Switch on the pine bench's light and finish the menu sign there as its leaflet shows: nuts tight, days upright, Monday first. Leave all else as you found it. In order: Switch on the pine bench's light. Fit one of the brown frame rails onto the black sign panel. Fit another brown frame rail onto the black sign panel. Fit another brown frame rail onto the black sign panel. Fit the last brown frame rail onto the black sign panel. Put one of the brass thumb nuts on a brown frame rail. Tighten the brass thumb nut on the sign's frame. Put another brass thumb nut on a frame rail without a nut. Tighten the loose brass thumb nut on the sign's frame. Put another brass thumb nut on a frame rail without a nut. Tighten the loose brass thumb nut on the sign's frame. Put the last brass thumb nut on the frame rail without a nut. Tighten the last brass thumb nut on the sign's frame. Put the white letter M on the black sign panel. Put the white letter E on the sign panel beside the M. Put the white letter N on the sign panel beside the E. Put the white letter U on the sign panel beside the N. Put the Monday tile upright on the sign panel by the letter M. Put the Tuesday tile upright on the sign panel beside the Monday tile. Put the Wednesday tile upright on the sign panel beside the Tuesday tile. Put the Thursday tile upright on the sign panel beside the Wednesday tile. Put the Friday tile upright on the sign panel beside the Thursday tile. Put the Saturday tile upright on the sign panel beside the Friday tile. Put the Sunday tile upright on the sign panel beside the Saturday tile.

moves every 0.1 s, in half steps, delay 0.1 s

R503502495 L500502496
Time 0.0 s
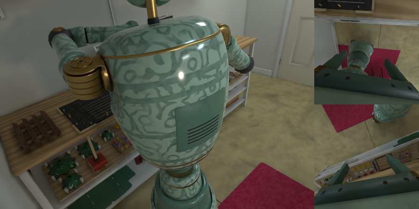C532 R543626527501600500414501449110e595601481 L468602477500600499586500551110e404539447

R504504498500498500500 L502500497
R503510502503492499500
R505522508506484494500
R503536514510470492500
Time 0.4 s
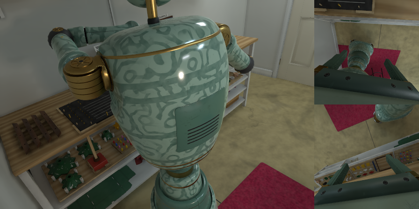C532 R543628528503600502417503444110e595602481 L468602477500600499586500550110e404539447

R503548521513456487500
R503560528516444482500e454538501
R498568532518432476500e447544494
R491574532521418468500e441548488
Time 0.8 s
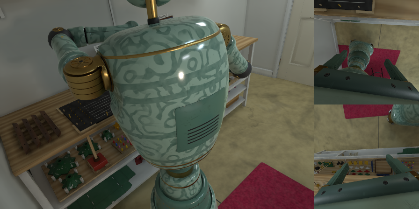C532 R543640534512598514446519418110e590608477 L468602477500600499586500551110e404539447

R484576532521408461500e437550483
R473576530521400454500e434554476
R465578528519396448500e430554469
R473586523517408444500e430550461
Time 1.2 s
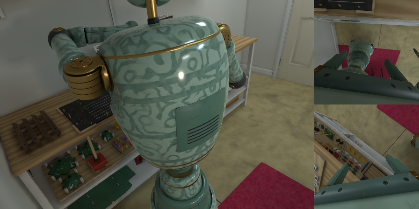C532 R538655541522589539519536408110e581618469 L468602477500600499586500551110e404539447

R512608518515442448500e434544455
R567636503510482459500e445538452
R611652479505512470500e456530455
R631658452504522476500e462522459
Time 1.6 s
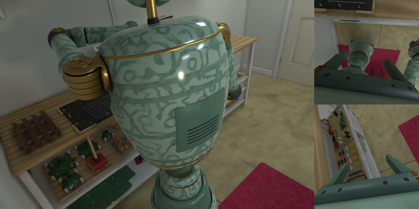C532 R549681543539577550547530417110e574625457 L468602477500600499586500550110e404539447

R631654423500520478500e466518461
R624648394495514482500e466516464
R614642372488510485500e468514465
R603630357486506489500e470510469
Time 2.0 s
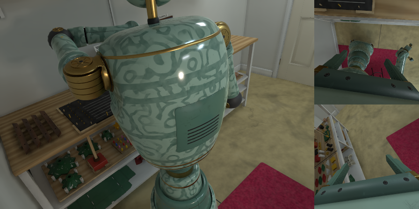C532 R574711524554573542542520411110e571628445 L468602477500600499586500550110e404539447

R589616345483504494500e472508473
R575602341481504497500e473506475
R559582347481504500500e477506480
R545566357483504501500e479506484
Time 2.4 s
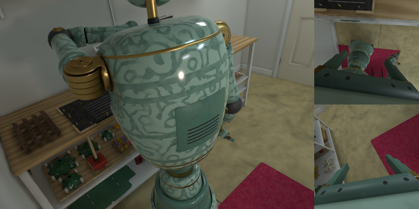C532 R590732492557576532540508409110e568629437 L468602477500600499586500551110e404539447

R535550377484502502500e482504491
R525538399486502503500e484502495
R517524430491502503500e487502501
R508514458493502503500
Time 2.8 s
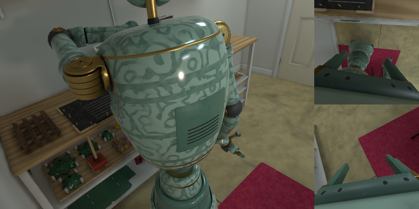C532 R595740472556579524539500408110e567629432 L468602477500600499586500551110e404539447

hold
R502504497
hold
hold
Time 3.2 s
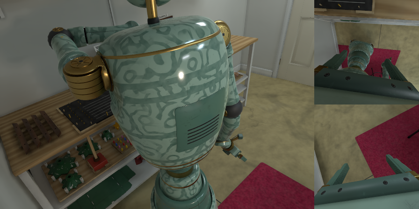C532 R595741470556580522538499408110e566628432 L468602477500600499586500551110e404539447

hold
hold
R501504498
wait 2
R501502498
L504502500
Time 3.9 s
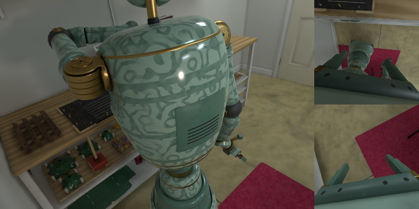C532 R596741470556580522538499408110e566628433 L468602477500600499586500551110e404539447

L506502513
L510504533500498500500
L514504552503494499500
L516508570503492499500
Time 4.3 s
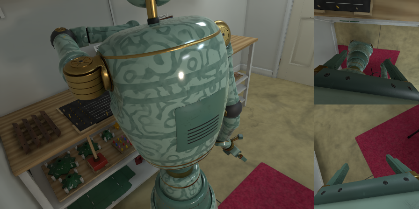C532 R596741469556580522538499408110e566628432 L470603484500600499585500552110e407540449

L516510582503492499500
L514512585503492499500
L510512583503492499500
L507514574503492499500
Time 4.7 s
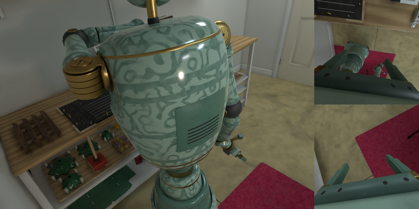C532 R596741469556580522538499408110e566628432 L472605502500600499582500557110e417544454

L505514563503492499500
L503512547502494501500
L502510534502494501500
L501506517
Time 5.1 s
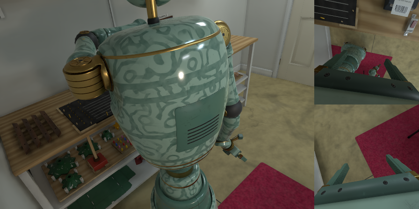C532 R596741469556580522538499408110e566628432 L473608513500600499579501561110e426547457

L500502504
hold
L502500497
hold
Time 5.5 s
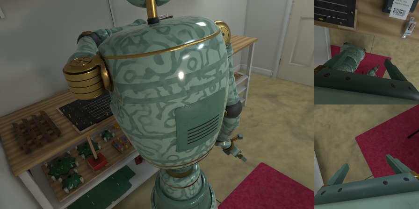C532 R596741469556580522538499408110e566628432 L473608514500600500579500561110e426547457

hold
B502498500
B505493501
B509488502
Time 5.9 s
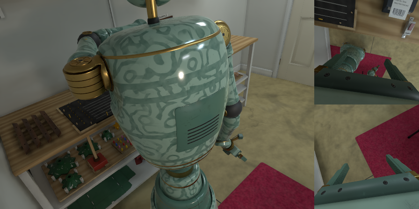C532 R596741471556580522539499408110e567628434 L473608515500600500579500561110e427547458

B514482503
B518477503
B521472504
B524468504
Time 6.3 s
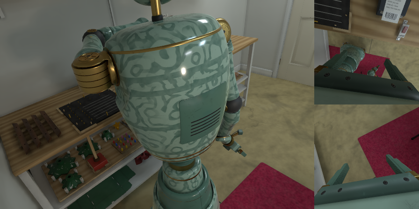C532 R600741482556580523539499408110e571628445 L476608526500600500578500562110e430547468

B527464505
B529462505
B531461506
B531460506
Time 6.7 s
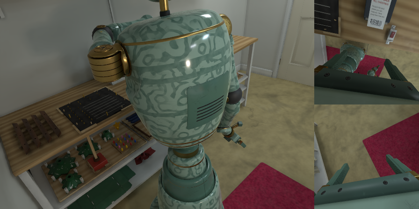C532 R606741502556580523541499409110e577628464 L482608543500600500577500563110e437547485

B531459506
B530461505
B529463505
B527466505
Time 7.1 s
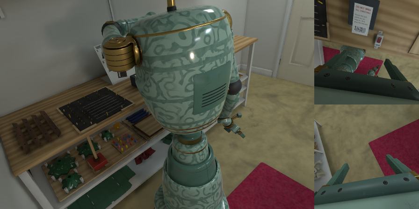C532 R612741522555580524542499409110e584628484 L487608562500600500576500565110e443547503

B524469504
B520473504
B516478503
B512484502
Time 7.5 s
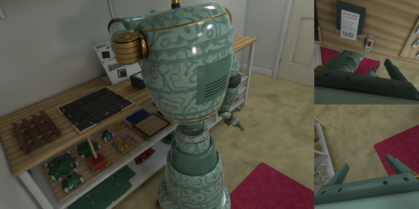C532 R616741537555580525543498410110e588628498 L491608575500600500576500565110e447547515

B508489501
hold
hold
hold
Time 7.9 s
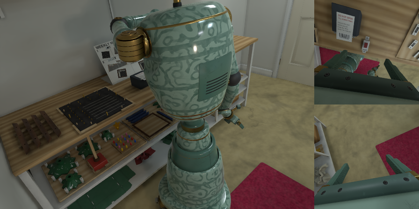C532 R617741540555580525543498410110e590628502 L492608578500600500576500566110e448547518

hold
hold
hold
hold
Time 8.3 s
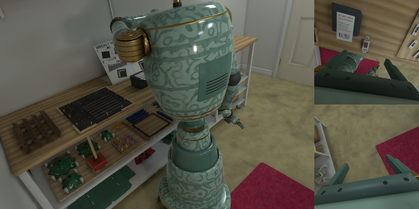C532 R617741540555580525543498410110e590628502 L492608578500600500576500566110e448547518

L502500494
R501510498e482512510 L500510496e510524507
R502522497e474526507 L500524496e506538509
R500538496e467540510 L499540497e504554512
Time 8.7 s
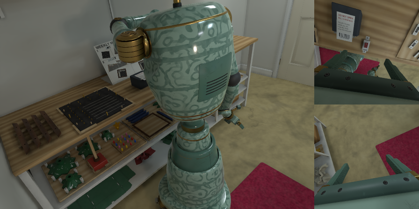C532 R617743540555580525543498410110e588630501 L492611578500600500576500566110e448550519

R502550497e465548525 L499550497e503562514
R502556497498500499500e467552536 L501554498500500500500e503564514
R501550498e475548524 L502546497e500558514
R501546498e479548517 L502544497500500500500e500556514
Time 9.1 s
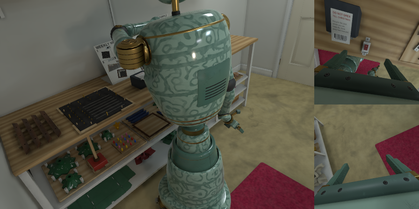C532 R617753540555580524543497410110e583640504 L492621578500600499576500565110e446559521

R501544498e481546511 L500540496e499554513
R500544500e481546514 L500542496e497554515
R500546500e482546517 L500542496e497552515
R500546500e480546516 L502542497e497552515
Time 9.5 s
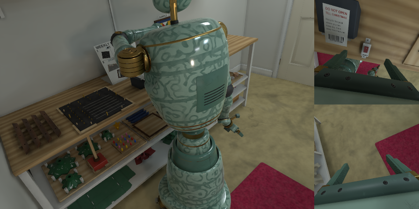C532 R617762540555580524543497410110e581649504 L491630578500600499575500566110e443567523

R500542500502500501500e480546506 L502536497e496548514
R499530502e478540490 L502524497e496538514
R499516502e480524494 Le499522509
Re486510507
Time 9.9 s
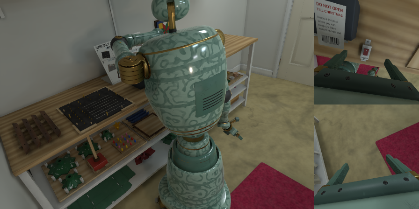C532 R617768540555580525543498410110e577656501 L491636578500600499575500566110e442571525

L503498495
hold
hold
L499512497502500501460
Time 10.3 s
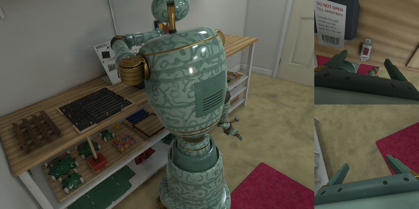C532 R617768540555580525543498410110e577656502 L492635578500600499576500566110e442571525

L502522497502500501460
L502528497502500501460
L501532498500500500460
R501502498 L500532496501500498460
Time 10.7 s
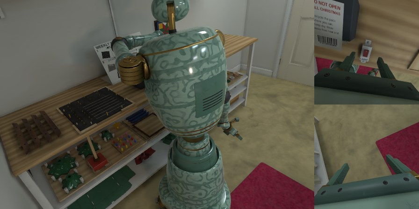C532 R617768540555580525543498410110e577656502 L492640578499600500576500565034e442574525

L500534496501500498466
L499532497502500501500
L502532497
L502528497
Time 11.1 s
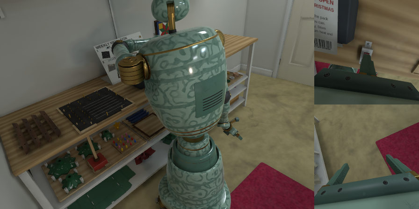C532 R617768540555580525543498410110e577656501 L492647578500600500576500566000e442578525

L502526497
L501524498
L501522498
L500520496
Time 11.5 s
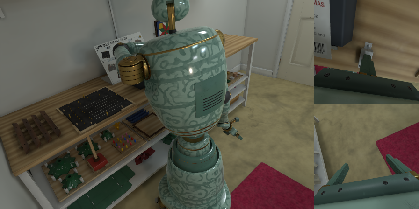C532 R617768540555580525543498410110e577656501 L492652578500600500576500565000e442581526

L500518496
hold
hold
hold
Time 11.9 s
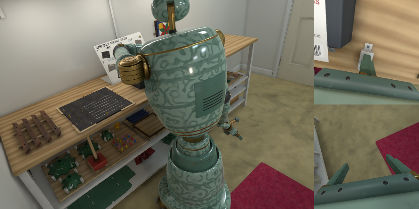C532 R617768540555580525543498410110e577656501 L492653578500600501576500565000e442582526

L502496497
L502478497
L503448495
L502426494
L497418493
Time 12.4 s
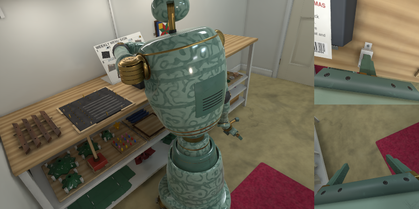C532 R617768540555580525543498410110e577656501 L492647578500600501576500565000e442576525

L490422489500500500540
L469446475500500500540
L441472459498500499536
L410490444
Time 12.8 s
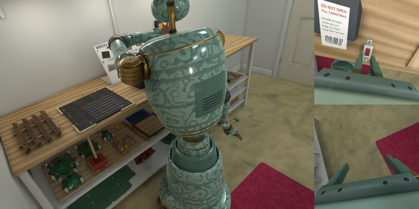C532 R617768540555580525543498410110e577656501 L487633575500600501576500565042e433568521

L390498431
L380502424
L375502421499500502500
L376502422e404526409
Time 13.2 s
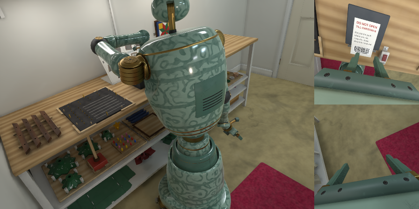C532 R617768540555580525543498410110e577656501 L464632562500600501576499565042e411566506

L376504419
L376510419
L378516421
L376520422
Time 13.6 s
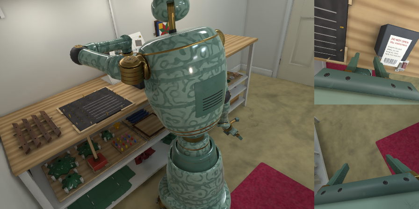C532 R617768540555580525543498410110e577656502 L439633546500600501576499565042e394570482

L375522421
L375518421
L376512419
L376510419
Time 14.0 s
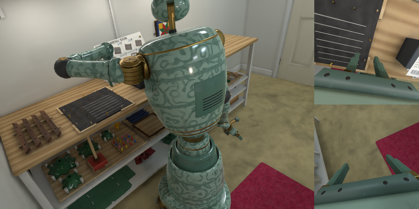C532 R617768540555580525543498410110e577656502 L413636531500600501576499565042e387575456

L376510419
L374510418
L376510419
L374508418
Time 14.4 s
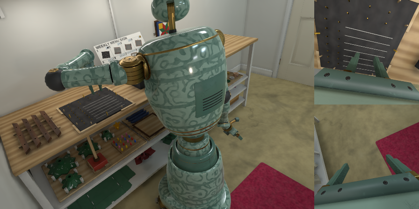C532 R617768540555580525543498410110e577656502 L387637515500600501576499565042e388578436

L373508420
L375508421
L376510419502500501500
L376508419
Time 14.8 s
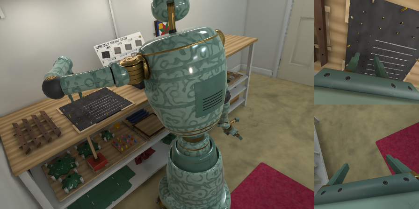C532 R617768540555580525543498410110e577656502 L361638500500600500576499565042e390580427

L382508421
L394508429
L410506440
L437506457
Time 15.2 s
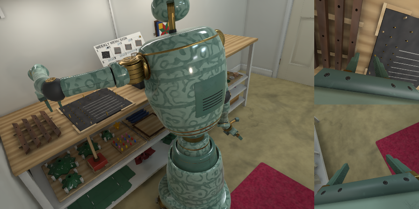C532 R617768540555580525543498410110e577656502 L338640485501600501576498565042e390581428

L464504472
L485502486
L497502493
L502502497499500502500
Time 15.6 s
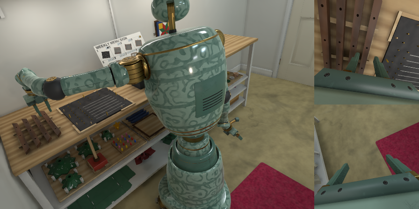C532 R617768540555580525543498410110e577656502 L330640480501600501576499565042e389581430

hold
hold
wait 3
L507502497
hold
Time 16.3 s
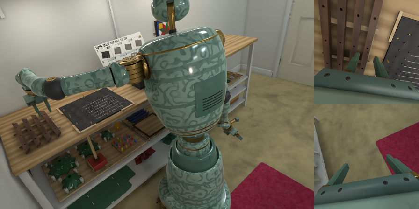C532 R617768540555580525543498410110e577656502 L330640480500600500576500565042e389581430

hold
hold
L501512498
L499528502
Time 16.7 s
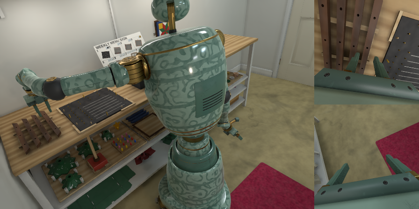C532 R617768540555580525543498410110e577656502 L330641480500600500576500565042e389582430

L498548506
L498560506
L500556504
L502544501499498502500
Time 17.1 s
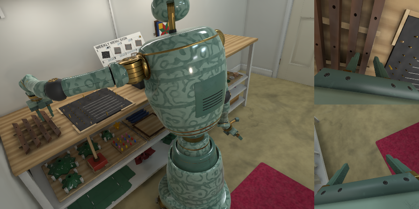C532 R617768540555580525543498410110e577656502 L329652482501600500576499565042e388585434

L503532499
L504524498
L505514496
hold
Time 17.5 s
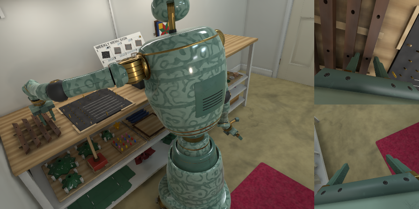C532 R617768540555580525543498410110e577656502 L329657482500600500575500566042e388587435

hold
L504500498502500501460
L504500498502500501460
L504500498500500500472
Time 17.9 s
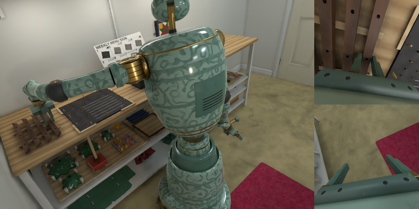C532 R617768540555580525543498410110e577656502 L329657482500600500575500566023e388587435

hold
hold
L505500496
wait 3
L504486498e493498541
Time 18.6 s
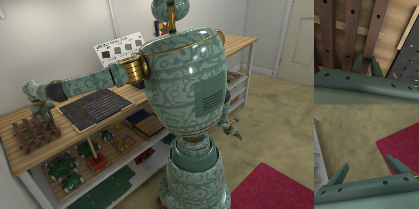C532 R617768540555580525543498410110e577656502 L329657482500600500575500566023e388587435

L506468499500502500500
L507446500500504500500
L516438505500508500500
L529454521500522500500
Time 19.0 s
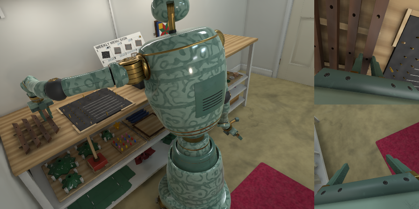C532 R617768540555580525543498410110e577656501 L330648483500600500577500563023e388583433

L543476540500540500500
L557492566500558500500
L564498589500572500500
L562500610500582500500
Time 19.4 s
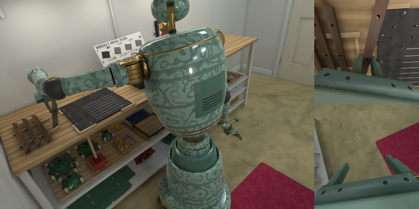C532 R617768540555580525543498410110e577656501 L340645496499600500596500530023e388583435

L558500628499590502500
L550498635499590502500e496510645
L548498636500586500500
L544496626502580501500
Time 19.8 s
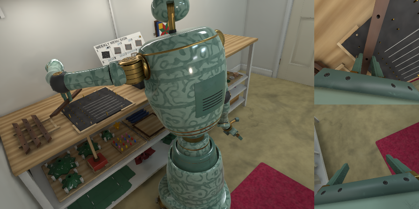C532 R617768540555580525543498410110e577656502 L350645524500600499594500466023e387584456

L542500611502574501500
L536500588501560503500
L531502563501546503500
L522508536502528501500
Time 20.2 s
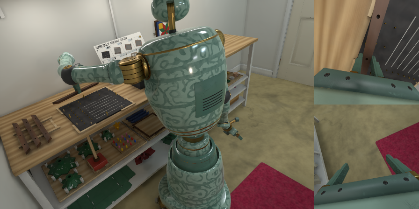C532 R617768540555580525543498410110e577656502 L357645544500600499570499428023e390585474

L512516515502512501500
L506516502502504501500
L505510496
hold
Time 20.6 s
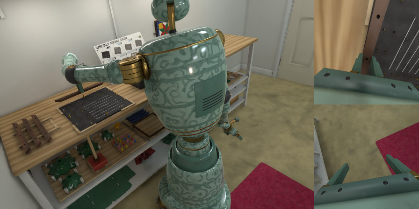C532 R617768540555580525543498410110e577656502 L358648546500600500565500424023e391587477

hold
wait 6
L505502496
L506506499501498498500
L506510499
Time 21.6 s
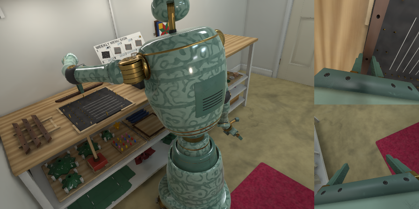C532 R617768540555580525543498410110e577656502 L358649547500600500566500424023e391588477

L507514497
L506512494
L506508494
L506506494
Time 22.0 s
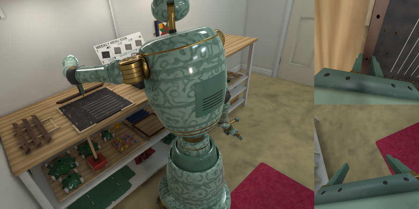C532 R617768540555580525543498410110e577656502 L358651547501600500566500425023e392589478

L506508494
L506510494
L506510494
hold
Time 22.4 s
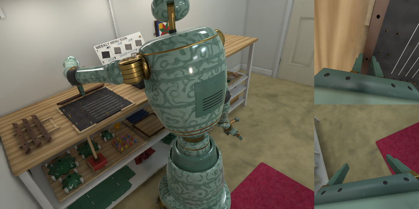C532 R617768540555580525543498410110e577656502 L358654547501600500566500425023e392590478

hold
hold
L506498494501500503500
hold
hold
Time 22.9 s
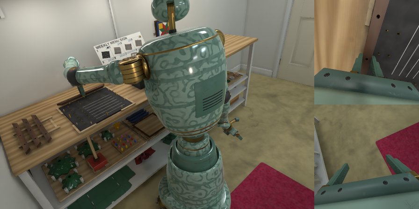C532 R617768540555580525543498410110e577656502 L358654547500600500566500425023e392590477

L503500495
L505504496
L506508494
L506512494
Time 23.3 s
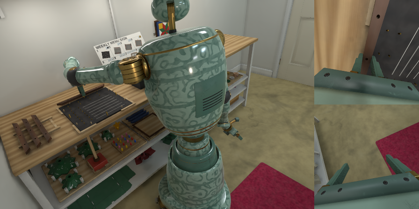C532 R617768540555580525543498410110e577656502 L358655547500600500566500425023e392590478

L503514495
L505514496
L505512496
hold
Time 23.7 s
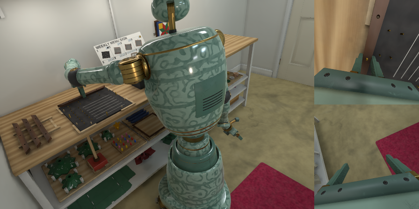C532 R617768540555580525543498410110e577656502 L358658547500600500566500425023e392592478

hold
hold
L506502494501498503511
hold
hold
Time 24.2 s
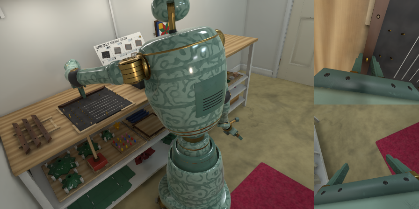C532 R617768540555580525543498410110e577656502 L358658547500600501566501425035e392592478

L503500495500500500500
hold
hold
hold
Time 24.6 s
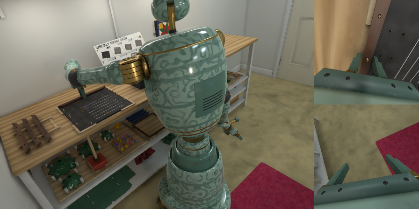C532 R617768540555580525543498410110e577656502 L358659547500600500566500425034e393592479

hold
L507486493
L509472494
L508450495
L508438495e511474538
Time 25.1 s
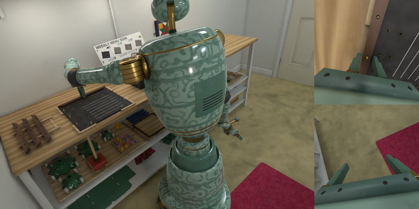C532 R617768540555580525543498410110e577656502 L358653547500600500566500425034e392590478

L506444494
L505460496
L505480496
hold
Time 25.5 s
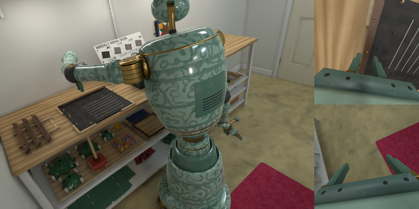C532 R617768540555580525543498410110e577656501 L358645547499600500566501425034e391585477

hold
hold
B500503501
B499511505
B498523511
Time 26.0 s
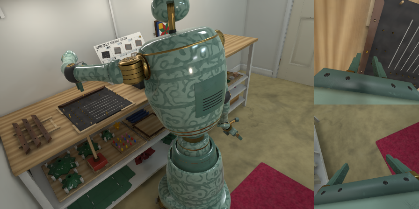C532 R615768540554580525544498410110e576656501 L357645546499600500566500425034e390585475

B497535516
B496545520
B495550522
B494553524
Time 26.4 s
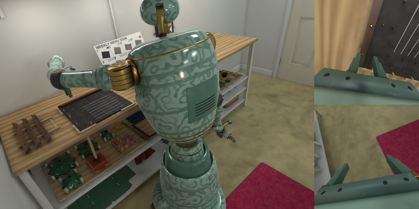C532 R597768533553580528549498413110e560656492 L339645525500600500570500429034e376585457

B494552524
B495547521
B496539518
B498529513
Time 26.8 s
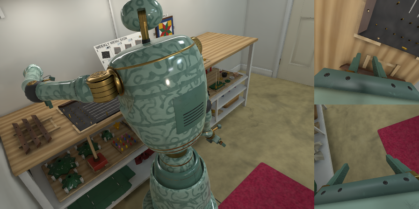C532 R578768525552580531554498416110e543656481 L320645500500600500575500434034e362585435

B499517507
hold
hold
hold
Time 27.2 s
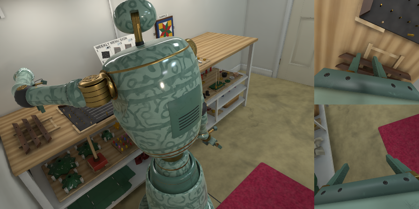C532 R574768523551580532555498416110e540656479 L317645495500600500575500434034e359585430

hold
hold
hold
L507498493500508500507
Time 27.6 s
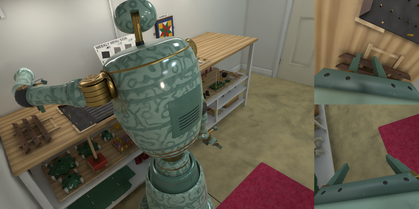C532 R574768523551580532555498416110e540656479 L317645495500600500575500434034e359585430

L506498487500516500500
L508498481500532500500
L506496476500546500500
L508494469499562502500
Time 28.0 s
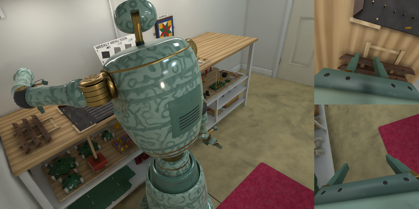C532 R574768523551580532555498416110e540656479 L317644492500600500560500420041e358586427

L510494463501574503500
L509494461502582501500
L508494462500584500500
L508496462499584502500
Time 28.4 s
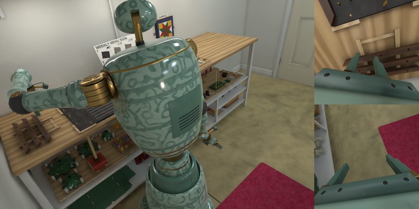C532 R574768523551580532555498416110e540656479 L318643485500600500507500400041e357588419

L508494462499582502500e501508503
L506494461500582500500e501506503
L507492464500580500500
L507496467500570500500
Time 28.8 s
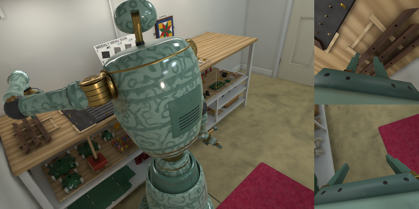C532 R574768523551580532555498416110e540656479 L319642478500600500450500413041e357588411

L506496473500556500500
L506498480500540500500
L505498489500526500500
hold
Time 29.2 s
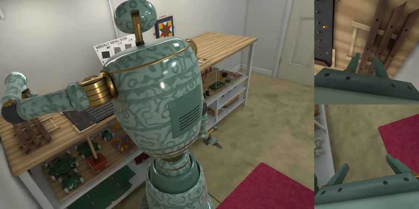C532 R574768523551580532555498416110e540656479 L319641474500600500426500433041e358589407

L503500495
hold
L502500497
hold
hold
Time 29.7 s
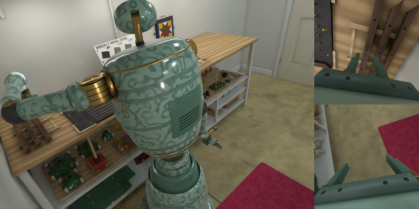C532 R574768523551580532555498416110e540656479 L319641474500600500425500434041e358589407

hold
hold
hold
L503500495
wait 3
L504510498
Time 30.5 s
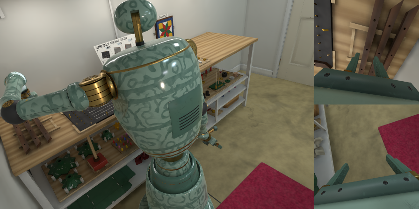C532 R574768523551580532555498416110e540656479 L319641474500600500425500434041e358589407

L503524495499500502500
L503544495
L503554495
L503552495
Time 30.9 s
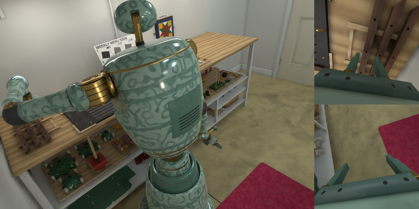C532 R574768523551580532555498416110e540656479 L320649473500600500425499434041e358592407

L503540495
L505530496
L504522498
L502512497
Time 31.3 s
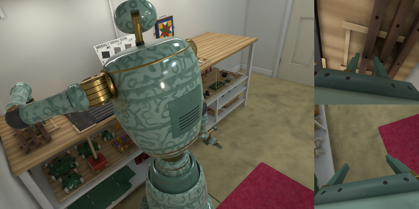C532 R574768523551580532555498416110e540656479 L320656473500600500425499434041e358595407

hold
L504500498
L503500499500502500460
hold
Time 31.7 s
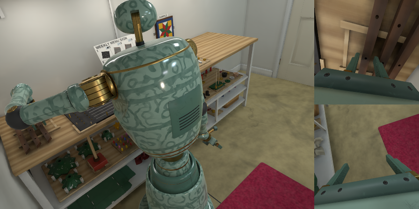C532 R574768523551580532555498416110e540656479 L320657473500600499424499434030e359596407

L504500498502500501500
hold
hold
hold
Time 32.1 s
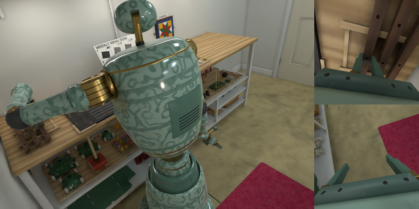C532 R574768523551580532555498416110e540656479 L320657473499600500424499435023e359596406

L503488499
L504474498
L507454497500498500500
L513442499500494500500
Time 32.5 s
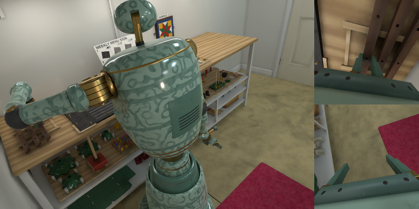C532 R574768523551580532555498416110e540656479 L320652473499600500425499434023e358594406

L534452503500484500500
L556474505500474500500
L582492510501462498500
L603498514501450498500e498494518
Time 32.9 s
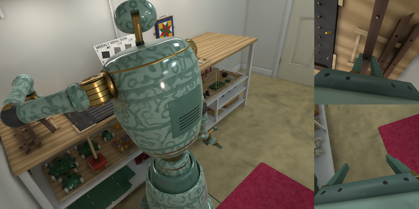C532 R574768523551580532555498416110e540656479 L330645474499600500438499422023e358590402

L619500518499442497500e496492524
L628500519499438497500
L635504521499434497500
L639502521501432498500
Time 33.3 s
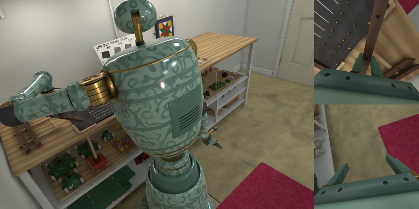C532 R574768523551580532555498416110e540656479 L356645479499600500477500403023e358588403

L637502520501434498500
L637502520499434497500
L637502520499434497500
L636502522499436497500
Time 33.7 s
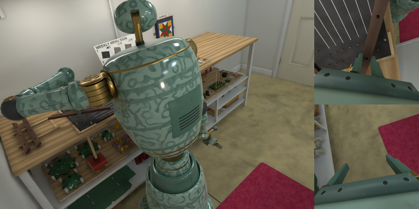C532 R574768523551580532555498416110e540656479 L383645483499600500525500403023e357586413

L627502518501440498500
L612504515500448500500
L589506513500458500500
L566512509499470497500
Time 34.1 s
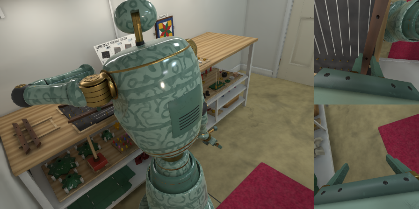C532 R574768523551580532555498416110e540656479 L405645486498600500559501419023e359582431

L540518504501482498500
L521524501501492498500
L508518498
L504512498
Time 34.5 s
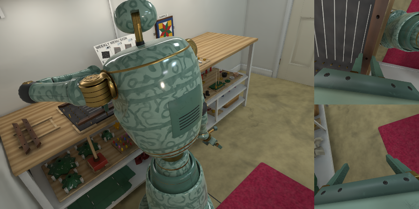C532 R574768523551580532555498416110e540656479 L410649487500600500566500424023e360585435

hold
hold
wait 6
L504500500
L503502502
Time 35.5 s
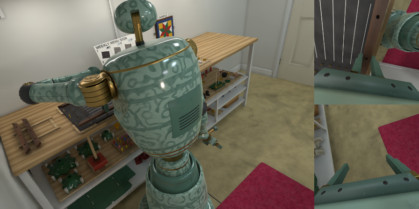C532 R574768523551580532555498416110e540656479 L410650487500600500565500424023e360585435

L503504502
L503506499
L502508497
L502510497
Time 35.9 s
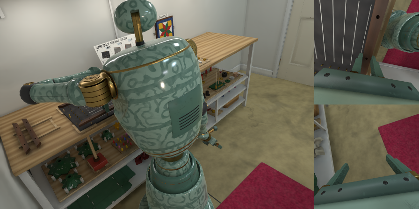C532 R574768523551580532555498416110e540656479 L410651488500600500565500424023e360586436

L502516497
L502520497
hold
hold
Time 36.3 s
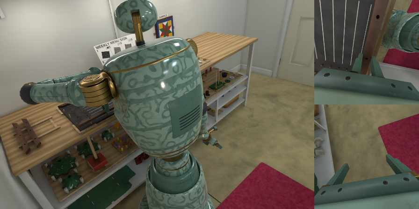C532 R574768523551580532555498416110e540656479 L410651488499600501565501424023e360586436

L502508497
L502496497
L502490497
L504486498
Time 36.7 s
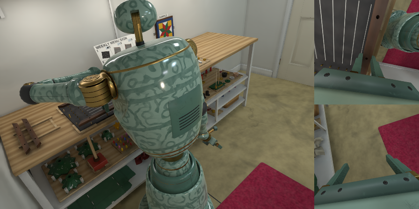C532 R574768523551580532555498416110e540656479 L410650488500600500565500424023e360585436

L504490498
L504494498
hold
hold
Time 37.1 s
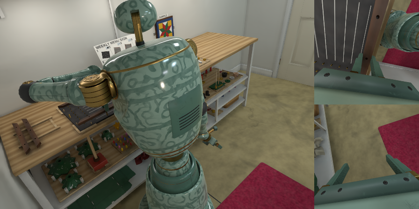C532 R574768523551580532555498416110e540656479 L410648487500600500565500424023e360584436

L503500499
hold
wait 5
L502504497
L502506494
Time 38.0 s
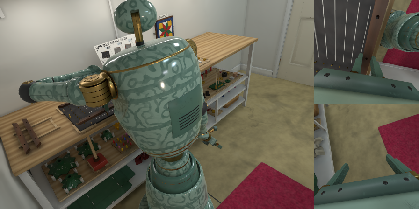C532 R574768523551580532555498416110e540656479 L410648488500600500565500424023e360584436

L502510494
L502510497
L503512499
L503512499
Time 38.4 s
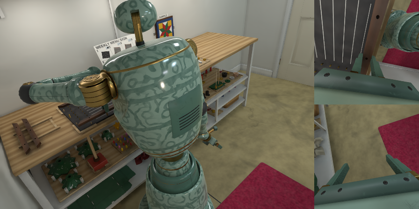C532 R574768523551580532555498416110e540656479 L410650487500600500565500424023e360585435

L502512497
L501512498
hold
L504504498
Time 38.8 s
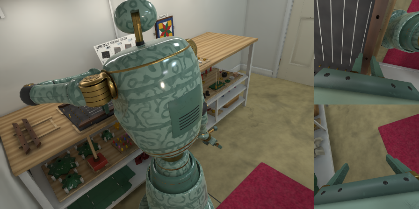C532 R574768523551580532555498416110e540656479 L410653487500600500565500424023e360587435

hold
hold
L503500499
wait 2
L504502498
L504506498
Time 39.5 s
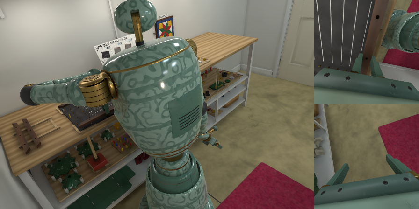C532 R574768523551580532555498416110e540656479 L410653487500600500565500424023e360587435

L504510498
L501514498
L502516497
L504516498
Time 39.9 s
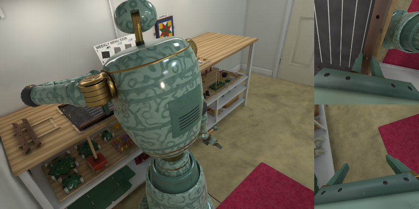C532 R574768523551580532555498416110e540656479 L410655487500600500565500424023e360589435

L504514498
L504510498
hold
hold
L502508497500498500511
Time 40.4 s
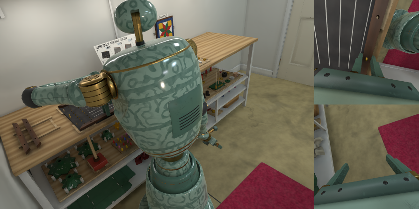C532 R574768523551580532555498416110e540656479 L411656487500600500565500424023e360590435

hold
hold
hold
hold
hold
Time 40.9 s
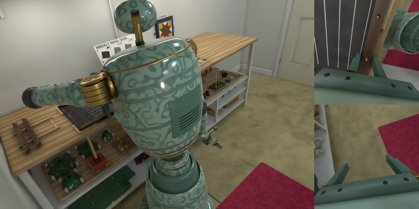C532 R574768523551580532555498416110e540656479 L411657487500600500566500425034e360590435

L503488499
L503472499
L499452497
L492440495500496500507
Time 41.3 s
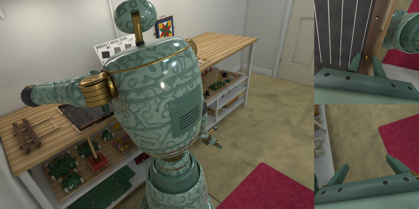C532 R574768523551580532555498416110e540656479 L410652487500600500566500425034e360586435

L470450490500486500500
L446470484500474500500
L416488479500460500500
L393494474500450500500
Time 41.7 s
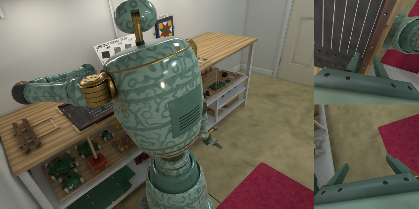C532 R574768523551580532555498416110e540656479 L399644485500600501578500438041e358580424

L376496470500444500500
L370494468500442500500
L366494468500440500500
L366494468500438500500
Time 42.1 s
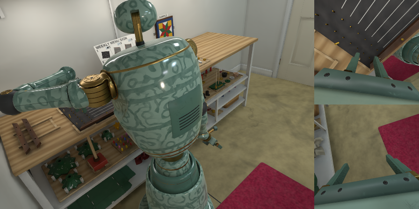C532 R574768523551580532555498416110e540656479 L372643479501600500597499475041e357580405

L366494468499438502500
L366494468499440502500
L366494468501440503500
L366494468502438501500
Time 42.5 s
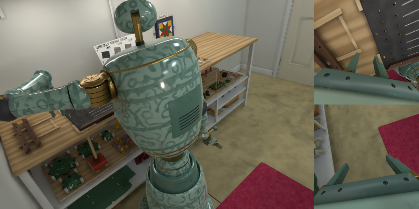C532 R574768523551580532555498416110e540656479 L344642473501600500598499518041e358579398

L370496468502440501500
L380496472499444502500
L399496475499452502500
L420496479501462503500
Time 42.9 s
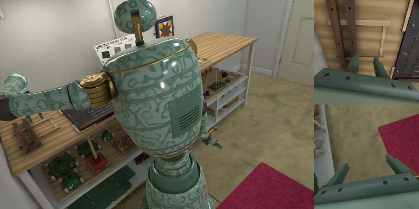C532 R574768523551580532555498416110e540656479 L319641467501600500583499555041e358579401

L446498484501474503500
L469498492499484502500
L488500497
hold
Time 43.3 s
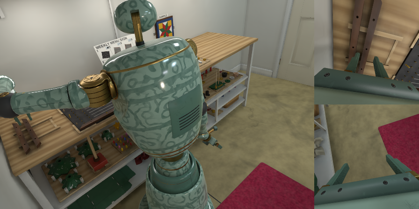C532 R574768523551580532555498416110e540656479 L310641465501600500575499566041e357579404

L504500498501500503500
hold
hold
hold
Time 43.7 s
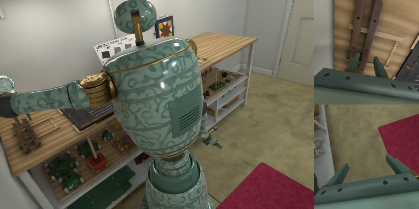C532 R574768523551580532555498416110e540656479 L310641465500600500575500566041e357579404

hold
L503512499
L503528499
L503548499
L503558499500502500500
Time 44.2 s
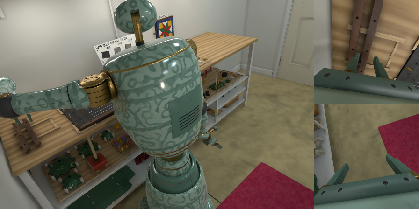C532 R574768523551580532555498416110e540656479 L310646465500600500575500566041e357582405

L503554499
L504542498
L504532498
L504524498
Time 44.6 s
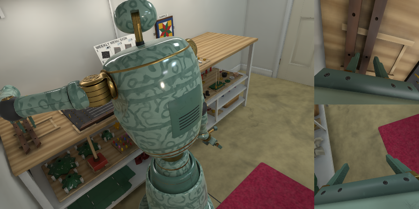C532 R574768523551580532555498416110e540656479 L310656466500600500576500565041e357586407

L504514498
hold
hold
L505498496500500500460
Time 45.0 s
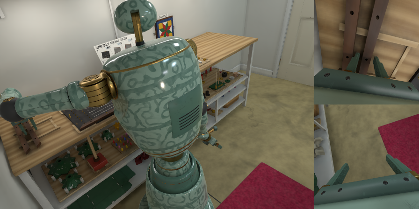C532 R574768523551580532555498416110e540656479 L310658466500600500576500565041e357586407

hold
hold
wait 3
L504486498
L504468498
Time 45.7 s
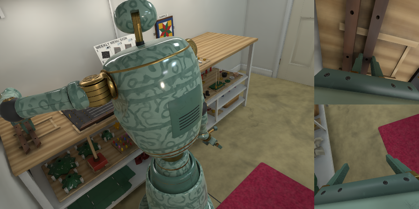C532 R574768523551580532555498416110e540656479 L310657466500600500576500565023e357586407

L510448499e497482534
L520438506
L545452522
L573476538
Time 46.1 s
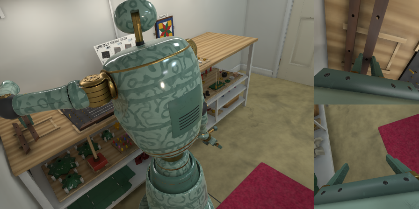C532 R574768523551580532555498416110e540656479 L314646468500600500576500565023e357581405

L601492554
L621498564500500500500
L629500569
L626502567e496496576
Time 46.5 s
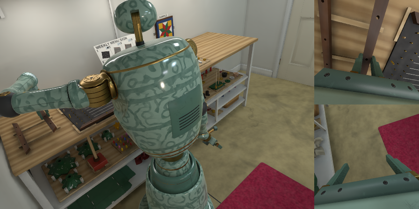C532 R574768523551580532555498416110e540656479 L336645481499600500576501566023e357579407

L611506557
L586508544
L555518526
L526524512
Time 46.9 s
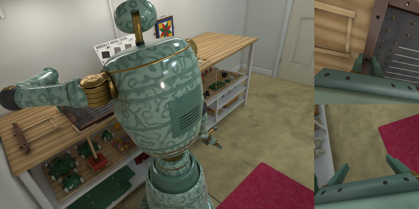C532 R574768523551580532555498416110e540656479 L354647490499600500576500565023e357578415

L511522502
L504512498
hold
hold
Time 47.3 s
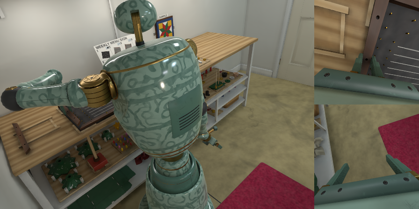C532 R574768523551580532555498416110e540656479 L355650491500600500576500565023e357580416

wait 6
L500504500
L499506502
L502506501
L503506499
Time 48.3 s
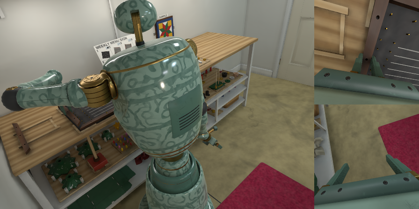C532 R574768523551580532555498416110e540656479 L354651492500600500576500565023e357580416

L502506497
L502506497
L502508497
L504510498
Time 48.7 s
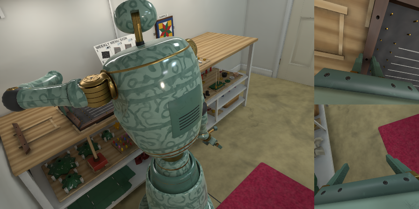C532 R574768523551580532555498416110e540656479 L354652492500600500576500565023e357581417

L502512497
L501512498
hold
L502502497
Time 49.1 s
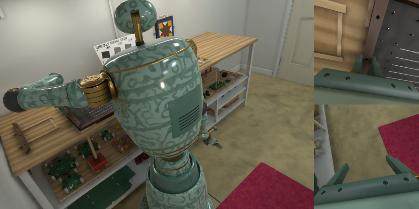C532 R574768523551580532555498416110e540656479 L354654491500600500576500565023e357582417

hold
hold
L501498498498500499500
hold
L501500498
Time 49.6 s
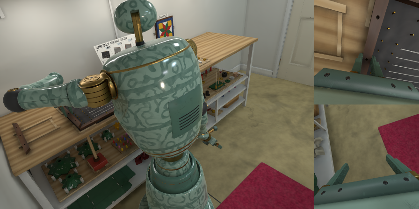C532 R574768523551580532555498416110e540656479 L354654491501600499576500565023e357582417

L501502498
L502506497
L501512498
L501514498
L502516497
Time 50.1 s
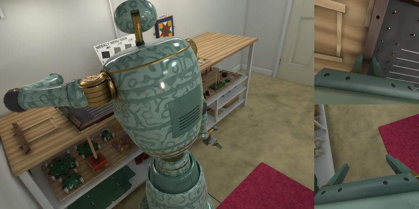C532 R574768523551580532555498416110e540656479 L354655492500600500576500565023e357583417

L502518497
L502516497
hold
hold
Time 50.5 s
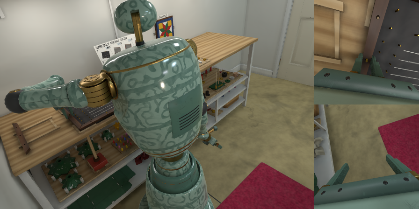C532 R574768523551580532555498416110e540656479 L354658491500600500576500565023e357584418

hold
L501510498499500502511
hold
hold
hold
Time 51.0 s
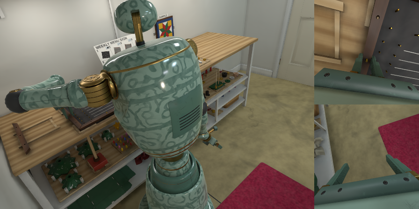C532 R574768523551580532555498416110e540656479 L354658491500600499576500565023e357584418

hold
hold
hold
L502502497
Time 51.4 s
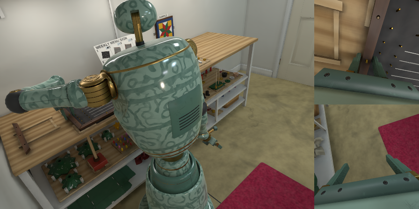C532 R574768523551580532555498416110e540656479 L354659492500600499576500565034e357584418

hold
hold
L502488497
L502472497
L502448497
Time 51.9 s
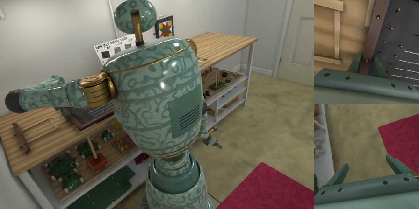C532 R574768523551580532555498416110e540656479 L354656492500600499576501565034e357583418

L495436492500500500507
L475442479
L451462466
L422480447
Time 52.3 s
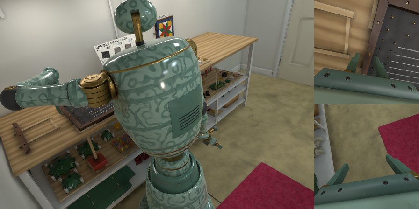C532 R574768523551580532555498416110e540656479 L349645488500600499576501565041e357578413

L400488433
L390492424500498500500
L386492422
L386492422
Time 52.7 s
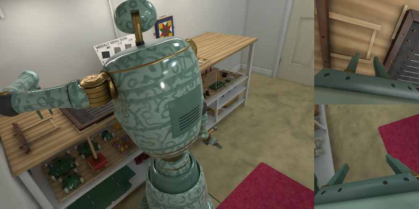C532 R574768523551580532555498416110e540656479 L326643474501600500575500566041e357579404

L388492423e498506532
L403492430e495504544
L419492441501500503500e494506553
L446496458
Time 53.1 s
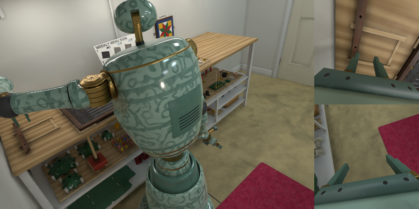C532 R574768523551580532555498416110e540656479 L305641460501600500575499566041e357580404

L469496475
L489500488
hold
hold
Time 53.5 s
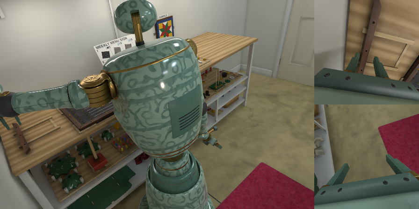C532 R574768523551580532555498416110e540656479 L300641457501600500575500566041e357580405

hold
L505510496
L505526496502500501500
L506548494
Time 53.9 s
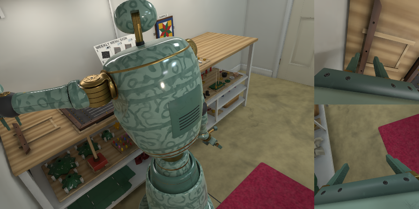C532 R574768523551580532555498416110e540656479 L300643457500600500575500566041e357581405

L507560493
L506556494
L505542496
L507530497
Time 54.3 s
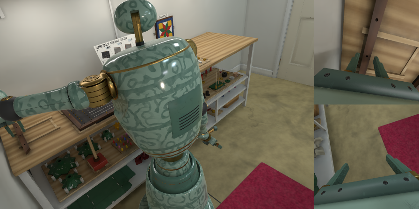C532 R574768523551580532555498416110e540656479 L300654456500600500575500566041e357585406

L505524496
L505514496
hold
hold
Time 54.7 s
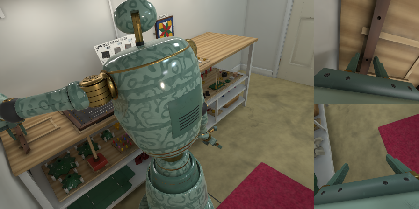C532 R574768523551580532555498416110e540656479 L300658456500600500575500566041e357587406

L507498497499500502460
hold
hold
hold
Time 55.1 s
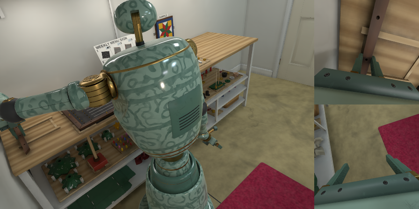C532 R574768523551580532555498416110e540656479 L300658456500600500575500566023e357587406

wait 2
L505486496
L507470497
L510448499500504500500
L515436503500508500500
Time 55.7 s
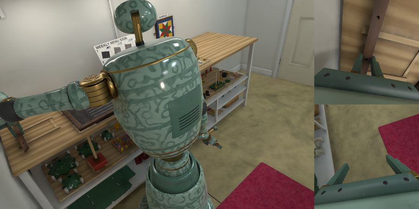C532 R574768523551580532555498416110e540656479 L301652457499600500576501565023e357584405

L529448514500520500500
L547472530500534500500
L568490549500550500500e497498538
L586498563500566500500
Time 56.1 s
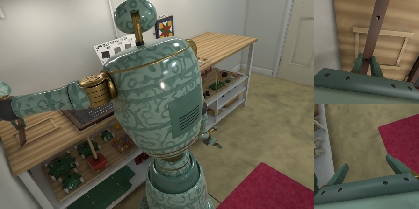C532 R574768523551580532555498416110e540656479 L309645463499600500589501546023e358582403

L602500574500578500500
L614504581498586499500
L616502585498590499500
L620502587498592499500
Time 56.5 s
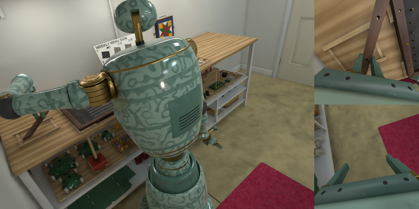C532 R574768523551580532555498416110e540656480 L331645479499600500599501488023e357582407

L620500587500592500500e498512594
L620500587500592500500e503512602
L618500586500592500500e510516609
L616500585500590500500e518520616
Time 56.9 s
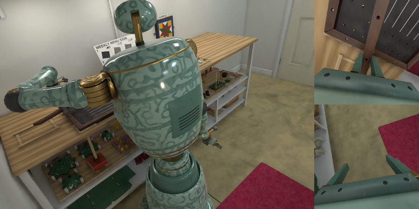C532 R574768523551580532555498416110e540656479 L355645498499600500570500429023e357583422

L618502586500590500500
L618502586500590500500
L616500585502590501500
L618500583502590501500
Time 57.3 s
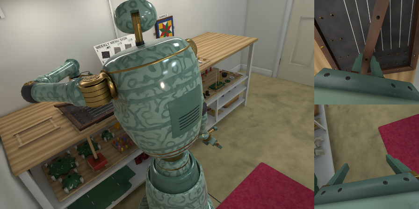C532 R574768523551580532555498416110e540656479 L379645516499600500511500401023e363586443

L618500583500588500500
L615500584500588500500
L604500575502580501500
L593500565502572501500
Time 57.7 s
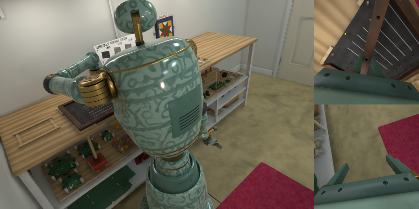C532 R574768523551580532555498416110e540656479 L402645534499600499451499413023e376590464

L574502551502556501500
L553506537502540501500
L532514521503524499500
L515522507501512498500
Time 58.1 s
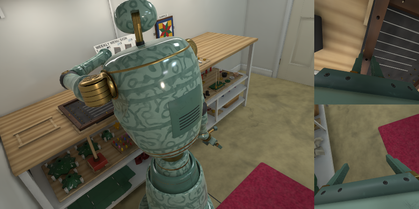C532 R574768523551580532555498416110e540656479 L414647543499600500426499433023e386592474

L504520500
L501512498
hold
hold
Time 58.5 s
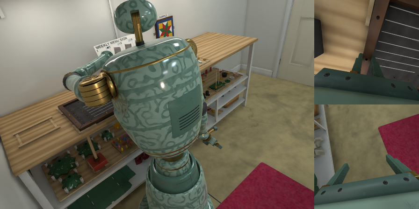C532 R574768523551580532555498416110e540656479 L414650543500600500425500434023e387595474

L500498496
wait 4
L500498496
hold
hold
hold
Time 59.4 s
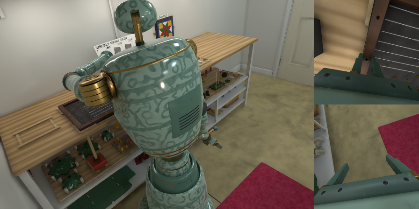C532 R574768523551580532555498416110e540656479 L414650543500600500425500434023e387594474

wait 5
L502500497
L503502495
L503506495
L503508495
L502510497
L502510497
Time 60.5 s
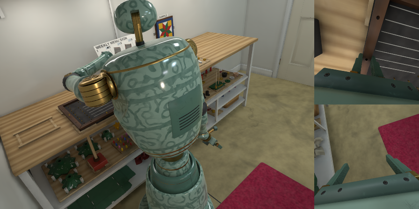C532 R574768523551580532555498416110e540656479 L414651543500600500425500434023e387596474

L502510497
L502510497502498501500
hold
L502502497
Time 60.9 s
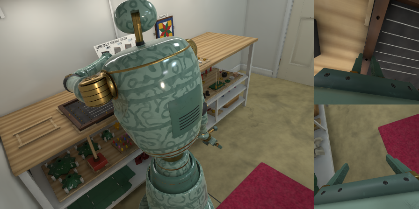C532 R574768523551580532555498416110e540656479 L414653543500600500425500434023e387597474

hold
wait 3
L502500497499500497500
hold
L502504497500500500500
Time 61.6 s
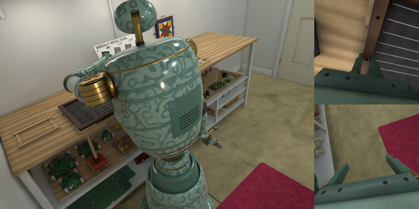C532 R574768523551580532555498416110e540656479 L414654543501600500425500434023e387597474

L502508497
L502512497
L502514497
L501516498
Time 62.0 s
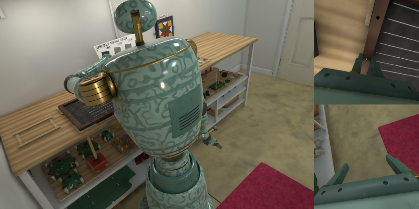C532 R574768523551580532555498416110e540656479 L414655543500600500425500434023e388599473

L501514498
L501508498
hold
hold
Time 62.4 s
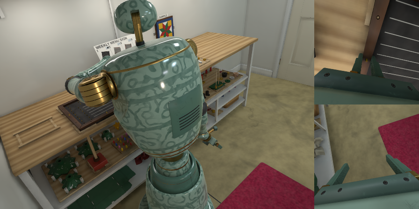C532 R574768523551580532555498416110e540656479 L414658543501600499425500434023e388600474

L502504497502500501511
hold
hold
L502498497
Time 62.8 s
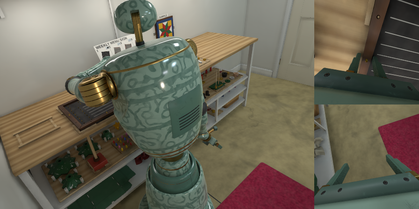C532 R574768523551580532555498416110e540656479 L414658543500600499425500434034e388600474

hold
hold
L502484497
L502466497
L502440497
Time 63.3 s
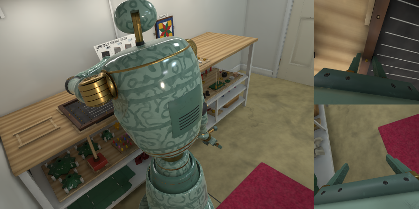C532 R574768523551580532555498416110e540656479 L414656543500600500425500434034e388598474

L502422497500500500503
L502410497
L505414496
L505432496
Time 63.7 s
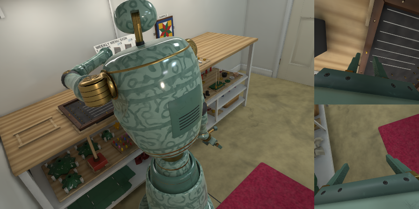C532 R574768523551580532555498416110e540656479 L414640543500600500425500434037e386587474

L504454498500500500500
L502476497
hold
hold
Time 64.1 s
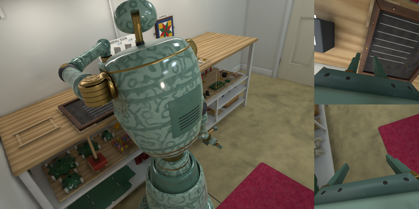C532 R574768523551580532555498416110e540656479 L414632543500600500425500434037e386583475

hold
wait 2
B501497498
B504492495
B507485491
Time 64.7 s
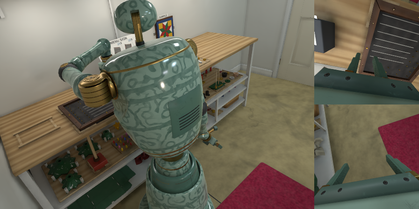C532 R575768523551580532554498416110e541656480 L415632545500600500425500434037e387583477

B510479486
B513472482
B516467479
B518461475
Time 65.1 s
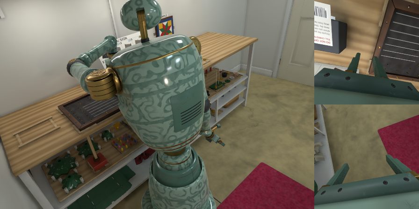C532 R584768531553580529550498414110e548656489 L426632559500600500422500438037e394583493

B520456472
B522452470
B524448467
B525445465
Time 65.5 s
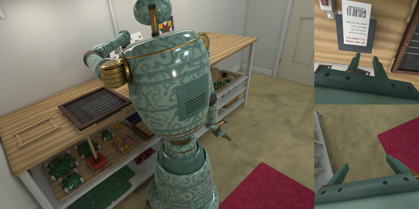C532 R601768542555580524543498410110e561656504 L446632585500600500416500445037e408583521

B526441463
B526439462
B527438461
B527438461
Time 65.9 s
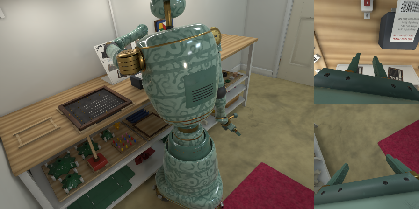C532 R624768554557580518532498405110e580656520 L475632614500600500411500454037e430583555

B527439461
B526440461
B525442463
B524444465
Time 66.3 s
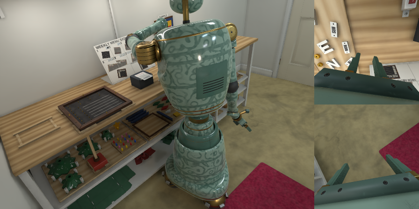C532 R649768563559580512522499402110e601657536 L507631638500600500406500465037e458584586

B525447466
L501500503 B523451469
L499496497 B521455472
B518460475
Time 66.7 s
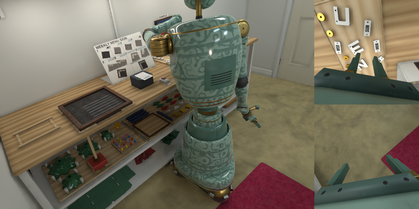C532 R670768570560580506513498401110e620657547 L535632658500600500404500473037e482585610

B516466478
B513472481
B511477485
B508483490
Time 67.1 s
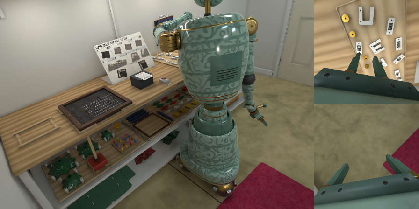C532 R683768572560580503507498400110e631657553 L553632668500600500402500479037e497585623

B505490494
hold
hold
hold
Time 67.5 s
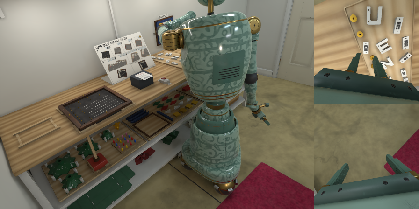C532 R685768573560580502506498400110e634657554 L557632670500600500402500480037e501584625

hold
L497504505500494500500
L489510510500486500500
L481522519500474500500
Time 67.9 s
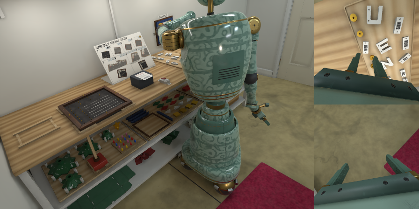C532 R685768573560580502506498400110e634657554 L556633671500600500403500475037e500585625

L474532529500464500500
L466540538500454500500
L462544540500450500500
L468544534502456501500
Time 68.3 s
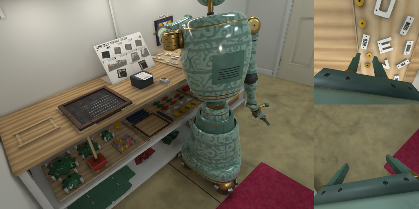C532 R685768573560580502506498400110e634657554 L549641678500600499415499447037e501588625

L479542525503468499500
L489534514503482499500
L494526506
L497518501
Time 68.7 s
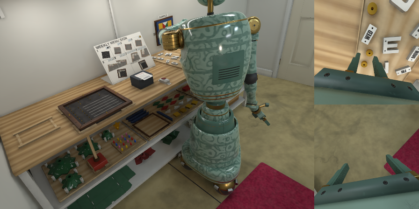C532 R685768573560580502506498400110e634657554 L546649682500600500424500435037e502592625

L500510500500500500500
hold
hold
hold
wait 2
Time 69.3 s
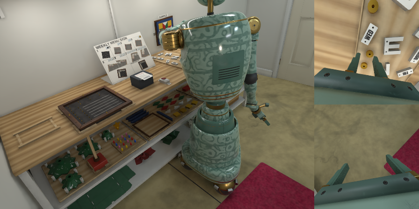C532 R685768573560580502506498400110e634657554 L546650682500600500424500435037e502593625

L502498501
hold
L502498501
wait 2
L500486500500498500500
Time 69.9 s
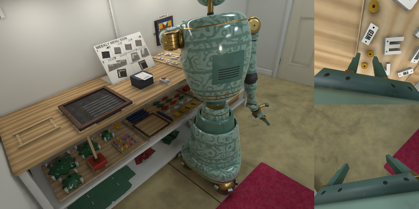C532 R685768573560580502506498400110e634657554 L547650682500600500424500435037e503593625

L497474501500492500500
L493472507500476500500
L487478513500458500500
L481488519500436500500
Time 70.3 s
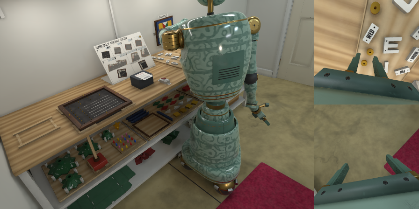C532 R685768573560580502506498400110e634657554 L546646683500600500433500426037e503589625

L475494524500420500500
L471498526500412500500
L474500526501414498500
L479504522501426498500
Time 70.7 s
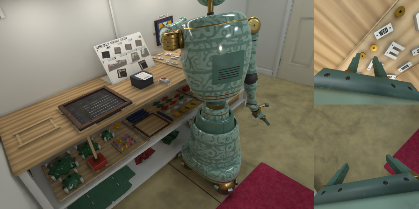C532 R685768573560580502506498400110e634657554 L540645688500600500483500401037e505587626

L482510517500444500500
L488518511500466500500
L494524506502484501500
L497520501
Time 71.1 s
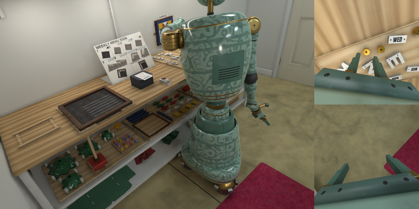C532 R685768573560580502506498400110e634657554 L537648692500600500519500402037e508588626

L501512498
hold
hold
hold
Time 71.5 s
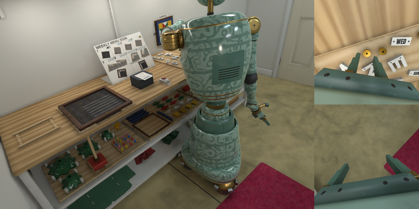C532 R685768573560580502506498400110e634657554 L537650692500600500519500402037e508589625

L498510499
L499522497
L501530498498500499500
L501530498
L500528500
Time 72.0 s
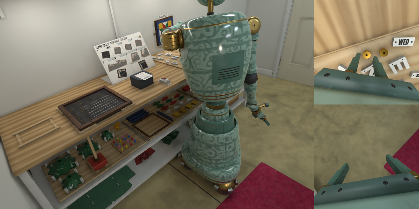C532 R685768573560580502506498400110e634657554 L537655691500600500519499402037e509592625

L500522500
L500512500
hold
hold
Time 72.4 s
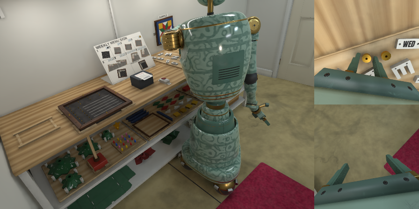C532 R685768573560580502506498400110e634657554 L537659691500600499519499402037e511594625

L499500497502500501463
hold
L500498500
hold
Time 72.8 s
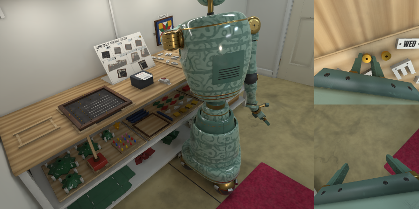C532 R685768573560580502506498400110e634657554 L537659691500600500519500402025e510594625

hold
hold
L501484498
L501466498e488476504
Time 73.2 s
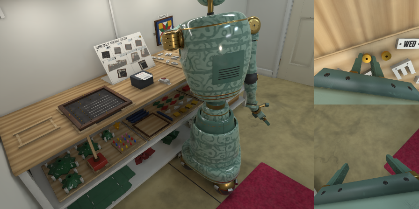C532 R685768573560580502506498400110e634657554 L537659691500600500519500402025e509593625

L499440497
L498420499498500499500
L499406497
L501408498
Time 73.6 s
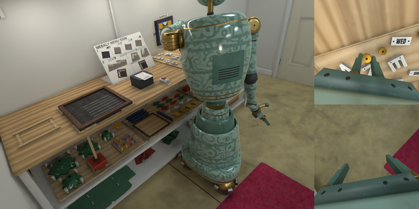C532 R685768573560580502506498400110e634657554 L537646691500600500519500402025e506585626

L499426497
L501450498
L500476500
L500490500
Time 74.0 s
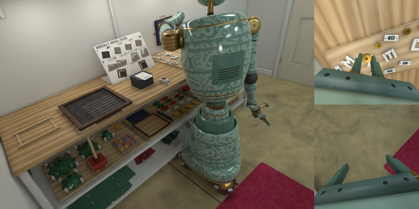C532 R685768573560580502506498400110e634657554 L537632691500600500519500402025e506579626

hold
hold
hold
B496505506
B488513518
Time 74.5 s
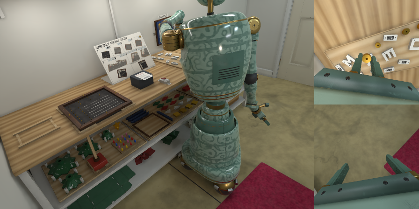C532 R685768573560580502506498400110e633657553 L537632691500600500519500402025e505579625

B479522530
B472530540
B467535547
B465537549
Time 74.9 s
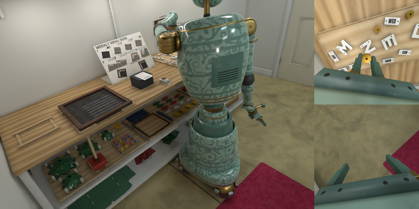C532 R673768572560580508516498401110e622657547 L515632676500600500528500404025e487579604

B466536549
B469531545
B474526536
B482519524
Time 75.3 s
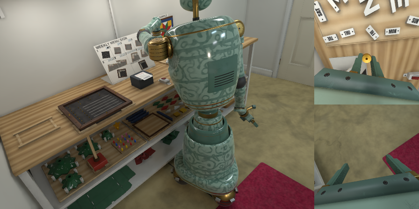C532 R657768569558580515529498404110e610656536 L484632652501600499541499409025e465578576

L509500487 B492510512
L507504490
hold
hold
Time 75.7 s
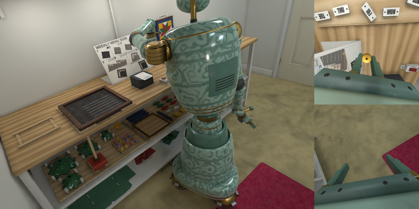C532 R653768568557580518532498405110e609656534 L479632644500600499544499410025e461578570

hold
L501500491
hold
hold
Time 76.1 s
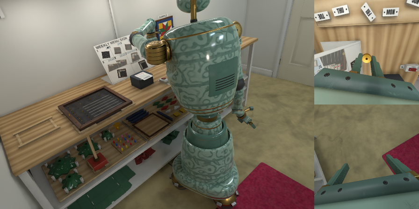C532 R653768568557580518532498405110e609656534 L479632644500600499544499410025e461578570

L502498489
hold
hold
L495500485502494501500
L485500479502484501500
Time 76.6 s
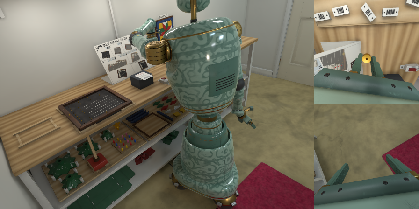C532 R653768568557580518532498405110e609656534 L479632644500600500545500411025e460578570

L469502468503470499500
L455504456501456498500
L437506443501440498500
L420508432498426499500
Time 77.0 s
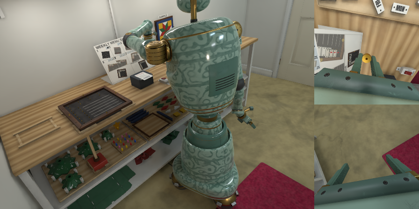C532 R653768568557580518532498405110e609656534 L470633636500600501570501428025e446578563

L410506425498416499500
L404504421499408497500
L403500418499406497500
L401496417499408497500
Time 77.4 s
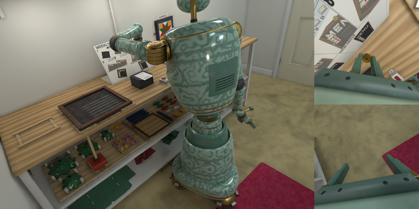C532 R653768568557580518532498405110e609656534 L450634621500600501599500483025e429575547

L401498417498408499500
L403500418498408499500
L403502418498408499500
L401502417498408499500e476494441
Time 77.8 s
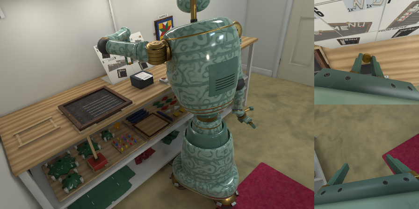C532 R653768568557580518532498405110e609656534 L430634604500600501588500547025e419573528

L404502416498408499500
L404506416499408497500
L403514418500408500500
L403520418500408500500
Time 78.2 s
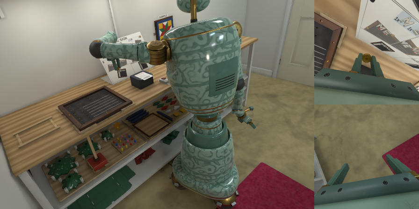C532 R653768568557580518532498405110e609656534 L409635588500600501540499592025e414572511

L405524419498410499500
L403528418498410499500
L404530416500408500500
L404528416500408500500
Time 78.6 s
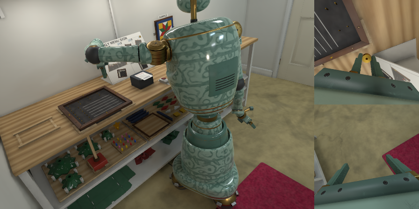C532 R653768568557580518532498405110e609656534 L389641572501600500475500597025e413575498

L406520417500410500500
L409514420500412500500
L414510423500416500500
L424508429500424500500e498502537
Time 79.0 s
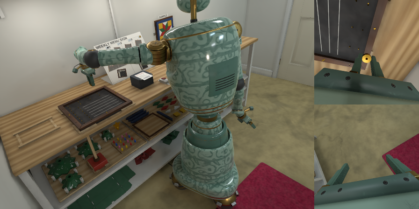C532 R653768568557580518532498405110e609656534 L370644556501600501422500563025e413577492

L439506444500438500500
L455506459499454502500
L477514473499474502500
L493522486499488502500
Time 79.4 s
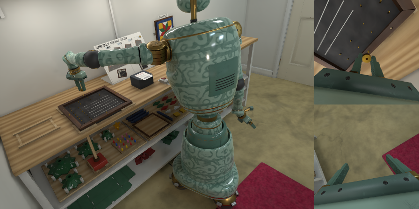C532 R653768568557580518532498405110e609656534 L359647547501600500405501532025e413577493

L502518494
L504510498
hold
hold
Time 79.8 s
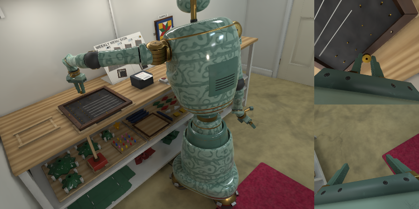C532 R653768568557580518532498405110e609656534 L358649547500600500405500530025e412578494

L506500494
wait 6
L506498502
L508500505
L508502503
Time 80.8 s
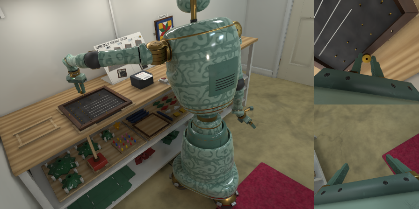C532 R653768568557580518532498405110e609656534 L358649548500600500405500530025e412578495

hold
L505502496
L505504496
L505508496
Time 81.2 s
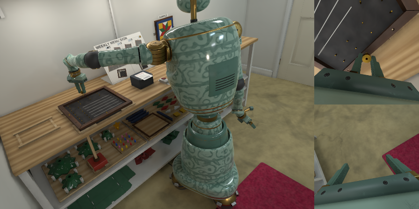C532 R653768568557580518532498405110e609656534 L358650548500600500405500530025e412579495

L504508493
L506510494
L505510496
L505508496
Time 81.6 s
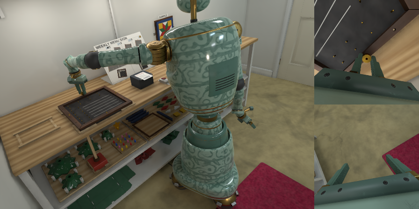C532 R653768568557580518532498405110e609656534 L358652548500600500405500530025e412579496

hold
hold
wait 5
L506508494501550503500
L508508495501598503500
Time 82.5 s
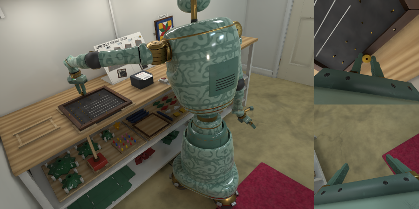C532 R653768568557580518532498405110e609656534 L358652548500600500406500533025e412580495

L507508493499622502500
L507508493499624502500e498514539
L505508492499624502500e500510540
L505508492499626502500
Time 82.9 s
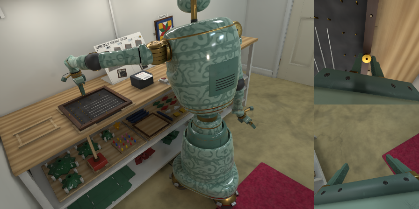C532 R653768568557580518532498405110e609656534 L359652548499600501463499593025e412581494

L504508491499626502500
L504508491498628503500
L503510492498626503500
L503510492498626503500
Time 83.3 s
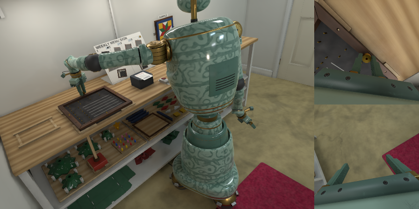C532 R653768568557580518532498405110e609656534 L359652547499600501550500587025e413582493

L503510492497624501500e500510548
L500510493497624501500
L499510494498626503500
L502508494498626503500
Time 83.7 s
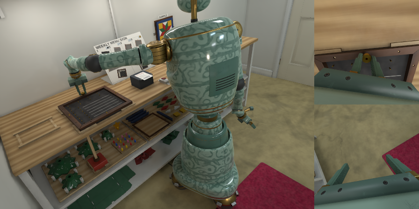C532 R653768568557580518532498405110e609656534 L358653547500600500599500516025e413583494

L503500495501626503500
L502500497501626503500
L502500497500624504500
L501500498500624504500e501508546
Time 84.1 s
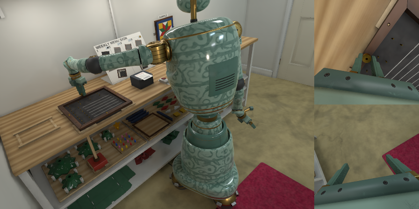C532 R653768568557580518532498405110e609656534 L358653547501600500573500432025e413585494

L501500498500624504500
L503500499501624506500
L503500499502624504500
L503500499501622503500
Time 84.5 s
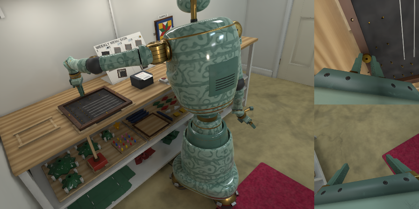C532 R653768568557580518532498405110e609656534 L358653547500600500493500400025e413586494

L504500500501624503500
L504500500501618503510
L504500500501574503508e499508545
L504500500502528501500
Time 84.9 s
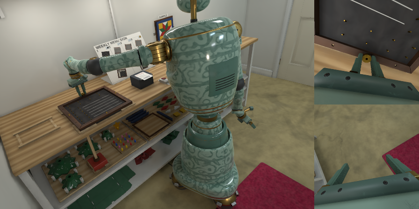C532 R653768568557580518532498405110e609656534 L358653547500600500421500439033e413587495

hold
L503500495500492500500
L504500493500450500500
L504500493501404498500
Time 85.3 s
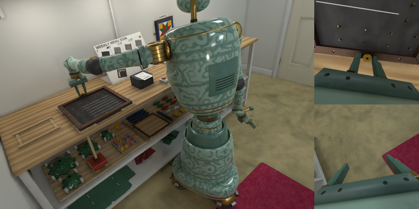C532 R653768568557580518532498405110e609656534 L358653548500600500421500439033e413586495

L504500493501380498500
L506500494501378498500
L505500496501376498500e499500542
L505500496501376498500
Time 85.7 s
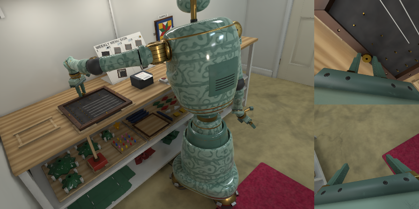C532 R653768568557580518532498405110e609656534 L358653547500600501493501400033e413586494

L505498496501374498500
L506500494499376497500
L506500494499376497500
L507500497501376498500e499500545
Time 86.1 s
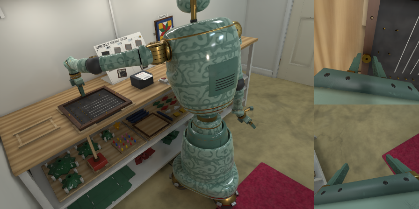C532 R653768568557580518532498405110e608656534 L358653547500600500573500432033e413585494

L507500497501376498500
L507500497502376497500
L507502497502376497500
L505500496501376498500
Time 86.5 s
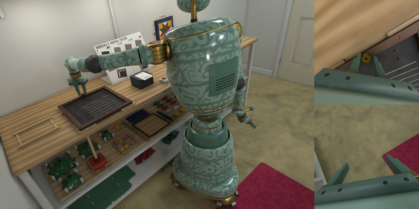C532 R653768568557580518532498405110e609656534 L358653547500600501599500515033e413584494

L505498496499376497500e500496548
L507500497501376498500
L503498499501376498500
L505500496501374498500
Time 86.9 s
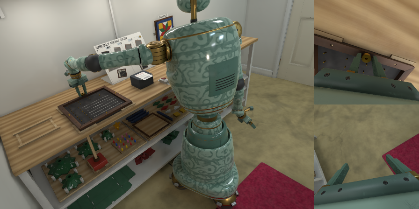C532 R653768568557580518532498405110e609656534 L359653547499600500550500587033e412582494

L505498496502376497500
L505498496501376498500
L505500496501376498500e497500548
L505500496501376498500
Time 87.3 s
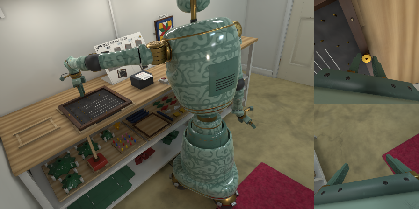C532 R653768568557580518532498405110e608656534 L358653547499600500464500593033e412581494

L503498495502376497500
L504498493501384498500
L506500494501426498500
L506498494500470500500
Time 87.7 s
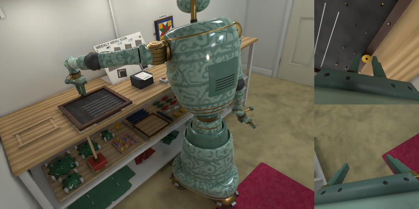C532 R653768568557580518532498405110e608656534 L358653547499600500406499535033e412580495

hold
hold
hold
L505500496
L505500496500500500467
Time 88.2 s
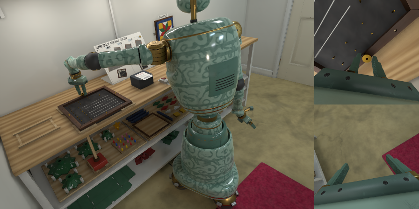C532 R653768568557580518532498405110e608657534 L358653547499600500405499530033e412580495

L505500496498500499500
L506498494498526499500e501502550
L506498494500574500500
L507498493499610502500
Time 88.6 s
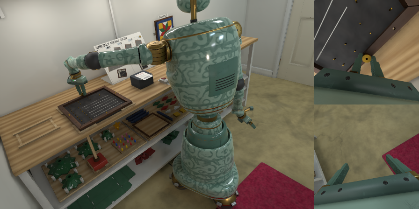C532 R653768568557580518532498405110e609656534 L358653547500600500414500551025e412580495

L507498493499624502500
L507498493499624502500
L507498493501624503500
L505498492501624503500e498510539
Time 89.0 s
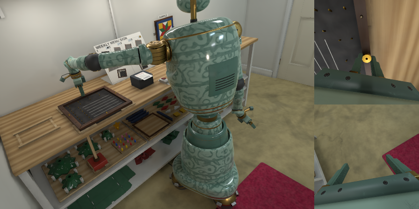C532 R653768568558580518532498405110e609656534 L359653547500600500485500599025e412582494

L505498492499626502500e499508542
L504498493499624502500e501508543
L504498493501622503500
L502498494501624503500
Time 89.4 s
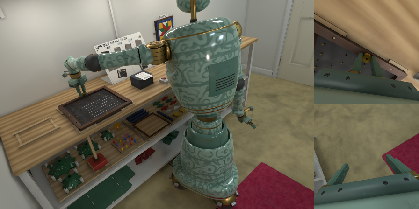C532 R653768568557580518532498405110e609656534 L359653547500600500568500573025e413582494

L502496494499624502500
L502496494499624502500
L500496496500624504500
L500496496500624504500
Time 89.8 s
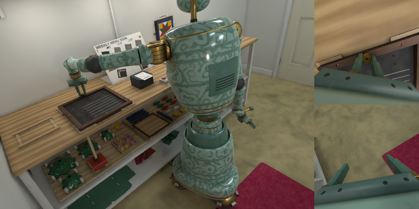C532 R653768568557580518532498405110e609656534 L358653546501600500600499492025e413584494

L500496496501624503500e501508546
L500496496502624504500
L501496498501624506500
L501496498501624506500
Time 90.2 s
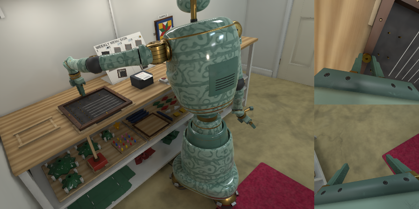C532 R653768568557580518532498405110e609656534 L358653547501600500557499418025e413585494

L501496498502626504500
L501496498501624503500
L503496499502624504500e499508542
L504494498502624504500
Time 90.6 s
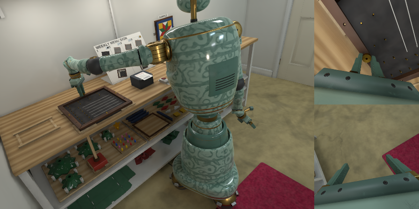C532 R653768568557580518532498405110e609656534 L358653547501600499471500404025e413586495

L504494498501624503500
L504496498502598501510
L504496498502550501508
hold
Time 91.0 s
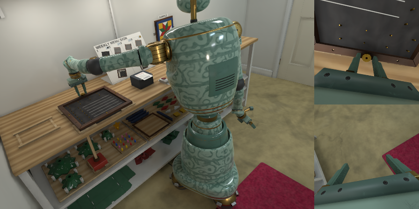C532 R653768568557580518532498405110e608656534 L358653547501600500418500442035e413587494

hold
L505502496500472500500
L505500496500426500500
L503500495500390500500
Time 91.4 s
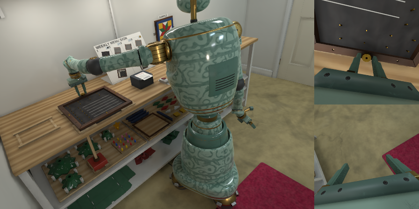C532 R653768568557580518532498405110e608656534 L358653547500600500434500425033e413587494

L503500495501378498500e499500545
L503500495501376498500
L503498495501374498500
L506500494499376497500
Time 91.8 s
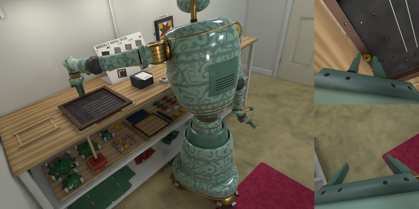C532 R653768568557580518532498405110e609656534 L358653547500600500516500401033e413585494

L506500494499376497500
L507500497499378497500
L508500495501376498500e497498541
L508500495500376500500
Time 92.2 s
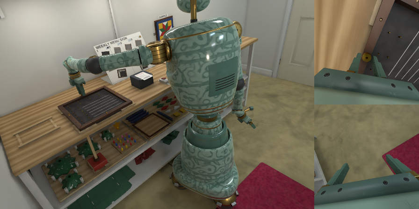C532 R653768568557580518532498405110e608656534 L358653547501600500587500450033e413584494

L505496496500374500500
L505498496499376497500
L505500496499378497500
L505500496501376498500
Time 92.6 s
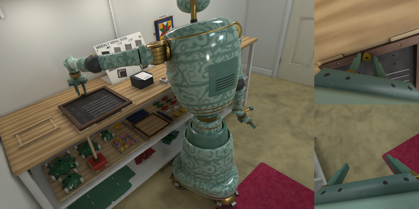C532 R653768568557580518532498405110e608657534 L358653546500600500593500537033e412583494

L507500497501376498500e498498547
L505500496501376498500
L504498498501378498500
L505500496499378497500
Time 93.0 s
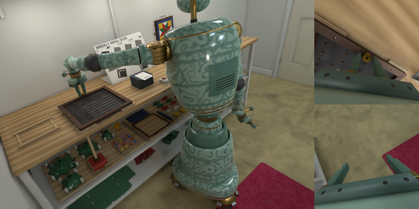C532 R653768568557580518532498405110e608656534 L358653547500600500530500596033e412582494

L505500496501376498500
L505498496501376498500e498500547
L505498496501374498500
L505498496501376498500
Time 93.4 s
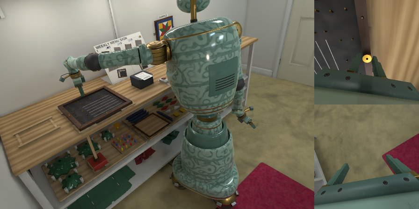C532 R653768568557580518532498405110e608656534 L358653547500600500444500583033e412581495

L506500494499376497500
L504498493498402499500e499500549
L505498496500450500500e500498548
hold
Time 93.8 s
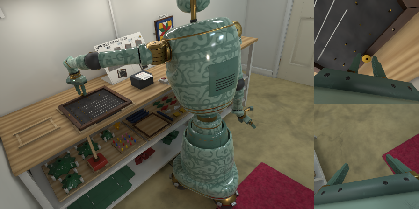C532 R653768568557580517532498405110e609656534 L358653547500600500405500531033e412579495

hold
hold
hold
hold
L507502493
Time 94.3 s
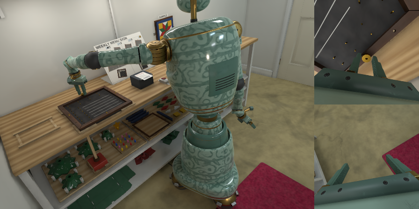C532 R653768568557580518532498405110e609656534 L358653547500600500405500531033e412579495

hold
hold
hold
L503498495500498500467
L503498495499506502500
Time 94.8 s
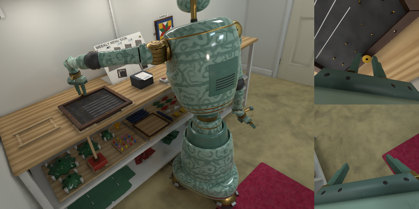C532 R653768568557580518532498405110e609656534 L358653547500600500405500531033e412579495

L505498496499550502500
L505500496499596502500
L505500496499618502500
L505498496499624502500
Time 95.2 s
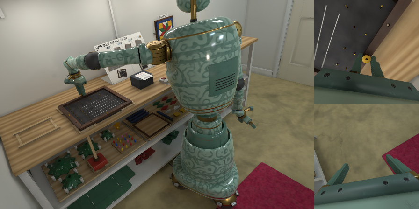C532 R653768568557580518532498405110e609656534 L358653547500600500427500569025e412581495

L507498497499626502500
L507498497501624503500e498508544
L507498497501624503500
L507498497499624502500
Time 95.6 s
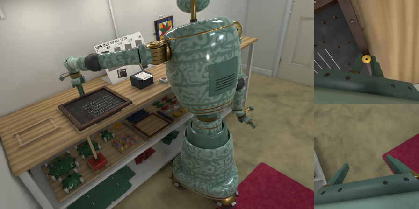C532 R653768568557580518532498405110e609656535 L358653547500600500508500600025e412581495

L507498497499626502500
L507498497499626502500
L507498497499622502500
L507498497499624502500
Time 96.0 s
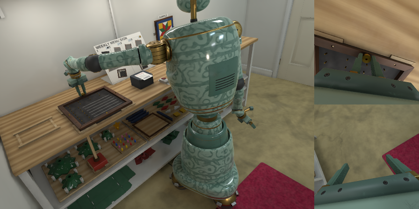C532 R653768568558580518532498405110e609656535 L358653547500600500583500556025e413583494

L507498497498626503500e501506543
L508498495500624504500
L506498494501624503500
L506498494501626503500
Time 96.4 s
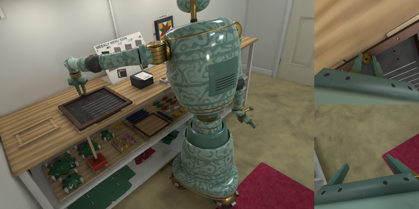C532 R653768568557580518532498405110e609656534 L359653547500600500596500471025e412584494

L506498494501626503500
L505498496501624503500
L505498496501622503500
L505498496501624503500e501508539
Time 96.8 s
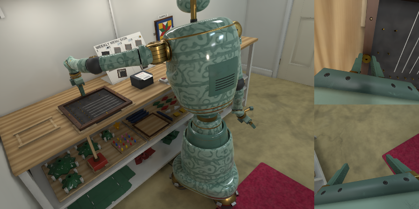C532 R653768568557580518532498405110e609656534 L359653547501600499536499407025e413586494

L505498496502624504500
L503498495501624503500
L503496495501624503500
L503496495501618503510
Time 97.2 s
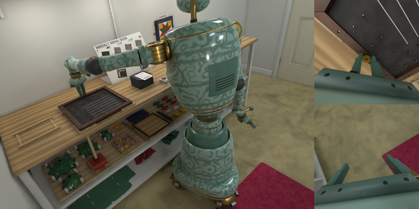C532 R653768568557580518532498405110e608656534 L359653547500600499451500413025e413586493

L505498496501576503508
L505498496500530500500
hold
L504500498500492500500
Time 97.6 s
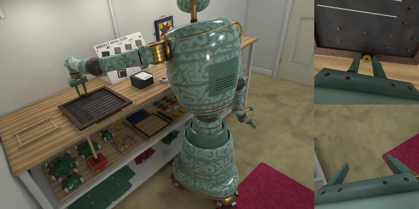C532 R653768568557580518532498405110e608656534 L359653546500600500418500443033e413587493

L504500498500450500500
L504500498500404500500e499500545
L506500499500378500500
L504498498500376500500
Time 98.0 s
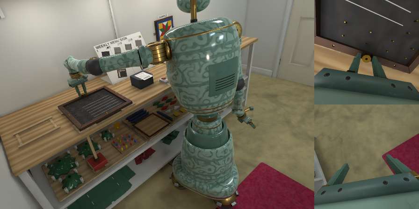C532 R653768568557580518532498405110e608656534 L359653547500600499451500413033e413586493

L504500498501376498500
L504500498501376498500
L504500498501376498500
L504500498501376498500e498498547
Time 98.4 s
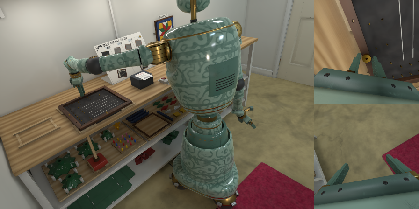C532 R653768568557580518532498405110e608656534 L359653547500600500537500407033e413585493

L504500498500374500500
L504498498500376500500
L505500496501376498500
L503500495501376498500
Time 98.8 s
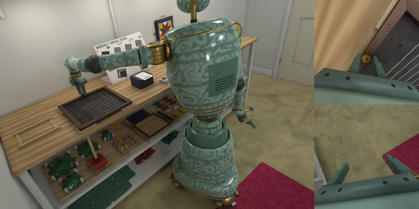C532 R653768568557580518532498405110e608657534 L359653547499600500596500471033e412584493

L503500495499374497500
L505500496501376498500e497500548
L505500496501376498500
L503498495501374498500
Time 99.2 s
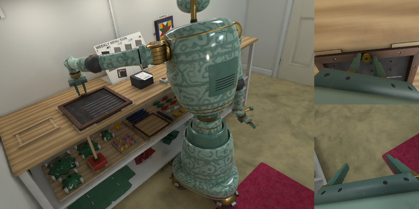C532 R653768568557580518532498405110e608656534 L358653547500600500583500556033e412582494

L505498496501376498500
L505498496501376498500
L506500494501376498500e498496547
L506500494501376498500
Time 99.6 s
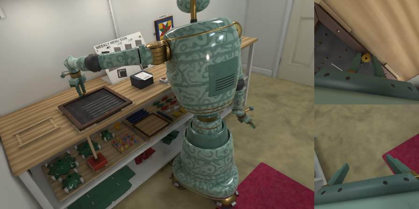C532 R653768568557580518532498405110e608656534 L358653547500600500508500600033e412581494

L505498496501374498500
L506500494499374497500
L505498496501376498500
L505498496500384500500
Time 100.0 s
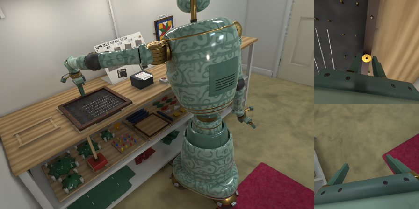C532 R653768568557580518532498405110e608656534 L358653547500600500426500568033e412580495

L506498494500426500500
L506500494500470500500
hold
hold
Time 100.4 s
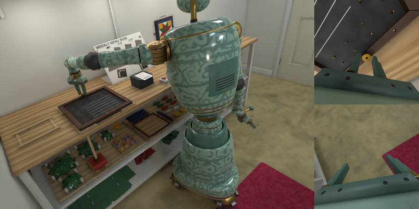C532 R653768568557580518532498405110e608656534 L358653547500600500404500529033e412580494

L505498496500502500467
L505498496500510500500
L505498496500550500500e500504548
L505500496500594500500
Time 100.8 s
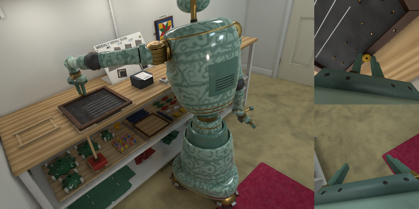C532 R653768568557580518532498405110e608656534 L358653547500600500406500535025e412580495

L505500496499620502500
L504500498501624503500
L504500498501624503500
L504500498501624503500
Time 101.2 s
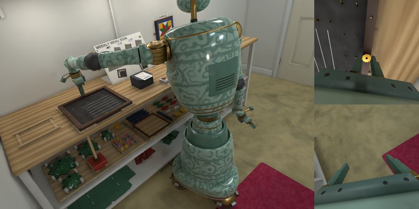C532 R653768568557580518532498405110e609656534 L358653547500600500464500593025e412581495

L504500498501624503500e498512544
L504500498502624501500
L504500498501624503500
L504500498501624503500
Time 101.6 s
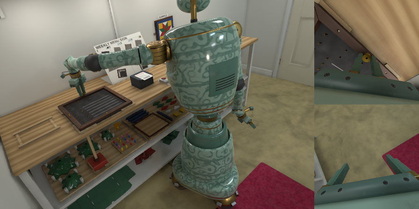C532 R653768568557580518532498405110e608656534 L358653547500600500550500587025e412583494

L506500499499624502500
L506500499499624502500e502506549
L506500499501624503500
L506500499501626503500
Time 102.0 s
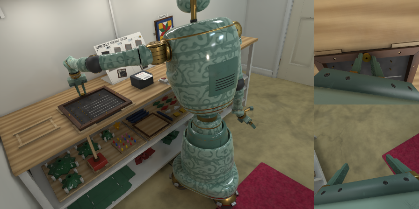C532 R653768568557580518532498405110e609656534 L358653547501600500599499516025e412583495

L507500497500626504500
L507500497500624504500
L507500497501624503500
L507500497502624501500
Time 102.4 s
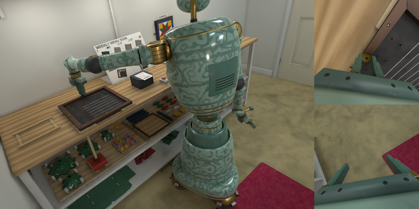C532 R653768568557580518532498405110e609656534 L358653547500600499574499433025e413585494

L507502497502626501500e501510539
L507502497503624502500
L507502497502626504500
L508502495501626503500
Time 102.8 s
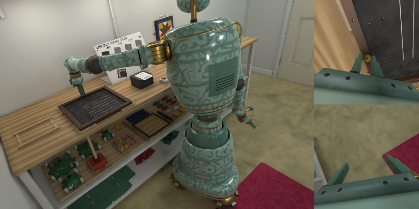C532 R653768568557580518532498405110e608656534 L358653547500600500494500400025e413586494

L506502494500624500500
L506502494500614500510
L505502496500576500508
L505500496500522500500
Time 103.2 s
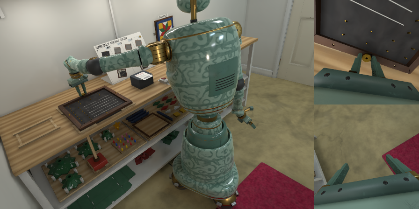C532 R653768568557580518532498405110e608656534 L359653547500600500422500438035e413587493

L504500498500456500500e499500545
L504500498500404500500
L504498498500380500500
L505500496501376498500
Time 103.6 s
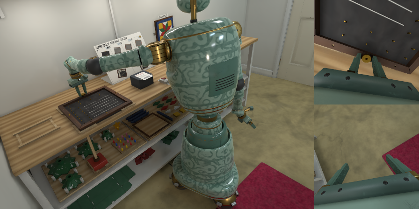C532 R653768568557580518532498405110e608657534 L359653547500600500451500413033e413586494

L504500498501376498500
L504500498501378498500
L504500498499376497500e502500549
L503500495499376497500
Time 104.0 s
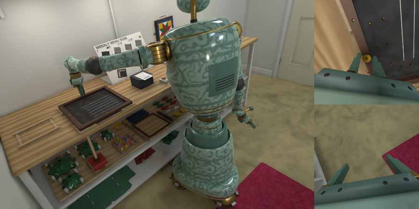C532 R653768568557580518532498405110e608656534 L359653547500600500537500407033e413585494

L502498497500376500500
L505500496500376500500
L505500496501378498500
L505500496499376497500
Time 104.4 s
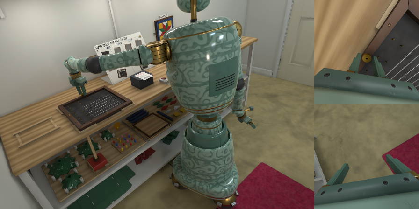C532 R653768568557580518532498405110e609656534 L358653547500600500596501471033e413584494

L505500496499376497500e499498549
L505500496501376498500
L503496495501376498500
L504498493501376498500
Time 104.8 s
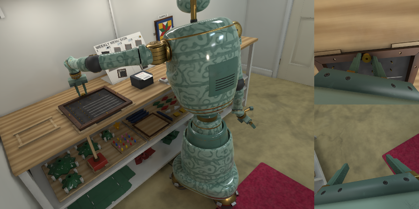C532 R653768568557580518532498405110e608657534 L358653547500600500582500557033e412583494

L505500496499378497500
L505500496499378497500
L505500496501376498500e498498547
L505498496501374498500
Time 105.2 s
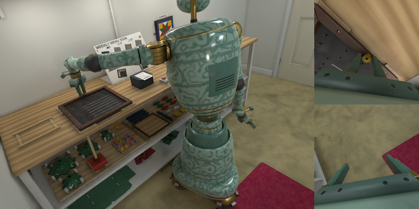C532 R653768568557580518532498405110e608657534 L358653547500600500508500600033e412582495

L505496496501376498500
L506500494499378497500
L506500494498378499500
L505500496500384500500e500494548
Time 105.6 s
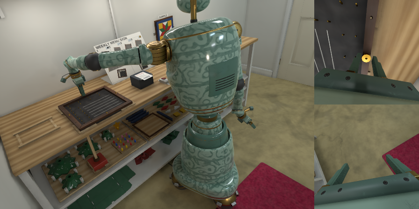C532 R653768568557580518532498405110e608657534 L358653547501600500428500569033e412581495

L505498496500424500500
hold
L506500494500496500500
hold
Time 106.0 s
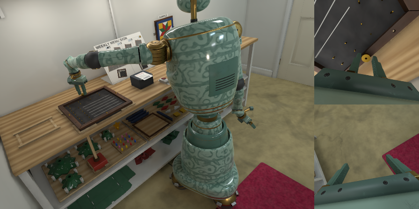C532 R653768568557580518532498405110e609656534 L358653547500600500405500531033e412579495

L506498494500500500467
hold
L505498496502508501500
L505498496502548501500
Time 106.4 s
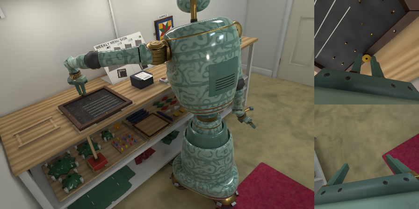C532 R653768568557580518532498405110e608656534 L358653547500600500405500531025e412579495

L505500496501590503500
L506500499500614504500
L506500499500620504500
L506500499501620503500
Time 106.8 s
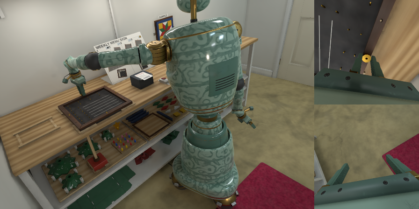C532 R653768568557580518532498405110e608656534 L358653547500600500442500582025e412581495

L507500497500620500500
L507500497499620502500
L508500498501618503500e499506542
L508500498501620503500
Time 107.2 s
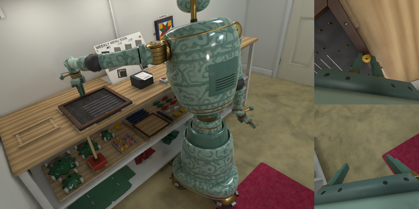C532 R653768568557580518532498405110e609656534 L358653547500600500524500597025e412582494

L508500498499620502500
L508500498499618502500
L508500498499620502500
L507500497499620502500
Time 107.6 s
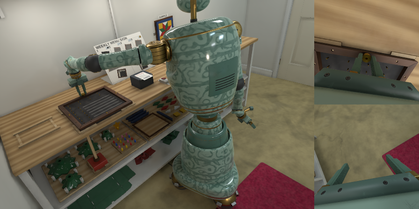C532 R653768568558580518532498405110e609656534 L358653547500600501589500545025e412583494

L508500495498620503500
L508500495500618504500
L508500495501618503500e498508539
L508500495501620503500
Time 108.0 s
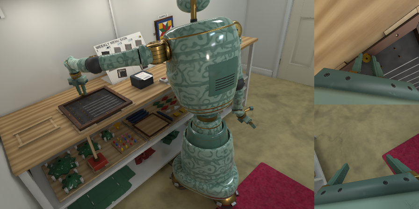C532 R653768568558580518532498405110e608656534 L359653547500600500593500462025e413584494

L507500497501620503500
L507500497501620503500
L505500496501620503500
L505500496501620503500
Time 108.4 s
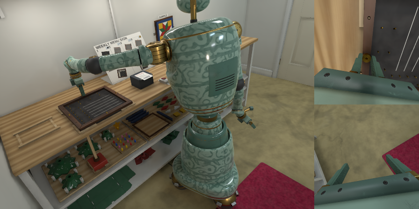C532 R653768568557580518532498405110e608656534 L359653547500600500532500405025e413586494

L505500496501620503500e500510540
L505500496501620503500
L503500495501610503500
L503500495501570503500
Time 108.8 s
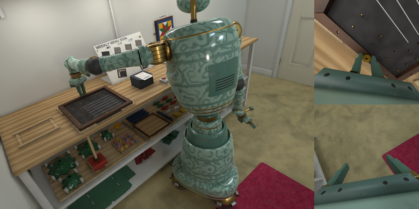C532 R653768568557580518532498405110e608657534 L359653547500600500449500414025e413586493

L503500495502530501500
hold
L505500496500500500500
hold
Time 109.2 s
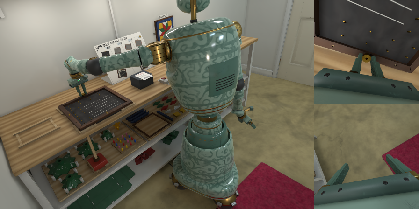C532 R653768568557580518532498405110e608657534 L359653547500600500431500427025e413587493

hold
L503500495500514500500
L503500495500528500500
L503500495499536502500
L503500495499534502500
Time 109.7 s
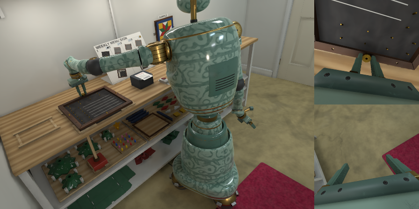C532 R653768568557580518532498405110e608657534 L359653547500600500421500439025e413587493

L503500495499522502500
hold
hold
L503500495499500502510
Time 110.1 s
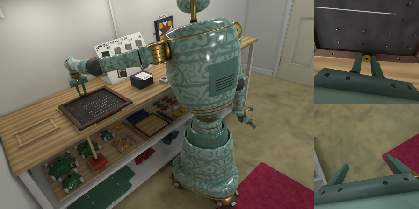C532 R653768568557580518532498405110e608657534 L359653547500600500415500447025e413587493

L503500495499492502508
L505500496499452502500
L506500499500408500500e498500547
L504500500501384498500
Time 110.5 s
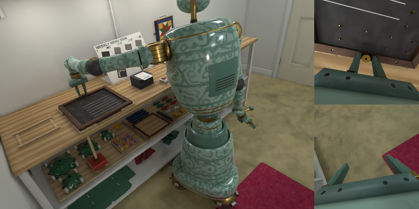C532 R653768568557580518532498405110e608656534 L359653547500600499437499422033e413586493

L503498499501380498500
L504502498501378498500
L504500498500378500500
L504500498500378500500
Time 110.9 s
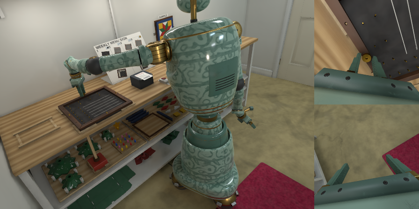C532 R653768568557580518532498405110e608656534 L358653547500600500519500402033e413586494

L504500498501380498500e499500549
L505500496501380498500
L502498497501380498500
L505500496501380498500
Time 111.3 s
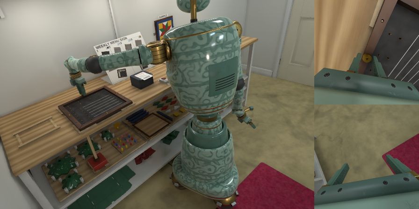C532 R653768568557580518532498405110e608656534 L358653547500600500587500451033e413584494

L505500496501386498500
L506500494500426500500
L505498496500470500500
hold
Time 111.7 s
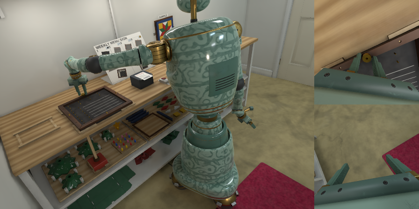C532 R653768568557580518532498405110e608656534 L358653547499600500600501504033e413584494

L504500498
hold
L505500496500502500467
hold
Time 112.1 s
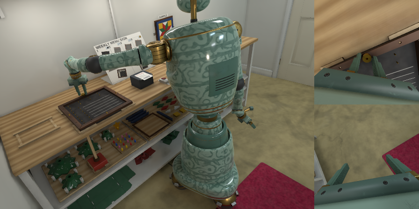C532 R653768568557580518532498405110e608656534 L358653547500600500600500504025e413584494

L505500496500508500500
L505500496500548500500
L505500496500592500500e501508546
L505500496500616500500
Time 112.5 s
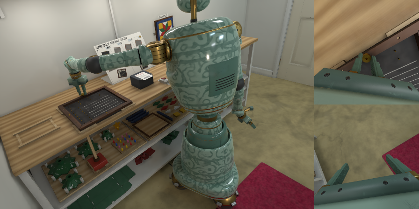C532 R653768568557580518532498405110e608656534 L358653547500600500596500471025e413584494

L505500496499620502500
L505500496501622503500
L505500496501622503500
L505500496501622503500
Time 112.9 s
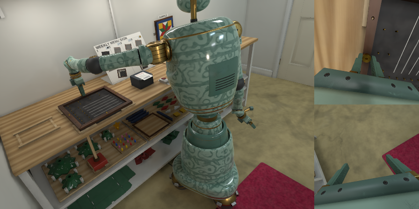C532 R653768568557580518532498405110e609656534 L359653547501600499539499408025e413586494

L507500497501614503500e499508538
L507500497502574501500
hold
L505500496
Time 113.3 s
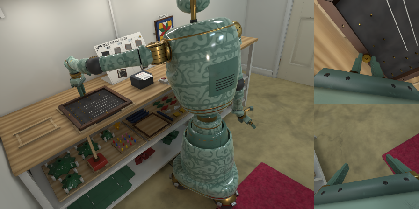C532 R653768568557580518532498405110e608657534 L359653547500600499487499401025e413586494

L505500496502502501500
hold
hold
L505500496501514498500
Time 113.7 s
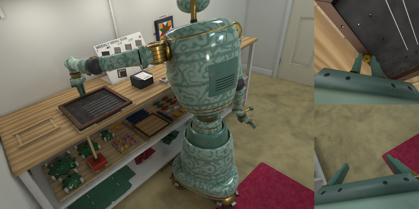C532 R653768568557580518532498405110e608657534 L359653547500600500486500401025e413585493

L505500496503530499500
L505500496503536499500
L505500496502534501500
L505500496500522500500
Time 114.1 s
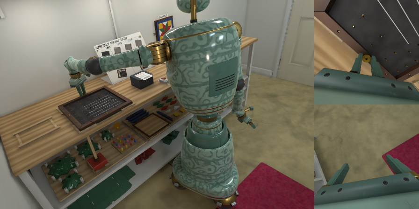C532 R653768568557580518532498405110e608657534 L359653547501600501465501406025e413586493

L505500496500510500500
hold
hold
L504500498501514503500
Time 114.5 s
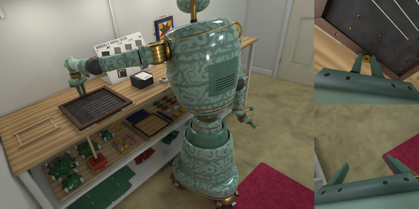C532 R653768568557580518532498405110e608657534 L359653547501600500461501408024e413586493

L502500497501530503500
L503500495499536502500
L503500495500536500500
L505500496500524500500
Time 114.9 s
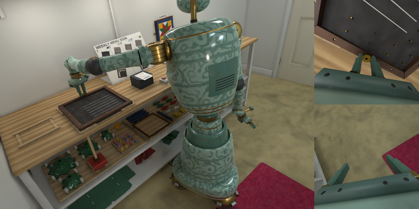C532 R653768568557580518532498405110e608657534 L359653547500600500442500418024e413586493

hold
hold
L505500496499516502500
L503500495499530502500
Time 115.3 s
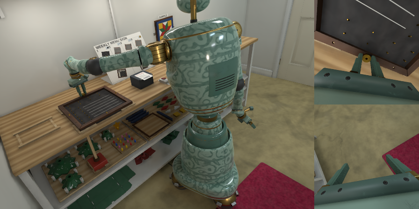C532 R653768568557580518532498405110e608657534 L359653547500600500436500423024e413587493

L503500495500538500500
L503500495502538501500
L503500495502526501500
hold
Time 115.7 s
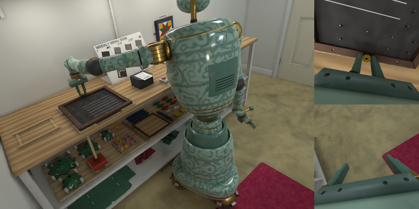C532 R653768568557580518532498405110e608657534 L359653547500600501421500439025e413587493

hold
L503500495499500502510
L503500495497492501508
L504500498498452499500
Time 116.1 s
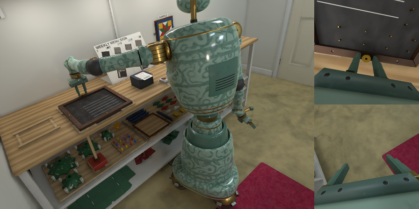C532 R653768568557580518532498405110e608657534 L358653546500600500422499438033e413587493

L504500500500410500500e500500548
L506500499502386501500
L504498498502380501500
L506500499501378498500
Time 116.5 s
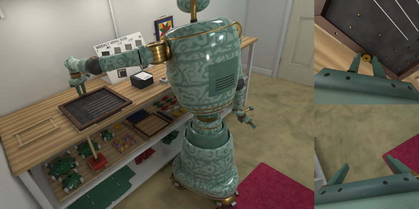C532 R653768568557580518532498405110e608656534 L358653547499600500484499401033e413586493

L503500499501378498500
L504500498501380498500
L505500496501378498500e500498548
L505500496501378498500
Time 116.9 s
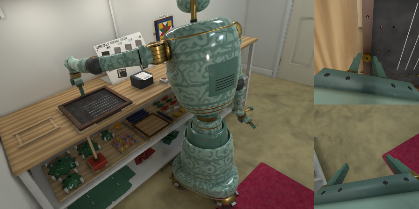C532 R653768568557580518532498405110e608656534 L359653547500600500566500425033e413585494

L502498497500380500500
L503500495501378498500
L503500495501386498500
L505500496500426500500
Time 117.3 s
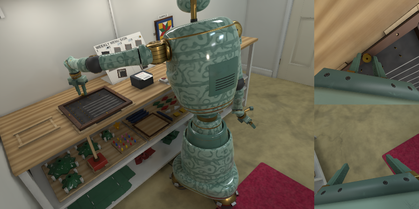C532 R653768568557580518532498405110e609656534 L358653547500600500600500500033e413584494

hold
L505500496500496500500
hold
L505500496500500500467
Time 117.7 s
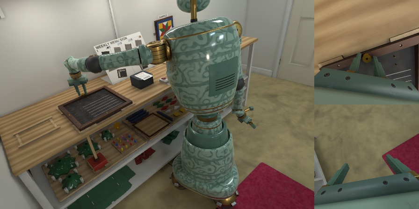C532 R653768568557580518532498405110e609656534 L358653547500600500599500513033e413584494

hold
L507500497501510498500
L507500497503550499500
L507500497502594501500
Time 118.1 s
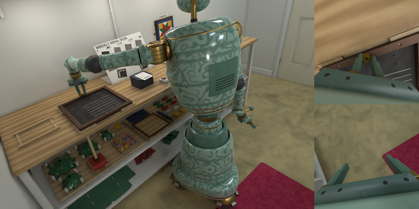C532 R653768568557580518532498405110e609656534 L358653547500600500600500499025e413584494

L507500497501616503500e499510542
L508500498499622502500
L508500498501624503500
L507500497501624503500
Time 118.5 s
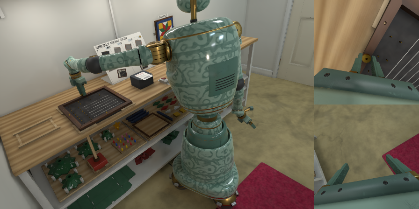C532 R653768568557580518532498405110e608656534 L359653548501600500566500425025e413585494

L505500496501624503500
L507500497501614503500e499508542
L507500497501574503500
L504500498502532501500
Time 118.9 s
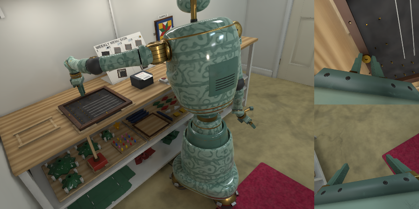C532 R653768568557580518532498405110e608656534 L359653547500600500498500400025e413585493

hold
hold
L504500498501514503500
L504500498501528503500
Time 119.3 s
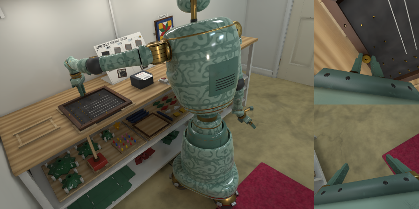C532 R653768568557580518532498405110e608656534 L359653547500600500491500400025e413585493

L504500498501536503500
L504500498502534501500
L504500498500524500500
hold
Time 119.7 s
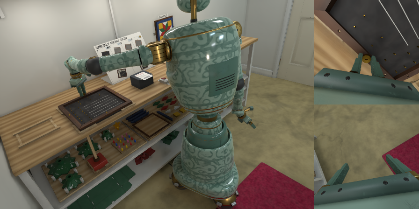C532 R653768568557580518532498405110e608656534 L359653547500600500471500404024e413586493

L504500498
hold
hold
L504500498502502501511
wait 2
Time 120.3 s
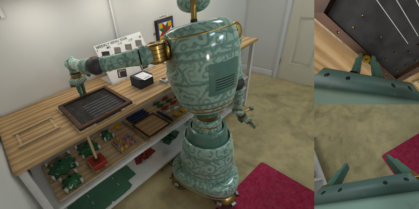C532 R653768568557580518532498405110e608656534 L359653547500600500469500405035e413586493

hold
hold
hold
L505486496
L507470497500498500500
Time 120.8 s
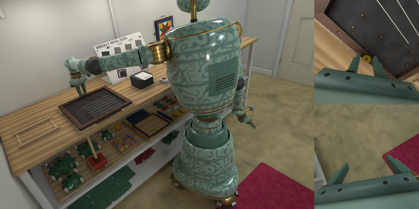C532 R653768568557580518532498405110e608656534 L359652547500600500469500405035e413585493

L516458505500490500500
L528456516501478498500
L546468535501460498500
L564480551501442498500
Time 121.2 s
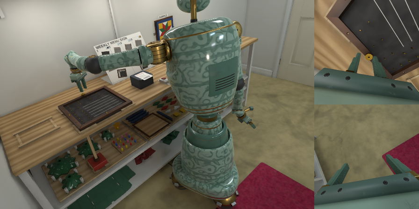C532 R653768568557580518532498405110e608656534 L364644551500600501485501401035e413583491

L582486568499426497500
L596484579499414497500
L601484583499410497500e499488575
L603484584501408498500e500484584
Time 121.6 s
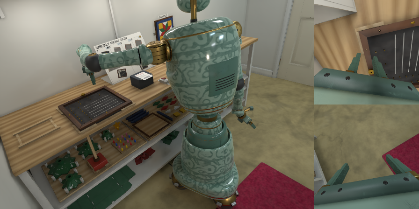C532 R653768568557580518532498405110e608656534 L382641567499600500541501409035e412581496

L602480585501406498500e504482593
L601478587500406496500e509482604
L598478588500406496500e515478612
L600480589499406497500
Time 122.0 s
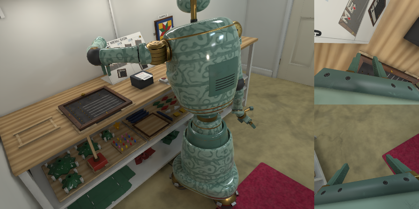C532 R653768568557580518532498405110e608656534 L402637586499600501589501455035e413576509

L597484589501404498500
L595488588501406498500
L589488587501410498500
L583488582502416497500
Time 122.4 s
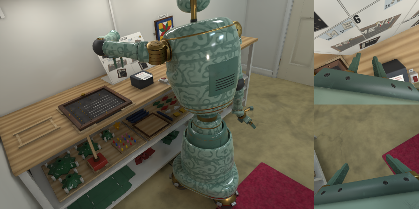C532 R653768568557580518532498405110e608656534 L422634605499600500598501520035e419569528

L568486568503428499500
L554490552501442498500
L536492536501460498500
L523496520503476499500
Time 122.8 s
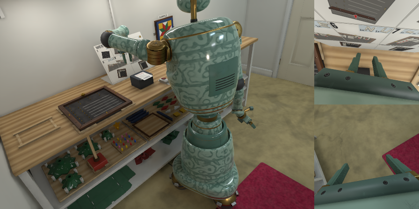C532 R653768568557580518532498405110e608656534 L433632617500600500581500559035e427565541

L513498506
hold
L500500496500500500500
hold
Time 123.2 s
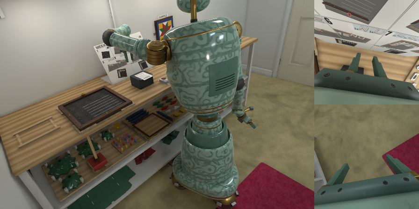C532 R653768568557580518532498405110e608656534 L434632619499600501578500563035e428565542

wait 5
L500500496
hold
hold
hold
B500498495
B501491482
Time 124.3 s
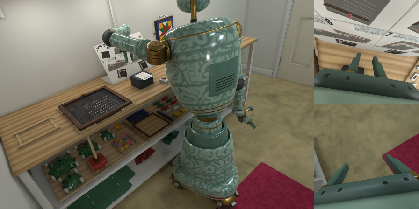C532 R653768567558580517531498405110e609656534 L435632619500600501578500562035e428565543

B502481464
B502473449
B502469440
B503468439
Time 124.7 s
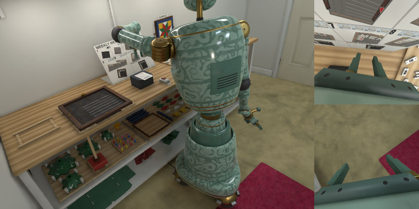C532 R670768559559580509518498402110e621656532 L460632639500600501586500551035e443565564

L500500493 B503471446
B502478459
B501488477
B501493486
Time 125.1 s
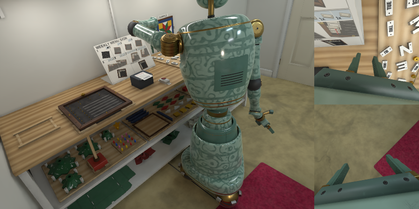C532 R684768549560580502506498400110e632656528 L486632654499600500591501541035e459565582

B503489478
B505480461
B507472446
B507468439
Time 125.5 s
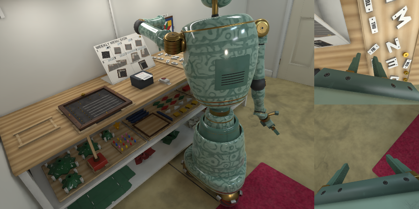C532 R694768541560580496496498400110e640656525 L507632666500600501595500531035e474565597

B507469441
B506474449
B505481464
B502491483
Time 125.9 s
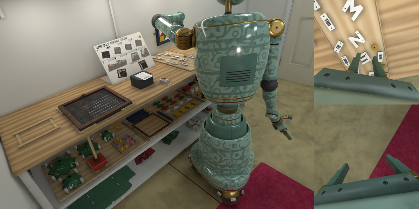C532 R707768527558580487482498402110e652656520 L541632678499600501599500517035e498565614

hold
hold
hold
hold
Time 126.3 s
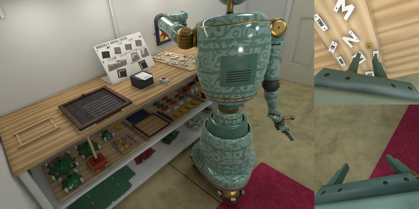C532 R708768527559580487481498402110e652656519 L542632678500600501599500516035e499565615

hold
hold
hold
hold
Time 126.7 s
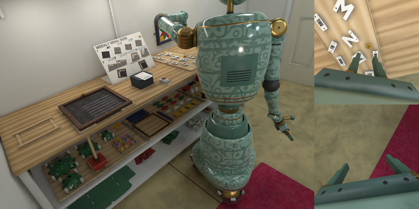C532 R708768527559580487481498402110e652656519 L542632678500600501599500516035e499565615

L500512496
L504528498500498500500
L507550500
L509564504500496500500
L506564502
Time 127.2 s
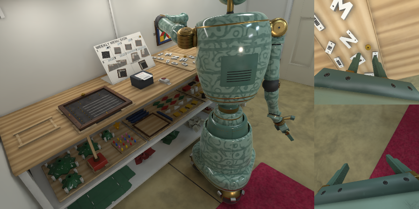C532 R708768527559580487481498402110e652656519 L543639679500600500598500517035e501570617

L503554499500498500500
L502540497
L500532496
L500520496
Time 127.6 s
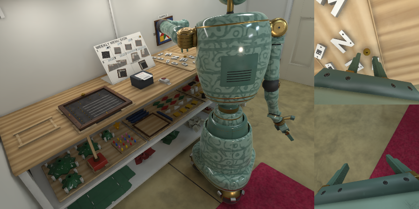C532 R708768527559580487481498402110e652656519 L544650680500600500598500519035e502575618

L499510494
hold
hold
hold
hold
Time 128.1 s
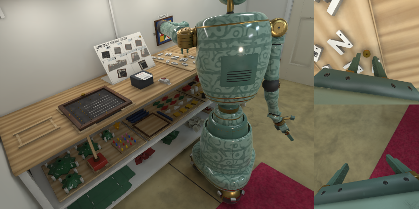C532 R708768527559580487481498402110e652656519 L544652680500600500598500519035e502576618

L500500496
hold
L500500496
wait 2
L499508494
L499516494
L499522494502500501500
L499524494
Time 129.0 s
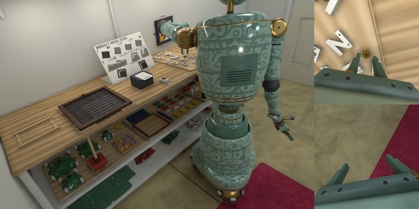C532 R708768527559580487481498402110e652656519 L544654680500600500598500519035e503578618

L500524493
L499518494
L499510494
hold
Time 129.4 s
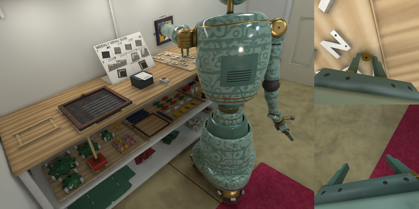C532 R708768527559580487481498402110e652656519 L544658680500600500598500519035e503580618

hold
L498500496500500500465
hold
hold
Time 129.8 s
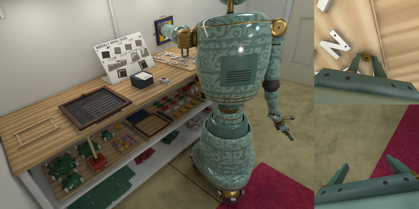C532 R708768527559580487481498402110e652656519 L544658680500600500598500519025e503580619

hold
hold
L500498496
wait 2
L499500494
L499498494
L499488494
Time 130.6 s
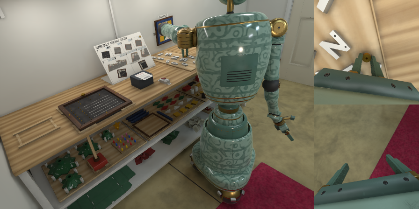C532 R708768527559580487481498402110e652656519 L544658680500600500598500519024e503580619

L499474494
L498452492500498500500
L497436491500496500500
L487440480500484500500e507472500
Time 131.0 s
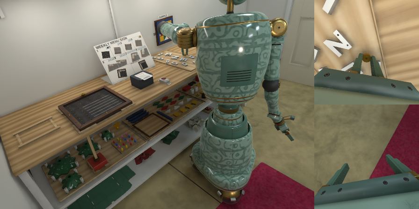C532 R708768527559580487481498402110e652656519 L544651679500600500598500520024e501575618

L473454464500472500500
L457466446500456500500
L444472432497442501500
L432472418498428499500
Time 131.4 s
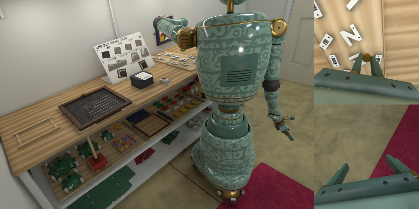C532 R708768527559580487481498402110e652656519 L538642672500600501591499542024e490567611

L426470409498420499500
L424470408498420499500
L430474417497426501500
L442478431497438501500
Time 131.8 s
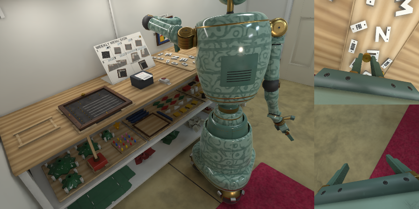C532 R708768527559580487481498402110e652656519 L523636655500600502556498583024e474561595

L453484443497452501500
L467490459497468501500
L480494473497480501500
L490496486497490501500
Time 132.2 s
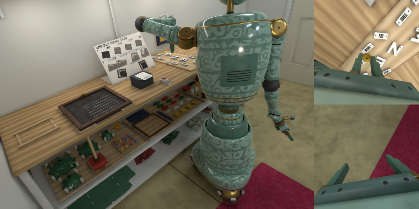C532 R708768527559580487481498402110e652656519 L515632645500600501528499596024e468561586

L497498493500496500500
hold
hold
hold
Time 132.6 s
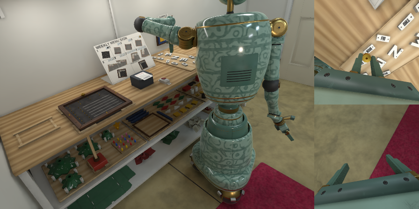C532 R708768527559580487481498402110e652656519 L515632645500600501525499597024e467561585

hold
L499502494
hold
L497500493
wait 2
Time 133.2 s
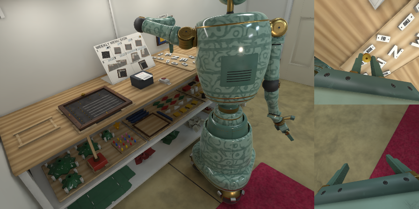C532 R708768527559580487481498402110e652656519 L514632644500600501525499597024e467562585

L499500497
B500500502
B499502508
B499505518
B498508528
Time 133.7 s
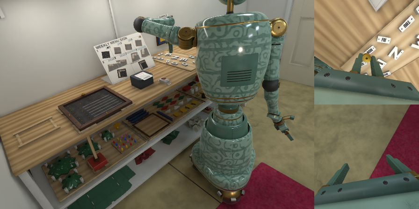C532 R707768529559580489483498401110e651656521 L511632642500600501523499597024e465561582

B497511537
L499500494 B496513546
B495515554
B494517561
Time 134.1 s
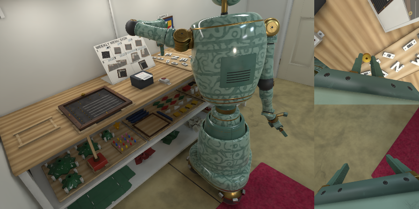C532 R699768543560580496496498400110e646656527 L490632630500600501510499599024e452561564

B493520568
B493521573
B493522578
B492523582
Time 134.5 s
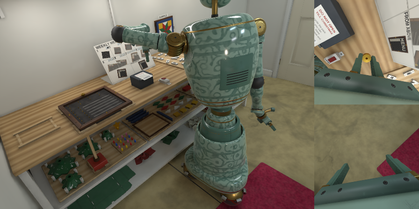C532 R683768562559580509517498401110e634656535 L461632603500600501490499599024e437561531

B491524584
B491524586
B492523585
B492523584
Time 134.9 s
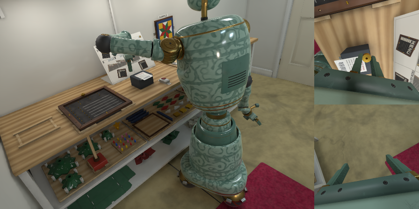C532 R660768579556580523540498408110e619656542 L434632566500600501466499594024e429562490

B492523581
B492522577
B493521574
B494519567
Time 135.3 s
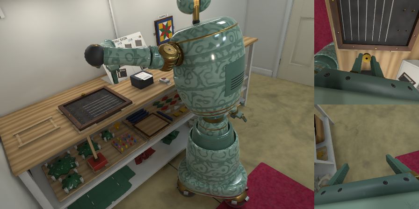C532 R635768590549580535560498420110e604656544 L418632526500600501445499584024e430562451

B495518561
B495516555
B496513546
B496510537
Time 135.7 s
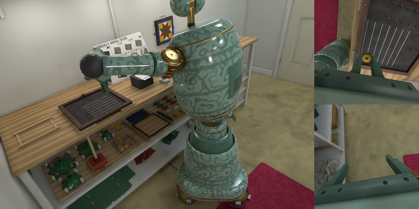C532 R616768594543580542572498431110e593656544 L412632496500600501433499574024e437562424

B497508527
B499505518
hold
hold
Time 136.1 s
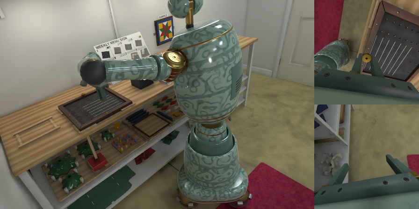C532 R610768595540580545576498435110e589656543 L412632485499600501428499570024e440562415

hold
hold
hold
hold
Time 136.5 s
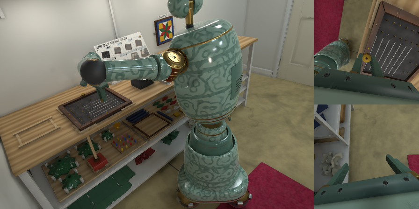C532 R610768595540580545576498435110e589656543 L412632486499600500429499570024e440561415

hold
hold
L502514501
L500532504
L496556507500502500500
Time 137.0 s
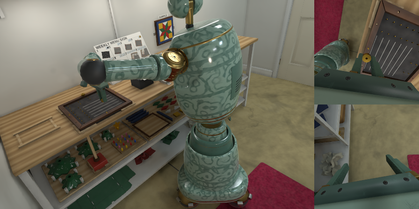C532 R610768595540580544576498435110e589656543 L412635487500600500429500570024e439562417

L494568506500504500500
L495562504
L499542502
L503522499
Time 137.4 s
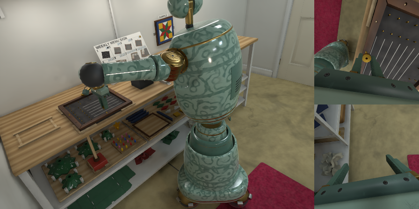C532 R610768595540580544576498435110e589656543 L410647488500600500430500571024e436567420

L504512498
hold
hold
hold
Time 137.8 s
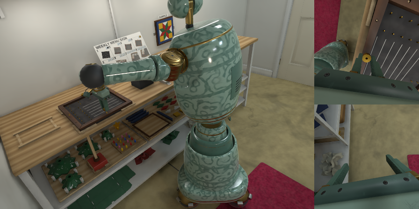C532 R610768595540580545576498435110e589656543 L410648488500600500430500571024e436567420

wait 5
L503502495
L506506494498500499500
L506510494
L504512498
L502512497
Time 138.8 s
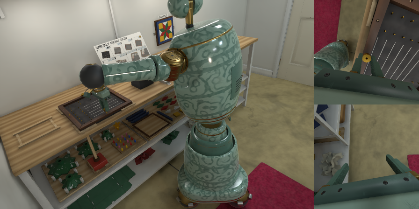C532 R610768595540580545576498435110e589656543 L410650488500600500430500571024e436568421

L502510497
L504512498e486520525
L504512498e486522525
L503510495
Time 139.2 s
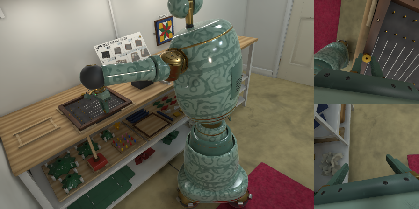C532 R610768595540580545576498435110e589656543 L411652488500600500430501571024e435570421

L502504497
hold
hold
L502504497501550503500
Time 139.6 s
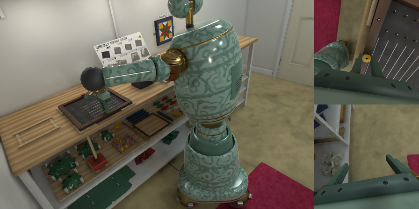C532 R610768595540580544576498435110e589656543 L411652488500600500430501571024e435571421

L502504497501598503500
L502504497501622503500
L502504497499626502500
L502504497499624502500
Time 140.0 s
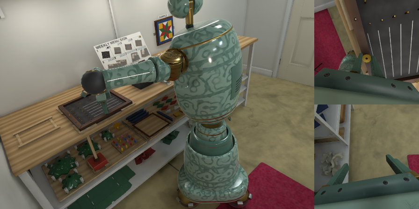C532 R610768595540580545576498435110e589656543 L411652488500600500500500600024e436574419

L503504495499626502500e490518520
L503506495499626502500
L503506495499626502500
L502506497499624502500e488514526
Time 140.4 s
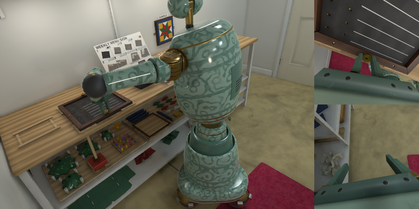C532 R610768595540580544576498435110e589656543 L411653488500600501578499562024e436577418

L502506497498624503500
L502506497498626503500
L503504495498626503500
L503504495498626503500
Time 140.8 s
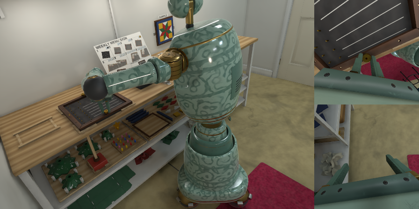C532 R610768595540580544576498435110e589656544 L410653488500600501598500478024e436579417

L502504497498626503500
L502504497498626503500e487512527
L502504497498628503500
L502504497498626503500
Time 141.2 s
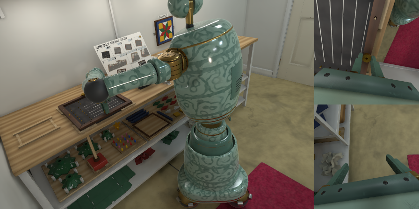C532 R610768595540580544576498435110e589656543 L410653488500600500544500410024e436581417

L502504497499626502500
L502504497499626502500
L502504497499626502500e489514524
L503504495499626502500
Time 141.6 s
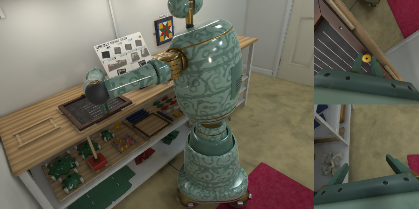C532 R610768595540580544576498435110e589656543 L410653488500600501457501410024e436584417

L503506495498624503500
L503506495498626503500
L503506495498618503510
L502506497497576501509
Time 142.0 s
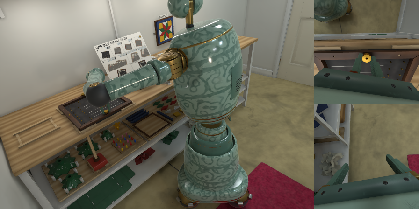C532 R610768595540580544576498435110e589656543 L410653488500600501403500474029e437586416

L502504497
L503500499500506500500
L503500499502492501500
L504500498500450500500e487496527
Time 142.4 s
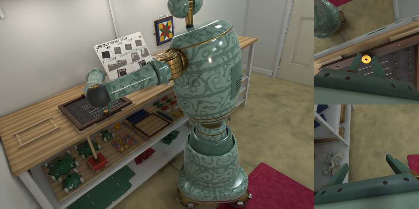C532 R610768595540580545576498435110e589656543 L410653488500600501401500485033e437587416

L504500498500406500500
L503498499500382500500
L501500498501376498500
L501502498501376498500
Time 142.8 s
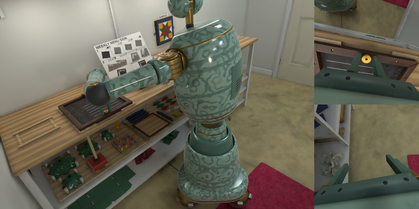C532 R610768595540580545576498435110e589656544 L410653487500600500438500422033e436584417

L502500497503374499500
L504500498500376500500e486492529
L504500498500376500500
L503500499501376498500
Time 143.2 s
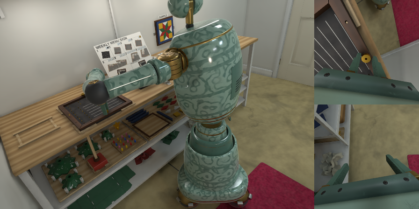C532 R610768595540580545576498435110e589656544 L410653487499600500523500403033e436582417

L504500498501376498500
L502500497501376498500e486490529
L504502498501376498500
L503500499501378498500
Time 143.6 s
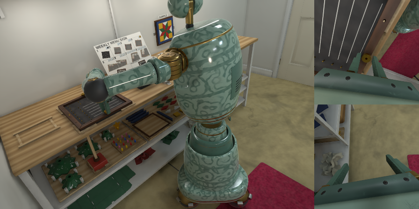C532 R610768595540580544576498435110e589656544 L410653487500600500590500457033e436580417

L504500498501376498500
L504500498501376498500
L504500498500376500500
L503500499501376498500e484488535
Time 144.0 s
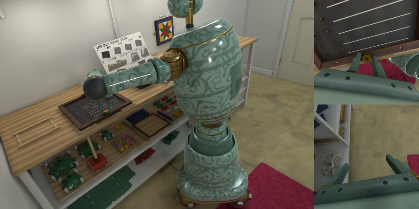C532 R610768595540580545576498435110e589656544 L411653487499600500590500544033e436578418

L503500499501376498500
L502500497501376498500
L504502498501376498500
L504500498501376498500
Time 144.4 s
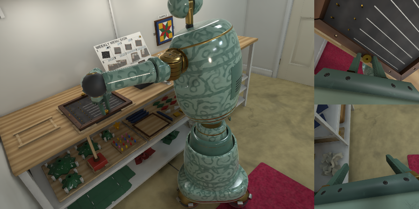C532 R610768595540580545576498435110e589656543 L410653487500600500522500598033e436575419

L502500497501376498500e488486530
L502500497501376498500
L501500498500384500500
L504500498500426500500
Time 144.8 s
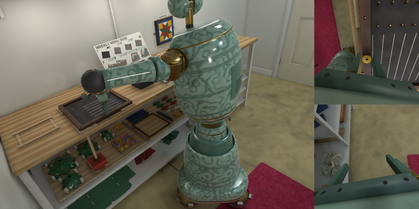C532 R610768595540580545576498435110e589656543 L410653488500600500439500580033e435572420

L504500498500470500500
hold
hold
L504500498500502500467
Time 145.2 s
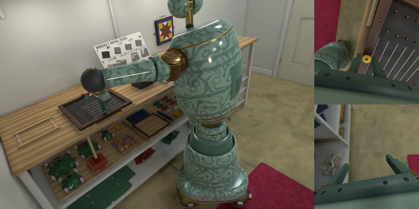C532 R610768595540580545576498435110e589656543 L410653488500600500429500571033e435572420

L504500498500510500500
L504500498499550502500
L504500498499594502500
L505500496499620502500
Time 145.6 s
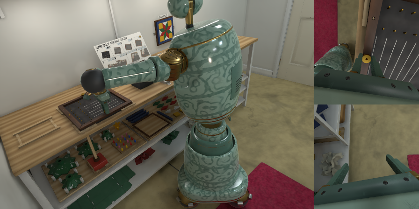C532 R610768595540580544576498435110e589656543 L410653488500600500458500591024e435573419

L505500496499624502500e488514526
L505500496499626502500
L505500496497624501500
L505500496497622501500
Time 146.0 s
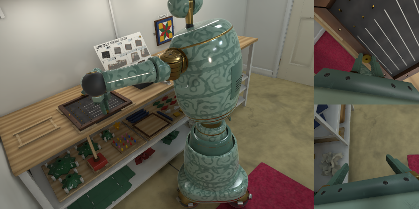C532 R610768595540580544576498435110e589656544 L411653488500600501544500590024e436576418

L505500496497624501500
L503500495499626502500
L503500495498624503500e488512526
L503500495498624503500
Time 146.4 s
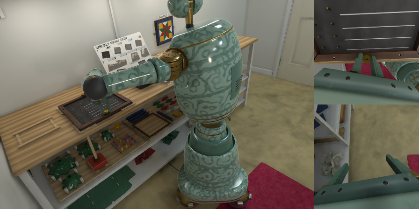C532 R610768595540580544576498435110e589656544 L411653488500600501598500522024e436578418

L503500495498624503500
L503500495498624503500
L502498494498624503500
L502498494498624503500
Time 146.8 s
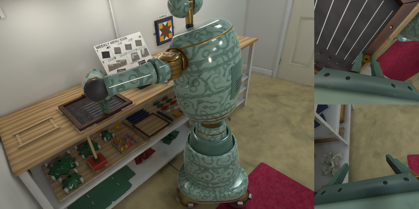C532 R610768595540580544576498435110e589656544 L411653487500600500578500437024e436581417

L500498496499624502500e488510526
L500498496499624502500
L500498496501624503500
L500498496501624503500
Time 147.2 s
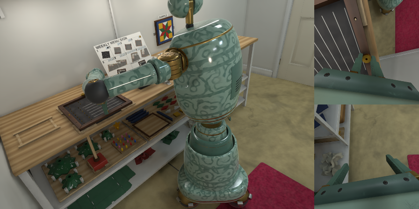C532 R610768595540580544576498435110e589656544 L411653487501600500500500400024e436583417

L500498496500624504500
L501498498500622504500e488512526
L501498498499624502500
L501498498499624502500
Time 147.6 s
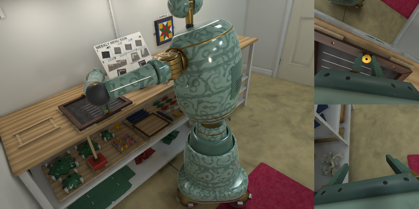C532 R610768595540580544576498435110e589656544 L411653487500600500422500437024e437585417

L501498498499616502510
L501498498501574503509
L503500499499530502500
hold
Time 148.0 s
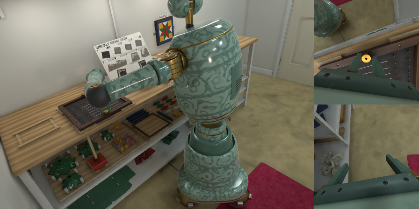C532 R610768595540580545576498435110e589656544 L410653487500600500401500488033e437586416

L503500499500492500500
L504500498502450501500
L502500497502404501500e488492523
L502500497501380498500
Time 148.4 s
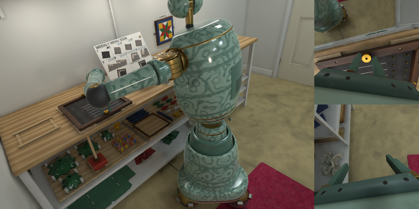C532 R610768595540580545576498435110e589656543 L410653487499600500410500456033e437585416

L502500497501376498500
L504500498501376498500
L504500498500374500500
L503500499500376500500
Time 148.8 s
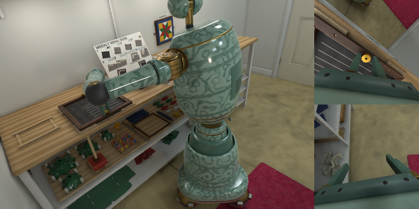C532 R610768595540580545576498435110e589656543 L410653487500600500478500402033e436583417

L504500498501376498500e486492529
L504500498501376498500
L504500498501376498500
L503500499500376500500
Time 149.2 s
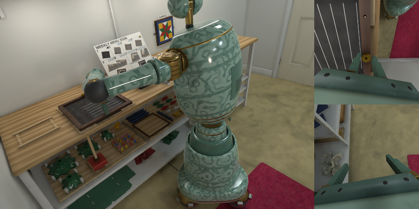C532 R610768595540580545576498435110e589656543 L411653487500600500563500422033e436581417

L503500499500376500500
L503500499501378498500e487490527
L504500498501376498500
L502500497501376498500
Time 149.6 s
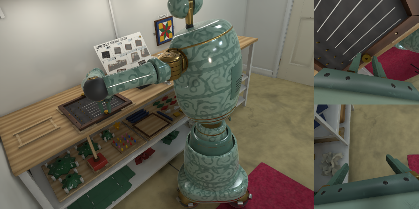C532 R610768595540580545576498435110e589656543 L410653487500600500600500500033e436579417

L504502498501376498500
L503500499500376500500
L504500498500376500500e487486532
L502500497501378498500
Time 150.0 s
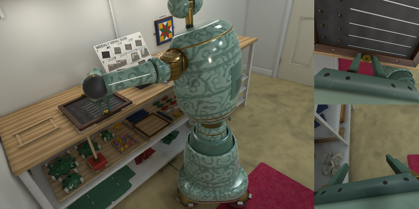C532 R610768595540580544576498435110e589656544 L411653487500600500563501578033e436576418

L501500498503378499500
L503500499501374498500
L504500498501374498500
L504500498501376498500e488486530
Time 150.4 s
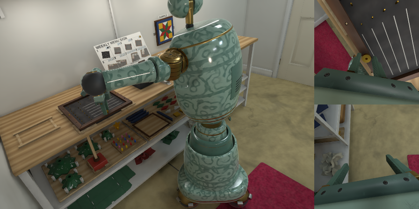C532 R610768595540580544576498435110e589656544 L410653487500600500479500598033e436574419

L502500497502384501500
L502500497500426500500
L504500498500472500500
hold
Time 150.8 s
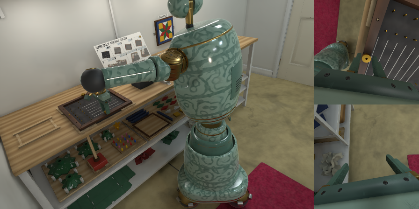C532 R610768595540580545576498435110e589656544 L410653487500600500430500572033e436571420

hold
L502500497500500500467
L502500497498508499500
L504500498498550499500
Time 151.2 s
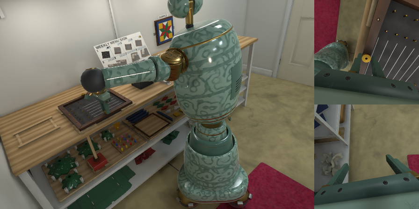C532 R610768595540580544576498435110e589656544 L410653487500600500432500573024e436571420

L504500498499596502500
L504500498499620502500
L504500498499624502500
L504502498500624500500e487512527
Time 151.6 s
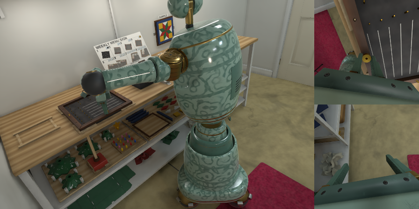C532 R610768595540580545576498435110e589656544 L410653487500600500502500600024e436575419

L506502499497624501500
L506502499497624501500
L507502497499624502500
L507502497500624500500
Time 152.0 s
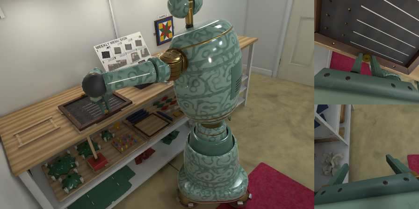C532 R610768595540580545576498435110e589656543 L410653487500600500579500561024e436577418

L507502497499624502500
L505502496497624501500
L505502496497624501500e488512526
L505502496499624502500
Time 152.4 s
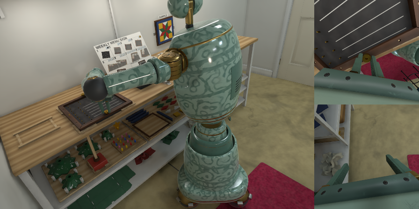C532 R610768595540580544576498435110e589656544 L411653487500600500597500477024e436579417

L505502496499624502500
L505502496499626502500
L505502496499626502500
L503502495499626502500e489512524
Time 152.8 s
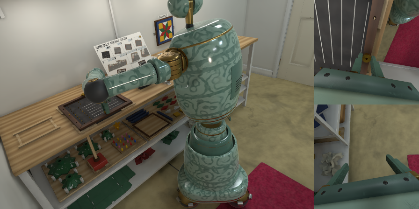C532 R610768595540580544576498435110e589656544 L411653487500600500543500410024e436582417

L503502495499624502500
L503502495499624502500
L503502495499624502500
L503502495497624501500
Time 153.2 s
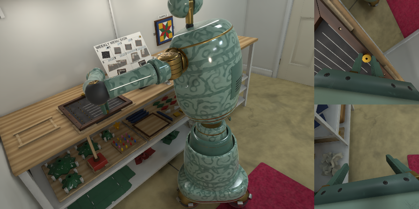C532 R610768595540580544576498435110e589656544 L411653487500600501456500410024e437584416

L503502495497624501500
L503502495499624502500e488512526
L502502497499616502510
L500502496499576502509
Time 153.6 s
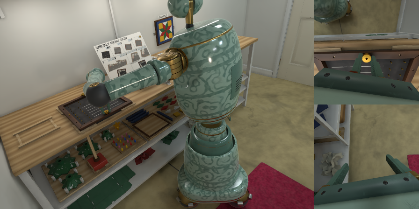C532 R610768595540580544576498435110e589656544 L411653487500600500403500476024e437585416

hold
L502500497
L504500498500492500500
L504500498500450500500
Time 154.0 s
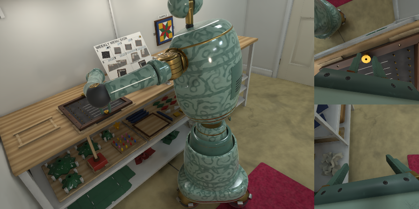C532 R610768595540580545576498435110e589656544 L411653487500600500401500487033e437586416

L504500498500404500500
L503500499500380500500
L503500499501376498500
L504500498501376498500e486494529
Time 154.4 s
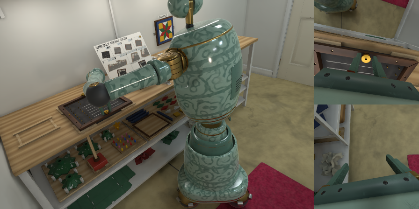C532 R610768595540580544576498435110e589656544 L411653487500600500437500422033e437585416

L504500498500374500500
L503500499500376500500
L503502499501376498500
L503500499501376498500e486492529
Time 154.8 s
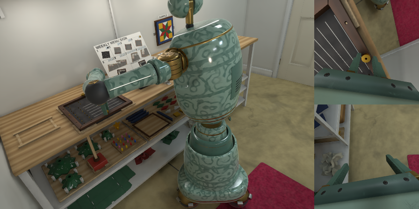C532 R610768595540580544576498435110e589656544 L411653487500600500522500402033e436583417

L504500498500374500500
L503500499500376500500
L504502498500376500500
L503500499501376498500
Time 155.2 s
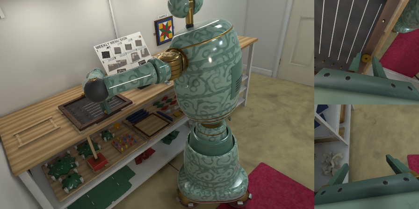C532 R610768595540580545576498435110e589656544 L411653487500600500590500457033e436580417

L503500499501376498500e486490529
L501500498501376498500
L502500497500376500500
L504500498500376500500
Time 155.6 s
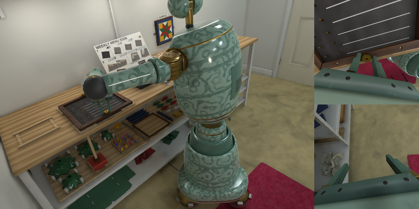C532 R610768595540580545576498435110e589656543 L411653487500600500590500543033e436578418

L504500498501376498500e487488532
L504500498501376498500
L502500497501376498500
L502500497501376498500
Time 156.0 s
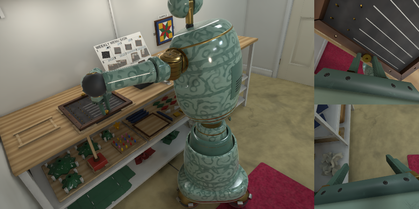C532 R610768595540580544576498435110e589656544 L411653487500600500523500597033e436575419

L501500498500374500500
L503500499500374500500
L504500498500384500500e488486530
L505500496500426500500
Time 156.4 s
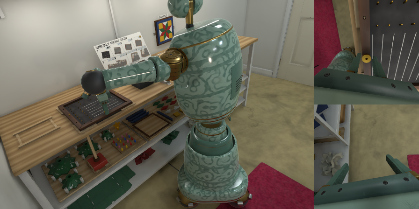C532 R610768595540580545576498435110e589656544 L411653487500600500440500580033e435572420

L502500497500470500500
hold
hold
L504500498502502501467
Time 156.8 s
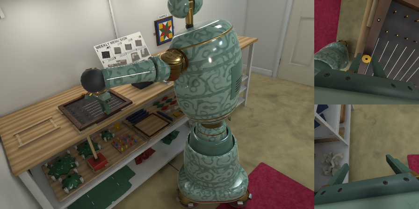C532 R610768595540580545576498435110e589656543 L411653487500600500430500571033e435572420

L504500498502510501500
L504500498500550500500
L504500498499594502500
L504500498499618502500
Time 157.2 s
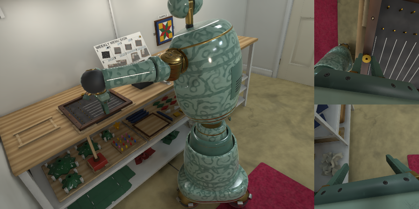C532 R610768595540580544576498435110e589656543 L411653487500600500458500591024e436573419

L504500498499624502500
L504500498499626502500e487512527
L504500498499624502500
L504500498499624502500
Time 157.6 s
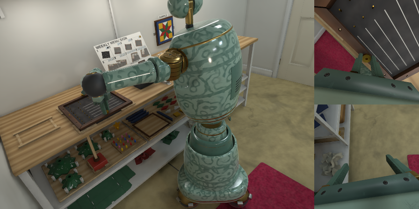C532 R610768595540580545576498435110e589656543 L411653487500600501544499590024e436575418

L504500498499626502500
L504500498498626503500
L504500498498626503500
L504502498498622503500e487512527
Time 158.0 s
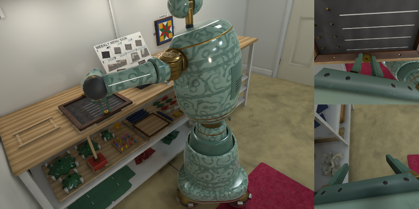C532 R610768595540580544576498435110e589656543 L411653488500600501598500521024e436579418

L504502498498622503500
L504502498498624503500
L504502498499624502500
L504502498501624503500
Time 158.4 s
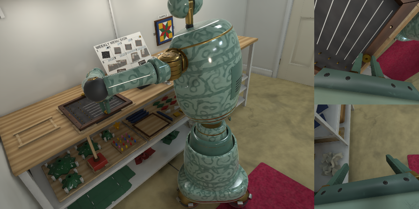C532 R610768595540580545576498435110e589656543 L411653488500600500578500438024e436581417

L504502498501626503500e490512522
L504502498499624502500
L504502498499624502500
L504502498499624502500
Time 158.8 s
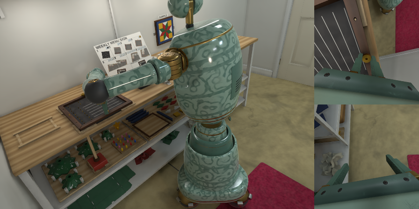C532 R610768595540580545576498435110e589656544 L411653487500600500500500400024e436583417

L504502498499624502500
L504502498499624502500
L504502498499624502500e488514526
L504502498499624502500
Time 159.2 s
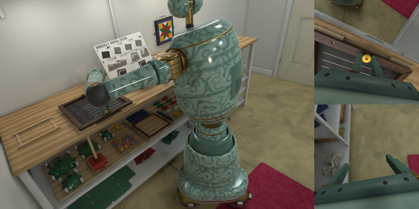C532 R610768595540580545576498435110e589656544 L411653487500600501422500437024e437585416

L504502498499616502510
L504502498499576502509
L502500497499522502500
L501500498500456500500
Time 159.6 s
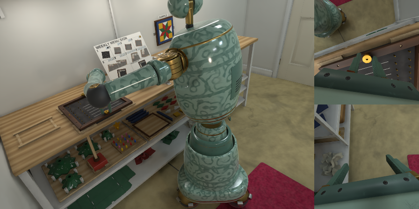C532 R610768595540580545576498435110e589656543 L411653487500600500401500486033e437586416

L503500499501406498500
L503500499501380498500e485494531
L503500499500374500500
L503500499500374500500
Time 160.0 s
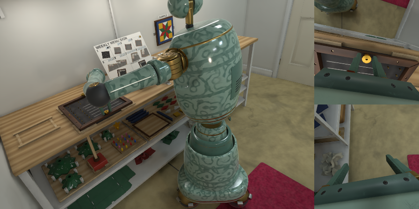C532 R610768595540580545576498435110e589656543 L411653487500600500438500422033e437584417

L503500499501376498500
L503500499501376498500
L501500498500376500500e486490529
L504500498500376500500
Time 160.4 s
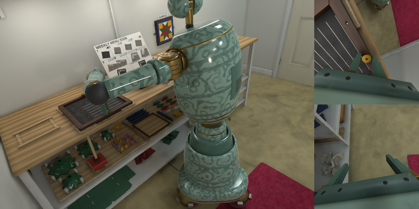C532 R610768595540580544576498435110e589656544 L411654487500600500522500403033e436582417

L503498499500376500500
L503500499501376498500
L501502498501376498500
L502500497501374498500e486490529
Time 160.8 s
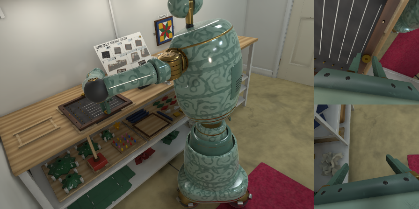C532 R610768595540580545576498435110e589656544 L411653488500600500590500456033e436580417

L502500497501376498500
L502500497501376498500
L504500498501376498500
L504500498500376500500
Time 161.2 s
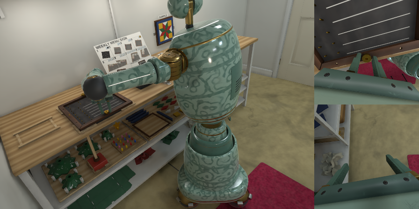C532 R610768595540580545576498435110e589656543 L411653487500600501590500543033e436578418

L504500498501376498500
L504500498501376498500e487486532
L502500497501376498500
L501500498501374498500
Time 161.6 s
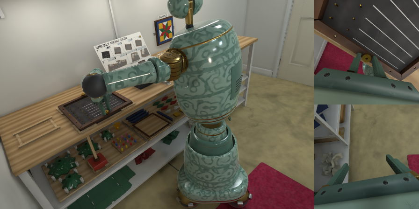C532 R610768595540580545576498435110e589656543 L411653487500600500524500597033e436575418

L503502499501374498500
L504500498501376498500
L504500498501384498500
L502500497500426500500
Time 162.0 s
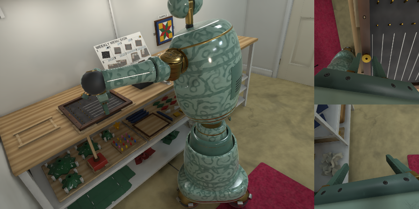C532 R610768595540580545576498435110e589656543 L411653487500600501440500580033e436573419

L502500497500470500500
hold
L504500498
L504500498500502500467
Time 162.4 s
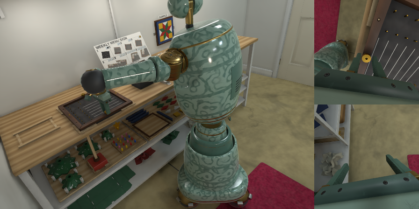C532 R610768595540580545576498435110e589656543 L411653487500600500430500571033e436573419

hold
L502500497499508502500e487496532
L502500497499550502500
L504500498499594502500
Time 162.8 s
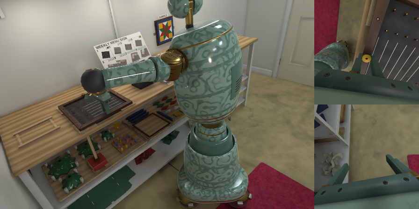C532 R610768595540580544576498435110e589656543 L411653487500600500441500580025e436572420

L504502498499620502500
L504502498497624501500
L505502496497624501500
L505502496497624501500
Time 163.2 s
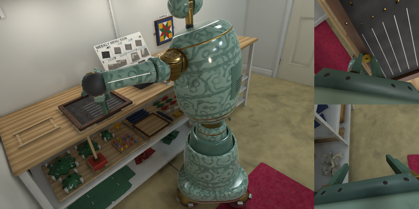C532 R610768595540580544576498435110e589656543 L411653487500600500523500597025e436576418

L503502495499624502500e488512526
L502502497499624502500
L502502497496624502500
L503502495496626502500
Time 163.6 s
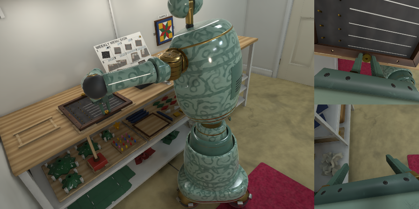C532 R610768595540580544576498435110e589656544 L411653487500600500591500542025e436578418

L503502495498624503500
L503502495499624502500
L502502497499626502500e488512526
L502502497499624502500
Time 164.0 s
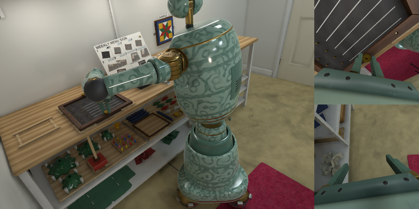C532 R610768595540580544576498435110e589656544 L411653487500600500590500456025e436580417

L502502497499624502500
L502502497499624502500
L502502497499626502500
L502502497501624503500e489512524
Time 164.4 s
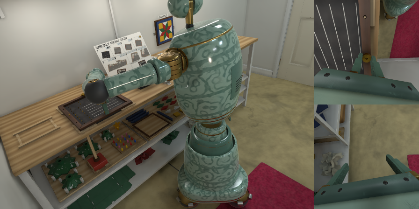C532 R610768595540580544576498435110e589656544 L411653487501600500522500402025e436583417

L502502497501624503500
L502502497499624502500
L502502497499624502500
L504502498499626502500
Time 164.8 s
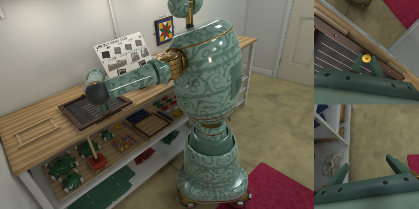C532 R610768595540580544576498435110e589656544 L411653487500600500438500421025e437585417

L504502498498626503500
L504502498499618502510e488512526
L503502499500578500508
hold
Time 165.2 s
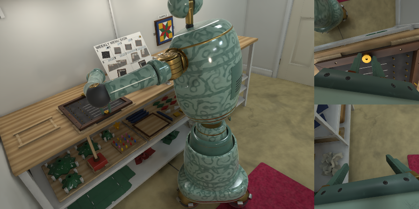C532 R610768595540580545576498435110e589656543 L411654487500600500401500486033e437586417

L501500498500506500500
L502500497500492500500
L504500498500454500500
L504500498500414500500
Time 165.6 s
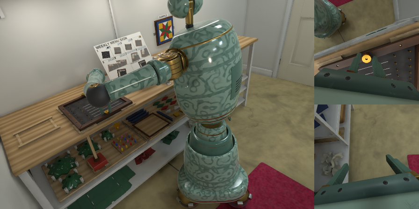C532 R610768595540580545576498435110e589656543 L411654487500600500403500476033e437586417

L503500499500392500500
L501500498502386501500
L501500498502384501500
L502500497500386500500e486494529
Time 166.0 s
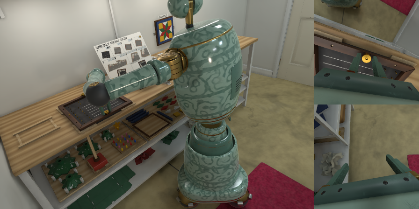C532 R610768595540580544576498435110e589656543 L411654487499600500450500414033e437585417

L504500498501388498500
L503500499501386498500
L504500498500386500500
L504500498500388500500
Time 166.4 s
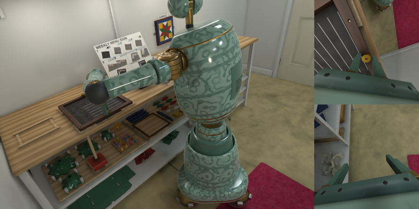C532 R610768595540580545576498435110e589656543 L411654487500600500528500404033e436583417

L504502498500386500500e486492529
L503502499501386498500
L501500498503386499500
L504500498500386500500
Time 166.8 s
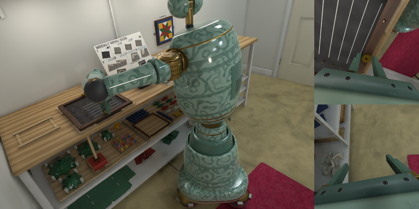C532 R610768595540580545576498435110e589656543 L411654487500600500589500455033e436580417

L504500498500388500500
L503500499500394500500e485490533
L502500497501432498500
hold
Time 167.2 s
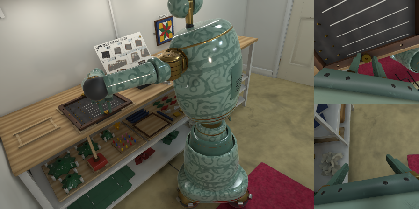C532 R610768595540580545576498435110e589656544 L411653487500600500597500523033e436578418

L504502498500496500500
hold
L504500498
L502500497500500500467
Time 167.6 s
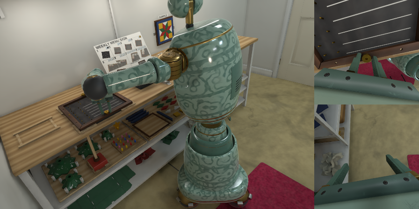C532 R610768595540580545576498435110e589656544 L411654487500600500597500524033e436578418

hold
L504500498500508500500
L504500498500546500500
L503500499500588500500
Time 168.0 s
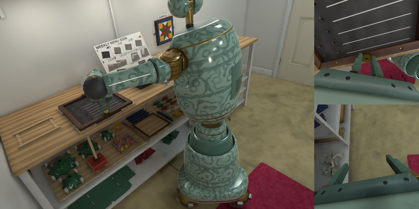C532 R610768595540580545576498435110e589656544 L411654487500600500599500513025e436579418

L503500499499610502500
L503502499499614502500
L504502498499614502500
L502500497499614502500e488512526
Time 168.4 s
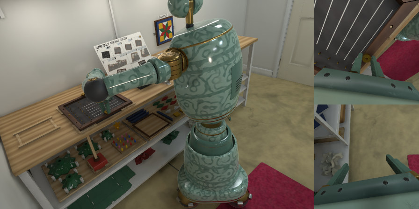C532 R610768595540580544576498435110e589656544 L411654487500600500579500439026e436581417

L504500498499614502500
L503500499500614500500
L504500498500614500500
L503502499502614501500
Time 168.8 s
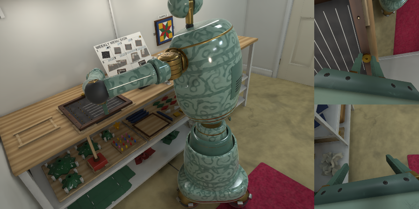C532 R610768595540580544576498435110e589656544 L411653487500600500511500401026e436583417

L504502498501616503500e489512524
L504502498499614502500
L503500499499614502500
L503500499500606500500
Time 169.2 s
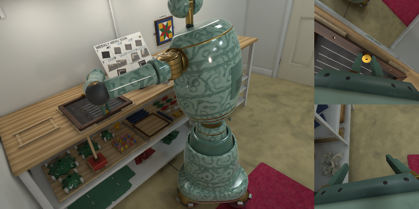C532 R610768595540580544576498435110e589656544 L411654487500600500435500424025e436585417

L504500498500568500500
L504500498500530500500
hold
hold
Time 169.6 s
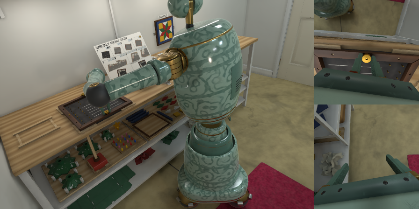C532 R610768595540580545576498435110e589656544 L411654487500600500415500447025e437586417

L503500499500516500500
L503500499502530501500
L503500499502536501500
L503500499500534500500
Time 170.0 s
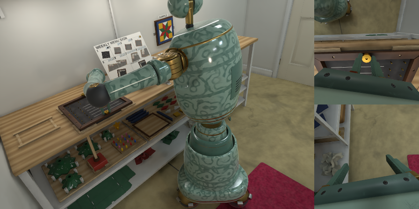C532 R610768595540580545576498435110e589656544 L411654487500600500408500462025e437586416

L503500499500522500500
L503500499500510500500
hold
L504500498
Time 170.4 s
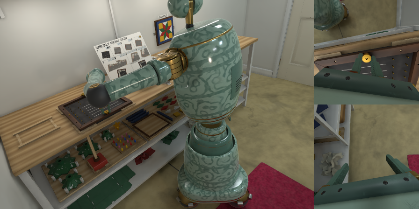C532 R610768595540580544576498435110e589656544 L411654487500600500404500471024e437586417

hold
hold
L504500498500500500511
hold
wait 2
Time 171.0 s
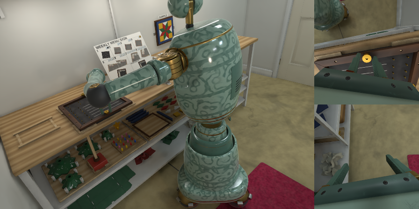C532 R610768595540580545576498435110e589656544 L411653487500600500404500471035e437586416

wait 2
L503488499
L504472500499498502503
L511458509500492500500
L518454524500480500500e479480544
L529464547500462500500
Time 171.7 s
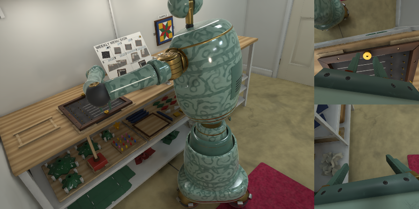C532 R610768595540580545576498435110e589656544 L412647489500600500406500467038e436583418

L541480569500444500500
L552488589501428498500
L562484602501416498500
L566476612500410500500
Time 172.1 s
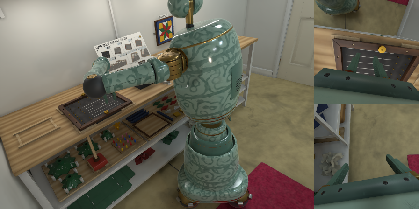C532 R610768595540580545576498435110e589656544 L420643504500600500428500431038e430578432

L569468614500406500500e482458641
L568462616501406498500e495450640
L567460613503406499500
L567466613503406499500
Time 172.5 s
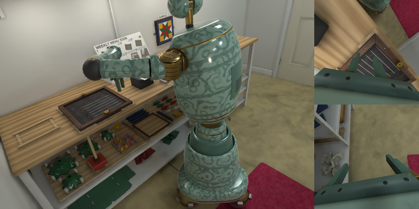C532 R610768595540580544576498435110e589656543 L433636528500600499486499401038e429566458

L567478613501406498500
L568490616501406498500
L567496613503408499500
L566500607503410499500
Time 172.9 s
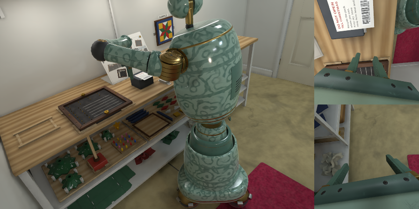C532 R610768595540580544576498435110e589656543 L447632552500600499551499414038e438558484

L561500601503416499500
L552500586503430499500e564514596
L542500568503444499500e557518578
L529500543503462499500e537526553
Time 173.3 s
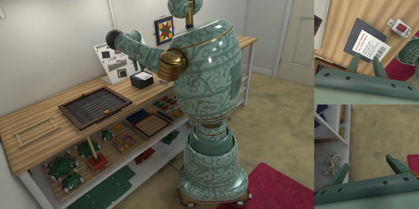C532 R610768595540580544576498435110e589656544 L458632572500600499589499455038e451556502

L518500524503478499500e517534533
L508502510502488501500e507534522
L503502502502496501500
hold
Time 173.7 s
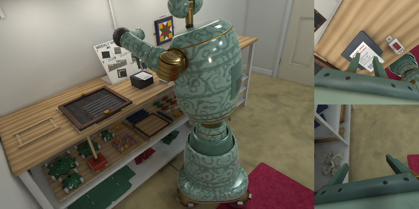C532 R610768595540580545576498435110e589656543 L461632577500600499595500469038e454557506

hold
hold
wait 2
L500500496
hold
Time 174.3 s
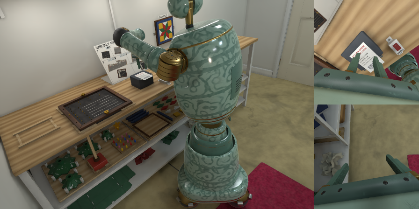C532 R610768595540580544576498435110e589656543 L461632577500600500595500469038e454557505

hold
hold
B500498498
B500491490
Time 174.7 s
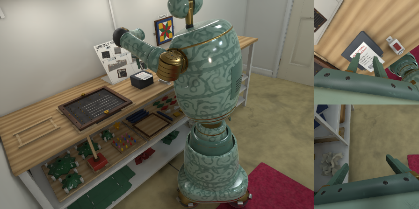C532 R610768595540580544576498435110e589656543 L461632578500600500595500468038e454557506

B500482479
B499472467
B499463457
B498455448
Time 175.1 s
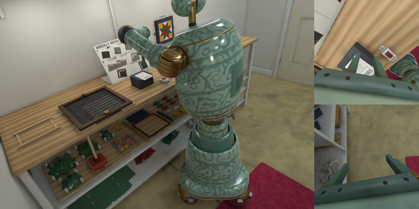C532 R625768599544580541570498428110e600656549 L475632595500600500592500460038e462557523

L506502499 B498449442
B497445437
B497442433
B497442433
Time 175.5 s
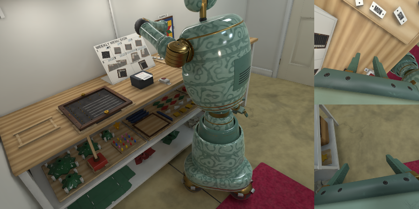C532 R658768603551580532556498417110e624656559 L509632626500600500583500444038e483557558

B498444435
B498447439
B498452445
B498458453
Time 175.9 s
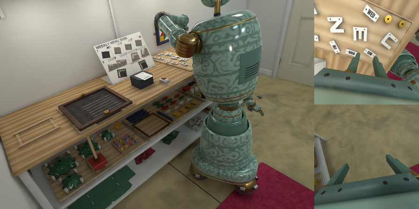C532 R690768602555580523540498408110e648656564 L548632650500600500572500431038e510557588

B499467462
B500476472
B500486484
hold
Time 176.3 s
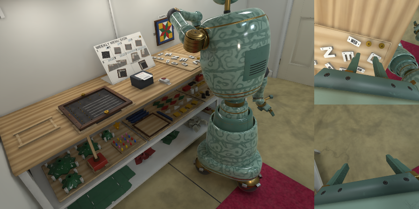C532 R705768599557580518532498405110e660656565 L567632659499600500566500425038e524557601

hold
hold
hold
hold
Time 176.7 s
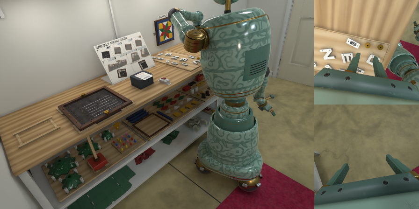C532 R705768599557580518532498405110e660656565 L568632659500600500566500425038e525557601

hold
hold
hold
hold
L500510496
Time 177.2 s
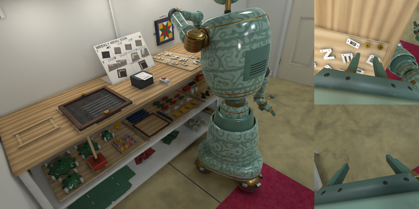C532 R705768599557580518532498405110e660656565 L567632659500600500566500425038e525557601

L502524497
L507544500
L509558501
L507560500
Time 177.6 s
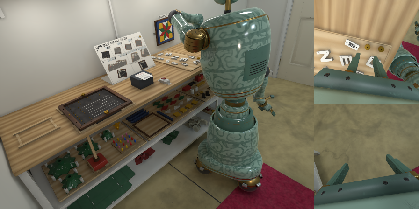C532 R705768599557580518532498405110e660656565 L569640660500600500566500425038e526562603

L506550499
L504538498
L502528497
L500518496
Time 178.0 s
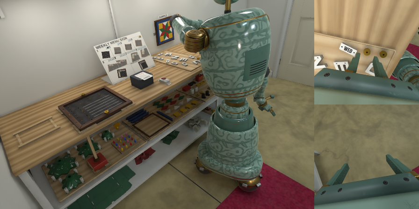C532 R705768599557580518532498405110e660656565 L569649660500600500566500425038e527568604

L500510496
hold
hold
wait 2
L500510496
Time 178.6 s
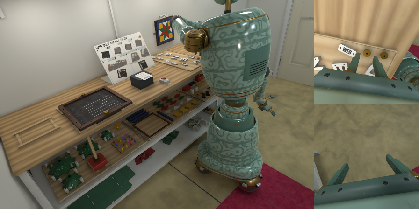C532 R705768599557580518532498405110e660656565 L569650660500600500566500425038e527568604

L502522497
L503530495
L500530496
L502526494e513536506
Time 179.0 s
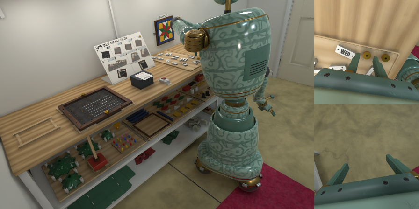C532 R705768599557580518532498405110e660656565 L569655660500600500566500425038e527572605

L500522496e514532504
hold
L502504497
hold
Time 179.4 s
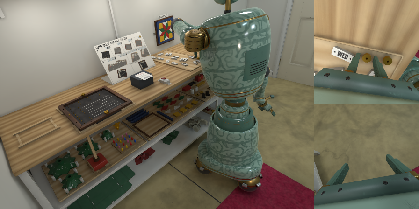C532 R705768599557580518532498405110e660656565 L570658660500600500566500425038e528573605

L500500496500500500462
hold
hold
hold
hold
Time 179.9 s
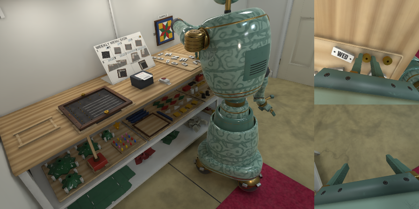C532 R705768599557580518532498405110e660656565 L569658660500600500566500425024e528573605

hold
L500486496
L500468496
L500442496
L502422494
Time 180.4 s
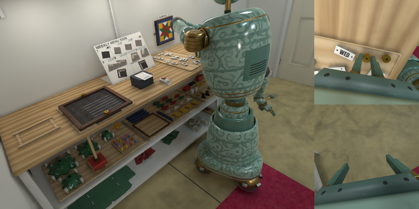C532 R705768599557580518532498405110e660656565 L569652660500600500566500425024e527569604

L502410494
L503410495
L503430495e511482498
L500454496
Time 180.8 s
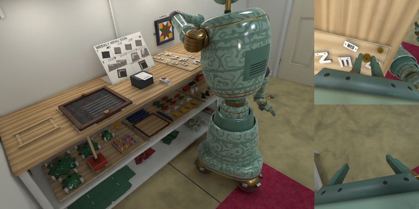C532 R705768599557580518532498405110e660656565 L569635660500600500566500425024e526559602

L500478496
hold
hold
hold
B500503503
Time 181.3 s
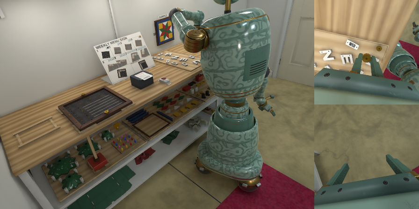C532 R705768599557580518532498405110e660656565 L569632660500600500566500425024e526557601

B502511511
B503522522
B504534533
B505544544
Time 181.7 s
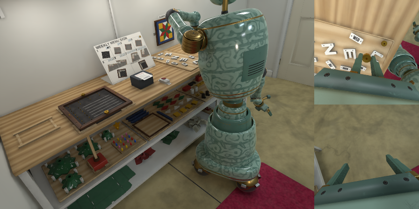C532 R693768602556580521538498407110e651656565 L554632655500600500570500429024e515557594

B506554553
B506560559
B506566564
B506568567
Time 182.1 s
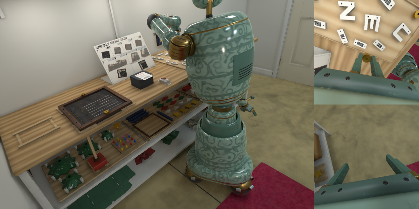C532 R658768605552580530552498415110e622656562 L513632635500600500581500441024e484557568

B506568567
B506564564
B506559559
B505552551
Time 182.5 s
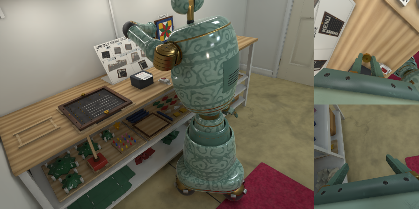C532 R619768603546580539567498426110e592656554 L471632605500600500590500457024e455557534

B505543542
B504532532
B503521520
B501509509
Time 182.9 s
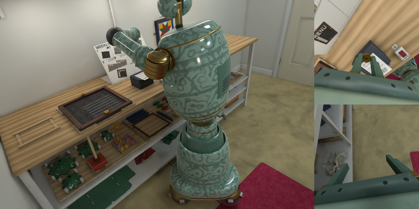C532 R599767598542580544574498433110e577656547 L451632586500600500594500466024e442557514

hold
hold
hold
L500500496
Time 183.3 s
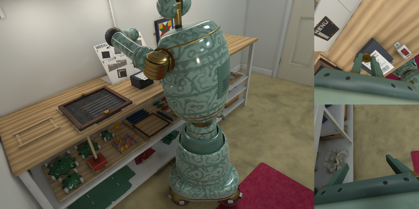C532 R599768598541580544574498433110e577656547 L451632585500600500594500467024e442557513

hold
hold
hold
hold
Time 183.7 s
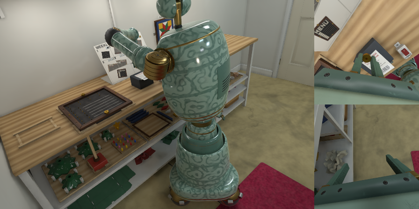C532 R599768598541580544574498433110e577656547 L451632586500600500594500466024e442557514

L496500488500494500500
L487500480500484500500
L471500467503470499500
L458502454501456498500
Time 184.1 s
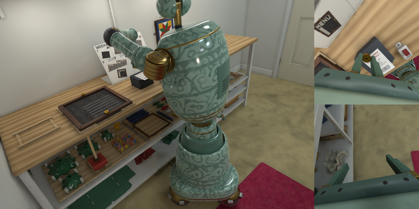C532 R599768598541580544574498433110e577656547 L448632582500600500597500477024e439556510

L439500436500440500500
L426500423500426500500e452506445
L416500412500416500500e448510433
L411504406499410497500e448520430
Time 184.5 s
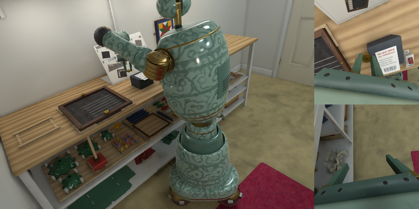C532 R599768598541580544574498433110e577657547 L433632568500600501596500527024e430551496

L409512405498408499500e453526429
L407522404498408499500e455538433
L409528405500408500500e459548435
L409528405500408500500e467544438
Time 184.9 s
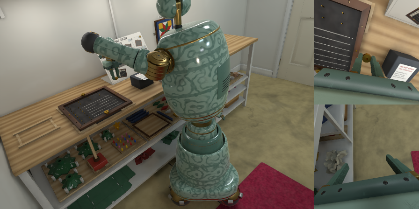C532 R599768598541580544574498433110e577656547 L413636549500600501559499581024e421554477

L409524405500408500500e473544442
L408516407500408500500e477550444
L409514405500408500500e481548452
L412512405498408499500e486546462
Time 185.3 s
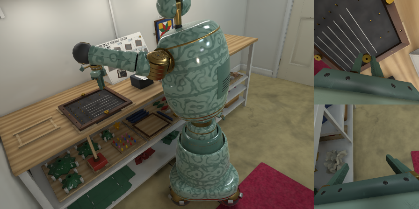C532 R599768598541580544574498433110e577656547 L394640530500600501497499600024e416560460

L411512406500408500500e489542474
L412512407500410500500e491548477
L412512405500410500500
L412512405500408500500
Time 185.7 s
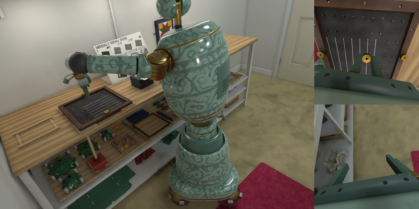C532 R599768598541580544574498433110e577656547 L374643511501600500436500576024e416566448

L420510414499416502500e492542516
L429508423499426502500e491540528
L444510435500440500500
L458510451499454502500
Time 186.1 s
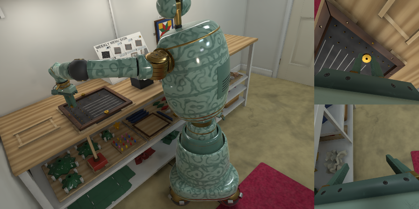C532 R599768598541580544574498433110e577656547 L359645495501600500405501532024e415570445

L478516471499472502500
L494520487499486502500
L503516495
L507510497
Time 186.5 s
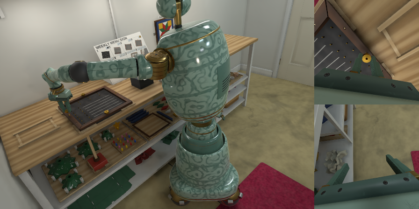C532 R599768598541580544574498433110e577656547 L355649491501600500402501518024e415573447

L507504497
hold
hold
L507498497
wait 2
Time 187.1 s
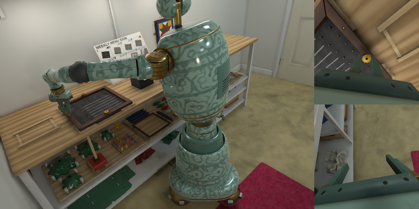C532 R599768598541580544574498433110e577656547 L355649491501600500402501519024e415573447

L507498497
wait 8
L509502497502500501500
L509504497
L508508495
L507510497499500502500
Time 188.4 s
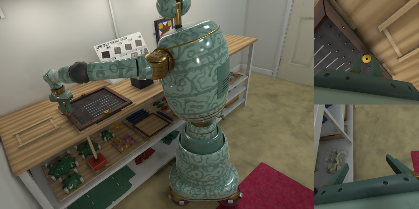C532 R599768598541580544574498433110e577656547 L355650491500600501402500519024e415573446

L507510497
L507508497
L508510495
L507512497
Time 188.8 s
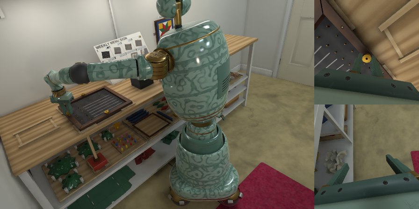C532 R599768598541580544574498433110e577656547 L355652492500600500402500519024e415574447

L507510497
hold
hold
L507502497500550500500
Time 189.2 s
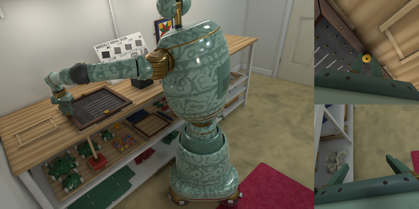C532 R599768598541580544574498433110e577656547 L355653491500600500402500519024e415575447

L507502497499598502500
L507502497499622502500
L507502497499624502500e494530539
L508502495499626502500
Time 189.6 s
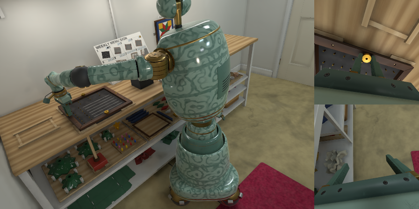C532 R599768598541580544574498433110e577656547 L355653491500600500443500582024e415578446

L508504495499626502500
L507504497499624502500
L507504497499626502500
L507504497499626502500e496524543
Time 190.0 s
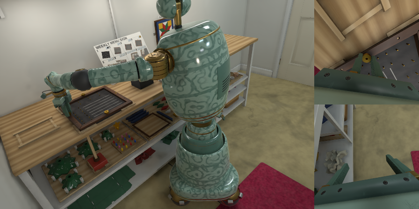C532 R599768598541580544574498433110e577657547 L355653491500600501528499596024e415581444

L507504497499626502500
L507504497498626503500
L507504497498626503500
L507504497499624502500
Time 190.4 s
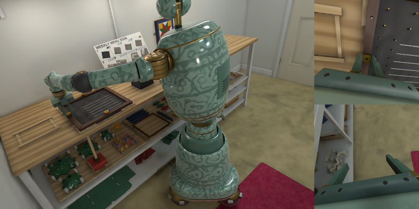C532 R599768598541580544574498433110e577657547 L355653491500600500593500538024e415584444

L507504497499626502500e495522544
L507504497498626503500
L507504497498626503500
L507504497501624503500
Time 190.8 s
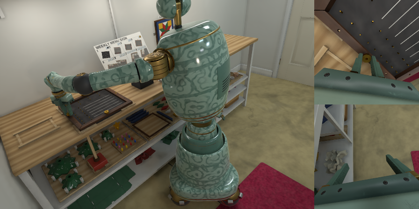C532 R599768598541580544574498433110e577657547 L355653491500600500587500451024e415586444

L507504497501624503500
L507504497501626503500e495518544
L507504497499626502500
L507504497499626502500
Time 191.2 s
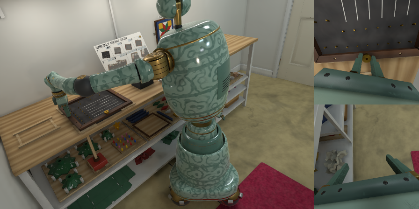C532 R599768598541580544574498433110e577656547 L355653491500600500516500401024e415588444

L507504497501624503500
L507504497501626503500
L508504498499616502510e495514544
L507504497499576502509
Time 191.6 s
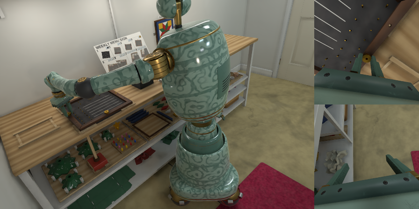C532 R599768598541580544574498433110e577656547 L355654491500600500435500424035e415590444

hold
L507498497502506501500
L507500497500492500500
L506500499500450500500
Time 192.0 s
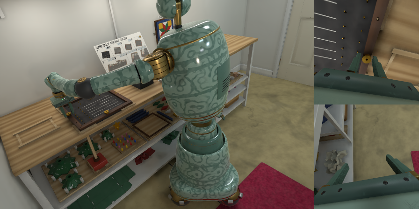C532 R599768598541580544574498433110e577657547 L355654491500600500427500432033e415590444

L506498499501404498500
L505498496501382498500
L505498496501378498500
L507500497501376498500e494496546
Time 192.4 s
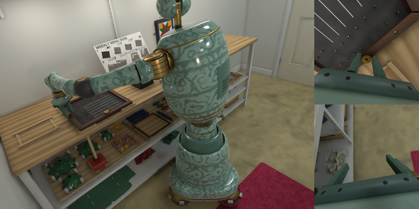C532 R599768598541580544574498433110e577657547 L355654491500600500494500400033e415589444

L507498497500376500500
L505498496500376500500
L506500499501374498500
L506500499501376498500
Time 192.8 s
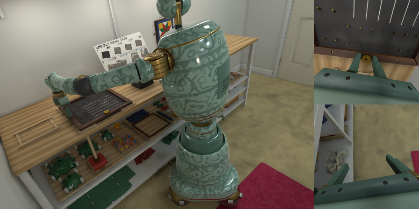C532 R599768598541580544574498433110e577656547 L355654491500600500575500434033e415587444

L507498497501378498500e491496547
L507498497501376498500
L504496498501376498500
L507500497501376498500
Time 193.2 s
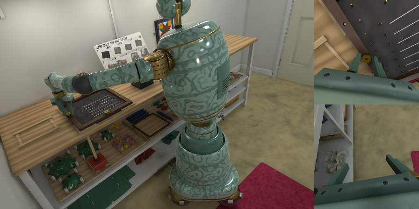C532 R599768598541580544574498433110e577657547 L355654491500600501599500517033e415584444

L507500497501378498500
L507498497501376498500e491498551
L506498499501374498500
L505498496500376500500
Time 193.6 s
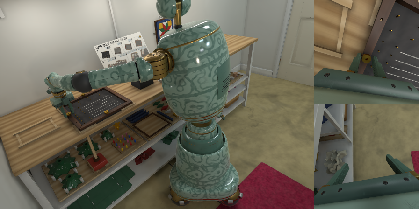C532 R599768598541580544574498433110e577656547 L355654491500600501549500587033e415581445

L508500495501376498500
L507498497501376498500
L507498497501378498500e492500552
L507500497501376498500
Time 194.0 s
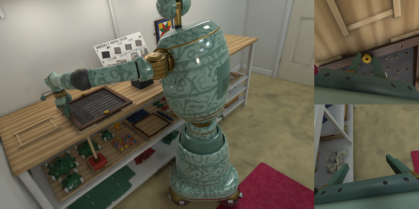C532 R599768598541580544574498433110e577656547 L355654491500600500463500593033e415579445

L504498498501376498500
L505498496501376498500
L507498497500384500500e495502549
L508498495500424500500
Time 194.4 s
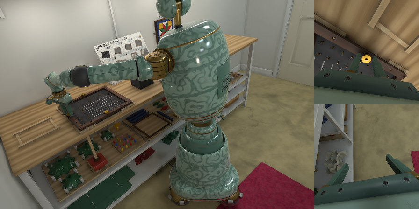C532 R599768599541580544574498433110e577657547 L355654491500600500405500531033e415576447

hold
L508500495500496500500
hold
hold
L505498496499500502467
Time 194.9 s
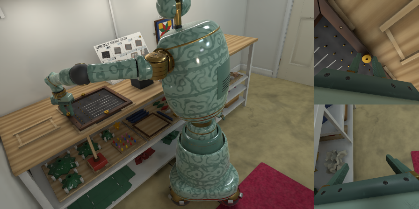C532 R599768598541580544574498433110e577657547 L355654491500600500402500518033e415575447

L505498496499508502500
L508498495497550501500
L508500495497596501500
L509500497499620502500
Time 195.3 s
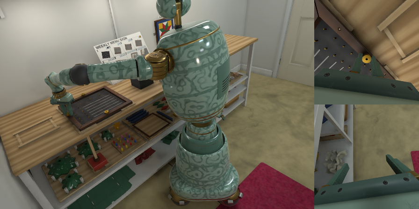C532 R599768598541580544574498433110e577657547 L355654491500600500408500540024e414577446

L509500497499624502500e495530537
L509500497499622502500e494528539
L509500497497624501500e496528540
L510500495497624501500e494530539
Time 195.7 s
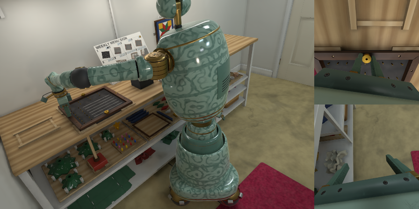C532 R599768598541580544574498433110e577657547 L355654491499600500473500596024e415579445

L510500495497624501500e496528540
L509500494497624501500e494526542
L509500494497624501500
L509500494497626501500
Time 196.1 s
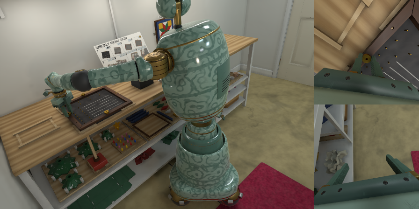C532 R599768598541580544574498433110e577657547 L355654491500600500559500581024e415582444

L509500494497624501500
L509500494496624502500
L507500493498624503500e493520543
L507500493499624502500e495518544
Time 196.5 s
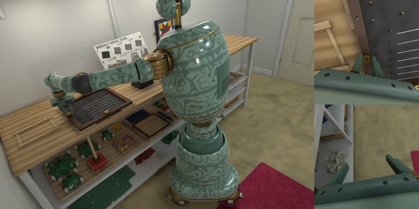C532 R599768598541580544574498433110e577657547 L355654491500600500600500504024e415585444

L507500493499622502500e495520544
L507498493498624503500e496522540
L506498494498624503500e496522543
L506498494498624503500e495520544
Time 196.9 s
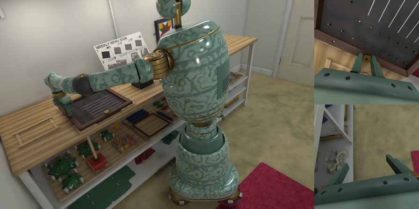C532 R599768599541580544574498433110e577657547 L355654491500600500566500425024e415587444

L506498494499624502500e498520544
L506498494499624502500e495518544
L506498494499624502500e495518544
L506498494498624503500e495518544
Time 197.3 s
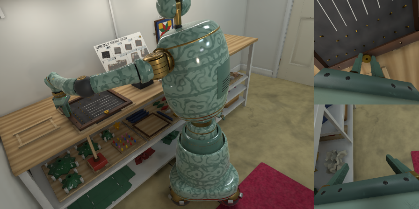C532 R599768598541580544574498433110e577657547 L355654491500600500483500401024e415589444

L506498494498616503510e497518546
L506498494499576502509e496514547
hold
L506500499
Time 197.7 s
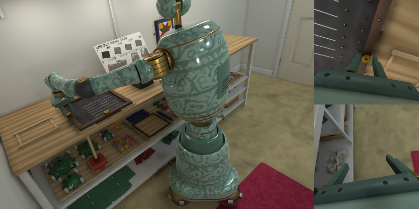C532 R599768598541580544574498433110e576656547 L355654491500600500426500433033e416590444

L506500499500492500500
L506498499500450500500
L507498497500404500500
L507498497502380501500
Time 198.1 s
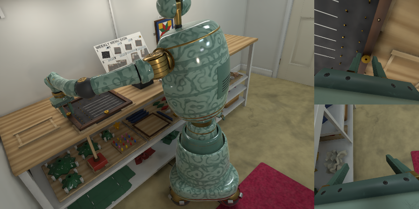C532 R599768598541580544574498433110e577656547 L355654491500600500443500418033e415590444

L505500496502376501500
L505500496501376498500e495494544
L507500497501376498500
L506496499500374500500
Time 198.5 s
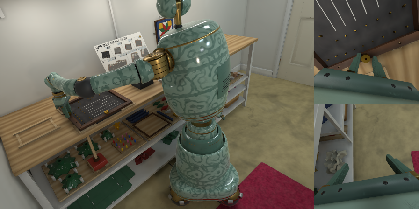C532 R599768598541580544574498433110e577656547 L355654491500600500527500404033e415588444

L507498497501376498500
L508498498503376499500
L507500497501376498500e494498546
L507498497500378500500
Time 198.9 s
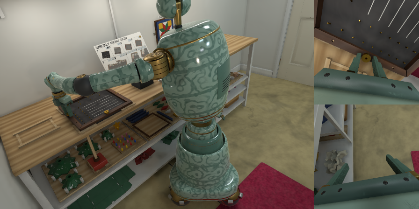C532 R599768598541580544574498433110e577656547 L355654491500600500592500462033e415586443

L506498499500378500500
L507498497501376498500
L506500499501376498500e493500551
L506500499501374498500
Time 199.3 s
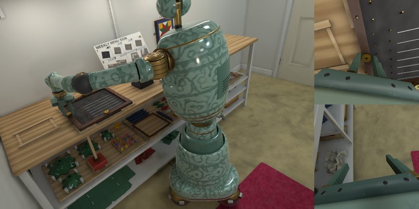C532 R599768598541580544574498433110e577657547 L355654491500600500588500547033e415583444

L506498499502376501500
L505498496500376500500
L505498496501376498500e495498552
L507498497503376499500
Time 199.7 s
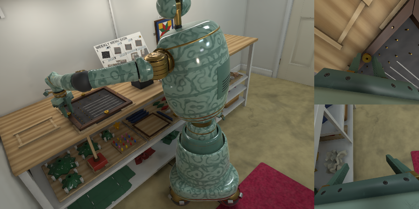C532 R599768598541580544574498433110e577657547 L355654491500600499518501598033e415580445

L507496497502376501500
L507500497501376498500
L505500496501378498500
L507498497501376498500
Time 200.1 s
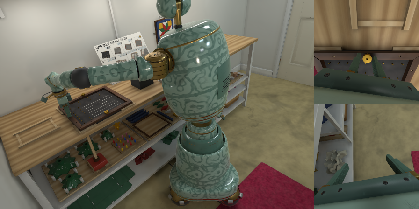C532 R599768598541580544574498433110e577656547 L355654491500600500435500576033e415578446

L508498495500384500500e495502549
L505498496500424500500e496504550
L505498496
hold
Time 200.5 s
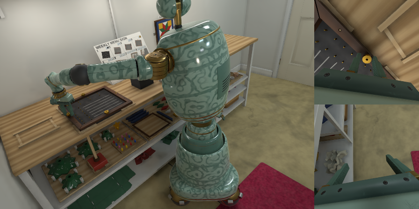C532 R599768598541580544574498433110e577656547 L355654491500600500402500519033e415575447

L508500495
L507500497500500500467
hold
L508498495499508502500
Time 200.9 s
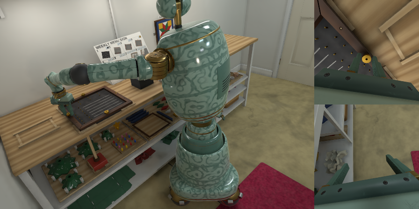C532 R599768598541580544574498433110e577656547 L355654491500600500402500519024e415575447

L508500495499550502500
L505500496499596502500
L505500496499620502500
L505500496499622502500
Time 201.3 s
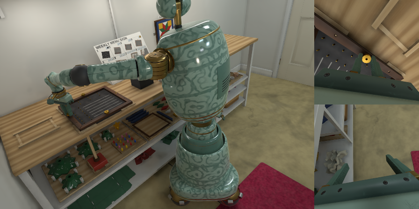C532 R599768598541580544574498433110e577656547 L355654491500600500420500561024e415578446

L505500496499622502500e496528540
L505500496499624502500
L505500496499624502500
L505500496498624503500
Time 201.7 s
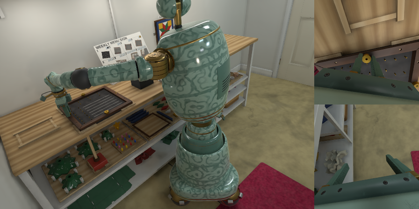C532 R599768598541580544574498433110e577657547 L355654491500600500496500600024e415581445

L505500496500624504500e496524540
L505500496498626503500
L507500497498626503500
L506500499498624503500
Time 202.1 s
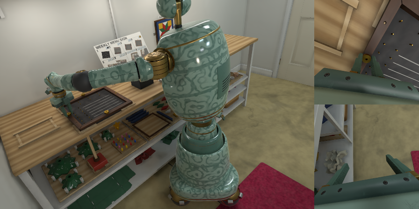C532 R599768598541580544574498433110e577656547 L355654492500600501576500565024e415583444

L506500499498624503500e494520546
L506500499498624503500
L506500499498624503500
L506500499498624503500
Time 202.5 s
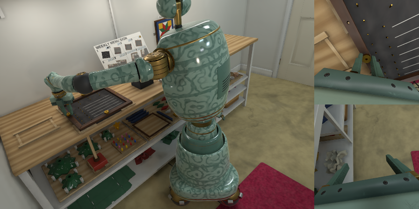C532 R599768598541580544574498433110e576656547 L355654492501600500598500482024e415586445

L507500497500624504500
L507500497500624504500e496518540
L507500497501624503500
L508502498501624503500
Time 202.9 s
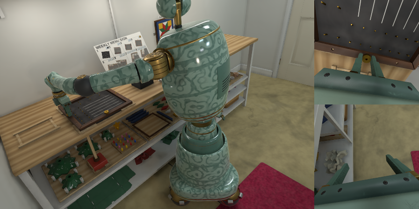C532 R599768598541580544574498433110e576656547 L355654492500600500547500412024e415588444

L508502498501624503500
L508502498499624502500e497516541
L508502498499626502500
L508502498499618502510
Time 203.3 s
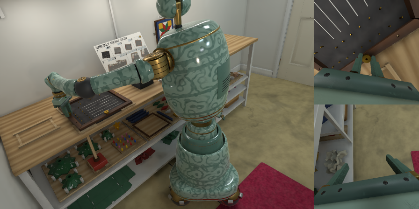C532 R599768598541580544574498433110e576656547 L355654491500600500461500408024e415590443

L508502498499574502509
L508500498500528500500
hold
L504500498500492500500
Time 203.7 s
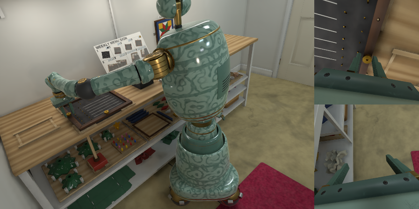C532 R599768598541580544574498433110e577656547 L355654491500600500425500434033e416591443

L506500499500450500500
L506498499500404500500
L506498499502382501500e491494544
L504498500503376499500
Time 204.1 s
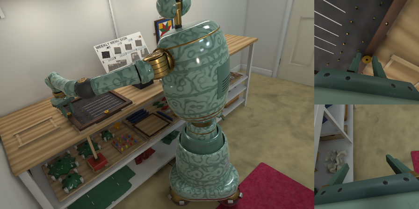C532 R599768598541580544574498433110e577656547 L355654491500600500461500408033e415590444

L503498499503374499500
L504498498501376498500
L507498497501378498500
L507500497501376498500e493496548
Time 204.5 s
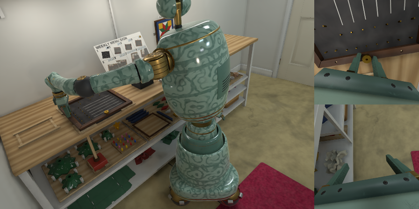C532 R599768598541580544574498433110e577656547 L355654492500600500548500412033e415588444

L504500498501374498500
L504498498501376498500
L505498496501376498500
L505498496501376498500
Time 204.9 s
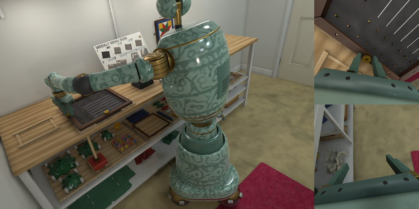C532 R599768598541580544574498433110e577656547 L355654492500600500599500483033e415585444

L505498496501376498500e493498548
L507498497500378500500
L505498496500378500500
L507498497501376498500
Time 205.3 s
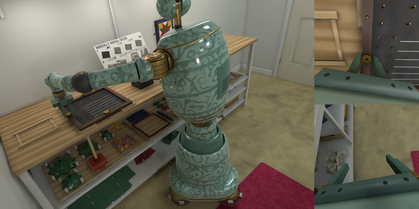C532 R599768599541580544574498433110e577657547 L355654491499600500575501566033e415583444

L507500497503376499500e493502548
L507500497501374498500
L507498497501374498500
L507498497501376498500
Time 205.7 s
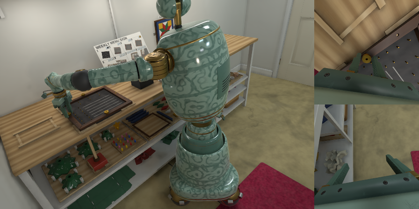C532 R599768598541580544574498433110e577657547 L355654491500600500495500600033e415580445

L508498495502378501500e492502545
L508498495502376501500e493496548
L507498497503374499500
L507498497501384498500
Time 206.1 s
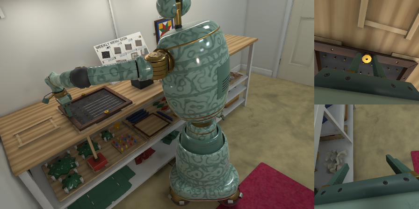C532 R599768598541580544574498433110e576656547 L355654491499600500419500559033e415576446

L505500496500426500500
L505500496500470500500
L507498497
hold
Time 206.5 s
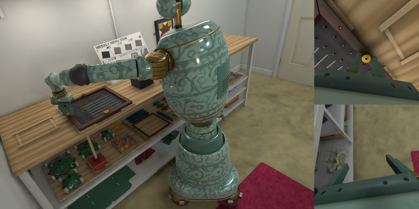C532 R599768598541580544574498433110e576656547 L355654491500600500402500518033e415576447

L508498495500500500467
hold
L506500494499508502500
L505500496499550502500
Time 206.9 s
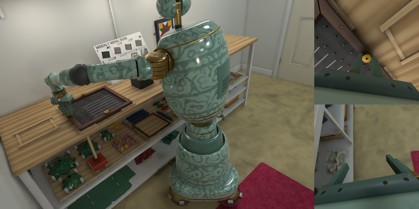C532 R599768598541580544574498433110e576656547 L355654491500600500402500519024e415576447

L505500496499596502500
L507500497499620502500e496526540
L508500495498624503500
L507500497498624503500
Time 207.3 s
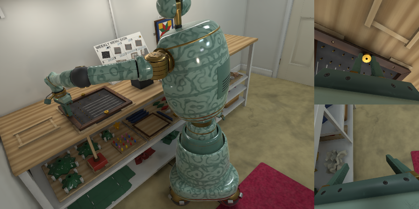C532 R599768598541580544574498433110e576656547 L355654491500600500435500576024e415578446

L505500496499624502500
L507500497499624502500
L507500497499624502500
L507500497499624502500e495524544
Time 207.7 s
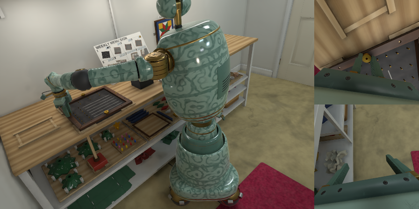C532 R599768598541580544574498433110e576656547 L355654491500600500518500598024e415582444

L507500497498624503500
L507500497498624503500
L507500497496624502500
L507500497496626502500
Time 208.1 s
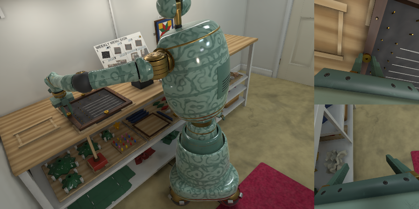C532 R599768598541580544574498433110e576656547 L355654491500600501588500547024e415584444

L507502497498624503500e491520547
L507502497499624502500
L507502497499626502500
L508502498499624502500
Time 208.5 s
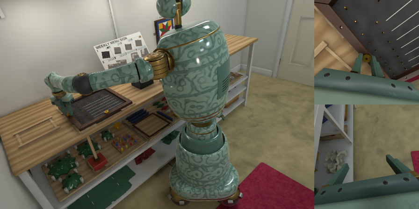C532 R599768598541580544574498433110e577657547 L355654491500600500592500461024e415586444

L508502498501624503500
L508502498501622503500e496516543
L508502498501624503500
L508502498499626502500
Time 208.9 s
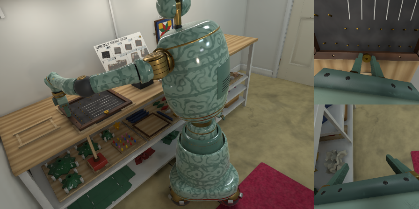C532 R599768598541580544574498433110e576656547 L355654491500600500528500404024e415588444

L508502498499626502500
L508502498499626502500
L508502498499616502510e495514544
L508502498499574502509
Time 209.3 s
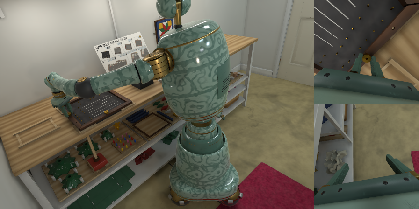C532 R599768598541580544574498433110e576656547 L355654491500600500442500418029e415591444

L505498496499522502500
L504498498502456501500
L506498499503404499500
L506498499501380498500
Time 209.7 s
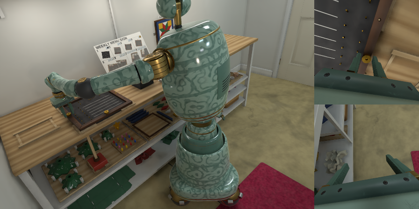C532 R599768598541580544574498433110e577657547 L355654491500600500442500418033e415590444

L507498497501376498500
L507500497500376500500e491494547
L505500496500376500500
L503496499500376500500
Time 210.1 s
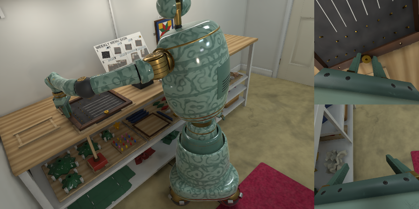C532 R599768598541580544574498433110e577657547 L355654491500600500527500404033e415588444

L506498499501376498500
L507500497503376499500
L508500495503374499500e493498543
L507498497501376498500e493496548
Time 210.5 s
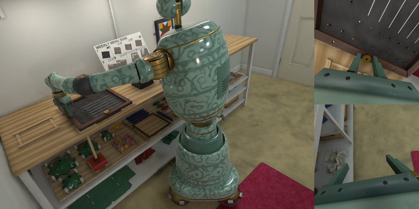C532 R599768598541580544574498433110e577657547 L355654491500600500592500461033e415586444

L504496498501376498500
L506500499501376498500
L505500496500378500500
L507498497500376500500
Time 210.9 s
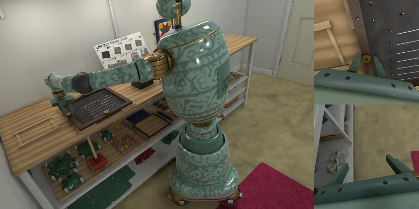C532 R599768599541580544574498433110e577657546 L355654491500600500588500548033e415584444

L507498497501376498500e493498551
L507498497501376498500
L505496496503376499500
L507498497503378499500
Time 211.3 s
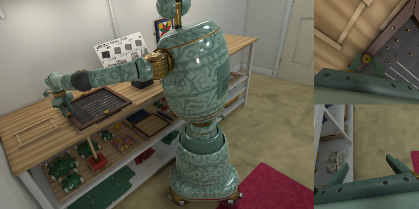C532 R599768598541580544574498433110e577657547 L355654491500600500518500598033e415581445

L507500497501376498500e495500552
L507500497501374498500
L506496499500376500500
L506498494500376500500
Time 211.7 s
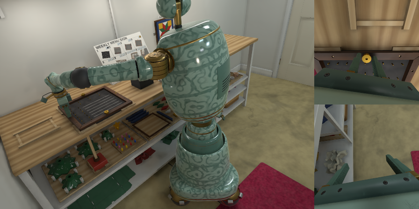C532 R599768598541580544574498433110e576656547 L355654491500600500435500576033e415578446

L505500496500384500500
L507500497500426500500
L507498497500470500500
hold
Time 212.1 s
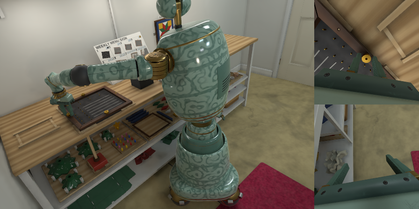C532 R599768598541580544574498433110e576656547 L355654491500600500402500520033e414576447

hold
L508500495500502500467
L508500495502508501500
L508500495500550500500
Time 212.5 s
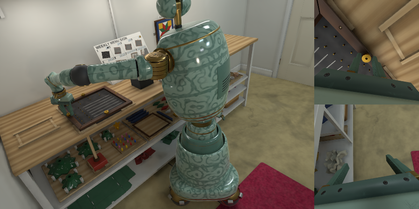C532 R599768598541580544574498433110e576656547 L355654491500600500402500520025e415576447

L507500497499596502500e494526542
L507500497499620502500
L507500497499622502500
L508500498499624502500
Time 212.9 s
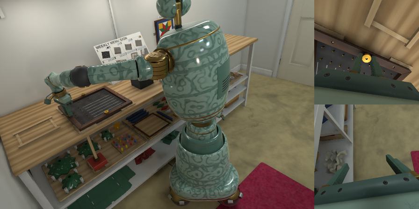C532 R599768598541580544574498433110e576657547 L355654491500600500435500576024e414579446

L508500498499624502500e497528538
L508500498499624502500
L509500497499626502500
L509500497499624502500e494526542
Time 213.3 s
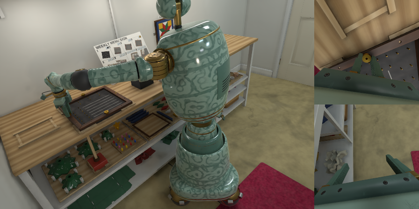C532 R599768598541580544574498433110e577657546 L355654491500600500519500598024e415582444

L509502497499624502500e496522543
L508502498498626503500e496524543
L508502498498624503500
L508502498498624503500
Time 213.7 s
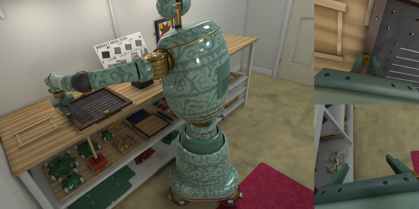C532 R599768598541580544574498433110e576656547 L355654491500600500589500546024e415584444

L509502497499622502500
L509502497499624502500e492520545
L509502497499626502500
L509502497498624503500
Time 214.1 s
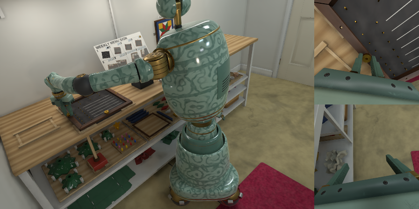C532 R599768598541580544574498433110e576657547 L355654491500600501592500460024e415586444

L509502497498624503500
L509502497499624502500
L508502495499626502500e495518544
L508502495499626502500e495514544
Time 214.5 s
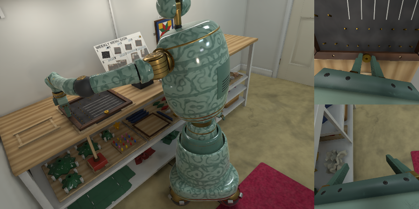C532 R599768598541580544574498433110e577657547 L355654491499600500527500404024e415589444

L508502495499624502500
L508502495499626502500
L507502497499620502510
L507502497499576502508
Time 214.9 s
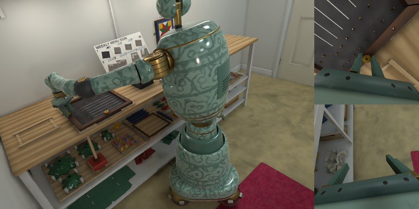C532 R599768598541580544574498433110e577656547 L355654491500600501442500418025e416591444

L507502497500530500500
L504498498500506500500
L506498499500494500500
L506498499500454500500
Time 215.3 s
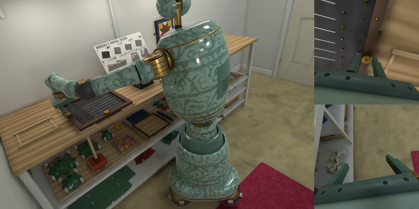C532 R599768598541580544574498433110e576656547 L355654491500600500425500434033e416592444

L507500497500412500500e493496543
L506498499502390501500
L506498499502386501500
L507498497501388498500
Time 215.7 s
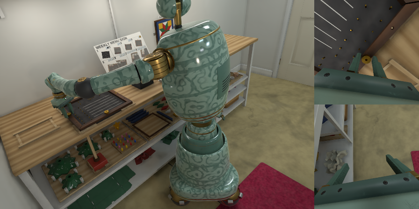C532 R599768598541580544574498433110e576657547 L355654491499600500477500403033e415589443

L507500497501388498500
L506500499501386498500
L506498499501386498500e493496548
L506498499501386498500
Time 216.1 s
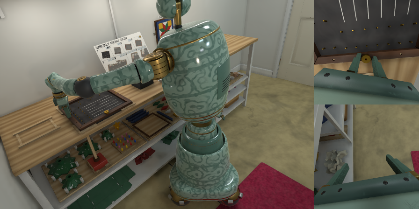C532 R599768598541580544574498433110e576657547 L355655491500600500555500417033e415588444

L504498498500386500500
L507500497501386498500
L507498497501388498500
L507498497501388498500e494498546
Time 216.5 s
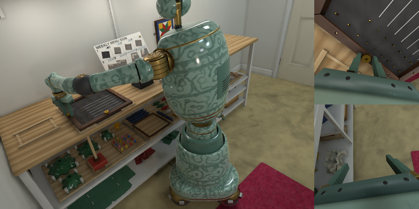C532 R599768598541580544574498433110e577657547 L355655491500600500599500484033e415586444

L507500497500386500500
L504498498500386500500
L507498497501394498500
L507498497503432499500
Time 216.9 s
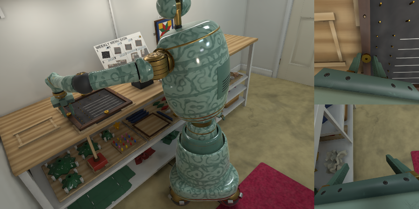C532 R599768598541580544574498433110e577657547 L355654491500600500580500560033e415584444

L507500497500474500500
L505500496500496500500
hold
L507500497500500500467
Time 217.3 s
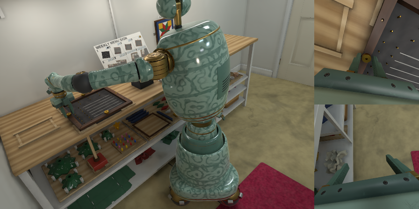C532 R599768598541580544574498433110e577657547 L355654491500600500566500576033e415583444

hold
L507500497
hold
L507500497499508502500
L507500497499546502500
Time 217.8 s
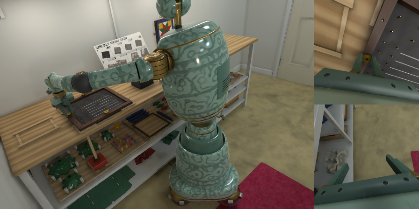C532 R599768598541580544574498433110e577657547 L355654491500600500566500575024e415583444

L507500497499588502500e494516546
L505500496499610502500
L505500496499614502500
L505500496499614502500
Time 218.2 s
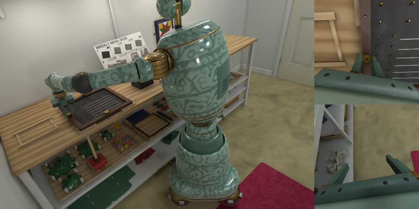C532 R599768598541580544574498433110e576656547 L355654491500600500597500525026e415585444

L505500496499614502500
L504500498499614502500
L506500499498616503500e494516546
L506500499500614504500
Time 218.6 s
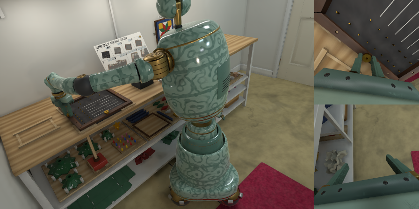C532 R599768598541580544574498433110e576657547 L355654491500600500585500447025e415587444

L507500497501614503500
L505500496499614502500
L506500499499614502500
L506500499499614502500e497514548
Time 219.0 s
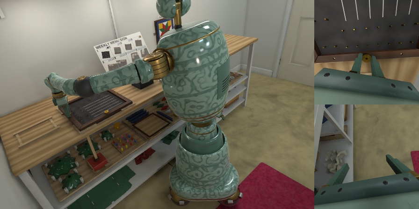C532 R599768598541580544574498433110e576657547 L354654491500600500520500402026e415590444

L507500497499608502500
L507500497499568502500
hold
L505500496502506501500
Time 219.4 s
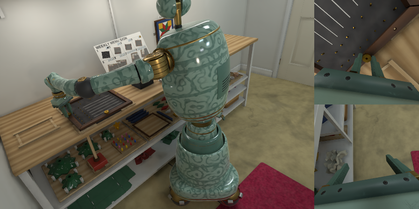C532 R599768598541580544574498433110e576657547 L355654492500600500461500408025e415590444

hold
hold
L505500496500514500500
L505500496500530500500
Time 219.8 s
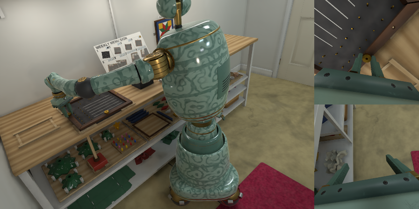C532 R599768598541580544574498433110e576657547 L355654492500600500459500409025e415590444

L507500497499536502500
L507500497499534502500
L507500497500522500500
L505500496500510500500
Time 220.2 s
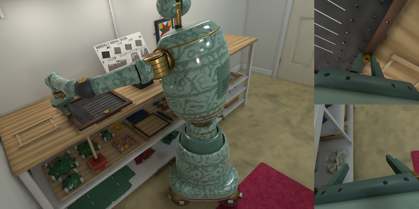C532 R599768598541580544574498433110e576657547 L355654492500600500440500420024e415591445

hold
hold
L505500496500502500511
hold
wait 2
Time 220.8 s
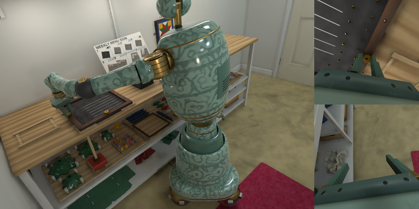C532 R599768598541580544574498433110e576657547 L355654492500600500438500422024e415591445

hold
hold
hold
hold
L507486500
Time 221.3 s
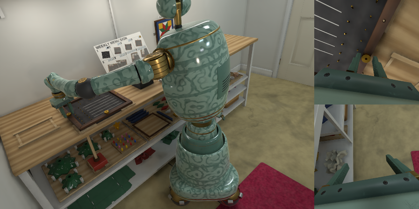C532 R599768598541580544574498433110e576657547 L354655491500600500438500422035e415591445

L507472500
L513456506501496503500
L519448515499488502500
L534458536500478500500e492480545
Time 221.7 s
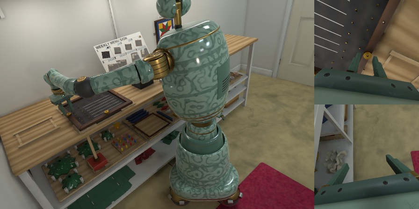C532 R599768598541580544574498433110e576657547 L356647493499600500440499420035e415588443

L550474559501466498500
L565484580501454498500
L575484594500446500500
L582484606500442500500
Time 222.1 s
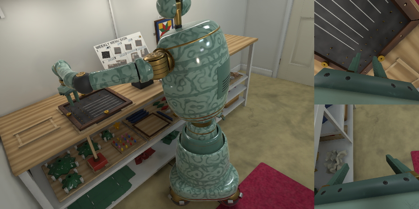C532 R599768598541580544574498433110e576656547 L368642509499600500467500405035e414584447

L583484607501440498500
L587484609501438498500e497482600
L586482606501438498500e503478602
L585482608500438500500e510480609
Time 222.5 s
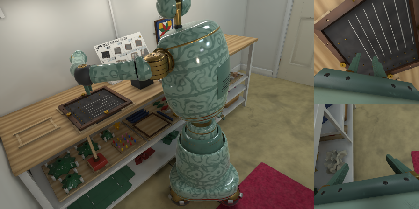C532 R599768598541580544574498433110e576657547 L385639532499600500511500401035e414578461

L585482605501440498500e516488615
L585482608501440498500e525486619
L585482605503438499500
L584484602502440501500
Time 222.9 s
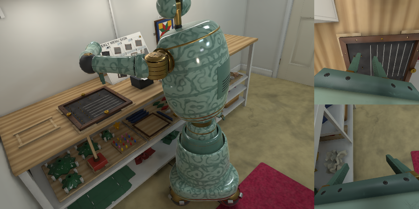C532 R599768598541580544574498433110e576657547 L401635554500600500552500415035e417572480

L578484596500444500500
L569488581501454498500
L555490562503462499500
L537494538502474501500
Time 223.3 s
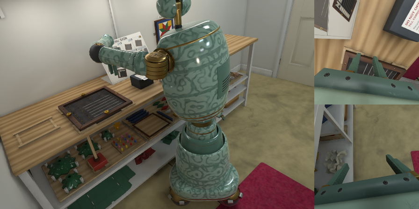C532 R599768598541580544574498433110e576657547 L415633572500600499578500437035e425569497

L524494522502484501500
L512498510
hold
hold
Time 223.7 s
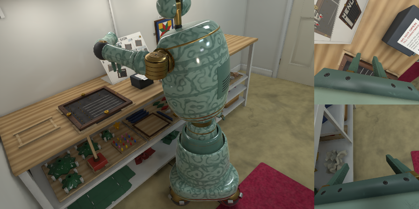C532 R599768598541580544574498433110e576657547 L418632575499600500582500443035e427568501

L503500495
hold
B500496499
B500490496
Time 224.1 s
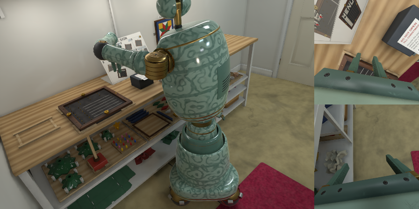C532 R599768599541580544574498433110e577657547 L418632576500600500582500443035e427568501

B499482494
B499474491
B499467489
B498460486
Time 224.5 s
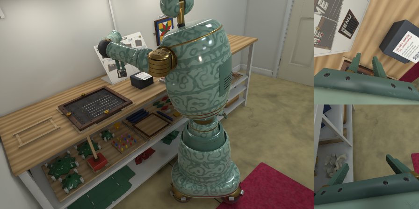C532 R608768606542580543573498431110e584657554 L426632587500600500581500441035e434568512

B498454484
B498448483
B498445482
B497441480
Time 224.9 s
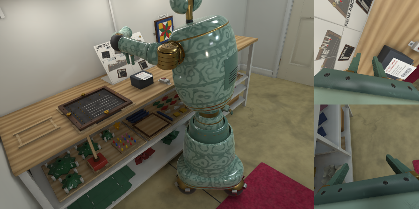C532 R625768619544580541569498428110e599657569 L443632609499600500578500437035e447568534

B496439478
B496437478
B496437478
L495506504 B496438478
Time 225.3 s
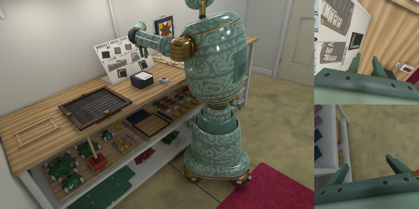C532 R649768634546580538565499424110e619657587 L467632635499600500574501432035e467570562

B496439478
L494504506 B498442480
B499445482
B499449484
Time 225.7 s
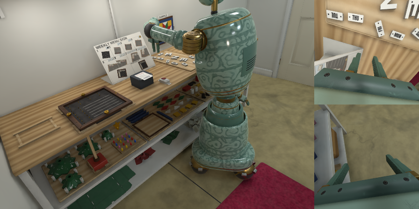C532 R672768647549580535560498420110e639657602 L490633660500600500570500428035e487571587

B498454485
B499461487
B499468489
B499475492
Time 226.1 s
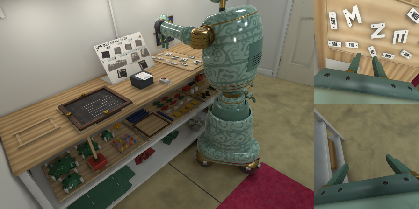C532 R688768656550580533557498418110e653657612 L507632675499600500567500426035e501571603

B499482494
B500490496
hold
hold
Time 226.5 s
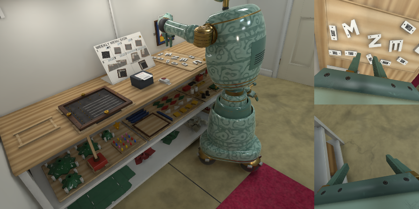C532 R693768658551580532556498417110e658657615 L512633680499600500566500425035e505571608

hold
hold
hold
hold
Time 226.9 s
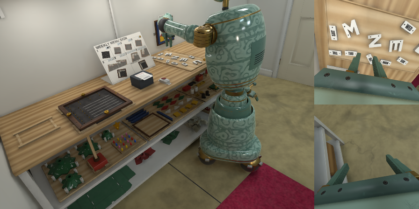C532 R693768658551580532556498417110e658657615 L512632680499600500566500425035e505571608

L502488501
L503472502
L507446504
L507424507
L506414509
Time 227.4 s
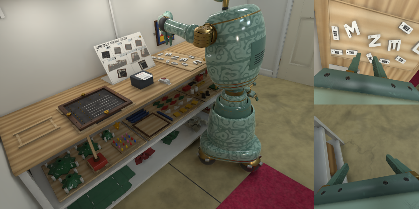C532 R693768658551580532556498417110e658657615 L512625680499600500566501425035e507566608

L507416507
L506436506
L505460503
L502482501499500497500
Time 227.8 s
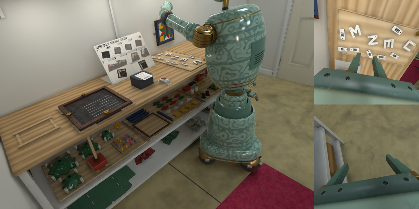C532 R693768658551580532556498417110e658657615 L513610682499600500566501425035e512560610

hold
hold
hold
hold
hold
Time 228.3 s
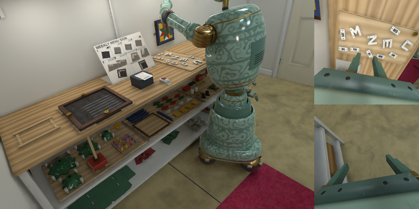C532 R693768658551580532556498417110e658657615 L513608682500600500566500425035e512560610

L500498500
hold
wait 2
L510506495
L528514487501500503500
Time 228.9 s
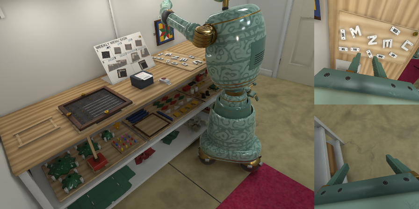C532 R693768658551580532556498417110e658657615 L514609682500600500566500425035e512560610

L552528474e478490483
L573540464e476488478
L595554452e479496481
L611562446
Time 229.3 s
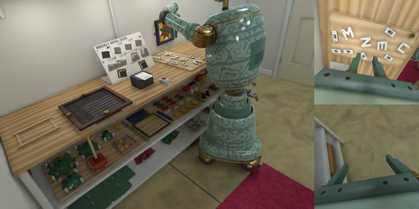C532 R693768658551580532556498417110e658657615 L529617675499600501566501425035e507559606

L618566443
L622568441
L620566440
L619566441
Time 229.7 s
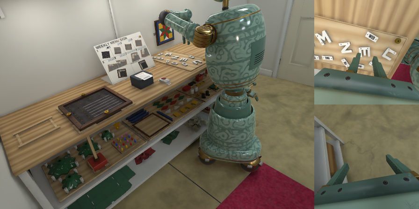C532 R693768658551580532556498417110e658657615 L553630663499600501566502425035e509560608

L617566445
L610562448
L588554457498502499500
L561546468
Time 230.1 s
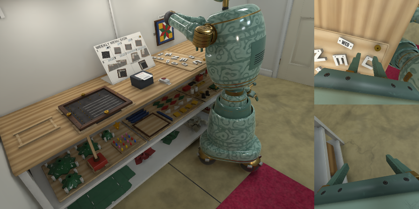C532 R693768658551580532556498417110e658657615 L575643653499600500565501424035e518564615

L533538483
L514532493
L504520498
L501510498
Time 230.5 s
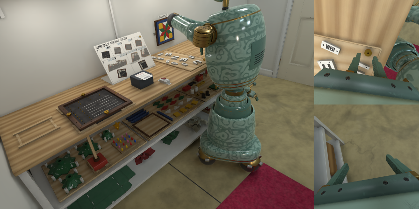C532 R693768658551580532556498417110e658657615 L579650650499600500565500424035e521568617

L500504500
hold
hold
hold
L504508498
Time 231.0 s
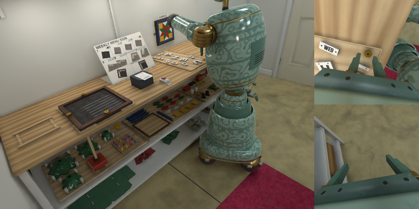C532 R693768658551580532556498417110e658657615 L580651650500600500565500424035e521568617

L505518496
L505526496
L504526498
L501524498
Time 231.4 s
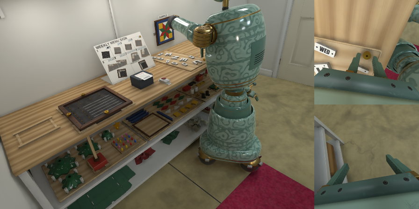C532 R693768658551580532556498417110e658657615 L580655650500600500565500424035e522572618

L500520500
hold
hold
hold
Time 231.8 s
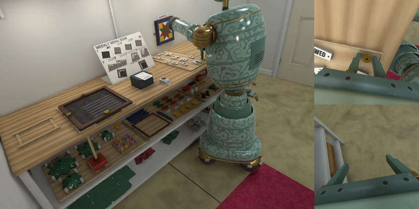C532 R693768658551580532556498417110e658657615 L581658650500600500565500424035e522573619

L500500500500500500465
hold
hold
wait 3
L499486497
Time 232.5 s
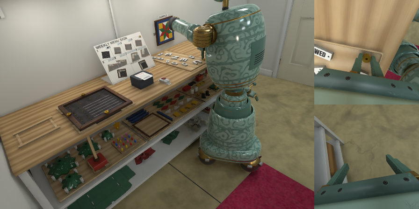C532 R693768658551580532556498417110e658657615 L581658650500600500565500424024e522573619

L499470497
L498446496501498498500
L492434495501494498500
L475446484500482500500
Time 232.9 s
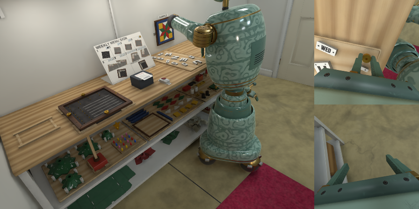C532 R693768658551580532556498417110e658657615 L580648649500600501567500425024e520567616

L452468471499468502500
L427486458500450500500
L406492443498436499500
L388494434498426499500
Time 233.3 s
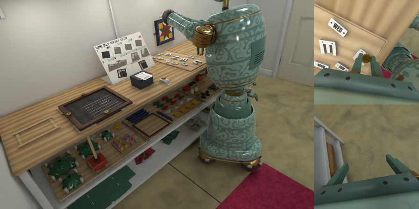C532 R693768658551580532556498417110e658657615 L566644641500600501587500451024e509558607

L378494430498420499500
L372494429500416500500
L370494428500414500500
L372494429500414500500
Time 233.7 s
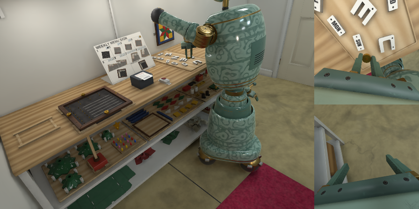C532 R693768658551580532556498417110e658657615 L540643627500600501600500508024e492551585

L369492429498414499500
L371490431498416499500e445522353
L372484429498416499500e453554345
L375474428497416501500e469560349
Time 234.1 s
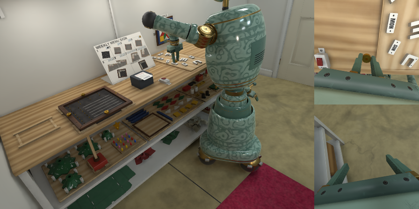C532 R693768658551580532556498417110e658657615 L514641613501600501578498563024e481555554

L375462428497416501500e491546356
L377460429499418502500e506542373
L376464427499418502500e514540390
L374478426497416501500e517542411
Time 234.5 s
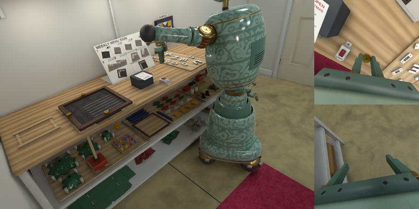C532 R693768658551580532556498417110e658657615 L488633598500600501529498596024e481565526

L374490423498412499500
L375498421498412499500
L376500419498412499500
L378500416497412501500
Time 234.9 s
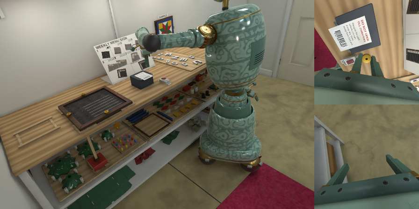C532 R693768658551580532556498417110e658657615 L463632583501600501467499594024e485572513

L379500414499410502500
L380500410499408502500
L382502407497408501500
L387504405497410501500
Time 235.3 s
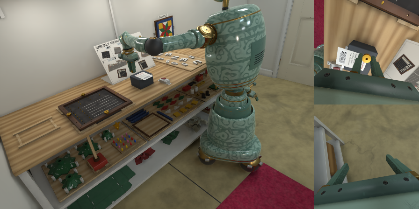C532 R693768658551580532556498417110e658657615 L438632565501600501417500555024e486575510

L393508407499412502500
L410516415499422502500
L427522429499436502500
L447530449498454503500
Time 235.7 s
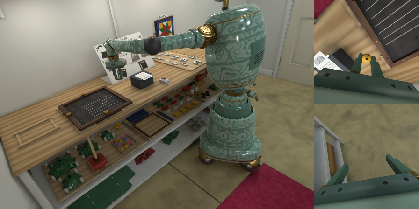C532 R693768658551580532556498417110e658657615 L420635548501600501400501503024e484574515

L465536465498470503500
L481542481499484502500
L491544492
L497540498
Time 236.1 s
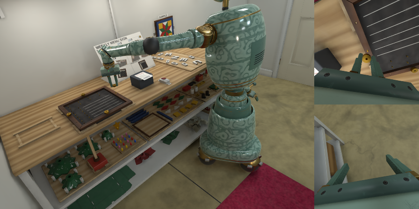C532 R693768658551580532556498417110e658657615 L415644543500600501401500488024e482577519

L498532499
L500520500
L500510500
hold
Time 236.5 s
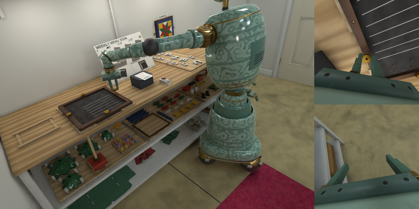C532 R693768658551580532556498417110e658657615 L415649543500600501401500489024e482578520

hold
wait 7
L499500502
L499500502497500501500
L499502502
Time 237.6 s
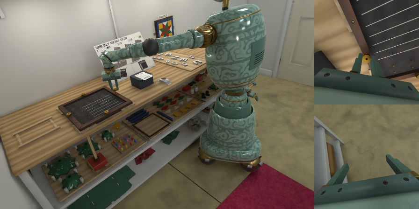C532 R693768658551580532556498417110e658657615 L414649543500600501401500489024e481578520

L500502500
L500504500
L501504498
L501506498
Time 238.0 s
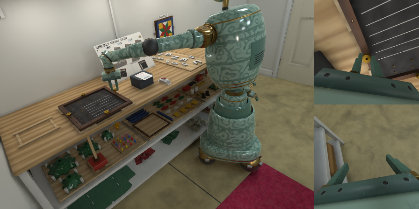C532 R693768658551580532556498417110e658657615 L414650543500600499401500489024e481578521

L501508498
L500512500
L500512500
hold
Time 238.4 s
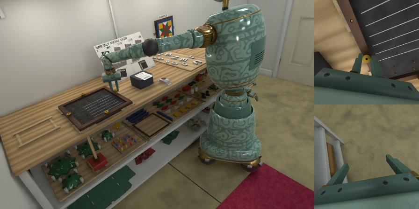C532 R693768658551580532556498417110e658657615 L414652543500600499401500489024e481579521

hold
hold
hold
L499500502502550501500
L501500503502598501500
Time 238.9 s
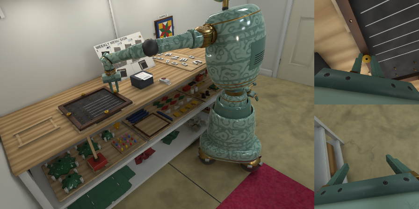C532 R693768658551580532556498417110e658657615 L414653543500600499400500492024e481580521

L502500501501622503500
L502500501501624503500
L502500501501626503500
L502500501501624503500
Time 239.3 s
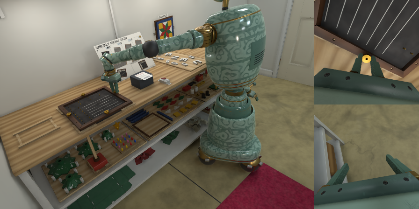C532 R693768658551580532556498417110e658657615 L414653543500600500429500570024e481581521

L502500501501624503500
L503500499501624503500e500502496
L503500499499626502500
L503500499499626502500
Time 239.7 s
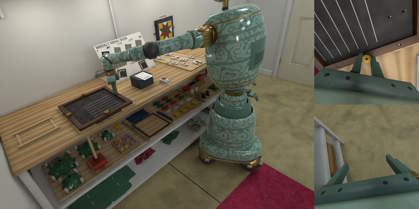C532 R693768658551580532556498417110e658657615 L414653543500600501510499599024e482582520

L503500499498624503500
L503500499498626503500e499502497
L501500498498626503500
L501500498498626503500
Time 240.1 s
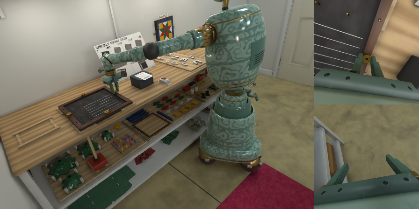C532 R693768658551580532556498417110e658657615 L414653543500600501584500554024e482583520

L501500498498622503500
L499500497498624503500
L499500497498626503500e500498500
L499500497498624503500
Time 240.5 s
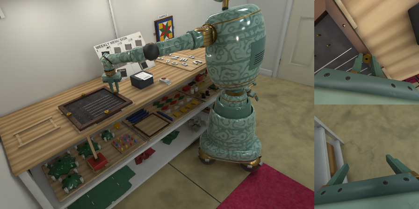C532 R693768658551580532556498417110e658657614 L414653543501600501595500468024e482584520

L499500497500624504500
L498500499500624504500
L498500499500624504500
L498500499500624504500
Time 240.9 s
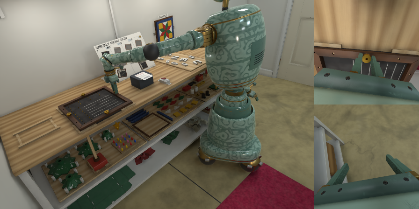C532 R693768658551580532556498417110e658657614 L414653543500600500534500406024e482585520

L498500499500624504500
L498500499501614503510e500498500
L498500499499574502509
L499500502499530502500
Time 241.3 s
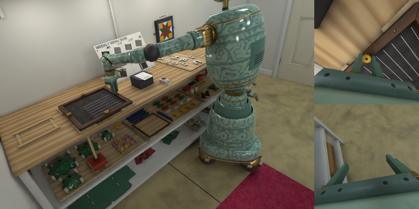C532 R693768658551580532556498417110e658657614 L414653543500600501454501411034e482585520

hold
L500498500500492500500
L501498498501450498500
L501500498501404498500
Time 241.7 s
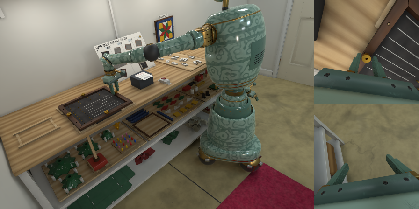C532 R693768658551580532556498417110e658657614 L414653543500600500453500412033e482585520

L501500498501380498500
L500498500501376498500
L502498501501376498500
L503500499501376498500e498492499
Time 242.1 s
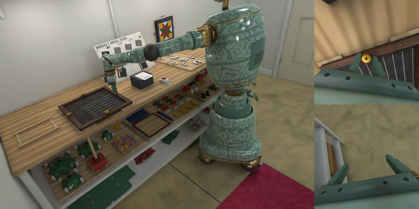C532 R693768658551580532556498417110e658657614 L414653543500600501535500406033e482585520

L501500498501374498500
L500498500501376498500
L502498501501376498500
L502498501501378498500
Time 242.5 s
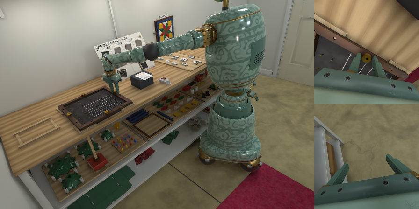C532 R693768658551580532556498417110e658657615 L414653543500600500595501469033e482584520

L501498498502376497500
L501500498502374497500e497492505
L500500500501376498500
L501498503501376498500
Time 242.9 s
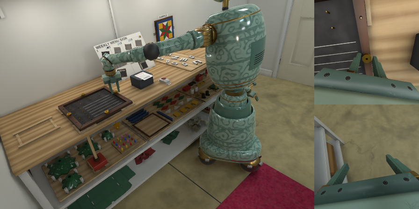C532 R693768658551580532556498417110e658657615 L414653543500600500584500555033e482583520

L502500501502376497500
L500500500502374497500
L500498500501376498500
L500498500501376498500e499492502
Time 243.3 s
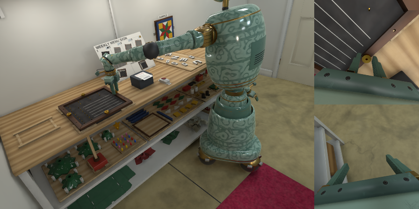C532 R693768658551580532556498417110e658657615 L414653543500600500509500600033e482582520

L501498498501378498500
L500498500501378498500
L502500501501376498500
L500498500501376498500e500488504
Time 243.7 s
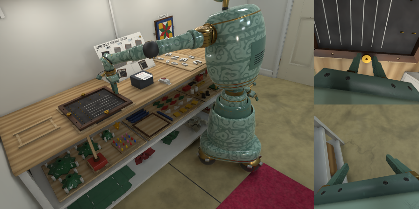C532 R693768658551580532556498417110e658657615 L414653543500600500428500570033e481581521

L501498498501378498500
L500498500503384499500
L501500498501424498500
hold
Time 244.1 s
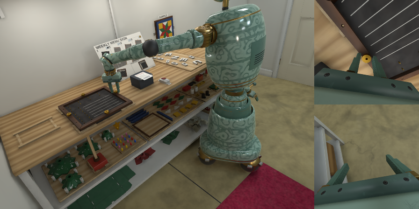C532 R693768658551580532556498417110e658657615 L414653543500600500400500494033e481580521

L500500500500496500500
hold
hold
L501498498500500500467
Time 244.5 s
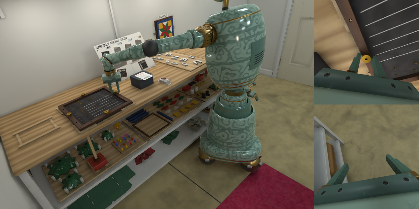C532 R693768658551580532556498417110e658657615 L414653543500600500401500488033e481580521

L503498499500508500500
L502498501499550502500
L502498501499596502500
L502498501499620502500
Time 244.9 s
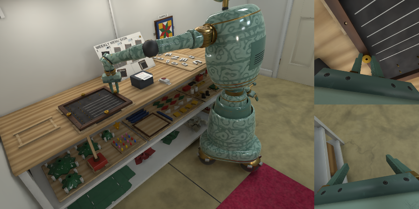C532 R693768658551580532556498417110e657657615 L414653543500600500402500522024e481581521

L502498501499624502500
L503498502499626502500
L504498500499626502500e503498495
L504498500499626502500
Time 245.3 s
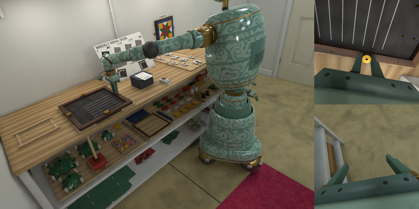C532 R693768658551580532556498417110e658657615 L414653543500600500456500590024e481582520

L504498500499624502500
L504498500499626502500
L504498500499626502500
L506498499497624501500
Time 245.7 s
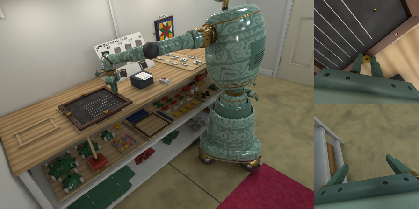C532 R693768658551580532556498417110e658657615 L414653543499600501542500591024e482583519

L504496498497624501500e500500500
L504496498497626501500
L504496498499626502500
L504496498498626503500
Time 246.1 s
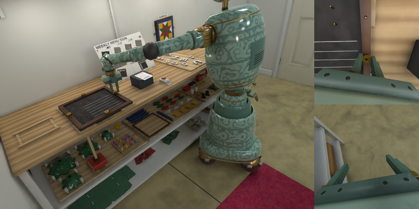C532 R693768658551580532556498417110e657657614 L415653543500600501597500524024e482583520

L502496497498626503500
L502496497498626503500e501498498
L502496497498626503500
L502496497498624503500
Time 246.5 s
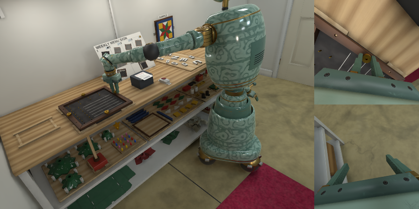C532 R693768658551580532556498417110e658657615 L415654543500600500579500439024e482584520

L502496497499624502500
L500496496499624502500
L500496496499626502500
L500496496498626503500
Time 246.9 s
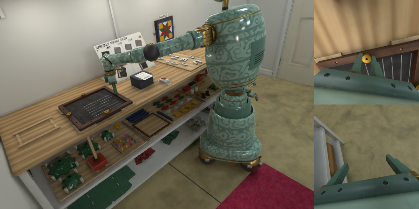C532 R693768658551580532556498417110e658657615 L415654543500600500502500400024e482585520

L499496497498616503510e501496498
L499496497499574502509
L500496500500520500500
L501500498500456500500
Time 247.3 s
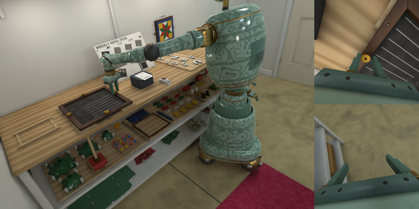C532 R693768658551580532556498417110e658657615 L414653543500600500450500413033e482585520

L501500498501404498500
L503498499501380498500
L502498501501376498500
L502500501501376498500
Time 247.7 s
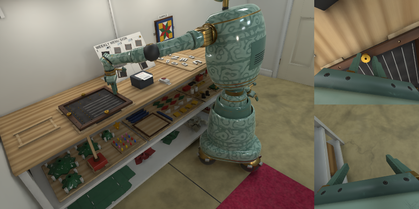C532 R693768658551580532556498417110e658657615 L415653543500600500524500403033e482585519

L501500498501374498500e500492500
L501498498501376498500
L500498500501376498500
L502500501501378498500
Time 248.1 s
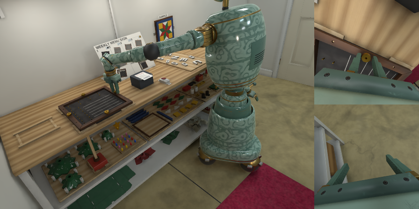C532 R693768658551580532556498417110e658657615 L415653543500600500591500458033e482584519

L502500501501376498500
L502498501501376498500
L500498500501376498500e498490503
L500498500501376498500
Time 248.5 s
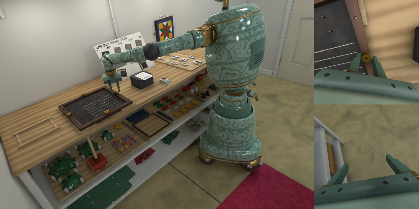C532 R693768658551580532556498417110e658657615 L415653543500600500590500544033e482583519

L500498500501376498500
L502498501502376497500
L500498500502376497500
L500498500501376498500
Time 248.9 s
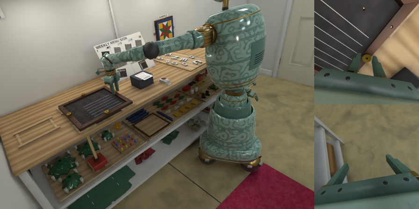C532 R693768658551580532556498417110e657657615 L415653543500600500522500598033e482582520

L500500500501376498500e498492503
L500500500501378498500
L500498500501376498500
L500498500501374498500
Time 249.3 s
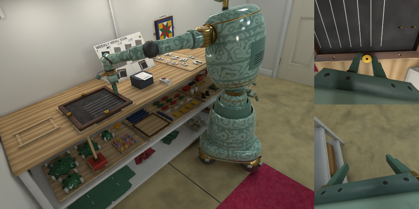C532 R693768658551580532556498417110e657657615 L415653543500600500438500578033e481581521

L501498498501374498500
L501500498501376498500
L501500498501384498500e503490499
L500498500500424500500
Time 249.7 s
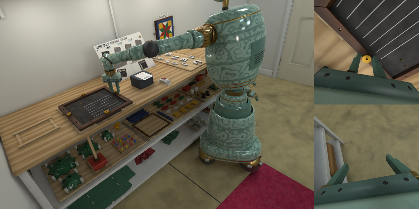C532 R693768658551580532556498417110e657657615 L415653543500600500400500501033e481580521

hold
L502500501500496500500
hold
L501500498500500500467
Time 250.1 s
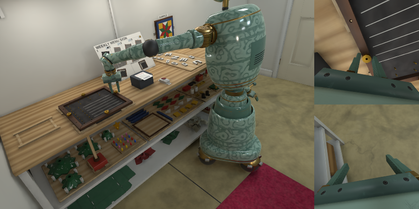C532 R693768658551580532556498417110e657657615 L415653543500600500401500489033e481580521

hold
L501498498500510500500
L500498500500550500500
L500498500499594502500
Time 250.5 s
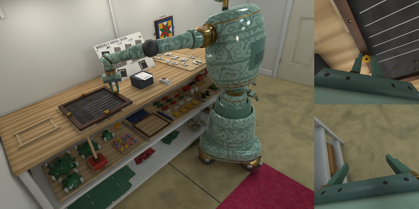C532 R693768658551580532556498417110e657657615 L415653543500600500400500503025e481580521

L500498500499618502500
L500498500499624502500
L500498500501626503500
L500498500501624503500e501500498
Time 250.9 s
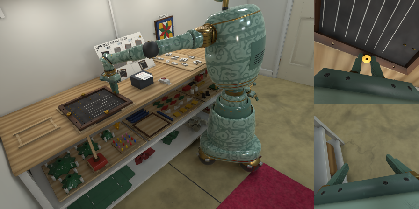C532 R693768658551580532556498417110e657657615 L414653543501600500438500578025e481582521

L499500502501624503500
L499500502501624503500
L499500502501624503500
L501500503501624503500
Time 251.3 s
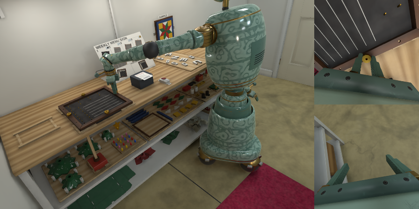C532 R693768658551580532556498417110e657657615 L414653543501600500522500597024e481583521

L501500503500624504500e500500496
L502500501498624503500
L502500501498624503500
L502500501499624502500
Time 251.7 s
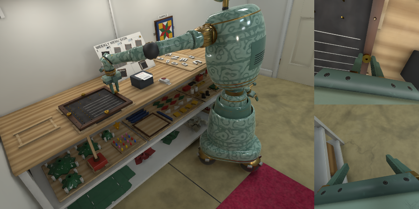C532 R693768658551580532556498417110e657657615 L414653543500600500590500544024e482583520

L502500501499624502500
L503500502498624503500
L503500502500624504500e503498492
L503500502501624503500
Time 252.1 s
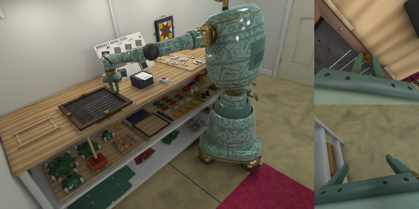C532 R693768658551580532556498417110e657657615 L415653543500600500590500457024e482584520

L503500499501624503500
L503500499499626502500
L503500499499624502500
L503500499499624502500
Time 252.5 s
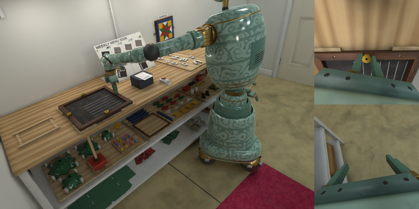C532 R693768658551580532556498417110e657657615 L415653543500600500523500403024e482585519

L503500499499624502500e502496497
L503500499499616502510
L503500499500574500509
L503500499500528500500
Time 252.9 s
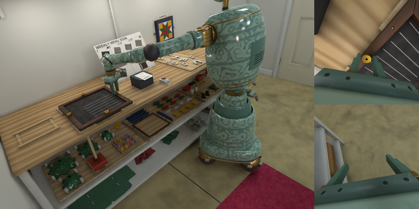C532 R693768658551580532556498417110e657657615 L415654543500600500450500413033e482585519

hold
L500498500500492500500
L500498500500450500500
L500500500501406498500
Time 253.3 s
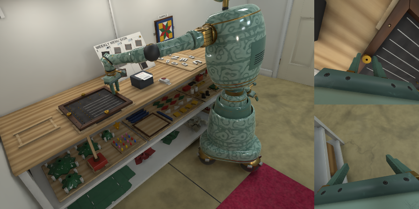C532 R693768658551580532556498417110e657657615 L415654543500600500460500408033e482585519

L500500500501380498500
L501500503501376498500
L501498503501376498500
L500498500502376497500
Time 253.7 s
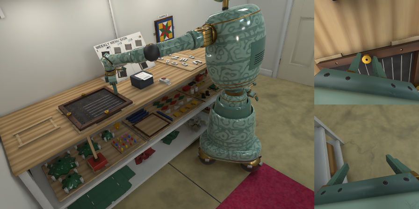C532 R693768658551580532556498417110e657657615 L415654544499600500545501411033e482585519

L498498499502376497500e500492504
L500500500499374497500
L500498500499376497500
L501500498501376498500
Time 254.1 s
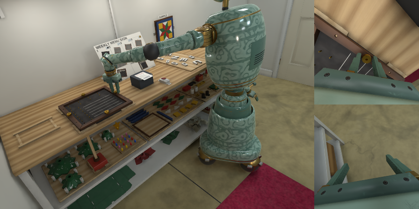C532 R693768658551580532556498417110e657657615 L415654544500600500598500479033e482584520

L499498497501376498500
L500498500501376498500e498492503
L500498500501374498500
L500498500501376498500
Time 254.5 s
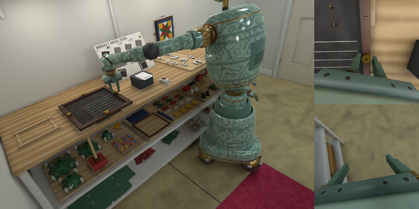C532 R693768658551580532556498417110e657657615 L414653544500600500578500563033e482583520

L501500498502376497500
L500500500502376497500
L500500500501376498500e498494503
L500498500501376498500
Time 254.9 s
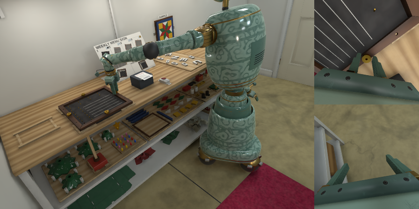C532 R693768658551580532556498417110e657657615 L414654543500600500499500600033e481582521

L503498499501376498500
L503498499501376498500
L500498500501376498500e498492503
L500498500501376498500
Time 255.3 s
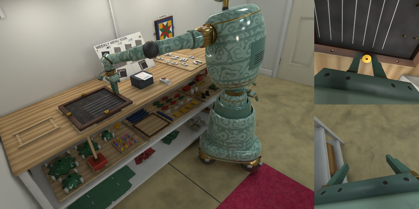C532 R693768658551580532556498417110e657657615 L415654543500600500422500562033e481581521

L500500500501376498500
L501500498501384498500
L500498500501426498500
L502498501500470500500
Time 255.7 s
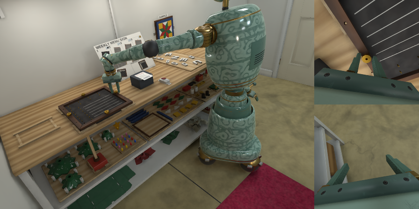C532 R693768658551580532556498417110e657657615 L415654543500600500400500491033e481581521

hold
hold
L500498500502502501466
L500500500502510501500
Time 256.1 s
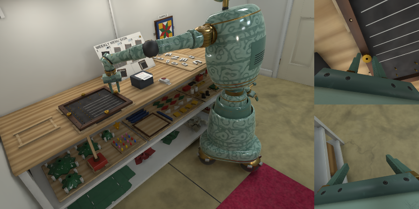C532 R693768658551580532556498417110e657657615 L415654543500600500401500489025e481580521

L501500498500550500500
L501500498499594502500e500498500
L501500498498618503500
L503500499498624503500
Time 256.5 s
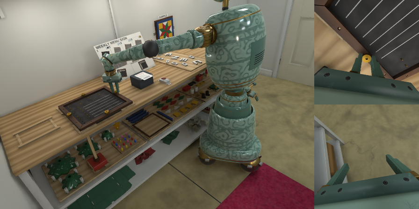C532 R693768658551580532556498417110e657657614 L415654543500600500410500544025e481581521

L501500498499624502500
L501500498499624502500
L501500498499624502500
L503500499499626502500
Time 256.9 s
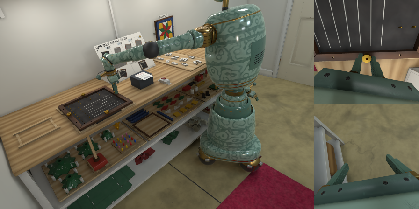C532 R693768658551580532556498417110e657657614 L415654543500600500477500597024e482582520

L503500499499624502500e501498498
L503500499499624502500
L503500499498624503500
L503500499498624503500
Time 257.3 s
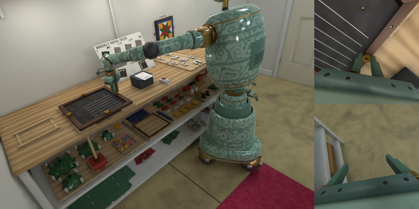C532 R693768658551580532556498417110e657657614 L415654543500600501562500579024e482583519

L503500499499624502500
L503498499499626502500
L503498499498626503500
L503498499498624503500e500498500
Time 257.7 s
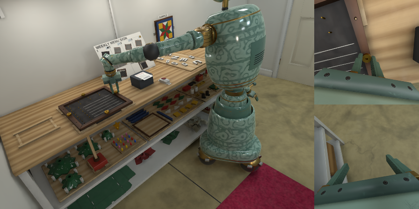C532 R693768658551580532556498417110e657657614 L415654543500600501600500501024e482584519

L503498499498624503500
L503498499498624503500
L503498499498624503500
L503498499499624502500
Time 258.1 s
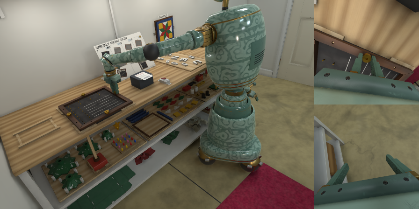C532 R693768658551580532556498417110e657657615 L414654543500600500563500423024e482584519

L503498499499626502500
L503498499499624502500e501498498
L503498499499624502500
L503498499499616502510
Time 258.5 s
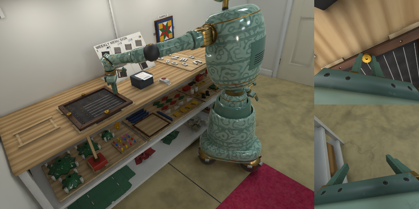C532 R693768658551580532556498417110e657657615 L414654543500600501479500402024e482585519

L503498499499574502509
L503498499500530500500
L500500500
L500500500500492500500
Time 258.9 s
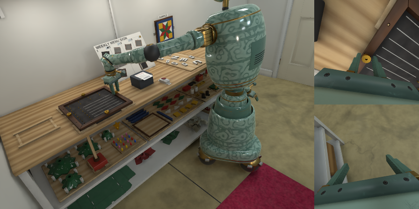C532 R693768658551580532556498417110e657657615 L415654543500600501448500415033e482585519

L500500500500450500500
L501498498501404498500
L500498500501380498500
L500498500501376498500e499492502
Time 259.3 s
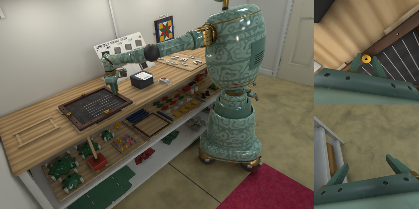C532 R693768658551580532556498417110e657657615 L415654543500600500501500400033e482585519

L502500501501376498500
L503498499501376498500
L501500498502374497500
L500498500502376497500
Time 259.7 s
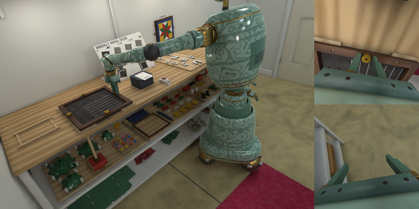C532 R693768658551580532556498417110e657657615 L415654543500600501579501439033e482584519

L500500500501376498500
L503498499501376498500e498490499
L501498498501376498500
L500498500502376497500
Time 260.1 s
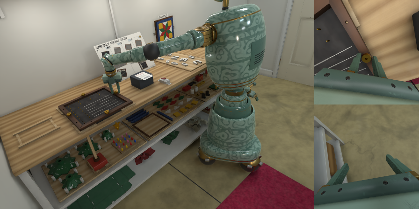C532 R693768658551580532556498417110e657657615 L415654543499600500597501524033e482583519

L502500501502378497500
L502500501501376498500
L500498500501376498500
L500498500502376497500e497492505
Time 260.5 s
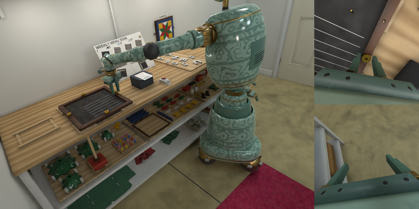C532 R693768658551580532556498417110e657657615 L415654543499600500542500591033e482583519

L500500500502376497500
L500498500501376498500
L500498500501376498500
L500498500501376498500
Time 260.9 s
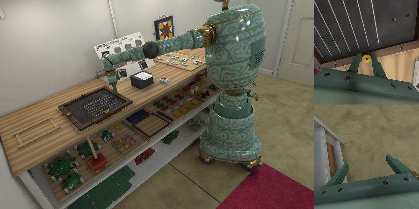C532 R693768658551580532556498417110e657657614 L415654543500600500456500590033e482582520

L502500501501376498500e498492503
L502500501501376498500
L500498500503376499500
L501498498503384499500
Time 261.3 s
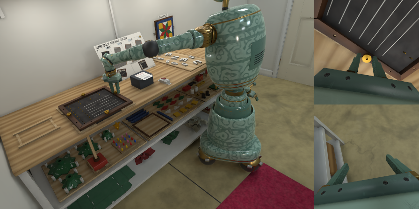C532 R693768658551580532556498417110e657657614 L415654543500600500402500522033e481581521

L501498498501426498500
L500498500501472498500
L500500500500496500500
hold
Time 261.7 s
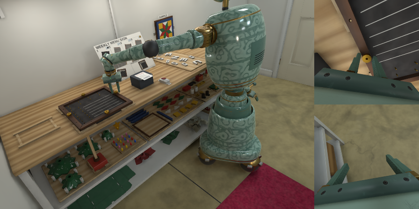C532 R693768658551580532556498417110e657657614 L415654543500600500401500489033e481581521

hold
L502498501500500500467
L502498501500508500500
L502498501500550500500
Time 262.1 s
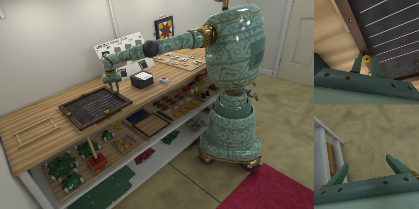C532 R693768658551580532556498417110e657657614 L415654543500600500400500491025e481580520

L501498498499596502500
L501498498499620502500e499500502
L501498498499626502500
L500498500499624502500
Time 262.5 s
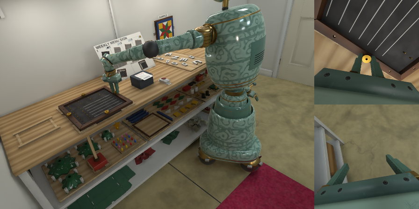C532 R693768658551580532556498417110e657657615 L415654543500600500422500562025e481581521

L500498500498624503500
L501498498498624503500
L501498498499624502500
L501498498499624502500e501500498
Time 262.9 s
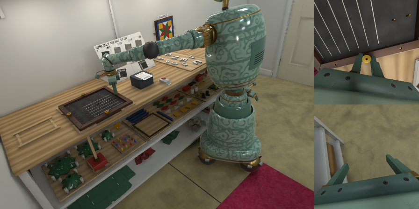C532 R693768658551580532556498417110e657657615 L415654543500600500500500600025e482583520

L501498498499624502500
L501498498499624502500
L501498498498624503500
L501498498498624503500
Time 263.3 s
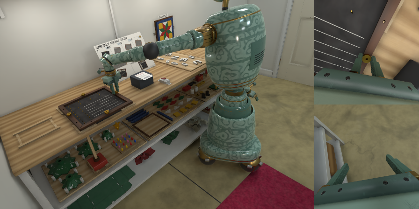C532 R693768658551580532556498417110e657657615 L415654543500600501578499562025e482583520

L501498498498624503500
L500498500498624503500e499498502
L500498500498624503500
L500498500498624503500
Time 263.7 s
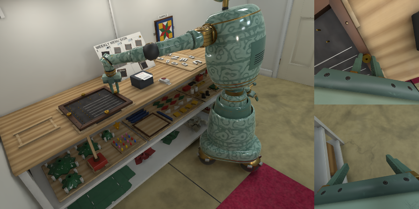C532 R693768658551580532556498417110e657657615 L415654543501600500598499478025e482584520

L501498498500624504500
L501498498501624503500
L500498500501624503500
L500498500501626503500e501498498
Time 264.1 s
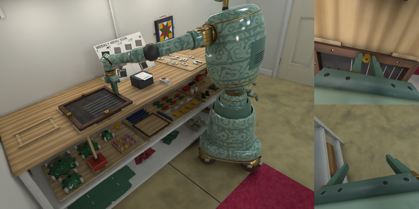C532 R693768658551580532556498417110e657657615 L415654543501600500545500411025e482585520

L500498500501626503500
L500498500501626503500
L503498499501618503510
L503500499499576502508
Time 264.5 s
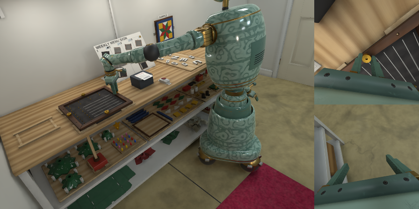C532 R693768658551580532556498417110e657657615 L415654543500600500460500408027e482585520

L503500499500532500500
L500500500
L500498500502492501500
L500498500500454500500
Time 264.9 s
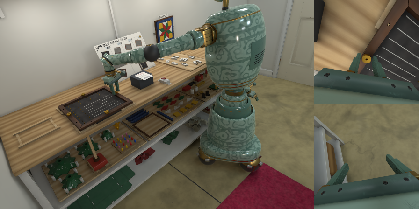C532 R693768658551580532556498417110e657657615 L415654543500600500449500414033e482586519

L500498500500412500500
L500500500501390498500
L500500500501388498500e499492502
L501498498501386498500
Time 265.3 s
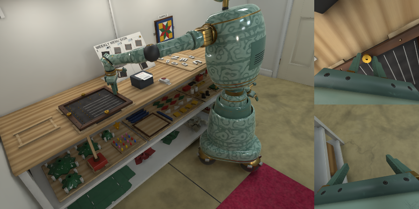C532 R693768658551580532556498417110e657657615 L415654543500600500517500401033e482585520

L500498500501386498500
L501498498501386498500
L500500500501388498500
L500498500501388498500
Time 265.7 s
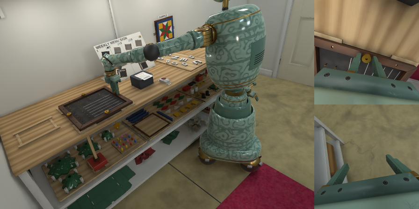C532 R693768658551580532556498417110e657657614 L415654543500600500584500445033e482584519

L500498500501388498500e498494503
L501498498501386498500
L500498500501386498500
L500500500501386498500
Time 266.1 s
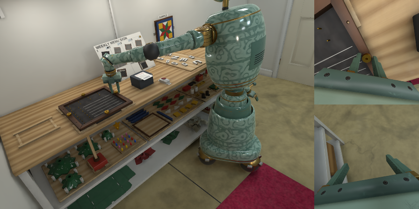C532 R693768658551580532556498417110e657657615 L415654543500600500597500524033e482584520

L500500500501386498500
L503500499501386498500e496492502
L503498499501394498500
L500498500501434498500
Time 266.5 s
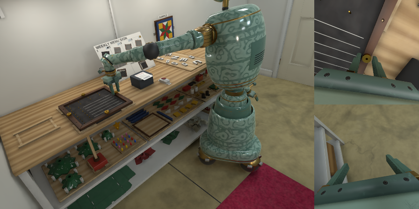C532 R693768658551580532556498417110e657657615 L415654543500600500551500586033e482582520

L500500500501474498500
hold
L502498501500500500500
hold
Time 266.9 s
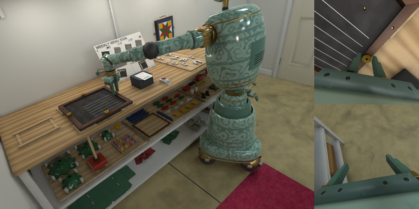C532 R693768658551580532556498417110e657657615 L415654543500600500540500592033e481583520

hold
L500498500500500500467
L500498500499508502500
L500500500499546502500
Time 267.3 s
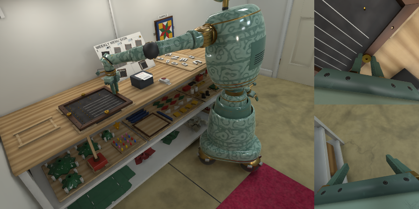C532 R693768658551580532556498417110e657657615 L415654543500600500541500591025e482583520

L501500498499588502500
L501500498499610502500
L500500500499614502500
L500500500499614502500e499500502
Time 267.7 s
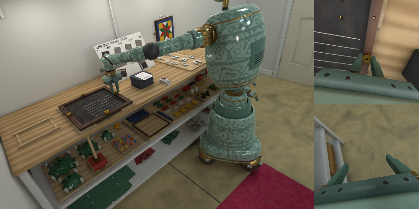C532 R693768658551580532556498417110e657657615 L415654543500600500590500544026e482584520

L500500500499614502500
L500498500499614502500
L498498499498616503500
L500500500499614502500
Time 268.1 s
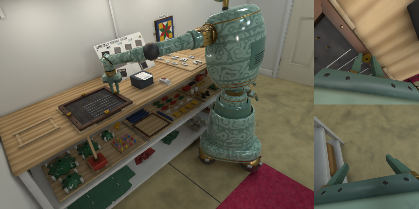C532 R693768658551580532556498417110e657657615 L415654543500600500593500464025e482584520

L500500500499612502500
L499500502499616502500e502500501
L500500500500616504500
L499500502501616503500
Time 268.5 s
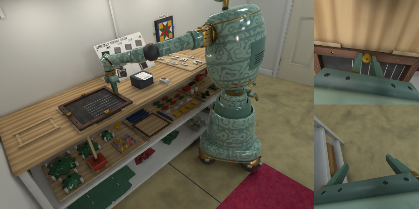C532 R693768658551580532556498417110e657657615 L414654543500600500539500408026e482585520

L500498500499608502500
L500498500499568502500
L502498501
L502500501500506500500
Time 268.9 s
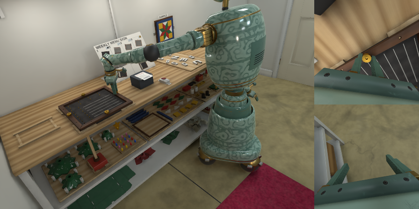C532 R693768658551580532556498417110e657657615 L414654543499600500490500400025e482585520

hold
hold
L502500501501516498500
L502500501501530498500
L502500501502538501500
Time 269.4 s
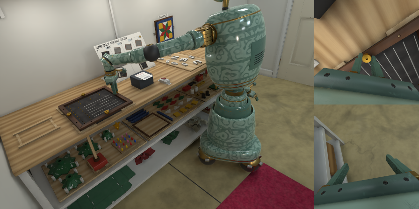C532 R693768658551580532556498417110e657657615 L414654543500600500480500402025e482586520

L501500503502536501500
L499498502500522500500
L499498502500510500500
hold
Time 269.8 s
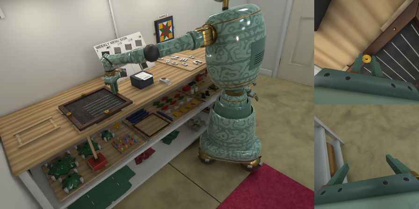C532 R693768658551580532556498417110e657657615 L414654543500600500464500407024e482586520

hold
L502498501502500501511
hold
hold
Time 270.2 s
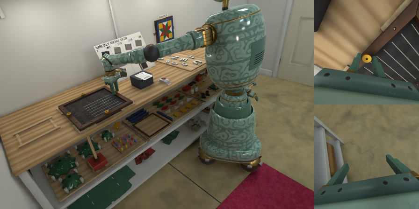C532 R693768658551580532556498417110e657657615 L415654544500600501464501407035e482586520

hold
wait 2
L501488498
L501474498
L500450500
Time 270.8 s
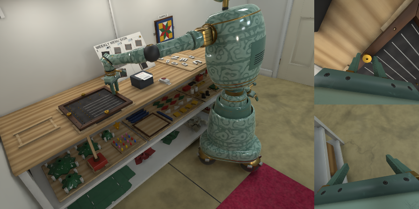C532 R693768658551580532556498417110e657657615 L415652544500600501464501407035e482585519

L502432501500502500531e503474492
L508428513500506500500
L516434527500508500500
L530448553498516499500
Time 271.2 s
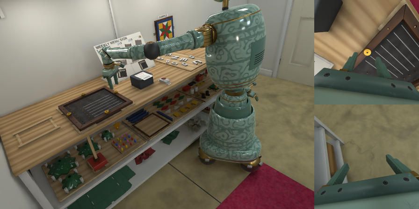C532 R693768658551580532556498417110e657657615 L415639545499600501462500408066e483581517

L544462579498526499500
L558476602500534500500
L564486615501536498500
L565492621501538498500
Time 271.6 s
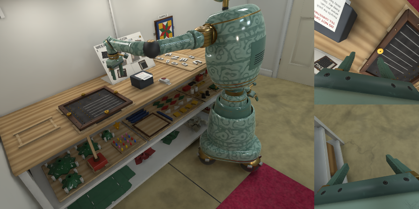C532 R693768658551580532556498417110e657657615 L425632562499600500445500417066e482580518

L564496622501538498500e483492544
L564498618500538500500
L563498612500536500500
L556500598501532498500
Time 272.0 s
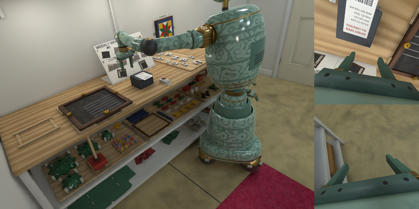C532 R693768658551580532556498417110e657657614 L438631587499600500425499434066e479578528

L544500579501526498500
L530498553500518500500
L520498532500510500500
L509500515
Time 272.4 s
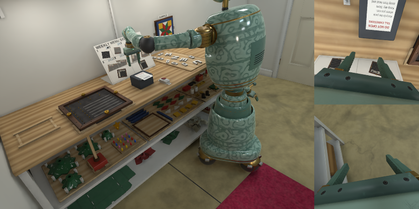C532 R693768658551580532556498417110e657657614 L446631601499600500415500448066e477578536

L504500505501502498500
hold
hold
B500500499
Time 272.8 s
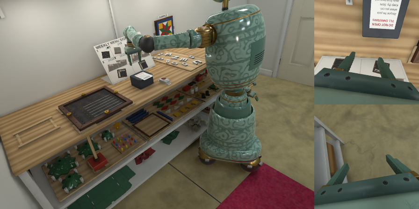C532 R693768658551580532556498417110e657657614 L447631603500600501414500449066e477578537

B498499491
B494499477
B490500462
B487500448
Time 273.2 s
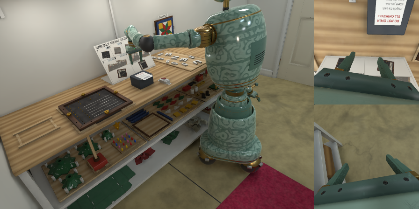C532 R700768652553580529551498414110e661657610 L451631611500600501411501454066e477578544

B485499437
B482499429
B481499428
B482499430
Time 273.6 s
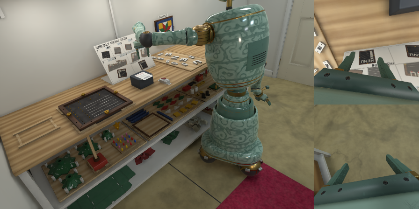C532 R718768630558580518533497406110e673657595 L465632639501600500404501472066e479578564

B484499436
B487500446
B490500460
B495500477
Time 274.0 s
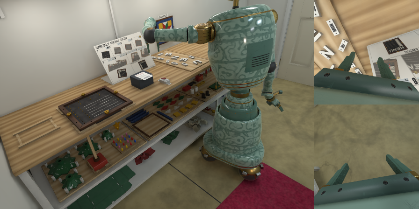C532 R730768608559580509518498402110e680657580 L482631656500600500401500488066e483578579

B499501488
B502505484
B503511470
B504517454
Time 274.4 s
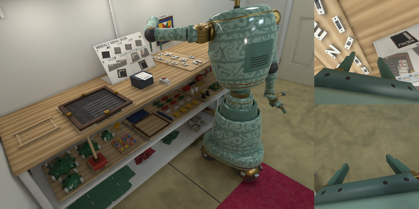C532 R731768601560580506512498401110e679657576 L486631664500600500400500494066e482578587

B506521441
B507524433
B506524431
B506523433
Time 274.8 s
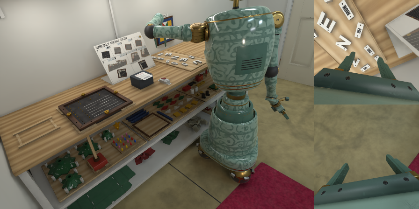C532 R727768580560580495493499400110e672657567 L498630685501600501401501512066e482578615

B507521441
B505517454
B502511469
hold
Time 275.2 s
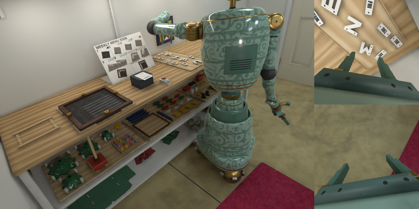C532 R722768566559580487480498402110e666657561 L510631703501600500403501525066e485578635

hold
hold
hold
hold
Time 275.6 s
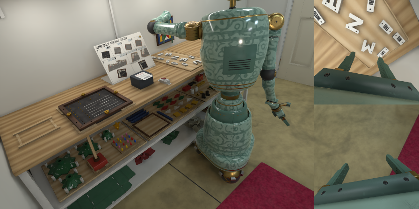C532 R722768566559580486479498402110e666657561 L511631704501600500403500526066e485578636

hold
L498512499500502500500
L497526501
L494550501499504502500
L494564501501506503500
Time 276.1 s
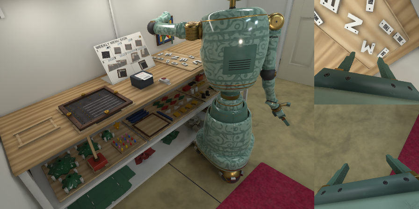C532 R722768566559580486480498402110e666657561 L510635704501600500404501527066e485581636

L497566501502506501500
L497552501
L498540499500502500500
L500530500
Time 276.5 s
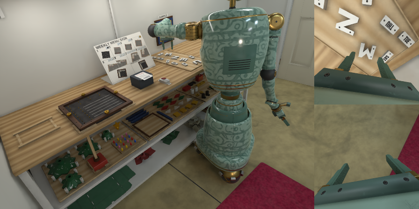C532 R722768566559580486480498402110e666657561 L509648704500600500405500530066e485586636

L500520500
L500510500
hold
L501500498
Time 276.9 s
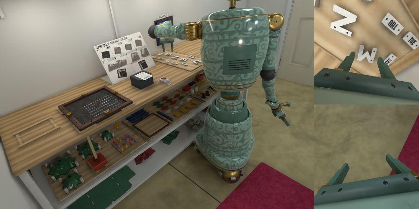C532 R722768566559580486480498402110e666657561 L509652704500600500405500531066e485587636

hold
hold
L499506502
L499514502
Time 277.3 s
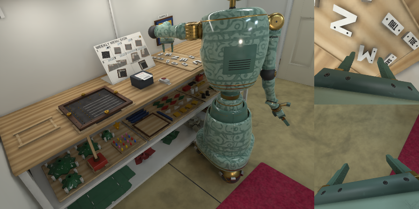C532 R722768566559580486480498402110e666657561 L509652704500600500405500531066e485587636

L501522503
L502522501
L500520500
L500516500
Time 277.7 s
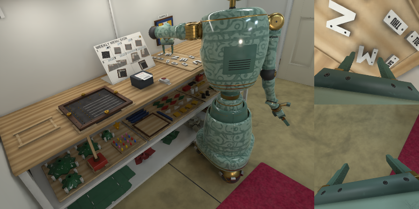C532 R722768566559580486480498402110e666657561 L510656704500600500405500531066e486589637

L500510500
hold
hold
L501498498501500498460
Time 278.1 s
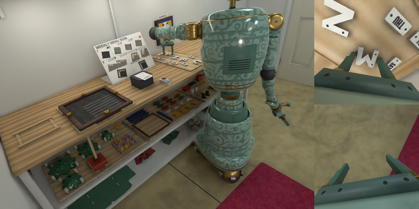C532 R722768566559580486480498402110e666657561 L509658704500600500405500531066e486590637

L501498498501500498460
L498500499500500500460
L500500500500500500490
L500500500500500500490
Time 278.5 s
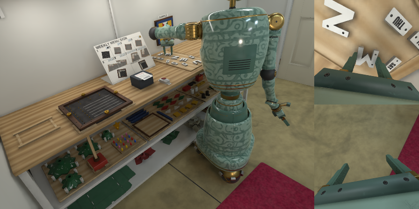C532 R722768566559580486480498402110e666657561 L510658704500600500405500531053e486590637

L500498500500500500490
hold
hold
L501500498
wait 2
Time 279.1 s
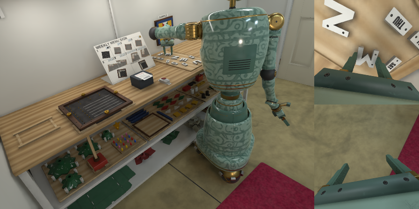C532 R722768566559580486480498402110e666657561 L510658704500600500405500531053e486590637

hold
L500488500
L500474500
L501452498
L502434494500498500500e493468496
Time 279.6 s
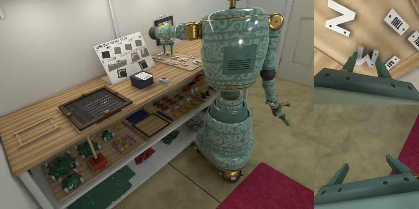C532 R722768566559580486480498402110e666657561 L510653704500600500405500531053e486588636

L509424482500492500500
L518424469500486500500
L524430459498480499500
L527440458497480501500
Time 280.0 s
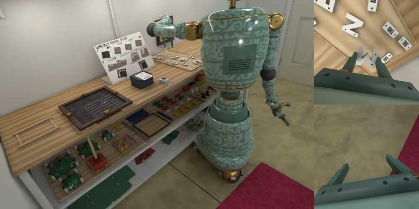C532 R722768566559580486480498402110e666657561 L513638699500600501402500522053e482581632

L522458466497484501500
L512476477498490499500
L505488489498494499500
hold
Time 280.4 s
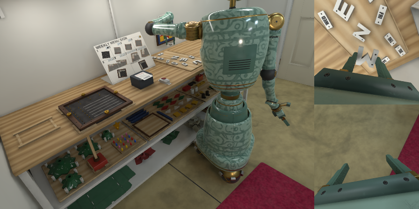C532 R722768566559580486480498402110e666657561 L516632694500600500401500513053e481578630

hold
hold
hold
B496504505
B489509514
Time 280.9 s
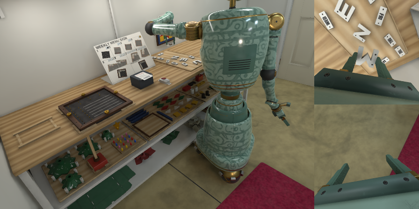C532 R722768566559580486480498402110e665657561 L516632694500600500401500513053e480578629

B481516524
B474521533
B467525541
B463528546
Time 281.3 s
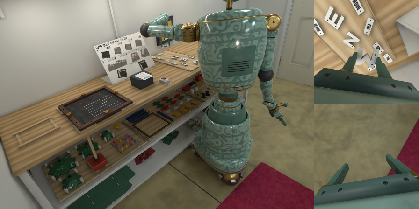C532 R714768567559580491487498401110e656657556 L498632679500600500400500505053e466578608

B461530548
B461531549
B462529547
B466526542
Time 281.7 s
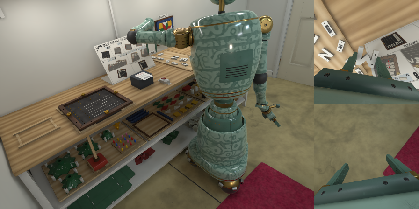C532 R698768566560580499501498400110e643657548 L469632647500600500400500491053e447578573

B472521536
B478516528
B486511517
B494506508
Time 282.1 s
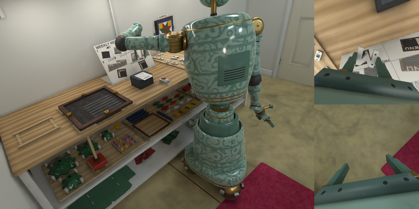C532 R688768565560580505510498401110e636657541 L452632624500600500402500482053e438578547

B499508507
B501516515
B500526527
B499535537
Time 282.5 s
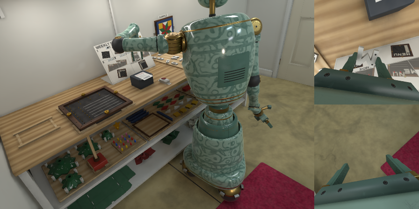C532 R682768567559580507514498401110e630657541 L445631617500600500402499479053e431578539

B498543545
B497549552
B496553556
B496555559
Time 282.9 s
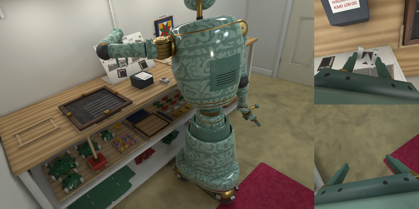C532 R658768574558580515527498404110e608657542 L416631592500600500406500466053e412578512

B496556560
B496554558
B496551554
B496546548
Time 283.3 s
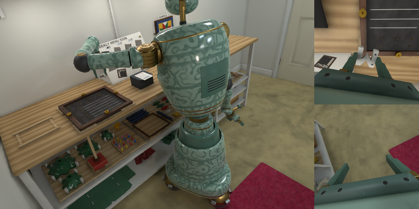C532 R626768579555580525543498410110e582657540 L385632555500600500413500450053e394578479

B497538540
B498529531
B499519521
B500509509
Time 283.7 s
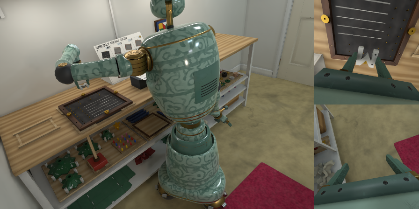C532 R606768579552580530553498415110e568657536 L368632530500600500419500441053e387578458

hold
hold
hold
hold
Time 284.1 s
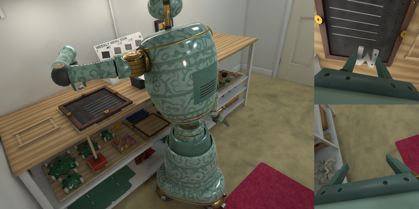C532 R604768579552580531553498415110e568657536 L367632528500600500420500440053e386578457

L492506495
L480514490500498500500
L458530480500494500500
L441542474500492500500
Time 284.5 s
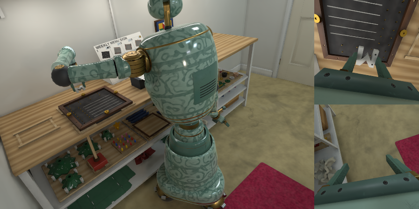C532 R604768579552580531553498415110e568657536 L364634527500600500420500440053e386580457

L431550470502490501500
L433552471501492503500
L452548478501494503500
L473544487
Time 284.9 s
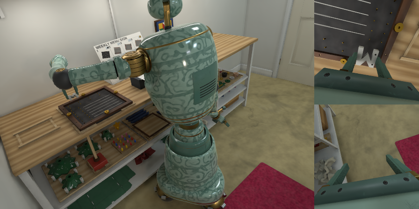C532 R604768579552580531553498415110e568657536 L350644521501600500424500435053e386584458

L487536494
L497528498
L501518498
L503510499
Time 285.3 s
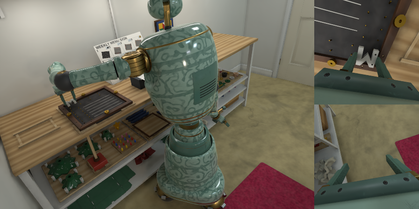C532 R604768579552580531553498415110e568657536 L348652520500600500424500435053e386586458

L503504499
hold
hold
hold
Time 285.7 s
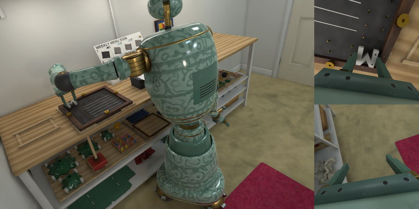C532 R604768579552580531553498415110e568657536 L348653520500600500424500435053e386586458

hold
hold
L500498496
L502498494
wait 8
L503502502
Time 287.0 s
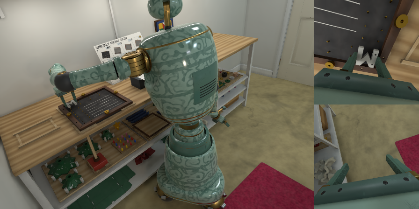C532 R604768579552580531553498415110e568657536 L348653520500600500424500435053e386586458

L504504505
L502504504
L502504501
hold
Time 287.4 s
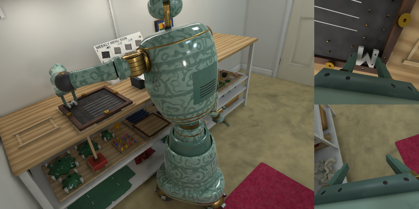C532 R604768579552580531553498415110e568657536 L348654521500600500424500435053e386587459

L502504497
L502508497
L503510499
L503514499
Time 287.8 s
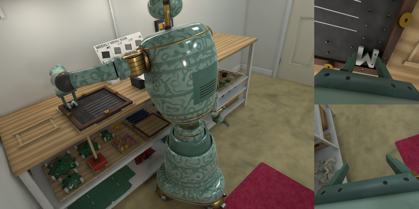C532 R604768579552580531553498415110e568657536 L348655521500600500424500435053e386587459

L501516498
L501512498
hold
hold
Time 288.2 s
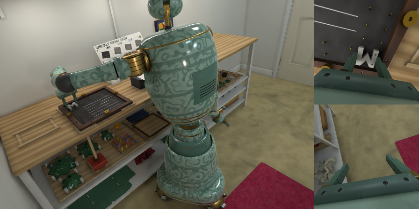C532 R604768579552580531553498415110e568657536 L348657521500600500424500435053e386588459

L501502498500502500510
L501502498500502500505
hold
hold
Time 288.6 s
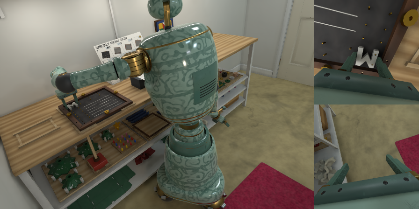C532 R604768579552580531553498415110e568657536 L348658521500600500424500435058e386588459

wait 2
L503486499
L503470499500498500500
L506446502
L512434508500494500500e496472509
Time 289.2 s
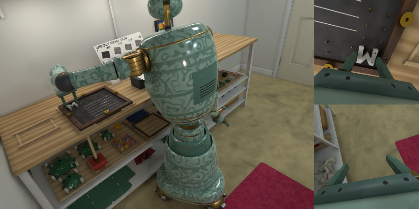C532 R604768579552580531553498415110e568657536 L348652521500600500424500435058e386586458

L527442525500482500500
L544458545501468498500
L565470569499454497500
L579472587498442499500
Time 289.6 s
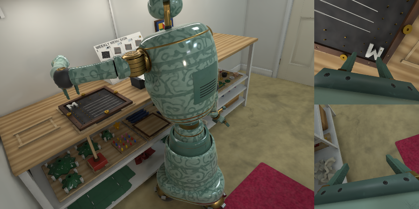C532 R604768579552580531553498415110e568657536 L356642530500600500440500420058e385582462

L592472598498434499500
L596470603501430498500e498468587
L595470600501430498500
L589470594501434498500
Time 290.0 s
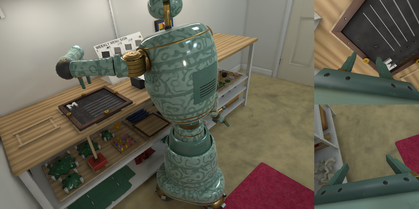C532 R604768579552580531553498415110e568657536 L375636551500600500484500401058e385575478

L578476579501444498500
L561480564500454500500
L542486542500468500500
L526490526501482498500
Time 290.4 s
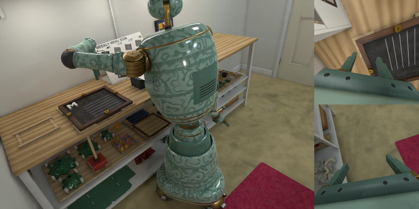C532 R604768579552580531553498415110e568657536 L388632565499600499518500402058e388570492

L514496511501492498500
hold
hold
hold
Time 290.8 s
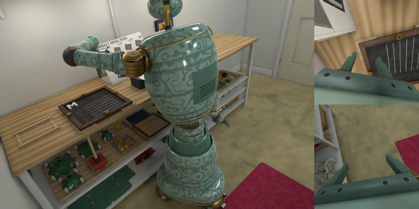C532 R604768579552580531553498415110e568657536 L390632567500600500522500402058e388570493

B500498498
B500494490
B500487478
B499479465
B499472454
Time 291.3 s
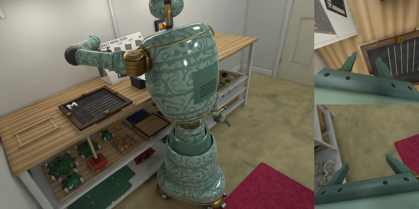C532 R611768578553580529550498413110e574657537 L396632575500600500517500402058e392570505

B499466444
B498461436
B498457429
B498454423
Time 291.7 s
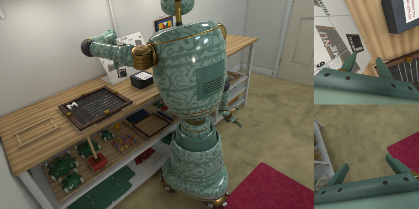C532 R636768571557580519534498406110e594657537 L423632604500600500501500400058e409570537

B497451419
B497451419
B497451420
B498453422
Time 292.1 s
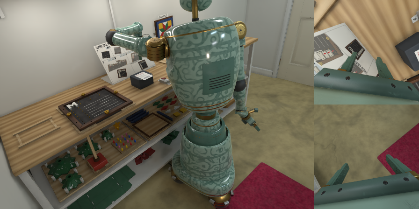C532 R667768555560580505512498401110e619657530 L468632637500600499477499403058e439569573

B498456428
B498460434
B499464442
B500471452
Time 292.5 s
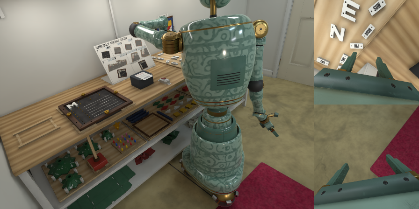C532 R691768535560580493491498400110e638657520 L513632655500600500458500409058e469569597

B500478462
B500485474
B500492487
hold
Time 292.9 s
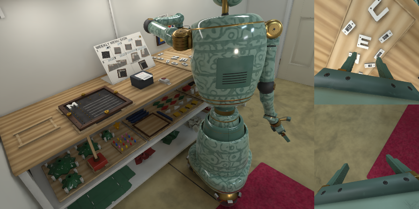C532 R701768524559580488482498402110e645657516 L535632660500600500450500414058e482569606

hold
hold
hold
hold
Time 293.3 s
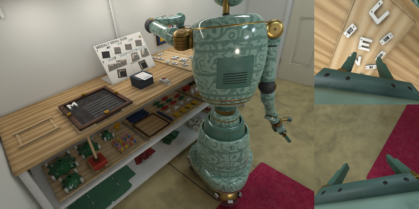C532 R701768524559580487482498402110e645657516 L536632660500600500449500414058e482569606

hold
L502512497
L507526497500502500500
L513548501
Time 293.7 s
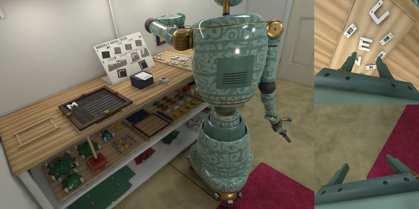C532 R701768524559580487482498402110e645657516 L536633660500600500449500414058e483570606

L517564504502504501500
L513564501
L510554499
L506540499
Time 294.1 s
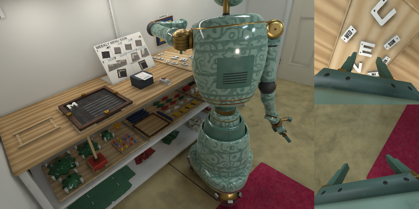C532 R701768524559580487482498402110e645657516 L539645661500600500448500415058e486577609

L502532497
L499520497
L498510496
hold
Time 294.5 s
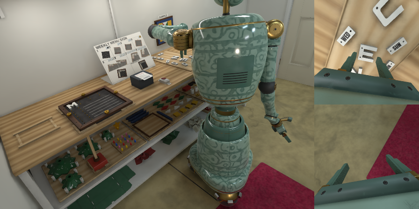C532 R701768524559580487482498402110e645657516 L539651662500600500447500415058e486580609

L500502496
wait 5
L502502497
hold
hold
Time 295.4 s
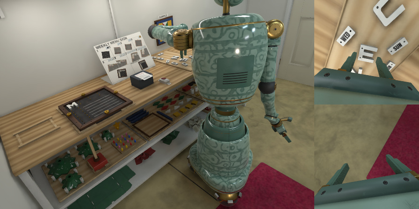C532 R701768524559580487482498402110e645657516 L540652661500600500447500415058e486580609

hold
L499508497
L498516499
L498524499
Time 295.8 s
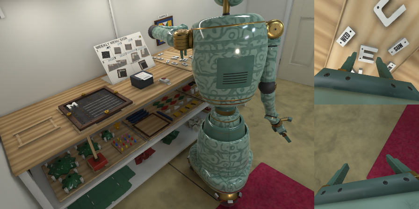C532 R701768524559580487482498402110e645657516 L539653662500600500448500415058e486581609

L501526498
L500524496
L499518497
L499510497
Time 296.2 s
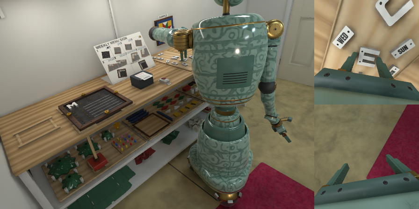C532 R701768524559580487482498402110e645657516 L539658662500600500447500415058e487584610

hold
hold
L498500496500500500460
L498500496500500500460
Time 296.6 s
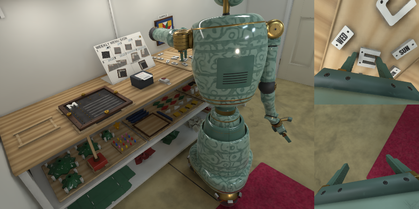C532 R701768524559580487482498402110e645657516 L540658662500600500447500415056e487584610

L499500497500500500460
L500500496500500500490
L500500496500500500490
L500500496500500500490
L499500497
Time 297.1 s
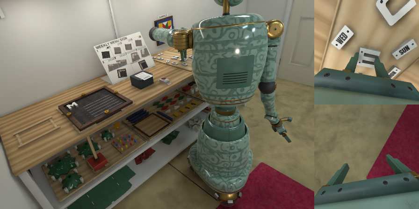C532 R701768524559580487482498402110e645657516 L540658662500600500447500415045e487584610

hold
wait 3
L500486496
L499468494
L499442494
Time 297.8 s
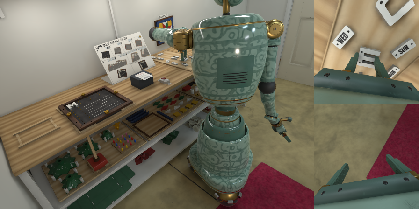C532 R701768524559580487482498402110e645657516 L539656662500600500447500415045e487582610

L500422496e518464509
L500408496
L500408496500500500500
L500428496
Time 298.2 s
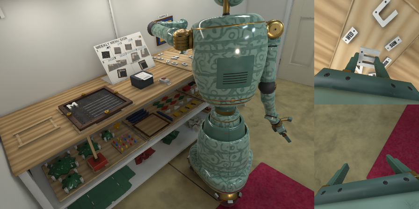C532 R701768524559580488482498402110e645657516 L540638662500600500447501415045e486572608

L499454497
L499478497
hold
hold
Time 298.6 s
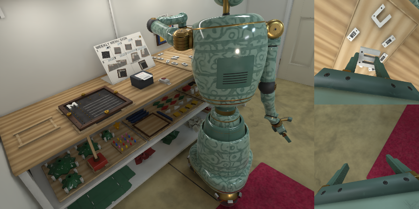C532 R701768524559580487482498402110e645657516 L539632662500600500447500415045e486569608

hold
hold
Re513502506
Re519500503
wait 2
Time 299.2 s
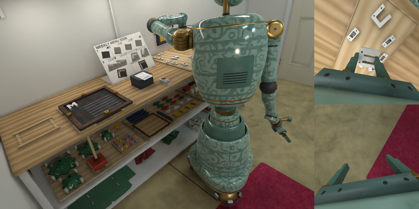C532 R701768524559580487482498402110e647656514 L539632662500600500447500415045e486569608

hold
hold
B500501504
B500504514
B499509527
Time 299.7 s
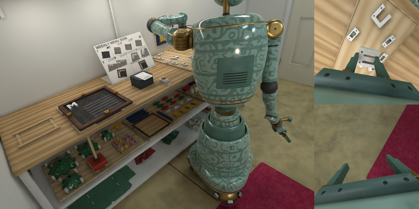C532 R701768525559580488482498402110e647656515 L538632662500600500448500415045e484569606

B498514541
B497518553
R498502499 B497520562
B497523570
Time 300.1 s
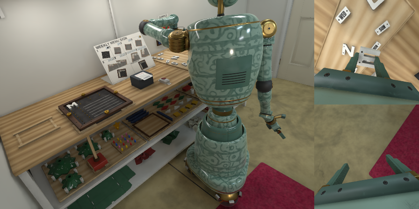C532 R693768538560580496495498400110e639656523 L514632654500600500459500409045e465569590

B496525576
B495526578
B495526579
B496526578
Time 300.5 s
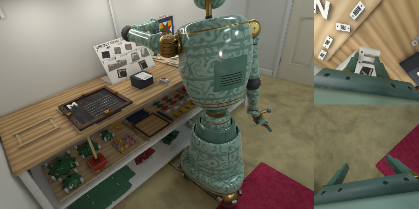C532 R674768560559580509517498401110e625656533 L475632633500600500480500402045e440569560

B497524572
B497522565
B497518556
B498515546
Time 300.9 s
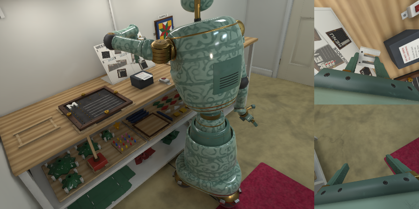C532 R654768575557580520536498407110e612656539 L443632607500600500500500400045e425569530

B499511534
B499507520
hold
hold
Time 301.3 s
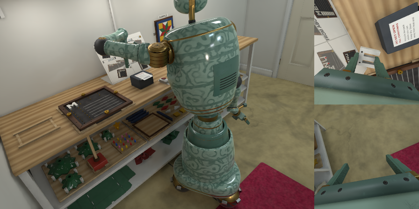C532 R644768581555580525544498410110e607656541 L432632594500600500509500400045e421569519

hold
hold
hold
hold
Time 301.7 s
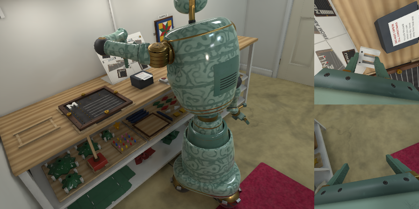C532 R644768581555580525544498410110e607656541 L432632595500600500509500400045e421569519

L497500491500494500500
L488502482500486500500
L474502471500476500500
L460500459500464500500
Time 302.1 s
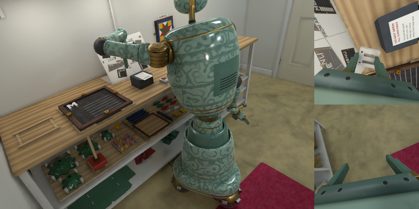C532 R645768581555580525544498410110e607656541 L430632593500600500515500401045e420569516

L442500443500448500500
L428502432500436500500
L415510421498424499500
L408520414498418499500
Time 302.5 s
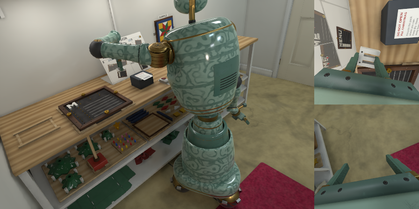C532 R645768581555580525544498410110e607656541 L417632581500600500552500415045e417569503

L405528412500416500500
L403532411500416500500e495518463
L404528409500414500500e498514470
L404522409500414500500e498510484
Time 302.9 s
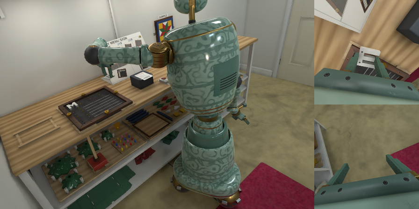C532 R645768581555580525544498410110e607656541 L397638564501600500592499461045e415572487

L406518410500416500500
L406518410500416500500
L411518413500418500500
L418516421497424501500
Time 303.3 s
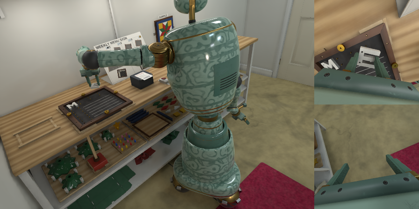C532 R645768581555580525544498410110e607656541 L377642546501600501598499521045e416574479

L430512431497436501500
L448512445499450502500
L466522461501466503500
L480530475500478500500
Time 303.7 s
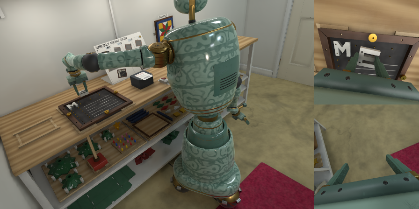C532 R645768581555580525544498410110e607656541 L362645533500600500580500560045e416576479

L493532488500490500500
L500528496
L505518496
L505510496
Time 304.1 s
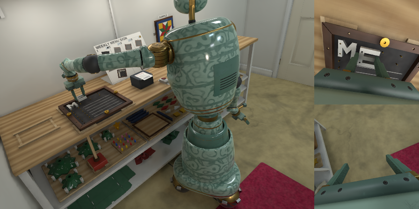C532 R645768581555580525544498410110e607656541 L360652531500600500576500566045e415579480

hold
L507500497
hold
hold
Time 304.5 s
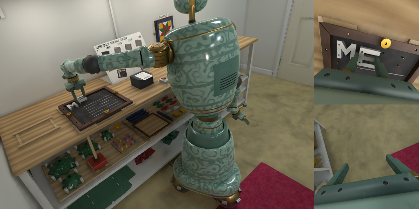C532 R645768581555580525544498410110e607656541 L360653531500600500576500565045e415579480

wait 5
L506502494500498500500
L506506494
L506510494
L505510496499500502500
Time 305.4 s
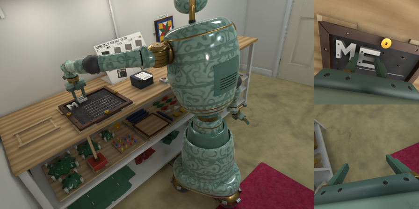C532 R645768581555580525544498410110e607656541 L360654531500600500575500566045e415579480

L505510496
L505510496
L503514495
L503518495
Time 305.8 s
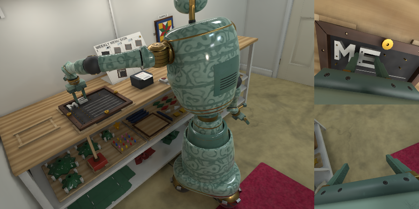C532 R645768581555580525544498410110e607656541 L360656531500600500575500566045e415580481

hold
L506504494
hold
hold
L506504494500500500510
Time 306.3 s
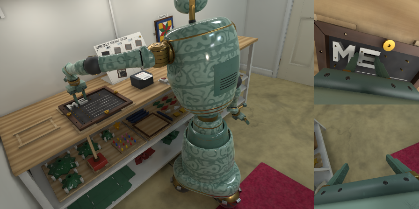C532 R645768581555580525544498410110e607656541 L360657531500600499575501566045e415581481

L506504494500500500505
hold
hold
hold
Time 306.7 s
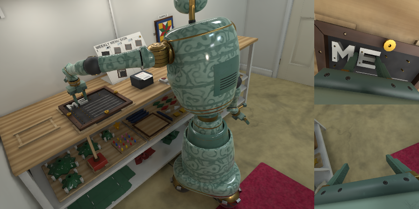C532 R645768581555580525544498410110e607656541 L360658531500600499575501566050e415581481

hold
L505486496
L505470496
L508446498500502500500e498482532
L513436501500506500516
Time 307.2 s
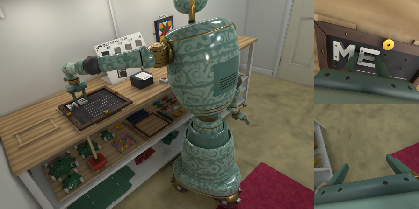C532 R645768581555580525544498410110e607656541 L360654531500600500575501566050e416578480

L523444515500518500500
L539464532500534500500
L557478551500554500500
L572484566498568499500
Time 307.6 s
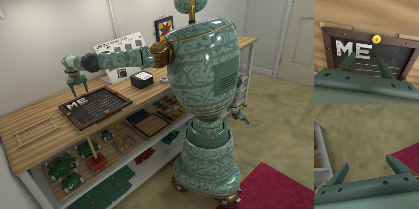C532 R645768581555580525544498410110e607656541 L365644536499600500586501551066e416575479

L583484578498580499500
L590484585500586500500e495490573
L592484586500588500500e497488582
L593480589499590502500
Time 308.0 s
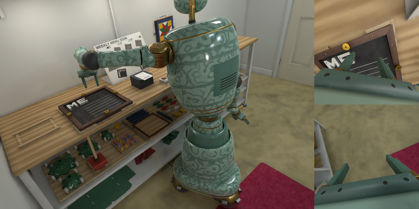C532 R645768581555580525544498410110e607656541 L382641553499600500600501495066e415573485

L594480590499590502500
L593480589500590500500
L593478589500590500500
L592476586500588500500
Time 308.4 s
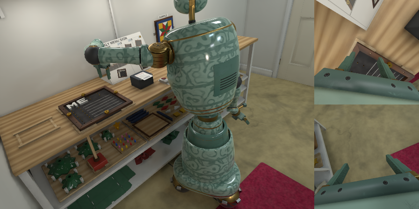C532 R645768581555580525544498410110e607656541 L401637572499600500576501435066e416571499

L589478584500586500500e524500611
L581486577500580500500e528506611
L568490564500566500500e529510598
L554496549500552500500
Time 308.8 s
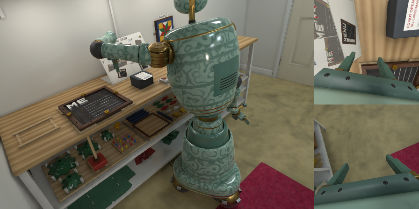C532 R645768581555580525544498410110e607656541 L418633590500600500527500404066e420570515

L539498532502536501500
L524500518502520501500
L513498506500510500500
hold
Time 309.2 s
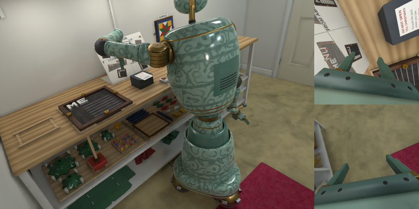C532 R645768581555580525544498410110e607656541 L425632597499600500504500400066e422570521

hold
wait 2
L500500496
L499500494
hold
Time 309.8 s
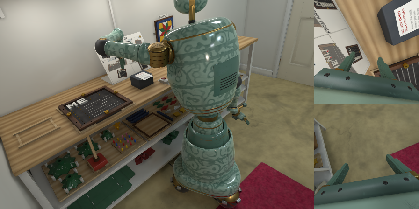C532 R645768581555580525544498410110e607656541 L425632597500600500503500400066e422570520

hold
hold
B501498497
B503493487
B505486473
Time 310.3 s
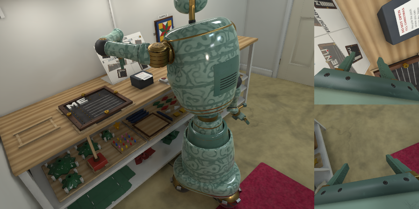C532 R645767581555580525543498410110e608656541 L425632598500600500502500400066e422570523

B508478458
B511471446
B512465436
B513460428
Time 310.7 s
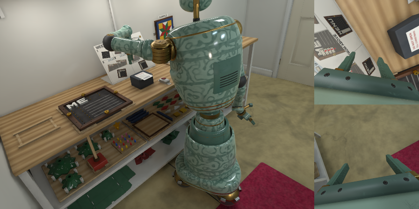C532 R661768577558580517531498405110e620656543 L445632623500600500489500401066e434571552

B514458423
B514458422
B513460426
B512462432
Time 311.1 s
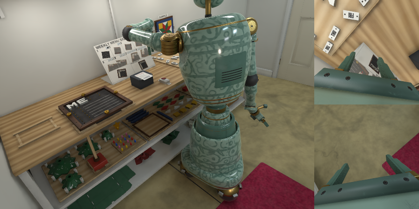C532 R686768566560580505510498401110e639656542 L485632658500600500468500405066e460571592

B511467440
B509473451
B507481465
L496504500 B504489480
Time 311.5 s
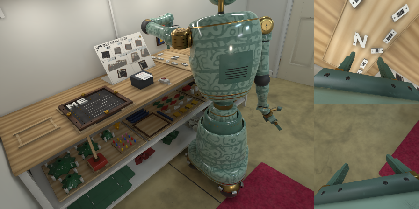C532 R703768555560580495494498400110e651656540 L520632678499600500453499412066e482571616

hold
hold
hold
hold
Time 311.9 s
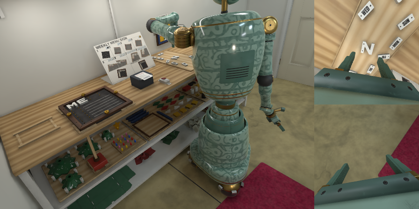C532 R705768553560580493492498400110e652657539 L524632680499600500451500413066e485572618

L499512497 B500500500
L496528495
L493548496501498498500
L493562496
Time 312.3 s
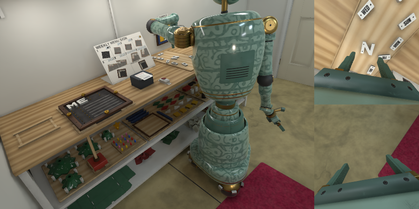C532 R705768553560580493491498400110e652657539 L524636680500600500451500413066e484575618

L493562496
L495552497
L498538496
L500530496
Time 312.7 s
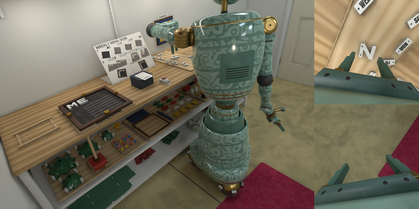C532 R705768553560580493491498400110e652657539 L523648680500600500452500412066e483581618

L499520497
L501512498
hold
hold
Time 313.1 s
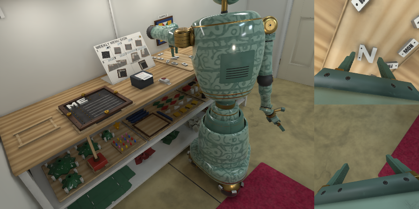C532 R705768553560580493491498400110e652657539 L523652680500600500452500412066e484583618

hold
L498508496
L498516496499498502500
L499522497
L499524497
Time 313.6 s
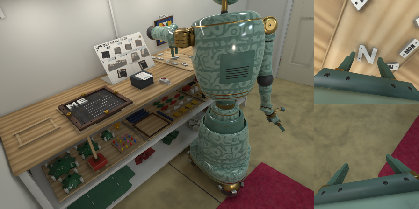C532 R705768553560580493491498400110e652657539 L522654680500600500452500412066e484584618

L500524496
L499518497
L501510498
hold
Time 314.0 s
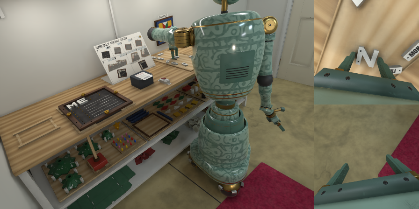C532 R705768553560580493491498400110e652657539 L522659680500600499452499412066e485586618

hold
L500498496502500501460
L500498496502500501460
L499500497500500500460
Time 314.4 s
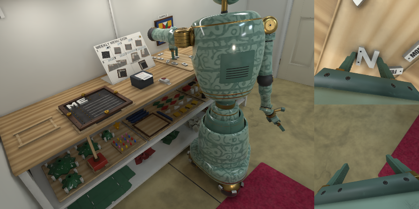C532 R705768553560580493492498400110e652657539 L523659680499600500452500412053e485586618

L499500497500500500490
L499500497500500500490
L499500497500500500490
hold
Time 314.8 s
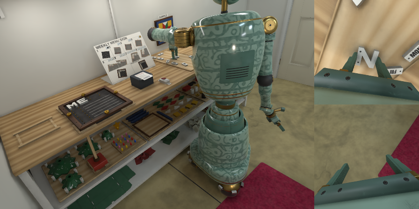C532 R705768553560580493491498400110e652657539 L522659680499600500452500412053e485586618

hold
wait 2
L502486497
L502470497
L500446496
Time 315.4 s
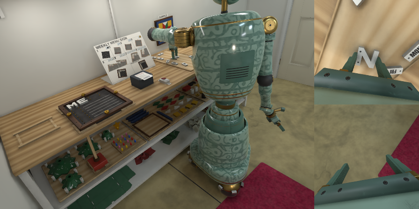C532 R705768553560580493492498400110e652657539 L523657680499600500452500412053e484585618

L494430491e498464499
L474422481500498500500e485458490
L456426469500494500500e469462475
L442434460498492499500
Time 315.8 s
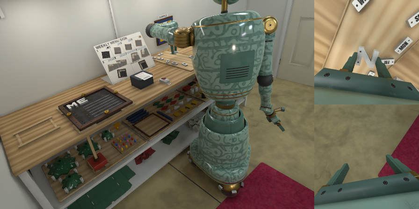C532 R705768553560580493492498400110e652657539 L519643678499600501453500412053e479576614

L440442461498492499500
L453460470498494499500
L469476478
L486490489499498502500
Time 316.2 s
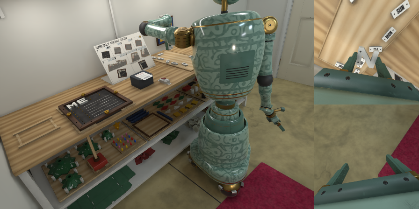C532 R705768553560580493491498400110e652657539 L509633672500600500458500409053e471572606

L494496494
hold
hold
B500500501
B501500508
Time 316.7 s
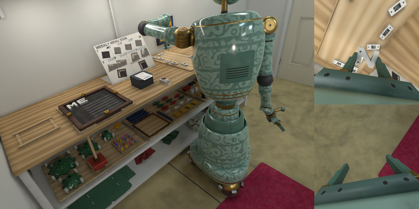C532 R705768553560580493492498400110e652657540 L507632671499600500458500409053e471572606

B503501520
B504502535
L499500497 B506502549
B508503560
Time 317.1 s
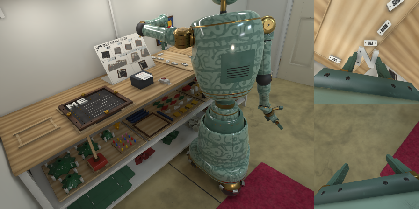C532 R702768563560580498499498400110e650657547 L497632666499600500465499406053e464572596

B509504568
B509504574
B509504577
B509504575
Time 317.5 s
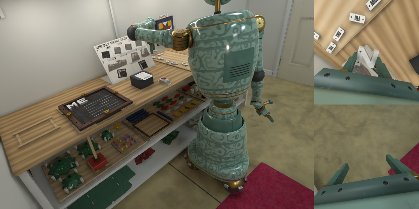C532 R692768588559580510519498402110e644656562 L471632648499600500484500401053e451572572

B509504571
B508503563
B507502552
B505502540
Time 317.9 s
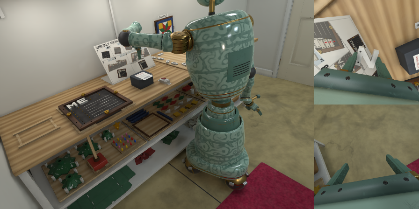C532 R678768610556580521537498407110e636657575 L449632625500600500504500400053e445572550

B503502526
hold
hold
hold
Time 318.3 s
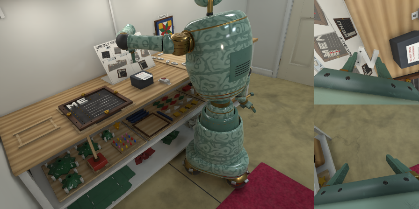C532 R672768616555580525543498410110e633657579 L443632618500600500510500401053e444572545

hold
hold
L495500492500494500500
L488500482501486498500
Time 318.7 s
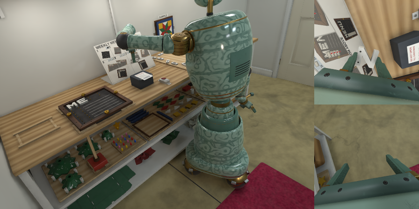C532 R672768617555580525543498410110e633657579 L443632618499600500510500401053e444572545

L473502468501476498500
L458504454501464498500
L443504437500448500500
L430500421500434500500
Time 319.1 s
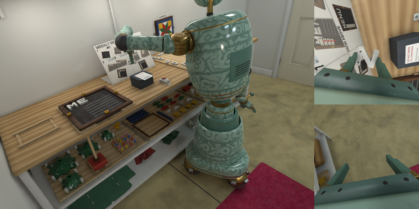C532 R672768617555580525543498410110e633657579 L436633611501600500531500405053e443573537

L418498406500424500500
L411498399500420500500
L409502398498418499500
L409510398498416499500
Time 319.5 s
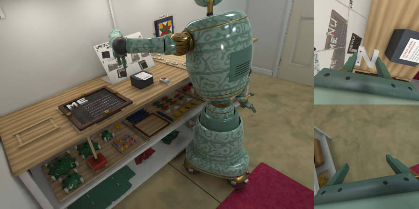C532 R672768616555580525543498410110e633657579 L418633592500600501576500435053e442574521

L409520398500416500500e504504453
L409526398500416500500
L409530401500418500500
L413534403500420500500
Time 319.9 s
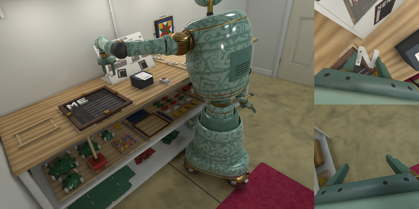C532 R672768616555580525543498410110e633656579 L399637571501600500600499491053e443576513

L413530406499422502500
L417524408499426502500
L429518423499436502500
L442514439499448502500
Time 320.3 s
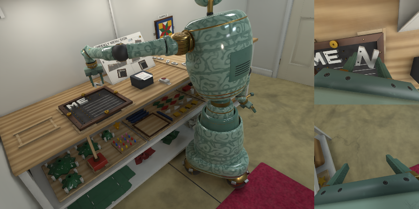C532 R672768616555580525543498410110e633656579 L382644551501600500589499545053e443579515

L459520457501464503500
L474530474501478503500
L488532490499488502500
L495528497
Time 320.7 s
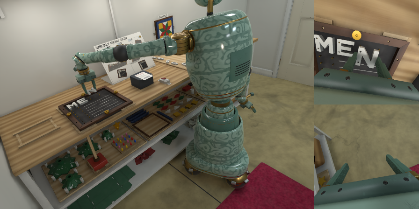C532 R672768616555580525543498410110e633656579 L374649543500600500576500565053e442583521

L500518500
L501510498
hold
hold
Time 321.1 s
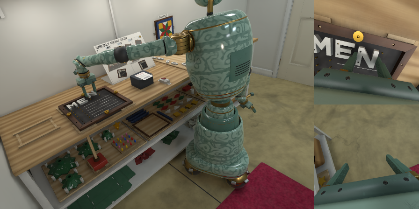C532 R672768616555580525543498410110e633656579 L374653543500600500575500566053e442584522

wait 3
L502498501
L502496501
hold
hold
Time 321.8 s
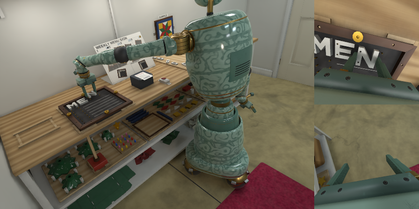C532 R672768616555580525543498410110e633656579 L374652543500600500575500566053e442584522

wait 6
L502502497
L502506497503500499500
L502508497
L501508498
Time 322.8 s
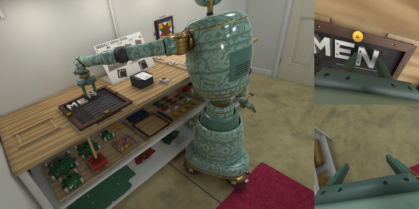C532 R672768616555580525543498410110e633656579 L374653543500600501575499566053e442585522

L501506498
L503506499
L501506498
L501508498
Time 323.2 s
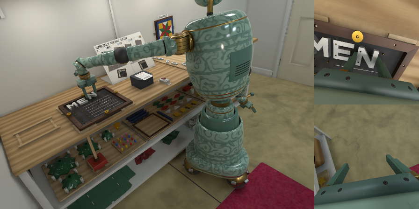C532 R672768616555580525543498410110e633656579 L374655543500600501575499566053e442585522

L500514500
L500518500
L501512498
L501504498
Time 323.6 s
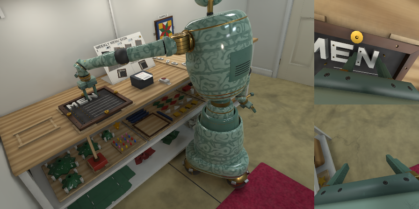C532 R672768616555580525543498410110e633656579 L374658543500600501575499566053e442587524

hold
hold
L501504498500500500510
L501504498500500500505
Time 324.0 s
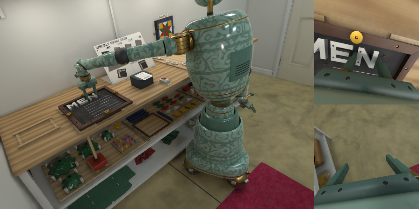C532 R672768616555580525543498410110e633656579 L374658543500600500575500566061e442587524

hold
hold
hold
hold
L501486498
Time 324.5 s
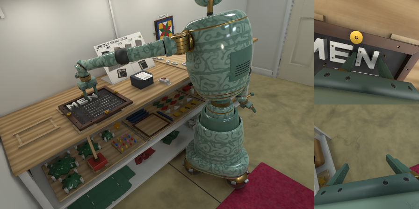C532 R672768616555580525543498410110e633656579 L374658543500600500575500566058e442587524

L503470499
L504448500
L511436505500500500508e502458468
L532444516
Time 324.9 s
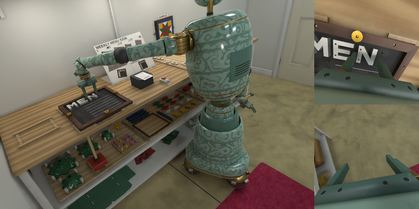C532 R672768617555580525543498410110e633657579 L374651543500600500575500566058e442582519

L557462530501502498500
L585470546501504498500
L603468558501504498500
L613460564501506498500
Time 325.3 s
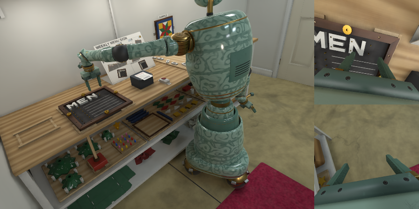C532 R672768617555580525543498410110e633657579 L387643551499600500576500564066e445578505

L618456565499506497500
L621456564499506497500
L622462565
L624474566499506497500
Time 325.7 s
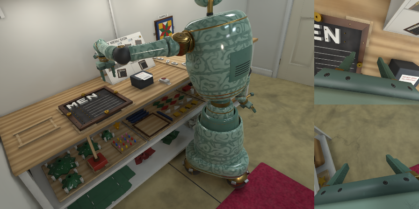C532 R672768616555580525543498410110e633657579 L411634564499600501579501562066e447577500

L624488566499506497500
L625496564499506497500e488482533
L628498564501506498500e488476545
L628498564501506498500e488470559
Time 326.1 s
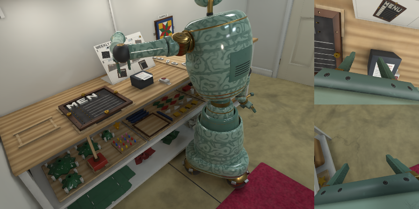C532 R672768616555580525543498410110e633657579 L437632578499600500581501559066e445574506

L628500564499506497500
L630500565499506497500
L631500563501506498500
L631500563501506498500
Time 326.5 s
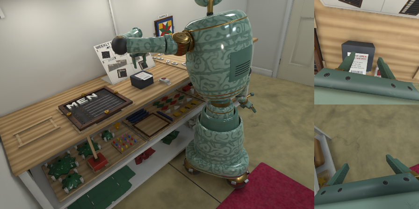C532 R672768616555580525543498410110e633657579 L462632591499600500583501555066e443567524

L631502563
L629514562499506497500
L627528561501506498500
L627538561502506497500
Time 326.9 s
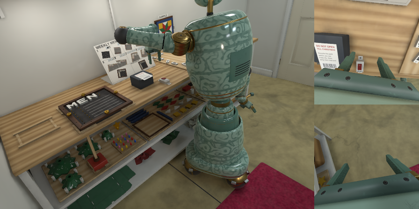C532 R672768616555580524543498410110e633657579 L488633603499600499585501552066e447562550

L627542561502506497500
L627542558502506497500
L627536558501506498500
L630524561501506498500
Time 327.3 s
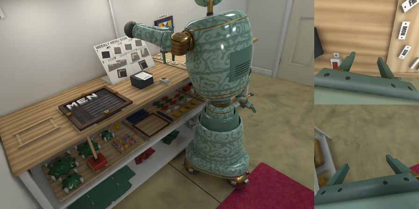C532 R672768617555580524543498410110e633657579 L513642615499600500587501549066e461564577

L632512562
L634502561502506497500
L634500561502506497500
L628500559502506497500
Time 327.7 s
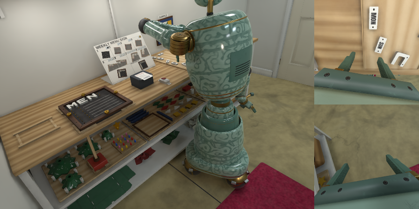C532 R672768616555580524543498410110e633657579 L539644628499600500589501545066e483566595

L618500553502506497500
L597506542
L569516530
L540524516501502498500
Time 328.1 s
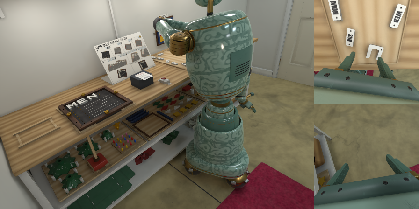C532 R672768617555580524543498410110e633657579 L560645638499600500590501543066e502569603

L520526506
L509520501
L504510500
hold
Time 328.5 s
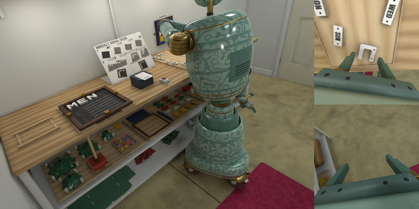C532 R672768617555580525543498410110e633657579 L564650639500600500591500542066e504573604

hold
L501500498
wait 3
L501508498
L500518500
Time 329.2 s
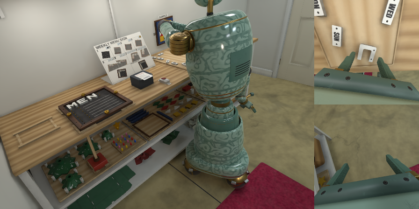C532 R672768616555580525543498410110e633657579 L564650639500600500591500542066e504573604

L500526500
L500526500
L501524498
L501520498
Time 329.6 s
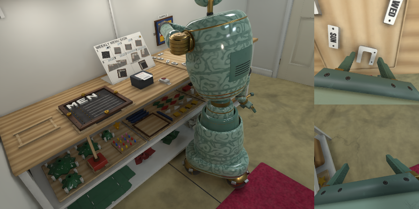C532 R672768617555580525543498410110e633657579 L564656640500600500591500542066e505577604

hold
hold
hold
L498500499500500500460
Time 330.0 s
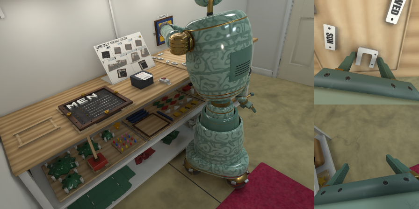C532 R672768616555580525543498410110e633657579 L564658640500600500591500542066e505578605

L498500499500500500460
L501500498500500500460
L501500498500500500490
L501500498500500500490
L501500498500500500490
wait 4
L501486498
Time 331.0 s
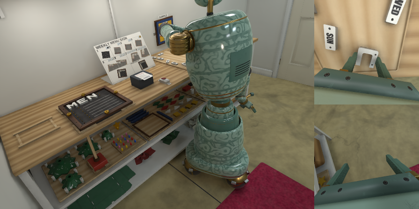C532 R672768617555580525543498410110e633657579 L564658640500600500591500542053e505578605

L501472498
L498448496
L493436493500504500500
L474446485500512500500
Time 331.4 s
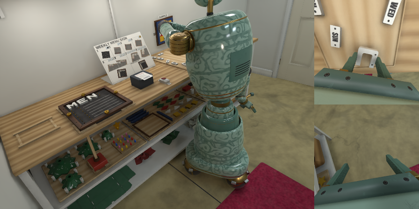C532 R672768617555580525543498410110e633657579 L563649639500600501591500541053e503572604

L453468474500522500500
L424486463500534500500
L403494451499544502500
L385498442499552502500
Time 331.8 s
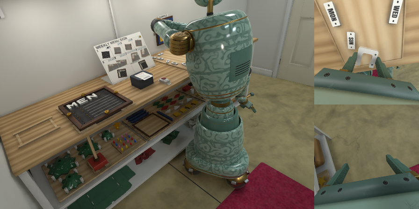C532 R672768617555580525543498410110e633657579 L549644632501600501598499520053e487569598

L378500438498558503500e380518432
L375498436498558503500
L374494437498558503500
L376482438499558502500
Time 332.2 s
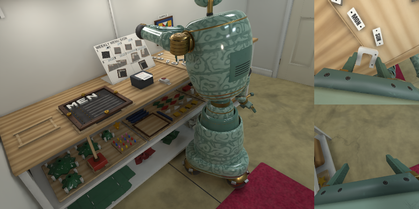C532 R672768617555580525543498410110e633657578 L523644620500600502598500479053e463572581

L378474438497558501500
L378464438498556503500
L378460438498556503500
L381460437499556502500
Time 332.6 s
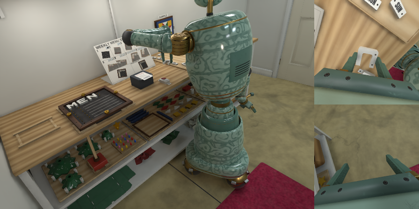C532 R672768617555580525543498410110e633657578 L498637608500600501581501442053e447573556

L378464438499558502500
L378478438499558502500
L376492438498558503500
L374500437498558503500
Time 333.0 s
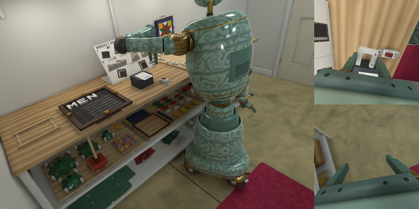C532 R672768616555580525543498410110e633657578 L473632596501600501551501414053e442576529

L372500436499558502500
L372500436501558503500
L372500436501558503500
L374500437501558503500
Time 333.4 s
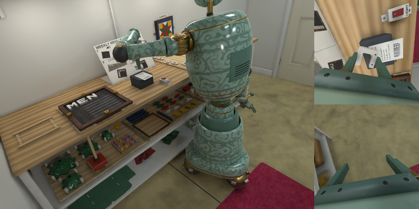C532 R672768616555580525543498410110e633657578 L447632583501600501512501401053e444580510

L372500436501558503500
L373502434500558504500
L375504436500558504500
L374516437500558504500
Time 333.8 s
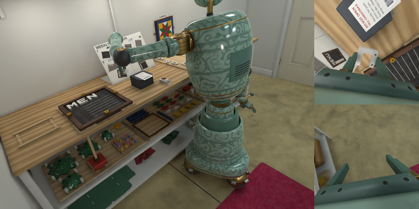C532 R672768616555580525543498410110e633657578 L421632570501600501470501404053e446581502

L376530438501556503500
L383540441501554503500
L392540446500550504500
L411538454500542504500e491506528
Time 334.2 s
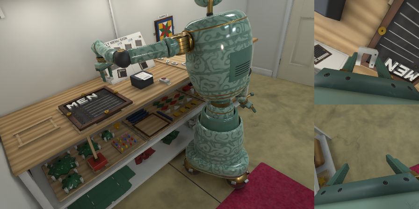C532 R672768616555580525543498410110e633657578 L397639559501600501437501423053e445584505

L432536465500532504500
L458536477500518504500
L479542489501510503500
L492538495
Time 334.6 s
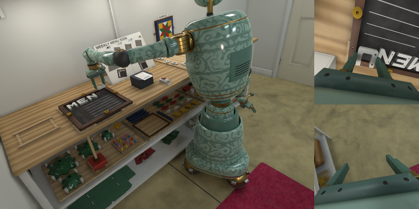C532 R672768617555580525543498410110e633657579 L387647554500600501425501434053e444585509

L498530496
L501518498
L501510498
L500504500
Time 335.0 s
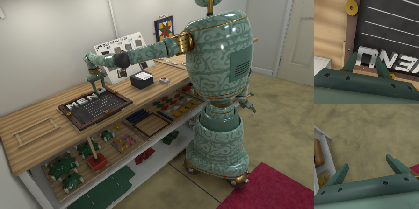C532 R672768617555580525543498410110e633657579 L387652554500600501425501434053e444587510

hold
hold
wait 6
L500502500497500501500
L500504500497502501500
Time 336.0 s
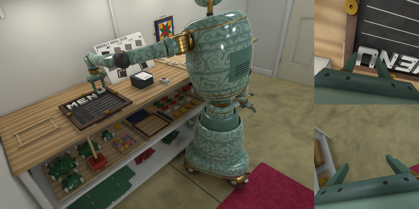C532 R672768616555580525543498410110e633657579 L387653554500600500425500434053e444587510

L500506500
L501508498
L501510498
L502510501
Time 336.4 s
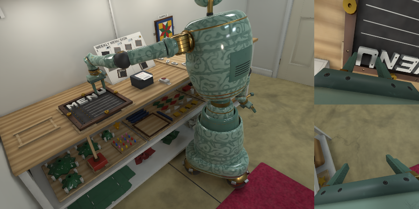C532 R672768616555580525543498410110e633657579 L386655554500600500424500435053e444588511

L502514501
L501516498
L501512498
hold
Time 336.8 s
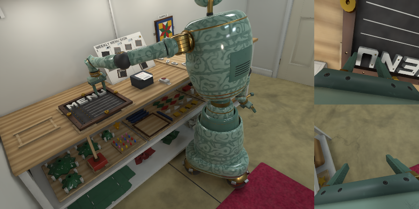C532 R672768616555580525543498410110e633657579 L387657554500600499424500435053e444589512

hold
L501502498500500500510
L501502498500500500505
hold
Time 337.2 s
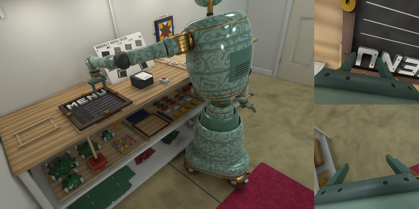C532 R672768617555580525543498410110e633657579 L387658554500600499424499435058e444589512

hold
hold
hold
L501486498
L501472498
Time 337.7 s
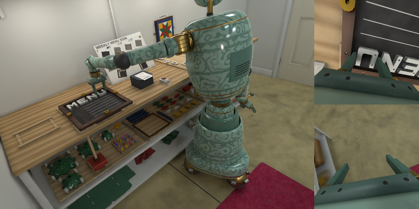C532 R672768616555580525543498410110e633657579 L387657554500600499424499435058e444589511

L503448499
L507432504500498500512
L522432514500492500500
L542442527501486498500
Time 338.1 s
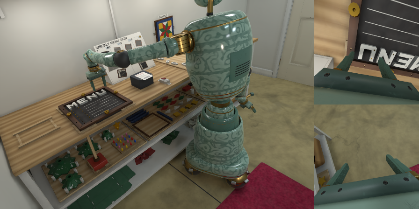C532 R672768616555580525543498410110e633657579 L388645555499600499426499433070e444585509

L568452546501478498500
L590456560500470500500
L603460569498466499500
L609464575499464497500
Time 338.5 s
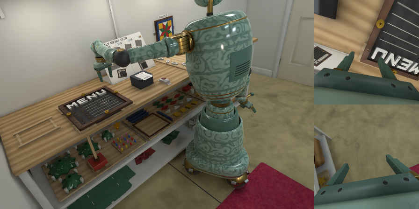C532 R672768616555580525543498410110e633657579 L405635567499600500440499420070e445583506

L614474578499462497500e493488526
L615486580499462497500e490486537
L615494580499462497500
L617500581501462498500
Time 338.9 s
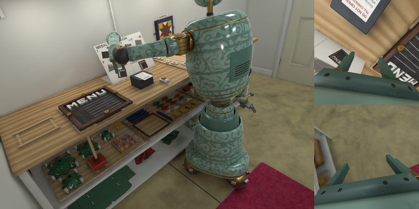C532 R672768616555580525543498410110e633657578 L427632583499600499464499407070e443580513

L617500581501462498500
L617500581499460497500
L617500581499460497500
L616502578501462498500
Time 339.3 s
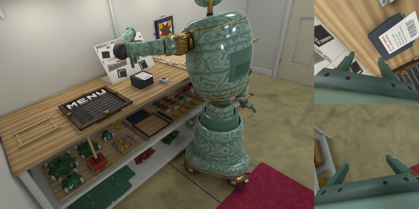C532 R672768616555580524543498410110e633657578 L451632600499600499491499400070e442579528

L616500578501462498500
L614504578501462498500e518478605
L612518577501462498500
L610530576501464498500
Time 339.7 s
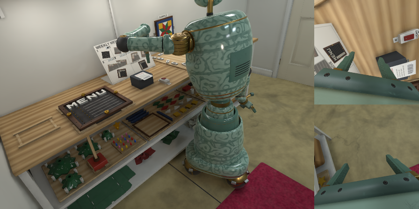C532 R672768617555580525543498410110e633657579 L474634616499600499519499402070e445575550

L609540575501464498500
L609542575501464498500
L609538575502464501500
L609532575502464501500
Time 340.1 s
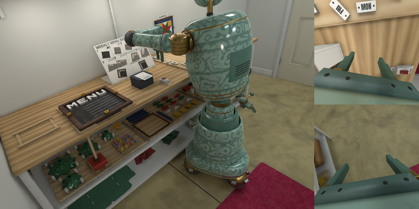C532 R672768617555580525543498410110e633657579 L497642632500600499543499410070e456576573

L604522572503464499500
L592512564503468499500
L573514550503476499500
L549522534503484499500
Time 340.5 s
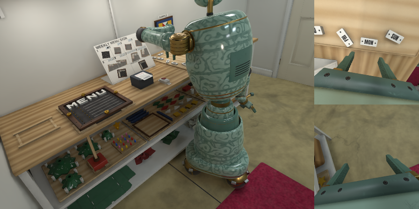C532 R672768617555580524543498410110e633657579 L516646645499600499562500422070e472577589

L525526516
L510526507501496498500
L503518502
L500510500
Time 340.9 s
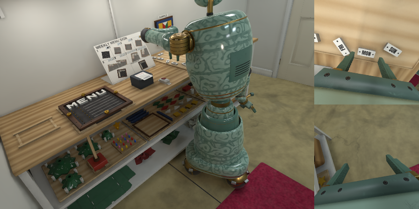C532 R672768617555580525543498410110e633657579 L519651647500600499566499424070e475581592

hold
hold
hold
L500508500
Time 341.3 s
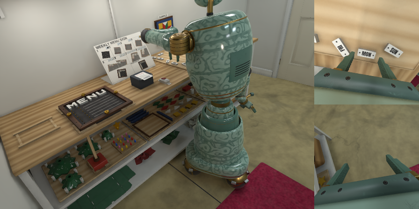C532 R672768616555580525543498410110e633657579 L519652647500600499565499424070e475581592

L500516500503500499500
L501522498
L499524497
L499522497
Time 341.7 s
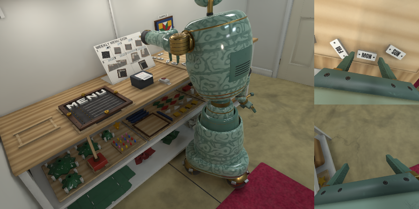C532 R672768616555580525543498410110e633657579 L519656647500600500566500424070e475584592

L501518498
hold
hold
hold
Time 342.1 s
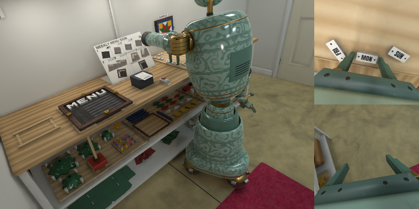C532 R672768617555580525543498410110e633657579 L519658647500600500566500424070e475586592

L501500498500498500460
L500500500500498500460
L501498498500500500460
L501498498500500500490
L501498498502500501490
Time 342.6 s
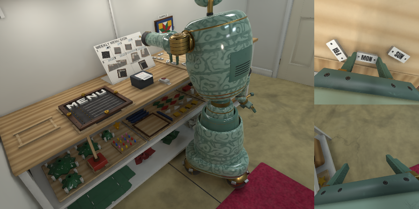C532 R672768616555580525543498410110e633657579 L519658647500600500566500425057e475586592

L500500500502500501490
hold
hold
hold
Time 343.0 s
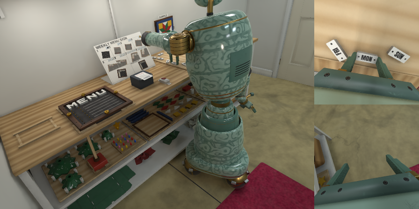C532 R672768616555580525543498410110e633657579 L519658648500600501566501425057e475586592

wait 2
L501484498
L501466498
L501440498
L502422497
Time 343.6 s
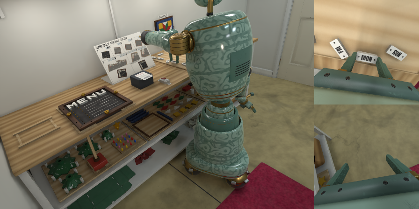C532 R672768617555580525543498410110e633657579 L519652647500600501566501425057e474582592

L502408497
L502408497
L502428497
L501452498
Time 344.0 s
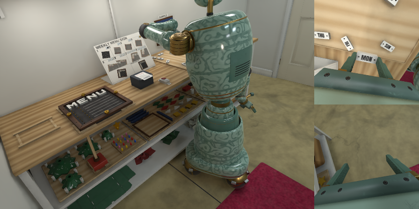C532 R672768616555580525543498410110e633657579 L519635647500600501566501425057e474570590

L501478498
L501492498
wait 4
L500500500
hold
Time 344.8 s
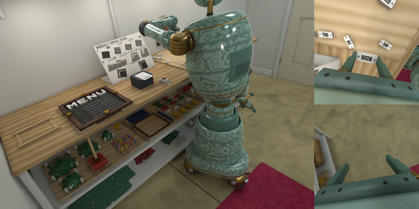C532 R672768617555580525543498410110e633657579 L519632647500600501566501425057e474569590

hold
hold
B500503502
B499513507
B498527513
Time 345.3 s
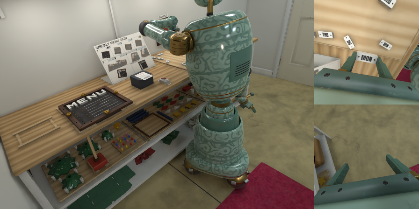C532 R671768616555580525543498410110e631657578 L518632647500600501566501425057e472569588

L494498494 B497539519
B495549523
B494554525
B495554526
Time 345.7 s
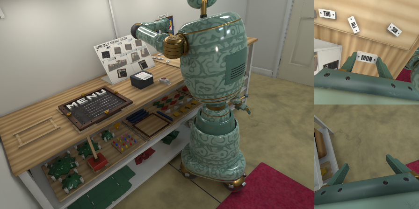C532 R653768611553580528549498413110e614657569 L498632632500600501571501429057e455569569

B496549525
B496540522
B497527516
B499513509
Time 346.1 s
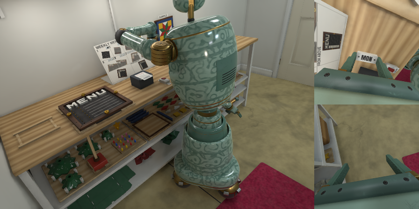C532 R634768603552580531554498416110e600657559 L477632614500600501575500434057e440568550

hold
hold
hold
hold
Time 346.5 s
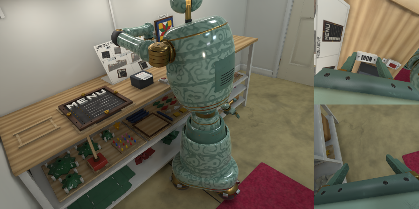C532 R632768602551580532555498417110e599657559 L476632612500600501576501435057e439568548

hold
hold
L493500488500496500500
L481500478498492499500
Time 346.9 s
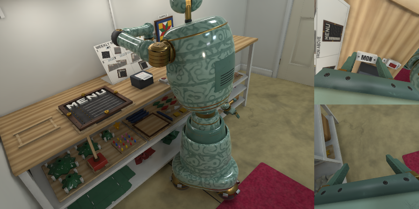C532 R632768602551580532555498417110e599657559 L475632612500600501576501435057e438567548

L460500462498486499500
L441502447498480499500
L419500431500472500500
L404500416500468500500
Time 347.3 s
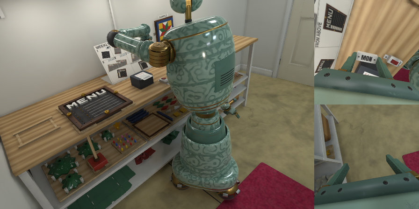C532 R632768602551580532555498417110e599657559 L466632603500600500583500444057e429566536

L395500408499466502500
L393500407497464501500
L393500407498462499500
L393500407498462499500
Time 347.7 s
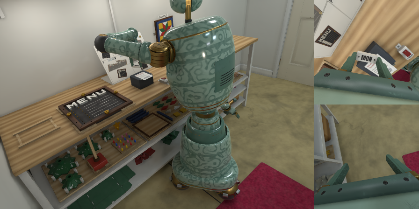C532 R632768602551580532555498417110e599657559 L444632585500600500594500467057e419566513

L392500406499464502500
L393502407499464502500
L393512407499464502500
L395524408500464500500
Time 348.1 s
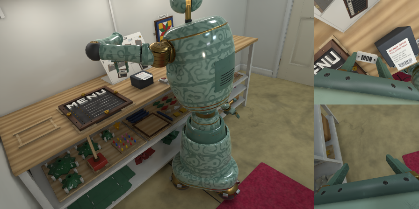C532 R632768602551580532555498417110e599657559 L422632567500600501600500493057e416569490

L397534409500464500500
L396538411499464502500
L394532410499464502500
L395524408499464502500
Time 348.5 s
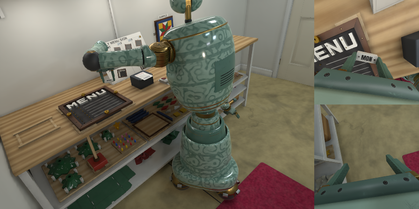C532 R632768602551580532555498417110e599657559 L400639549500600501598500518057e417575474

L395516408499464502500
L393512407499464502500e503508488
L393510407500464500500e499504502
L396510411499464502500e495506516
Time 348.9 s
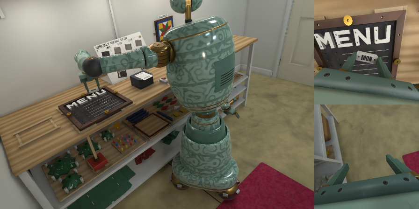C532 R632768602551580532555498417110e599657558 L378643530501600500590499543057e419578467

L406510417499466502500e491504528
L420510429501470503500
L441516447501478503500
L462528466498488503500
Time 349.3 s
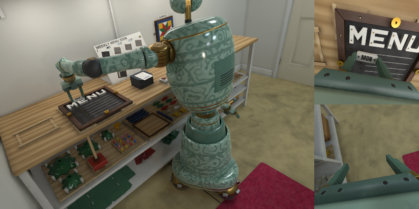C532 R632768602551580532555498417110e599657559 L359645514501600501578499562057e419579470

L481532485499494502500
L493528496
L501518498
L504510498
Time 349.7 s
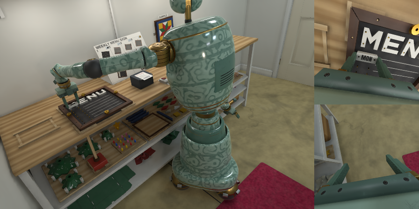C532 R632768602551580532555498417110e599657559 L355651511500600500575500566057e418581472

hold
hold
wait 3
L506500499
L508500498
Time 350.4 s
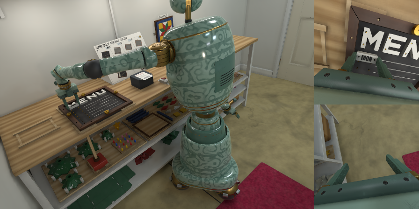C532 R632768602551580532555498417110e599657559 L355652511500600500576500565057e418581472

L507500497
hold
hold
hold
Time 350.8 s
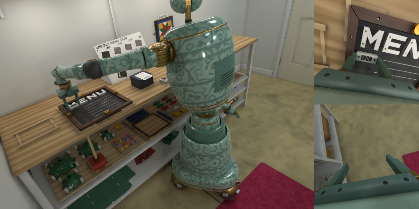C532 R632768602551580532555498417110e599657559 L356652511500600500576500565057e418581472

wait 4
L504502498
L505506496501500503500
L505508496
L504508498
L504508498
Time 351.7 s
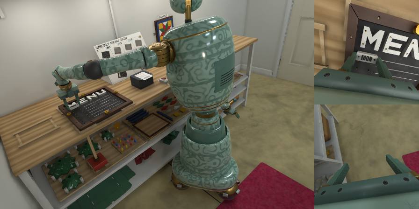C532 R632768602551580532555498417110e599657559 L356653510499600500576500565057e418582471

L503508499
L504508498
L504510498
L504514498
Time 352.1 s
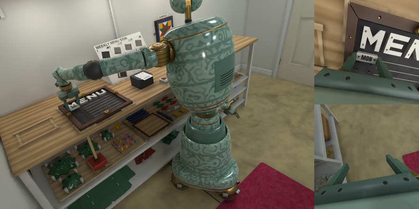C532 R632768602551580532555498417110e599657559 L356655510499600500576500565057e418582471

L503518499
L503512499
hold
hold
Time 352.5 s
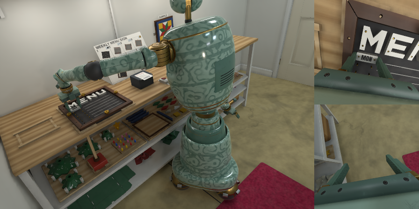C532 R632768602551580532555498417110e599657559 L356658511499600500576501565057e418583472

L504502498500500500510
L504502498500500500505
hold
hold
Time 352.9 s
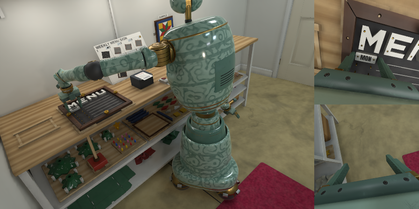C532 R632768602551580532555498417110e599657559 L356658511499600500576501565062e418583472

L504500498
hold
hold
L504488498
L504472498
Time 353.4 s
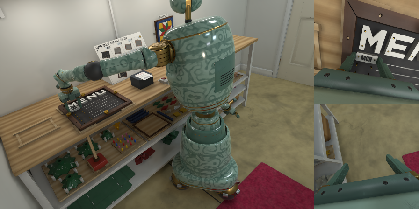C532 R632768602551580532555498417110e599657559 L356657510499600500576501565062e418583472

L506450499
L512436500501496498505
L525434502501484498500
L542442506501470498500
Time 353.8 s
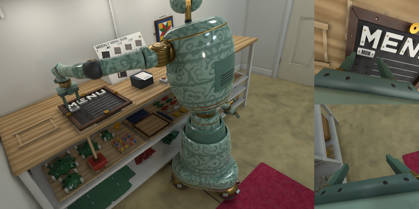C532 R632768602551580532555498417110e599657559 L358646511499600501572500569067e419579468

L560450510499454497500
L572452514499444497500
L571458512501446498500
L560466510501456498500
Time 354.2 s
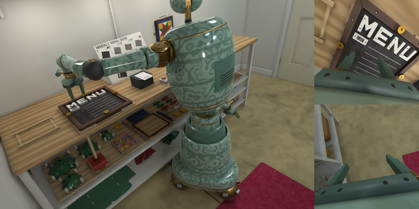C532 R632768602551580532555498417110e599657559 L370635514498600500544500590067e423578459

L542478508499468497500
L527488506499480497500
L514494500
L507498497
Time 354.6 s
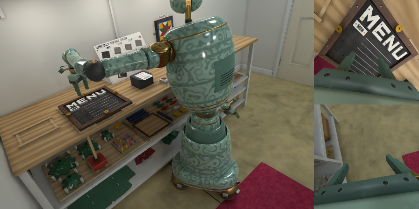C532 R632768602551580532555498417110e599657559 L376632515499600500529500596067e424577456

hold
hold
hold
hold
B500493495
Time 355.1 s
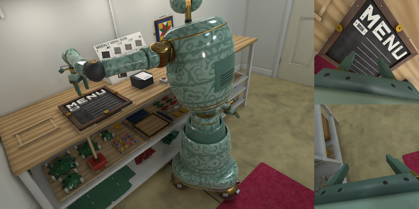C532 R632768602551580532555498417110e599657559 L376632515499600500529500596067e424577456

B501480486
B502465476
B503453467
B503444461
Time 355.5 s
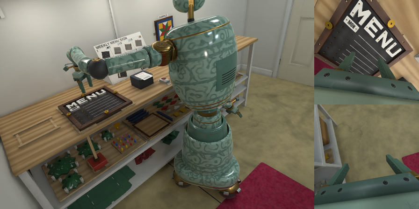C532 R643768605553580530551498414110e611657565 L384632530499600501534500594067e430577474

B502440456
B502438454
B502440456
B502445460
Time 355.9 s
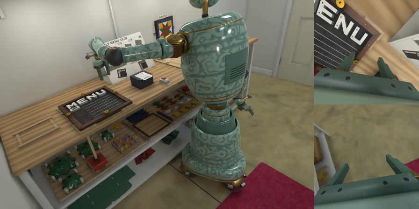C532 R672768611556580523540498408110e635657575 L406632569499600500545500589067e444577509

B502454467
B502467476
B502481487
B502490492
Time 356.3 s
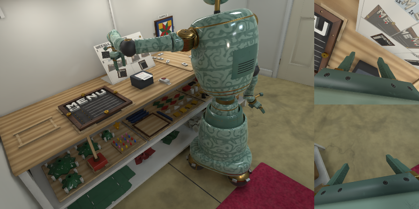C532 R693768612557580517532498405110e650657579 L423632594499600500553501585067e454577527

B504487490
B507474481
B510459472
B513447467
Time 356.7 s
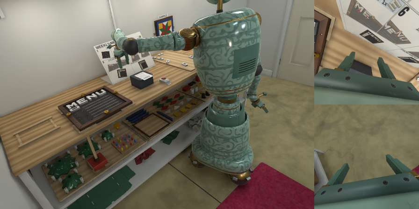C532 R701768612558580515527498404110e659657583 L431632606500600501557499582067e461577542

B516442458
B517441454
B516442454
B515447458
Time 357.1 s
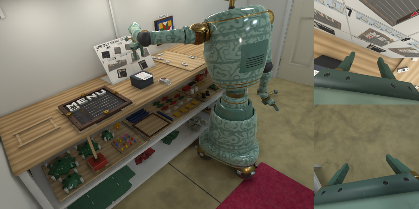C532 R728768615560580508516498401110e682657591 L459632641499600500566500575067e481577575

B513455465
B510467474
B506480484
hold
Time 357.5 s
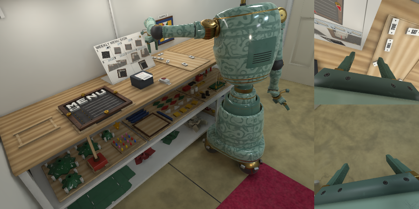C532 R747769615560580502507498400110e697657594 L482632665499600500573501569067e495577594

hold
hold
hold
hold
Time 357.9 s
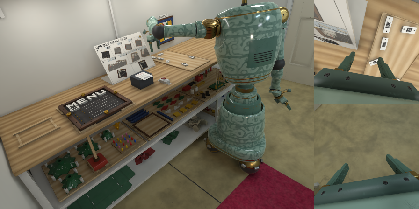C532 R748768614560580502506498400110e697657594 L483632666499600500573500568067e495577594

hold
L498502503500492500500
L498504511498482499500
L496508521499466497500
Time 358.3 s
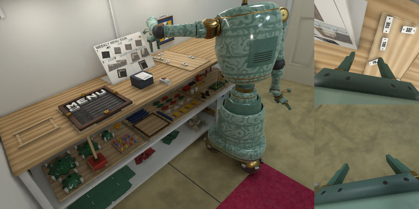C532 R748768614560580502506498400110e697657594 L482632666499600500570500571067e495577595

L494512532499450497500
L490516541500434500500
L489520550500422500500
L487522553500414500500
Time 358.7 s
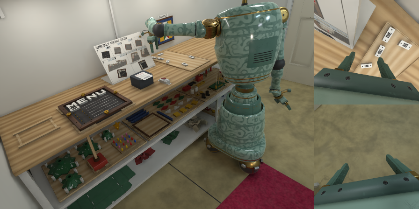C532 R748768614560580502506498400110e697657594 L481635673500600500538500593067e496576604

L487522553500412500500
L487522553502412501500
L487520553502412501500e522498565
L487522553500414500500e530498567
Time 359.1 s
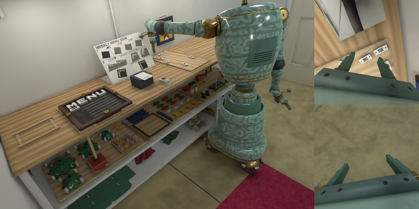C532 R748768614560580502506498400110e697657594 L478640684500600500476501597067e500576618

L486520551502420501500
L490524541502436501500
L493526529502454501500
L495528516502474501500
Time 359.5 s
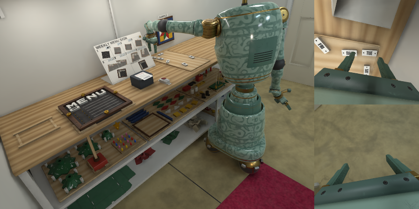C532 R748768614560580502506498400110e697657594 L476646694500600500431501572067e506578630

L498526506502490501500
L500520500500498500500
L500510500
hold
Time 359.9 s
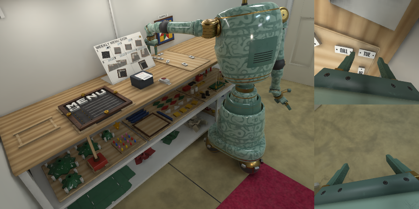C532 R748768614560580502506498400110e697657594 L475651695500600500425501566067e507581632

L500500500
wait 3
L500498500
L501498503
hold
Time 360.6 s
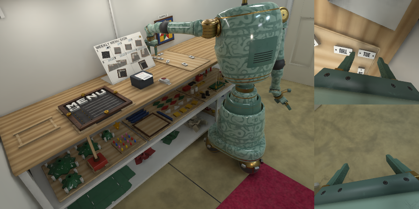C532 R748768614560580502506498400110e697657594 L475651695500600500425500566067e508581632

L501498503
hold
hold
L500508500
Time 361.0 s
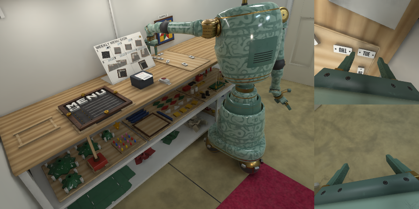C532 R748768614560580502506498400110e697657594 L475651696500600500425500566067e508581633

L500518500501500503500
L502526501
L502528501
L502524501
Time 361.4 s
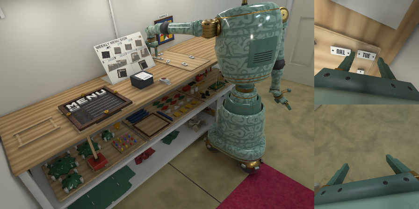C532 R748768614560580502506498400110e697657594 L475656696499600500425499566067e509583634

L500518500
L500510500
hold
hold
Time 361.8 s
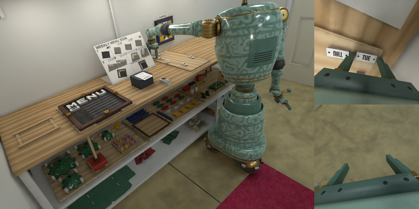C532 R748768614560580502506498400110e697657594 L476658696499600500425499566067e509585634

L499500497500500500460
L499500497500500500460
L500498500500500500490
L500498500500500500490
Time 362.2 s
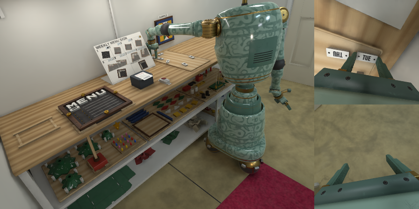C532 R748768614560580502506498400110e697657594 L475658696499600500425499566057e509585634

L500498500500500500490
L501500498
hold
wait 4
L500486500
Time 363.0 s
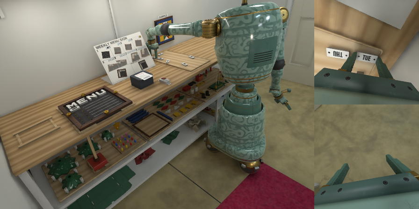C532 R748768614560580502506498400110e697657594 L476658696499600500425499566057e509585634

L500472500
L501452498500502500500
L503438495500506500500
L506440487500518500500
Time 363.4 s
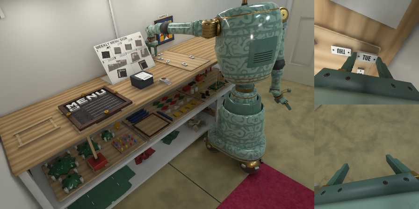C532 R748768614560580502506498400110e697657594 L476650696499600500427499568057e507580632

L510454478500532500500e479468467
L512468467498552499500
L516474458498568499500
L518478450498578499500
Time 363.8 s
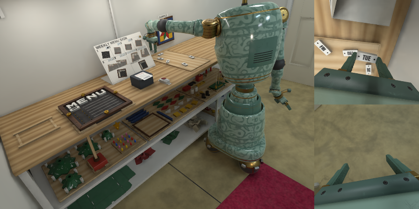C532 R748768614560580502506498400110e697657594 L478642690499600500454499589057e502575622

L519476448500582500500
L520478446500584500500
L519476448497584501500
L521476449497584501500
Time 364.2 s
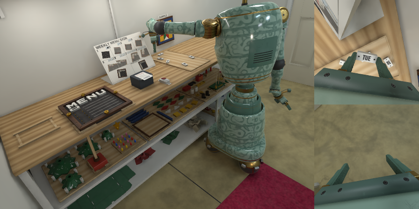C532 R748768614560580502506498400110e697657594 L482637679499600501512499599057e497575608

L520478451498580499500
L517482456498570499500
L513484465498556499500
L510490478500540500500
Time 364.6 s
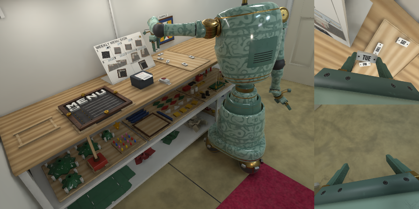C532 R748768614560580502506498400110e697657594 L485633671500600500559500581057e495577598

L505494484500524500500
hold
hold
hold
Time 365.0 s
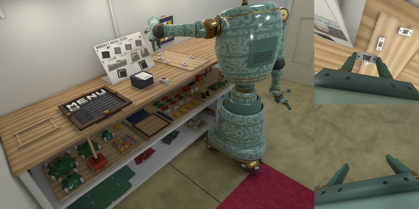C532 R748768614560580502506498400110e697657594 L486632669500600500567500574057e495577596

L501498498500502500500 B499501501
B497507505
L501498498500500500500 B494515511
B491523517
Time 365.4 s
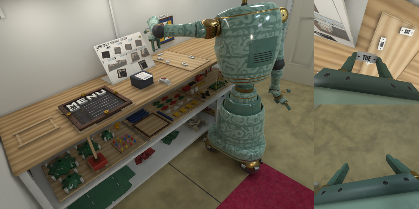C532 R745768614560580503508498400110e694657593 L482632665499600500567500575057e492577592

L497502498 B488529523
B485535527
B483540530
B481543532
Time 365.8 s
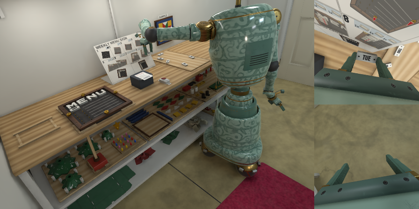C532 R729768613560580508515498401110e680657589 L464632644500600500561500579057e479577573

B480543534
B480542534
B481540533
B483537529
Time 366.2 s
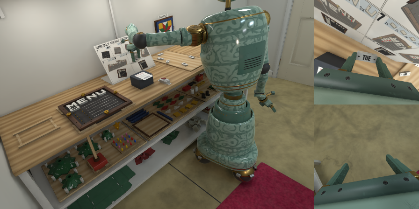C532 R709768611559580513524498403110e664657581 L442632617500600500553500585057e464577545

B486532525
B489526520
B492519514
B495512508
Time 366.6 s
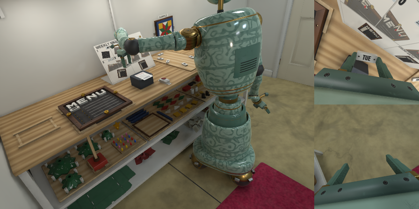C532 R697768608558580517530498405110e654656574 L430632597500600500548500588057e457578526

B498507504
B499508506
B498516511
B496525518
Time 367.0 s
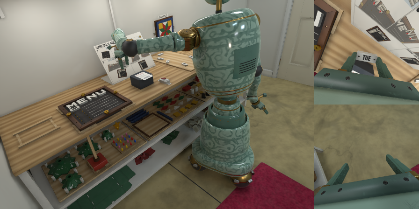C532 R693768608557580518532498405110e650656573 L426632591499600500546500589057e454578519

B494534524
B492540529
B490545532
B489547535
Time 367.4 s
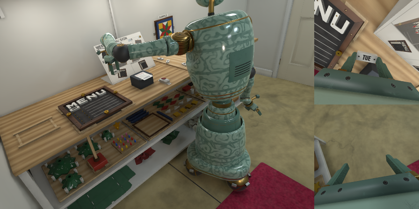C532 R674768605556580522540498408110e634656567 L410632567500600500539500592057e444578498

B489549536
B490548535
B491546533
B492540529
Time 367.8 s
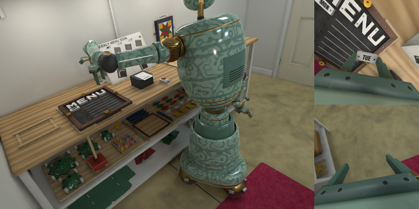C532 R652767599553580528549498413110e616656557 L392632535500600500529500596057e434578469

B493534524
B495526518
B497517512
hold
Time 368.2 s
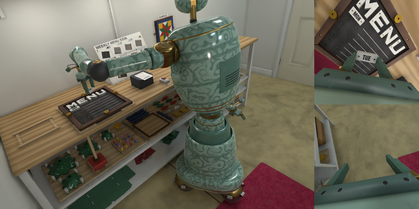C532 R640767595552580531554498416110e606656551 L384632516500600500524500597057e429578453

hold
hold
L497504493500506500500
L486510489500512500500
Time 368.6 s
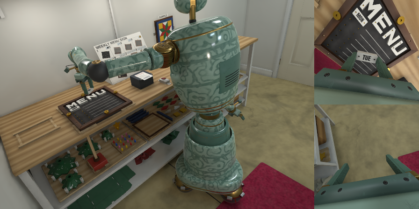C532 R639768595551580531554498416110e606656551 L384632516500600500525500597057e429578453

L472518484500524500500
L459524478499534502500
L441534469499546502500
L431540463501554503500
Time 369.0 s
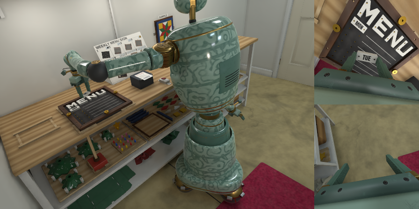C532 R640768595551580531554498416110e606656551 L375637512500600500547500588057e428579456

L435540465501554503500
L446536470501546503500
L464536479501532503500
L479540484499518502500
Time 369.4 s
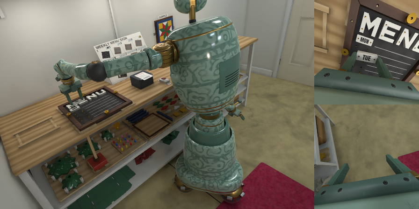C532 R639768595551580531554498416110e606656551 L363645506501600500573499569057e425581462

L494536491499508502500
L499528497
L504518498
L506510499
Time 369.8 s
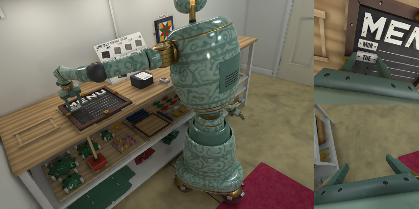C532 R640768595551580531554498416110e606656551 L361651505500600500575500566057e425583464

hold
L505502496
L505500496
hold
hold
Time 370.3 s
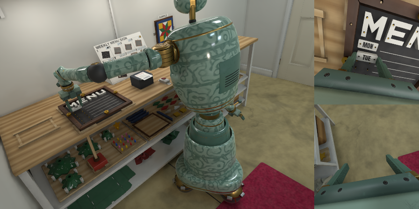C532 R640768595551580531554498416110e606656551 L361652505500600500575500566057e425583464

hold
L505500496
L504502493
hold
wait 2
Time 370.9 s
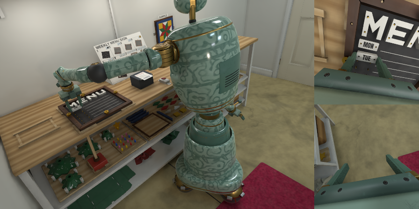C532 R640768595551580531554498416110e606656551 L361652505500600500575500566057e425583463

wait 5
L502502497
L500506496501498503500
L502506497
L505506496
hold
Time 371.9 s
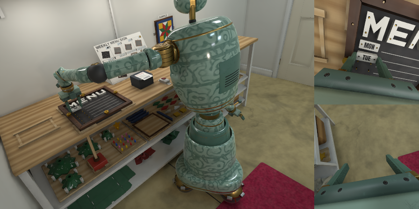C532 R639768595551580531554498416110e606656551 L361653505499600500575501567057e425583463

L504506498
L504508498
L506512499
L505516496
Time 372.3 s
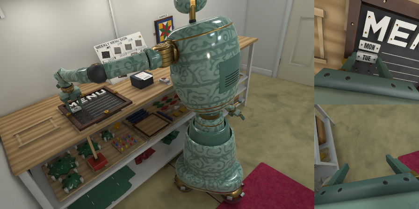C532 R640768595551580531554498416110e606656551 L361655505499600500575501566057e425584464

L504518498
L504512498
hold
hold
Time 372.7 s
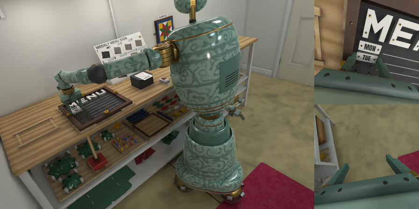C532 R640768595551580531554498416110e606656551 L361657504499600500575500567057e425585464

L506506499500500500510
L506506499500500500505
hold
hold
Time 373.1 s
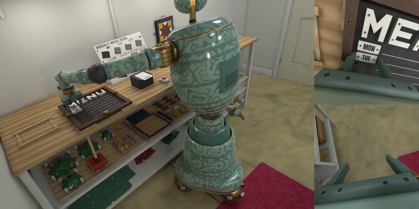C532 R640768595551580531554498416110e606656551 L361658505500600500575500567062e424585465

hold
hold
L505486496
L507470497
L509450501500502500500
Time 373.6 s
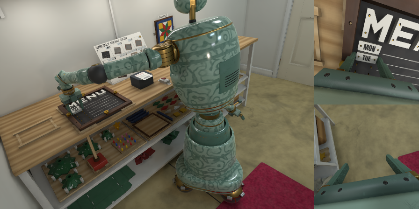C532 R639768595552580531554498416110e606656551 L361656505500600500575500567062e425584464

L513438506500504500508
L529446526500510500500e490480530
L546464547498518499500
L564476570498528499500
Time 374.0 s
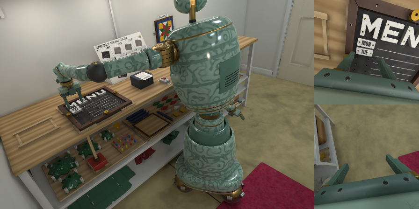C532 R640768595551580531554498416110e606656551 L364645509499600501578500563070e425580461

L581484588498536499500
L591486599500540500500
L594486604500540500500
L595484607500540500500
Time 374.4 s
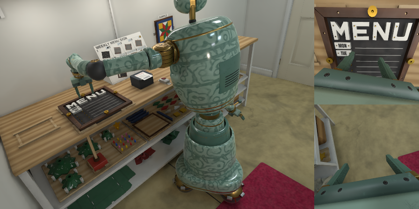C532 R640768595551580531554498416110e606656551 L380641527499600500591501541070e424579465

L595484607499542497500
L594484604499542497500e482488598
L594484604500542500500e485486607
L593476603500540500500
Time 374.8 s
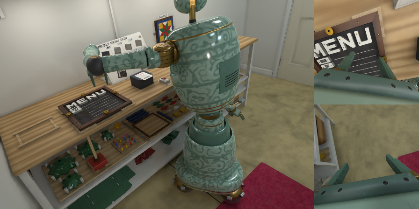C532 R639768595551580531554498416110e606656551 L399638550499600500599501513070e422576478

L593472603501540498500
L593476603501540498500
L589484598500538500500
L579492584500534500500
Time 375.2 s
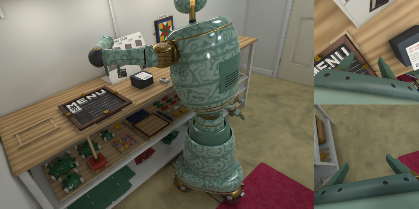C532 R639768595551580531554498416110e606656551 L417633571499600500599501484070e422573498

L565498569500528500500
L544500545501520498500
L528500527503512499500
L514500511
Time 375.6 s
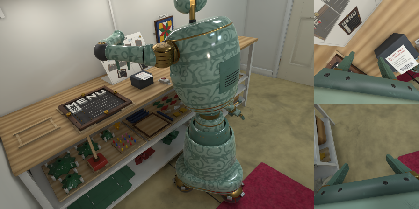C532 R640768595551580531554498416110e606656551 L429632585500600499594500466070e424572509

hold
L502500497500500500500
hold
hold
B500498495
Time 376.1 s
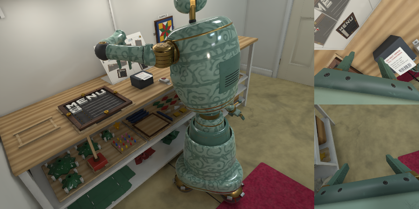C532 R640768595551580531554498416110e606656551 L430632586500600500594500465070e424573510

B500495484
B501490472
B501486460
B501482450
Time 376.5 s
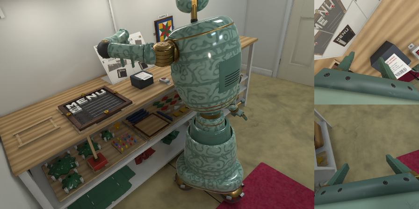C532 R648768592554580527547498412110e612656550 L438632598500600500591500458070e427573522

R501504498 B501479440
B501476433
B500474426
B500472421
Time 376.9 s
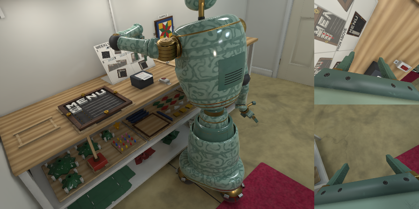C532 R670768580558580517530498405110e626656546 L464632625500600500581500442070e440573553

B501471419
B501471418
B500471419
B500472422
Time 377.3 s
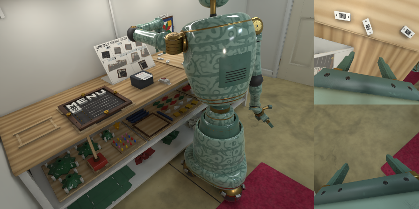C532 R692768560560580502507498400110e642656537 L504632652500600500565500424070e463573588

B501474428
B501477434
B501480443
B501483451
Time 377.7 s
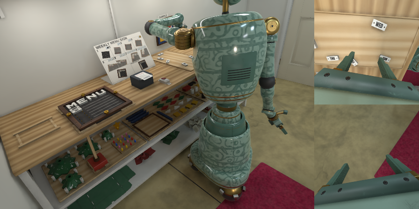C532 R707768540559580491487498401110e654656527 L540632667500600500550500413070e487572612

B501486463
B500491474
B500495486
hold
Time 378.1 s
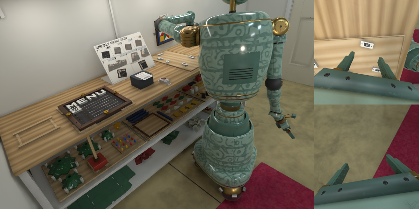C532 R713768530558580486479498402110e658656522 L556632670499600500542501409070e499572620

hold
hold
hold
L500512496
L499528497
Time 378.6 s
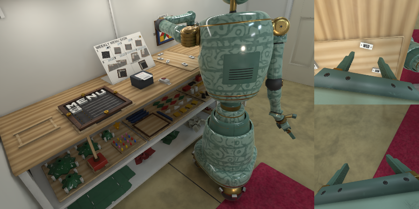C532 R713768531558580486479498402110e658656522 L556632671500600500542501409070e499573620

L503550499
L504562500500498500500
L503562499
L501552498
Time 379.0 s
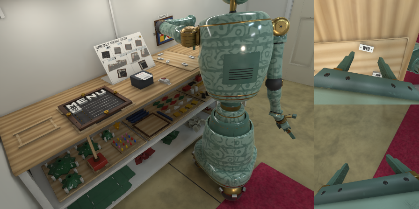C532 R713768531558580486479498402110e658656522 L557643671500600500543500410070e500579621

L502540497
L500530496
L499520497
L499510497
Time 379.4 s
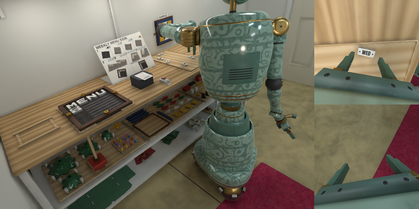C532 R713768531558580486479498402110e658656522 L557651671500600500543500410070e501583622

L499504497
hold
hold
L500500496
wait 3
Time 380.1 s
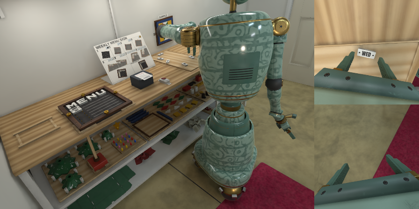C532 R713768531558580486479498402110e658656522 L557652671500600500543500410070e501584622

L502500497
hold
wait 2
L499508497
L499516497
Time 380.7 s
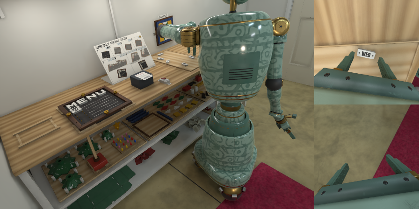C532 R713768531558580486479498402110e658656522 L557652671500600500543500410070e501584622

L499522497
L498524499
L499522497
L500518496
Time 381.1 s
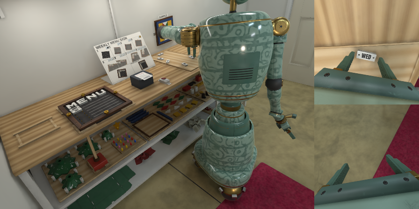C532 R713768531558580486479498402110e658656522 L557656672500600500543500410070e502587622

L499510497
L499504497
hold
L500500496500500500460
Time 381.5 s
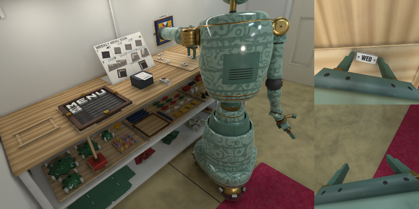C532 R713768531558580486479498402110e658656522 L557658672500600500543500410070e502587622

L500500496500500500460
L499500497500500500460
L499500497500500500490
L500500496500500500490
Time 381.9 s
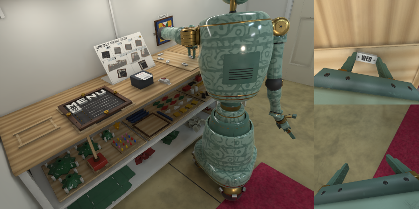C532 R713768531558580486479498402110e658656522 L557658672500600500543500410057e502587622

L500500496500500500490
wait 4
L498486496
L498468496
L500442496
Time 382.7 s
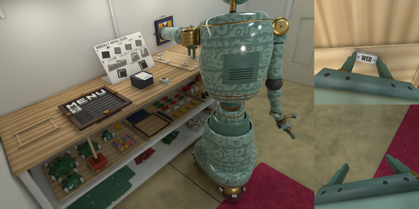C532 R713768531558580486479498402110e658656522 L557657672500600500543500410057e501586622

L502422494
L500410496
L500410496500500500500
L500428496
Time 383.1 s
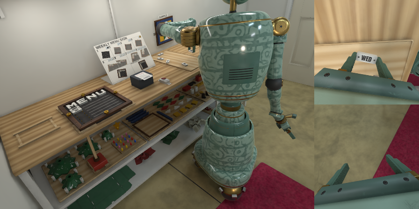C532 R713768531558580486479498402110e658656522 L557640672500600500543500410057e500577621

L500454496
L499480497
hold
hold
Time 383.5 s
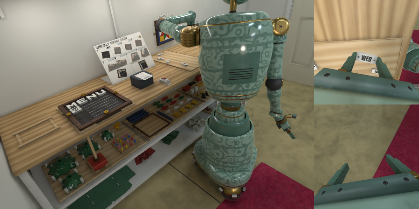C532 R713768531558580486479498402110e658656522 L557632672500600500543500410057e500573621

L499500494
hold
hold
B499502505
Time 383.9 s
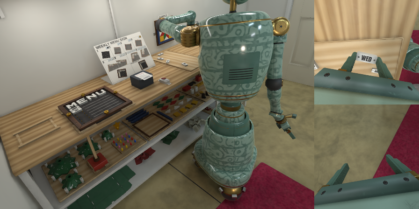C532 R713768531558580486479498402110e658656522 L557632671500600500543500410057e500573621

B498506514
L498500496 B496511525
B493515535
B491519545
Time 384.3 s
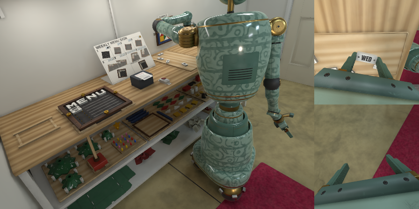C532 R708768537559580490486498401110e654656525 L544632667500600500549500413057e490573613

B490523554
B488526563
B487529570
B486531575
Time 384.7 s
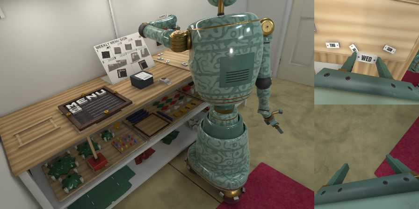C532 R693768552560580500503498400110e642656531 L509632652500600500563500423057e465573589

B485533579
B483534582
B483535583
B483534583
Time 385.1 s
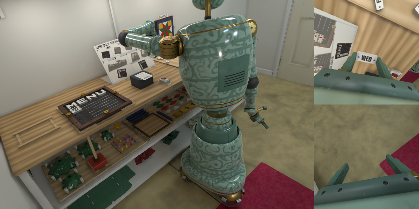C532 R670768567558580514526498404110e625656535 L467632621500600500580500440057e440573550

B484534582
B485533579
B485531576
B486529570
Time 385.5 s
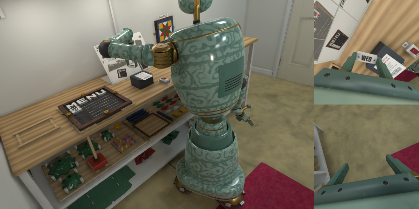C532 R644768577554580527548498412110e608656535 L434632583500600500591500459057e424573508

B488526563
B490523554
B492520546
B493516537
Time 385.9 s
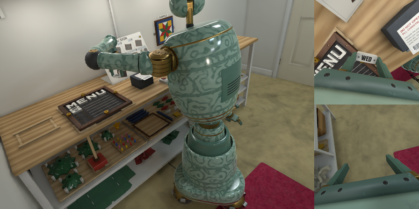C532 R625768580548580536561498421110e596656533 L417632552500600500597500475057e419573476

B495511526
B497506515
hold
hold
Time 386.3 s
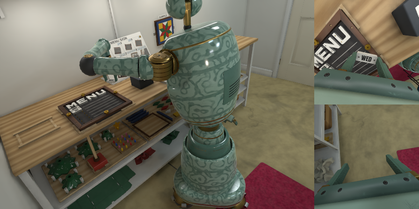C532 R619768580546580538566498424110e592656532 L413632541500600500598500480057e419573466

hold
hold
L497502491500496500500
L488506482500490500500
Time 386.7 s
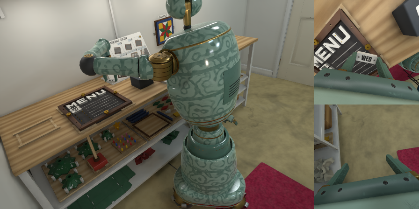C532 R619768580546580538565498424110e593656532 L413632541500600500598500481057e419573465

L471510467500482500500
L454514453500474500500
L436518437500464500500
L422522426500456500500
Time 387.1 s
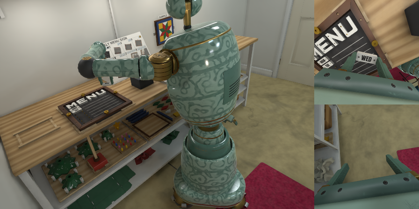C532 R619768580546580538565498424110e593656532 L403635533500600500600500499057e418575458

L411524416502450501500
L407526411502446501500
L408526410500446500500
L408526410500448500500
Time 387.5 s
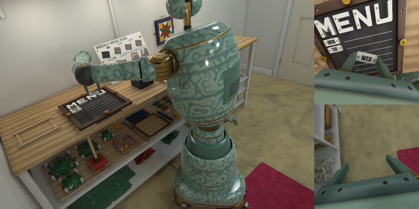C532 R619768580546580538565498424110e593656532 L384640515501600500593499536057e418578446

L418524421499452502500
L429520430499458502500
L450522448499470502500
L469526463501480503500
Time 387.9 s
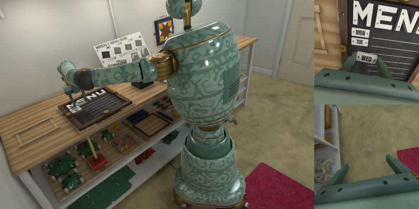C532 R619768580546580538565498424110e593656532 L368645501501600500579500562057e418581443

L484528480501488503500
L495526490
L504518498
L506510499
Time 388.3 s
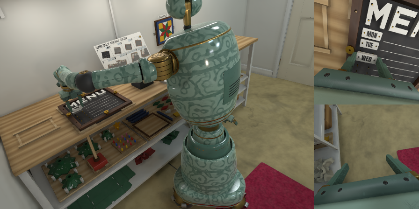C532 R619768580546580538565498424110e593656532 L366650499500600500575500566057e418583443

hold
hold
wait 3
L502500497
hold
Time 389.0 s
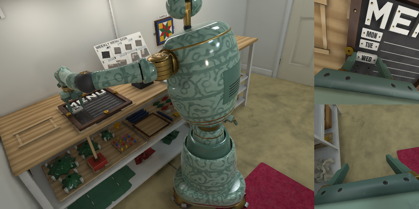C532 R619768580546580538565498424110e593656532 L365651499500600500575500566057e418583443

L503500495
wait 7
L504502500
L506506502501500498500
L506512502
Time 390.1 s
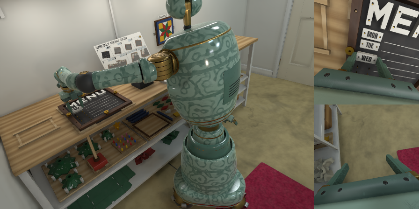C532 R619768580546580538565498424110e593656532 L365651499500600500575500566057e418584444

L506518499500500500500
L504514498
L505510496
L505508496
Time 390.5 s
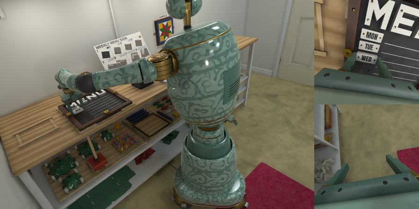C532 R619768580546580538565498424110e593656532 L365654499500600500575500566057e418585444

L505510496
L504514498
L504518498e497512548
hold
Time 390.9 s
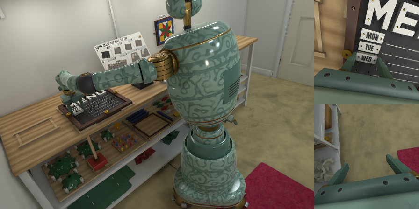C532 R619768580546580538565498424110e593656532 L365657499501600500575499566057e418586445

hold
L505502496
hold
L505502496500500500510
L505502496500500500505
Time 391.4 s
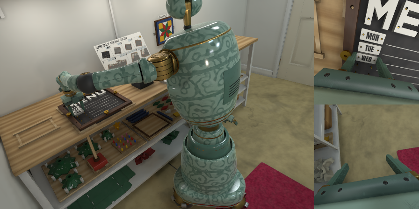C532 R619768580546580538565498424110e593656532 L365657499500600500575500566059e418585445

hold
hold
hold
hold
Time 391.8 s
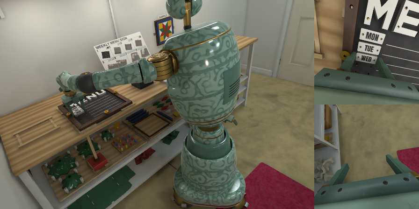C532 R619768580546580538565498424110e593656532 L365658499500600500575500566061e418585445

hold
L503488495
L505470496500500500509
L509440497
L519422500500502500500
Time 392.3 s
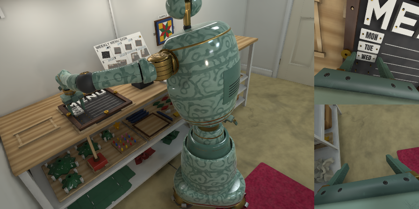C532 R619768580546580538565498424110e593656532 L366653500501600500576499565069e418583444

L544416509501506503500
L577432524499510502500
L592442531500514500500
L590448530498514499500
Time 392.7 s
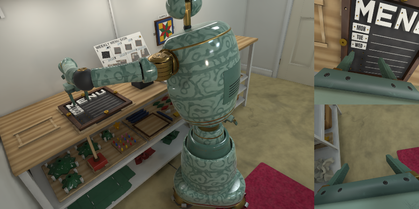C532 R619768580546580538565498424110e593656532 L379637504499600501580500561070e419577438

L570462521498510499500
L546476513
L523490505
L510498499
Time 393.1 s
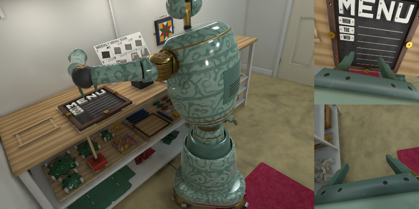C532 R619768580546580538565498424110e593656532 L388632508499600500582501557070e420574437

L504500498501502498500
L504500498
hold
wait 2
B500499497
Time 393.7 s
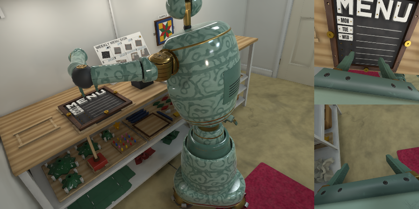C532 R619768580546580538565498424110e593656532 L389632508500600500583500556070e420574437

B501496486
B502491471
B503485456
B503481443
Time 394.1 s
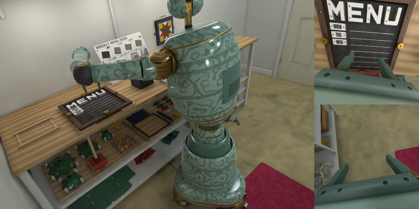C532 R628768578549580535560498420110e598656532 L392632523500600501587499550070e418574450

B503478434
B503476428
B504476426
B504476427
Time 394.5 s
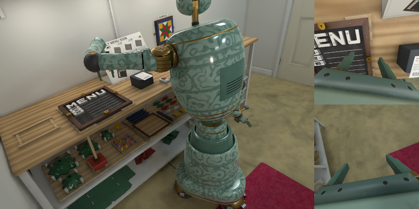C532 R651768569555580524542498409110e612656530 L409632562500600500595500532070e420574486

B504477431
B503480440
B503484452
B502489468
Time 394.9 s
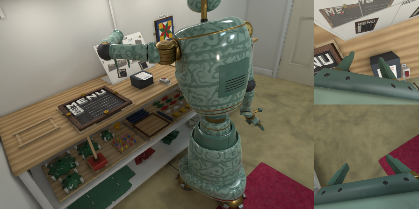C532 R669768558558580514526498403110e624656526 L430632594500600500599500515070e427574516

B501495483
B502498489
B506497482
B512493467
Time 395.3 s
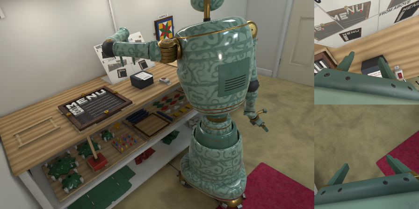C532 R673767555559580511521498402110e627656525 L436632602501600501600499510070e429574525

B517490452
B520488440
B522487431
B523486428
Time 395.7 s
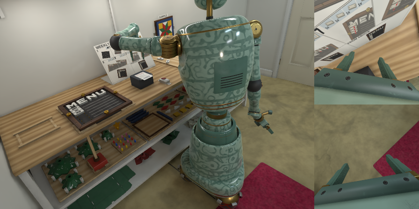C532 R682768546560580501505498400110e632656524 L456632632501600500600499493070e437574557

B524486427
B522487432
B519489442
B515491455
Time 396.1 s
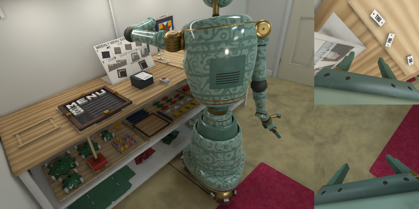C532 R691768533559580490485499401110e637657523 L486631660500600501597500474070e453574593

B509494471
B505497486
hold
hold
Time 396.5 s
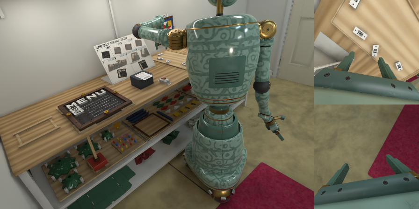C532 R693768530559580486480498402110e639657523 L495632668500600500595500469070e461575604

hold
hold
hold
hold
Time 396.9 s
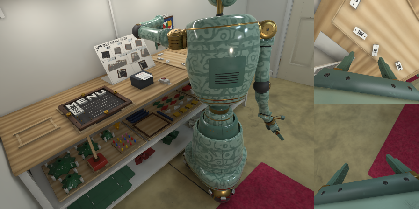C532 R693768530559580487480498402110e639657523 L495632668500600500595500469070e461575604

hold
hold
L498504506500504500500
L495512516499510502500
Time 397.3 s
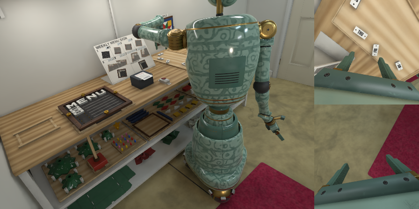C532 R693768530559580487480498402110e639657523 L495632669500600500595500468070e461575604

L492524531499520502500
L488534545500530500500
L486542555503538499500
L484546558502540501500
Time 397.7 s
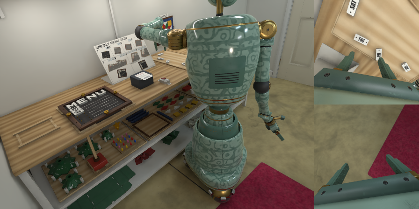C532 R693768530559580486480498402110e639657523 L493639677500600499587499450070e466579610

L487546546502532501500
L492544531502522501500
L495536516
L497528508502504501500
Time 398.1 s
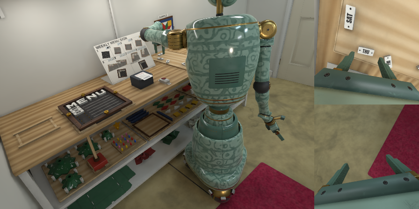C532 R693768530559580487480498402110e639657523 L491648684500600499577499436070e473585615

L499518502
L500510500
hold
hold
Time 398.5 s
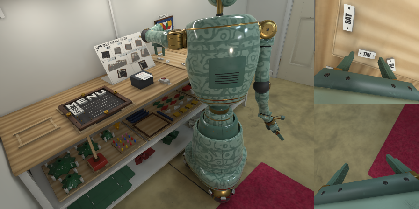C532 R693768530559580487480498402110e639657523 L491651685500600500576500436070e473587615

hold
hold
L500498500
hold
L502496501
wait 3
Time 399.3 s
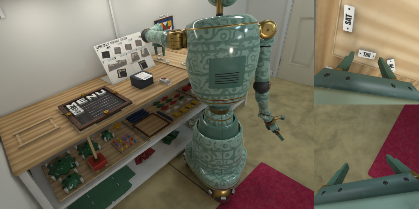C532 R693768530559580487480498402110e639657523 L491651685500600500576500436070e474586615

L499508497
L499518494503500499500
L497526493
L498526496
L501524498
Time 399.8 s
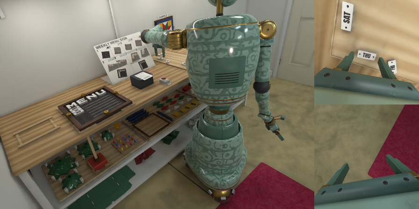C532 R693768530559580487480498402110e639657523 L491655684500600501576500436070e472589614

L501520498
L498510499
hold
hold
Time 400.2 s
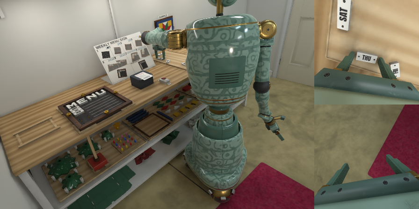C532 R693768530559580487480498402110e639657523 L490658684500600501576500436070e473590614

L503500499500500500460
L501500498500500500460
L501500498500500500460
L500498500500500500490
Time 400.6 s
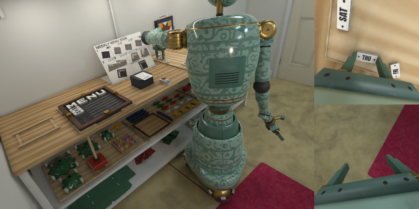C532 R693768530559580487480498402110e639657523 L491658684500600501576500435057e473590614

L500498500500500500490
L500498500500500500490
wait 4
L501490498
L501476498
L499454497500498500500
L499438494498496499500
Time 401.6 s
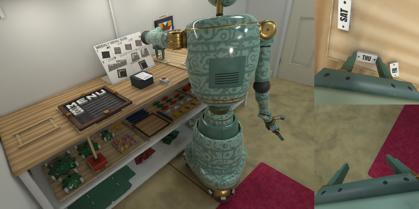C532 R693768530559580487480498402110e639657523 L491655684500600501577500436057e472588614

L500434481498488499500
L501438465500478500500e468460477
L503442444500466500500
L501448432498456499500
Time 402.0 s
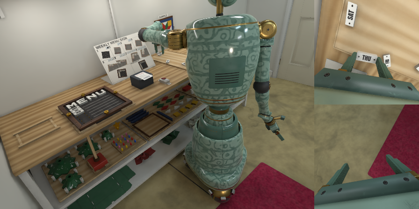C532 R693768530559580487480498402110e639657523 L491642679500600502583501445057e465580609

L501458432497456498500
L501466443497464498500
L502476461497474498500
L502484475498484499500
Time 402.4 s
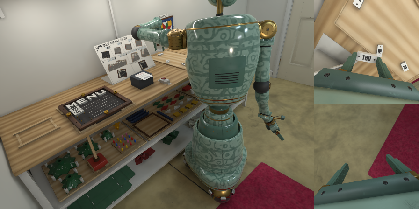C532 R693768530559580487480498402110e639657523 L491633667500600501596500470057e458576601

hold
L500498496
hold
hold
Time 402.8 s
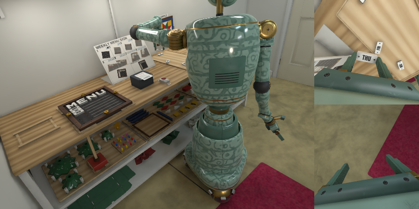C532 R693768530559580487480498402110e639657523 L491632665500600501597500475057e457576600

B499501504
B496503514
B491506530
B487508545
B483510558
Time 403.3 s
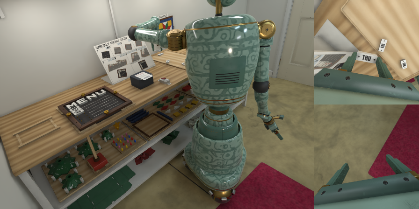C532 R691768534559580490486498401110e636657525 L481632657500600501598500481057e449575588

B480511568
B478512574
B477513574
B478513570
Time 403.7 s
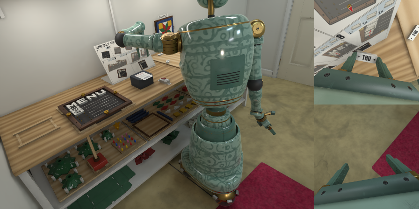C532 R681768549560580501505498400110e630656527 L451632629500600501600500500057e432575548

B481512563
B485511553
B489508539
B494505524
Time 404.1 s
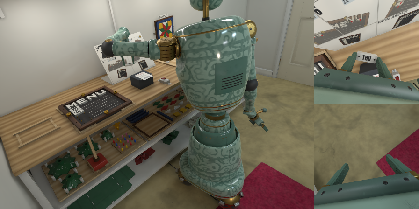C532 R670768558559580512522498403110e624656529 L431632598500600501598500517057e425575518

L503500499497498501500 B498503512
B499505513
L501500498500500500500 B497509525
L500500493 B495514541
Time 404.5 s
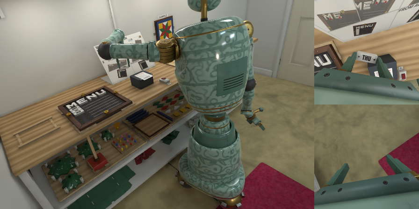C532 R666768562558580515527498404110e621656530 L425632589500600500597500523057e423575509

B493518555
B492521565
B491523572
B491524574
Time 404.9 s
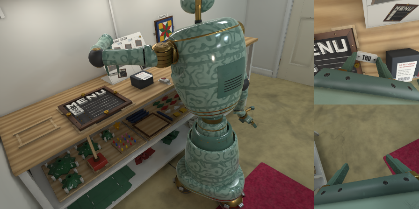C532 R649768571555580524543498410110e609656532 L407632559500600501592500538057e418575477

B491524573
B492523568
B493519558
B494515545
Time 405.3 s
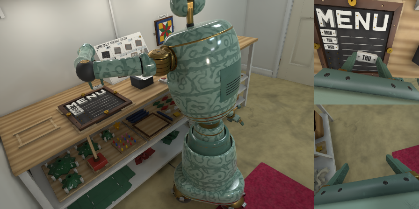C532 R626768579549580535560498420110e595656533 L391632518500600501583499556057e419575442

B496511531
B498505515
hold
hold
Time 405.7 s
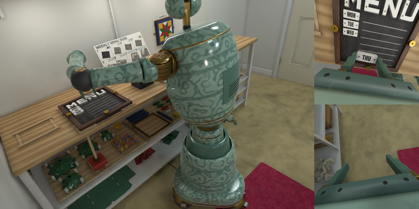C532 R618767581546580538566498425110e592656533 L388632502500600501578499562057e421575431

hold
hold
hold
hold
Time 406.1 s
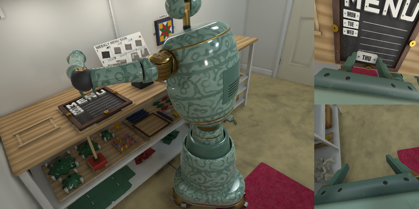C532 R618768581546580538566498425110e592656533 L388632502500600501578500562057e420575432

L495508492
L483516486500498500500
L462530478500496500500
L446542470499496502500
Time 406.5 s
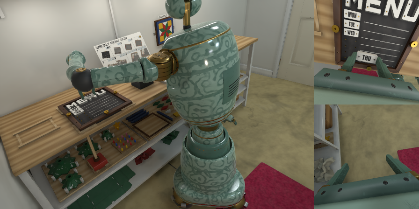C532 R618768581546580538566498425110e592656533 L385634501500600500578500563057e420576432

L439552465499496502500
L441552466499496502500
L459548476502496501500
L477544485
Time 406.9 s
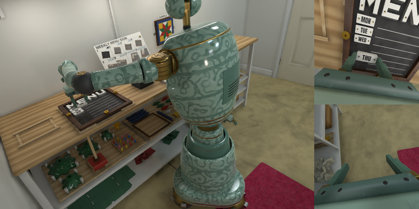C532 R618768581546580538566498425110e592656533 L373644495501600500576500565057e420581434

L491536492501498503500
L498530496
L504520498
L504512498
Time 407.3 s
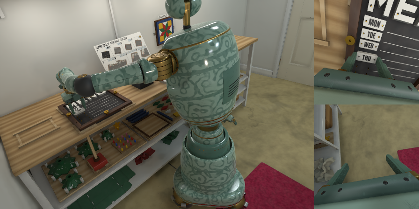C532 R618768581546580538566498425110e592656533 L371652493500600500575500566057e419584435

hold
hold
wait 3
L505502496
hold
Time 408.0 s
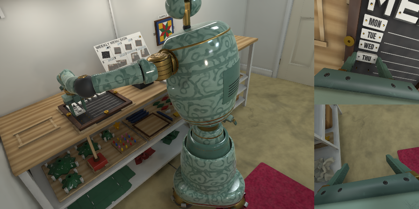C532 R618768581546580538566498425110e592656533 L371653493500600500575500566057e419584434

hold
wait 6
L504500498500502500500
L504502498500504500500
L504506498
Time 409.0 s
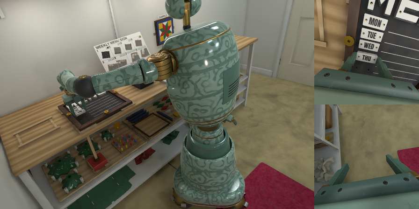C532 R618768581546580538566498425110e592656533 L371653493500600500576500565057e419584434

L504508498
L504508498
L502510497
L502516497
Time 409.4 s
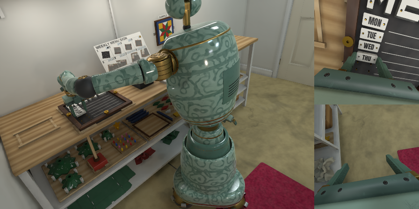C532 R618768581546580538566498425110e592656533 L371655493500600500576500565057e419585435

L504520498
L504514498
hold
hold
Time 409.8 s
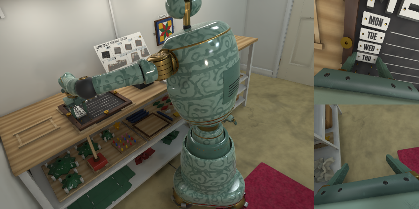C532 R618768581546580538566498425110e592656533 L371657493499600500576500565057e419586435

L504504498499500497510
L504504498499500497505
L504504498500500500500
hold
hold
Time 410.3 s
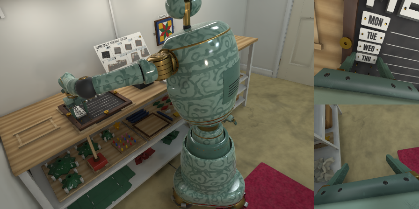C532 R618768581546580538566498425110e592656533 L371658493500600500576500565062e419586435

hold
hold
L502488497
L504474498
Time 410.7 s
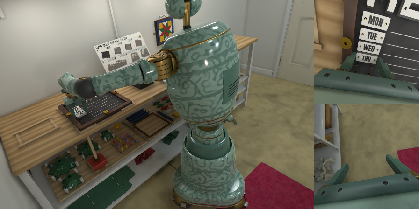C532 R618768581546580538566498425110e592656533 L371657493500600500576500565062e419586435

L506452499500498500500
L508438503500496500508
L516444520500486500500
L527458539500476500500
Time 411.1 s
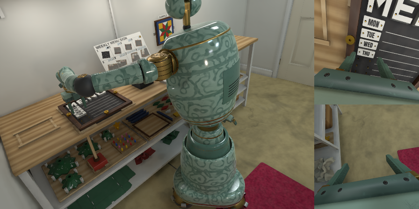C532 R618768581546580538566498425110e592656533 L372646495500600500573500568070e419582435

L540472564499462497500e485482574
L548476581501450498500
L556476598500438500500
L562476607500432500500
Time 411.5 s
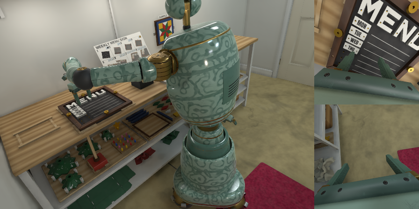C532 R618768581546580538566498425110e592656532 L380641511500600500546500589070e418577444

L565474613501428498500
L566472612501430498500
L561474604501434498500
L558476595500440500500
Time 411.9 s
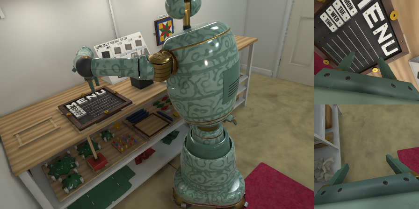C532 R618768581546580538566498425110e592656532 L393635535500600500498500600070e418570463

L547482578500450500500
L538484563502460501500
L526490541503472499500
L519494522503482499500
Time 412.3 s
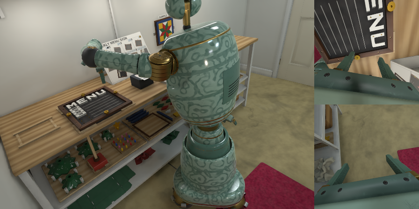C532 R618768581546580538566498425110e592656532 L400632549500600499468501595070e421566476

L509498508
hold
hold
hold
hold
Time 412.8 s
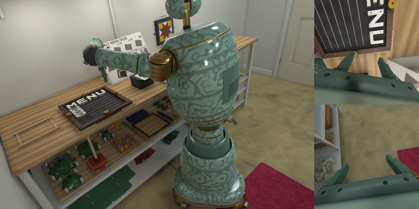C532 R618768581546580538566498425110e592656532 L401632550500600500465500594070e421566477

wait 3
B500497497
B501489488
B503477474
B504464461
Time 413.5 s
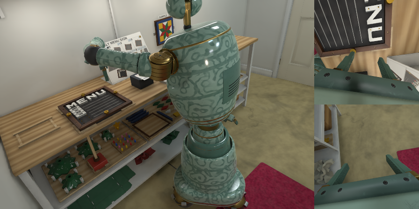C532 R624767582548580537563498422110e596656535 L406632559501600501468500595070e424566485

B504453449
B505444439
B505438431
B505434427
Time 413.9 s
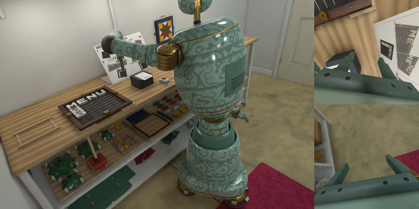C532 R653767587553580528549498413110e618656544 L434632601501600500485500599070e440566524

L505500496 B505433426
B505434428
B504438433
B504446441
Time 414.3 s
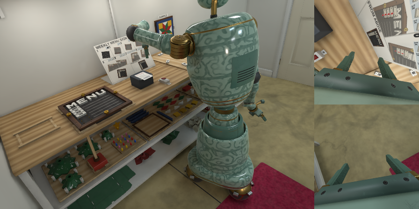C532 R689768585558580516530498405110e646656551 L478632644500600500506500600070e467566568

B504457452
B504467464
B502479477
hold
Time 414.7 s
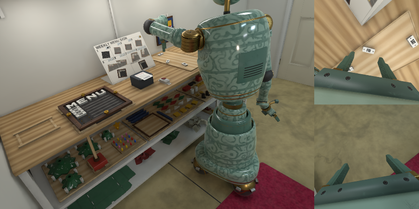C532 R708768581559580510519498402110e661656552 L505632663500600500516500599070e486566588

hold
hold
hold
hold
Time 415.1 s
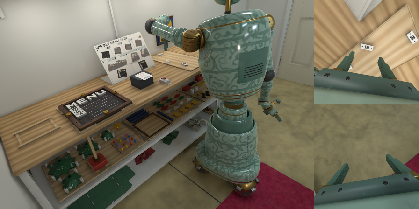C532 R709768581559580510519498402110e662656552 L505632663500600500517500599070e486566589

hold
hold
hold
hold
L502512494
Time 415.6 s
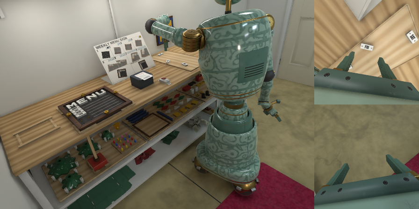C532 R709768581559580510519498402110e661656552 L505632663500600500517500599070e486566589

L500526496
L501548498
L503564499
L502564497
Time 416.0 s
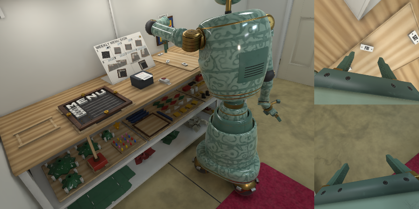C532 R709768581559580510519498402110e661656552 L505639663500600500517500599070e486571590

L500552496
L500538496
L502530497
L500518496
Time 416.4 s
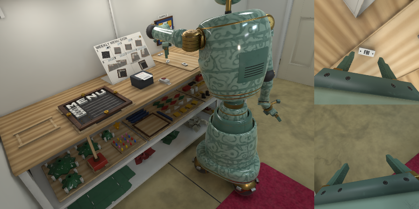C532 R709768581559580510519498402110e661656552 L506649663500600500517500599070e487576591

L500512496
hold
hold
hold
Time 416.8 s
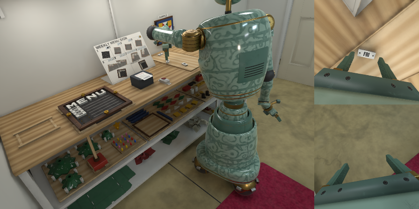C532 R709768581559580510519498402110e661656552 L506651663500600500517500599070e487577591

hold
hold
L503498495
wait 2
L502500497
hold
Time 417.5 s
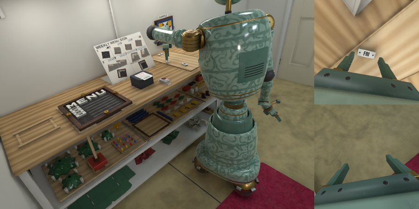C532 R709768581559580510519498402110e661656552 L506651663500600500517500599070e487577591

L500502496
L502508494501502503500
L502518494
L503526495499502502500
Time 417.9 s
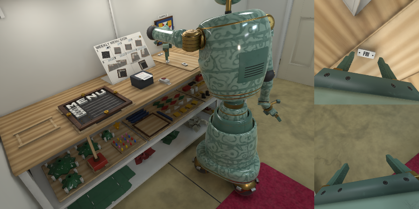C532 R709768581559580510519498402110e661656552 L506652663500600500518500598070e487578591

L503528495
L503526495
L500518496
L500510496
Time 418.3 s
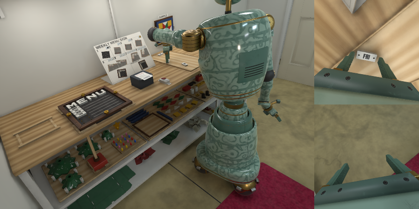C532 R709768581559580510519498402110e661656552 L506658663499600499518501598070e488581592

L502504494
hold
L500500496502500501460
L500500496502500501460
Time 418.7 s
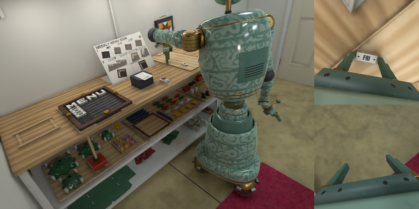C532 R709768581559580510519498402110e661656552 L506659663499600500518501598065e488581592

L500498496500500500460
L500498496500500500490
L502500494500500500490
L502500494500500500490
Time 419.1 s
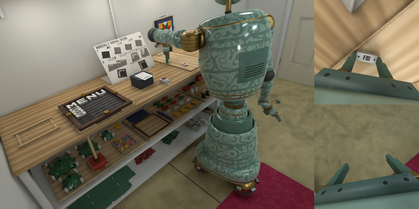C532 R709768581559580510519498402110e661656552 L506658663499600500518500598057e488581592

hold
hold
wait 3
L500486496
L502468494
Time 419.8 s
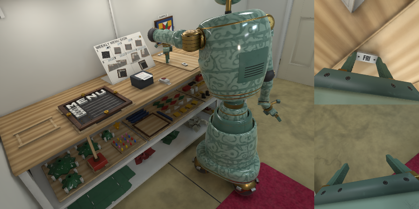C532 R709768581559580510519498402110e661656552 L506658663500600500518500598057e488580592

L502442494
L502422494
L503410495
L503410495
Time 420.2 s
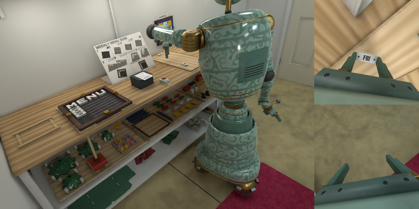C532 R709768581559580510519498402110e661656552 L506643663499600500518500598057e486573590

L503428495e527476520
L502454494e527488520
L500478496
hold
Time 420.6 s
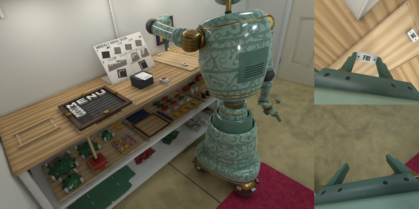C532 R709768580559580510519498402110e662656552 L506632663499600500518500598057e487566589

hold
hold
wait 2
B500502503
B499508513
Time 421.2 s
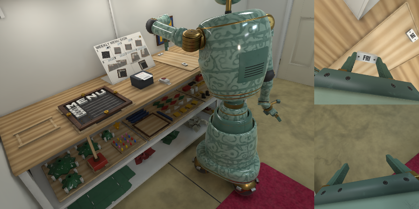C532 R709768581559580510519498402110e661656552 L506632663499600500518500598057e487566589

B497517528
B494527543
B492535556
B491540565
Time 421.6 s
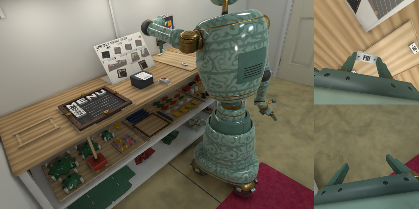C532 R696768586558580515528498404110e649656553 L487632649499600499509501600057e472566570

B491544572
B490546576
B489547576
B490545572
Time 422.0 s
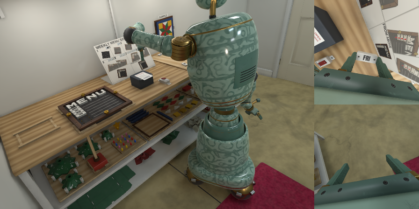C532 R667768593554580527548498412110e628656551 L449632612500600499488501599057e450566531

B491541566
B493534556
B495526543
B497518529
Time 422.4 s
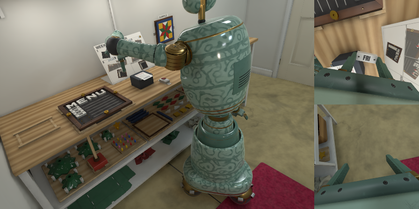C532 R641767595548580536562498422110e611656547 L423632574500600500471500596057e440566497

B498509514
hold
hold
hold
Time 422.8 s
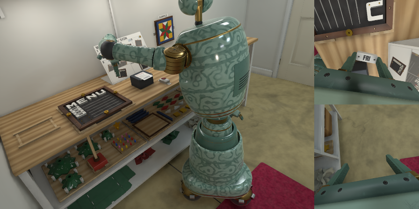C532 R635768594547580538565498424110e609656546 L419632566500600499467500594057e438566492

hold
hold
hold
hold
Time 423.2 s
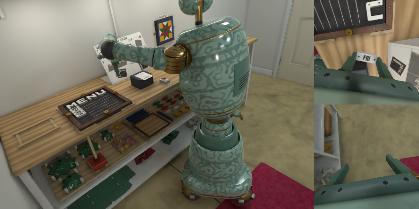C532 R635768594547580538565498424110e609656546 L419632566500600499467500594057e438566492

hold
L499502487500504500500
L492504476502510501500
L482508455503518499500
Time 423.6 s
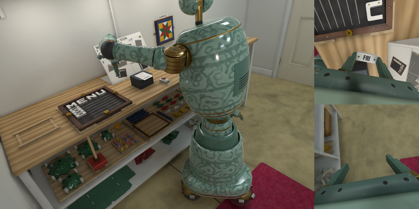C532 R635768594546580538565498424110e609656546 L418632564499600500470500595057e438567490

L470510435501526498500
L457514412498534499500
L448518397499542502500
L441520385499548502500
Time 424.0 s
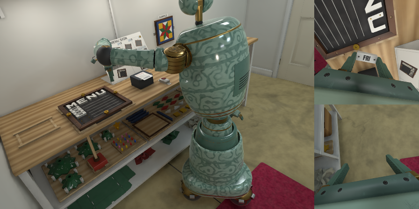C532 R635768594546580538565498424110e609656546 L409635548500600501494499600057e434571475

L439522381499550502500
L438520379500550500500
L438520379499550502500
L438520379499550502500
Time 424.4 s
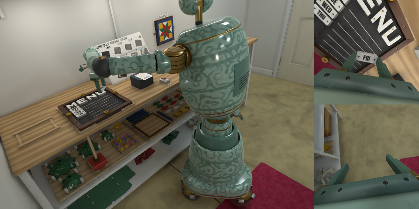C532 R635768594546580538565498424110e609656546 L396639524500600501530499596057e434577457

L439520381499550502500
L440520383499550502500
L444520388499550502500e500518496
L452518402499542502500
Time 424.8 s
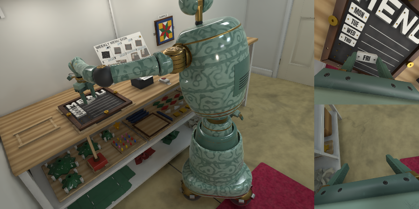C532 R635768594546580538565498424110e609656546 L382643500501600501561499579057e437581445

L463518421499534502500
L477526447499524502500
L487532468499514502500
L495534485
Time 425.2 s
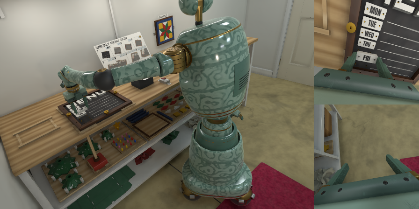C532 R635768594547580538565498424110e609656546 L376648488501600500575499566057e438584443

L500528496
L506518499
L506510499
hold
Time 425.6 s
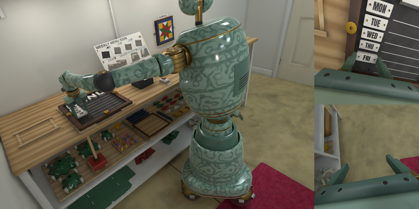C532 R635768594547580538565498424110e609656546 L375653487500600500575500566057e438585443

hold
L506500499
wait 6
L504502498
hold
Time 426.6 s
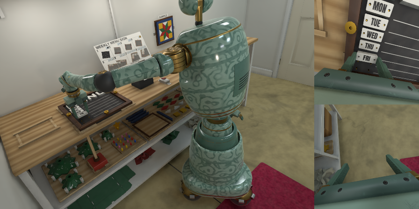C532 R635768594547580538565498424110e609656546 L375653487500600500575500566057e438585443

L504506498499502502500
L504508498
L507510497
L507510497
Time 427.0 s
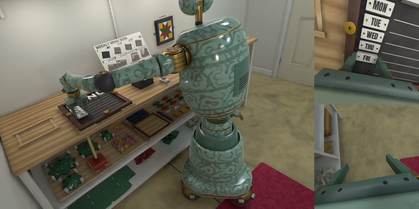C532 R635768594547580538565498424110e609656546 L375655487500600500576500565057e438586443

L504516498
L504520498
hold
L504504498502500501500
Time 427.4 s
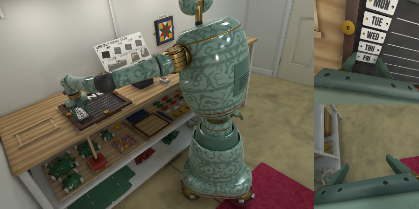C532 R635768594546580538565498424110e609656546 L375657487500600500576500565057e438587444

hold
hold
L506504499500500500510
L506504499500500500505
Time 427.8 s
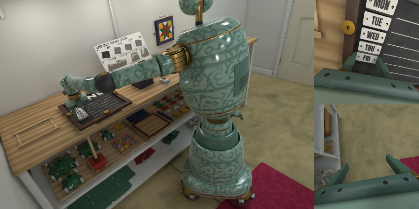C532 R635768594546580538565498424110e609656546 L376657487500600501576500566065e438587444

hold
L502502497
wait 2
L504488498
L505474496
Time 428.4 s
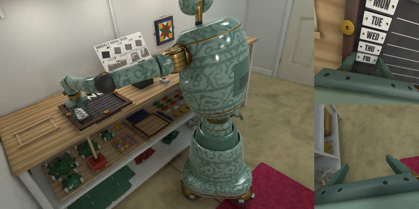C532 R635768594547580538565498424110e609656546 L376658487500600500576500565061e438587444

L507450497499498502500
L511436502500496500508
L523440512500486500500
L537452527500472500500
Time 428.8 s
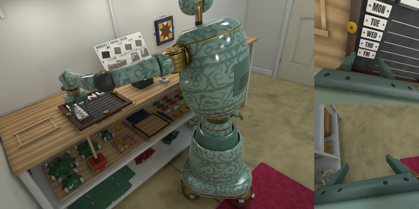C532 R635768594547580538565498424110e609656546 L376647488500600500574500567070e438583441

L555460540501456498500e491480525
L571464553501444498500
L578464560501438498500
L581464559499438497500
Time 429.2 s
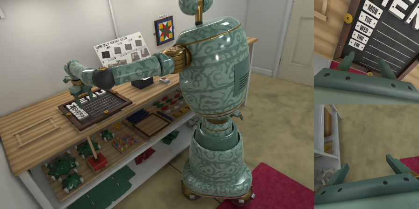C532 R635768594547580538565498424110e609656546 L388639497499600500548501588070e439578439

L571470553500446496500
L557476541501458498500
L539484528501470498500
L525490516501482498500
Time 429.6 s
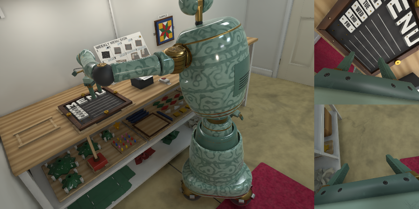C532 R635768594547580538565498424110e609656546 L400633508499600500514500599070e439575440

L515496507501492498500
hold
hold
hold
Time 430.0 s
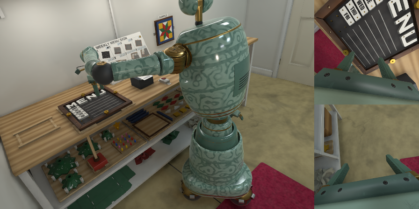C532 R635768594547580538565498424110e609656546 L402632509499600500509500600070e439575441

B501498496
B502490485
B504480470
B506469455
B508461442
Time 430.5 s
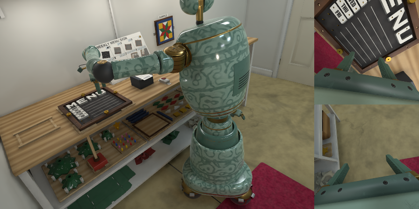C532 R644767595549580535561498420110e616656549 L406632524500600501514499599070e439575458

B509455433
B509451427
B509450426
B508452429
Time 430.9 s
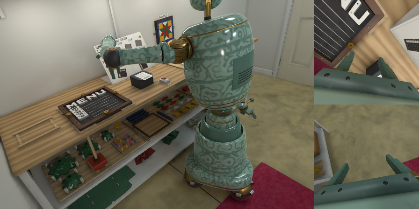C532 R672768595555580525544498410110e636656556 L424632571500600501533500594070e444575502

B508457437
B507465449
B505475463
B503486478
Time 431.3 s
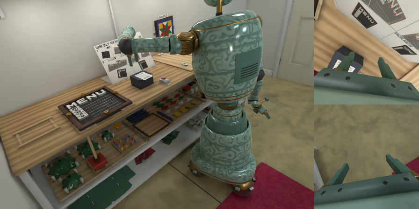C532 R696768591558580516528498404110e653656557 L448632609499600500549500587070e454575533

B503495490
L497502493 B505496492
B510493485
B515489475
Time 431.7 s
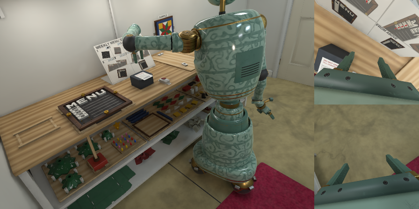C532 R700767590559580514525498403110e655656559 L453632617500600501552499585070e456575542

B520486467
B523483461
B526481456
B528480453
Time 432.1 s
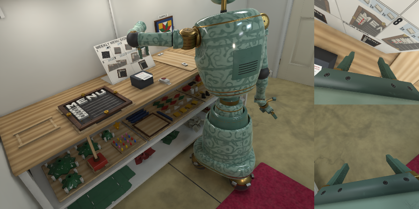C532 R708768589560580507515498401110e661656563 L465632641500600501560499580070e461575568

B528479452
B526479454
B525481456
B524483461
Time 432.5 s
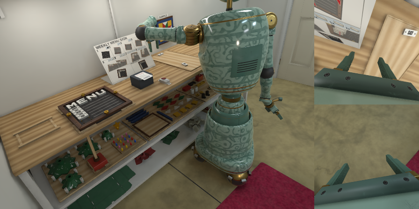C532 R719768587560580500501499400110e668657570 L486632671500600501571499571070e472575604

B520486468
B515489475
B509493483
hold
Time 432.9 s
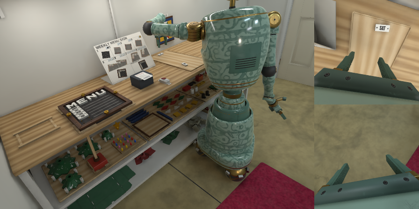C532 R725768586560580494493498400110e673657572 L501632690500600501577500564070e480575621

L498498496
hold
hold
hold
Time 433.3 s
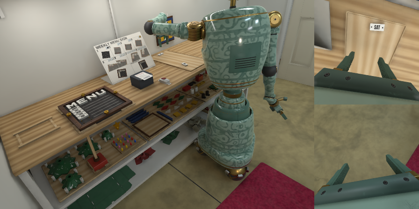C532 R726768585560580494492498400110e673657572 L501632691500600501577500564070e480575622

hold
hold
L496504509500498500500
L490512520498496499500
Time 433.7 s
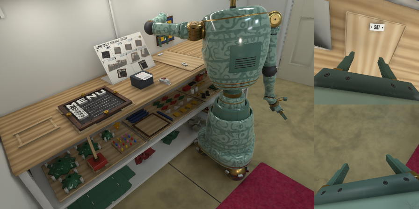C532 R726768586560580494492498400110e673657572 L501632691500600501577500564070e480575622

L481524540498490499500
L472534558500486500500
L465542573502482501500
L465546575502482501500
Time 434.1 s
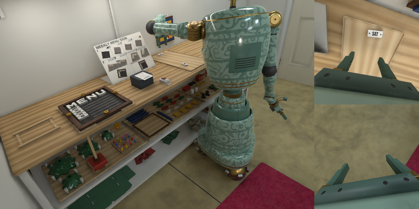C532 R726768585560580494492498400110e673657572 L497638701501600500572500570070e486578631

L472546558502486501500
L482542538502492501500
L490536520502496501500
L495528508
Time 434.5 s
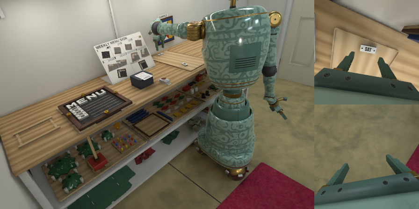C532 R726768586560580494492498400110e673657572 L492647712501600499565500576070e494583640

L498518503502498501500
L500510500
hold
hold
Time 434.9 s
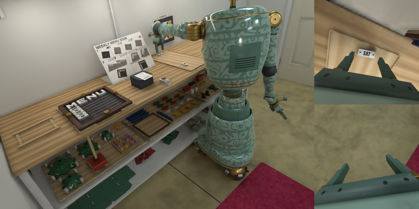C532 R726768586560580494492498400110e673657572 L492651712500600500565500576070e494584641

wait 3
L499498502
hold
L502498501
hold
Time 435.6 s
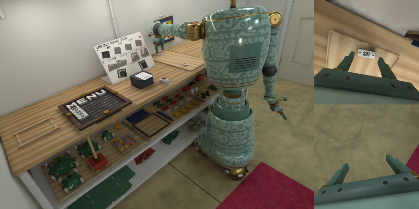C532 R726768586560580494492498400110e673657572 L491651712500600500565500576070e494584641

hold
L501508498
L501518498501500503500
L501526498
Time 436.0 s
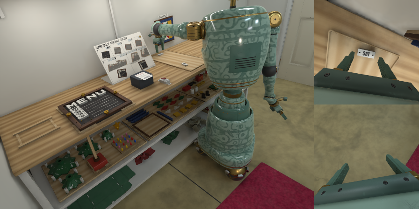C532 R726768586560580494492498400110e673657572 L492652712500600500565500576070e494585641

L501526498
L501524498
L500518500500502500500
L500512500
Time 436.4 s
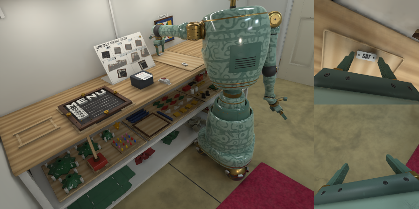C532 R726768586560580494492498400110e673657572 L492657712499600500565500576070e495588641

hold
hold
L499498497500500500460
L498498499500500500460
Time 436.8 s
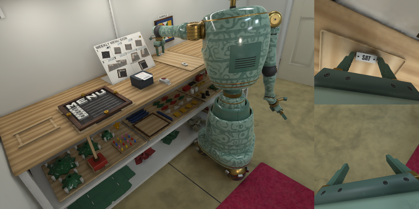C532 R726768586560580494492498400110e673657572 L492658712499600500565500576067e495588641

L500498500500500500460
L500498500500500500490
L501498498500500500490
L501498498500500500490
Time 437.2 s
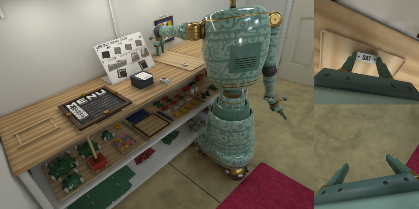C532 R726768586560580494492498400110e673657572 L492658712499600500565501576057e495588641

hold
L500500500
hold
hold
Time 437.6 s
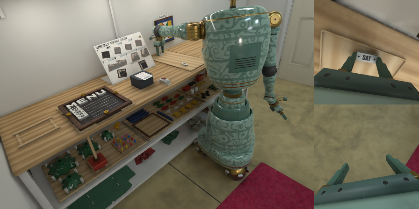C532 R726768586560580494492498400110e673657572 L492658712499600500565501576057e495588641

hold
L500484500
L501466498
L502440494
L506426483500502500500
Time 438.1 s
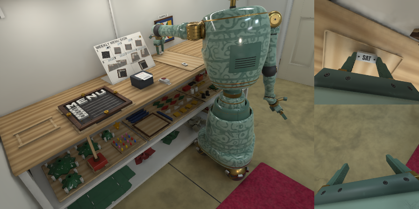C532 R726768586560580494492498400110e673657572 L492652712499600500565500576057e494585640

L518422454500508500500e458454454
L528430423498516499500
L534440407498518499500
L534450410497518498500
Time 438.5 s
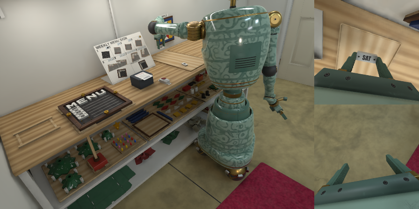C532 R726768585560580494492498400110e673657572 L497637699499600502572500570057e484577627

L526466434497514498500
L518480457497508498500
L509490479498504499500
hold
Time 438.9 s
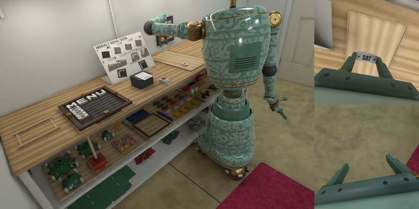C532 R726768586560580494492498400110e673657572 L501632689499600501576500564057e479575620

hold
hold
B498502503
B492506514
B482513529
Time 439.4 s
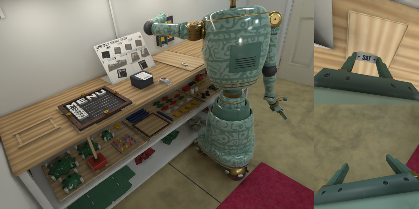C532 R725768586560580494493498400110e672657572 L500632688499600500576500565057e478575616

B473519543
B466523554
B462526561
B461527563
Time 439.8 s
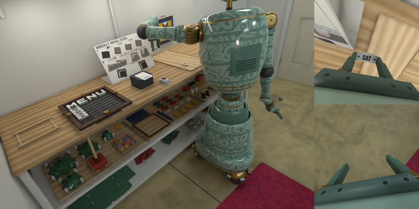C532 R714768588560580502506498400110e662657567 L477632660500600500567500574057e463575583

B463525560
B467521553
B474517540
B483512525
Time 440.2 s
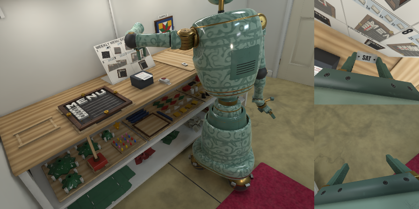C532 R700767590559580511522498402110e654656559 L454632622500600500554500584057e454575542

B493507512
B498508512
B496515525
B492525540
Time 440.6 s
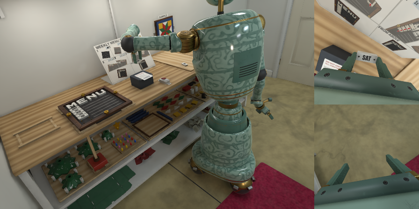C532 R695768590558580514527498404110e649656558 L448632611499600500550501587057e451575530

B489533554
L499502494 B487539564
B485543571
B484545573
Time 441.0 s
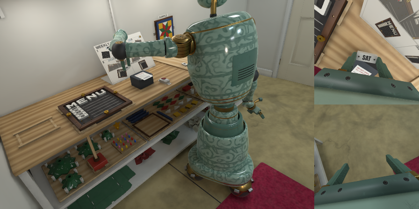C532 R673768595555580524542498409110e632656555 L426632575499600500535500594057e441575493

B485544572
B486540566
B488534556
B491527544
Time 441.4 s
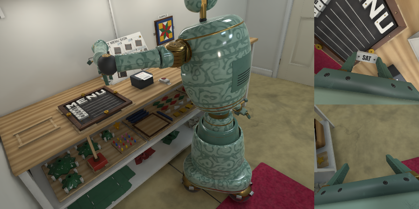C532 R646768596549580534559498419110e614656550 L407632527500600500516500599057e439575452

B495517528
hold
hold
hold
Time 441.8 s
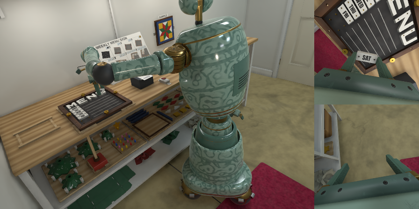C532 R637768596547580538564498424110e609656548 L404632510500600500509500600057e439575442

hold
hold
L500504493500504500500
L494506484500510500500
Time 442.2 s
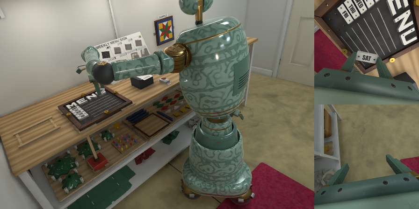C532 R637768596547580538564498424110e610656548 L404632511499600500509500600057e439575442

L480514468501522498500
L469520456500532500500
L457528438500544500500
L445532426501552503500
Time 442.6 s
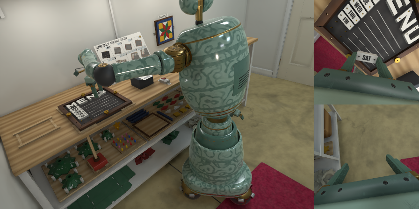C532 R637768596547580538564498424110e610656548 L398635504500600500528500596057e441578439

L441536419501556503500
L441536419499558502500
L450534430499550502500
L461532446501540503500
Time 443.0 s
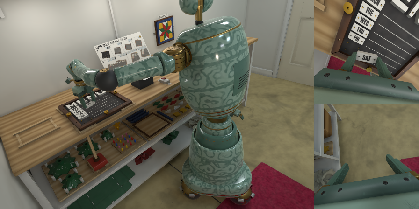C532 R637768596547580538564498424110e610656548 L386642488501600500563499578057e442582436

L475534465501526503500
L487536480499514502500
L497534491499506502500
L502528497
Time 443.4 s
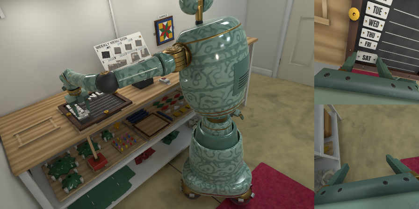C532 R637768596547580538564498424110e610656548 L380650482501600500575499566057e442584436

L504518498
L506510499
L503504499
hold
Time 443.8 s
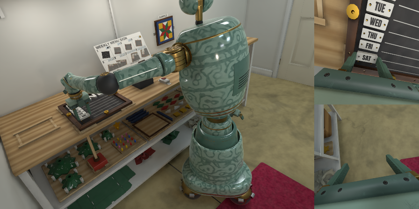C532 R637768596547580538564498424110e610656548 L381653482500600500575500566057e442585436

hold
L506500499
hold
hold
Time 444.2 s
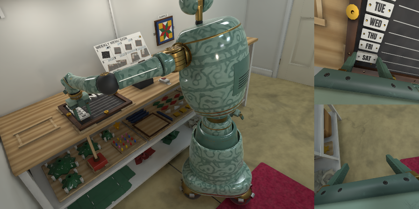C532 R637768596547580538564498424110e610656548 L381653482500600500575500566057e442585436

hold
hold
L505500496
L506502494
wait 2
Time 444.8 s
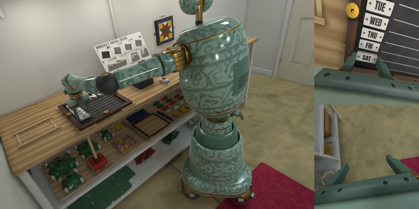C532 R637768596547580538564498424110e610656548 L381653481500600500575500566057e442585436

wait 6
L503500499
hold
L503504499
L503508499
L503510499
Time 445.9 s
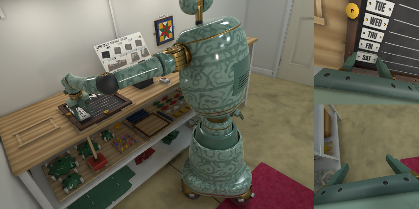C532 R637768596547580538564498424110e610656548 L381654481500600500575500566057e442585436

L504512498
L504516498
L504518498
L504512498
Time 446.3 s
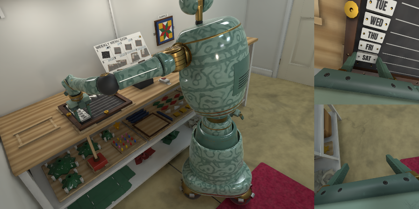C532 R637768596547580538564498424110e610656548 L381657481500600500575500566057e442586437

L504504498501502503500
hold
L504504498500500500500
hold
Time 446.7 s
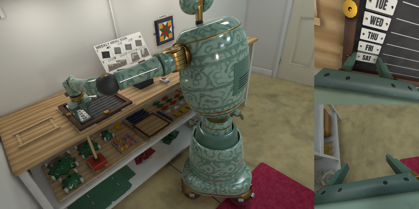C532 R637768596547580538564498424110e610656548 L380657482499600501576500566057e442586437

hold
L504504498499500502510
L504504498499500502505
hold
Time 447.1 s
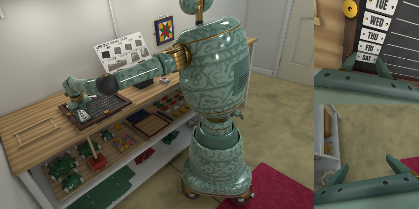C532 R637768596547580538564498424110e610656548 L381657482500600500575500566066e442586437

L500504496500500500500
hold
hold
L504488498
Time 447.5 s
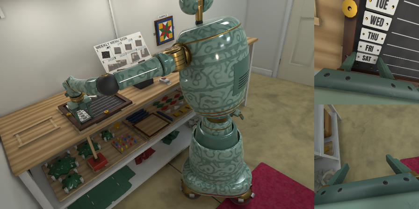C532 R637768596547580538564498424110e610656548 L380658482500600500575500566062e442586437

L504472498
L506450499
L511438505500504500508
L528446523500510500500e483484530
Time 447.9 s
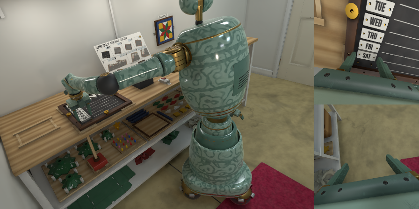C532 R637768596547580538564498424110e610656548 L381651482499600500575500566062e442584435

L544464543500518500500
L562478566500526500500
L579484584500534500500
L588486595498538499500
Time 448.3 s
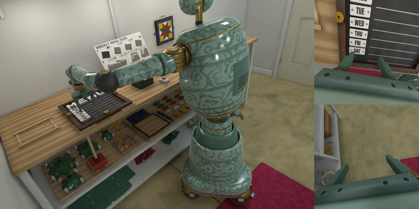C532 R637768596547580538564498424110e610656547 L390643492499600500584501554070e442582435

L592486600499540497500
L594488601501540498500
L594486601500540500500
L596484603500540500500e468492596
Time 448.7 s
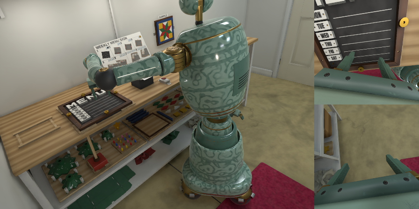C532 R637768596547580538564498424110e610656547 L409640513499600500596501528070e438581444

L596480603499540497500
L595474600499540497500
L593470599500540500500
L592474600500540500500
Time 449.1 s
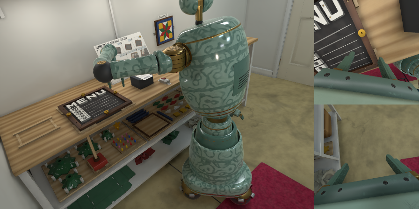C532 R637768596547580538564498424110e610656548 L427635534499600500600501499070e434577461

L592480600501540498500
L591490599501540498500
L589498594502538501500
L580500583502532501500
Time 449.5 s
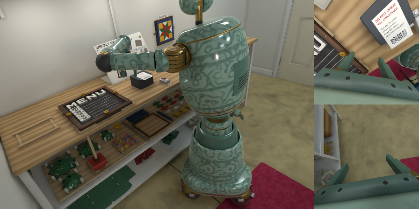C532 R637768596547580538564498424110e610656548 L446632555500600500596500471070e435575484

L564500567501526498500
L543502544501518498500
L527502525502512501500
L512500510
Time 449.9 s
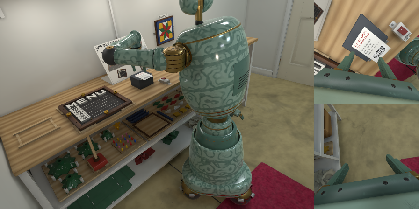C532 R637768596547580537564498424110e610656548 L457632568500600499589500455070e438575497

hold
L503500499501500498500
hold
hold
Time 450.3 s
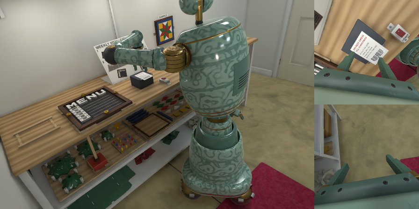C532 R637768596547580538564498424110e610656548 L458632569500600500589500454070e438575497

hold
hold
B500500497
B501497489
B501494476
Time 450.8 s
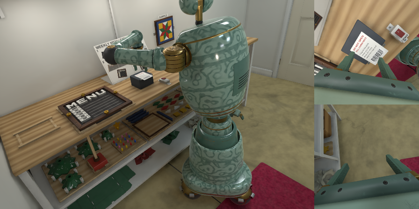C532 R638767595547580537563498423110e610656547 L459632571500600500588500453070e438575499

B502491462
B502489449
B502486439
B502484431
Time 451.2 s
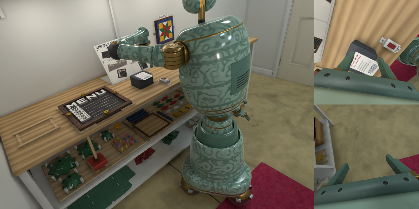C532 R653768589552580530552498415110e619656545 L472632589500600500581500441070e442575521

L504500498 B503483426
B503482423
B503481421
B503482423
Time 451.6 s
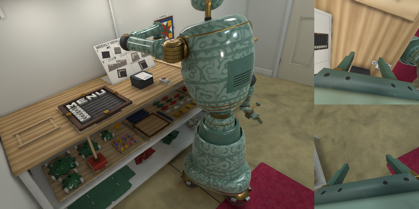C532 R675768575557580518532498405110e632656540 L499632614500600500566500425070e454575555

B503483426
B503484433
B502486441
B502489453
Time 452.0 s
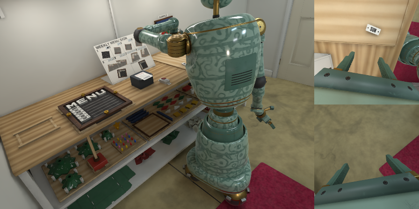C532 R691768558560580506513498401110e643656532 L527632632500600500550500413070e471575582

B502492466
B501495479
hold
hold
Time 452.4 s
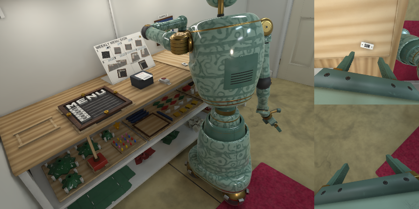C532 R696768552560580502506498400110e646656529 L537632637500600500544500410070e478575591

hold
hold
hold
hold
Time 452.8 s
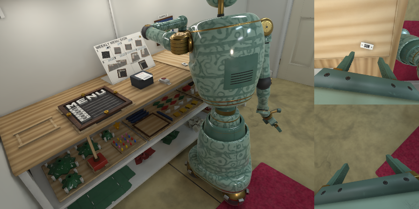C532 R696768552560580502506498400110e646656529 L537632636500600500544500410070e478575591

hold
hold
L500512496
L502526497
L503546499
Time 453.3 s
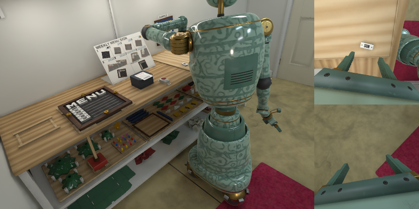C532 R696768552560580502506498400110e646656529 L537634636500600500544500410070e478577591

L505560503
L506562502
L504552500
L502540497
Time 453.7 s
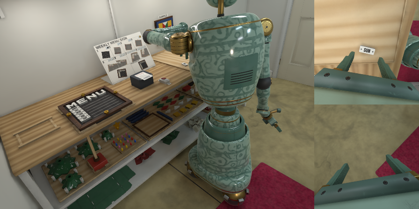C532 R696768552560580502506498400110e646656529 L538646637500600500544500410070e479584592

L502530497
L501518498
L501510498
hold
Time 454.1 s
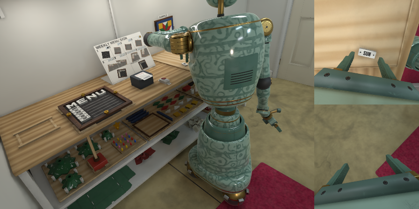C532 R696768552560580502506498400110e646656529 L538651637500600500544500410070e479587591

hold
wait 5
L502508497
L500518496499502502500
L502526494
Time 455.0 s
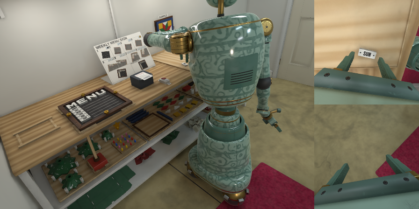C532 R696768552560580502506498400110e646656529 L538652637500600500544500410070e479588592

L500526496
L500524496
L500520496
L502512497
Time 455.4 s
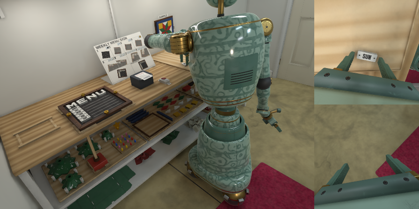C532 R696768552560580502506498400110e646656529 L538657637500600499543500410070e480591591

hold
hold
L499500497500500500460
L499500497500500500460
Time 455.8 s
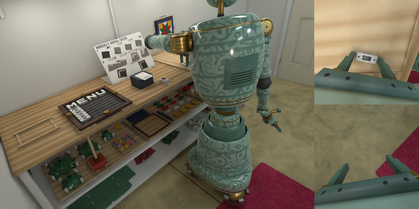C532 R696768552560580502506498400110e646656529 L538658637500600500543500410070e480592592

L499500497500500500460
L500500496500500500490
L500500496500500500490
L502500497502500501490
hold
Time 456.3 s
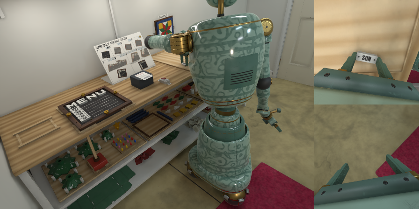C532 R696768552560580502506498400110e646656529 L538658637500600499543500410057e480592592

hold
hold
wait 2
L499486497
L499468497
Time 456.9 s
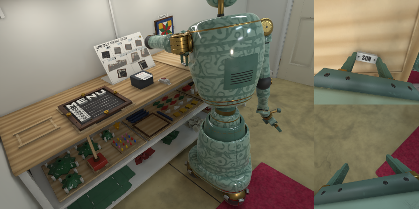C532 R696768552560580502506498400110e646656529 L538658637499600500543500410057e480591592

L500442496501500498500
L503424495
L502410497
L502412497
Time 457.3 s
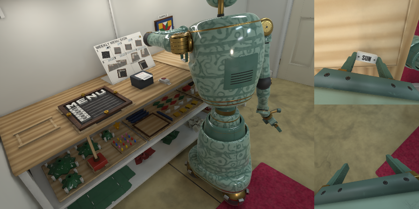C532 R696768552560580502506498400110e646656529 L538645637500600501543501410057e479582591

L502430497
L502454497
L502478497
hold
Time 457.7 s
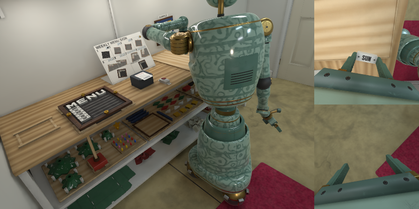C532 R696768552560580502506498400110e646656529 L538632637500600500543500410057e479574591

L499500497
hold
hold
hold
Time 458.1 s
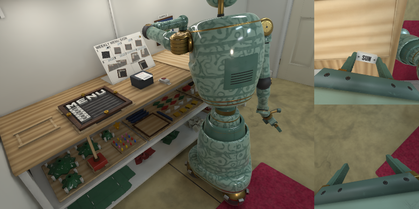C532 R696768552560580502506498400110e646656529 L538632637500600500543500410057e479574591

B500501502
B500505509
B499510519
B498516530
B497522541
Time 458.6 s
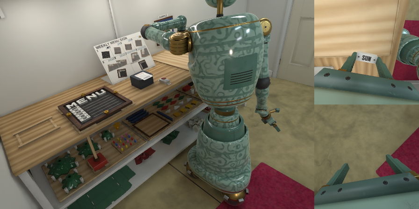C532 R692768555560580505510498401110e641656531 L531632634500600500546500411057e472574585

B497527550
B496531559
B495534566
B494538572
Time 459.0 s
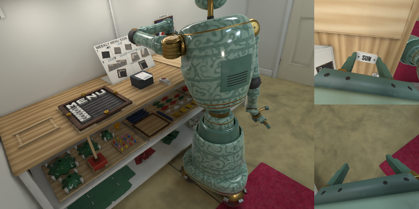C532 R674768567558580514525498403110e626656535 L502632621500600500559500419057e450574560

L500500496500500500500 B494541577
L500500496 B493543581
B493544584
B493544584
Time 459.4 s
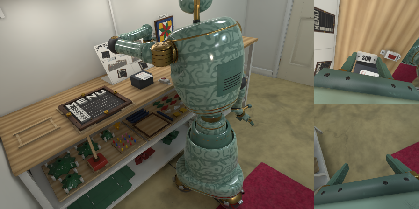C532 R644768578554580526546498411110e604656537 L464632592500600500576500435057e427574521

B493544583
B493543582
B494541578
B494539573
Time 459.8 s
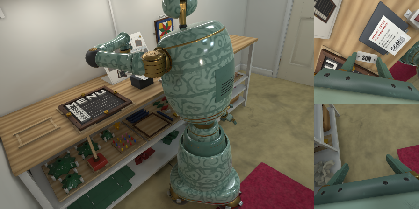C532 R610768583546580538566498425110e581656534 L433632554500600500589500455057e413574477

B495536567
B496531559
B497527551
B497522541
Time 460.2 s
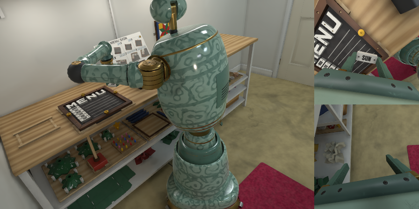C532 R584768581538580546579498438110e565656528 L415632520500600500596500472057e409574442

B498517532
B499511521
B499505510
hold
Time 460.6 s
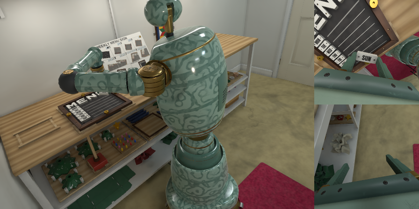C532 R572767579534580549583498445110e560656525 L409632503500600500598500480057e410574429

hold
hold
hold
L498504492500494500500
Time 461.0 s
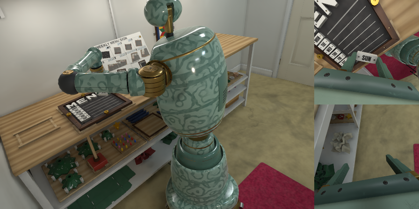C532 R572768579534580549584498445110e560656525 L409632503500600500598500480057e410574429

L492508483500486500500
L481514471500476500500
L470518459502464501500
L457526446502448501500
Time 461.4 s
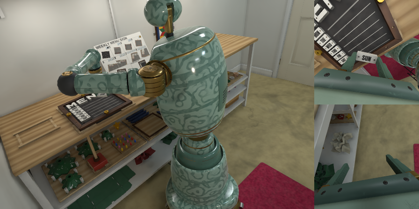C532 R572768579534580549584498445110e560656525 L406634499500600500600500493057e410575424

L446530432500436500500
L439534425501430498500
L439534425500430500500
L449534436500440500500
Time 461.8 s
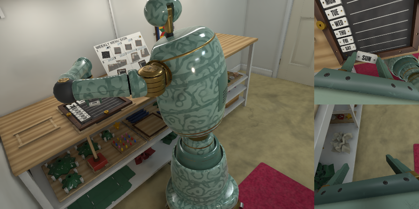C532 R572768579534580549584498445110e560656525 L394640486500600500592500538057e411577411

L462532449500454500500
L475534465500470500500
L487536480499482502500
L495536492
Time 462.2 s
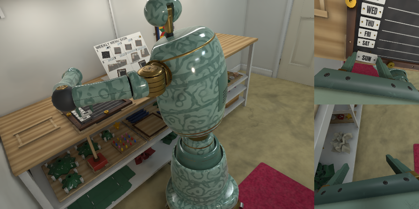C532 R572768579534580549584498445110e560656525 L386647476501600500577499564057e412581406

L499530497
L504520498502500501500
L504510498
hold
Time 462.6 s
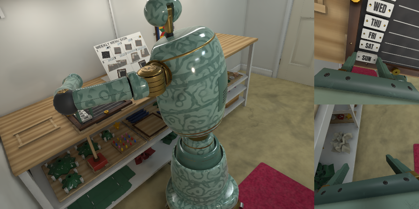C532 R572768579534580549584498445110e560656525 L385653476500600500575500566057e412583406

hold
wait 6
L504502500
L506502502
hold
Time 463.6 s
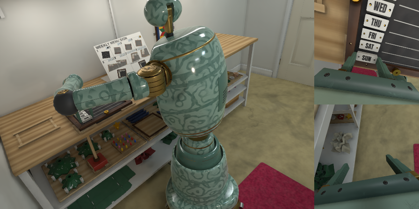C532 R572768579534580549584498445110e560656525 L386653476500600500575500566057e412583406

L504502500
L503506499
L504508498
L504508498
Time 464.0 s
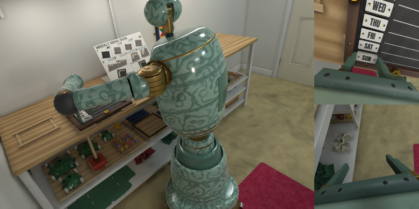C532 R572768579534580549584498445110e560656525 L386654476500600500575500566057e412584406

L504510498
L503516499
L503518499
L503514499
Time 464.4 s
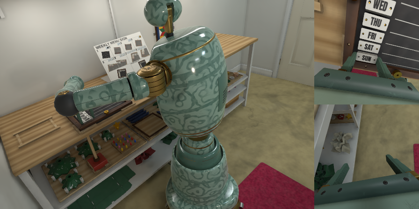C532 R572768579534580549584498445110e560656525 L386657476500600500575500566057e412585406

hold
L504504498500498500500
hold
hold
L504504498500500500510
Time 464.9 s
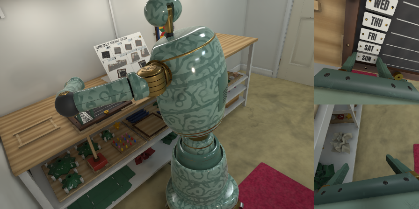C532 R572768579534580549584498445110e560656525 L386657476500600500575500566057e412585407

L504504498500500500505
hold
hold
hold
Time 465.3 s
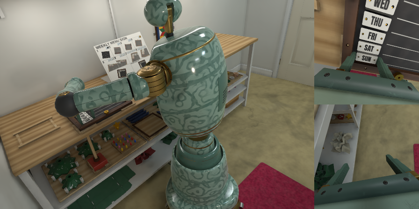C532 R572768579534580549584498445110e560656525 L386658476500600500575500566062e412586406

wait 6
L502502497
hold
hold
hold
L504486498
L504468498
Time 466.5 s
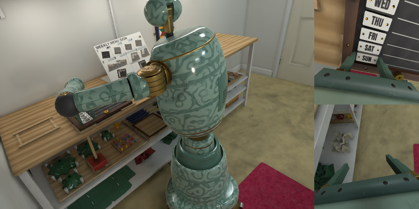C532 R572768579534580549584498445110e560656525 L386657476500600500575500566062e412585406

L504442498
L507424497500500500540
L511412490500500500540
L518408483500500500540
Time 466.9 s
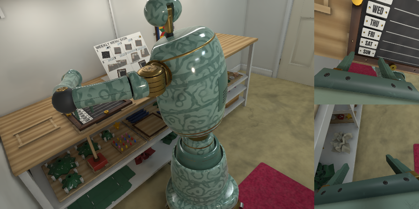C532 R572768579534580549584498445110e560656525 L386643475500600500575500566100e412578404

L527408472
L536406464
L538408460
L536414464
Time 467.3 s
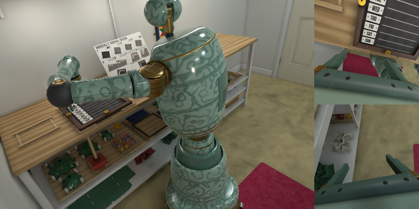C532 R572768579534580549584498445110e560656525 L392623469499600501575500566110e416568396

L527436472
L519460481
L511482490
hold
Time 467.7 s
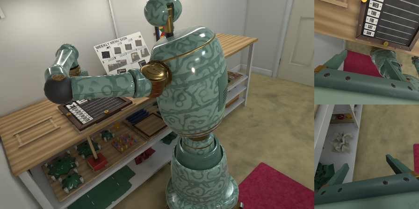C532 R572768579534580549584498445110e560656525 L396614465499600500575500566110e419563392

hold
hold
L504500498
hold
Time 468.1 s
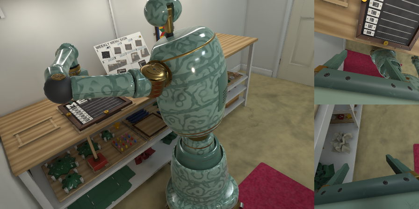C532 R572768579534580549584498445110e560656525 L396614465500600500575500566110e419563392

hold
hold
hold
hold
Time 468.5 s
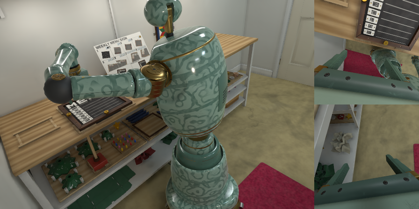C532 R572768579534580549584498445110e560656525 L396614465500600500575500566110e419563392

done
